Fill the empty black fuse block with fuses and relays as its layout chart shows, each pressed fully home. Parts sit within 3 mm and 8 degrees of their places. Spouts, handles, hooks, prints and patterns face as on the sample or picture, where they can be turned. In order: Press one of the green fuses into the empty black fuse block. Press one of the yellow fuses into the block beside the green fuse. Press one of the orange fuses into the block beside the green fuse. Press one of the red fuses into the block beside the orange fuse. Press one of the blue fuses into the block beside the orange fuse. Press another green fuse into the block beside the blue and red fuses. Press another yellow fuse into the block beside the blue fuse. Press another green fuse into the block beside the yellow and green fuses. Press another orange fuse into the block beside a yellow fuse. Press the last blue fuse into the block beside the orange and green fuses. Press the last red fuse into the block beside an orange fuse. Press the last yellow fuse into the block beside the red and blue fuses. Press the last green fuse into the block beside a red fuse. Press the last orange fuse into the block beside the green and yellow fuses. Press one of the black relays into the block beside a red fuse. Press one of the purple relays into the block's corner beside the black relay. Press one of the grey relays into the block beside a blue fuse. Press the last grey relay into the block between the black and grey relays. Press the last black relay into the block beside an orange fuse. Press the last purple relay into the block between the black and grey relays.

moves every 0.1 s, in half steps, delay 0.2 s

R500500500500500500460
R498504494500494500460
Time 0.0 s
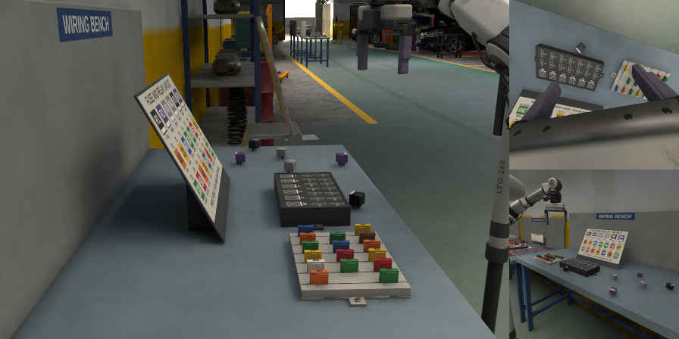C515 R565527543500600500551500414110e606512475

R491512486500484500460
R488518479500474500500
R484522474500468500500
R481524471500464500460
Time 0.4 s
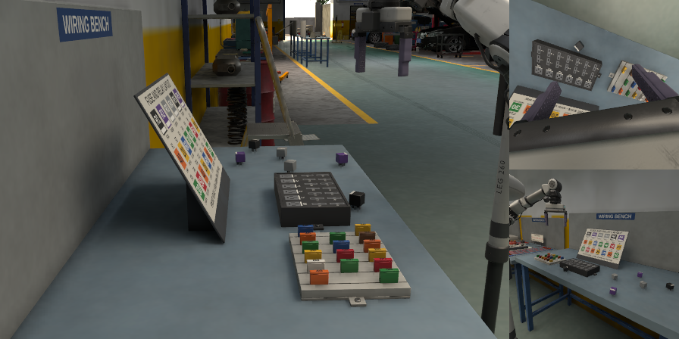C515 R563530541500600500560500420100e608512473

R483526470500462500460
R483524470500460500460
R481524471500462500469
R481524471500462500500
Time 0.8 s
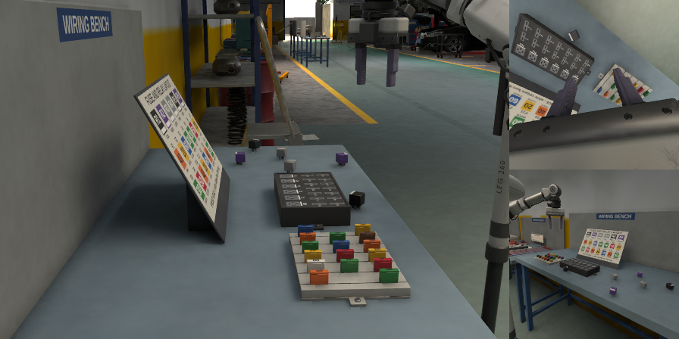C515 R559535534500600500580500440043e613513470

R483526470500462500500
R484526472500462500500
R483526473500462500500
R481526471500462500500
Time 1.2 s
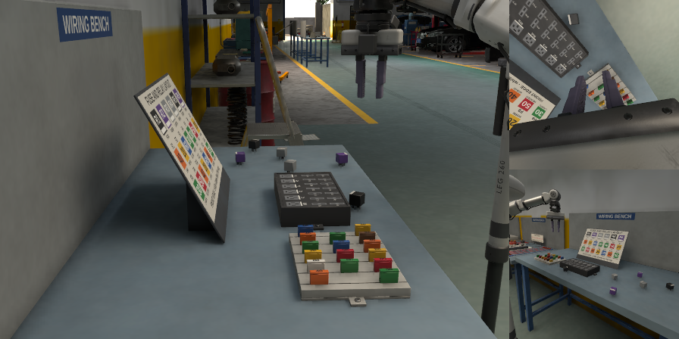C515 R556540528500600500594500465026e616513468

R481524471498462501500
R484526472498462501500
R484526472500462500500e504516489
R483526473500462500500e497524487
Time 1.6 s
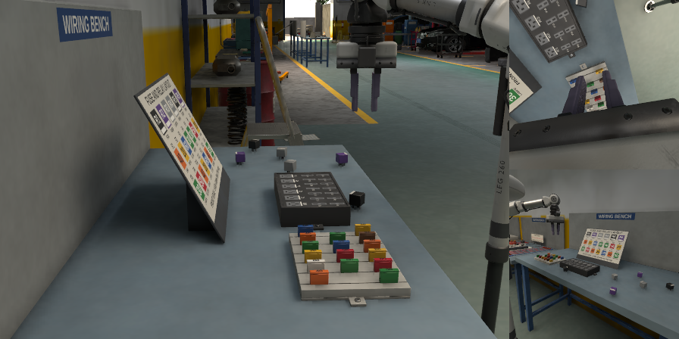C515 R552546522500600499600500493026e620513467

R481526471500462500500e501518489
R483526473500462500500e508506494
R483526473500462500500
R483528473500462500500
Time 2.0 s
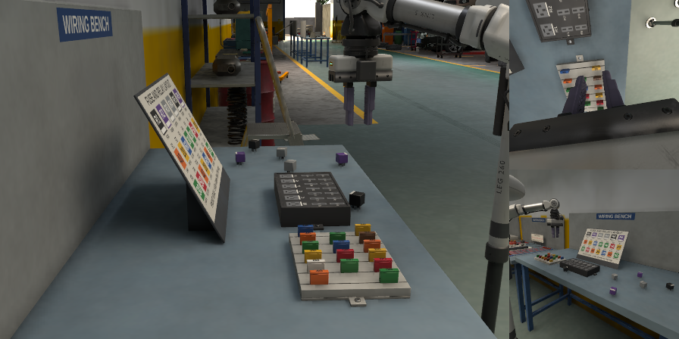C515 R548552516500600500598500521026e620516465

R483528473500462500500
R484528472500462500500e501516492
R484526472498462501500e494530487
R484528474500462500500e495526488
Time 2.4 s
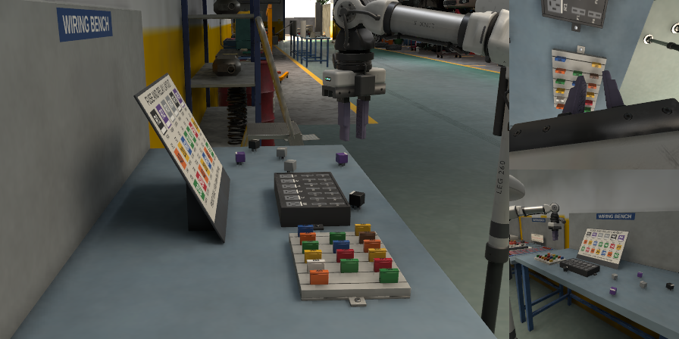C515 R544558510501600500588500548026e621518464

R484530474500462500500
R484530474500462500500
R484530474500462500500
R485530476500462500500
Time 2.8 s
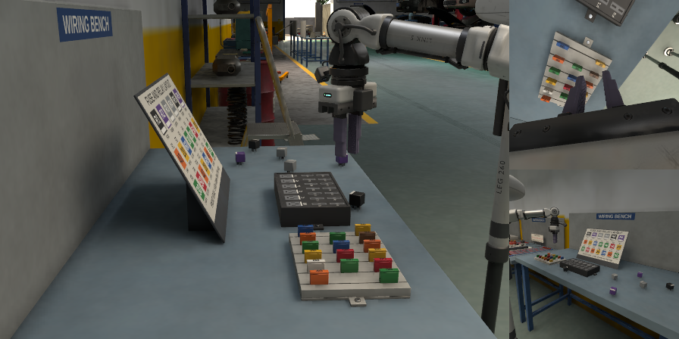C515 R541564504501600500570500571026e620521462

R485530476500462500500
R485530476498462501500
R485532476498462501500
R487534477500462500500e495524491
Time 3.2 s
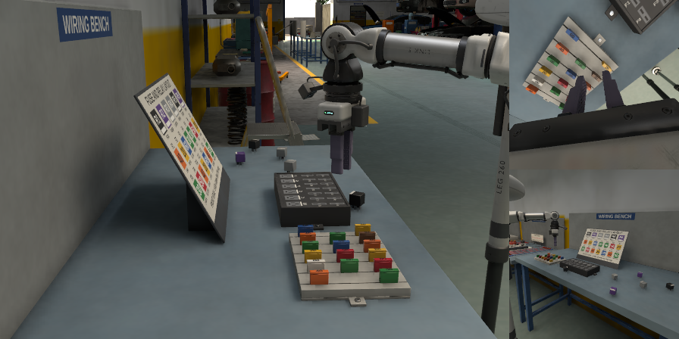C515 R538571499500600500547500588026e620522462

R488534479500462500500e491540486
R489536483500462500500e494532489
R490538485500462500500
R494534489500466500500
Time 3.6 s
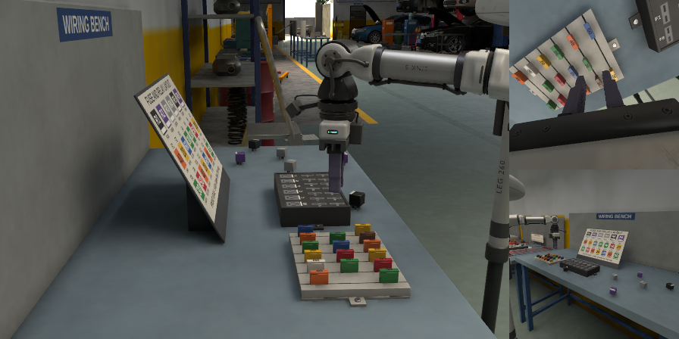C515 R535578494500600500520500598026e619528460

R495528494500472500500
R497516497500482500500
R500506500500492500500
hold
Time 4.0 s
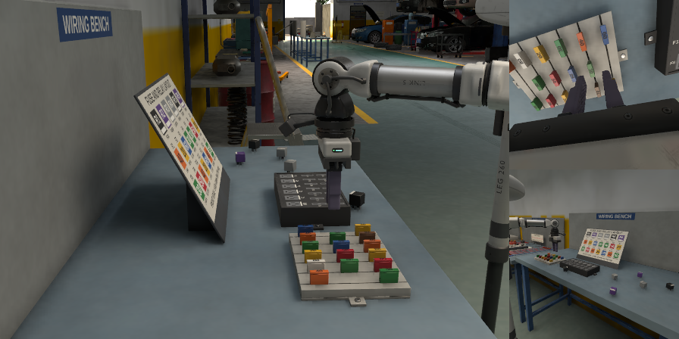C515 R534584492501600500499500600026e618529459

R500500500
hold
R503510497500500503500
R509526492500498503500
R512544490
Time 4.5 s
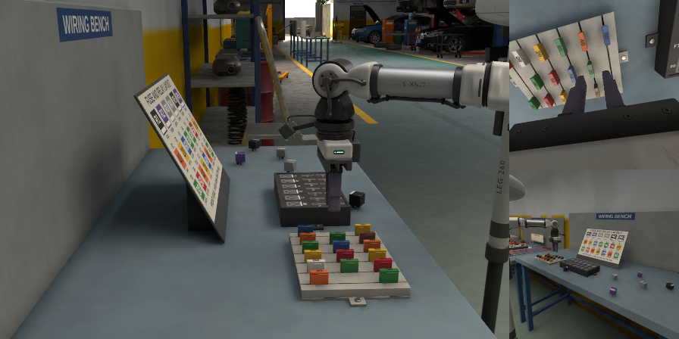C515 R534585492500600500499500600026e619530459

R509562492500498500500
R505560496
R502544499
R500524500
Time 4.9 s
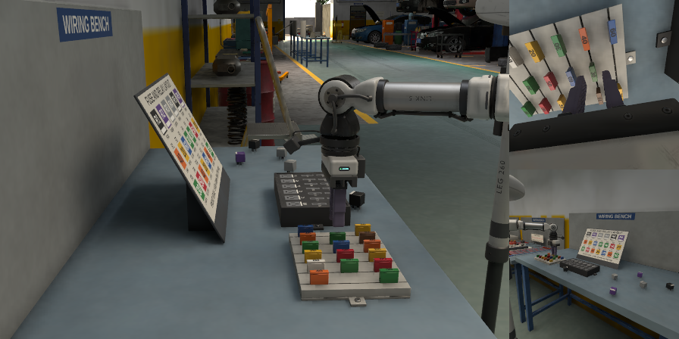C515 R536595491499600500497500600026e621535457

hold
hold
hold
R500500500500500500474
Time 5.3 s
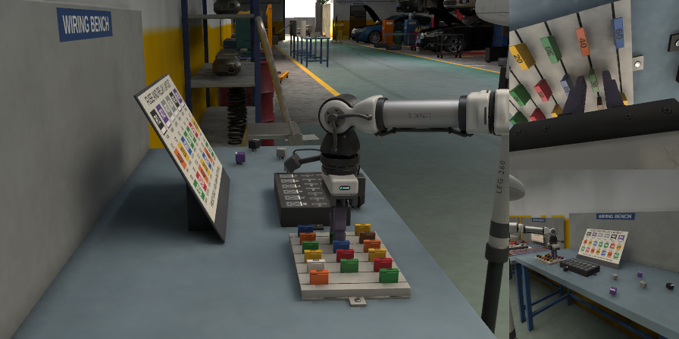C515 R536600491499600500497500600026e621536457

hold
hold
hold
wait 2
R500494500
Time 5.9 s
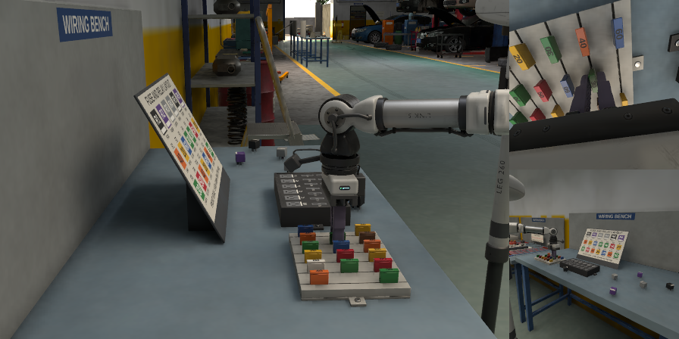C515 R536600491499600500497500600008e621536457

R500478500
R501456504
R501434523
R503424547
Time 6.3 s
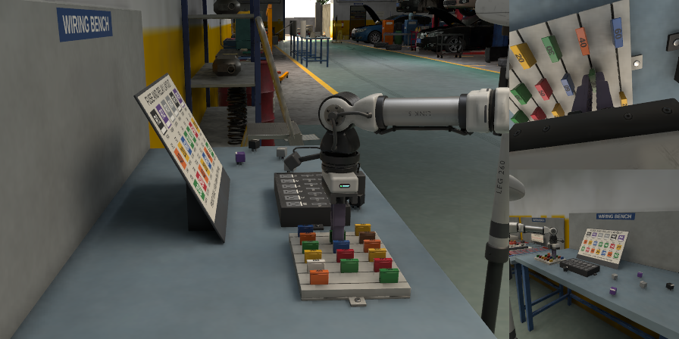C515 R536597491499600500497500600008e621534457

R503438578
R505458600
R504476611e451498522
R502486612e438518523
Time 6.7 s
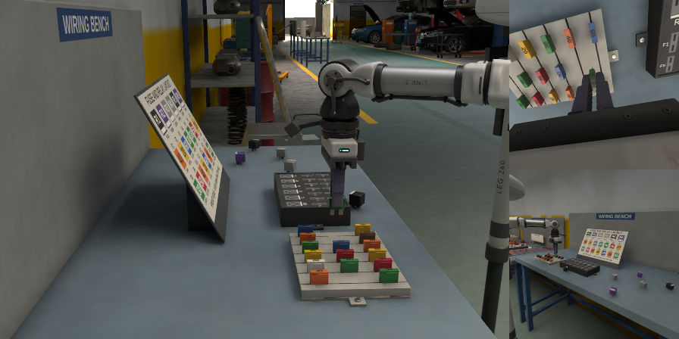C515 R537583503499600500497500600008e617526462

R502494612e439506530
R505498613e441490538
R506500614e440484547
R503500614e436494551
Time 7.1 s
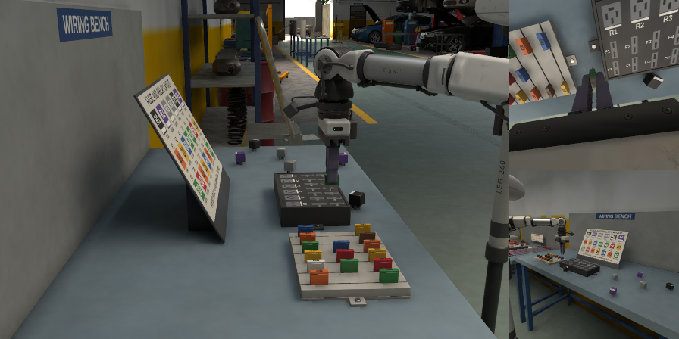C515 R537580528499600500497500600008e604526468

R501500614e426520551
R502500612e426520558
R503502614e434502568
R503502614500500500500e440492575
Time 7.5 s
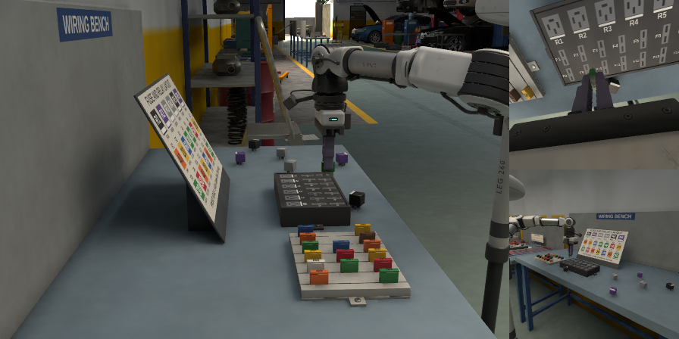C515 R538580553499600500497500600008e589528480

R503504614
R504512608
R503522591
R502532568
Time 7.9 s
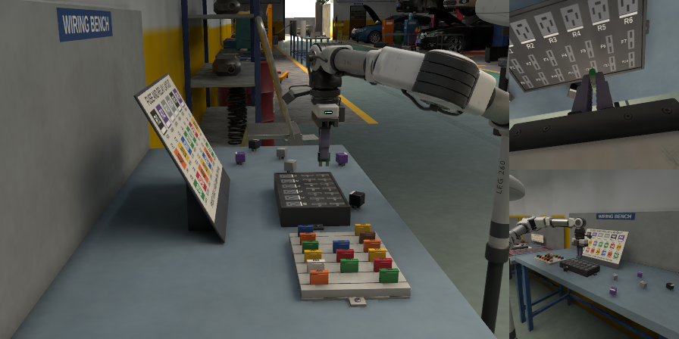C515 R539581577499600499497500600008e577526497

R501534538
R500528516
R501516504
hold
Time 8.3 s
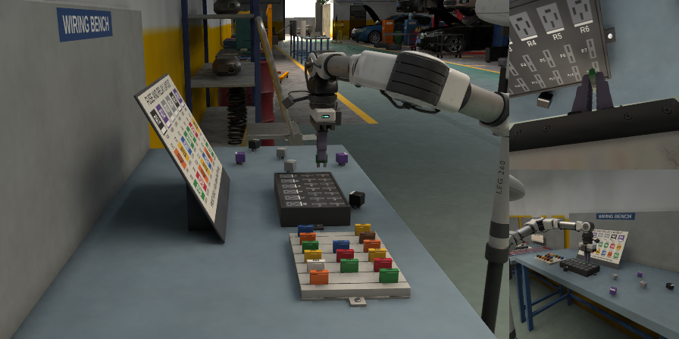C515 R539587590499600500497500600008e572528504

hold
hold
R502504499
R504510499
R504510499
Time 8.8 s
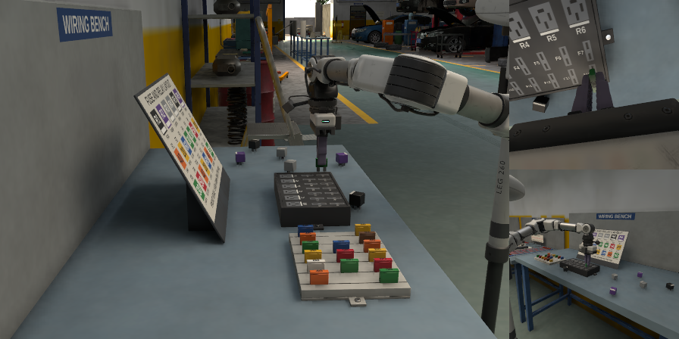C515 R540589590499600500497500600008e572529504

R502508499
R500512500
R500518500
R500530500
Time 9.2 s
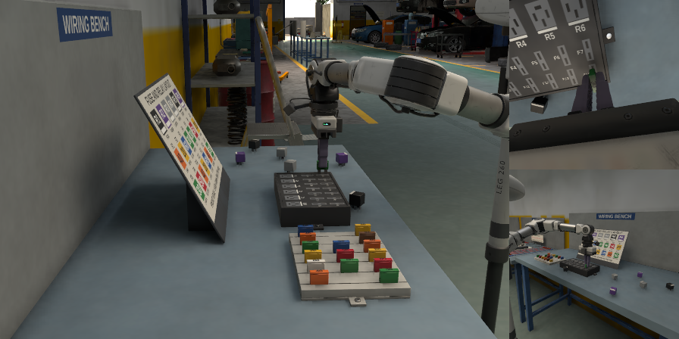C515 R540591590499600500497500600008e572530504

R500540500
R500536500
hold
R500516500
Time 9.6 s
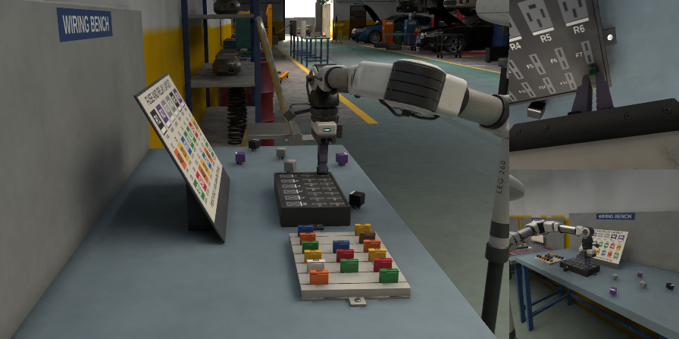C515 R540594590498600500497500600008e571531504

R500504500
R500500500
hold
hold
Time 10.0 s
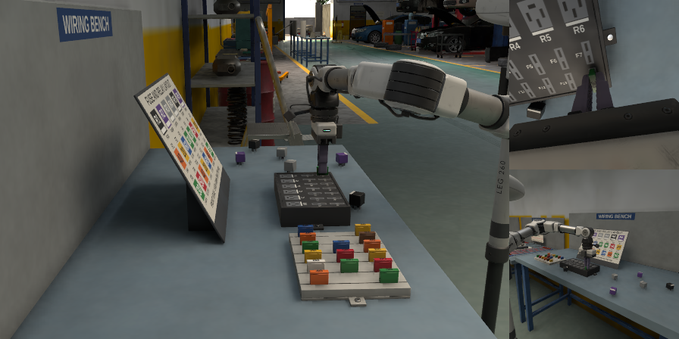C515 R540594590498600500497500600008e571531504

R500500500502500499518
hold
hold
hold
hold
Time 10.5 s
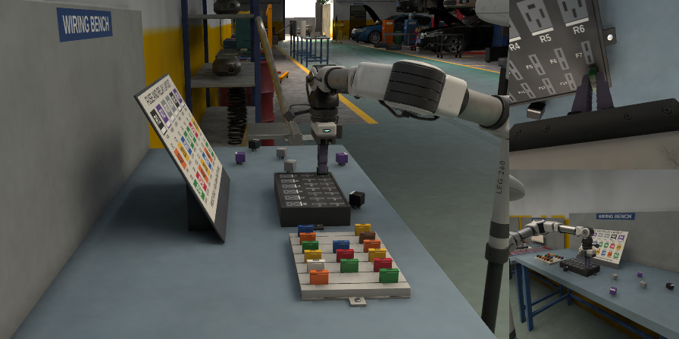C515 R540594590499600501497499600022e571531503

hold
R500488500
R502468499
R502458475
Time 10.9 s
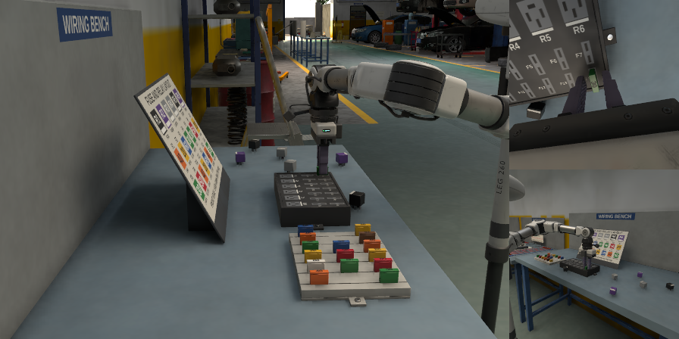C515 R540593590499600501497499600026e572531504

R506462435
R511476403
R513488390e555502416
R513496388497500500500e561510413
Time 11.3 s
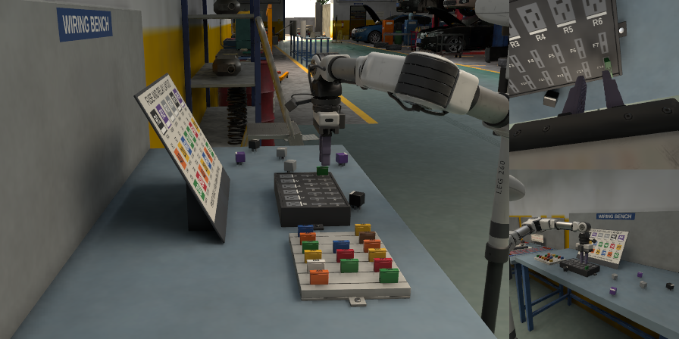C515 R542586578499600501497499600026e578527493

R512500386
R512500386
R512500386
R512500386
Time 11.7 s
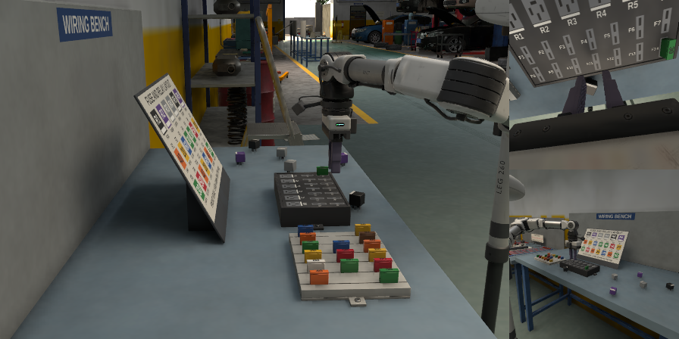C515 R544585553499600500497500600026e593529476

R512500386
R512504386
R511506387
R512512389
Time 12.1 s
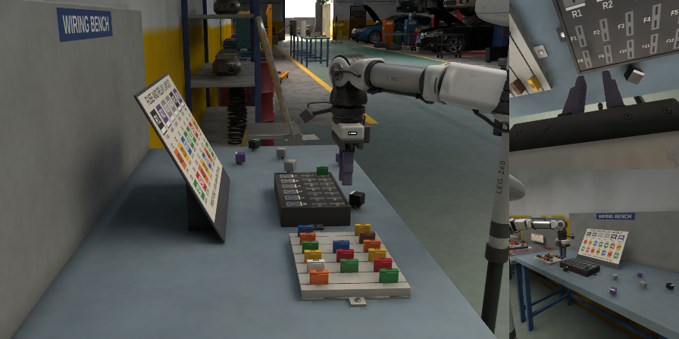C515 R547585528499600500497500600026e610532462

R512522392
R509536407
R506550435
R503554463
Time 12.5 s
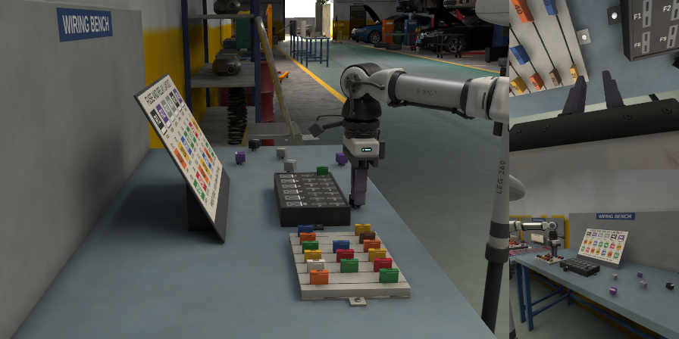C515 R549590506499600500497500600026e625538455

R501546486
R500530497
hold
hold
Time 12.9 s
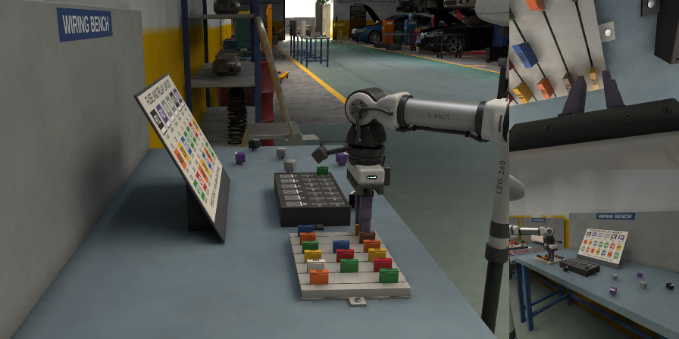C515 R550600501500600500497500600026e627542453

R500500500
hold
R500500500500500500474
hold
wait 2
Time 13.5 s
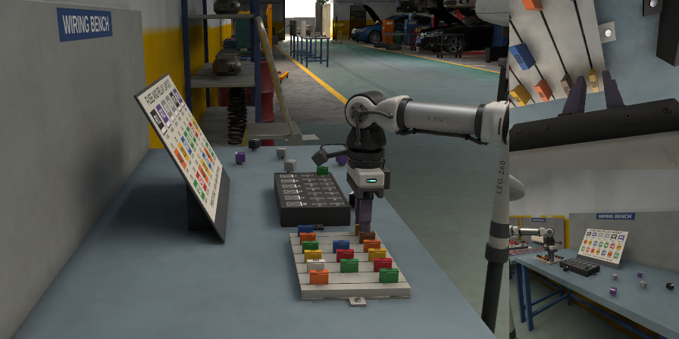C515 R550600501500600499497501600026e627543453

hold
hold
R500490500
R500470500
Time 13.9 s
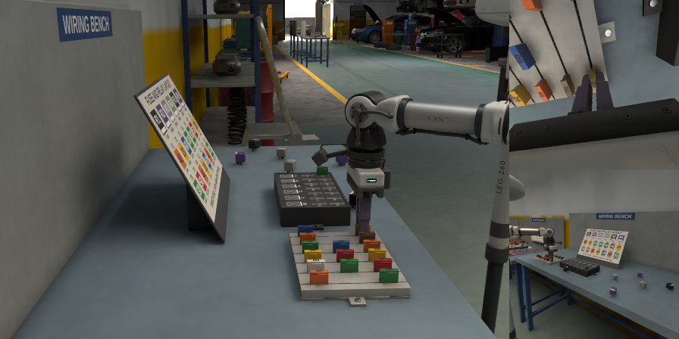C515 R550600501500600499497501600008e627543453

R497452515e491484505
R492440543
R485446572
R478462596
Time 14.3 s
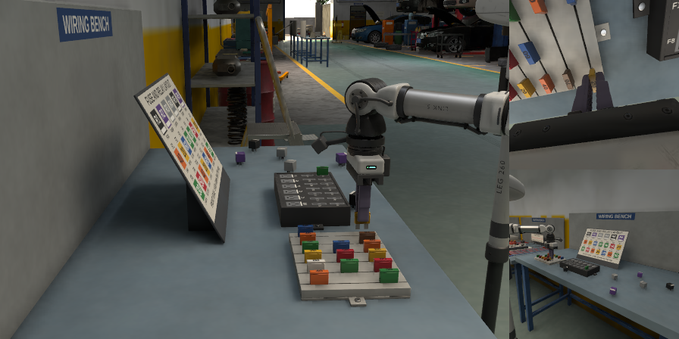C515 R549591505499600499497501600008e625539455

R476480608
R475490611
R477496613
R475498611
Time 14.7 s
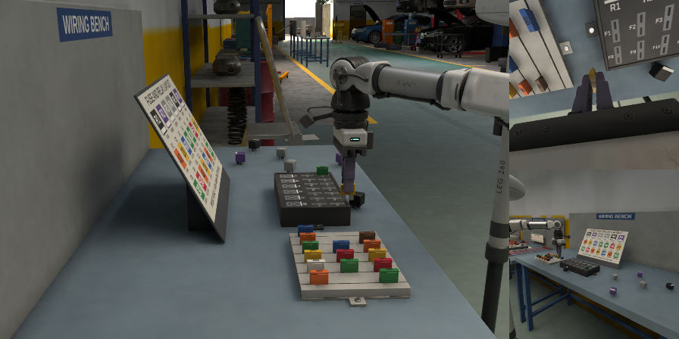C515 R544585527500600499497501600008e608532463

R475500611
R475500611e423496567
R477500613e425498572
R475500611e429500577
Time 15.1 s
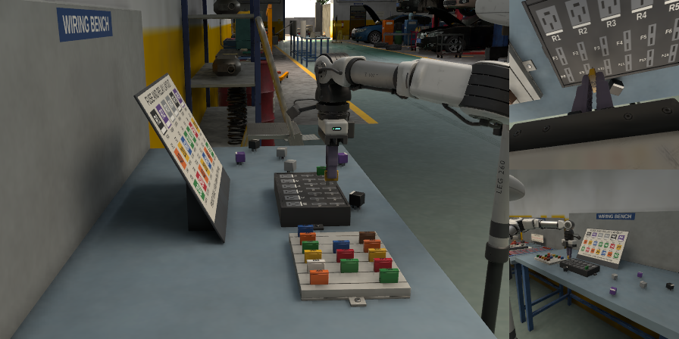C515 R539585551499600499497501600008e591530477

R475500611e435496582
R477502610
R478504602
R480508586503498500500
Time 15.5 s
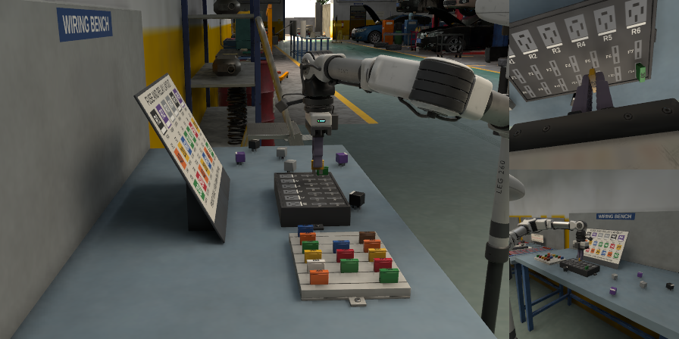C515 R534585576499600499497501600008e576529495

R487516560
R494524531
R496522511
hold
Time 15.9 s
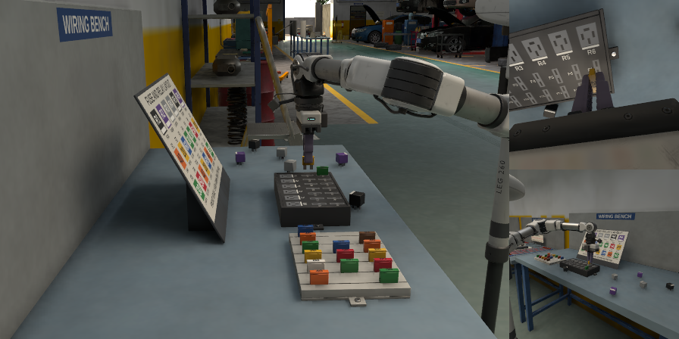C515 R531588589499600500496500600008e570531506

hold
hold
R502504499
R503508500
R500514500
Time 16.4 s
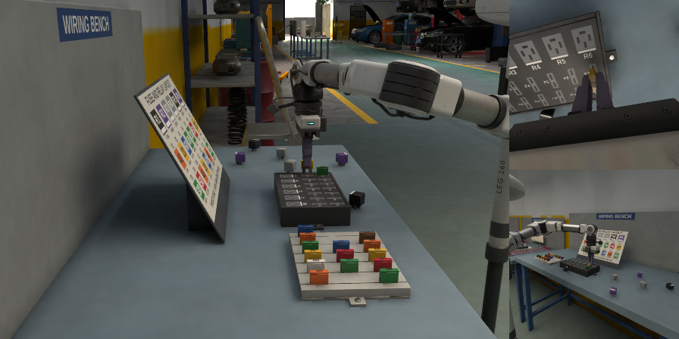C515 R531590589499600501496499600008e570531506

R500520500
R500530500
R500540500
R500538500
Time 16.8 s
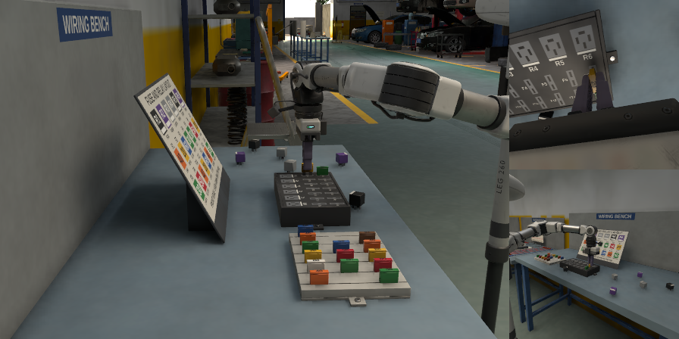C515 R531592589499600500496500600008e570533506

R500528500
R500516500
R500502500
R500498500
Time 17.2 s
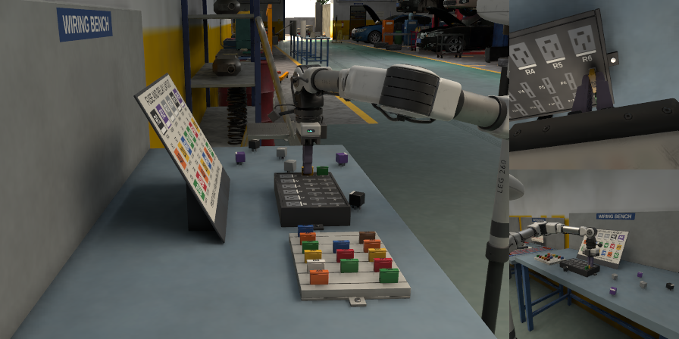C515 R531594590498600500497500600008e569533506

hold
R500498500500500500500
hold
R500498500500500500518
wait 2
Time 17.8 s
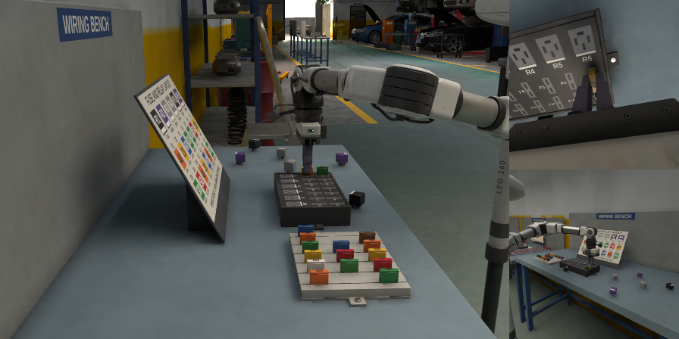C515 R531594590499600500497500600008e569533506

hold
hold
hold
R500498500
R500480500
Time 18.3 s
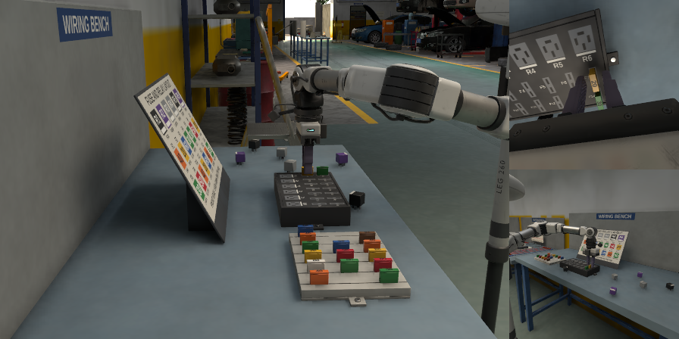C515 R531594589499600500497500600026e569533506

R499460493
R497452459
R495458421
R491472398
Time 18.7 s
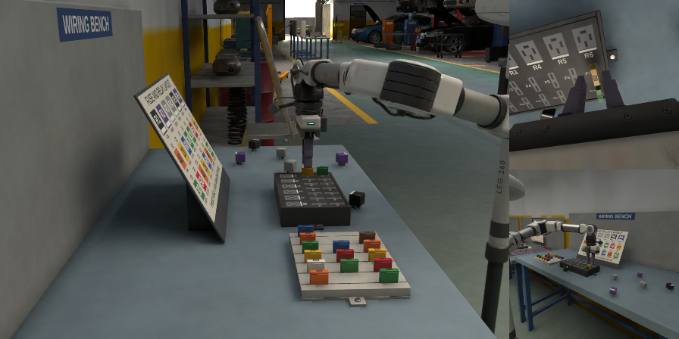C515 R531587586499600500497500600026e572530504

R492488390
R491496385
R491500385
R491500385e549514436
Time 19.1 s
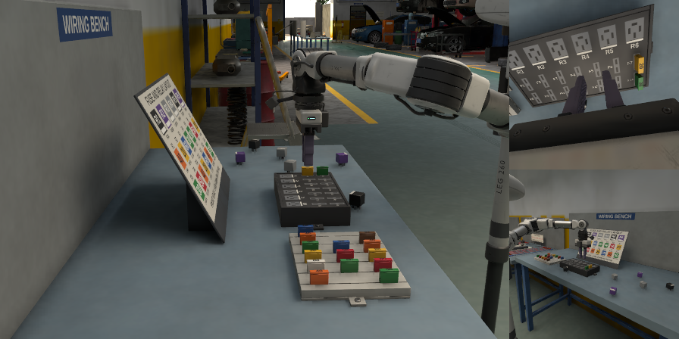C515 R529583563499600500497500600026e581529488

R492500387e550516441
R491500385
R489500387
R489502387
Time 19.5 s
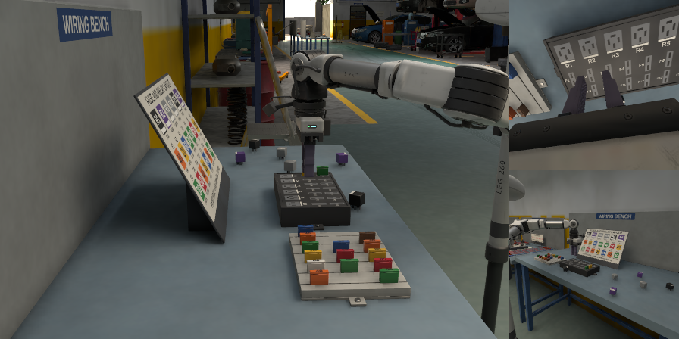C515 R527583538499600500497500600026e592532475

R489504387
R491506385
R492510387498500501500
R490522391
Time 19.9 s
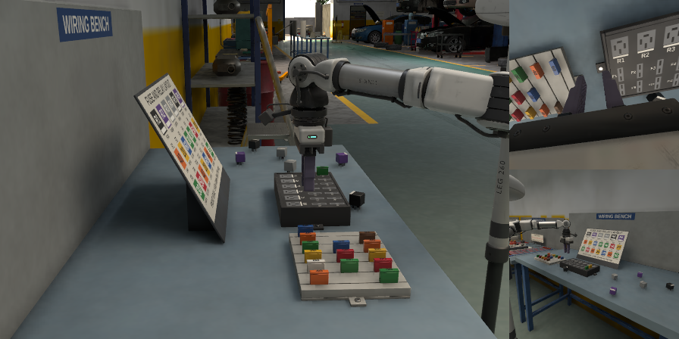C515 R524584514499600500497500600026e602534466

R490536400
R493550425
R496560454
R498554478
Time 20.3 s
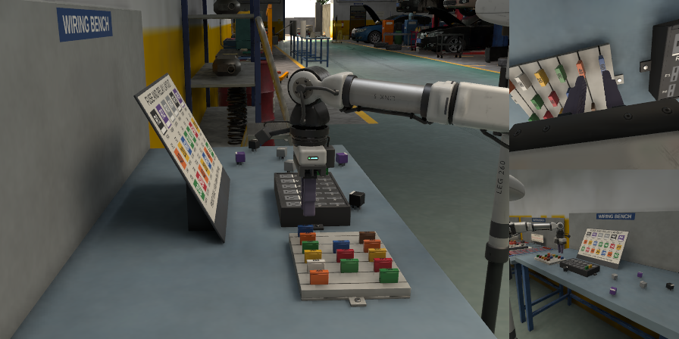C515 R523591493499600500497500600026e608539461

R499540493
R500520500
R500506503
hold
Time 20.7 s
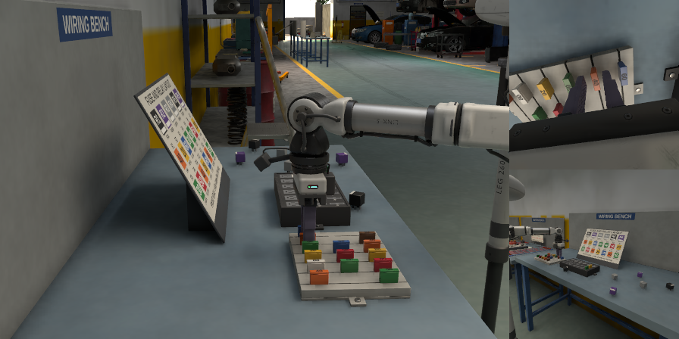C515 R522600490499600500497500600026e609543460

hold
R500500500500500500474
hold
hold
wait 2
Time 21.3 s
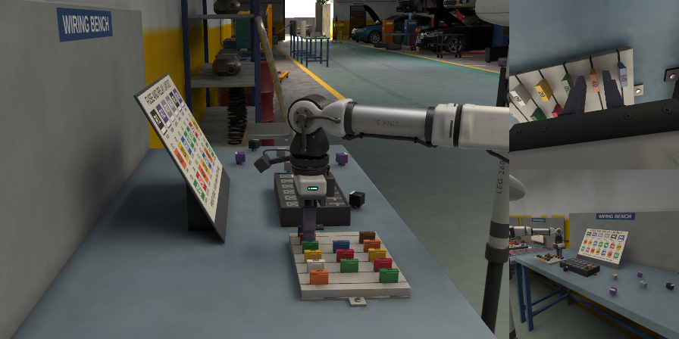C515 R522600490499600500497500600017e609543460

hold
R500496500
R500478500
R501458504
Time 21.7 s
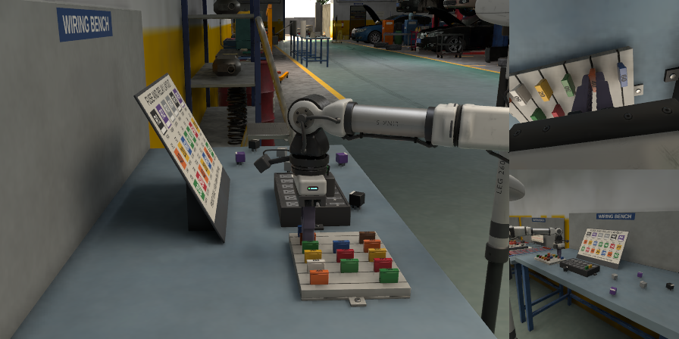C515 R522599490499600500497500600008e609543460

R507444533
R514442564
R518456591
R521472604
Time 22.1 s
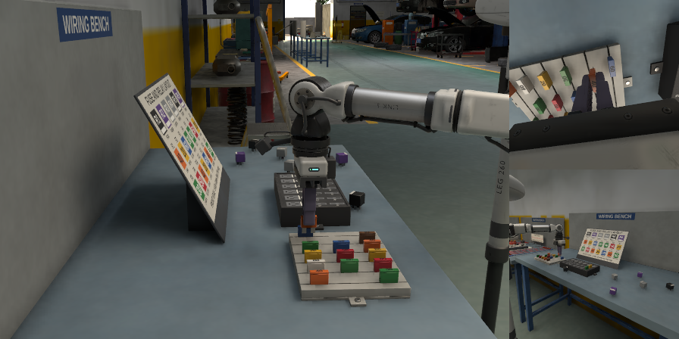C515 R524589497499600500497500600008e608537462

R522486611
R522494611e464492525
R522498611e459494529
R522500611e456492534
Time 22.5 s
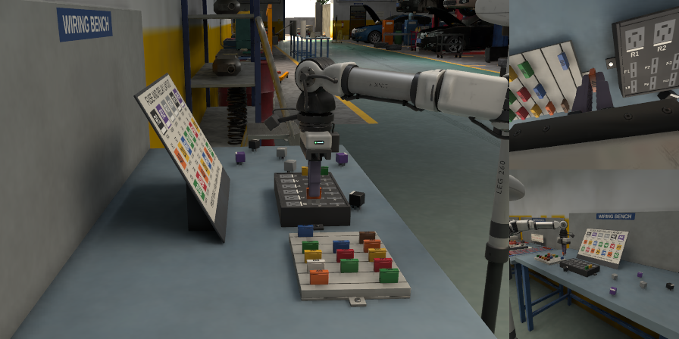C515 R528585520499600499497501600008e602533466

R521500613
R521500613
R522500611
R523500613
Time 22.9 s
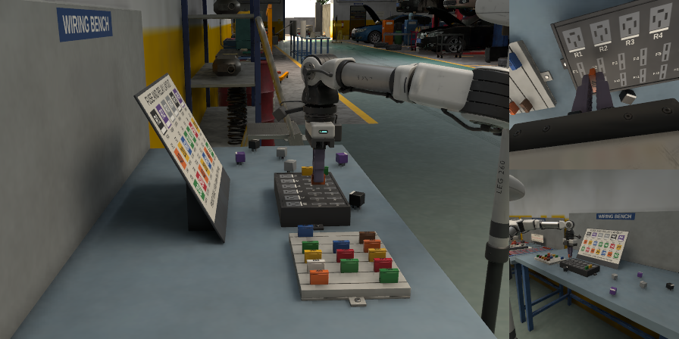C515 R533585544498600500497500600008e592531475

R522500611
R521502607
R519506596500500497500
R515510578
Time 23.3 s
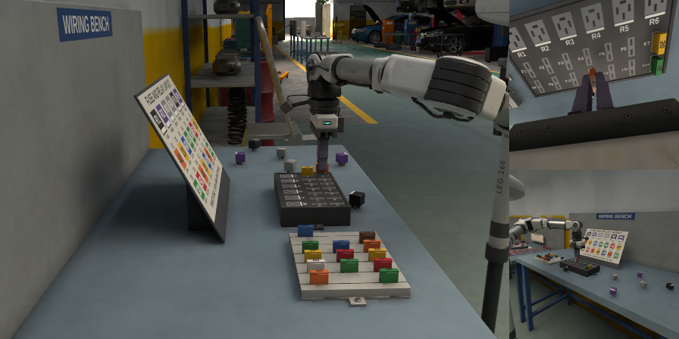C515 R538585568498600500497500600008e582528488

R510520549
R503526523501500502500
R501518507
hold
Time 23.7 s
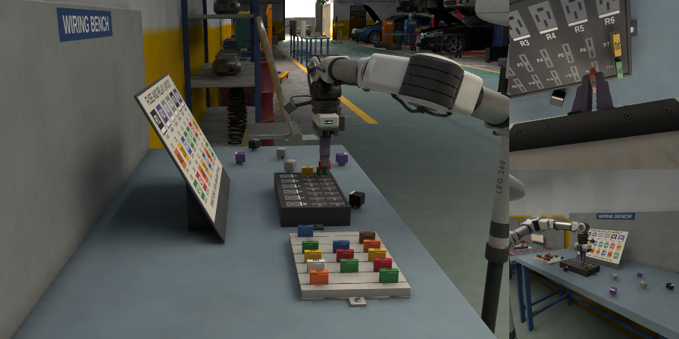C515 R540589580499600500497500600008e576529496

hold
hold
R500504497
R502508499
R500512500
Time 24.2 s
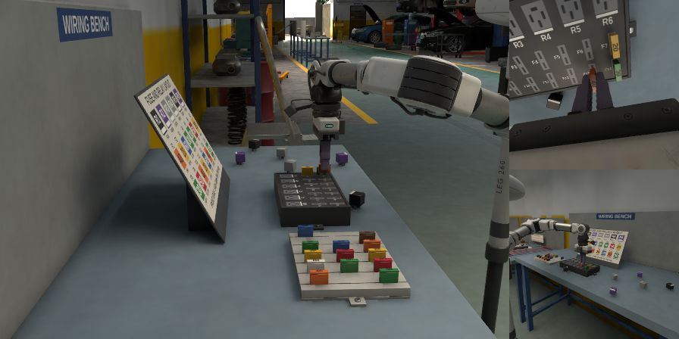C515 R541590580499600500497500600008e576529496

R500518500
R500530500
R501542502
R501536502
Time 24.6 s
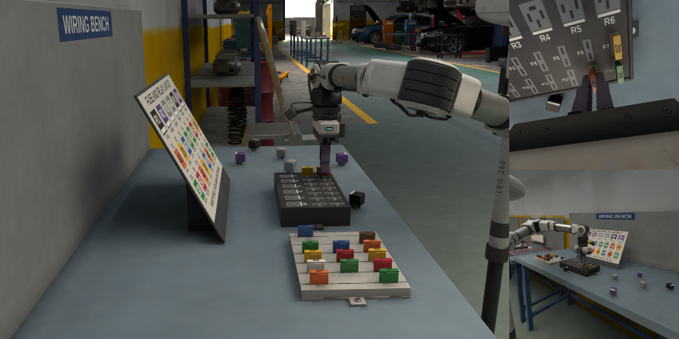C515 R541592580499600500497500600008e576530496

hold
R500516500
R500502500e499508498
R500500500
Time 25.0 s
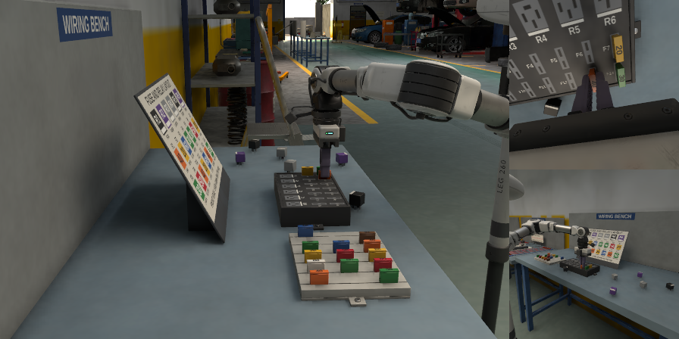C515 R541594580498600500497500600008e575531496

R500498500
hold
hold
R500498500500500500518
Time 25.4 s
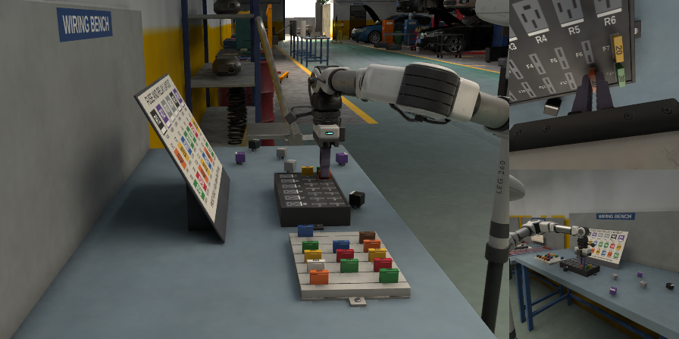C515 R541594580499600500497500600008e575532496

hold
hold
hold
hold
hold
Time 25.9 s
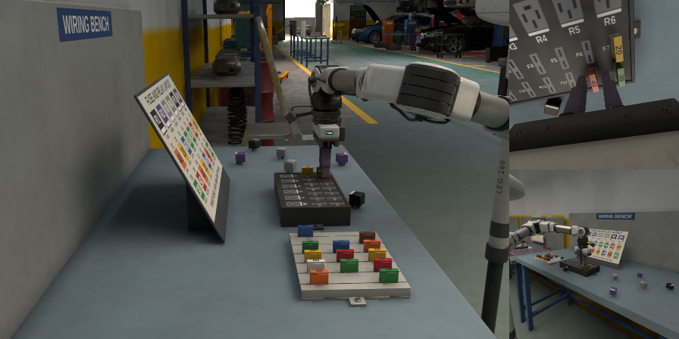C515 R541594580498600500497500600026e575531496

R500490500
R500468500
R501452479
R499446446
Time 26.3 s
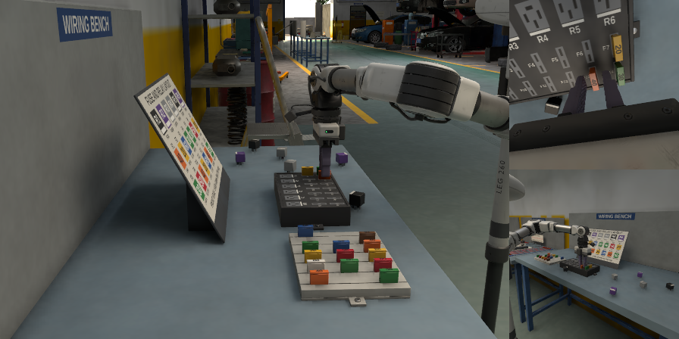C515 R541591580498600500497500600026e576530496

R497456414
R497472396
R498488388
R497498386
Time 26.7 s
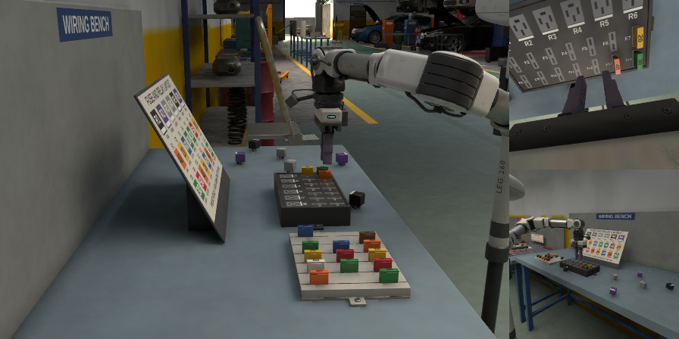C515 R540581564498600500497500600026e585527484

R497500386
R497500386
R497500386
R497502386
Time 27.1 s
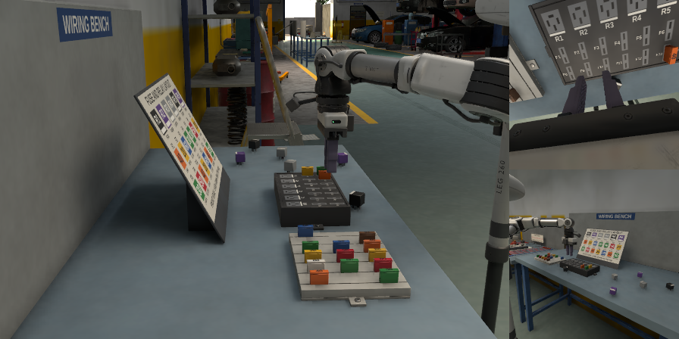C515 R539581539499600500497500600026e599529470

R497500386
R495500384e554520465
R494500386e548520470
R495502387
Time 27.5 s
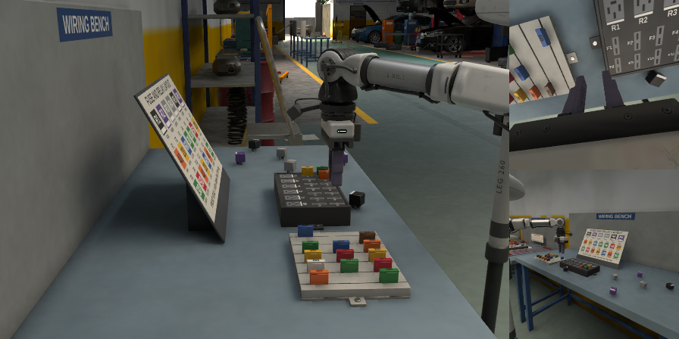C515 R538581514499600500497500600026e612533461

R498506388
R497512386
R495522390
R496536394
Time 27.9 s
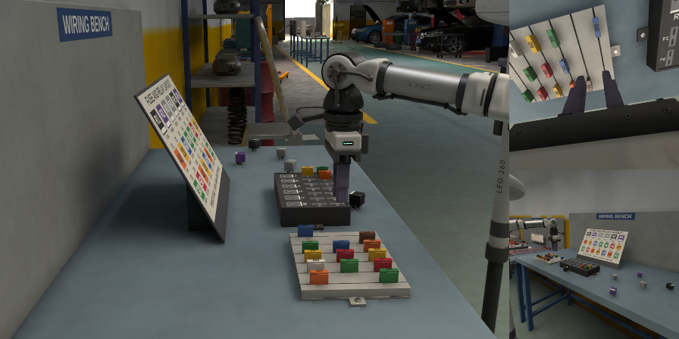C515 R537582490499600500497500600026e622537456

R497550414
R498562444
R498562476
R499550493
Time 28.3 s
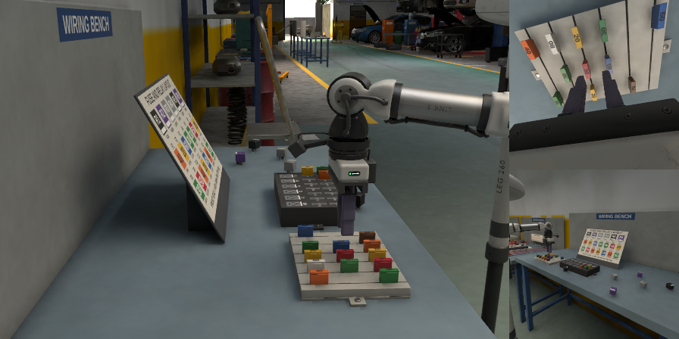C515 R537592472500600500497500600026e626543453

R499530498
R500512500
hold
hold
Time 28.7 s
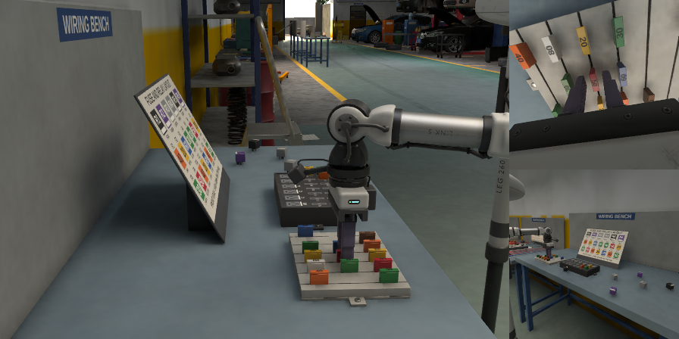C515 R537600470500600500497500600026e626546453

R500500500500500500474
hold
hold
hold
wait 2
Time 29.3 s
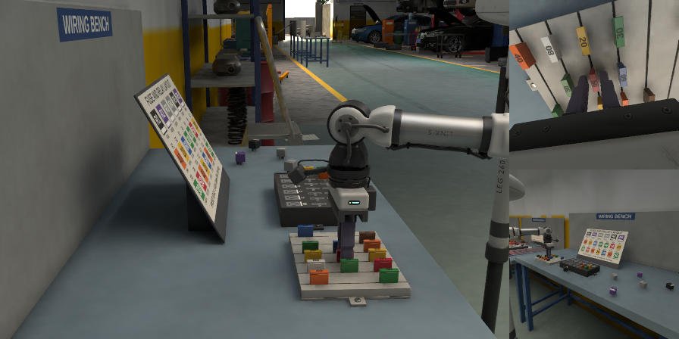C515 R537600470500600499497500600009e626546453

R500488500
R500468500
R500444510
R500424528
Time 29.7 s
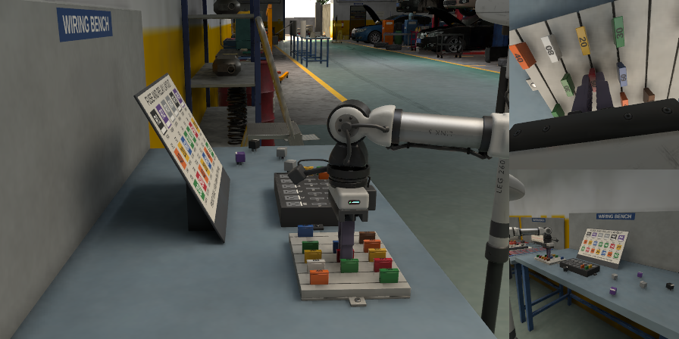C515 R537598470500600499497500600008e626545453

R496422555
R495438582
R495458600
R495474610e457484520
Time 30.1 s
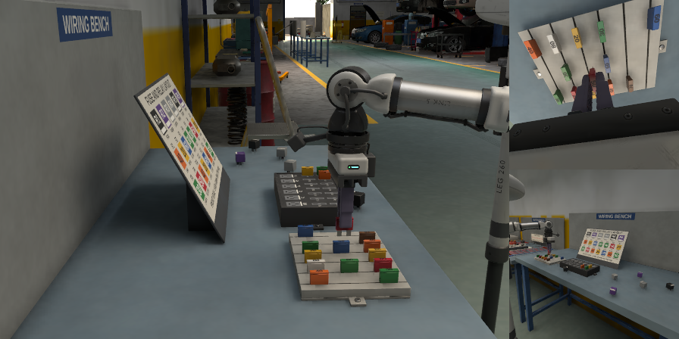C515 R536583479499600499497501600008e623536456

R495486613
R493496614
R493498614
R493500614
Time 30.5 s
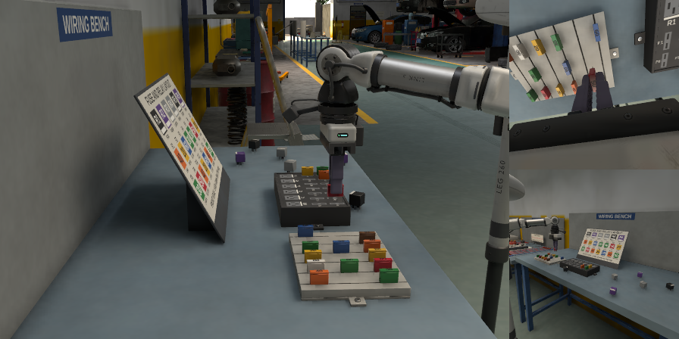C515 R535578503499600499497501600008e613533461

R493500614
R493500614
R495500613
R495500613
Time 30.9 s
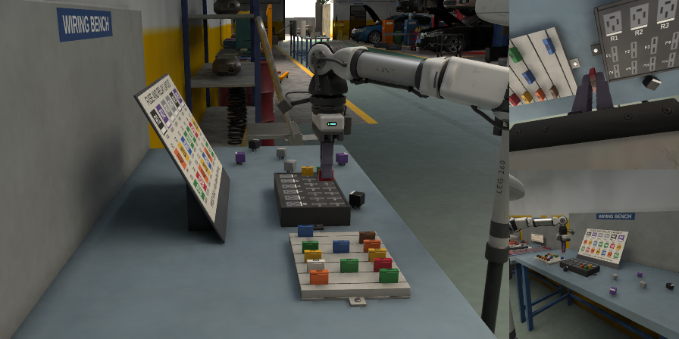C515 R534578527499600499497501600008e600529469

R493502614e433498560
R493506614e435496566
R492512613e438500569
R494516612e442500574
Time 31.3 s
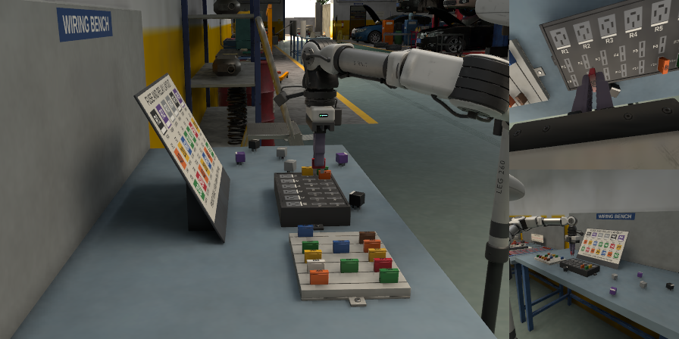C515 R533578552499600500497500600008e587528482

R495526600
R495536579
R496542552
R499538527
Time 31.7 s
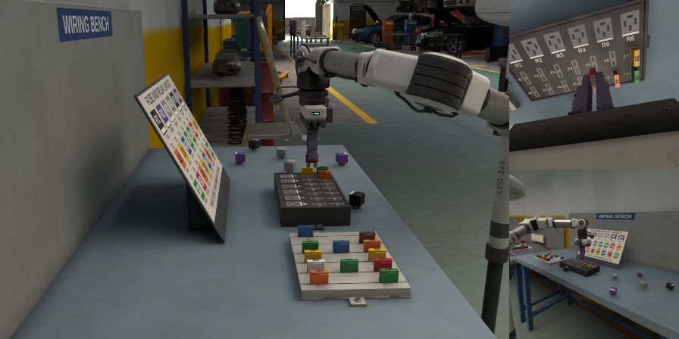C515 R532583575499600499497501600008e576529497

R499526508
hold
hold
hold
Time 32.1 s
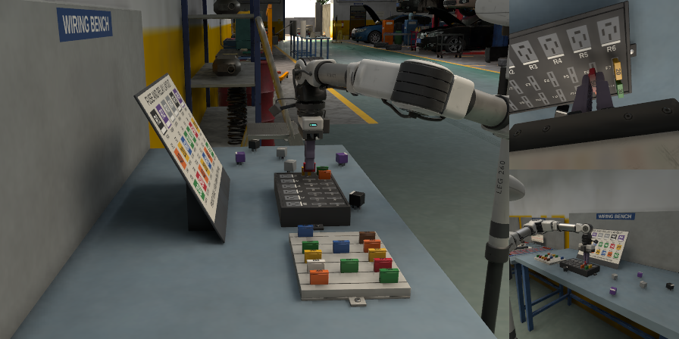C515 R531590580499600500497500600008e574531499

R500500500
hold
R500502500
R502506499
R502512499
R500518500
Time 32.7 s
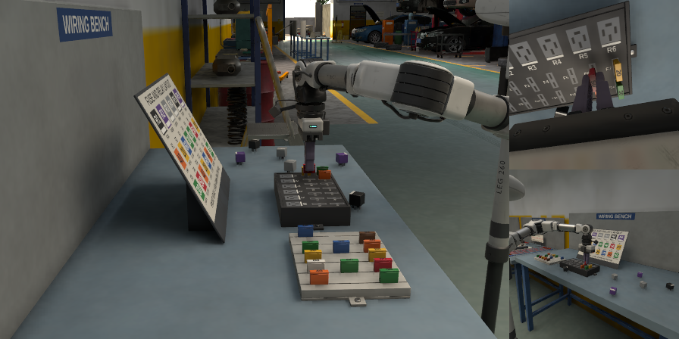C515 R531590580499600500497500600008e574531499

R500530500
R501540502
R500536500
hold
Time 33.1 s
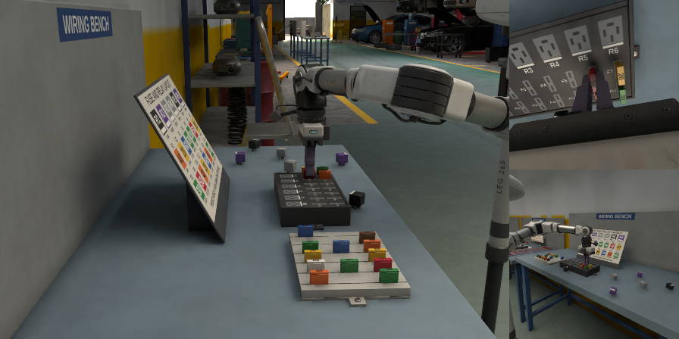C515 R531594580498600500497500600008e573533499

R500514500
R500500500
R500498500
hold
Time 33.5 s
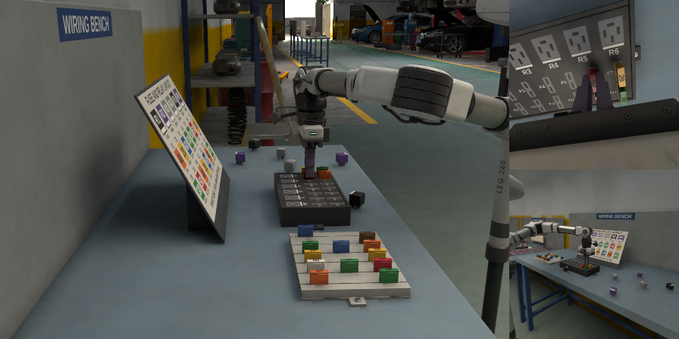C515 R531594580498600499497500600008e573533499

hold
R501498502502498499518
hold
hold
R500498500
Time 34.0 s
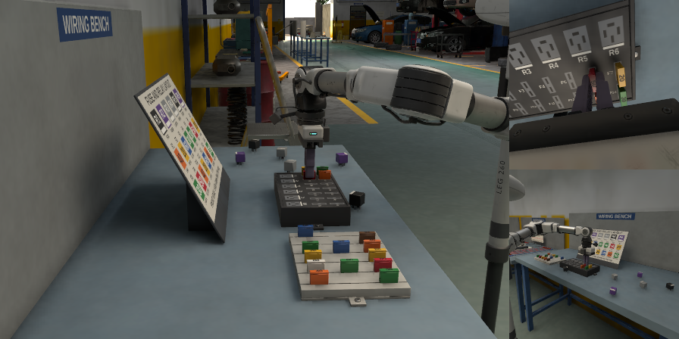C515 R531594580499600500497500600012e573533499

hold
hold
R500490500
R500470500
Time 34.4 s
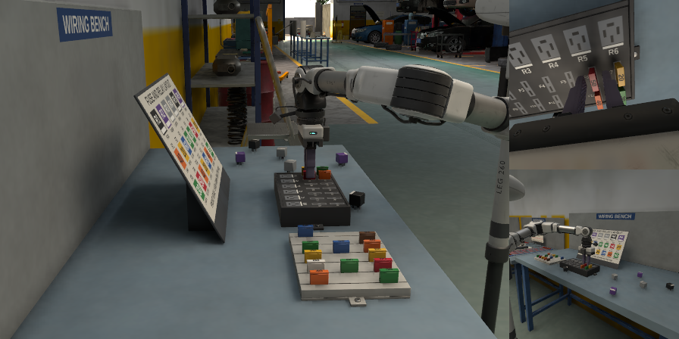C515 R531594580499600500496500600026e573533499

R499450483
R496438454
R492442424
R489460402
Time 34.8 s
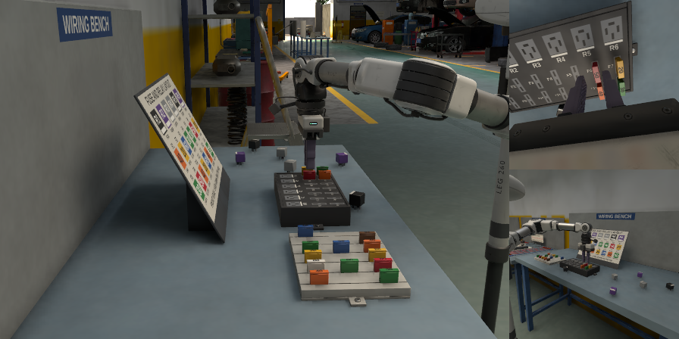C515 R531584576499600500496500600026e576529496

R489478392
R488488388497502500500
R487494387
R487498387
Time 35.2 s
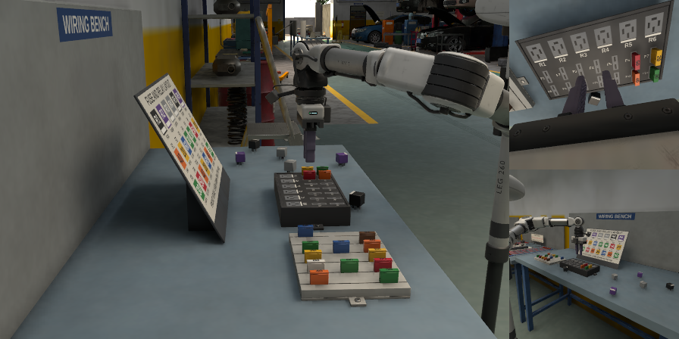C515 R528578553499600500497500600026e586527483

R487502387e546518449
R487504387
R488510388
R488518388
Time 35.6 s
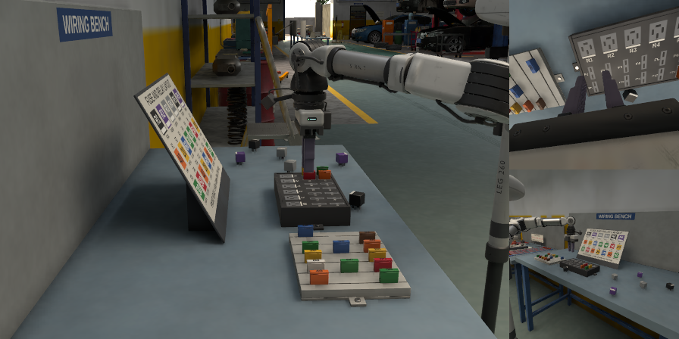C515 R525578529499600500497500600026e596530472

R489534395
R489552405
R490566428
R494572458
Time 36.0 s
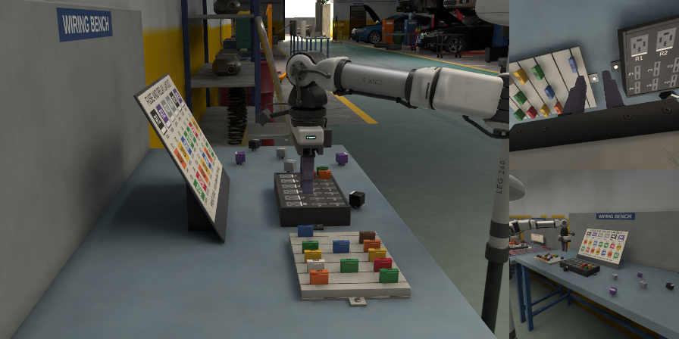C515 R523585506500600499497501600026e604536465

R499564483
R499548496
R500528500
R500510503
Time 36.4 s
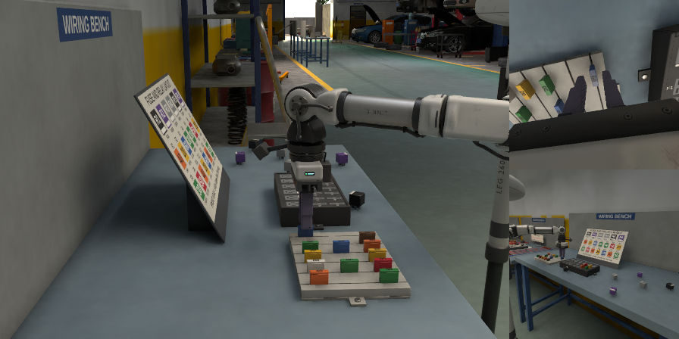C515 R522598500500600499497501600026e605542462

hold
R500500500
hold
R500500500500500500474
hold
R500500500
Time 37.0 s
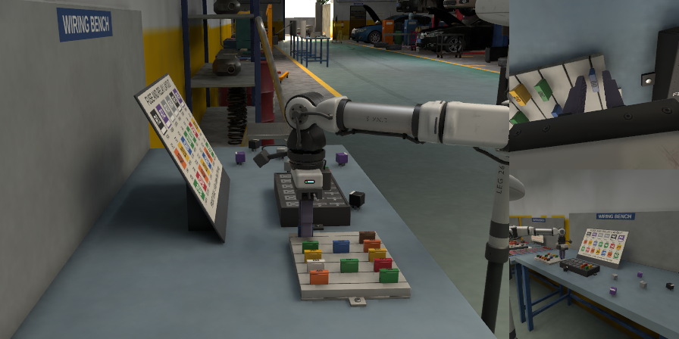C515 R522600500500600499497501600026e605543462

hold
hold
hold
R500488500
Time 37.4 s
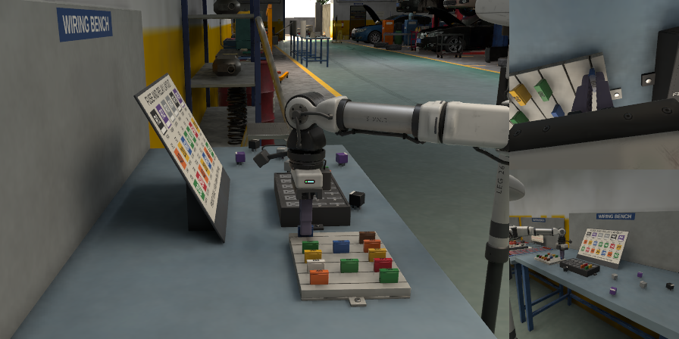C515 R522600500500600499497501600008e605543462

R500468500
R503444510
R507422528
R515422553
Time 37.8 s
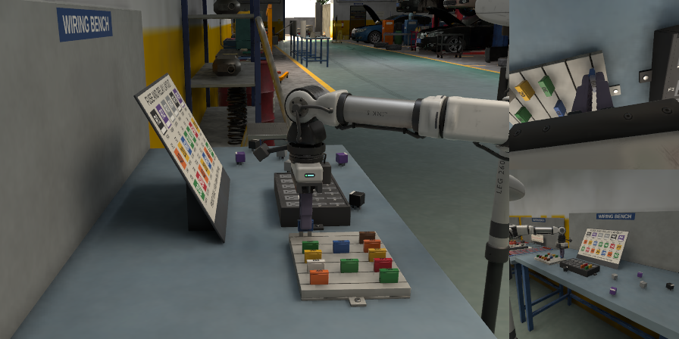C515 R522593501499600499497501600008e605540463

R522438580
R525458599
R527474608e471486524
R529488611e468490527
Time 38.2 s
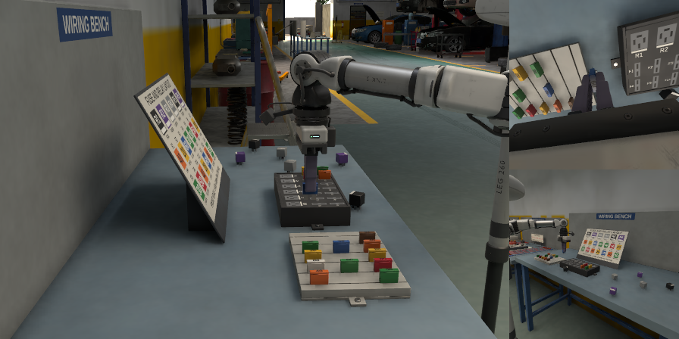C515 R526580517499600499497501600008e602531467

R529496611
R529500611
R529504611
R528510609
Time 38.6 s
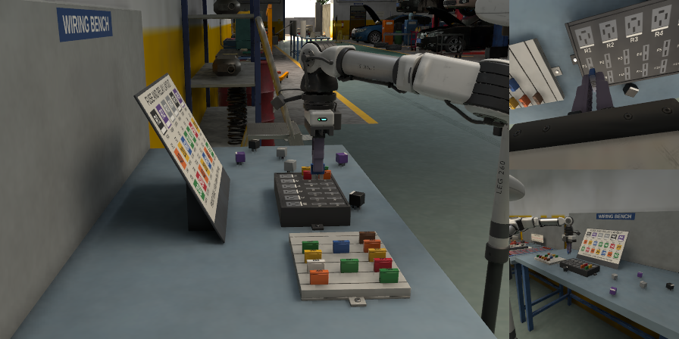C515 R533578541499600499497501600008e595528474

R528516606
R525526596
R520538577
R512542552
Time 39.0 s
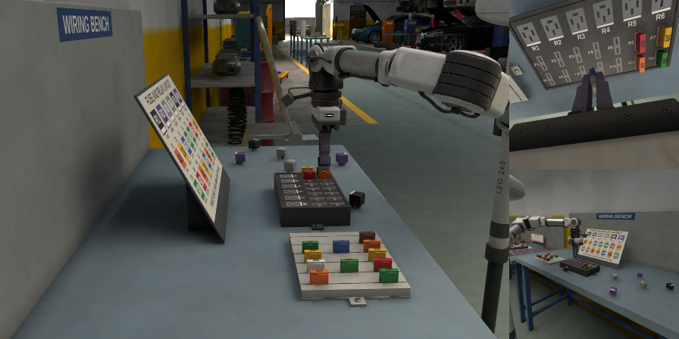C515 R539582563499600499497501600008e585526485

R506538526
R502526509
R501512502
hold
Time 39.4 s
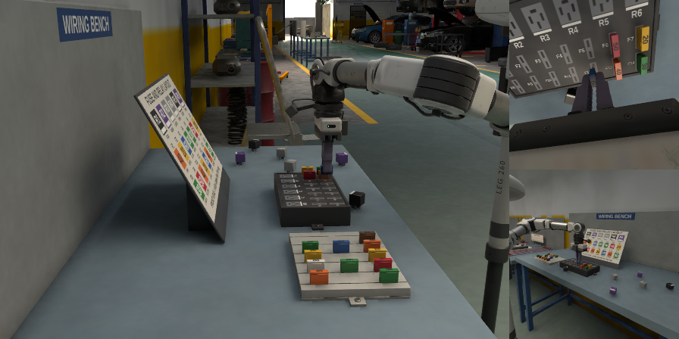C515 R541589571499600499497501600008e581529489

hold
R500502500
R500506500
R500512500
R500520500
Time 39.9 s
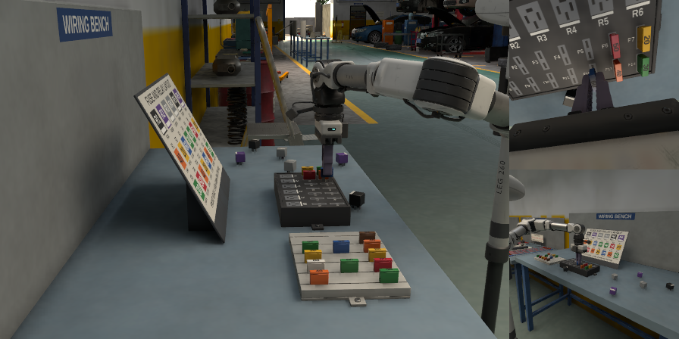C515 R541590571499600499497501600008e581529489

R500532500
R501540502
R501536502502498499500
R500528500
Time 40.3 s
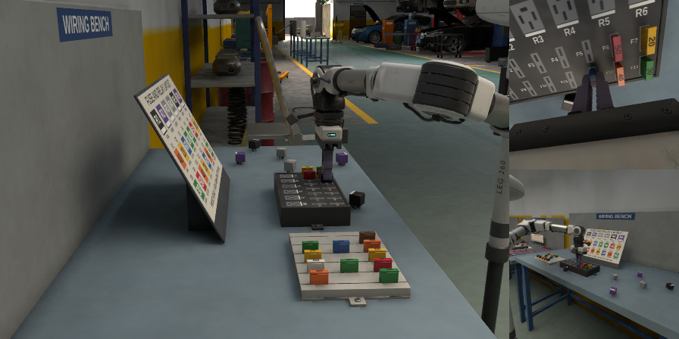C515 R541594571498600499497501600008e580531489

R500514500
R500502500
R500498500
hold
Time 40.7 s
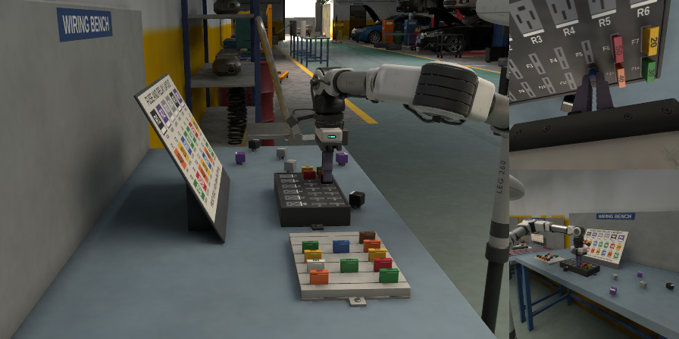C515 R541594571499600500497500600008e580531488

hold
R501498502500500500518
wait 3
R500498500
hold
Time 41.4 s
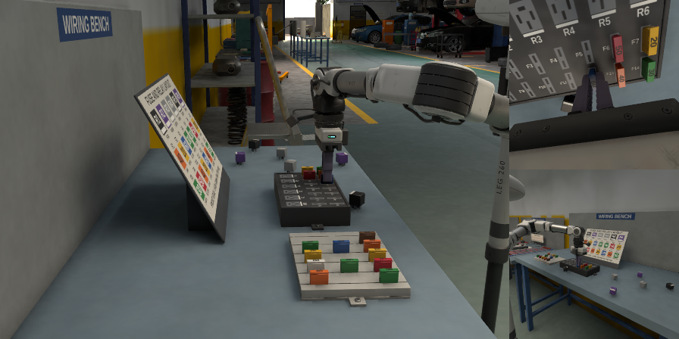C515 R541594571499600500497500600018e580531488

R499488498
R500468500
R496450483e512486490
R492438452
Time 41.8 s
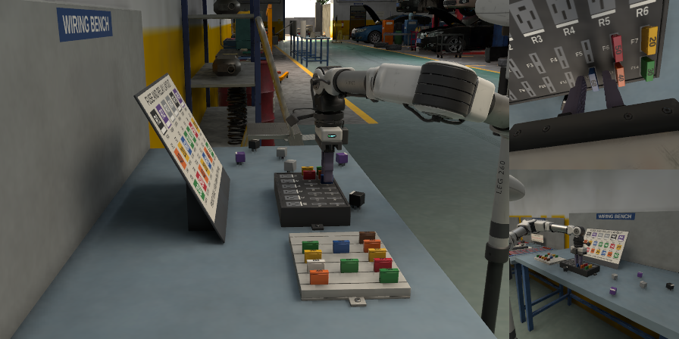C515 R541592571499600500497500600026e581529489

R486444423
R481462402
R478480391
R478490389
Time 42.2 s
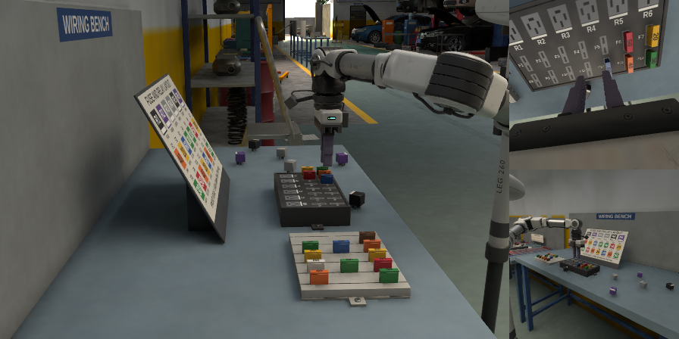C515 R539580559499600500497500600026e589527480

R478494389
R478498389
R478500389
R478502389
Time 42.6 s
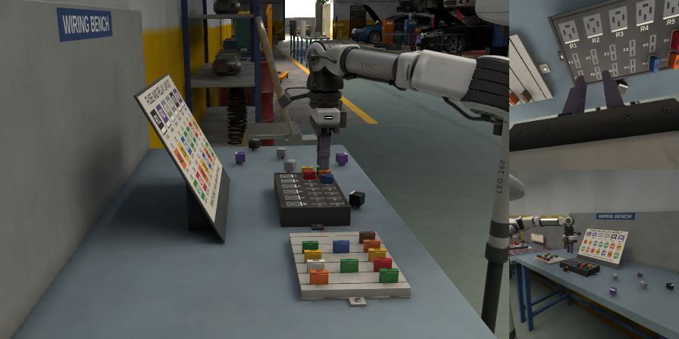C515 R534578535499600500497500600026e600529470

R479500387
R478500386
R477504387
R476512390
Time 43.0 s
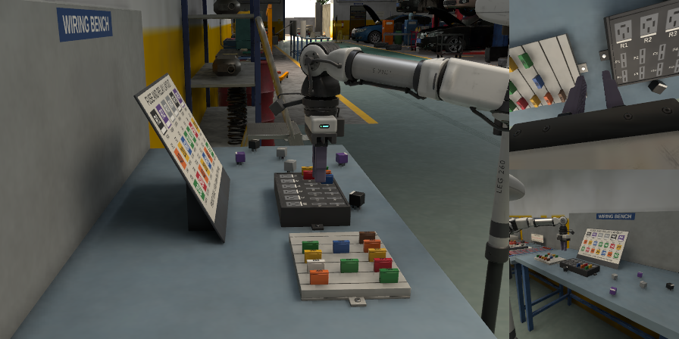C515 R529578511499600500497500600026e608532464

R478528399
R482552409
R486570433
R492578462
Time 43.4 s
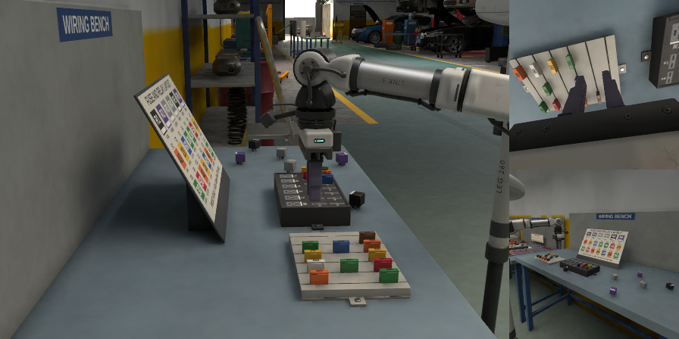C515 R524582488500600500497500600026e611537460

R497568487
R500550497
R500530500
hold
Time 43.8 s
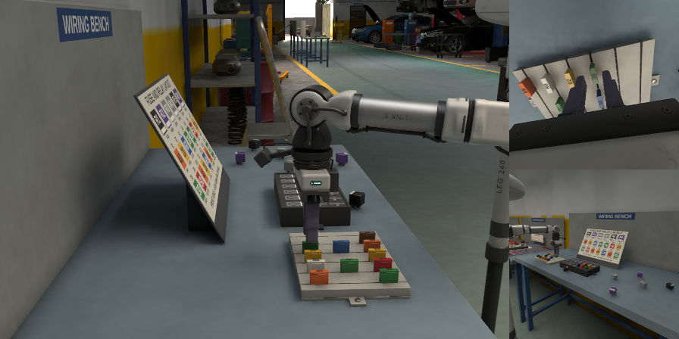C515 R523597480500600500497500600026e611544459

hold
hold
R500500500
R500500500500500500474
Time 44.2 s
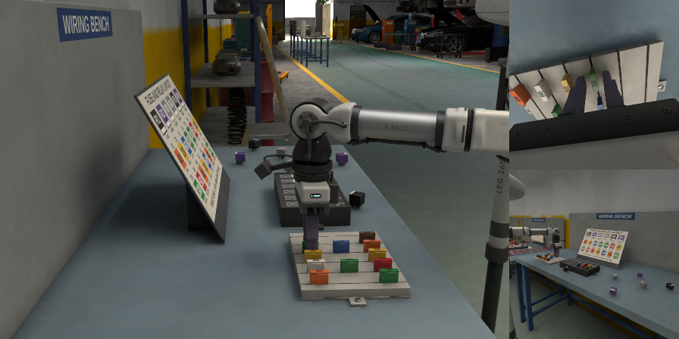C515 R523600480499600499497501600026e611545459

hold
hold
hold
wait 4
R500496500
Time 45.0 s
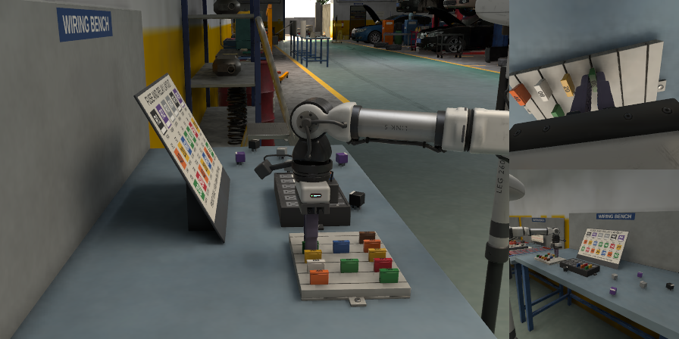C515 R523600480499600499497501600008e611545459

R500478500
R501458504e500486503
R503440529
R506436560
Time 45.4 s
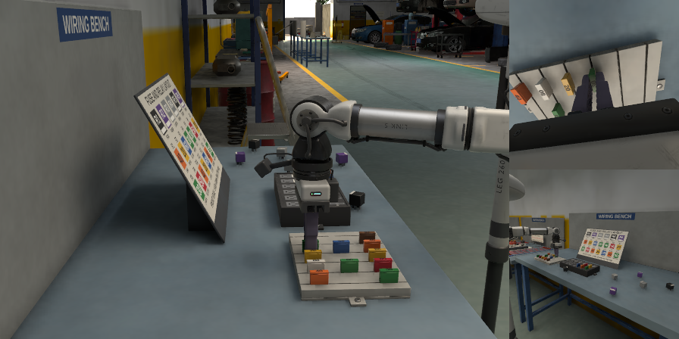C515 R523597480499600499497501600008e611543459

R509448589
R510468603
R509484612
R511492613
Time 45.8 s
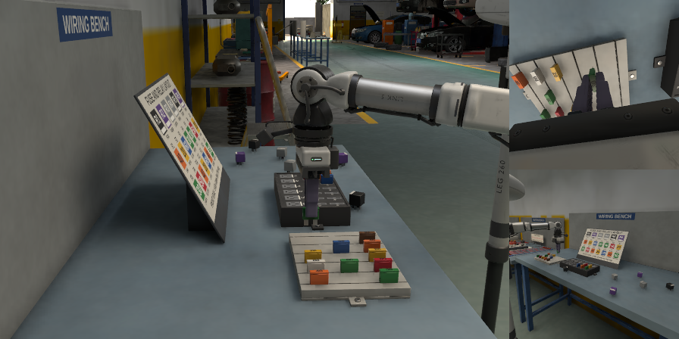C515 R524585495499600499497501600008e608536462

R512496615
R512498615
R509500615
R509500615
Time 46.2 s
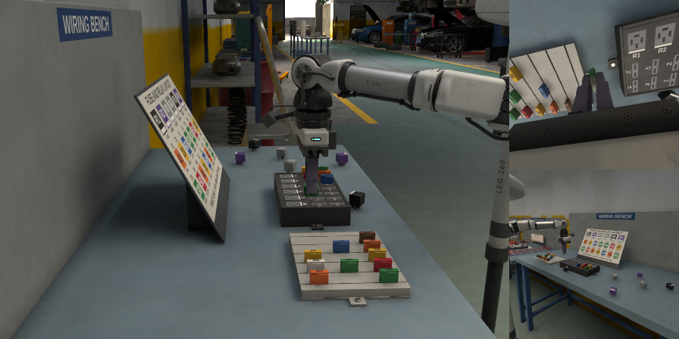C515 R527583519499600499497501600008e600533468

R511500613e447496546
R511500613
R511500613
R511502610
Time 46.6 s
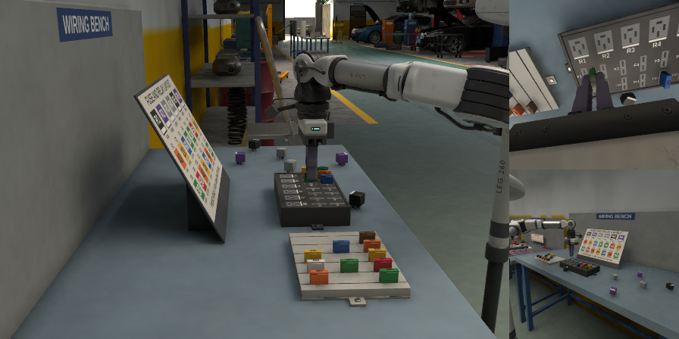C515 R529583544499600499497501600008e589532478

R509512596
R506522576
R503528547
R501528523
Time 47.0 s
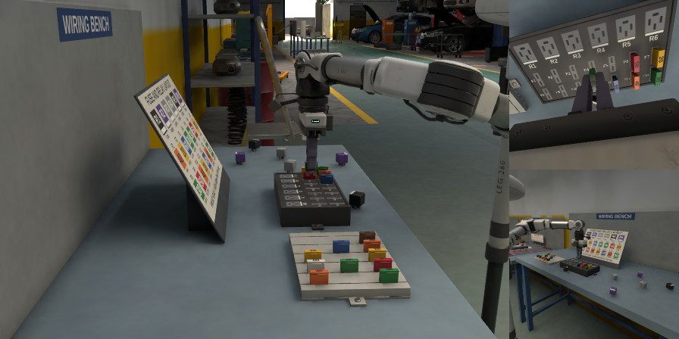C515 R531585566499600499497501600008e579531490

R499520506
R500508500
hold
hold
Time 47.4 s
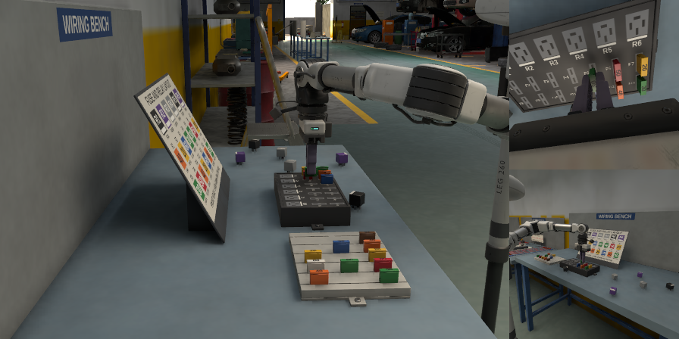C515 R531590571499600500497500600008e577532492

R502502499
R502506499
R500512500
R500520500
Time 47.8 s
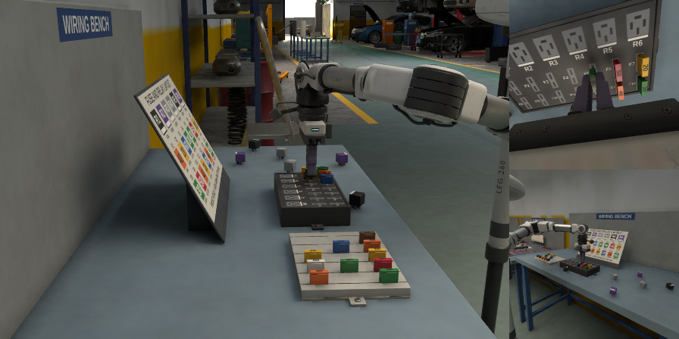C515 R532590570499600500497500600008e578533491

R500532500
R501540502
R501536502
R500528500
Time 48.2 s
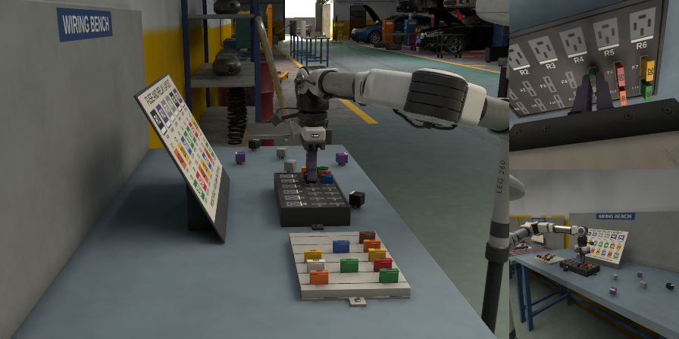C515 R531594570498600500497500600008e577534491

R500516500
R500502500
R500498500
hold
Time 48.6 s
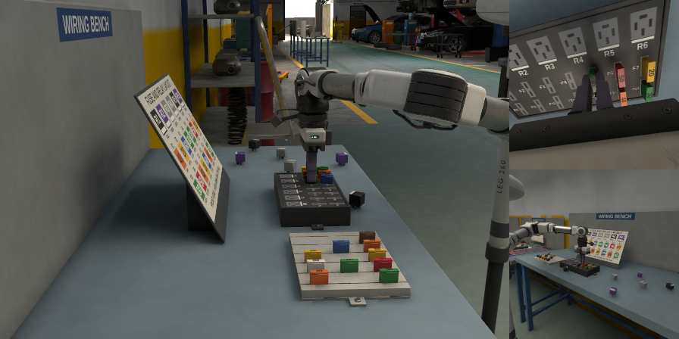C515 R531594570498600499497501600008e577534491

hold
R500498500502498499518
hold
hold
R500498500500500500500
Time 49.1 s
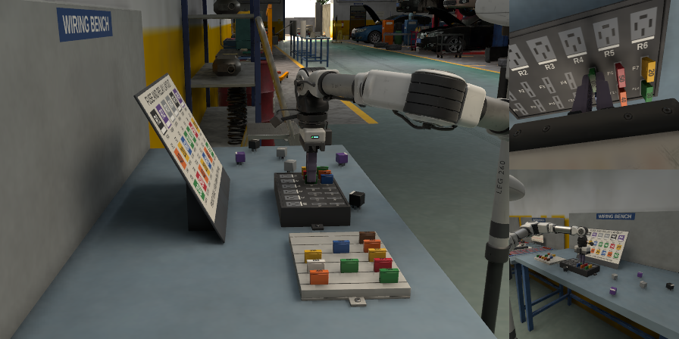C515 R531594570499600500497500600008e577534491

hold
hold
R502490499
R502468499
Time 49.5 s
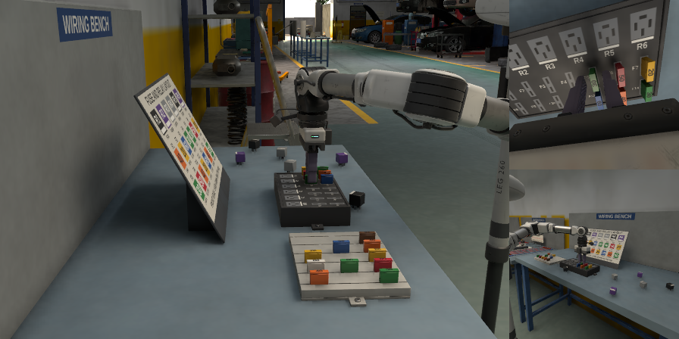C515 R531594570499600500497500600026e577534491

R505458475
R513464437e537492454
R519476407
R522488391
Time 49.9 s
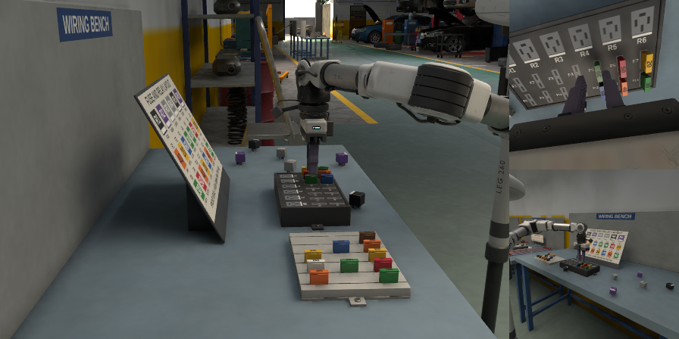C515 R533586564499600500497500600026e581531487

R522496388
R522500388
R522500388
R521500387
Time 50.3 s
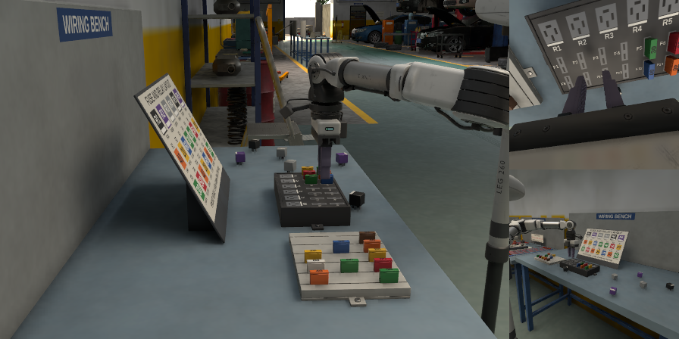C515 R537585541499600500497500600026e597532471

R522500388
R522500388
R522502388
R521502387497500500500
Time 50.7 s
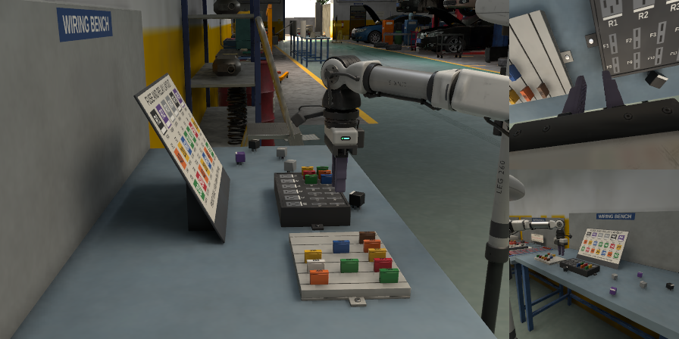C515 R542585516499600500497500600026e614535460

R521502387e568518472
R522506388
R522514391
R520522393
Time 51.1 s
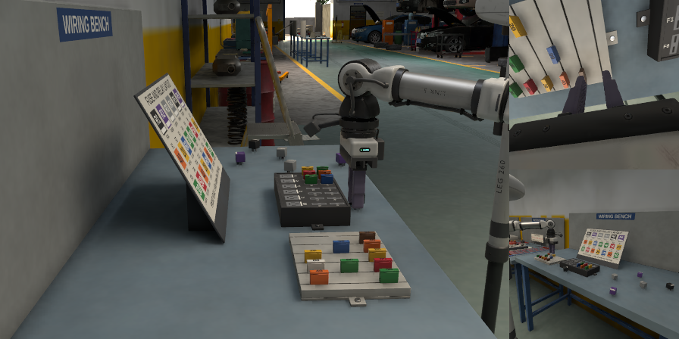C515 R546586492499600500497500600026e629538453

R519536409
R512552436
R505554465
R501546486
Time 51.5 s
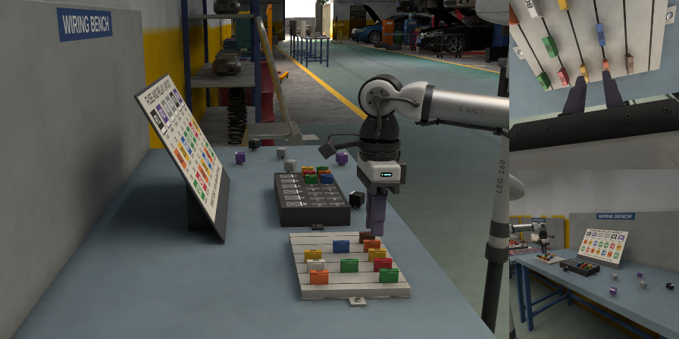C515 R550593473499600499497501600026e638544451

R500530497
hold
hold
hold
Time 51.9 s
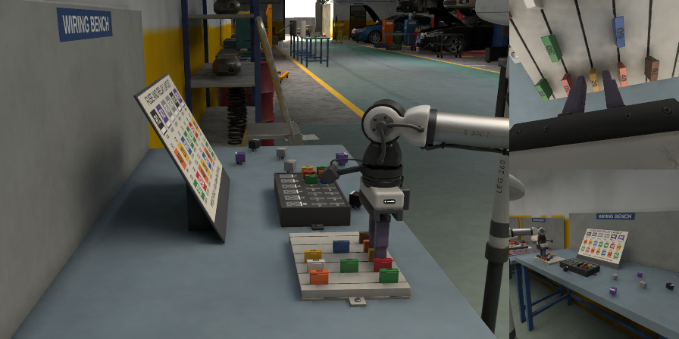C515 R550600471500600499497501600026e639547450

hold
R498500501500500500474
hold
hold
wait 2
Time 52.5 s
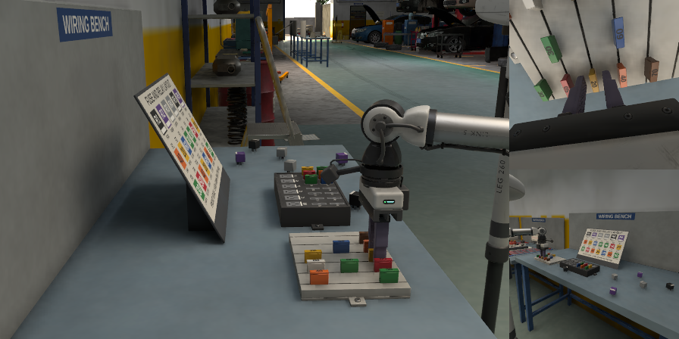C515 R550600471500600499497501600016e639547450

hold
R500496500
R500478500
R501456504
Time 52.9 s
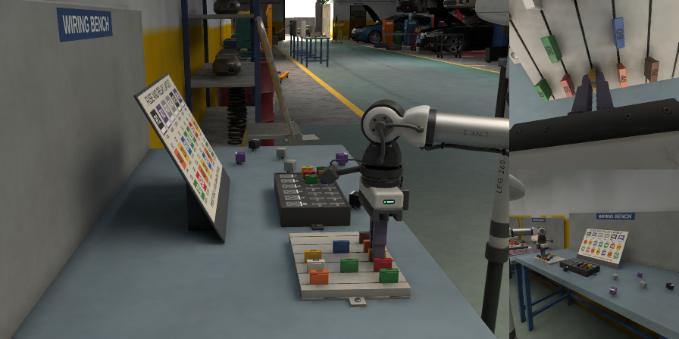C515 R550600471500600499497501600008e639547450

R499440530
R496436561
R490450589
R487468604
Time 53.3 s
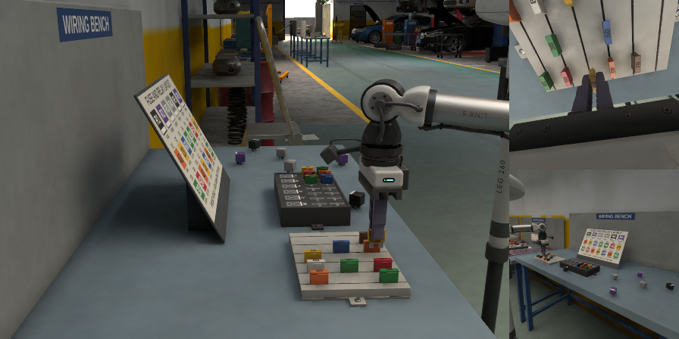C515 R550588477499600499497501600008e637541451

R488484611e443486516
R488492614
R489498615
R488498614
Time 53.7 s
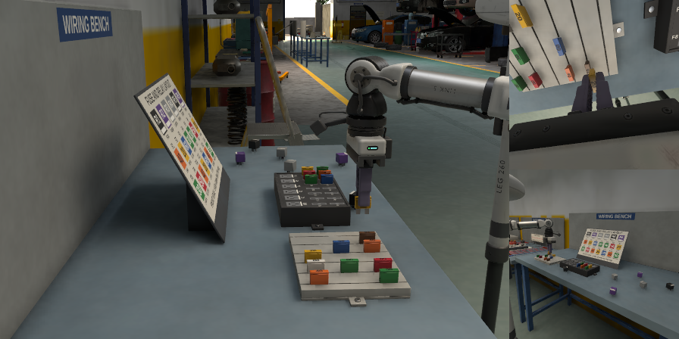C515 R547583501499600499497501600008e625536455

R489500613
R488500614
R487500612
R487500612
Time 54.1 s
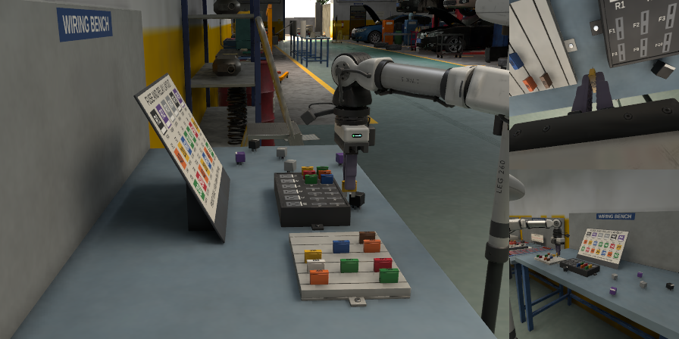C515 R545583525499600499497501600008e610532462

R488500614
R490502610e426496558
R490512594
R490522576503500500500
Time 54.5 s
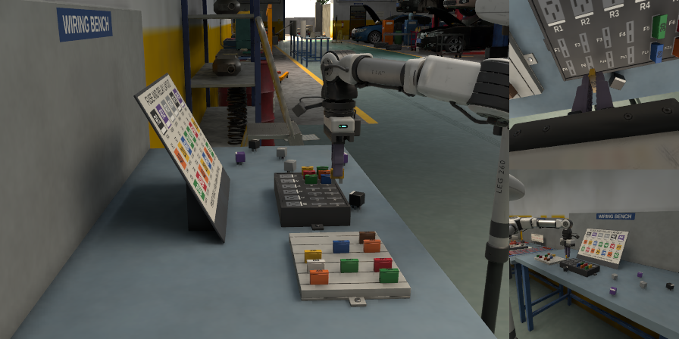C515 R542583550499600499497501600008e594529475

R494528549
R498530523
R499518506
R500506500
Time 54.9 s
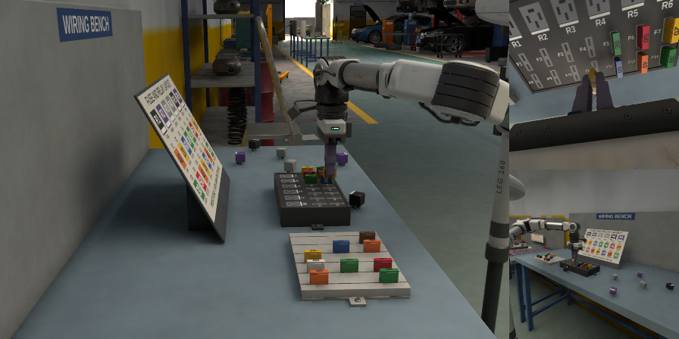C515 R541589561499600500497500600008e586531481

hold
hold
R500504500
R500508500
R500512500
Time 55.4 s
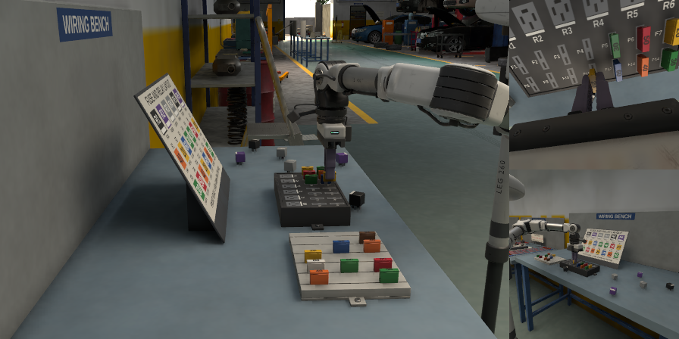C515 R541590561499600500497500600008e586531481

R500518500
R500530500
R500540500
R500536500
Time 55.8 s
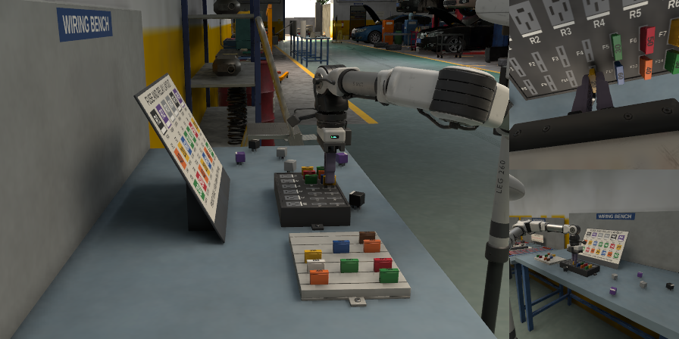C515 R541593561498600500497500600008e585533481

R500528500
R500516500
R500502500
R500498500
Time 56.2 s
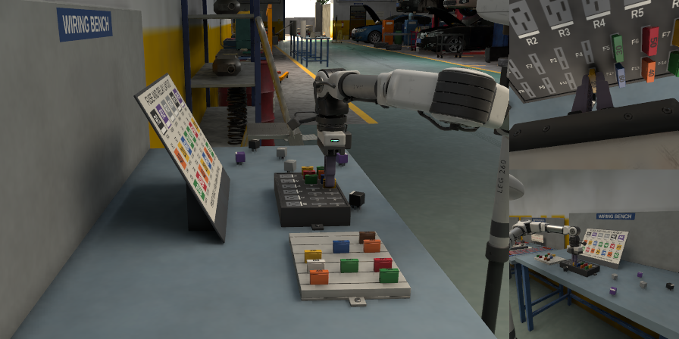C515 R541594561498600500497500600008e585533481

hold
hold
R500498500500500500518
hold
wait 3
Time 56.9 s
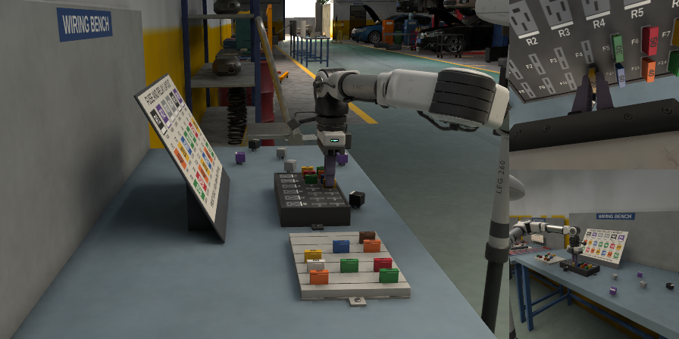C515 R541594561498600500497500600008e585533481

hold
R500490500
R500468500
R499458477
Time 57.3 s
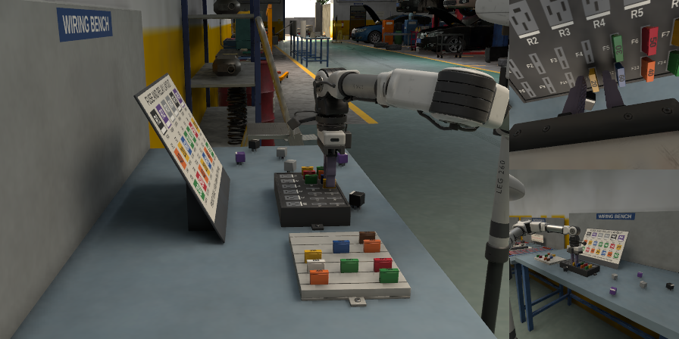C515 R541594561498600500497500600026e586532481

R499460439
R498474406
R496488392
R497498386
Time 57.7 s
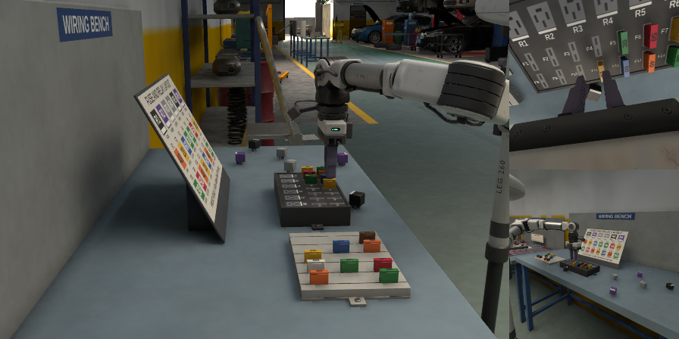C515 R541585553498600500497500600026e593530475

R497500386
R497500386
R494500386
R494500386e551522468
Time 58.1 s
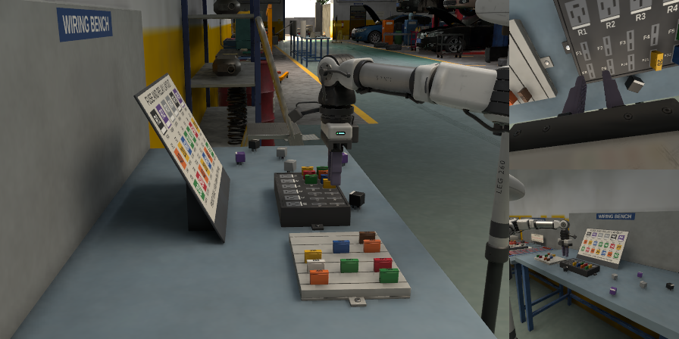C515 R540585528499600500497500600026e608533464

R497502386e550520472
R497502386
R495500384
R494502386
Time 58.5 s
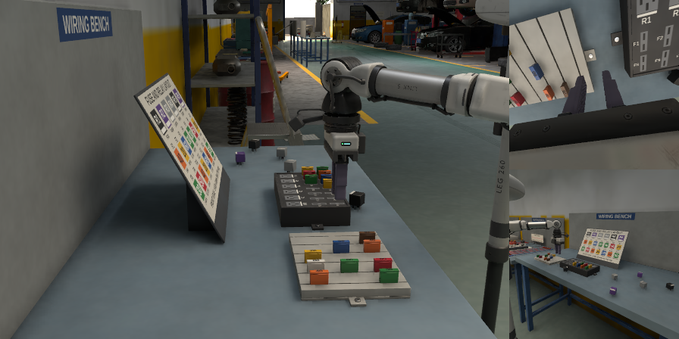C515 R539585503499600500497500600026e619536457

R495508387
R496514389
R495522390
R495536406
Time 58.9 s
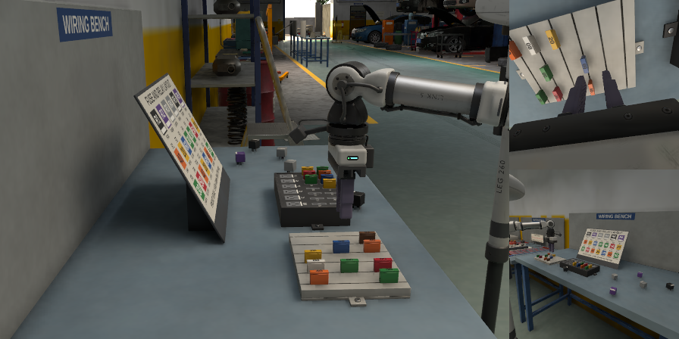C515 R538586479499600500497500600026e626539454

R496552436
R499556464
R500546487
R499528498
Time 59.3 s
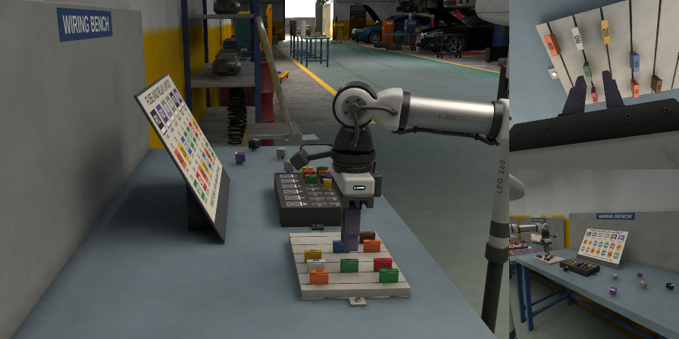C515 R537595461500600500497500600026e628545453

R498512501
hold
hold
hold
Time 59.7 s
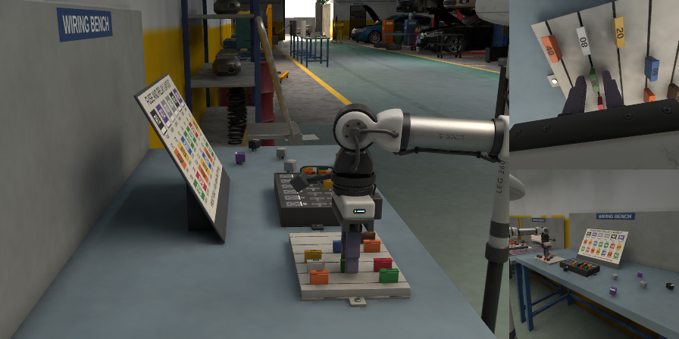C515 R537600460499600499497501600026e628546452

R501500502500500500474
hold
R500500500
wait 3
R500488500
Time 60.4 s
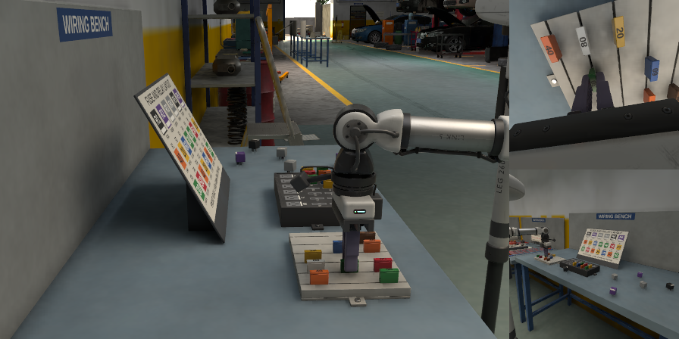C515 R537600460499600500497500600008e628546452

R500466500
R499444514
R498428541
R496432568499500498500
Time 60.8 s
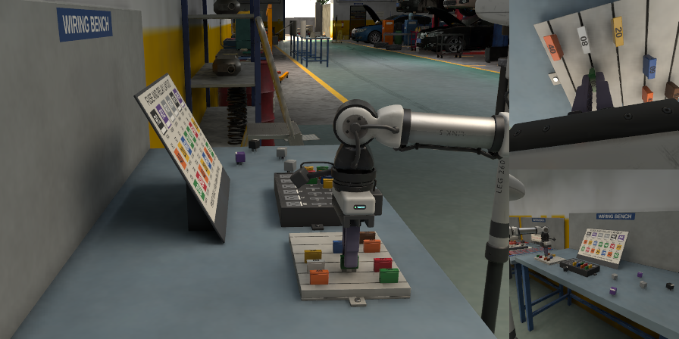C515 R537595461499600500497500600008e628543453

R496452592
R495472608
R493484614e465492514
R493492614e459494516
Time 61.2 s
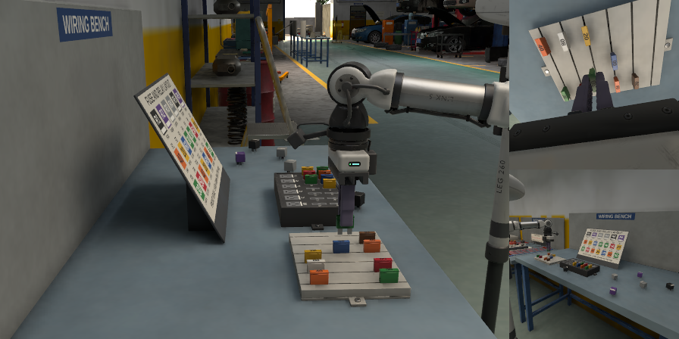C515 R536583477499600499497501600008e623536456

R493498614
R495500613
R493500614
R492500613
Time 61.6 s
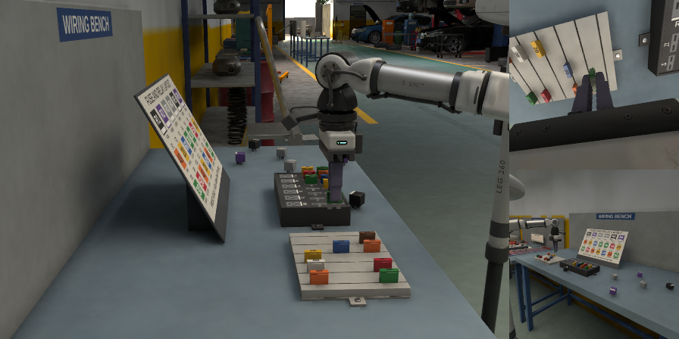C515 R535581502499600499497501600008e613534460

R493500614
R493500614
R493500614
R494500612
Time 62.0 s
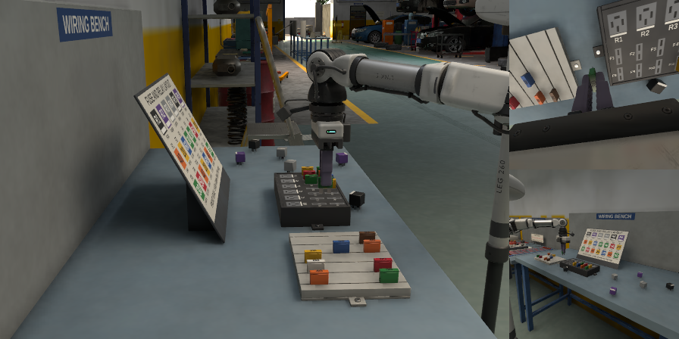C515 R533581526499600499497501600008e601531469

R494502612
R493512602e442504556
R495526585
R496536555
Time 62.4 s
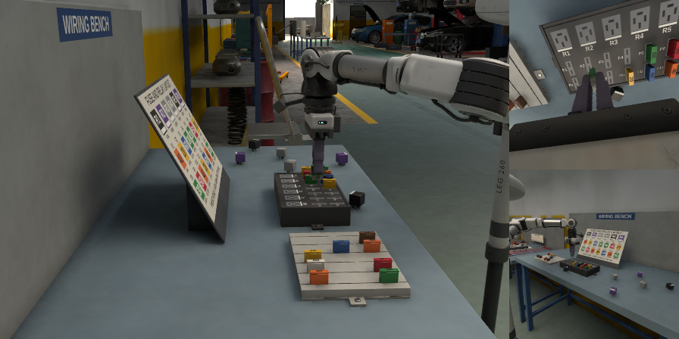C515 R532582551499600499497501600008e587529481

R499536527
R499528508
hold
R500502500
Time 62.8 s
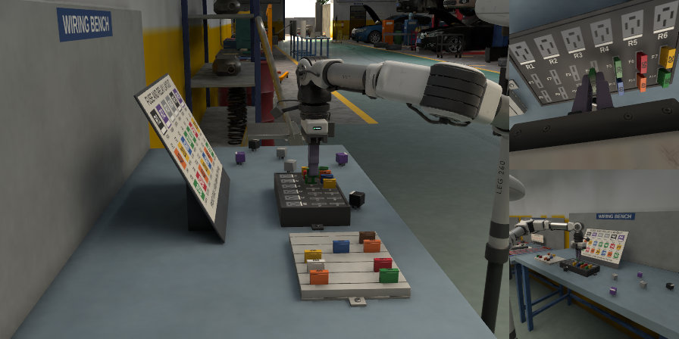C515 R532589561499600499497501600008e582532485

hold
hold
R500502500
R500506500
R501512502
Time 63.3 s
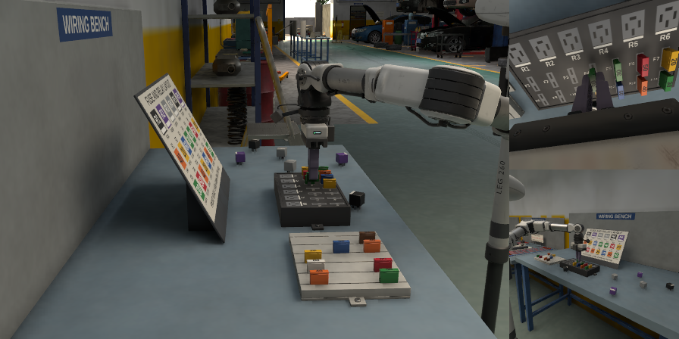C515 R532590561499600499497501600008e582532485

R501518502
R500530500
R500540500
R500534500
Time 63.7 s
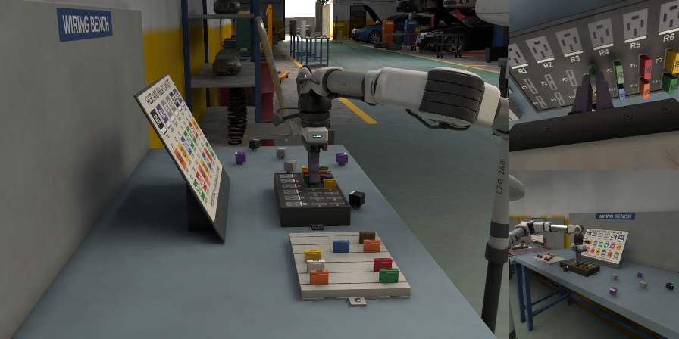C515 R532593561499600499497501600008e582534485

hold
R500512500
R500498500
R501496502
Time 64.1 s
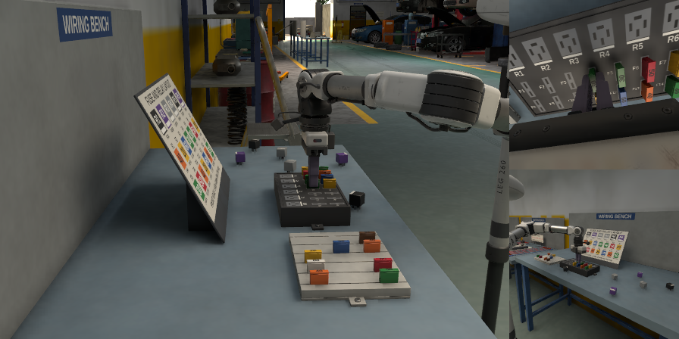C515 R532594561498600499497501600008e582534485

hold
hold
R501496502502500499518
hold
hold
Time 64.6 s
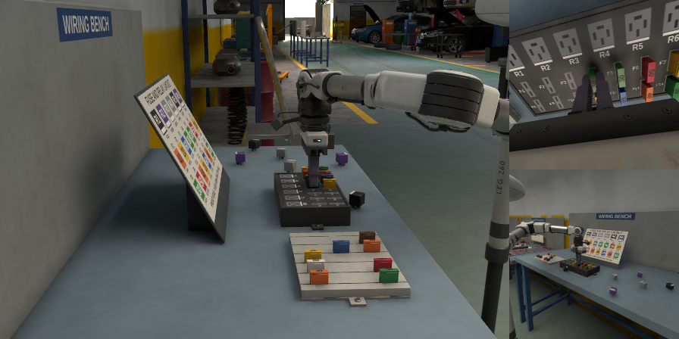C515 R532594561499600499497501600008e582534485

hold
hold
R499500498
R499488498
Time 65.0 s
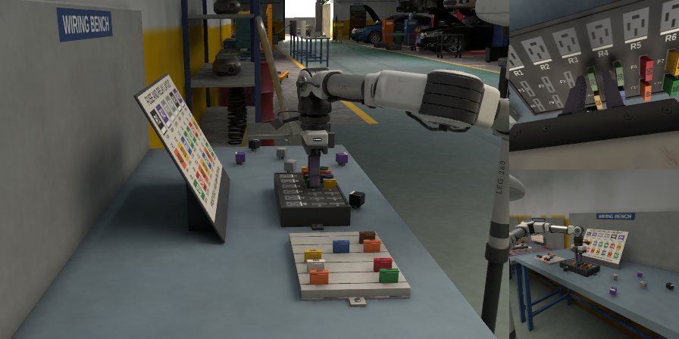C515 R532594561499600500497500600026e582534485

R500468500
R504450483
R511442454
R519452422
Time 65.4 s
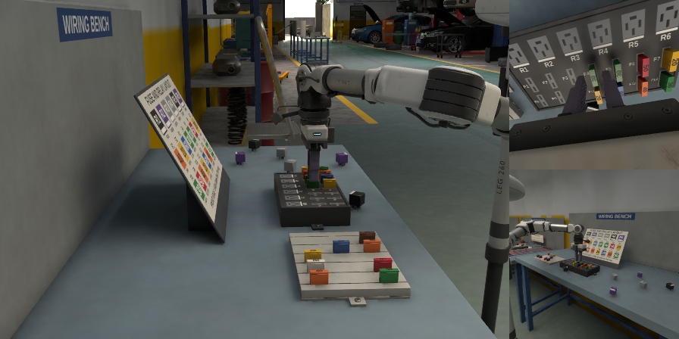C515 R532587560499600500497500600026e583531484

R523474403
R524492392
R526500387
R526502387e577516442
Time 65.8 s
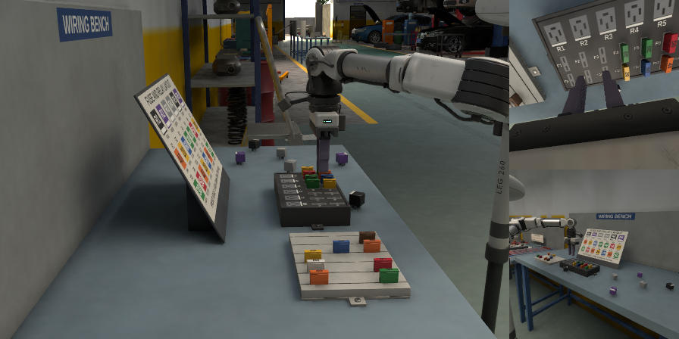C515 R537581540499600500497500600026e597529472

R526502390e576520448
R525500389e577516455
R526500390e576516460
R528502389498500501500
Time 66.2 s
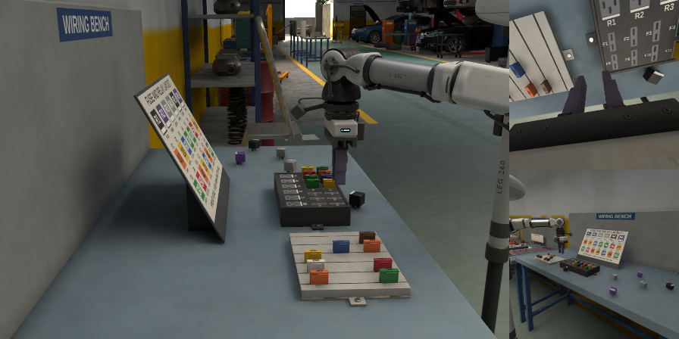C515 R542581516499600500497500600026e614533460

R526506387
R524518394
R522538401
R517558424
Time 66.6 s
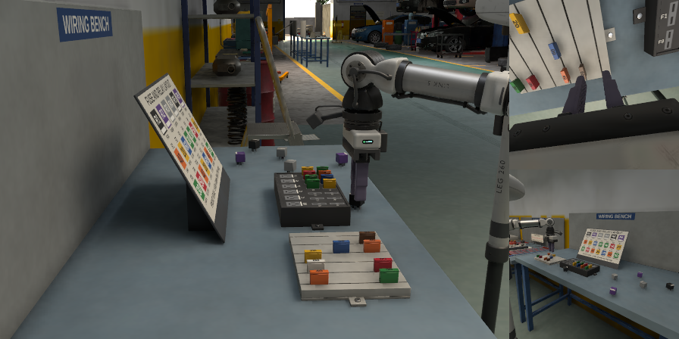C515 R548583492499600500497500600026e630537454

R510570455
R503566482
R501550494
R500528500
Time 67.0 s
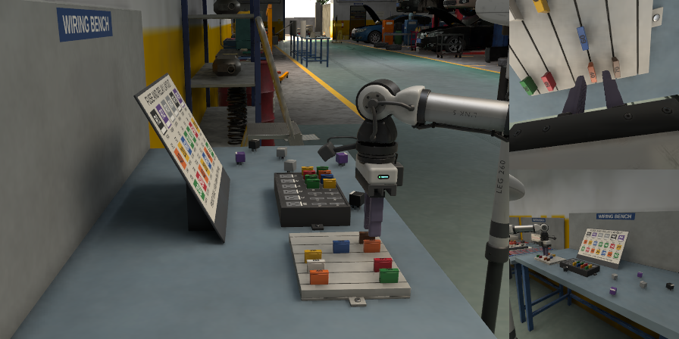C515 R550596481499600500497500600026e636544451

R500512500
hold
hold
hold
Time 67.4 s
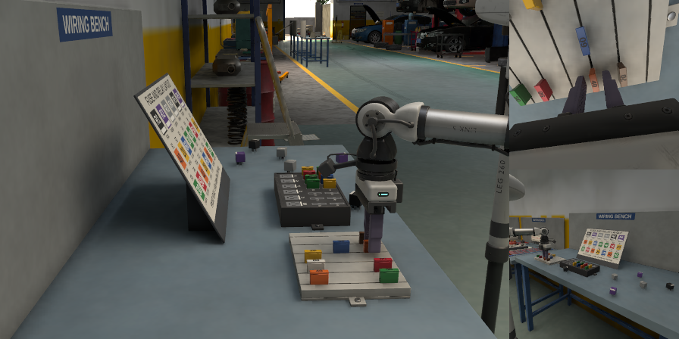C515 R550600481499600499497501600026e636546451

R500498500500500500474
hold
R500500500
hold
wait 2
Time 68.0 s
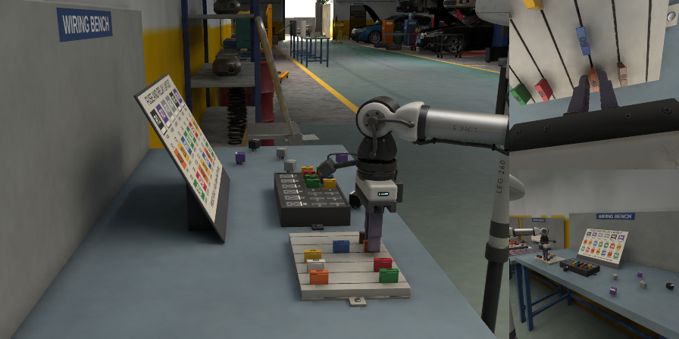C515 R550600481499600499497501600008e637546451

R500490500
R500472500
R498448510
R498424525
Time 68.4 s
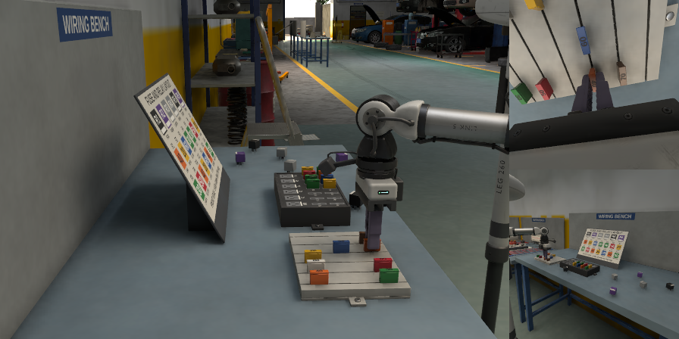C515 R550597481499600499497501600008e637545451

R494420552
R491436580
R486458600e444472520
R485474608e435482522
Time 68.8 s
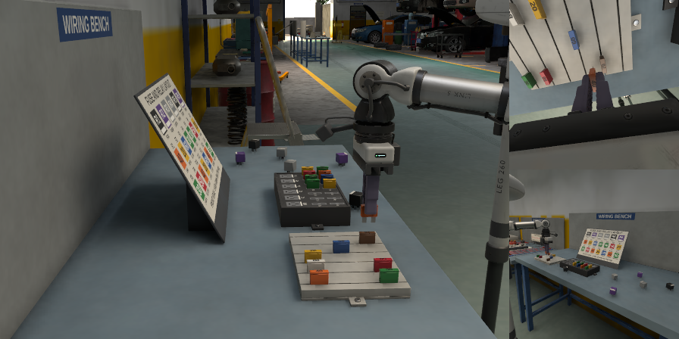C515 R549582491499600499497501600008e631536454

R487486612e432480528
R487494612
R485500614
R485506614
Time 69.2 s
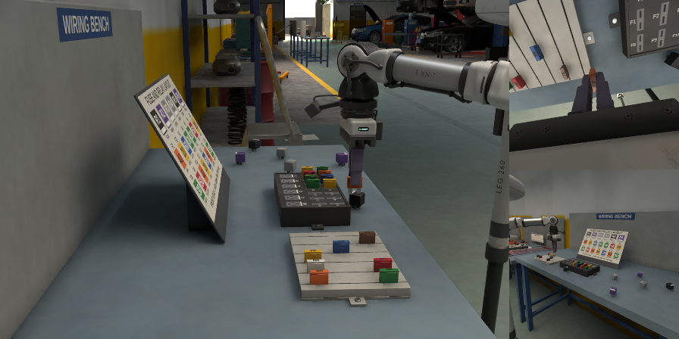C515 R546578515499600499497501600008e617531459

R487512612502500499500
R487518610
R487528597
R488538577
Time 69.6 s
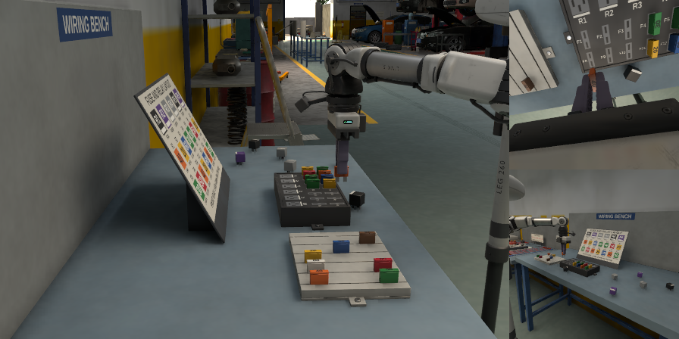C515 R543580540500600499497501600008e601528470

R494540549
R496536524
R499524508e490518500
hold
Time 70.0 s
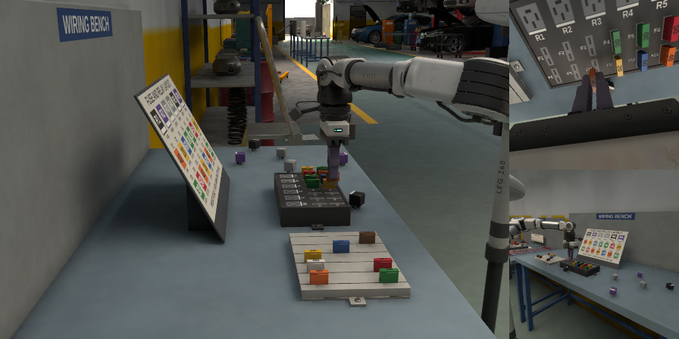C515 R541588551499600500497500600008e592529476

R499502498
hold
hold
R500502500
R500506500
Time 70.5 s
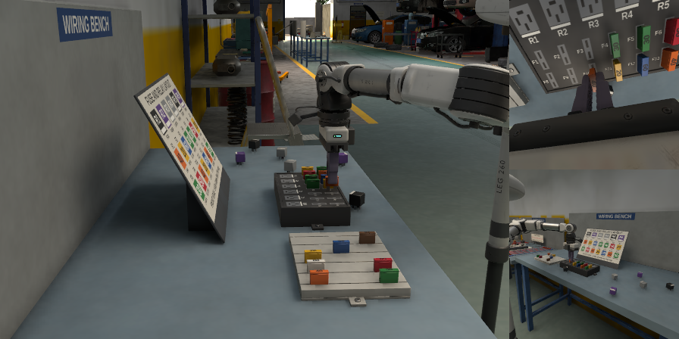C515 R541590552499600500497500600008e592531475

R500512500
R500518500
R500530500
R500540500
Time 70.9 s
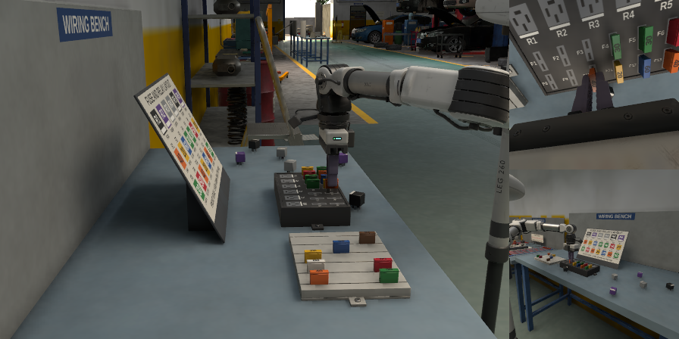C515 R541592551499600500497500600008e591532475

R500536500
hold
R500514500
R500502500
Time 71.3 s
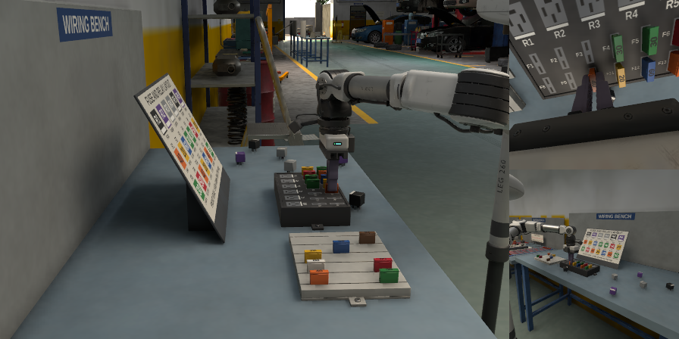C515 R541594552499600499497501600008e591533475

R500498500
hold
hold
R500498500500498500518
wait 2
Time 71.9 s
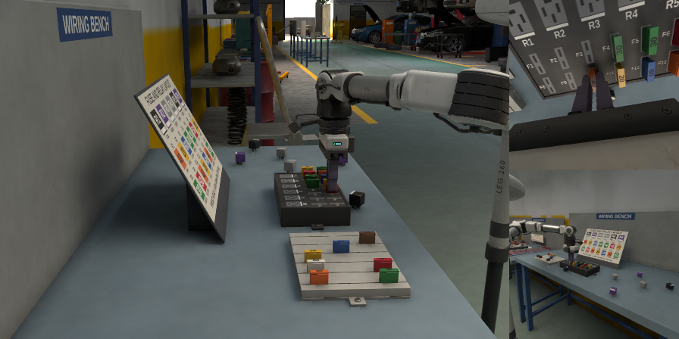C515 R541594552499600500497500600008e591533475

hold
hold
hold
hold
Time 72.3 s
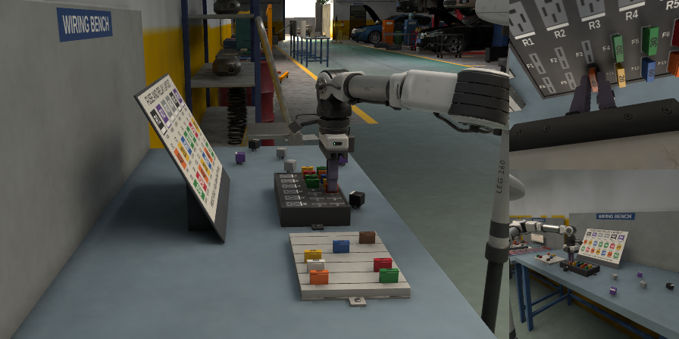C515 R541594552499600500497500600025e591532475

hold
R500488500
R500468500
R499452480
R498446447
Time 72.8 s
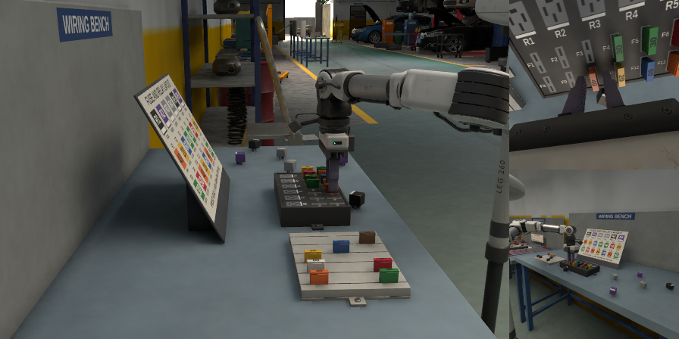C515 R541592551499600500496500600026e592531475

R495456416
R494474396
R492488387
R491496385
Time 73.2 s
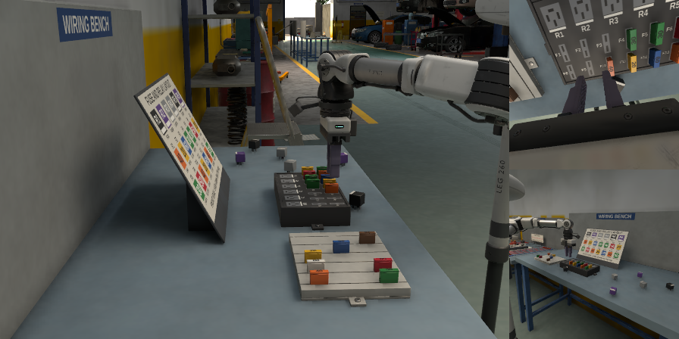C515 R540582539499600500496500600026e602529468

R492500387
R494502386
R494504386
R491506385
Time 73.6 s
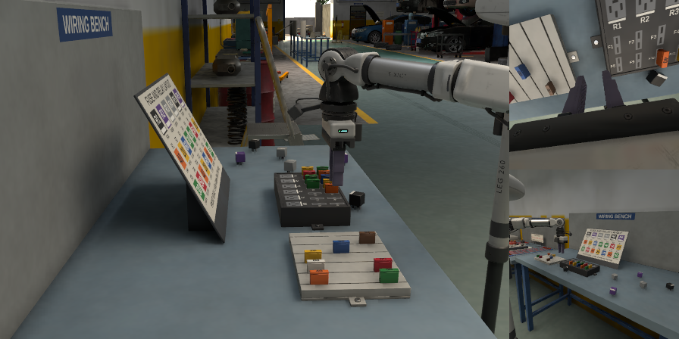C515 R539581514499600500496500600026e614532460

R490518391
R494538399e529534481
R495556421
R496568451
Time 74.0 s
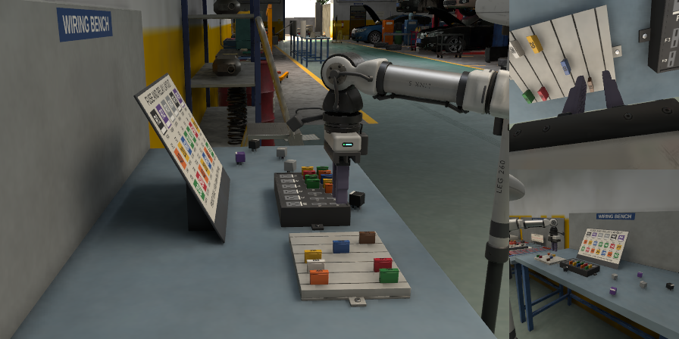C515 R537584490499600500496500600026e622537456

R496564480
R499550496
R500530500
hold
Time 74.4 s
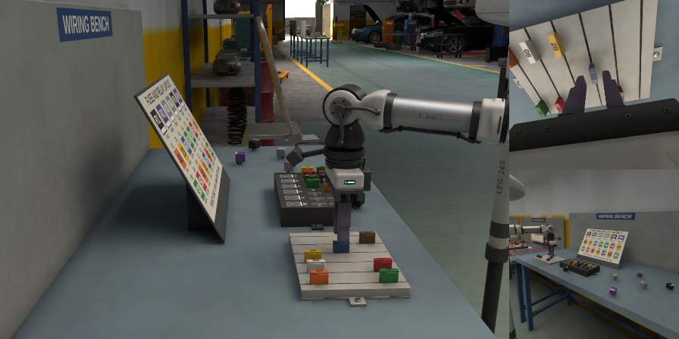C515 R536597480500600499497501600026e624544454

R500502500
hold
R500500500500502500500
hold
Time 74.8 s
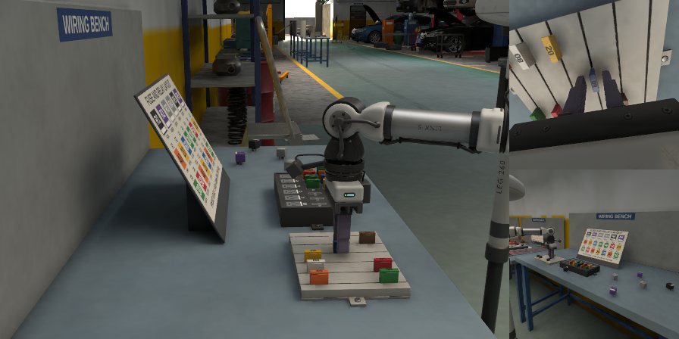C515 R536600480499600499497501600026e624545454

R500500500500500500500
R500500500500500500474
hold
hold
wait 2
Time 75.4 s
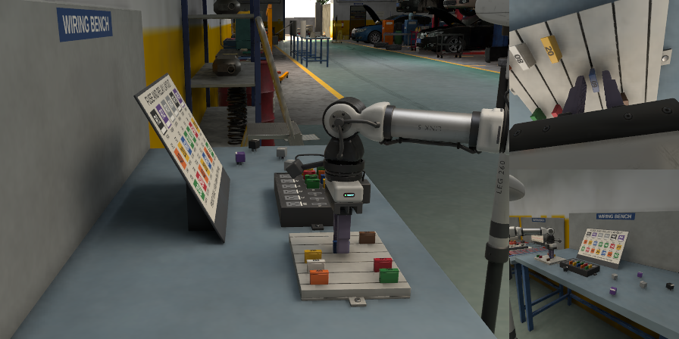C515 R536600480499600499497501600026e624545454

hold
hold
hold
R500490500
R500472500
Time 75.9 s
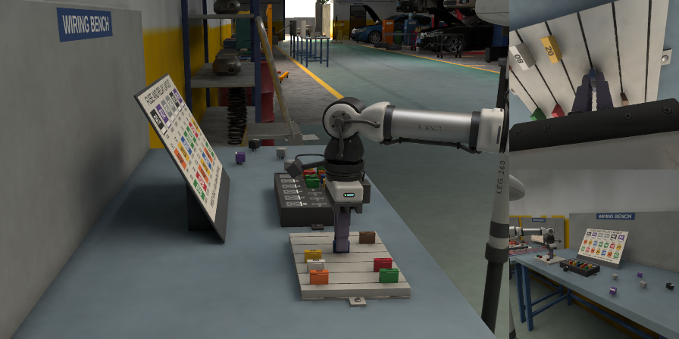C515 R536600480499600499497501600008e624545454

R500448510
R499424524
R497420549
R494436580
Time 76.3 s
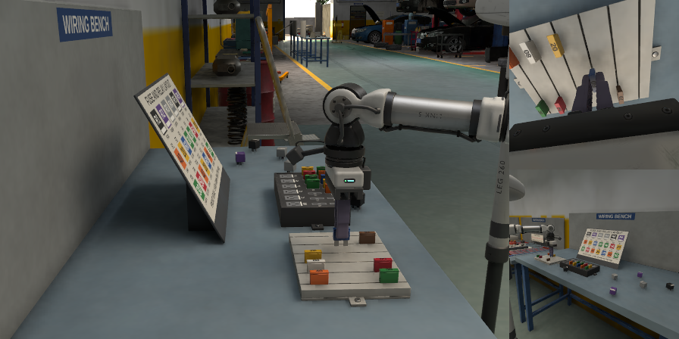C515 R536589483499600499497501600008e623539455

R493456602
R492474610
R492486613e448486528
R493494614e443490532
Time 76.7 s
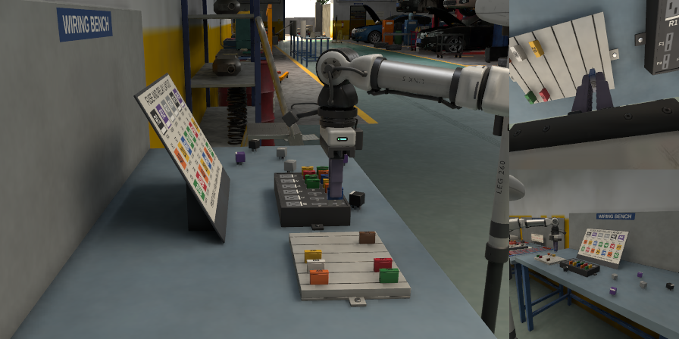C515 R535579503499600499497501600008e615532460

R492500613e440490537
R492504613e436492542
R492510613
R491520611
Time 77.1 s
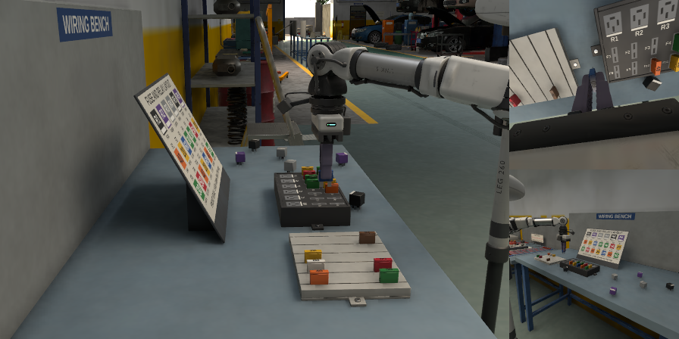C515 R533578527499600499497501600008e602530468

R492530597
R494538575
R497540549
R499536524
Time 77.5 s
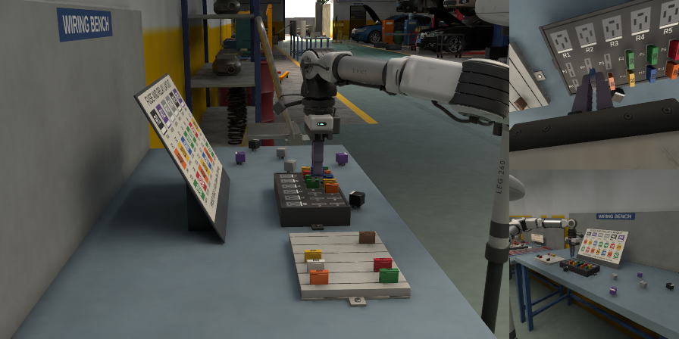C515 R532584548499600499497501600008e590530478

R499524508
hold
hold
hold
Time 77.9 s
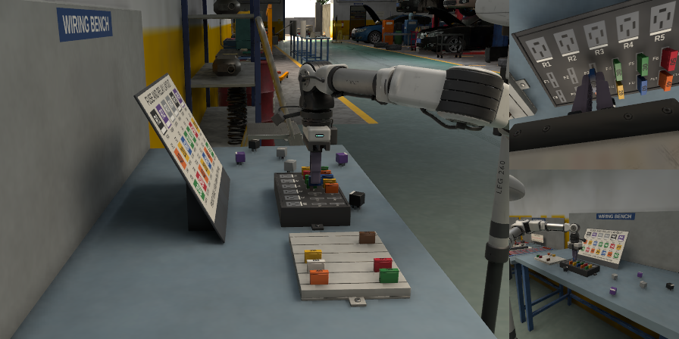C515 R532590551499600499497501600008e588532479

R500504500
R500510500
R500514500
R500518500
R500530500
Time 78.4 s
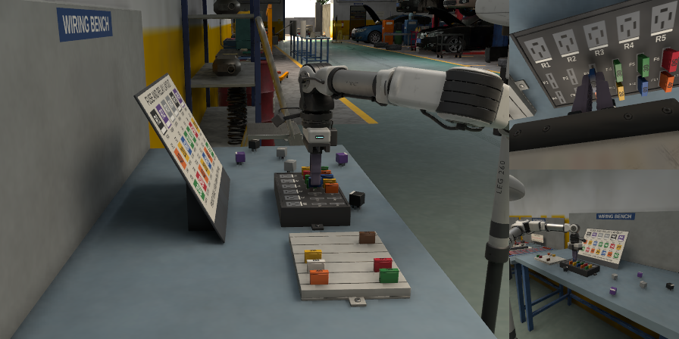C515 R532591551499600499497500600008e587533479

R500540500
R500536500
hold
R500516500
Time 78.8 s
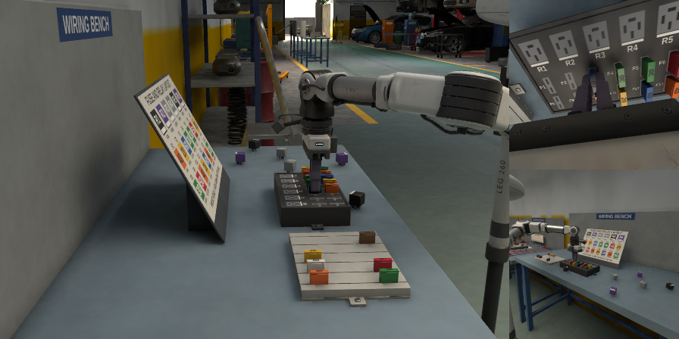C515 R532594551498600499497501600008e587534479

R500502500
R500500500
hold
hold
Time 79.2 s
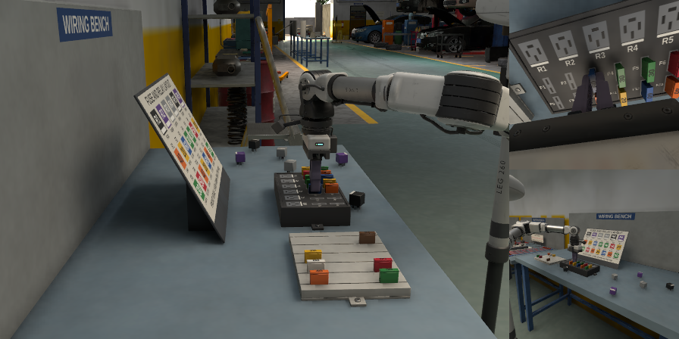C515 R532594551498600499497501600008e587534479

R500500500502498499518
hold
hold
hold
hold
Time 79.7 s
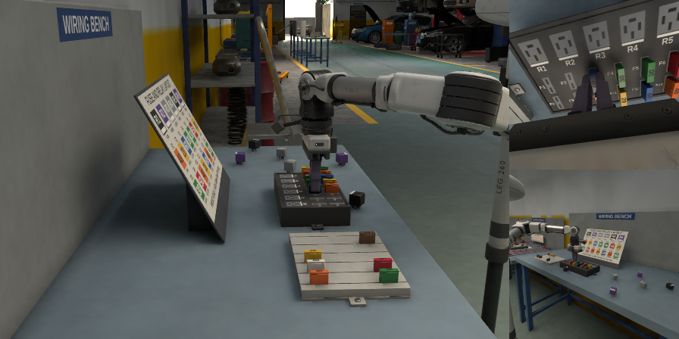C515 R532594551499600500497500600021e587534479

hold
R500488500
R502466499
R506448482
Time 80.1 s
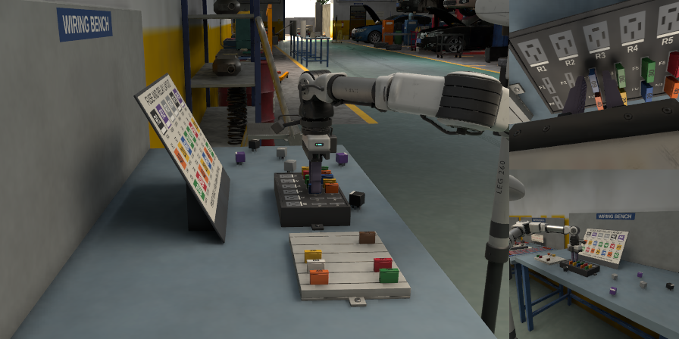C515 R532593551499600500497500600026e587534479

R510438453
R514444423
R521460403
R523478393
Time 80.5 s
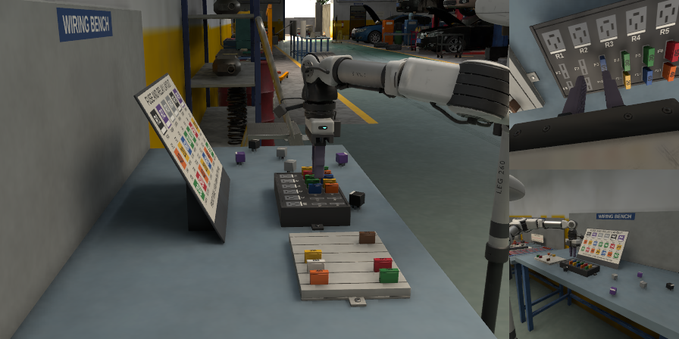C515 R534581542499600500496500600026e595529474

R523490390e572512449
R525496389e570518453
R523498387
R523500387497502500500
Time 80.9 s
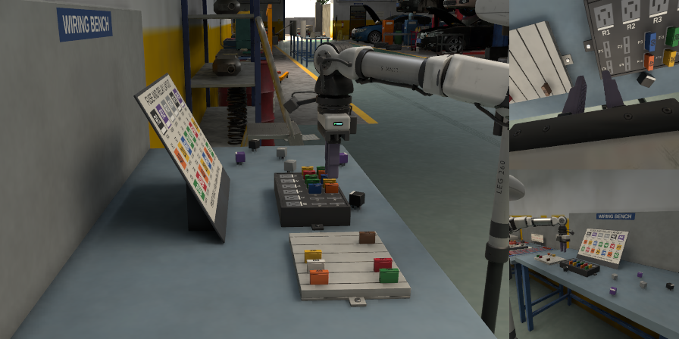C515 R539578519499600500497500600026e610531463

R525500389
R525500389
R523500387
R522504388
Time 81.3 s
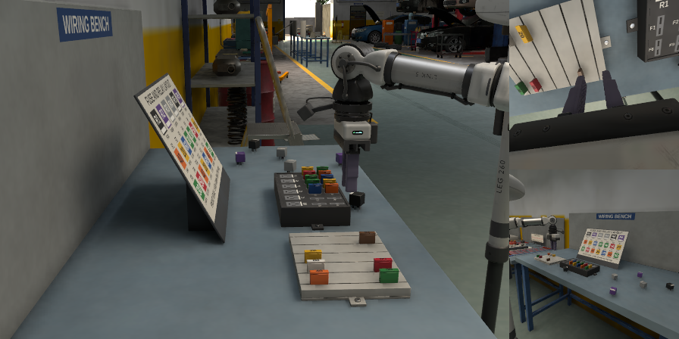C515 R544578494499600499497501600026e625533456

R523510390
R521528397
R519552409
R514570432
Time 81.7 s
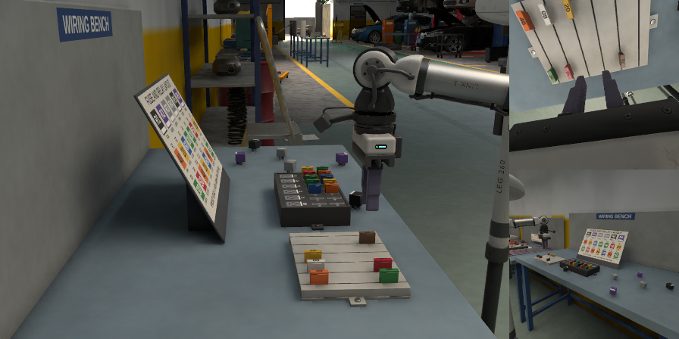C515 R549581471500600499497500600026e637537452

R508576462
R503568485
R500552497
R500530500
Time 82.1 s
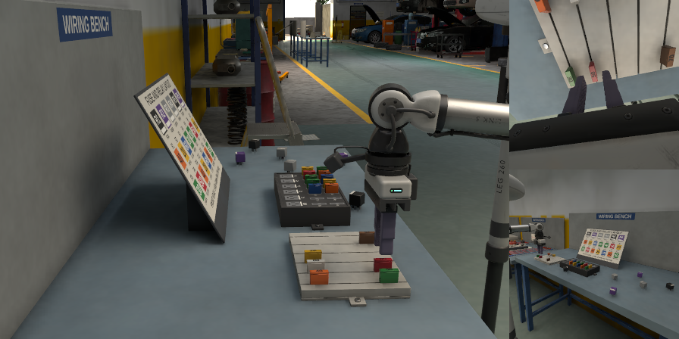C515 R551596461500600499498501600026e641545450

R500512500
hold
hold
R500500500500498500474
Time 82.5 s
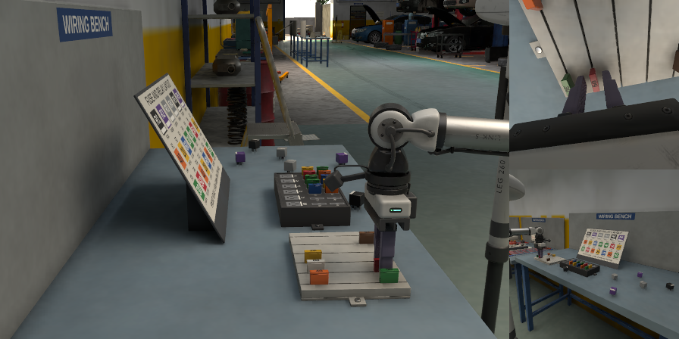C515 R551600461500600499498501600026e641547450

hold
hold
hold
hold
hold
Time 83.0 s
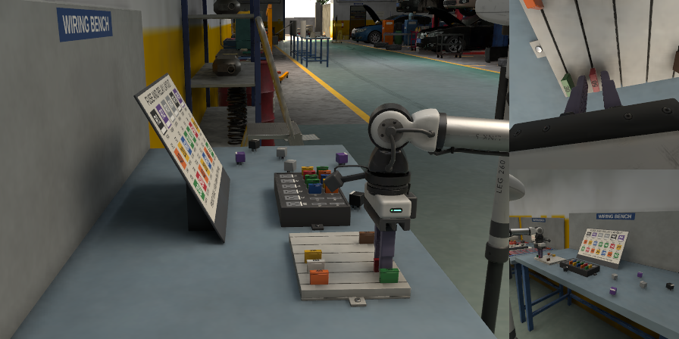C515 R551600461500600499497501600009e641547450

R500496500
R500478500
R499458506
R497448537e488480505
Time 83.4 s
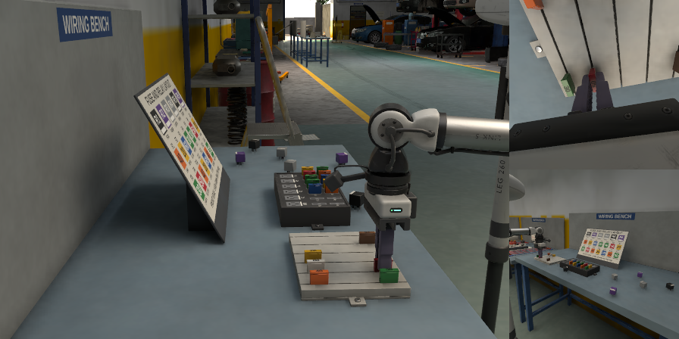C515 R551599461500600499497501600008e641546450

R492450572
R488464595
R487480610
R488490614
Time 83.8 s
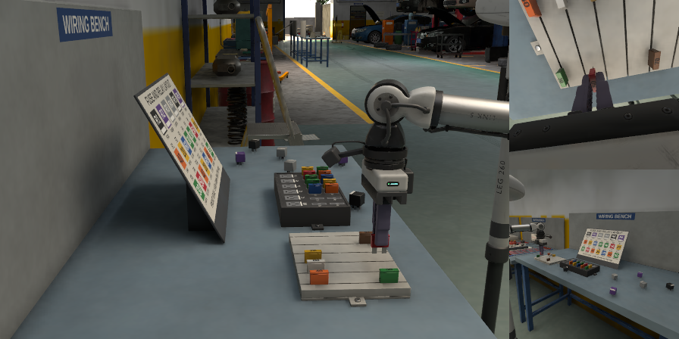C515 R549589471500600499497501600008e637541451

R488496614
R487498612
R487500612
R488500614
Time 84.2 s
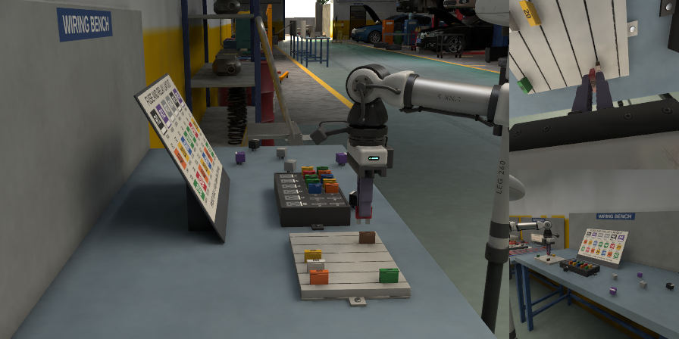C515 R547587495499600499497501600008e626537455

R486500615e428494529
R487500612
R487502610
R489502597
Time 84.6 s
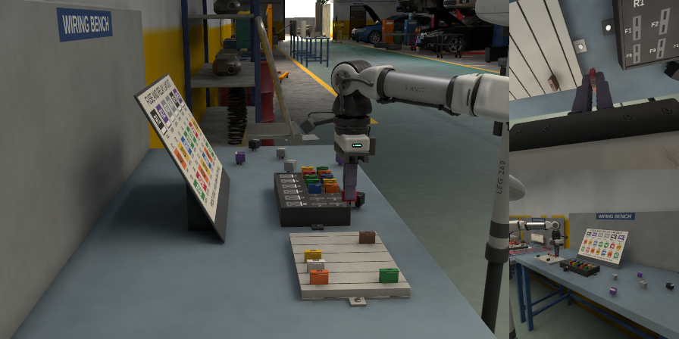C515 R544587520499600499497501600008e610535461

R489504581
R493510555
R496518529
R499514511
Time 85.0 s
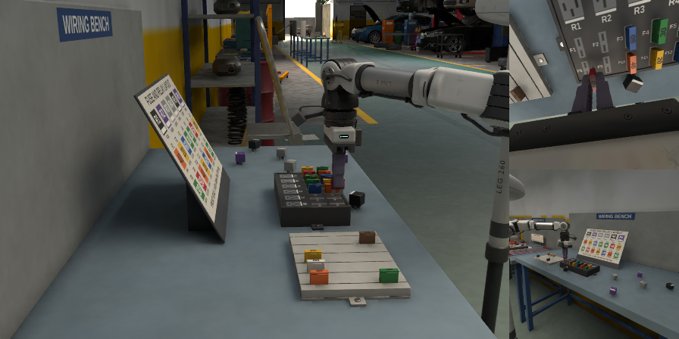C515 R542587540499600499497501600008e598533469

hold
R500500500
hold
hold
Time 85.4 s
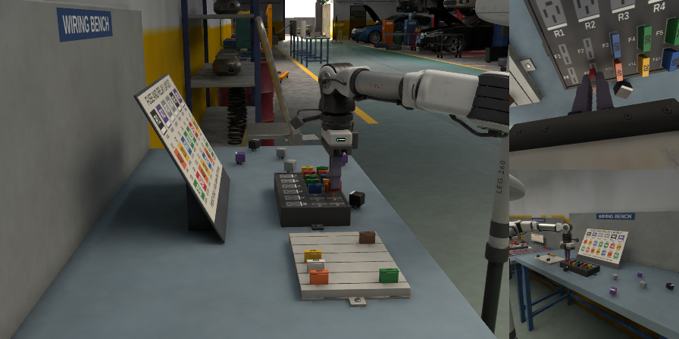C515 R541590542499600499497501600008e597534470

R500502500
R501506502
R501512502
R500518500
R500530500
R498542501
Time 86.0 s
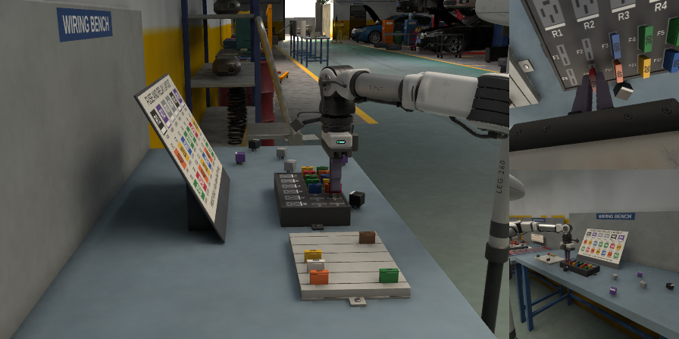C515 R542592542499600499497501600008e597534470

R498534501
R500526500502500499500
R500514500
R500500500
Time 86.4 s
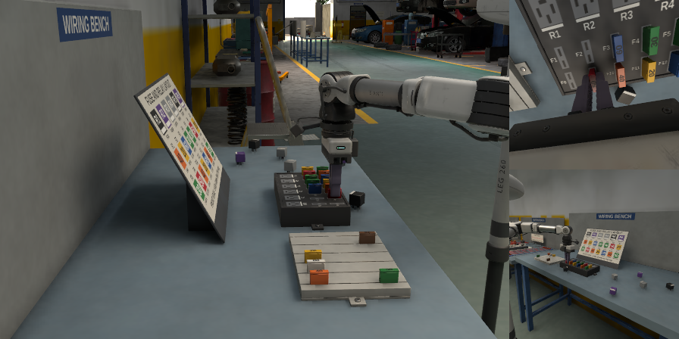C515 R542594542499600499497501600008e597535470

R500498500
hold
hold
R500496500500500500518
hold
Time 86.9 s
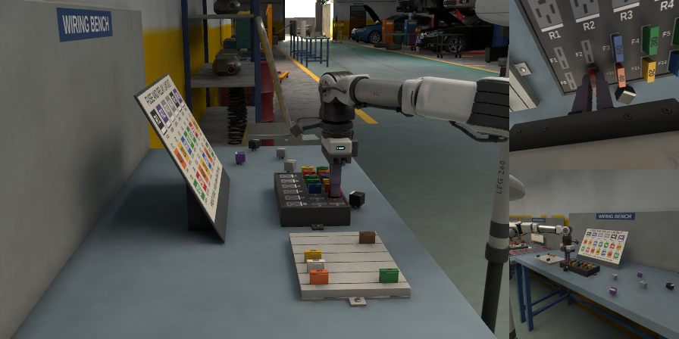C515 R542594542499600499497501600008e597535469

hold
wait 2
R500500500
R500490500
R500468500
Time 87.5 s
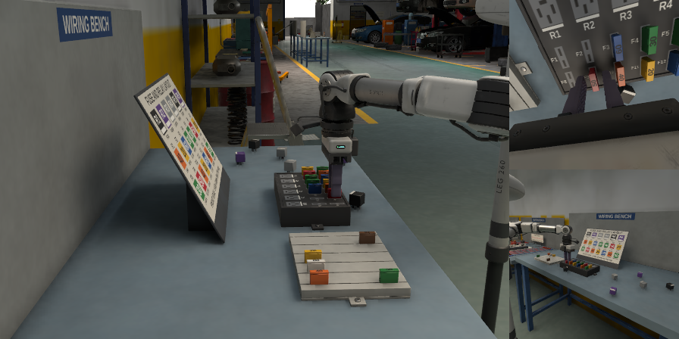C515 R542594542499600499497501600026e597535470

R495452481
R487452446
R478464414
R474482397
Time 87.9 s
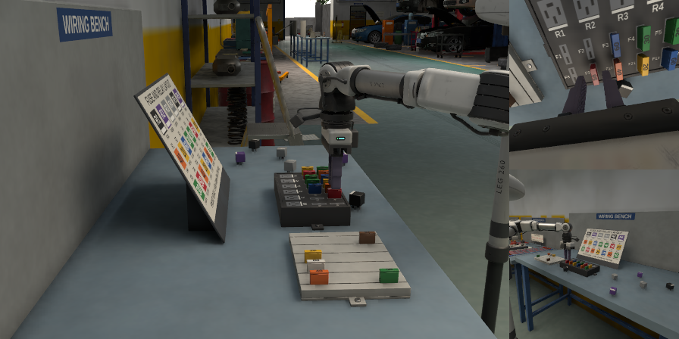C515 R541586539499600499497501600026e600532468

R472496391
R472502388
R471502389
R471502389e524520482
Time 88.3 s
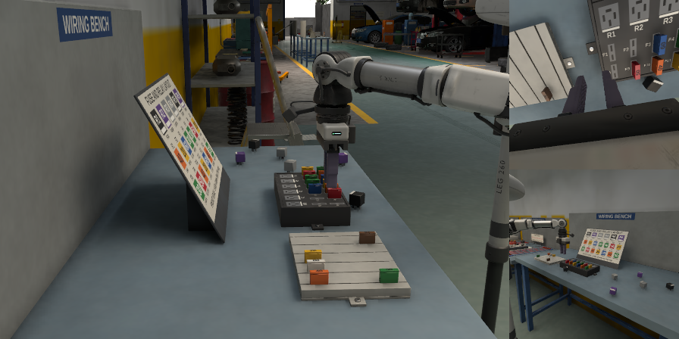C515 R535583517499600500497500600026e609534462

R471504389
R472508391
R473518392
R473530395
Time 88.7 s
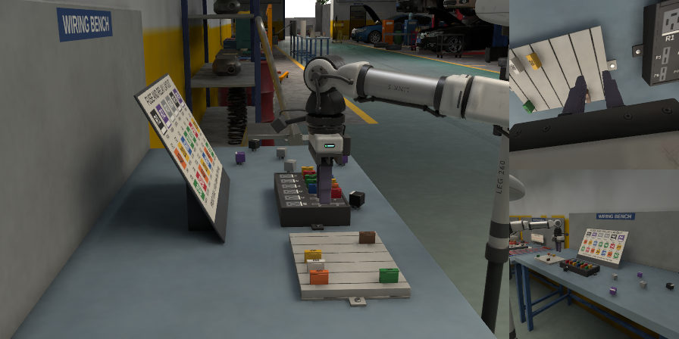C515 R529583493499600500497500600026e613538459

R477544413
R483558442
R490558469
R497548490
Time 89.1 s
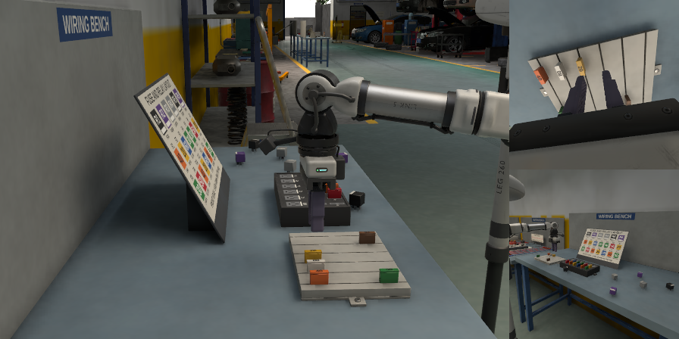C515 R524591473500600500497500600026e613543458

R499530498
R501514502
hold
hold
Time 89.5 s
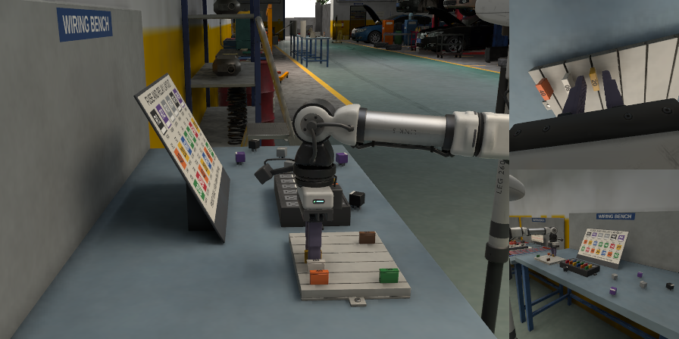C515 R523600470500600499497501600026e613546457

hold
R500500500500500500474
hold
hold
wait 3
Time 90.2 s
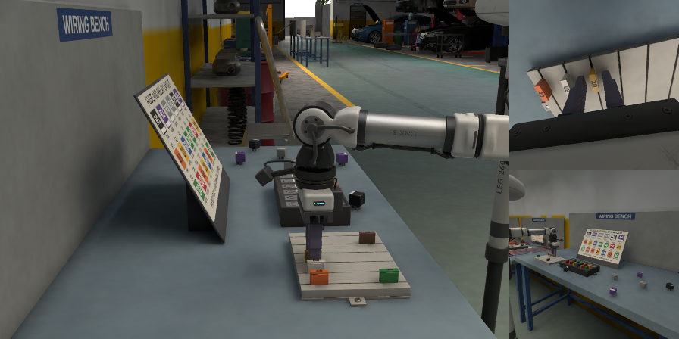C515 R523600470500600499497501600015e613546457

hold
hold
R500488500
R500470500
R500444510
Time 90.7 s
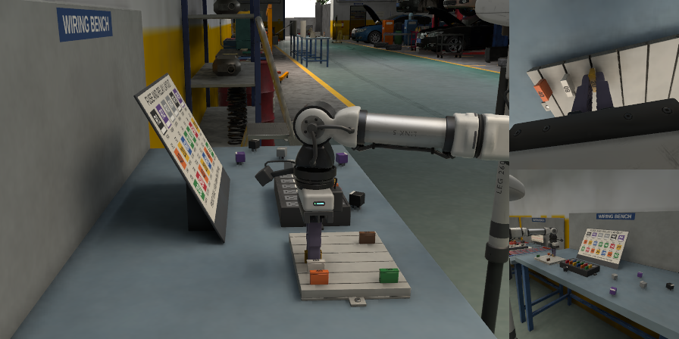C515 R523600470500600499497501600008e613546457

R503424526
R508422553
R511436582
R512458602
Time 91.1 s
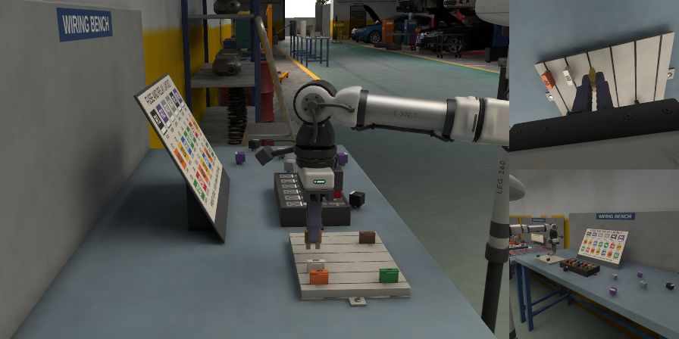C515 R523587474499600499497501600008e613539459

R514476611
R515486612
R515494612
R513500613e465496521
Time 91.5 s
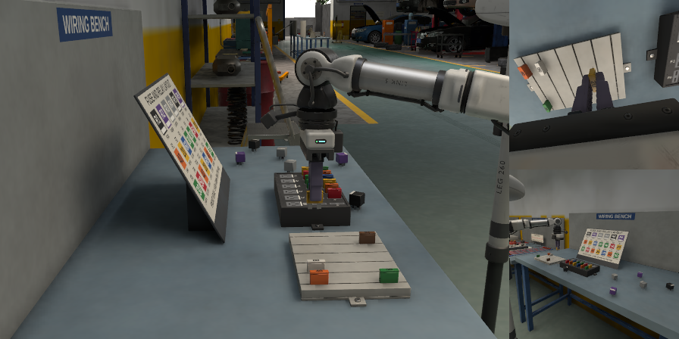C515 R526579496499600499497501600008e609533462

R513504613
R515510612
R514518611
R511528598
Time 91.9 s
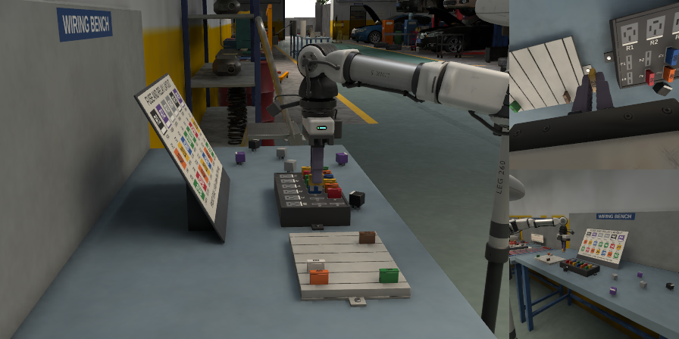C515 R529579520499600499497501600008e601532468

R510538578
R506542552
R503538526
R501524507
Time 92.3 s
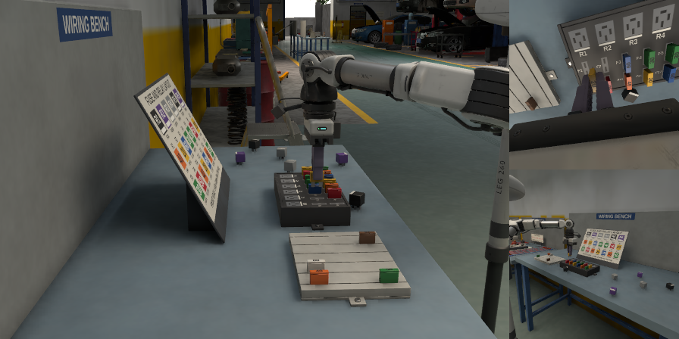C515 R532585540499600499497501600008e593533473

R500510500
R500502500
hold
hold
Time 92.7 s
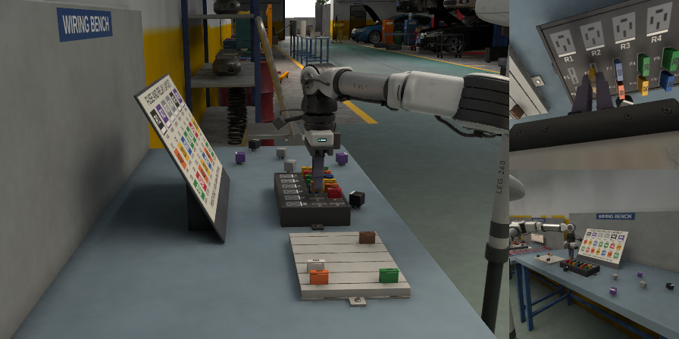C515 R532590542499600499497501600008e593534473

R500502503
R500506503
R498514501
R500520500
R500530500
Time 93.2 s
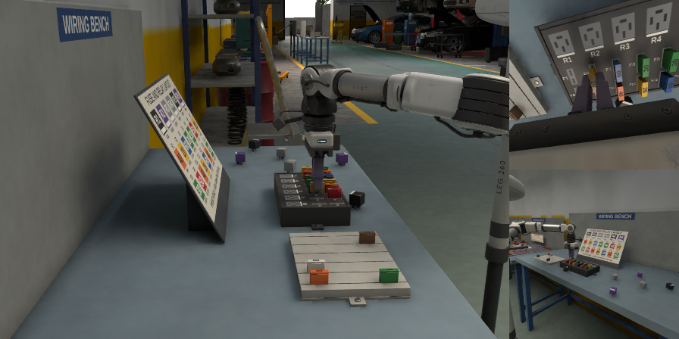C515 R532591542499600499497501600008e592535474

R501542502
R501534502
hold
R501514502
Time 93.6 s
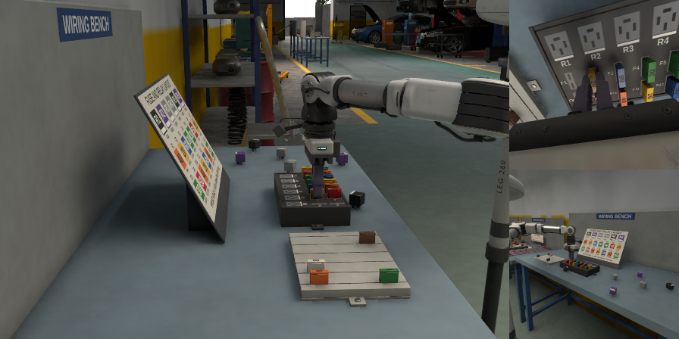C515 R532594542498600499497501600008e592536473

R501502502
R501498502
hold
hold
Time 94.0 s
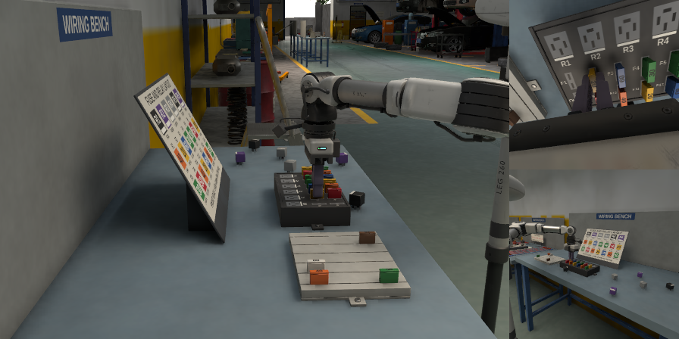C515 R532594542499600499497501600008e592536473

R501498502502500499518
hold
hold
hold
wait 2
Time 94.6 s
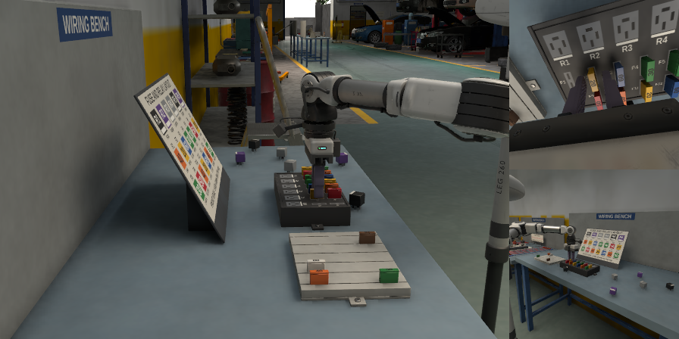C515 R532594542499600499497501600026e592536473

R499488498
R499468498
R503448485
R510438455e533480480
R516442425e552486465
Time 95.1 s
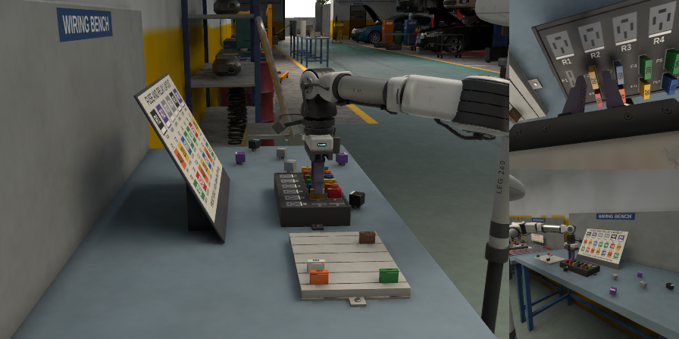C515 R532589542499600499497500600026e593533473

R521460403e564498455
R523478393e573502453
R523490390e574504457
R525494389e572510461
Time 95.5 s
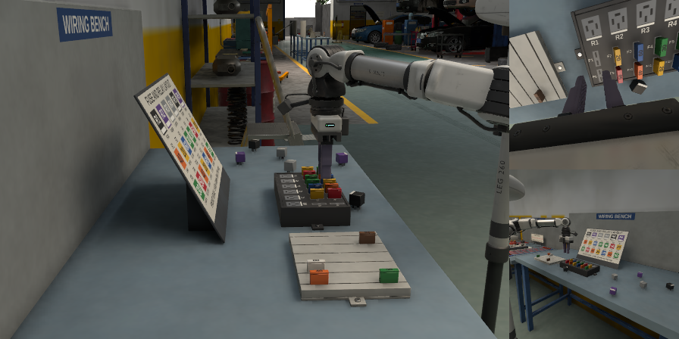C515 R536579525499600500497500600026e607532464

R523498387
R523500387
R522500388
R523502390
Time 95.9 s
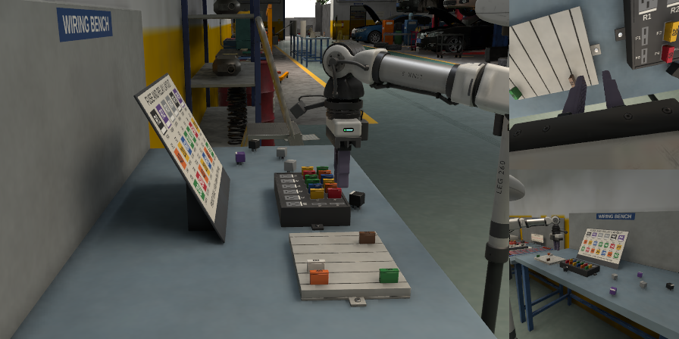C515 R541578500499600500497500600026e622535457

R523504387
R523510387
R523518390
R521532397
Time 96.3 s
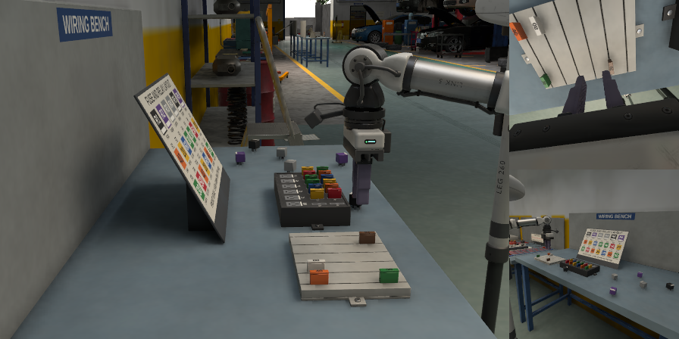C515 R546578476500600500497500600026e634537453

R520550405
R514564426
R508572457
R503566482
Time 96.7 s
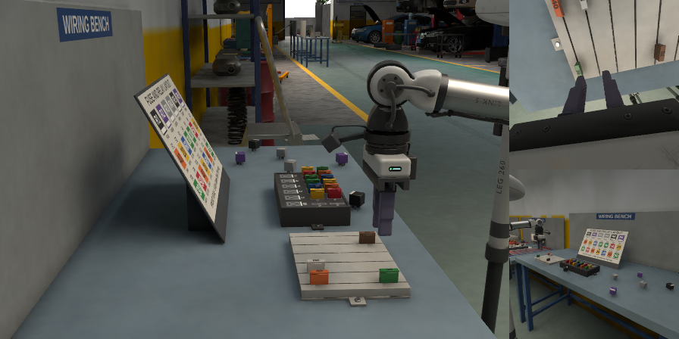C515 R550587454500600500497500600026e641544451

R501550494
R499528498
R498512501
hold
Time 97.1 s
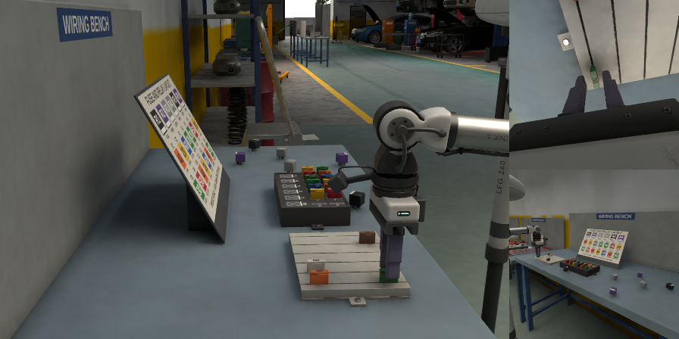C515 R551599450500600499497501600026e642549450

hold
hold
R501498502498500501474
hold
R500500500
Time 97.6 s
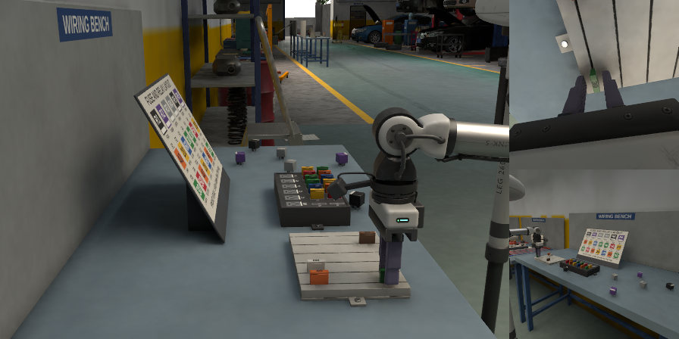C515 R551600451500600499497501600026e642549450

hold
hold
hold
R500488500
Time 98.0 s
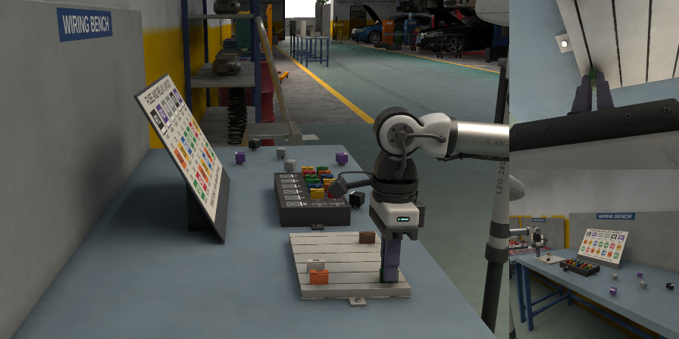C515 R551600451500600499497501600008e642549450

R500468500
R498450517
R495442551
R491454583e478480505
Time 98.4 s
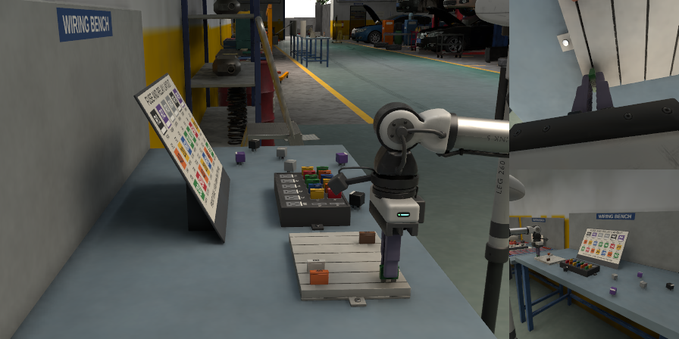C515 R551595451499600499497501600008e642546450

R487474604502500499500
R488490611
R488496614
R486498615
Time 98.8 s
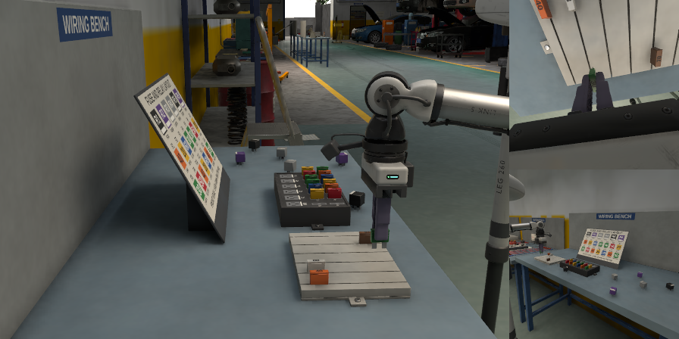C515 R549587469500600499497501600008e636542451

R486500615
R487500612
R487500612
R487502612
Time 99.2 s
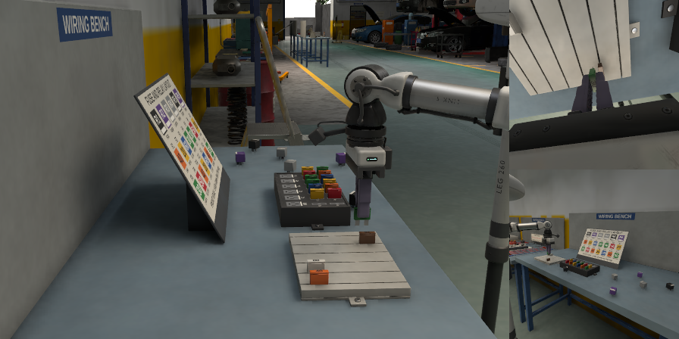C515 R546587494500600499497501600008e625539454

R487502612e430492529
R489502605e432498530
R490506591
R492510569
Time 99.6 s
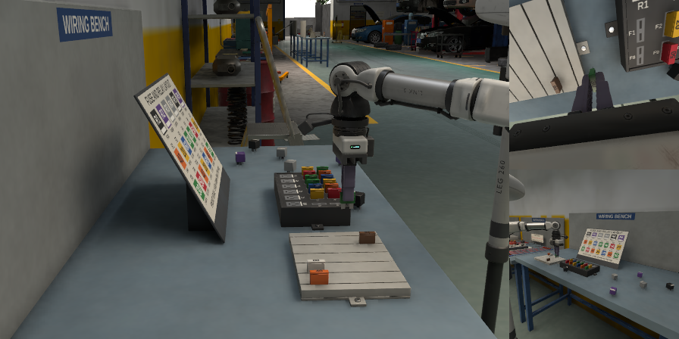C515 R543587518499600499497501600008e611537461

R494514546
R498512525
R499506508
R498502501
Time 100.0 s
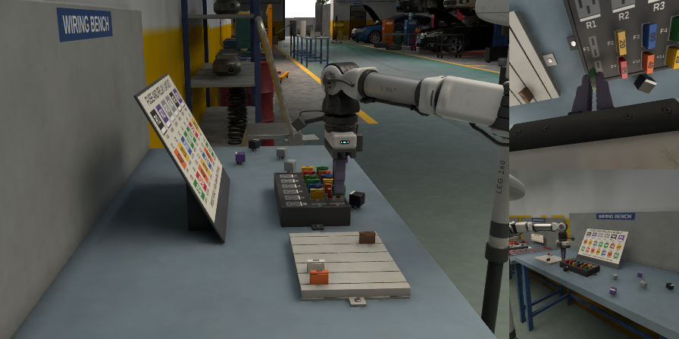C515 R542589532499600499497501600008e603537465

hold
hold
R500502500
R501506502
R501512502
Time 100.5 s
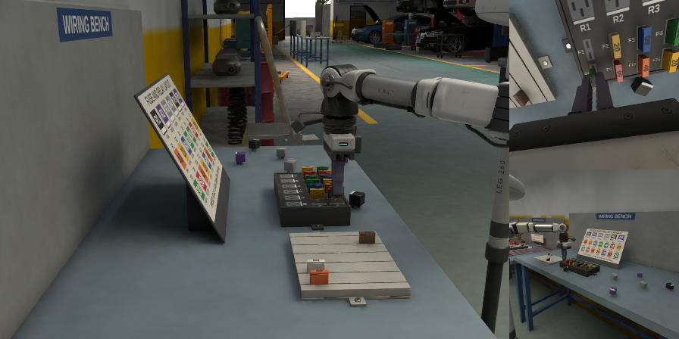C515 R541590532499600500497500600008e603537465

R500518500
R499530498
R500540500
R500536500
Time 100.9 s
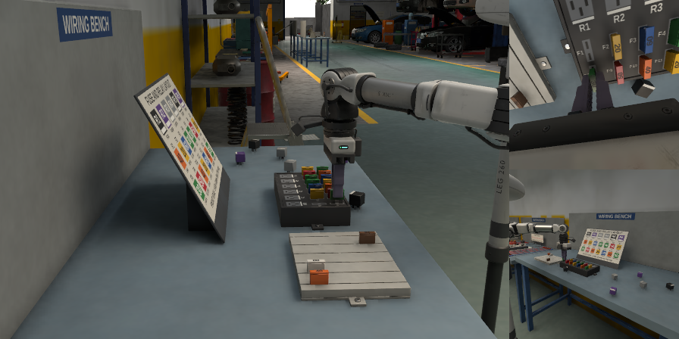C515 R542593532499600499497501600008e603539465

R500528500
R500514500
R500502500
R500498500
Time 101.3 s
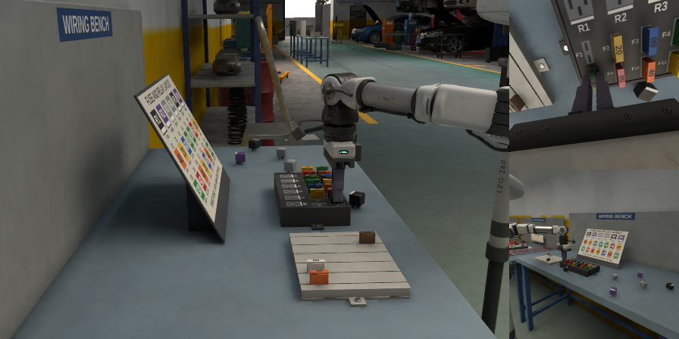C515 R542594532499600499497501600008e602539465

hold
hold
R500498500500498500518
hold
hold
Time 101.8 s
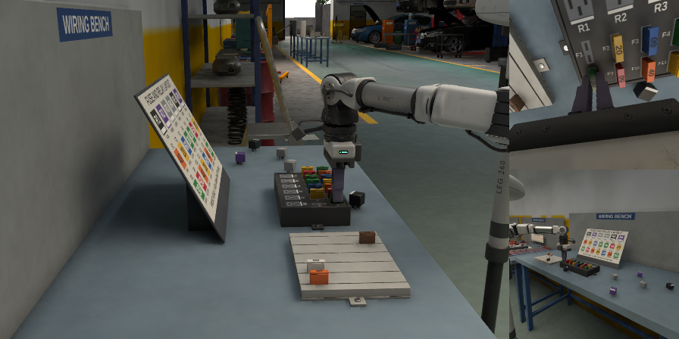C515 R542594532499600499497501600008e603539465

hold
hold
hold
R500488500
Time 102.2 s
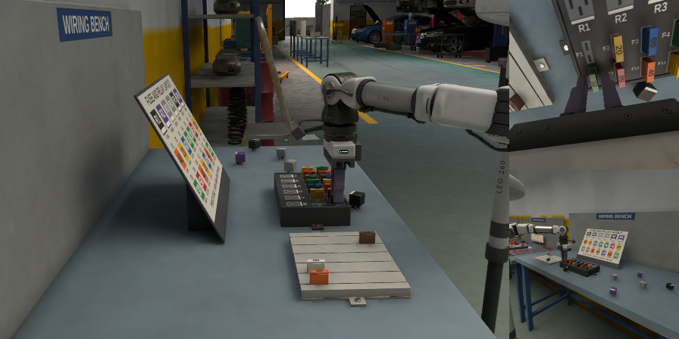C515 R542594532499600499497501600026e603538465

R500466500
R496448483
R490442451
R485454422
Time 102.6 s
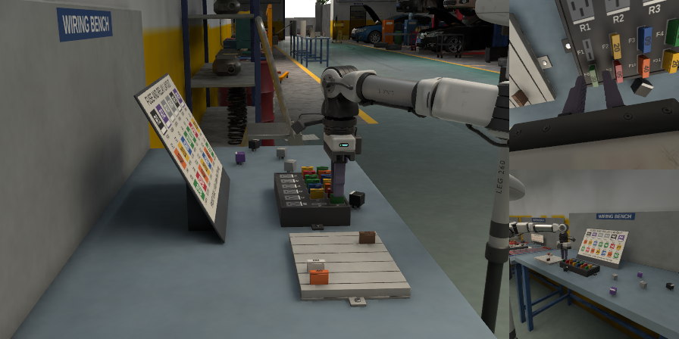C515 R541587531499600499496501600026e604535465

R480476400
R476494390
R475500388
R475502388
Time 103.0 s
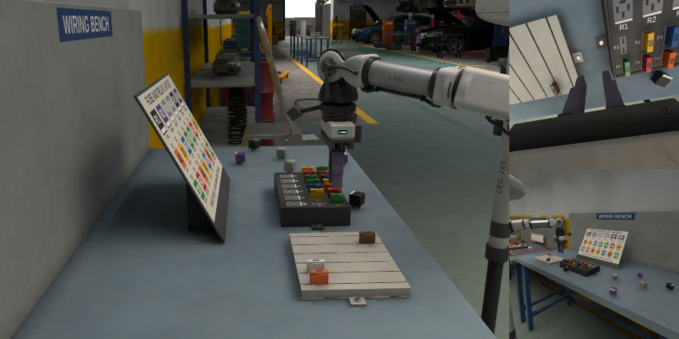C515 R537581511499600500496500600026e612535460

R475500388
R475502388
R475502388
R475506388
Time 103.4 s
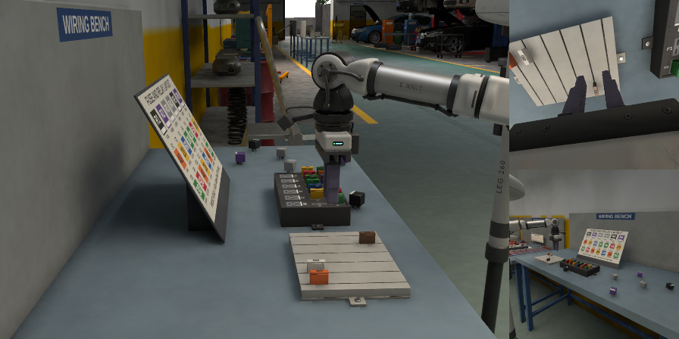C515 R532581487499600500497500600026e617537458

R475510388
R476522393
R477536397
R481552417
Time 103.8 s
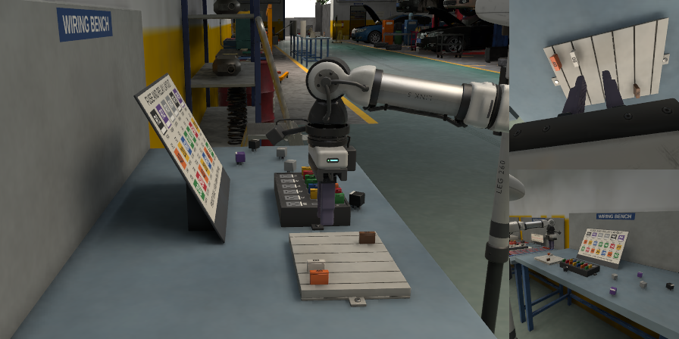C515 R526583463500600500496500600026e616540457

R487566446
R492564475
R495550491
R499530498
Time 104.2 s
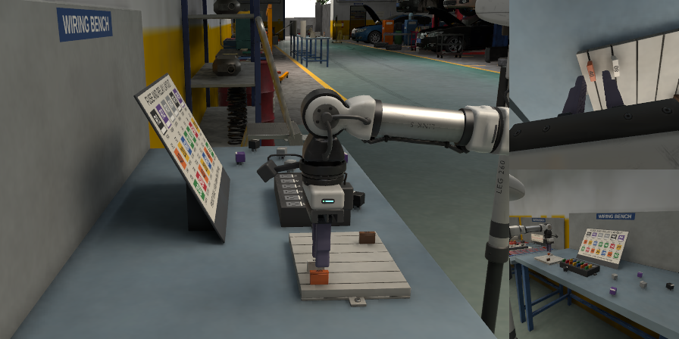C515 R524596450500600499497501600026e614546457

hold
R500502500500500500500
hold
hold
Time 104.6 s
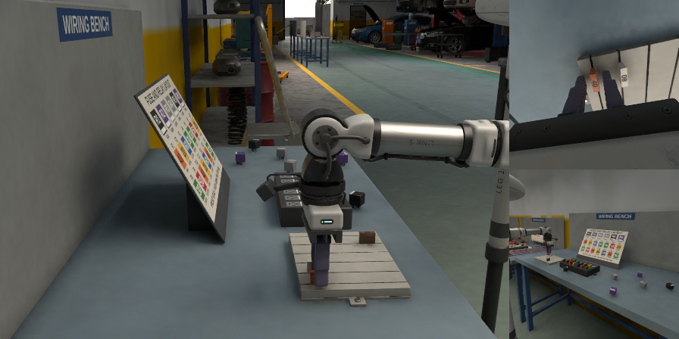C515 R523600450500600499497501600026e614548457

R500500503500500500474
hold
R500500500
hold
hold
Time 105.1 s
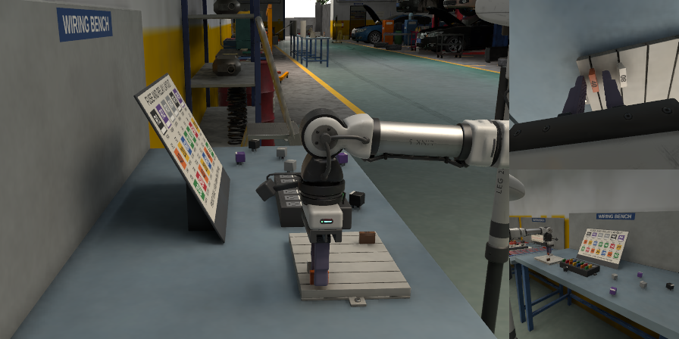C515 R523600450500600499497501600015e614548457

hold
R500488500
R500466500
R502448519
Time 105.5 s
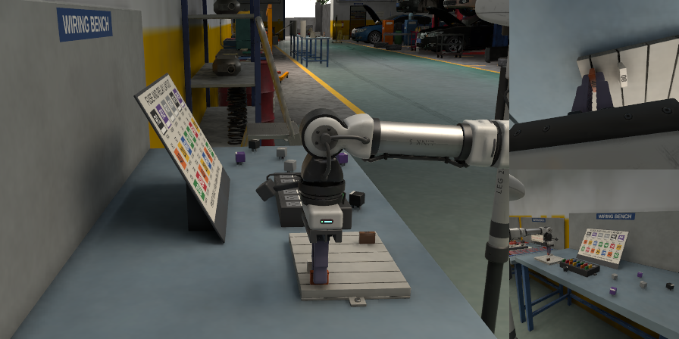C515 R523599450500600499497501600008e614548457

R506444552e504478502
R509454583
R510472603
R512488612
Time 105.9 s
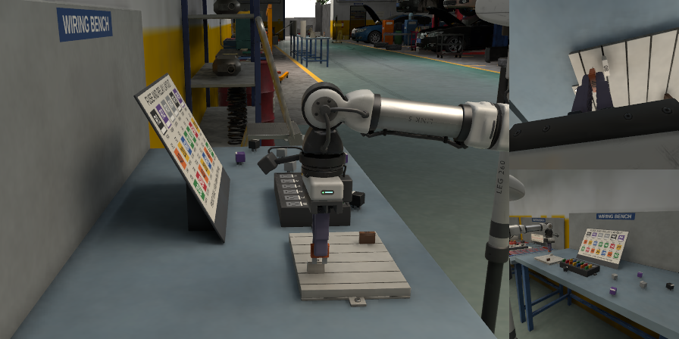C515 R525588460499600499497501600008e615543457

R512496615
R512498615
R512500615
R512502612
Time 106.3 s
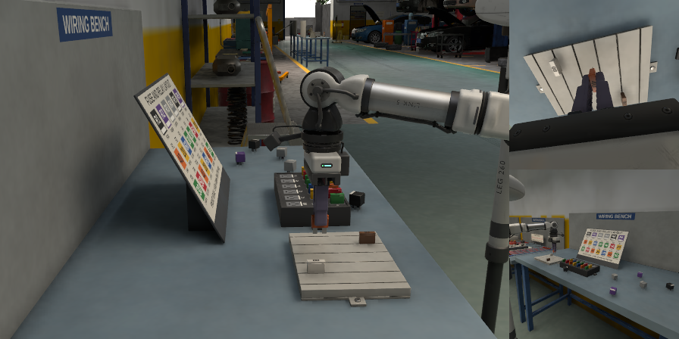C515 R527587484499600499497501600008e614541458

R511502613
R512502615
R512502615e458496524
R511502605e456500526
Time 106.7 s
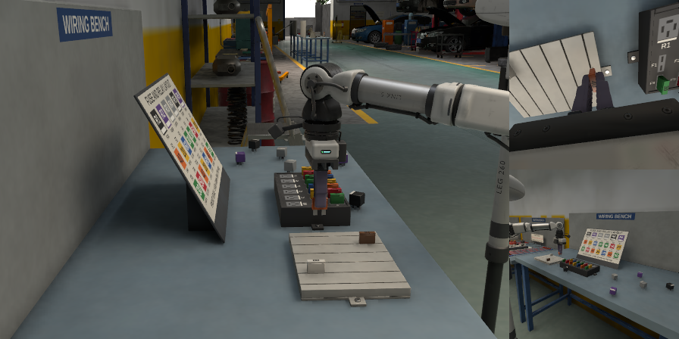C515 R530587509499600499497501600008e607539462

R510506590
R506510570
R505512547
R502512524
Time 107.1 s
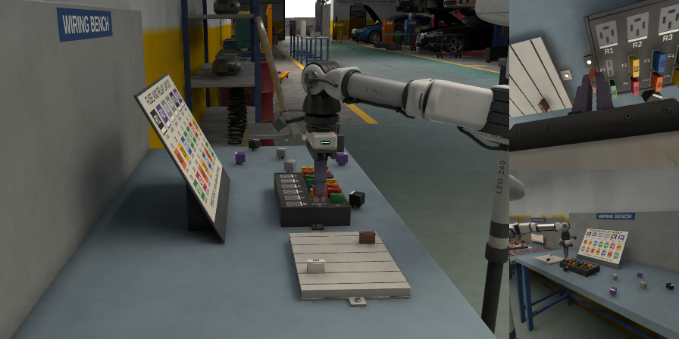C515 R532588529499600499497501600008e599538467

R500506510
hold
hold
hold
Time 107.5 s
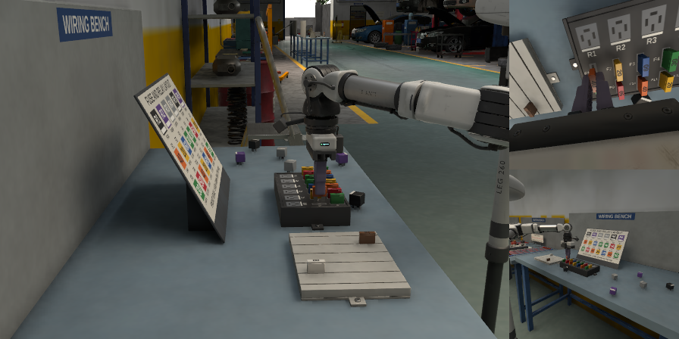C515 R532590532499600499497501600008e597539468

R500504500
R500508500
R500512500
R500518500
R500530500
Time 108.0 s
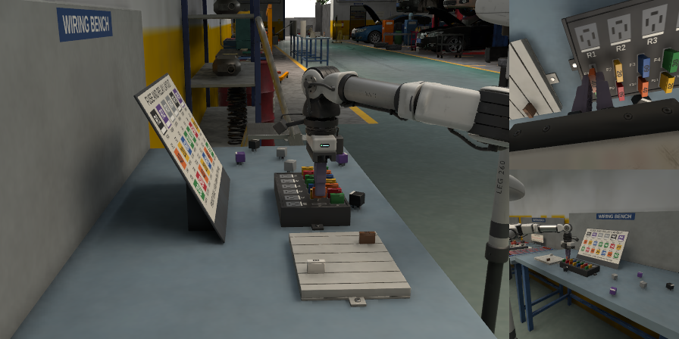C515 R532591532499600499497501600008e597539468

R500540500
R500536500
hold
R500514500
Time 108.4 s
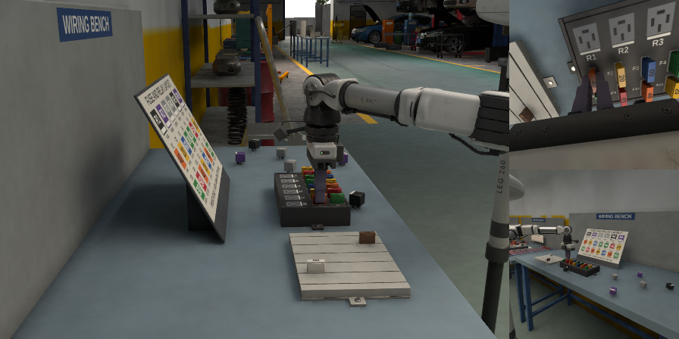C515 R532594532498600499497501600008e597541468

R500500500
R500498500
R500496500
hold
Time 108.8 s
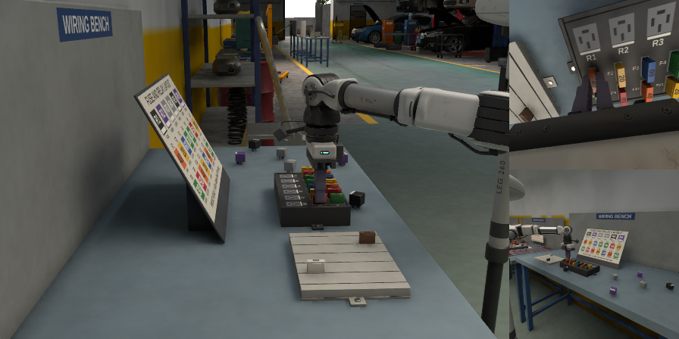C515 R532594532499600499497501600008e597541468

hold
R500496500500500500530
hold
hold
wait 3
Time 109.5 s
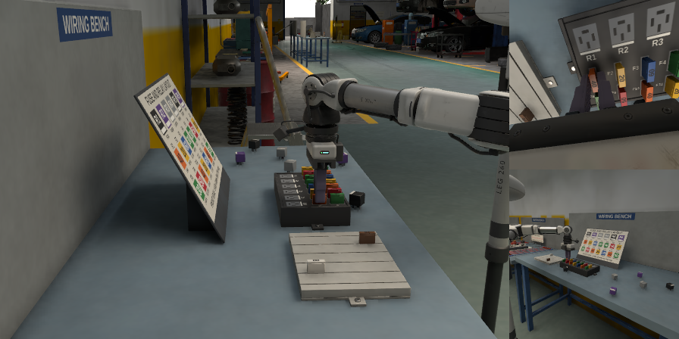C515 R532594532499600499497501600026e597540468

R500492500
R500474500
R510458510500504500500
R530450527500514500500
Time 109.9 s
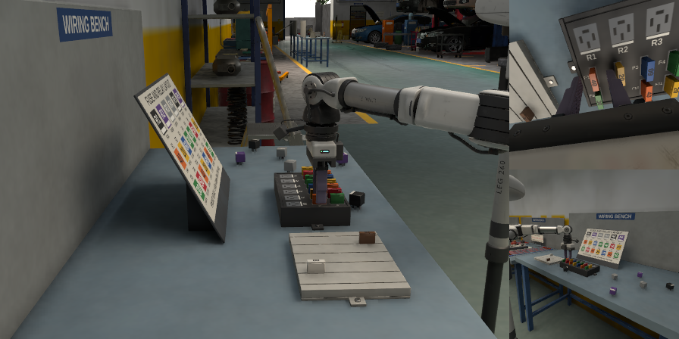C515 R532592532499600499497501600038e597539468

R550458544500524500500
R560478557500530500500
R564498561499534498500e488504507
R565510563499536498500
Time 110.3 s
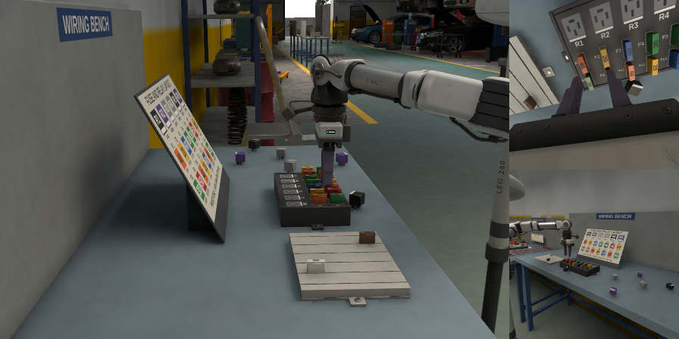C515 R540583539498600500509501600038e598535469

R560524557502536499500
R547540544502536499500
R530546530502534499500
R514540514500528500500
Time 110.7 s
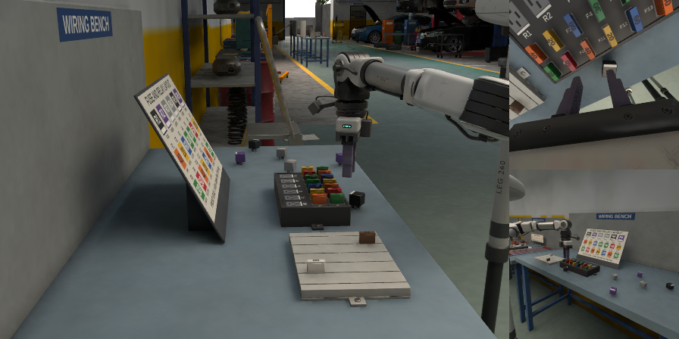C515 R553587552499600500535501594038e594538471

R505526503500518500500
R501510502
hold
hold
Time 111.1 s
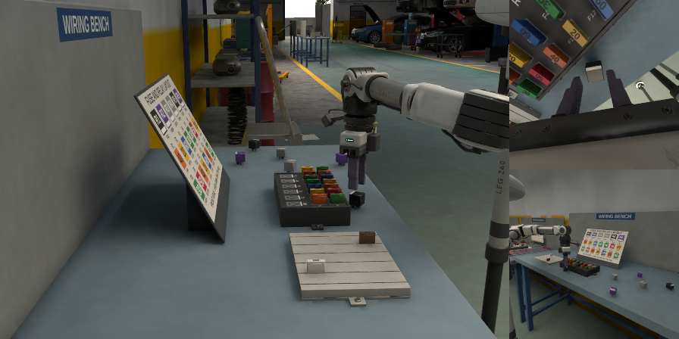C515 R556594554499600500551501586038e593541471

hold
R502508499500502500512
R502516499
R502526499
R502532499
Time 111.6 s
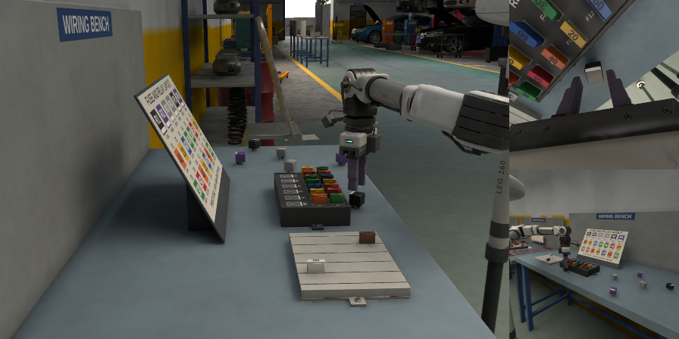C515 R556595555499600500552501585038e593542471

R500530500
R500524500
R500512500
R500504500
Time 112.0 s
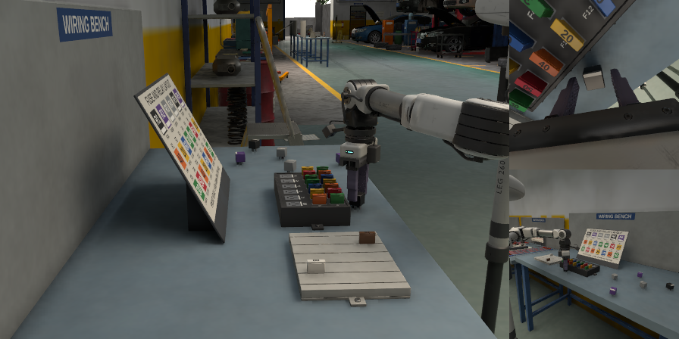C515 R556601554499600500552501585050e593545471

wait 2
R500500500500500500460
R500500500500500500460
R500500500500500500460
hold
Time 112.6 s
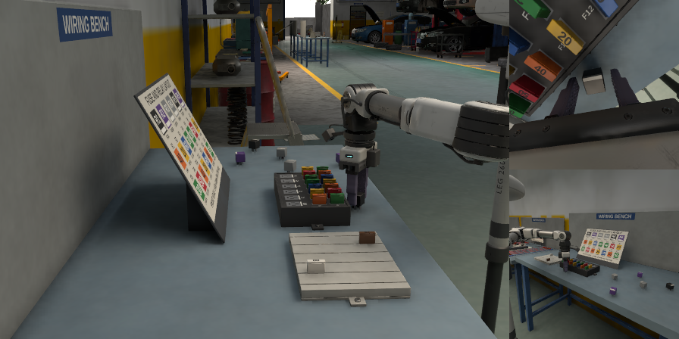C515 R556602554499600500552501585050e592545471

R500500500500500500464
hold
R500494500500506500500
R500480500500514500500
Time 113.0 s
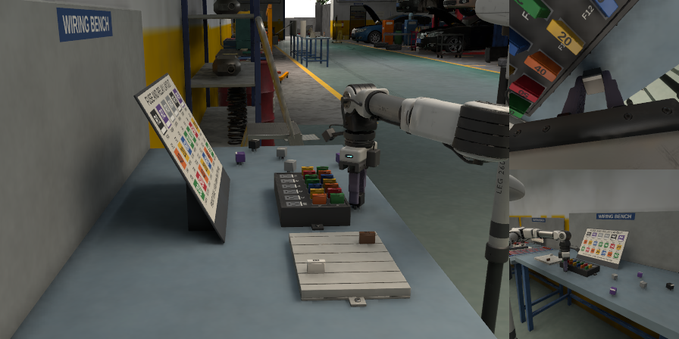C515 R556602554499600500552501585027e592545471

R500470500500524500500
R500468500500532500500
R497468500500536500500
R496466501500538500500
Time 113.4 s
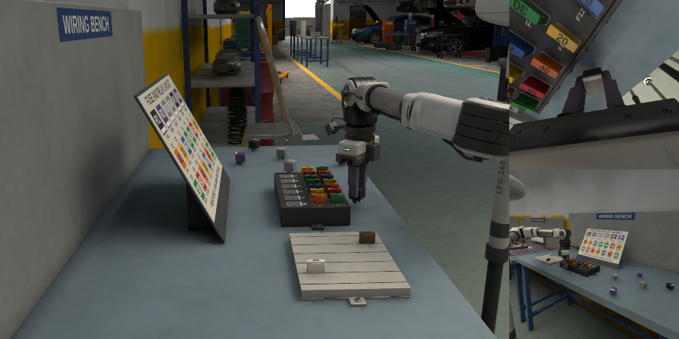C515 R556597554499600500565501576027e593543471

R497468503500538500500
R497468503498538501500
R493468504498536501500
R491468505500536500500
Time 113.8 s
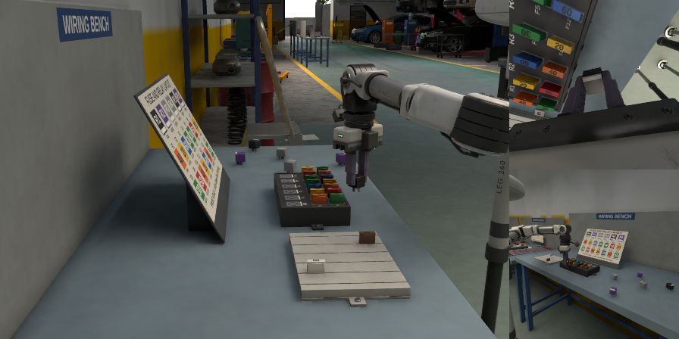C515 R555590555499600500584501554027e592542472

R489470506500538500500
R488472507500538500500e493480511
R485474510500536500500e494468515
R480476511500536500500e491478515
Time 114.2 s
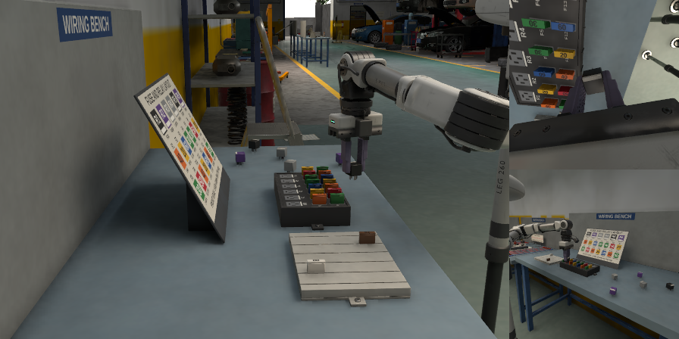C515 R553583556499600500596501529027e590540474

R477482513500538500500
R473486514500538500500
R473490514500538500500
R474494516500536503500e487484519
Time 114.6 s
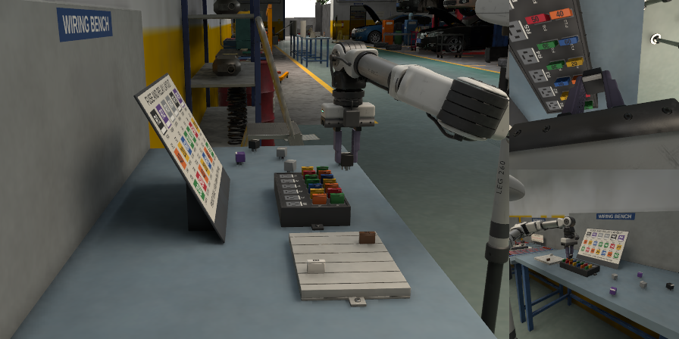C515 R548579559499600500600501501027e587537478

R473498517500536503500e491472520
R472500516500538500500e485486523
R470500517500538500500
R470500517500538500500
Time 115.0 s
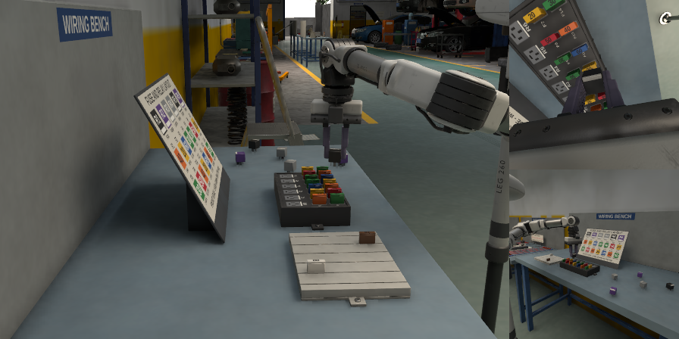C515 R543578562499600500596501474027e584534482

R472500516500536500500
R472500516500536500500
R472500516500538503500
R472500516500538503500
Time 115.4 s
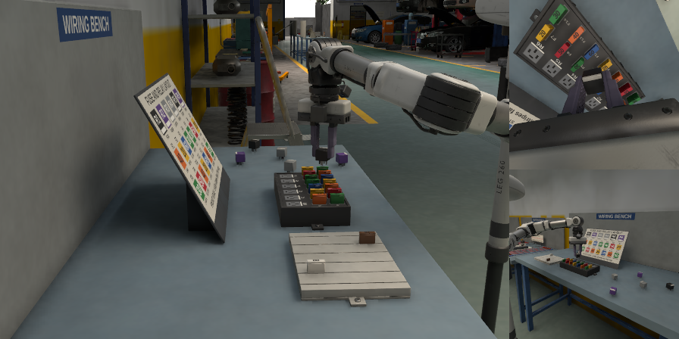C515 R536578566499600500586501448027e579536487

R473500517500536500500
R473500517500536500500
R472500516500538500500e491480523
R472500516500538500500e492476525
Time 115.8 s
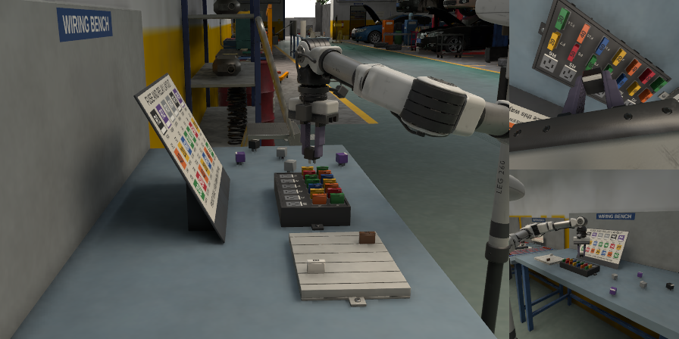C515 R530578570499600500568501427027e575538492

R472502516498538501500
R473506517498538501500
R472508516500536500500
R474512516500536500500
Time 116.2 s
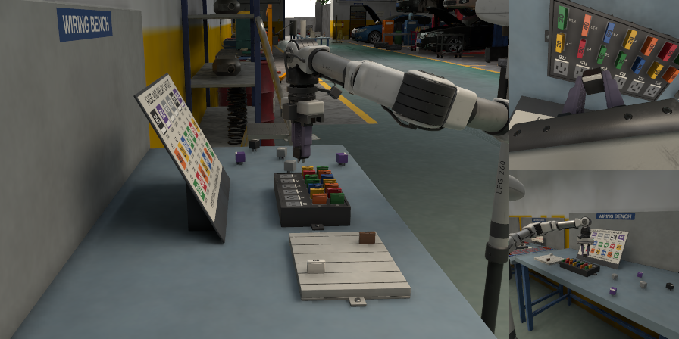C515 R524579573499600500544500410027e573536497

R477518513500538500500
R480524511501538502500
R484526508501534502500
R489528506498528501500
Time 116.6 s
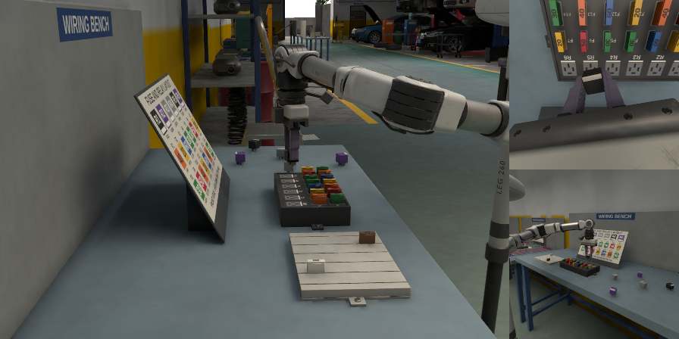C515 R519583576499600500518500402027e570539502

R494530505498518501500
R497528503500508500500
R498520501
hold
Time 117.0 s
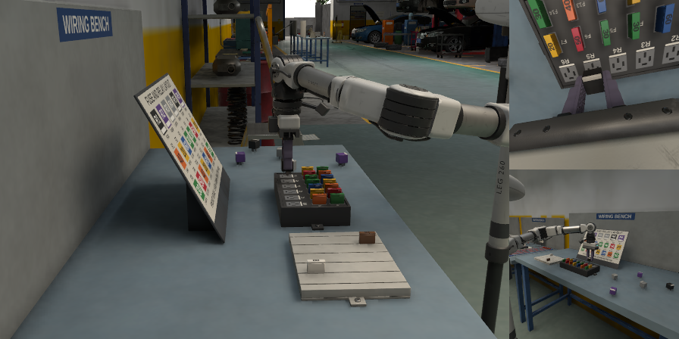C515 R518589577499600500503500400027e569543503

R500502500
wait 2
R500504500
R501506502
R501510502
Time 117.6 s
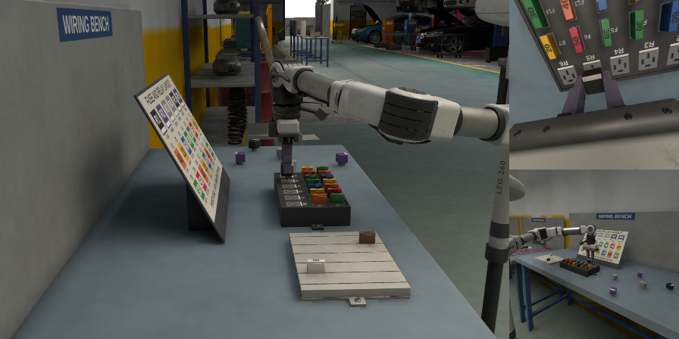C515 R517590577499600500503500400027e569543502

R500518500
R500534500
R500546500
R500544500
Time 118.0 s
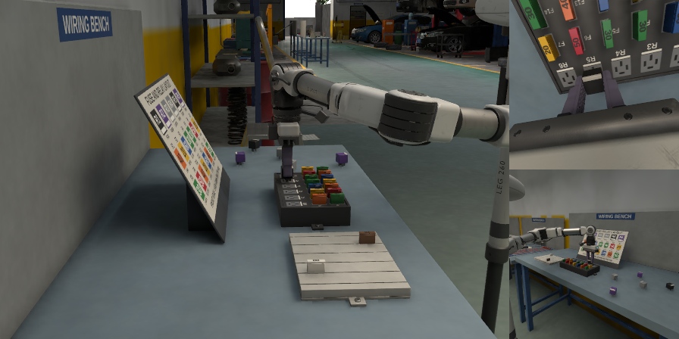C515 R518593577499600500503500400027e569545502

hold
R500520500
R500506500
R500502500
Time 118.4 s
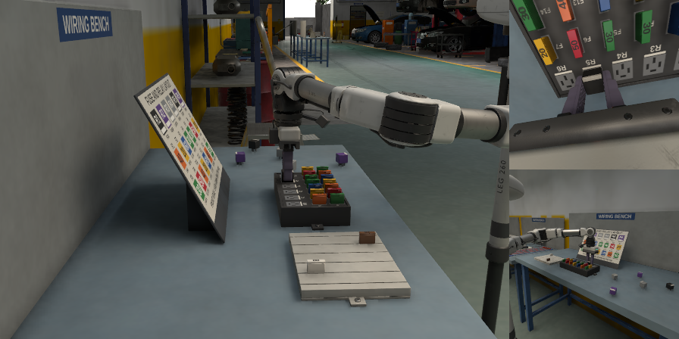C515 R518594577498600499503499400027e568545502

hold
hold
R500502500500500500510
R500502500500500500507
hold
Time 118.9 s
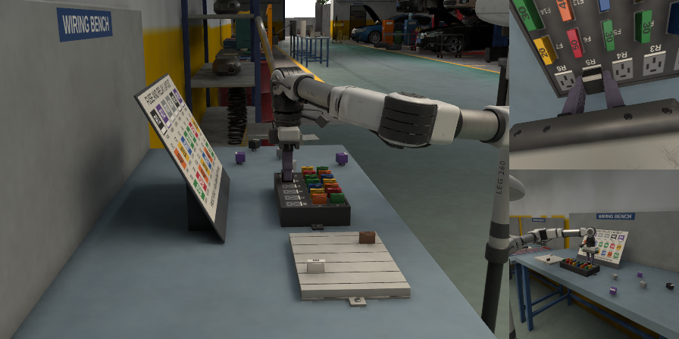C515 R518594577499600499503500400027e569545502

hold
R500488500
R500466500
R509448514
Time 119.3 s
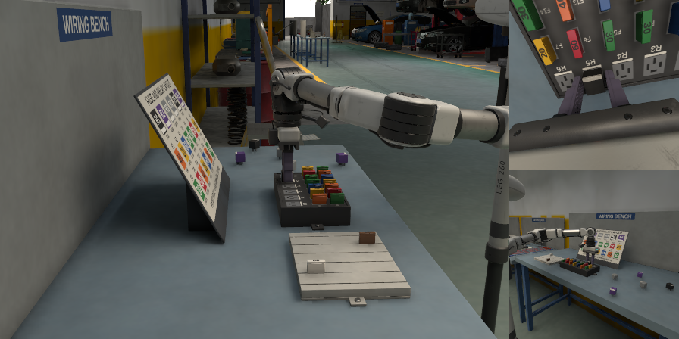C515 R518594577499600499503499400034e569545502

R523440541500498500500
R539448566500496500500
R550468586500494500500
R556486596500494500500
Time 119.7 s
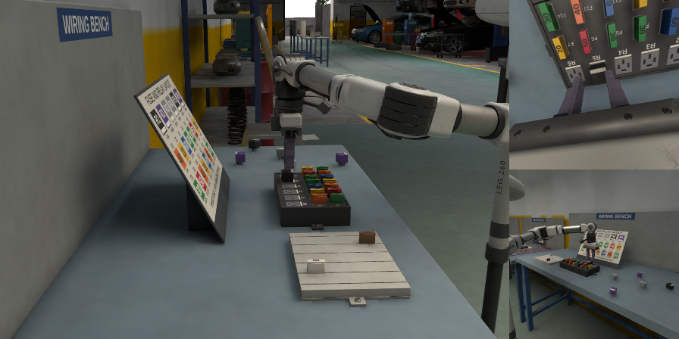C515 R521583583499600500505500400034e568539507

R557496601502494499500
R559500599502494499500
R557502598500494500500
R557500598500494500500
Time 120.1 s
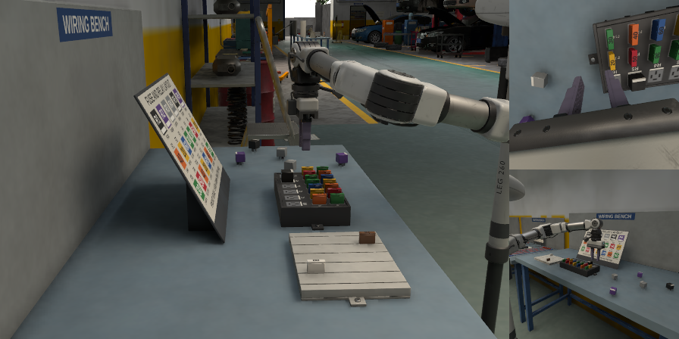C515 R533580604499600500509500400034e564536521

R557500598500494500500
R557502598500494500500
R557502601502494499500
R556508599502494499500
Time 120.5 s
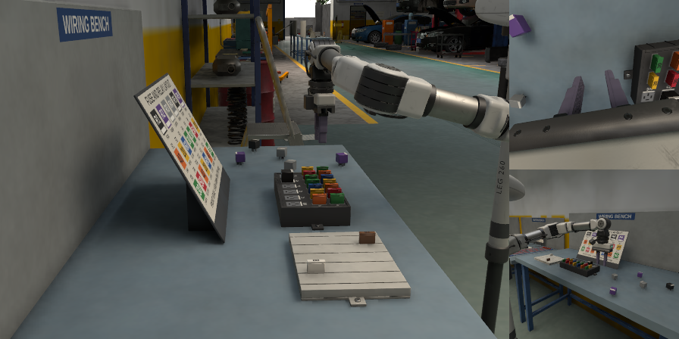C515 R546581625498600500514500401034e563534538

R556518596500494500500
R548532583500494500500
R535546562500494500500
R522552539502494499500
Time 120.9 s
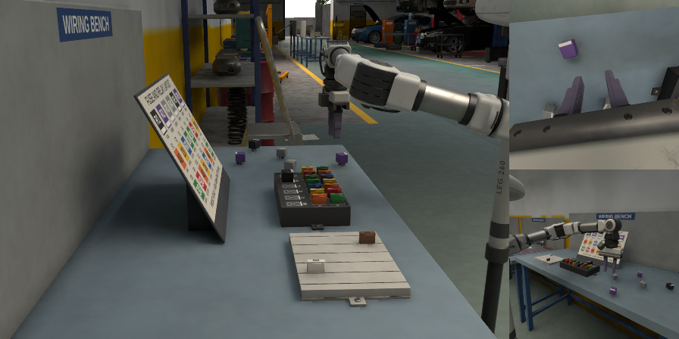C515 R558583646499600500518500402034e564535557

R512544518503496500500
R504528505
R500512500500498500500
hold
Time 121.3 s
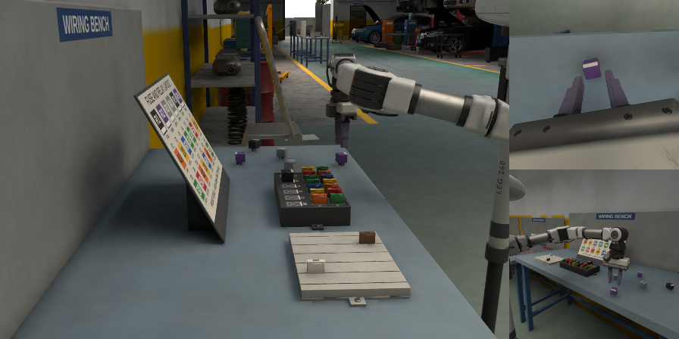C515 R562593653499600500522500402034e564539561

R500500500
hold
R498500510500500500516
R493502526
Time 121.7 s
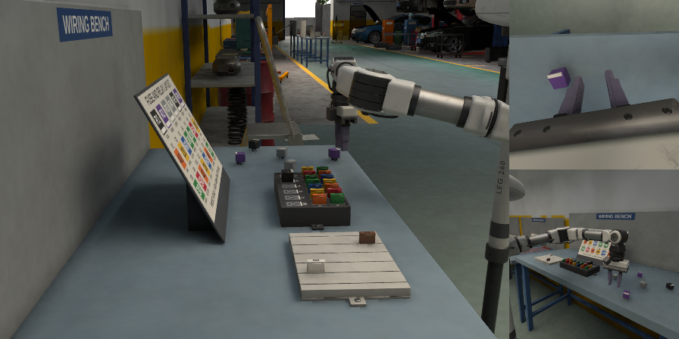C515 R562594653499600500523500403034e564540562

R490506545500498500500
R486508561
R487506560500498500500
R490504545501498502500
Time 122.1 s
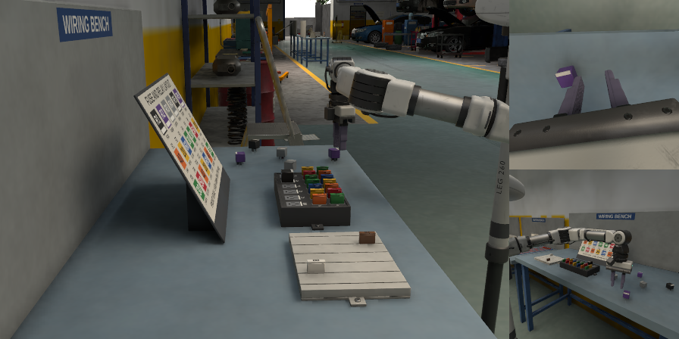C515 R561594660499600500523500403045e567541571

R493506526501498502500
R496508511
R500510503
R500508500
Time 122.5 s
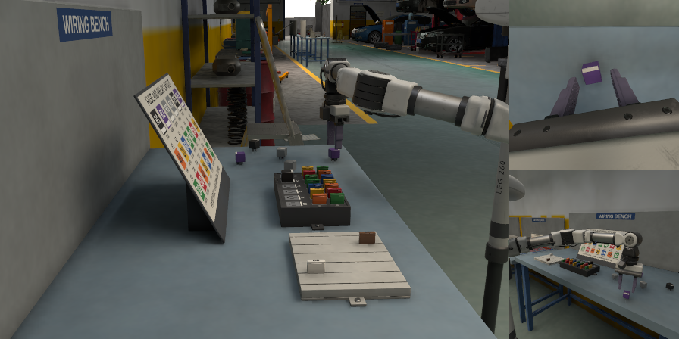C515 R559596668499600500525500403050e570542578

R500512500
R500520500
R500524500
R500520500
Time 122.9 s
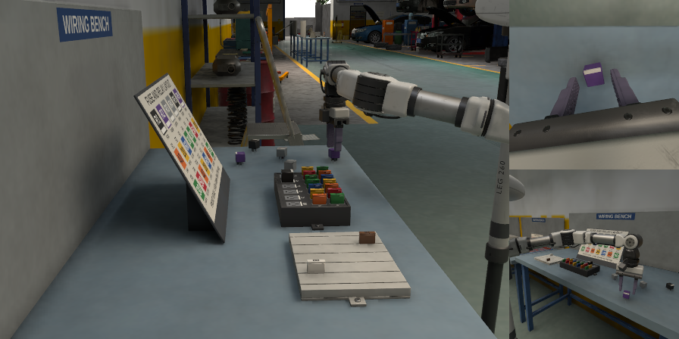C515 R559598668499600500525500403050e569544578

R500512500
hold
hold
hold
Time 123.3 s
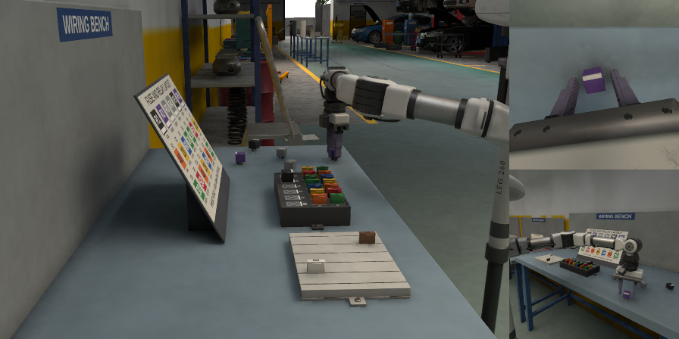C515 R559602668499600500525500403050e569545577

R500500500500500500460
R500500500500500500460
R500500500500500500460
hold
R500500500500500500460
R500500500500500500469
hold
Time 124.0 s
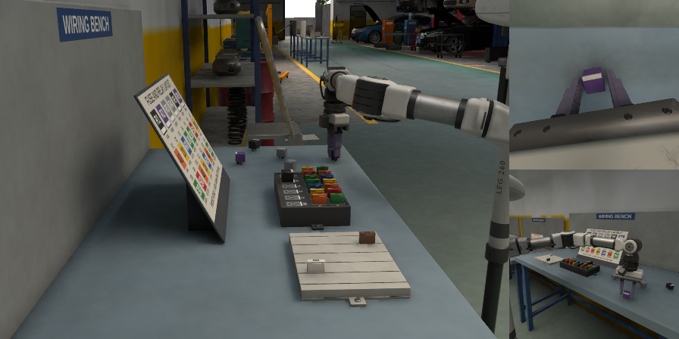C515 R559602668499600500525500403028e569545577

hold
R499488498
R497468497500502500500
R492446484500504500500
R480430460500506500500
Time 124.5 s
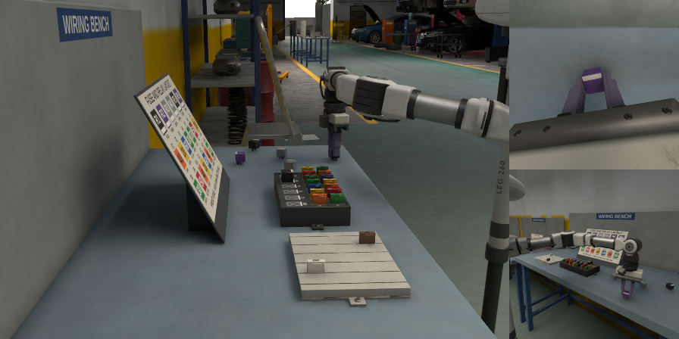C515 R559600668499600500524500403027e569543577

R466432434500506500500
R457450414500506500500
R451470403499506498500
R447484398499506498500
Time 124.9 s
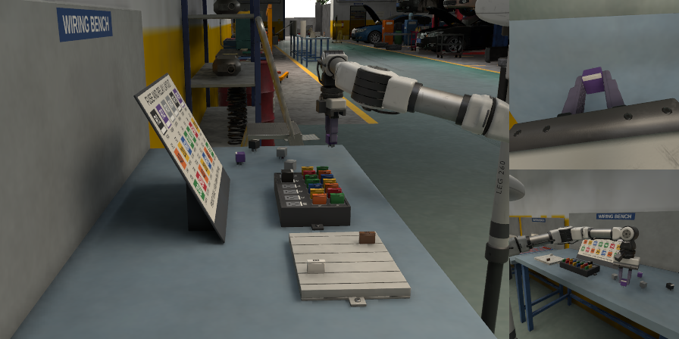C515 R553587658498600500520501402027e566537565

R447492398500506500500
R447496398500506500500
R447498398499506498500
R450500399497506500500
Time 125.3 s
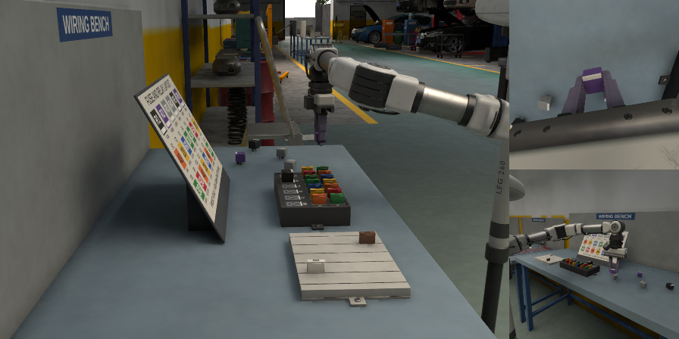C515 R542583636499600501516501401027e562536545

R450500399498506501500
R447500398500506500500
R446500400500506500500
R447500401500506500500
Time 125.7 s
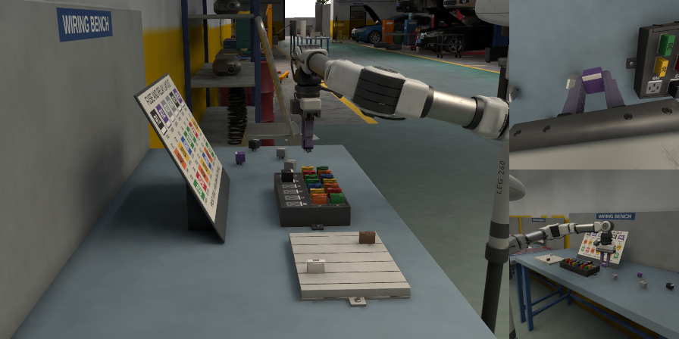C515 R531583614499600500511500401027e563537527

R453506409500506500500
R461516421500506500500
R472526448498506501500
R487532475498506501500
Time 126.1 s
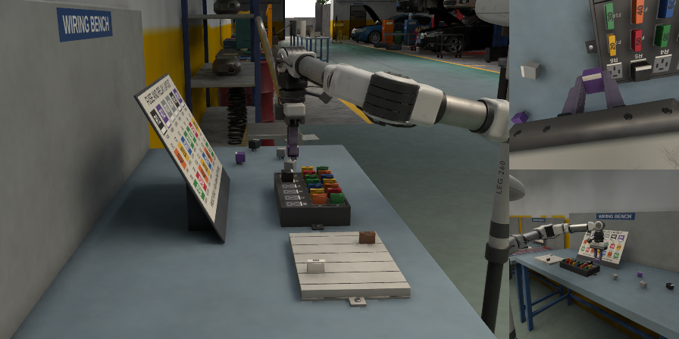C515 R520584594499600500507500400027e565539514

R496526493
hold
hold
hold
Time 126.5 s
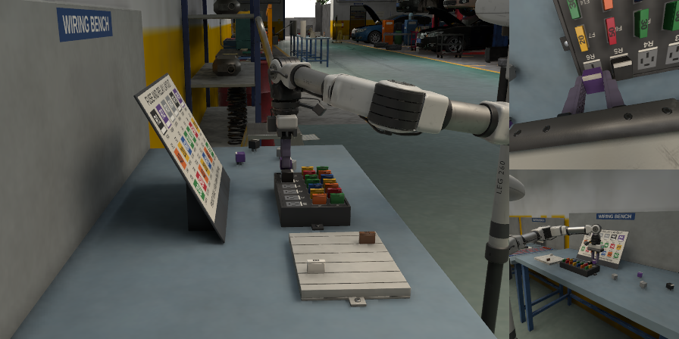C515 R517590588499600500503500400027e566541511

R501504502
R501508502
R500514500
R500518500
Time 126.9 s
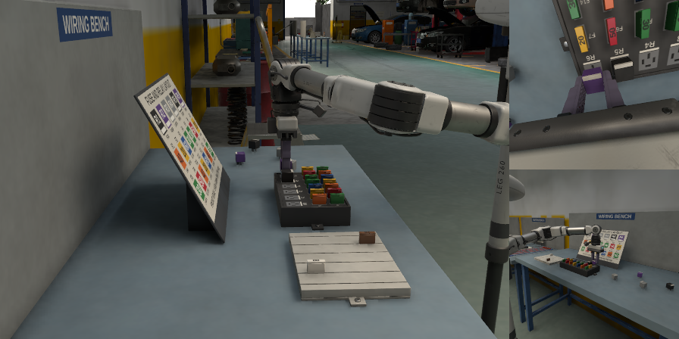C515 R517591589499600500503500400027e566541511

R500532500
R500546500
R500546500
R500534500
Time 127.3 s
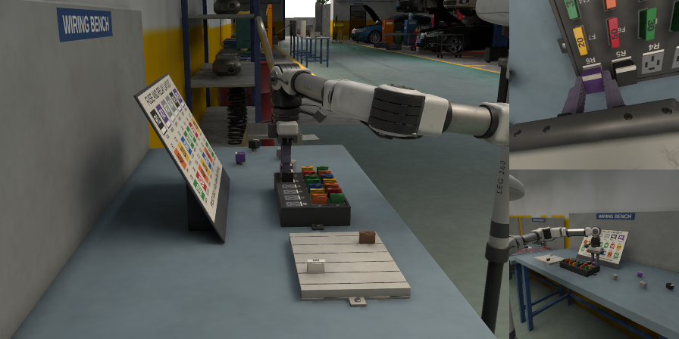C515 R517594588498600500503500400027e565543511

R500518500
R500502500
R500498500
hold
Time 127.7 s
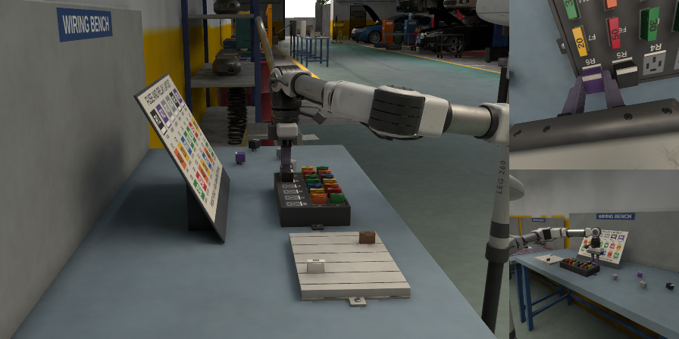C515 R517594588499600500503500400027e565543511

hold
R500498500500500500510
R500498500500500500507
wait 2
R500490500
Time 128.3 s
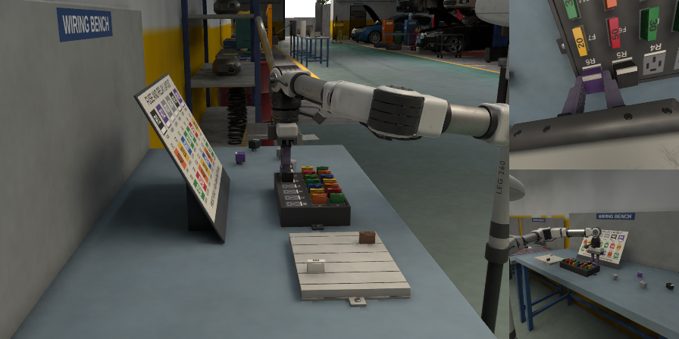C515 R517594588499600500503500400036e565543511

R500472500
R501454504500496500500
R502444512500486500500
R503446526500476500500
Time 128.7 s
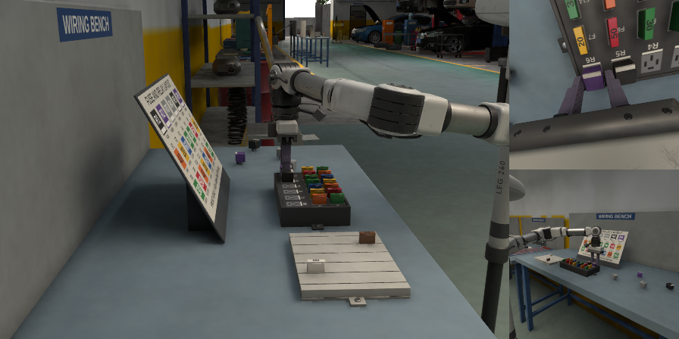C515 R517590589499600500504500400034e566540512

R504456543500468500500
R508470553499464498500
R507480559500464500500
R507488565500464500500
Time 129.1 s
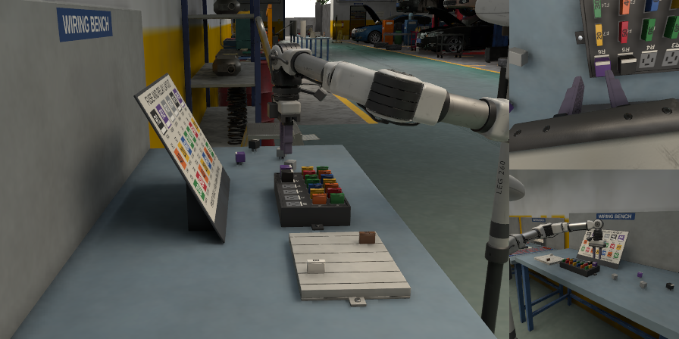C515 R518579595499600500523500403034e565534520

R508492566500462500500
R508498566500462500500
R507504565500464500500
R507510565500464500500
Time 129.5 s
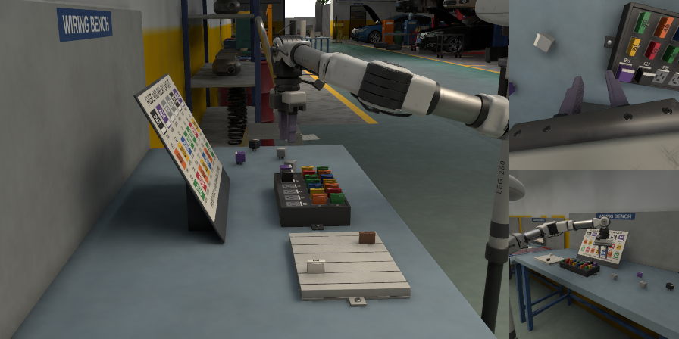C515 R520577609499600499549500413034e564532532

R507514565501462502500
R508524560501462502500
R506534555502464499500
R504544546502464499500
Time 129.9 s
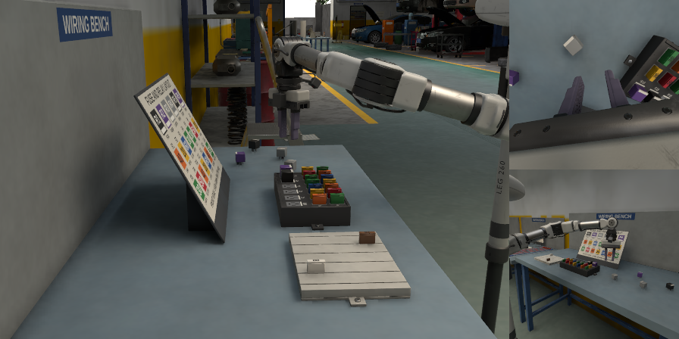C515 R522579623499600499571500430034e563533544

R504552533500462500500
R504552520500466500500
R500542510501472502500
R500526503501482502500
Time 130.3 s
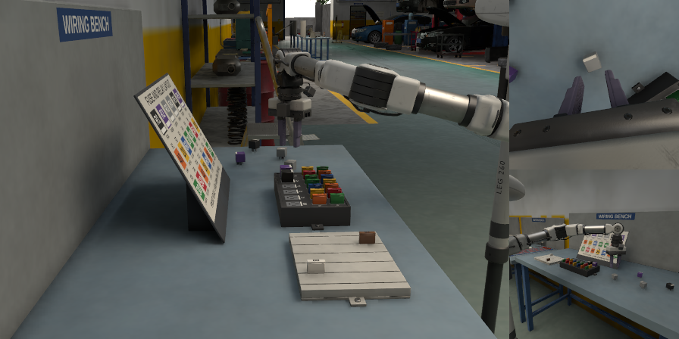C515 R523589632499600499588500452034e563538551

hold
hold
R500500500500500500500
hold
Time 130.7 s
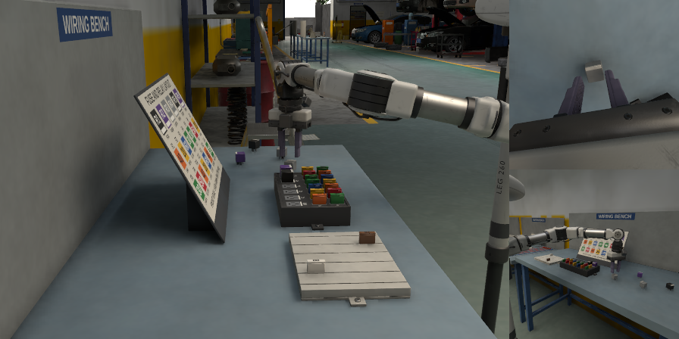C515 R523594633499600500592501462034e562539550

R500504500500500500516
R502508499500498500500
R502514499
R502518499
R500520500
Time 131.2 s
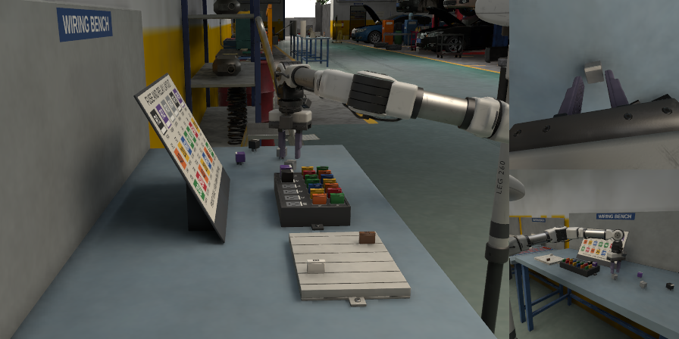C515 R523595632499600500593501462042e562540550

R499524498
R500524500
R500520500
R500512500
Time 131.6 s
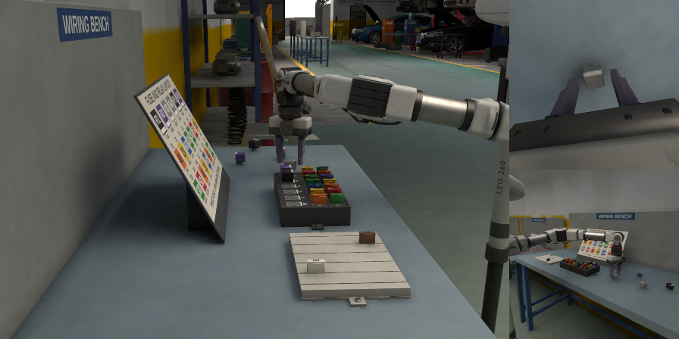C515 R523600632499600500593501463050e561542549

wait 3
R500500500500500500460
R500500500500500500460
R500500500500500500460
hold
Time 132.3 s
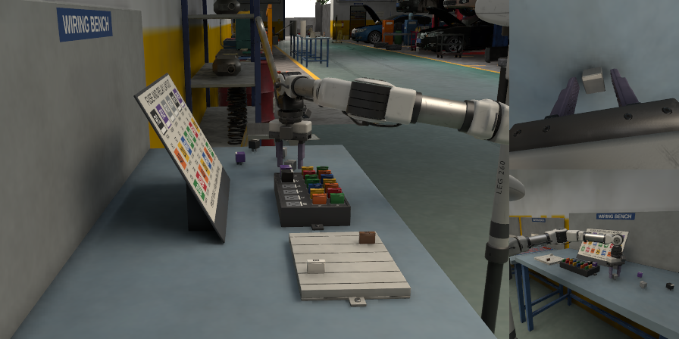C515 R523602632499600500593501462050e561543549

R500500500500500500460
R500500500500500500470
hold
hold
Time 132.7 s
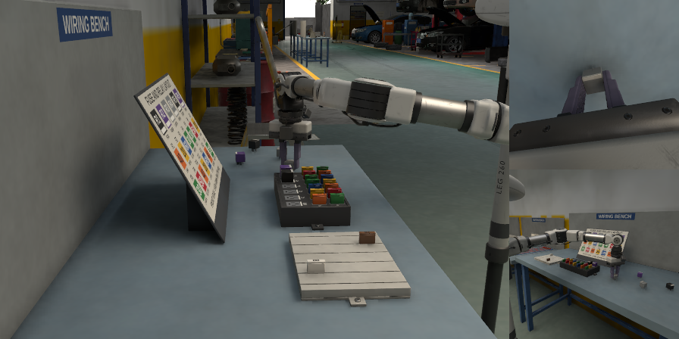C515 R523602632499600500593501462027e561543549

R500488500500504500500
R500466497500514500500
R499444483500524500500
R497428459500532500500
R495428431500536500500
R494442409500538500500
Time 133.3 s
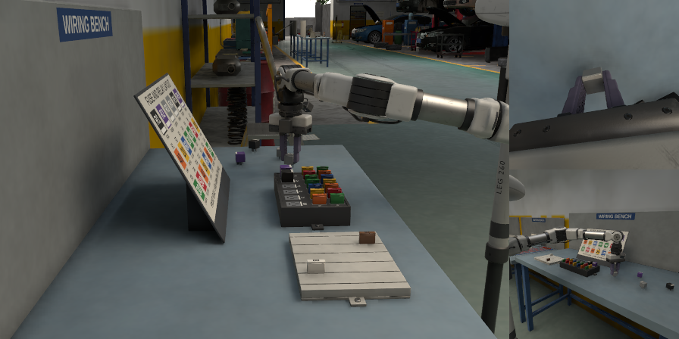C515 R523593630499600500587501451027e562538546

R496462394499538498500
R494478389499538498500
R492490387500538500500
R493496384500536500500
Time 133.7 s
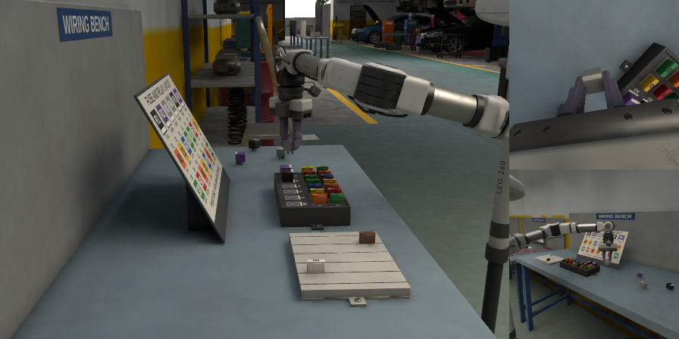C515 R522582610499600500570501429027e564534526

R494500386498536501500
R494502386497538500500
R492506387499538498500
R492510387500538500500
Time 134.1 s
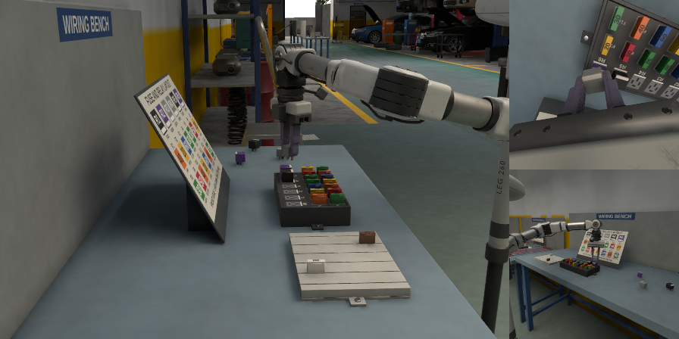C515 R520582585498600500548501412027e569535506

R494516396500538500500
R495522413499538498500
R496530439499534498500
R498532466498528501500
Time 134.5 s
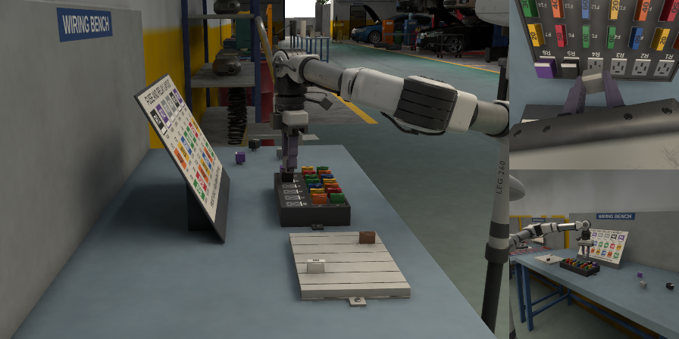C515 R518584562499600500521500402027e576539490

R499524486498518501500
R499510496500508500500
R500502500
hold
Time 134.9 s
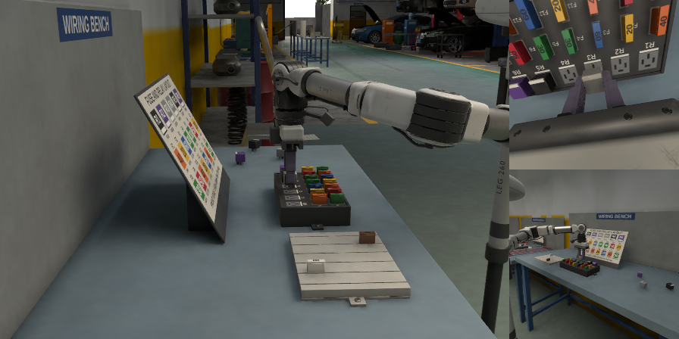C515 R518590555499600499503499400027e578542487

hold
R501504502
R501508502
R500512500
R500516500
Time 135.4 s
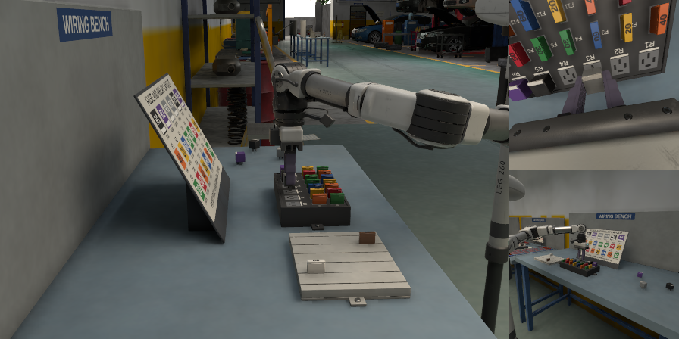C515 R518591555499600500503500400027e578543487

R500532500
R500546500
R500544500
R500534500
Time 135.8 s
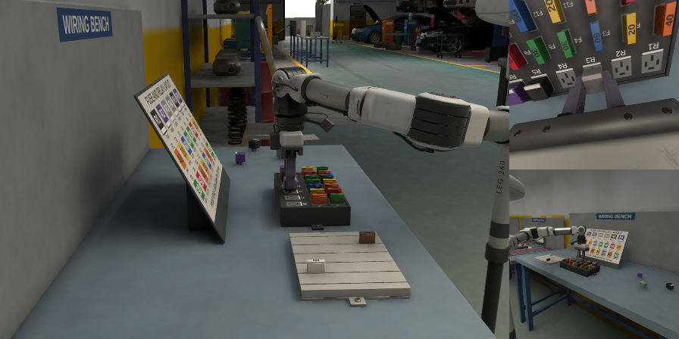C515 R518594555499600500503500400027e578545486

R500518500
R500502500
R500498500
hold
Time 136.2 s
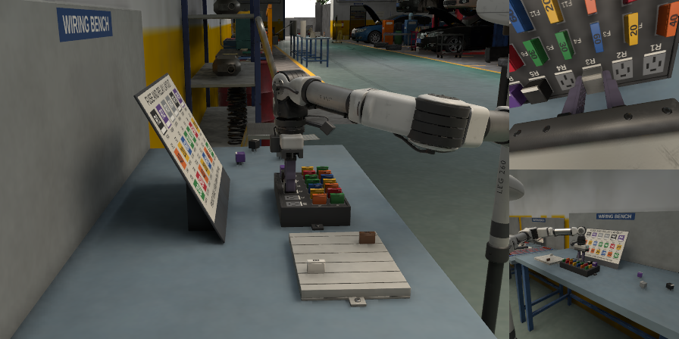C515 R518594555499600500503500400027e578544487

hold
R500498500500500500510
R500498500500500500507
hold
hold
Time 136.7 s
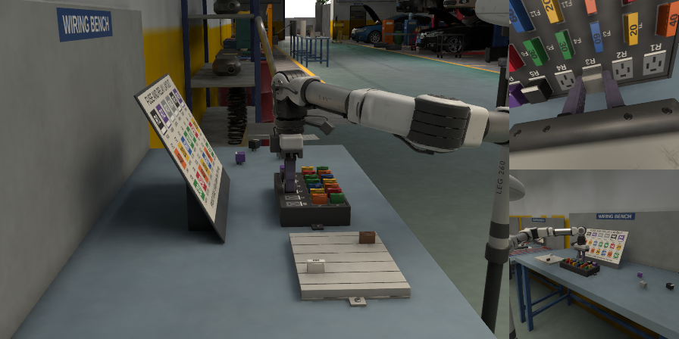C515 R518594555499600500503500400027e578544487

hold
hold
R500490500
R500472500
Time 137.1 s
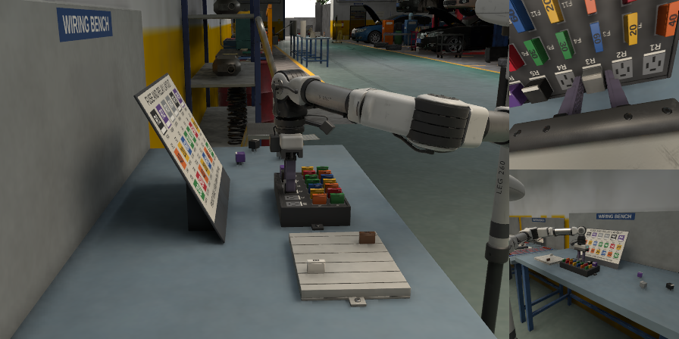C515 R518594555499600500503500400034e578544487

R507448496500498500500
R520426486500496500500
R539428468498492501500
R563454448500488500500e551484445
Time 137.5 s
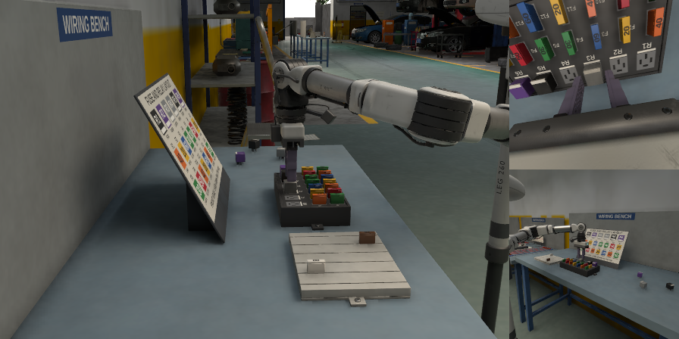C515 R520584554499600500505500400034e579539486

R571492444500486500500
R558524454499486498500
R537538472499486498500
R517536486499488498500
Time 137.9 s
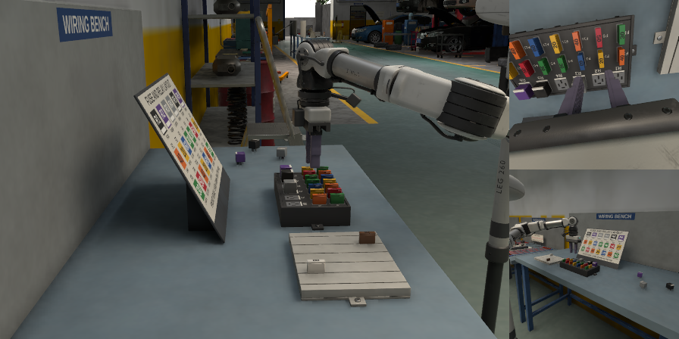C515 R533580543499600499514499401034e590538475

R506526495502492499500
hold
R500504500500500500500
hold
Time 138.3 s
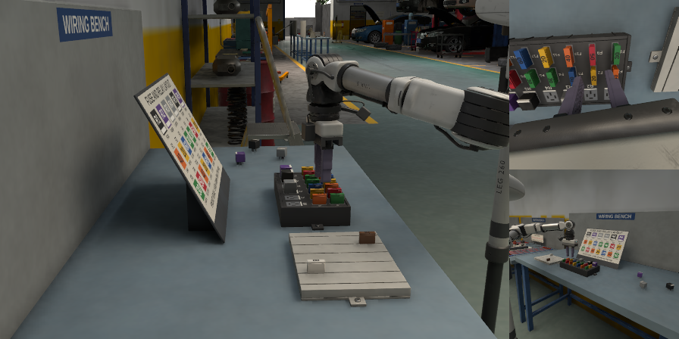C515 R535585542499600500520500402034e592540472

hold
B500498498
B501494491
R498500501 B502488482
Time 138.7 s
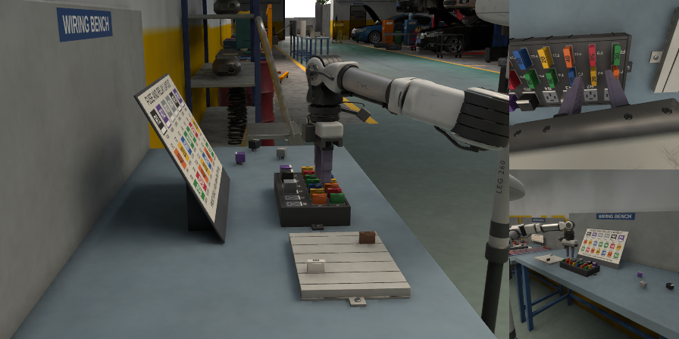C515 R535585542499600499520499402034e592540472

B503481473
B504474464
B505469457
B505465451
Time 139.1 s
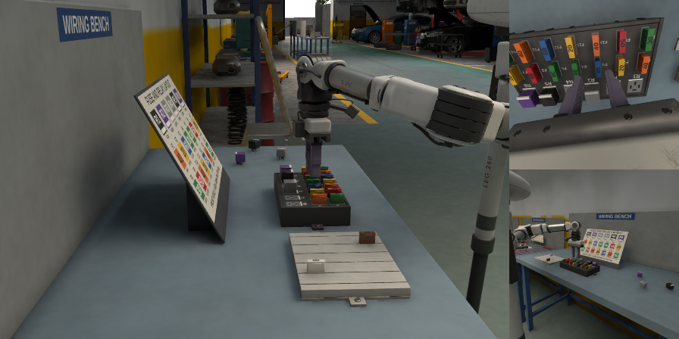C515 R528585561499600499512500401034e580540487

B505462446
B505460443
B506458441
B506458442
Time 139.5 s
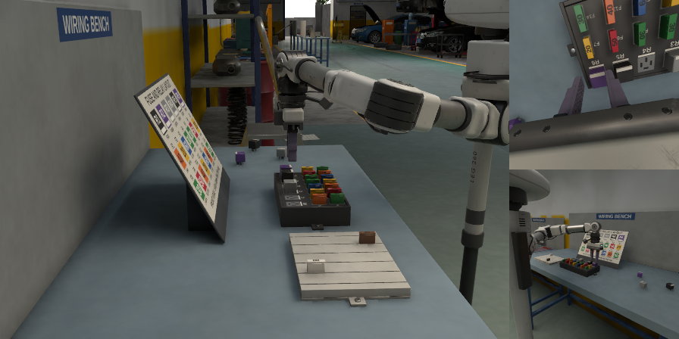C515 R519585601499600499497499400034e559540520

B505460443
B504463447
B504467452
B505471458
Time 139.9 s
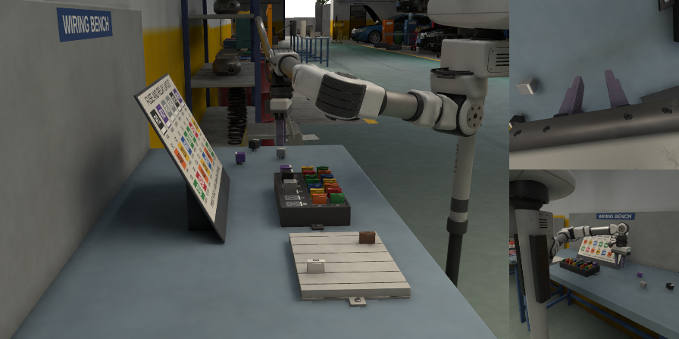C515 R517585646499600499480499402034e542540559

B504476465
B503482474
B502488484
B501495493
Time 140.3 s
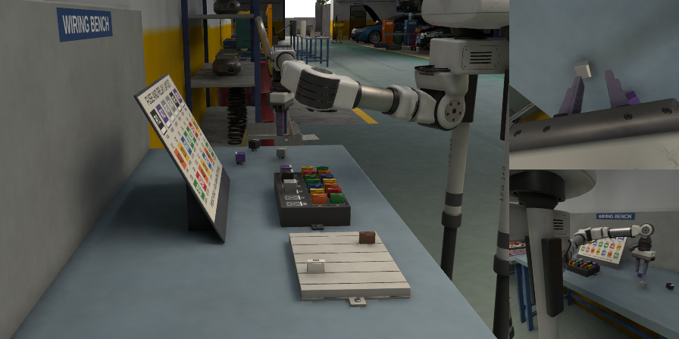C515 R520586674499600499469499405034e535540585

hold
hold
hold
hold
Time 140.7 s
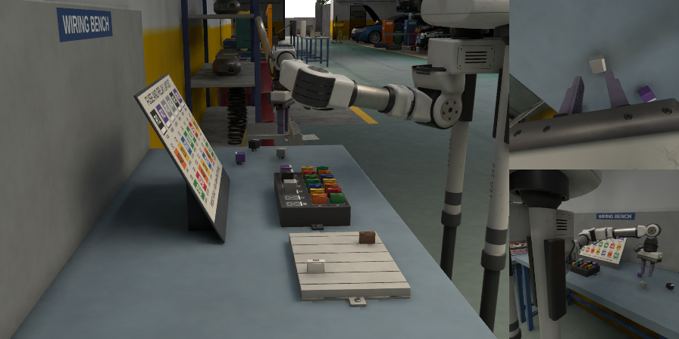C515 R520585677499600500468499405034e535540588

R499512498500500500516
R497524497
R496536495500498500500
R495544494
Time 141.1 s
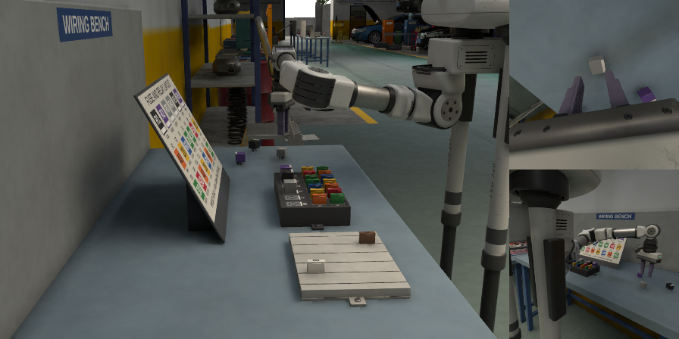C515 R520588677499600500468499405034e535541587

R496538495500498500500
R497524497500498500500
R499516498
R500512500
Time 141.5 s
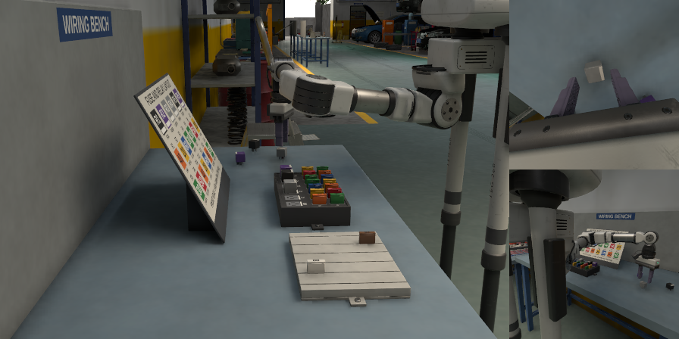C515 R519595676499600500470499405050e534545586

R500508500
R500508500
R500516500
R500524500
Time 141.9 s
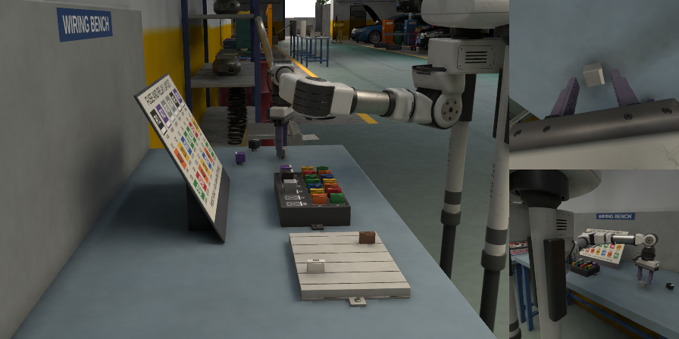C515 R519598675499600500470499405050e534546586

R500522500
R500514500
R500508500
hold
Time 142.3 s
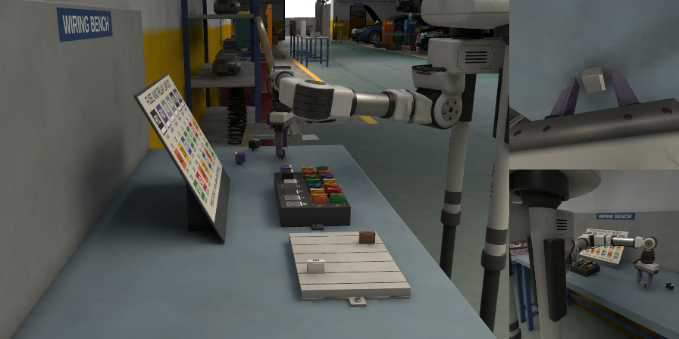C515 R519602675499600500470499405050e534548586

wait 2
R500500500500500500460
R500500500500500500460
R500500500500500500460
hold
R500500500500500500465
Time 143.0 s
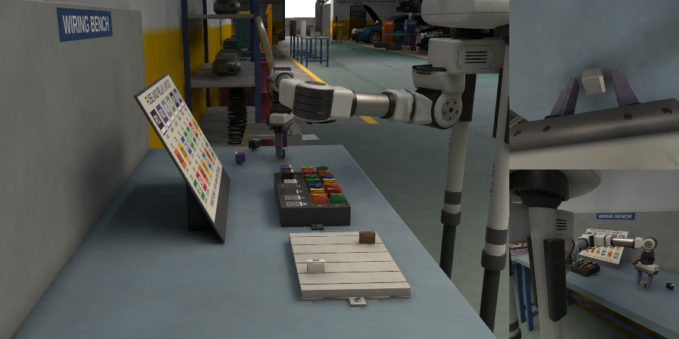C515 R519602675499600500470499405043e534548586

hold
R500488500500494500500
R500468500500486500500
R501442494500476500500
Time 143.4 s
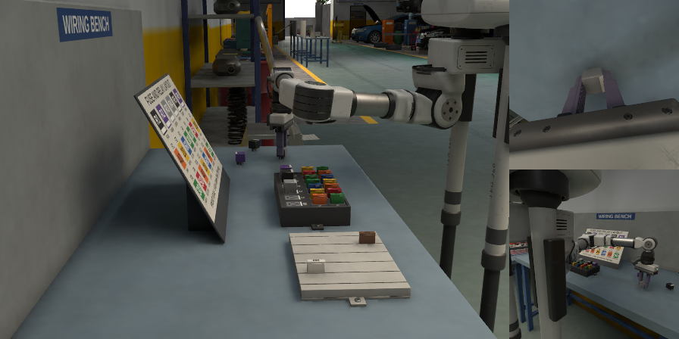C515 R519602675499600500470499405027e534548586

R501420489500468500500
R500414474500462500500
R499422452499462498500
R500444430499462498500
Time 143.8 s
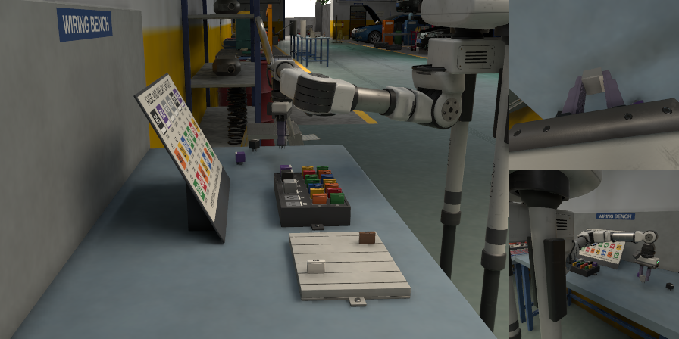C515 R519589674499600500489500401027e536539584

R501472413500462500500
R501492403500462500500
R499498402500462500500
R499500402499460498500
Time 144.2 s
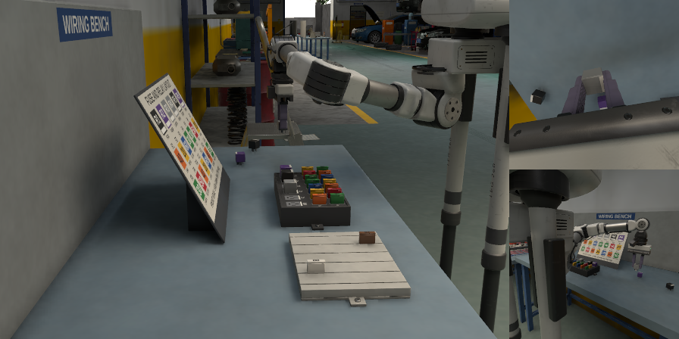C515 R519579658499600500518500402027e545535569

R501500403499460498500
R501500403500462500500
R501500401500462500500
R501500401500462500500
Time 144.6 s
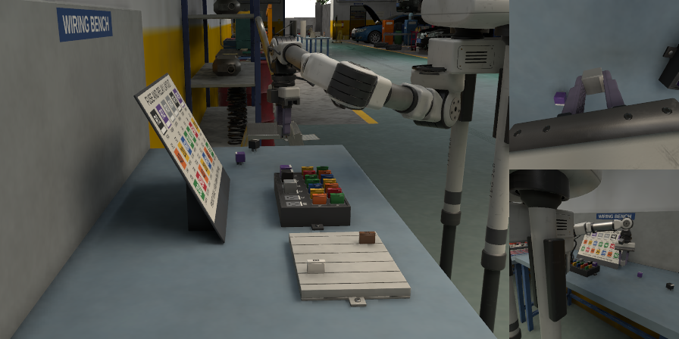C515 R519578637499600499546500411027e558536554

R501500403499462498500e574486449
R501500403497462500500e581468457
R499500402498462501500e577478462
R499500402500462500500e572496464
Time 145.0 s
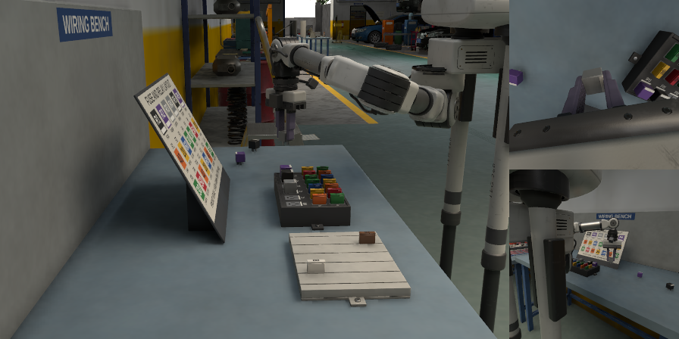C515 R519579615500600499569500428027e574534542

R499500402500462500500
R499500402500462500500
R499500402500460500500
R501502403500462500500
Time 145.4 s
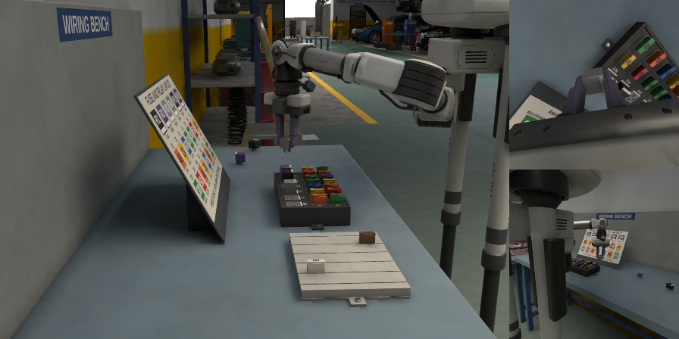C515 R518579594499600499587500450027e589534535

R499508405500462500500
R500522415500462500500
R499544436497462500500
R499552462497464500500
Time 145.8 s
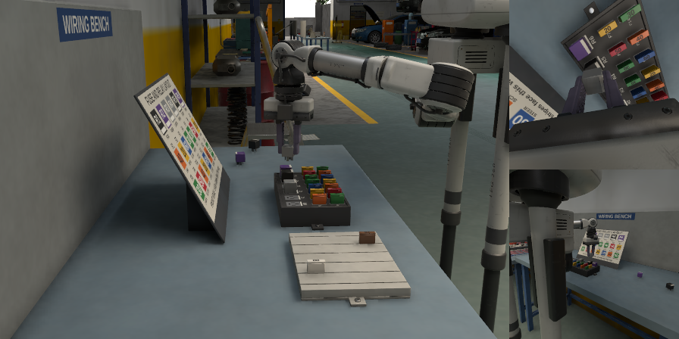C515 R518580573500600500597500477027e599536531

R500544484500470500500
R501528494500482500500
R500512500500492500500
hold
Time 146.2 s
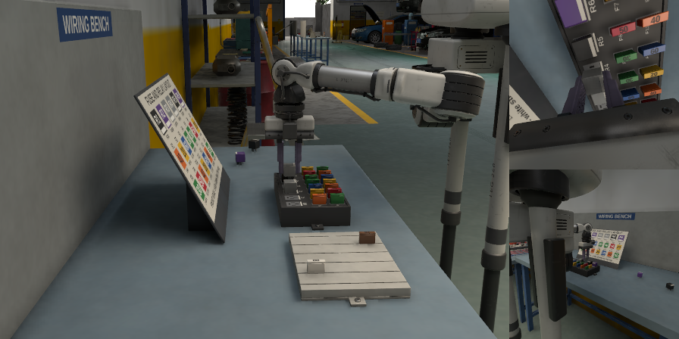C515 R518590566500600499600500501027e602539530

hold
hold
R499500498
R496502498
R496504498
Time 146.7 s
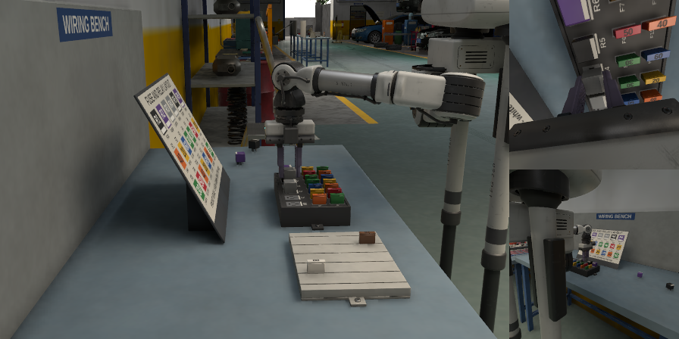C515 R518590566500600499600500503027e602539530

R498506501
R500510500
R500516500
R500532500
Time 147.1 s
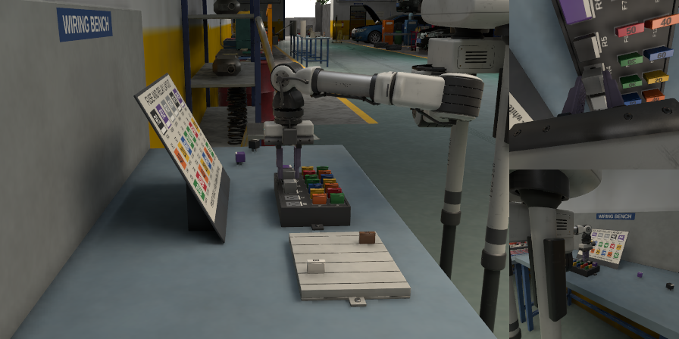C515 R518591566500600499600500503027e601540530

R500546500
R498544501
R498534501502500499500
R500518500
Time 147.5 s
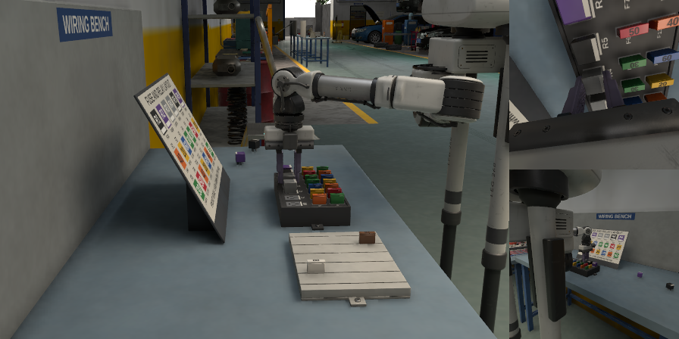C515 R518595566499600499600501503027e601541530

R501502502
R501498502
hold
hold
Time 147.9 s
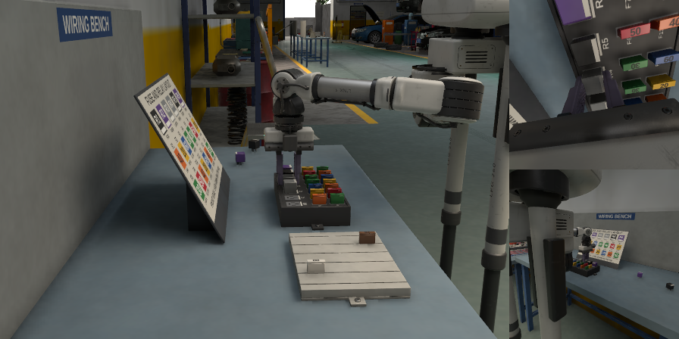C515 R518595566500600499600500503027e601541530

R500496503502500499521
hold
hold
hold
hold
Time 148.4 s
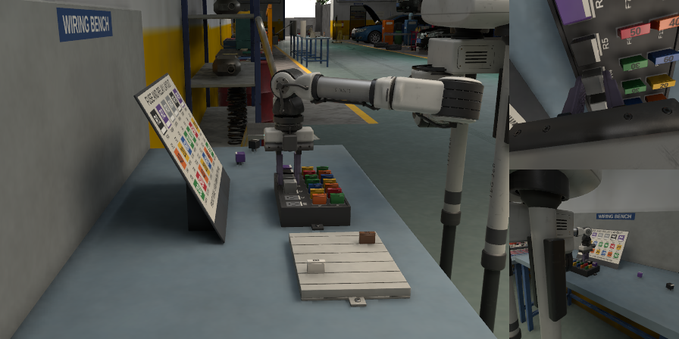C515 R518594566500600499600500503034e601541530

hold
R500490497
R502468499
R497454518498498501500
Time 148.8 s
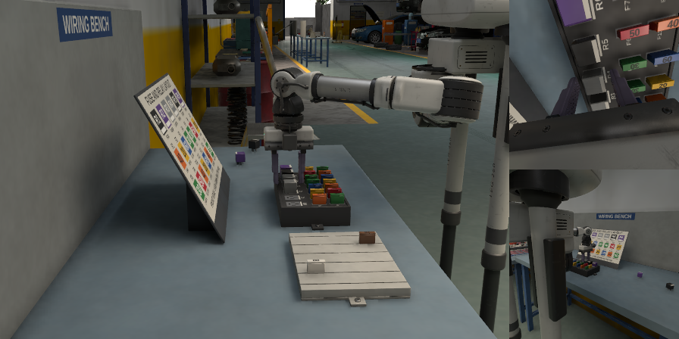C515 R518594566500600499600500503048e601540530

R492452553500492500500
R486464584500486500500
R484484604500482500500
R484496612500480500500
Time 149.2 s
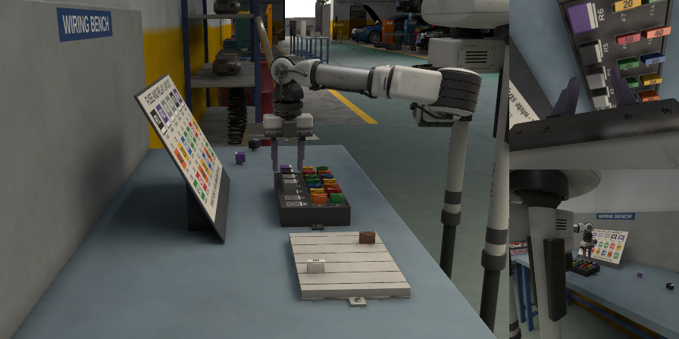C515 R517585573500600499600500507048e596534533

R484500612500478500500
R484500612500478500500
R484502612503478500500
R482502613503478500500
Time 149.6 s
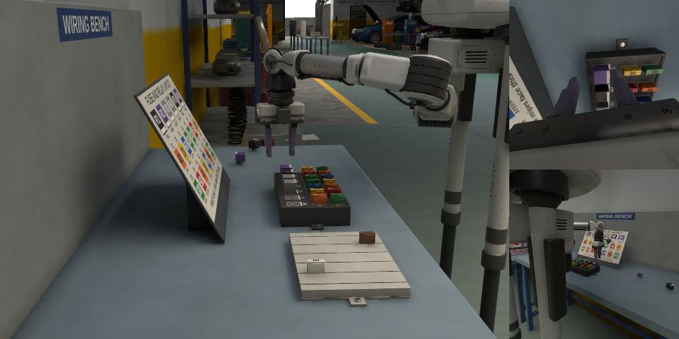C515 R513583597500600499597501523048e581529540

R482500613500478500500e420498553
R484498612500478500500e417514556
R484500612501478502500e421506565
R482500613501478502500e428494573
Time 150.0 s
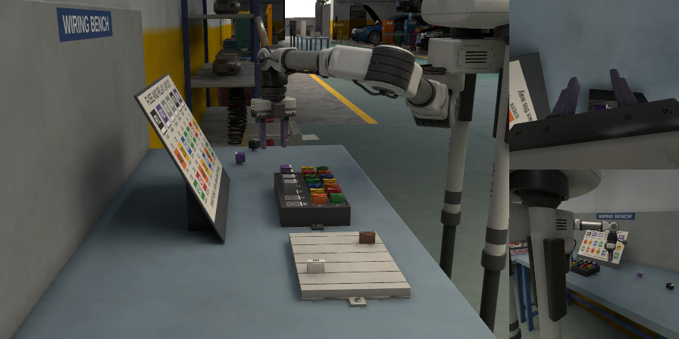C515 R510584622500600499592501538048e563528552

R482500613500478500500e433488582
R482500613500478500500
R484500612501478502500e439508584
R484500612501478502500e439524587
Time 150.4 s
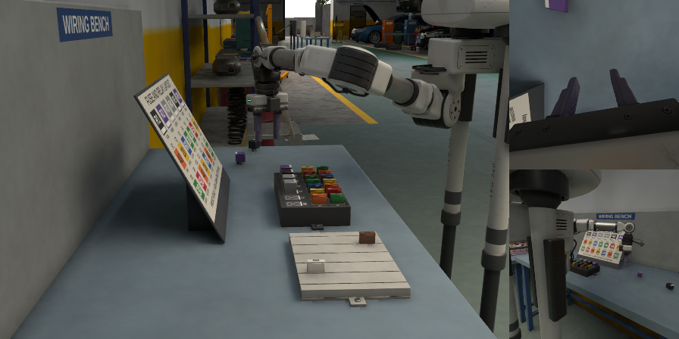C515 R506584646500600499585501553048e549526569

R481502612500478500500e447518593
R482502613500478500500
R482502613501480502500
R484506612501480502500
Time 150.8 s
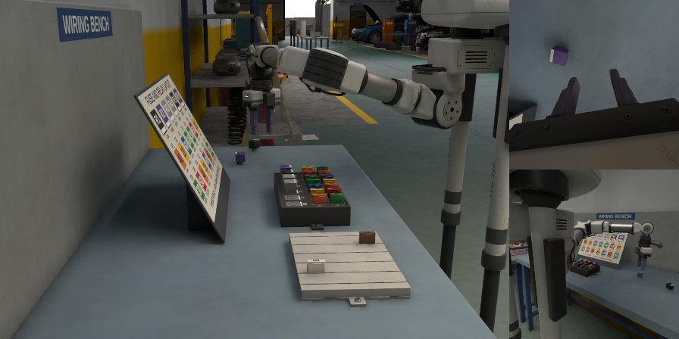C515 R502584671500600499575501566048e537529590

R482514611501478502500
R483524602501478502500
R486532584501478502500
R490534557501480502500
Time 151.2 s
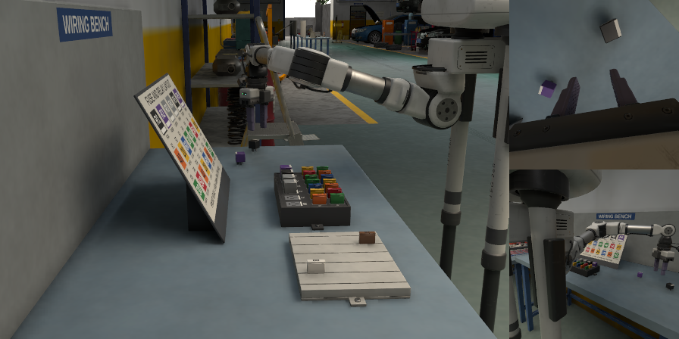C515 R499586695499600499563501577048e532531613

R493534532501484502500
R496526514500490500500
hold
hold
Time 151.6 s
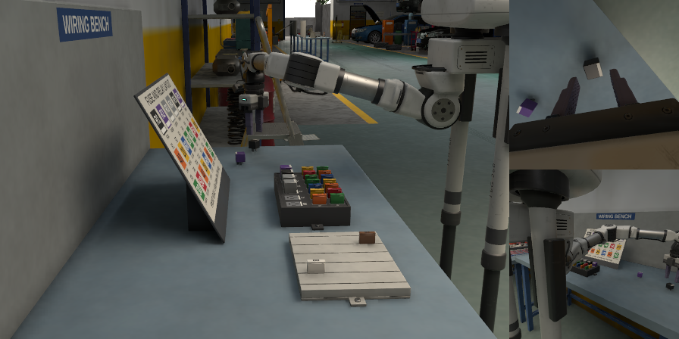C515 R497593706499600499552501585048e531535621

R502498499501500502500
hold
R500500500
R499504498500500500503
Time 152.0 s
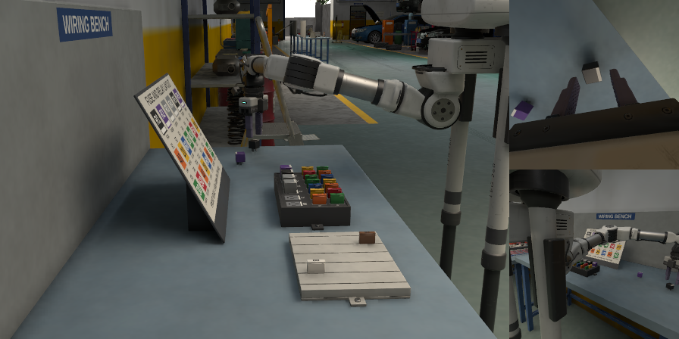C515 R498594706499600499551501586048e531534621

R501508494
R499518493
R499528496
R499532498
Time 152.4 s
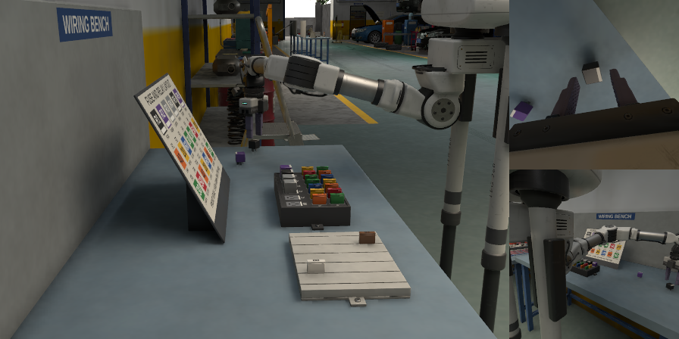C515 R498595705498600500552501586048e531535620

R500528500
R500520500
hold
hold
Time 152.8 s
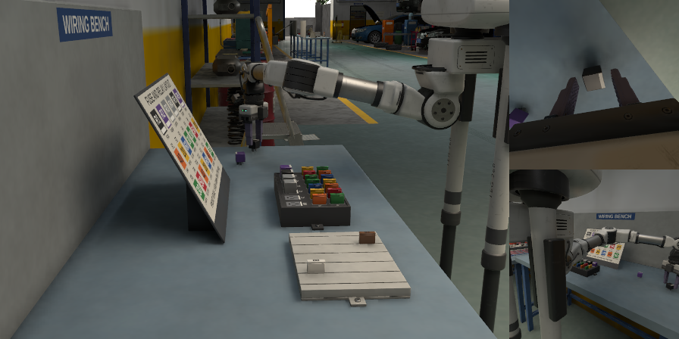C515 R497601705499600499551501586051e530538620

hold
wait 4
R500500497502498499460
R500500497502498499460
R500500500500500500460
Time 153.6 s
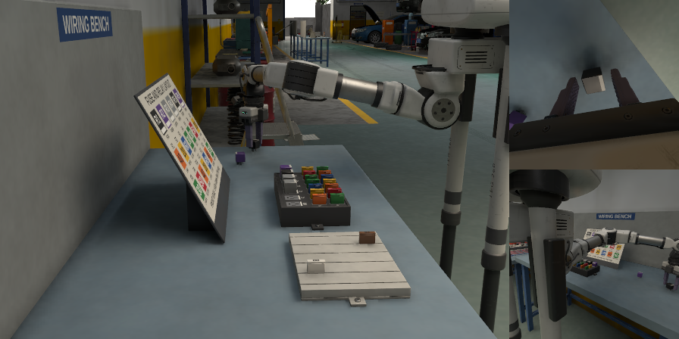C515 R497601705499600500551501586051e530538620

hold
R500500500500500500460
R500500500500500500471
R500500500
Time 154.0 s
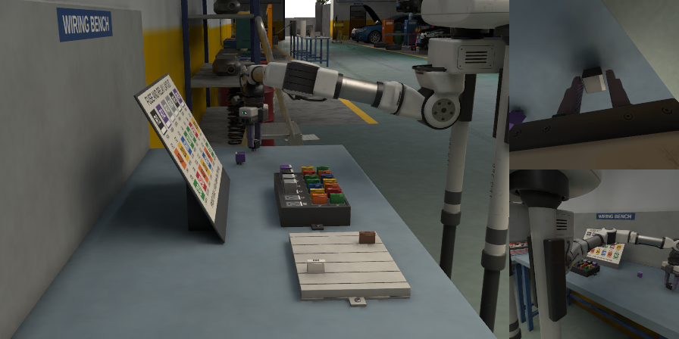C515 R497601705499600500551501586027e530538620

hold
R499490498500502500500
R500470497500506500500
R503446485500512500500
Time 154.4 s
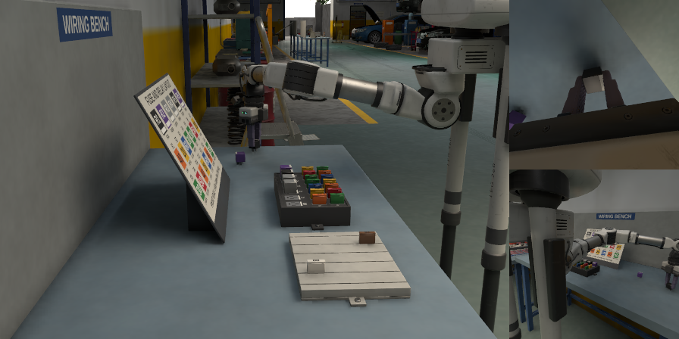C515 R497601705499600500552501586027e530538620

R505428462500516500500
R509426436500516500500
R511442410499516498500
R513462396499518498500
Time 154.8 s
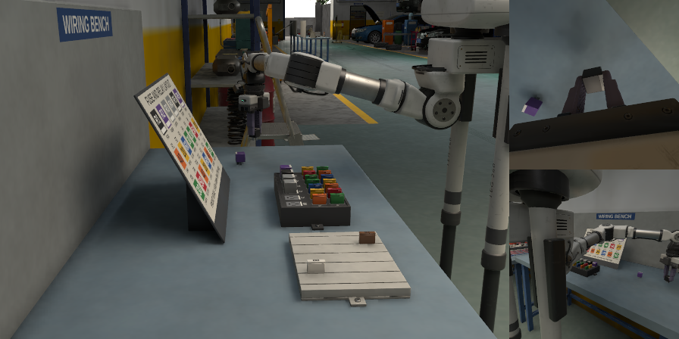C515 R498587697498600500560501580027e532531612

R515478389499518498500
R516488388500518500500
R515494386500518500500
R514498385499518498500
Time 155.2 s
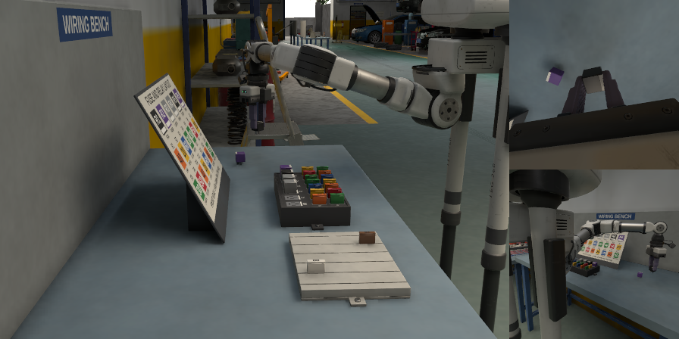C515 R501581674499600500570501571027e538527590

R515500386499518498500
R515502386499518498500
R517502385499516498500
R515500386500516500500
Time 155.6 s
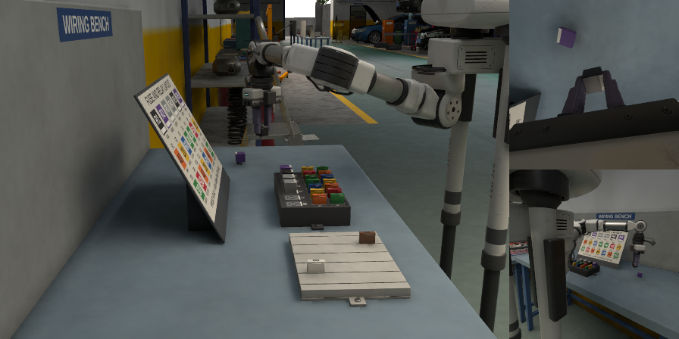C515 R504581649499600500579501561027e548528569

R515500386500518500500
R515500386499518498500
R515500386499518498500
R515500389500518500500
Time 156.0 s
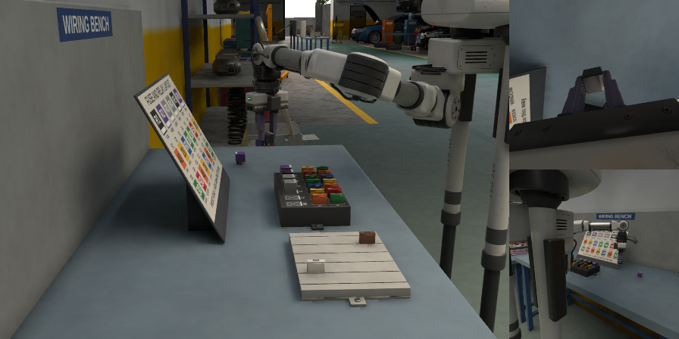C515 R507581624499600500586501550027e562531552

R516500388498516501500
R515500386497516500500
R513500388499518498500
R513500388500518500500
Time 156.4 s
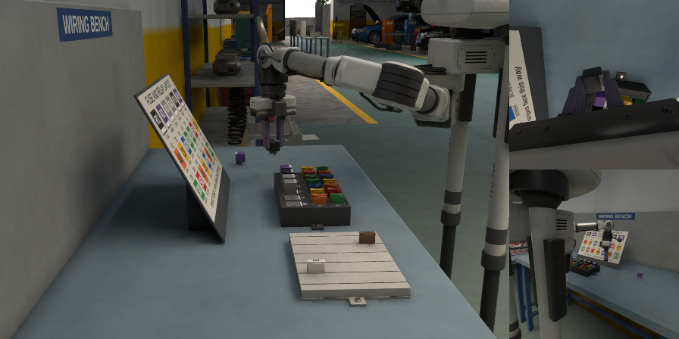C515 R511581600499600499592501539027e578536539

R515500386500518500500e575496472
R515500386500518500500e573486479
R515500386499518498500e563498482
R513500388497516500500e551514484
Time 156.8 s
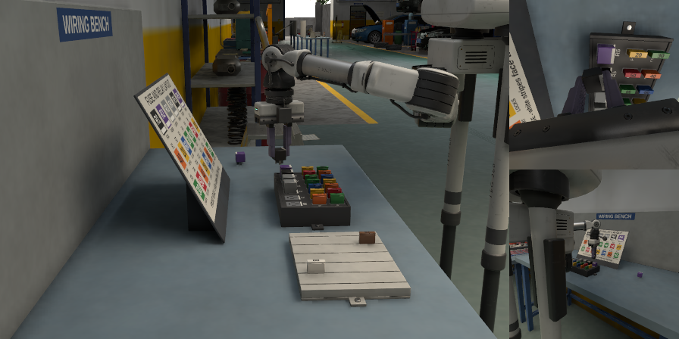C515 R514581575500600500597500526027e593536533

R513500388498516501500
R515500389500518500500
R515502389500518500500e541486497
R512514402499516498500e536482499
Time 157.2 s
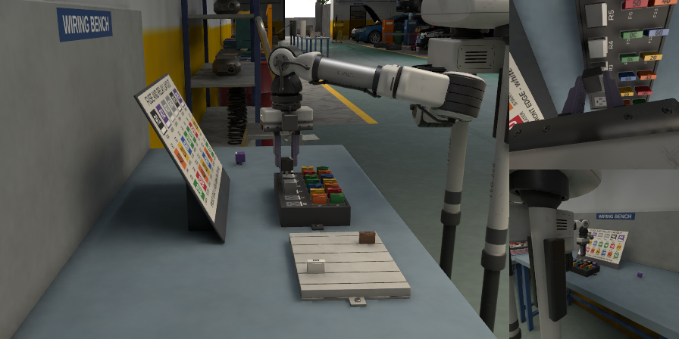C515 R517581551500600500599500514027e604540530

R512528420497514500500e523504497
R506538448498510501500e513520494
R502536475
R501524492
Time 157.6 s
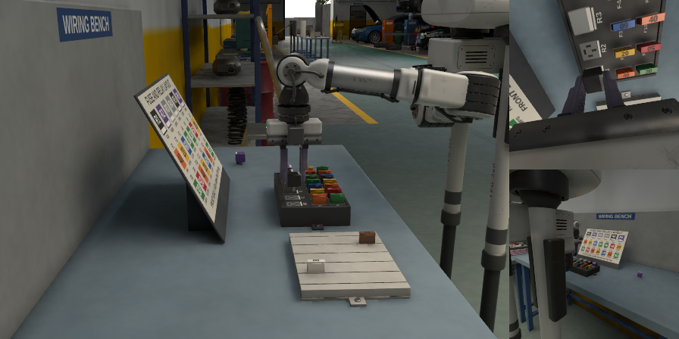C515 R519587534500600499600500503027e609540529

R499510498
hold
hold
hold
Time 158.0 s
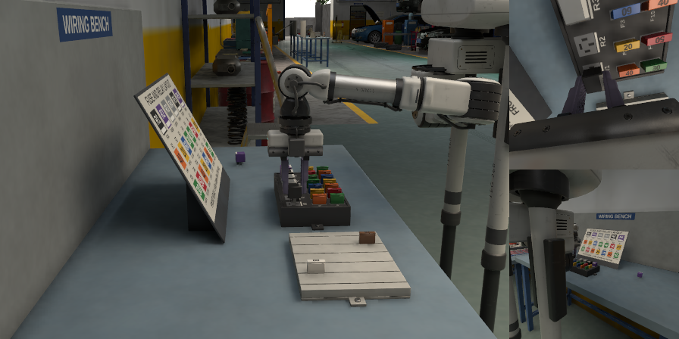C515 R519590532500600499600500503027e610541529

R498500501
R497502500
R497504500
R499506498
R500510500
R500516500
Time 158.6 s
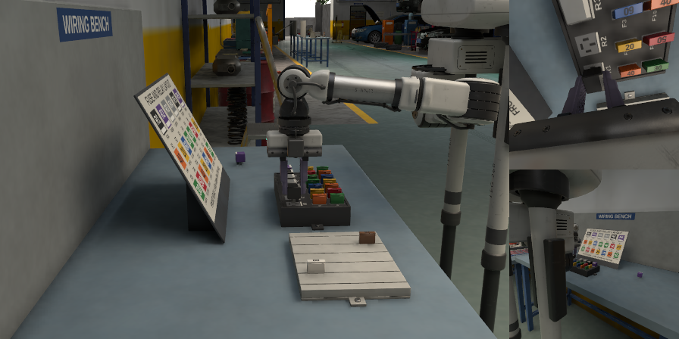C515 R519590532500600499600500503027e609542529

R500532500
R500546500
R498544501
R498534501
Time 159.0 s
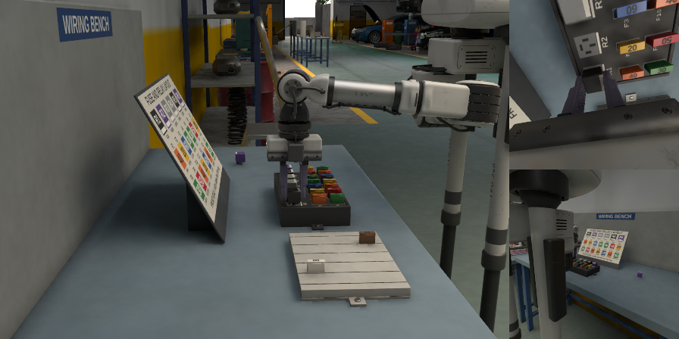C515 R519594532499600499600501503027e609544528

R498520501
R500504500
R501500502
hold
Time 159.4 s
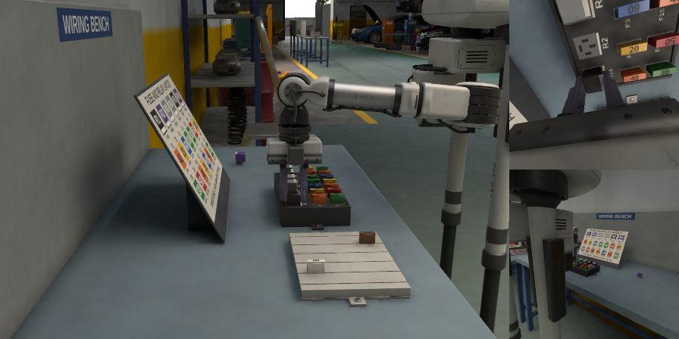C515 R519594532500600499600500503027e609543528

hold
R500500503500500500521
hold
hold
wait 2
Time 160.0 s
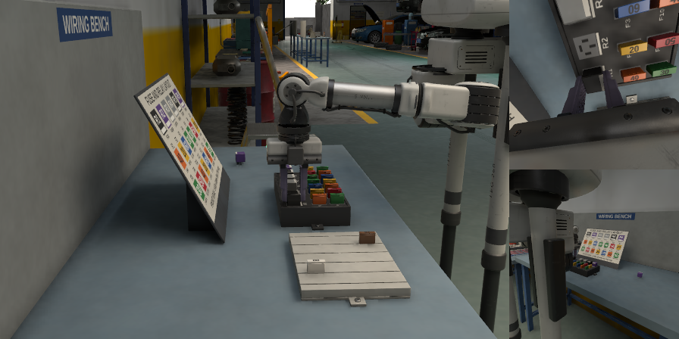C515 R519594532500600499600500503027e609543528

hold
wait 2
R499492498
R499478498
R498468517
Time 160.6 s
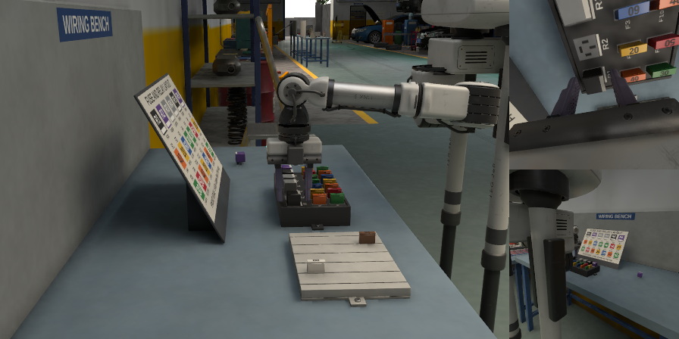C515 R519594533500600499600500503048e609543528

R497462547
R490470576500498500500
R488484598
R487498610502498499500
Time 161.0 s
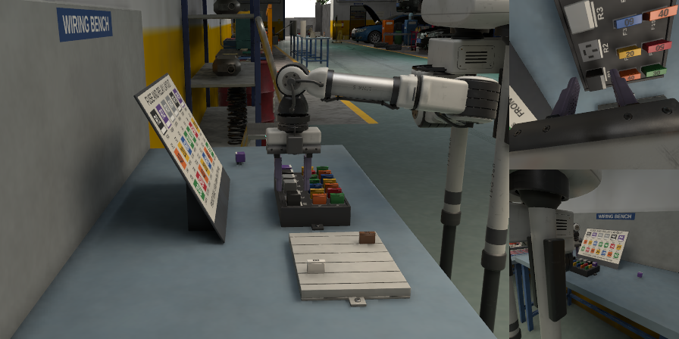C515 R518587539500600499600500503048e607539529

R487500612502498499500
R487500612500498500500
R487500612500496500500
R485500614
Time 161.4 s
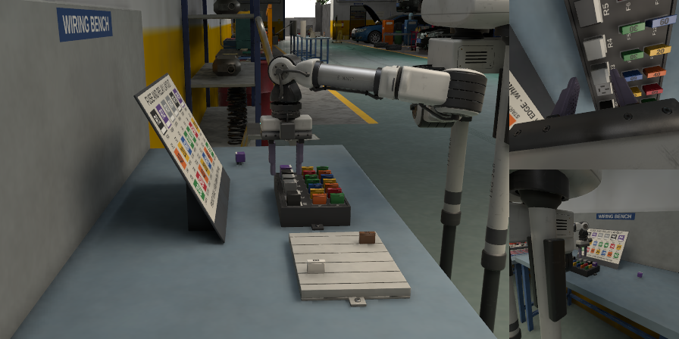C515 R515586562500600499600500505048e599536532

R485500614
R485500611500498500500
R487500612
R487500612501498502500
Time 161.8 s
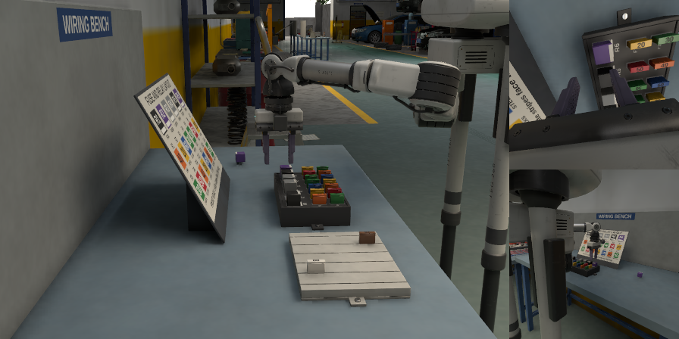C515 R512586587500600499600500507048e585533537

R487500612503496500500
R485500611
R484500612500498500500
R481500612500498500500
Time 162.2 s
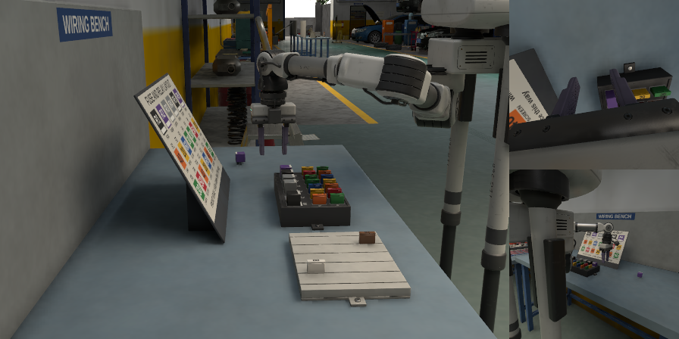C515 R509586611500600499600500510048e569530546

R476500608
R466502606501498502500
R456500604501496502500
R445502597
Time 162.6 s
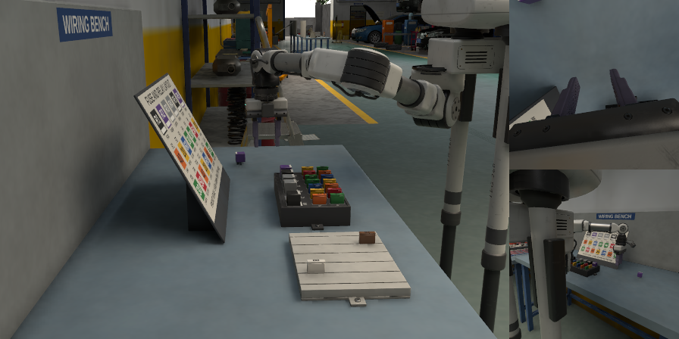C515 R505586635500600499599500511048e553528562

R434506586500498500500
R435516569
R451530551501498502500
R469536531
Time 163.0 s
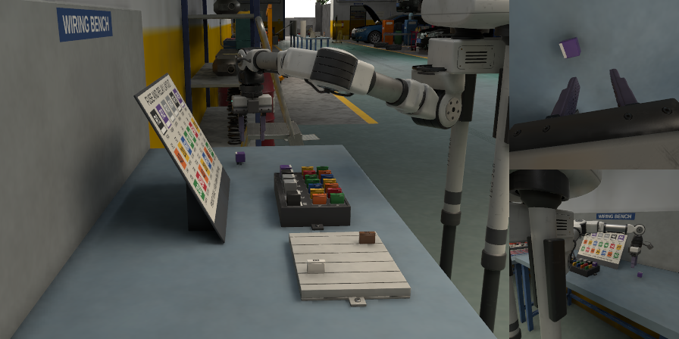C515 R492587655500600499599500513048e540530581

R483532511
R494520502
hold
hold
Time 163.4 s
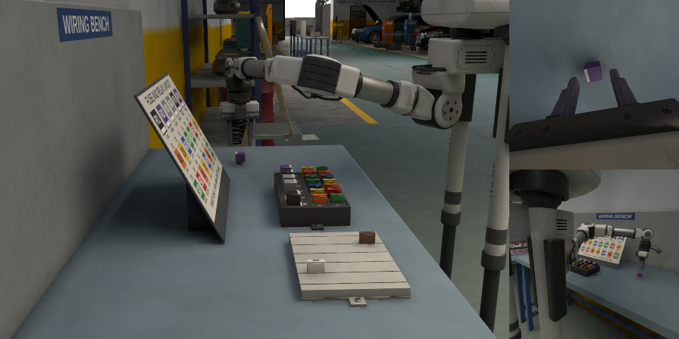C515 R487593661499600499599501514048e537534585

hold
R500506497500502500503
R501514494
R501524494
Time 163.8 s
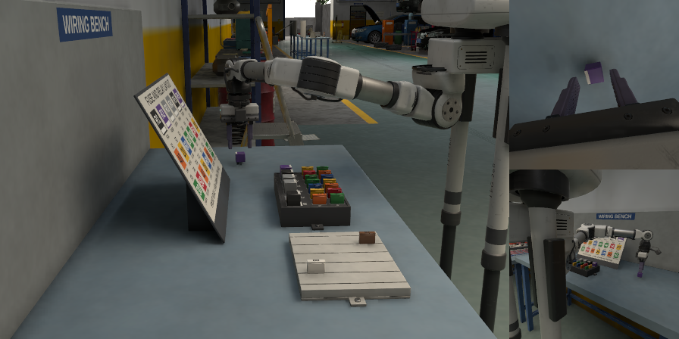C515 R487594661499600499599501513048e537534585

R500530497
R500530500
R500526500
hold
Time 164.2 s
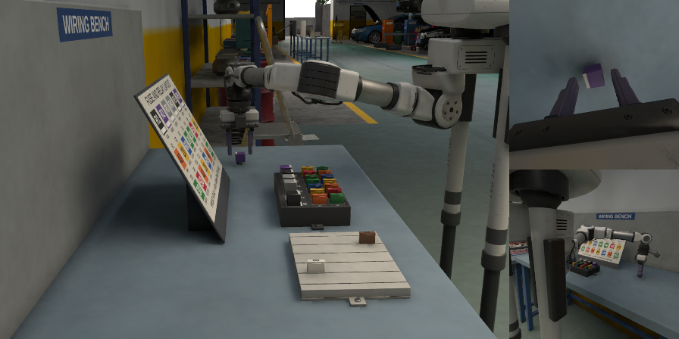C515 R487600660499600499599501513051e537537584

R500504500
hold
hold
R500500500500500500460
R500500500500500500460
R500500500500500500460
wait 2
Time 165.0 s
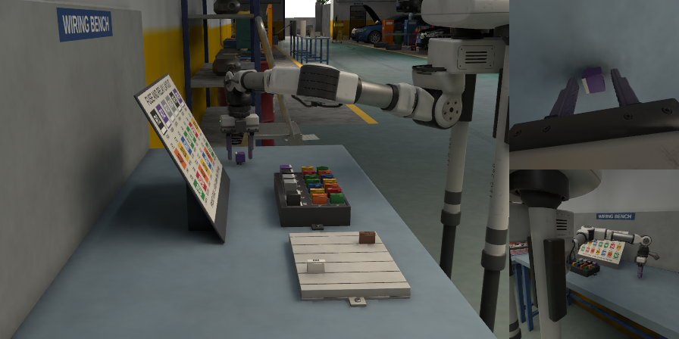C515 R487602660499600499599501513051e537537584

R500500500500500500464
hold
hold
R500490500500496500500
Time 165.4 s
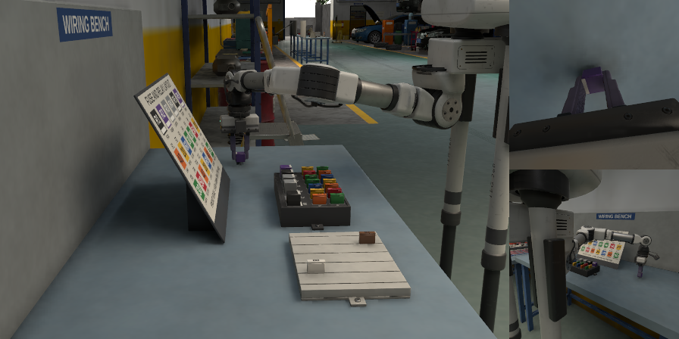C515 R487602660499600499599501513027e537537584

R500470500500486500500
R502452499500476500500
R505442496500468500500
R509438492499462498500
R513438487499462498500
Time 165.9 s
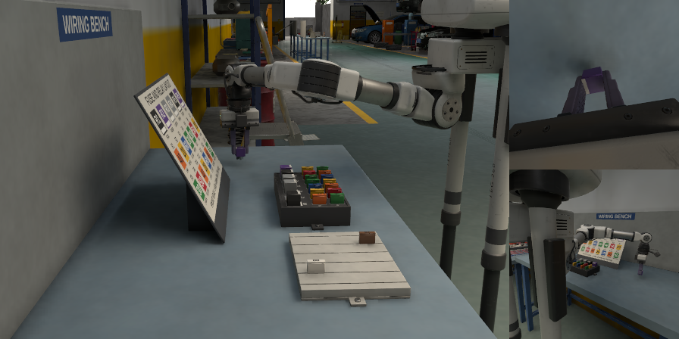C515 R487595660499600499597501525027e538532584

R519444482500462500500
R528452474500462500500e519488469
R536464465499462498500e519500461
R541480458499462498500e527496454
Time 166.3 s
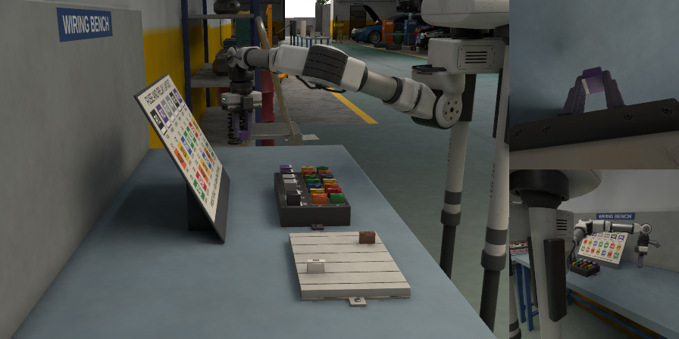C515 R490582657499600499586501552027e542526580

R541492453498462501500e535488451
R539498450500462500500e536492449
R533500446499462498500e529514447
R531500443499462498500e530518449
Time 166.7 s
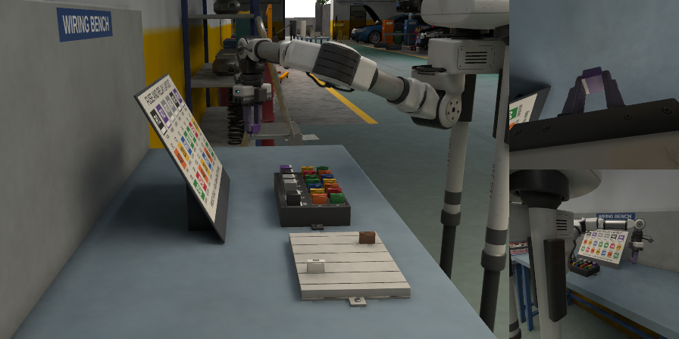C515 R499578647499600499567502574027e549525570

R527500441500462500500e537504451
R523500440500462500500
R517500439500462500500
R514500439499462498500
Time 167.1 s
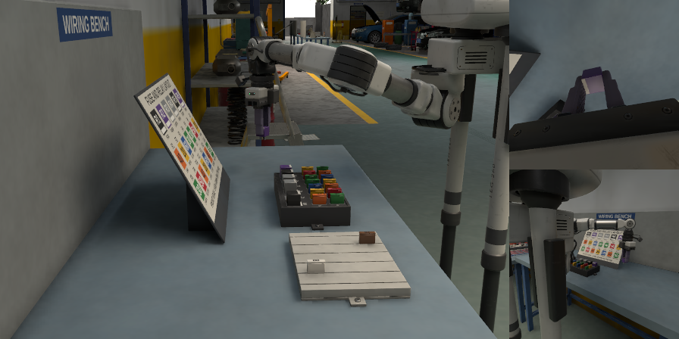C515 R505578635499600499544501590027e557526559

R513500437499462498500
R513500437500462500500
R512500439500462500500
R510500437500462500500
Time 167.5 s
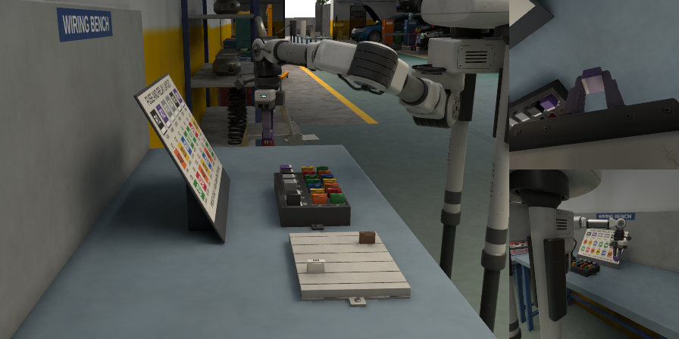C515 R508578622500600498516502599027e567525551

R509500436498462501500e541510468
R509500436498462501500e534530466
R509500436499462498500e535522471
R507500437499462498500e542504476
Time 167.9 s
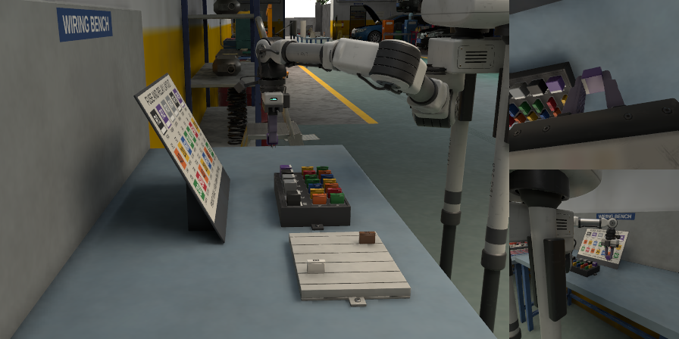C515 R510578608499600498488502599027e576527544

R509498438500462500500e545498479
R510500437500462500500
R509500436500462500500
R507500437498462501500
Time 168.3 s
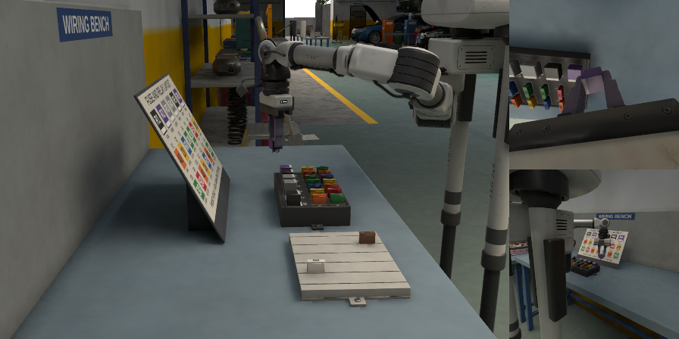C515 R512578594500600499460501592027e585527539

R509500438498462501500
R510500437500462500500
R510500437500462500500
R507500437500462500500
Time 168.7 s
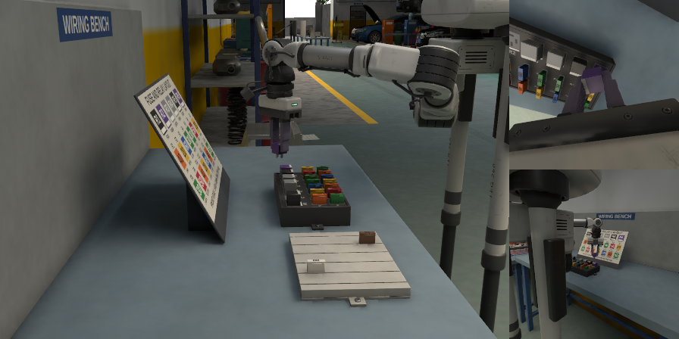C515 R514578580500600498436501577027e594526536

R507500437500462500500
R509500436500462500500
R510502437498462501500
R509506438498462501500
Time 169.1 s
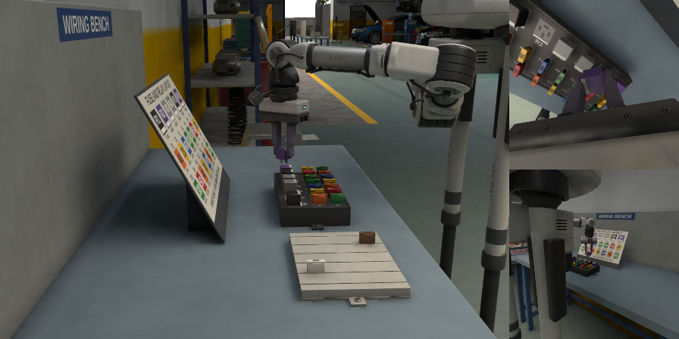C515 R516578567500600499417501555027e601526534

R509510438500462500500
R507516440500462500500
R507526445500462500500
R506536454500462500500
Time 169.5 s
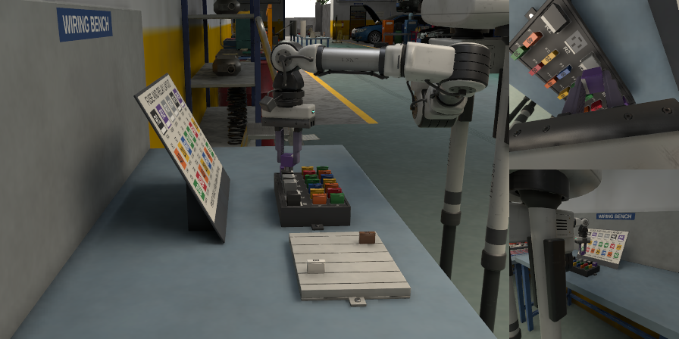C515 R518580553500600499404501529027e607526533

R506540466501466502500
R503538482498472501500
R501526494498482501500
R498512501500492500500
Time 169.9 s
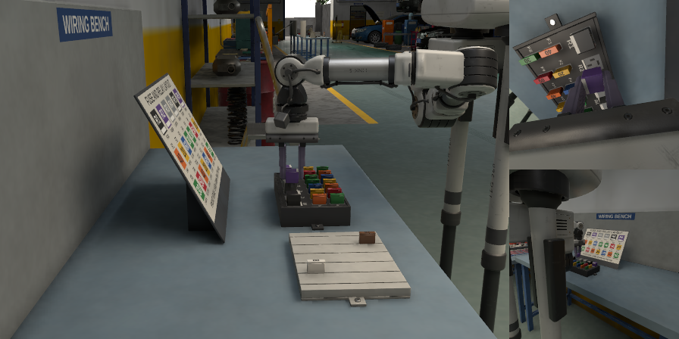C515 R519587544500600499400500503027e609528532

hold
hold
hold
R499500498
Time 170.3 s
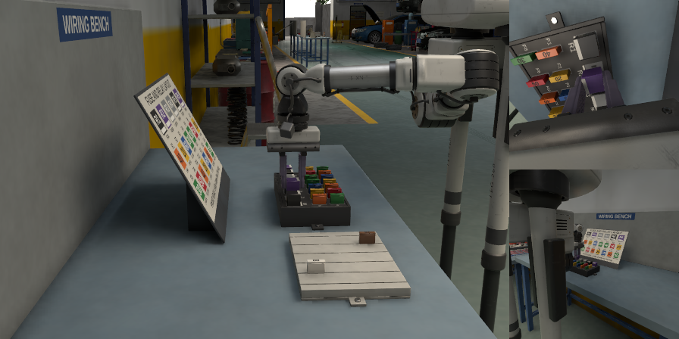C515 R519590544500600499400500497027e609529532

R496502498e497510497
R497504500
R500506500
R500510500
R500516500
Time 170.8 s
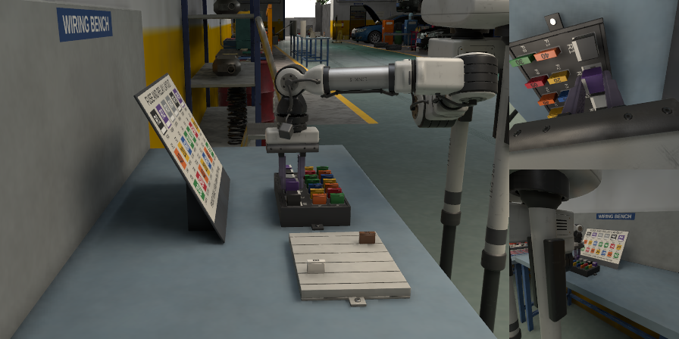C515 R518591544500600499400500497027e609530532

R498532501
R500546500
R500546500
R500538500
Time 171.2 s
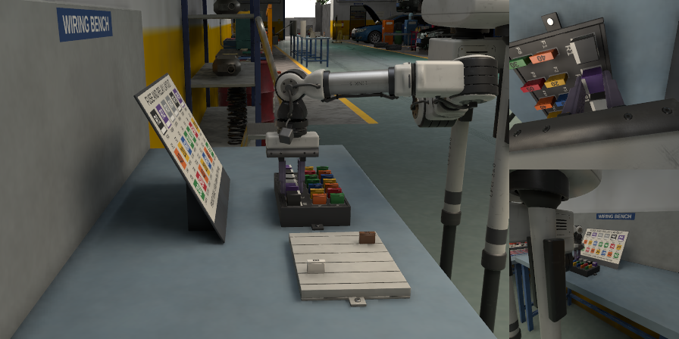C515 R518594544499600498400499497027e608531531

R500518500
R500502500
R500498500
R500496500
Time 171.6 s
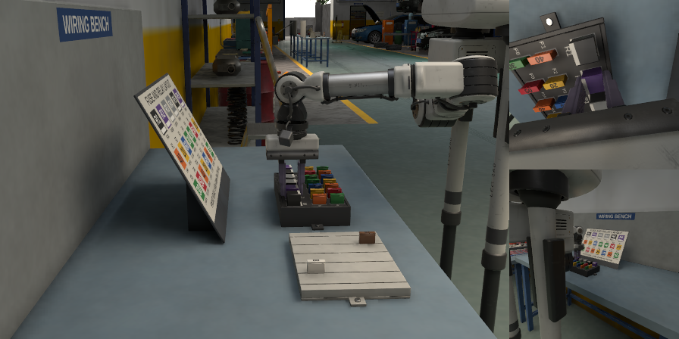C515 R518594544500600498400500497027e608531531

hold
hold
R500496500502500499521
hold
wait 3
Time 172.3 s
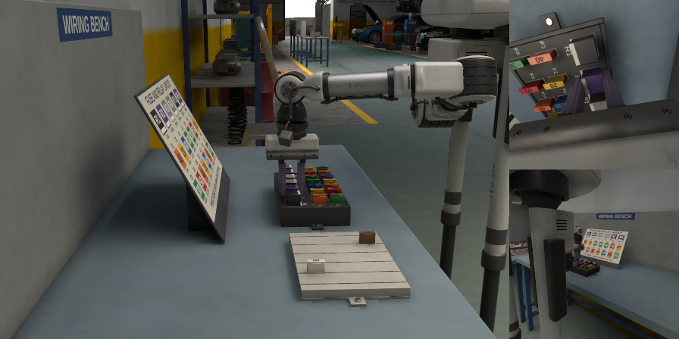C515 R518594544500600499400500497037e608531531

hold
R500494500
R500482500
R501474502
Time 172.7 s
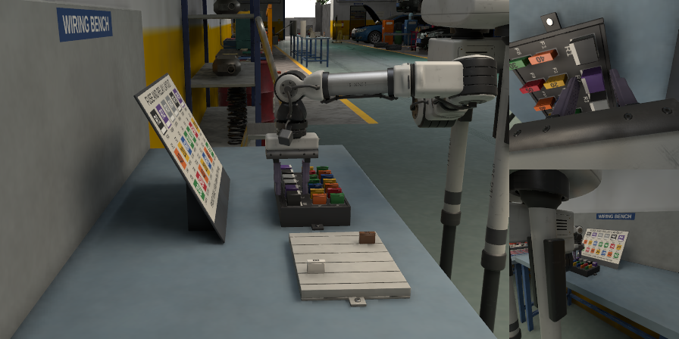C515 R518593543500600499400500497048e608531531

R501474502
R502482499
hold
R500498500
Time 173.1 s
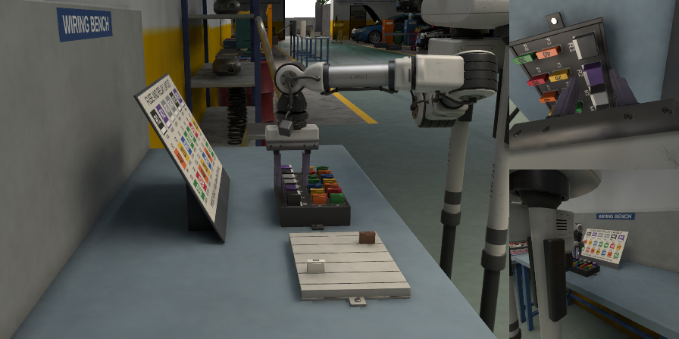C515 R518588544500600499400500497048e609529532

hold
hold
R500484500500500500532
R502462499
R504432499
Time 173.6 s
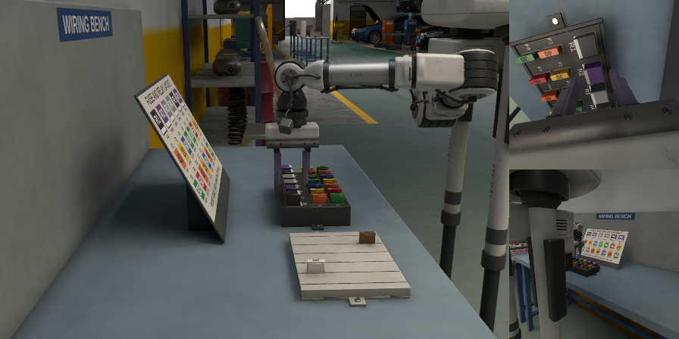C515 R518587544500600499400500497048e609528532

R510410500e508480506
R520398499e513488503
R532400497500500500500e519484505
R540416498e527486504
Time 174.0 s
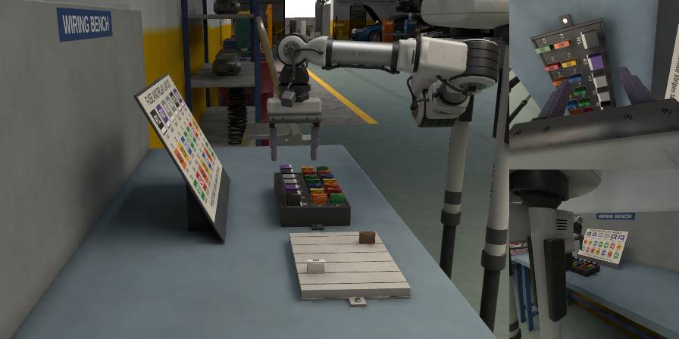C515 R521569544500600499400500497080e610523534

R541436500e529490504
R536460499e524496501
R526478500e516504497
R513490500e507506496
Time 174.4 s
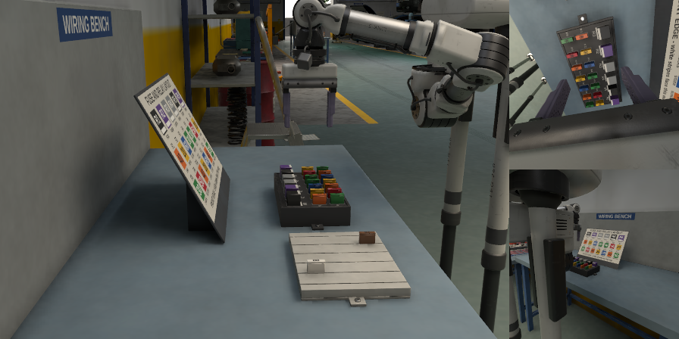C515 R529554543500600499400500497080e616521535

hold
hold
hold
hold
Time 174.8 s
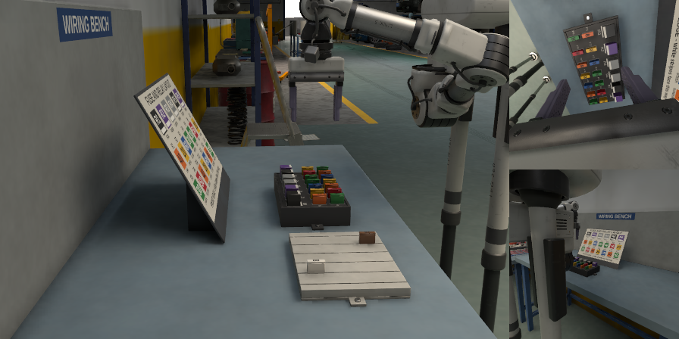C515 R530553543500600499400500497080e617522534

hold
hold
hold
hold
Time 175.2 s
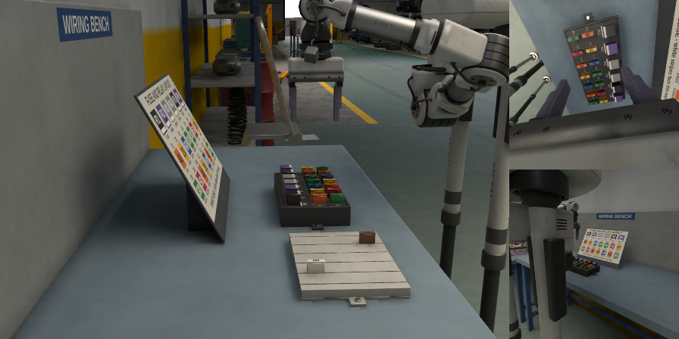C515 R530553543500600499400500497080e617522534

hold
hold
hold
hold
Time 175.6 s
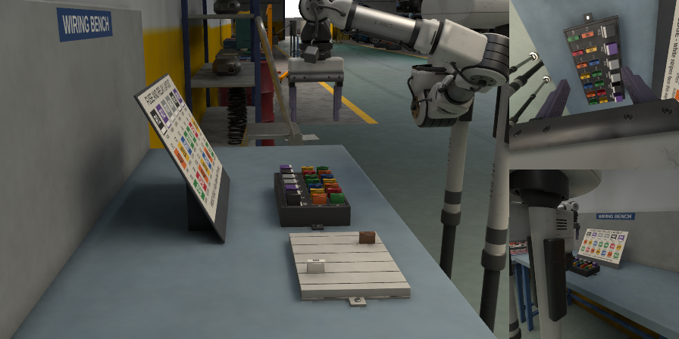C515 R530553543500600499400500497080e617522534

done
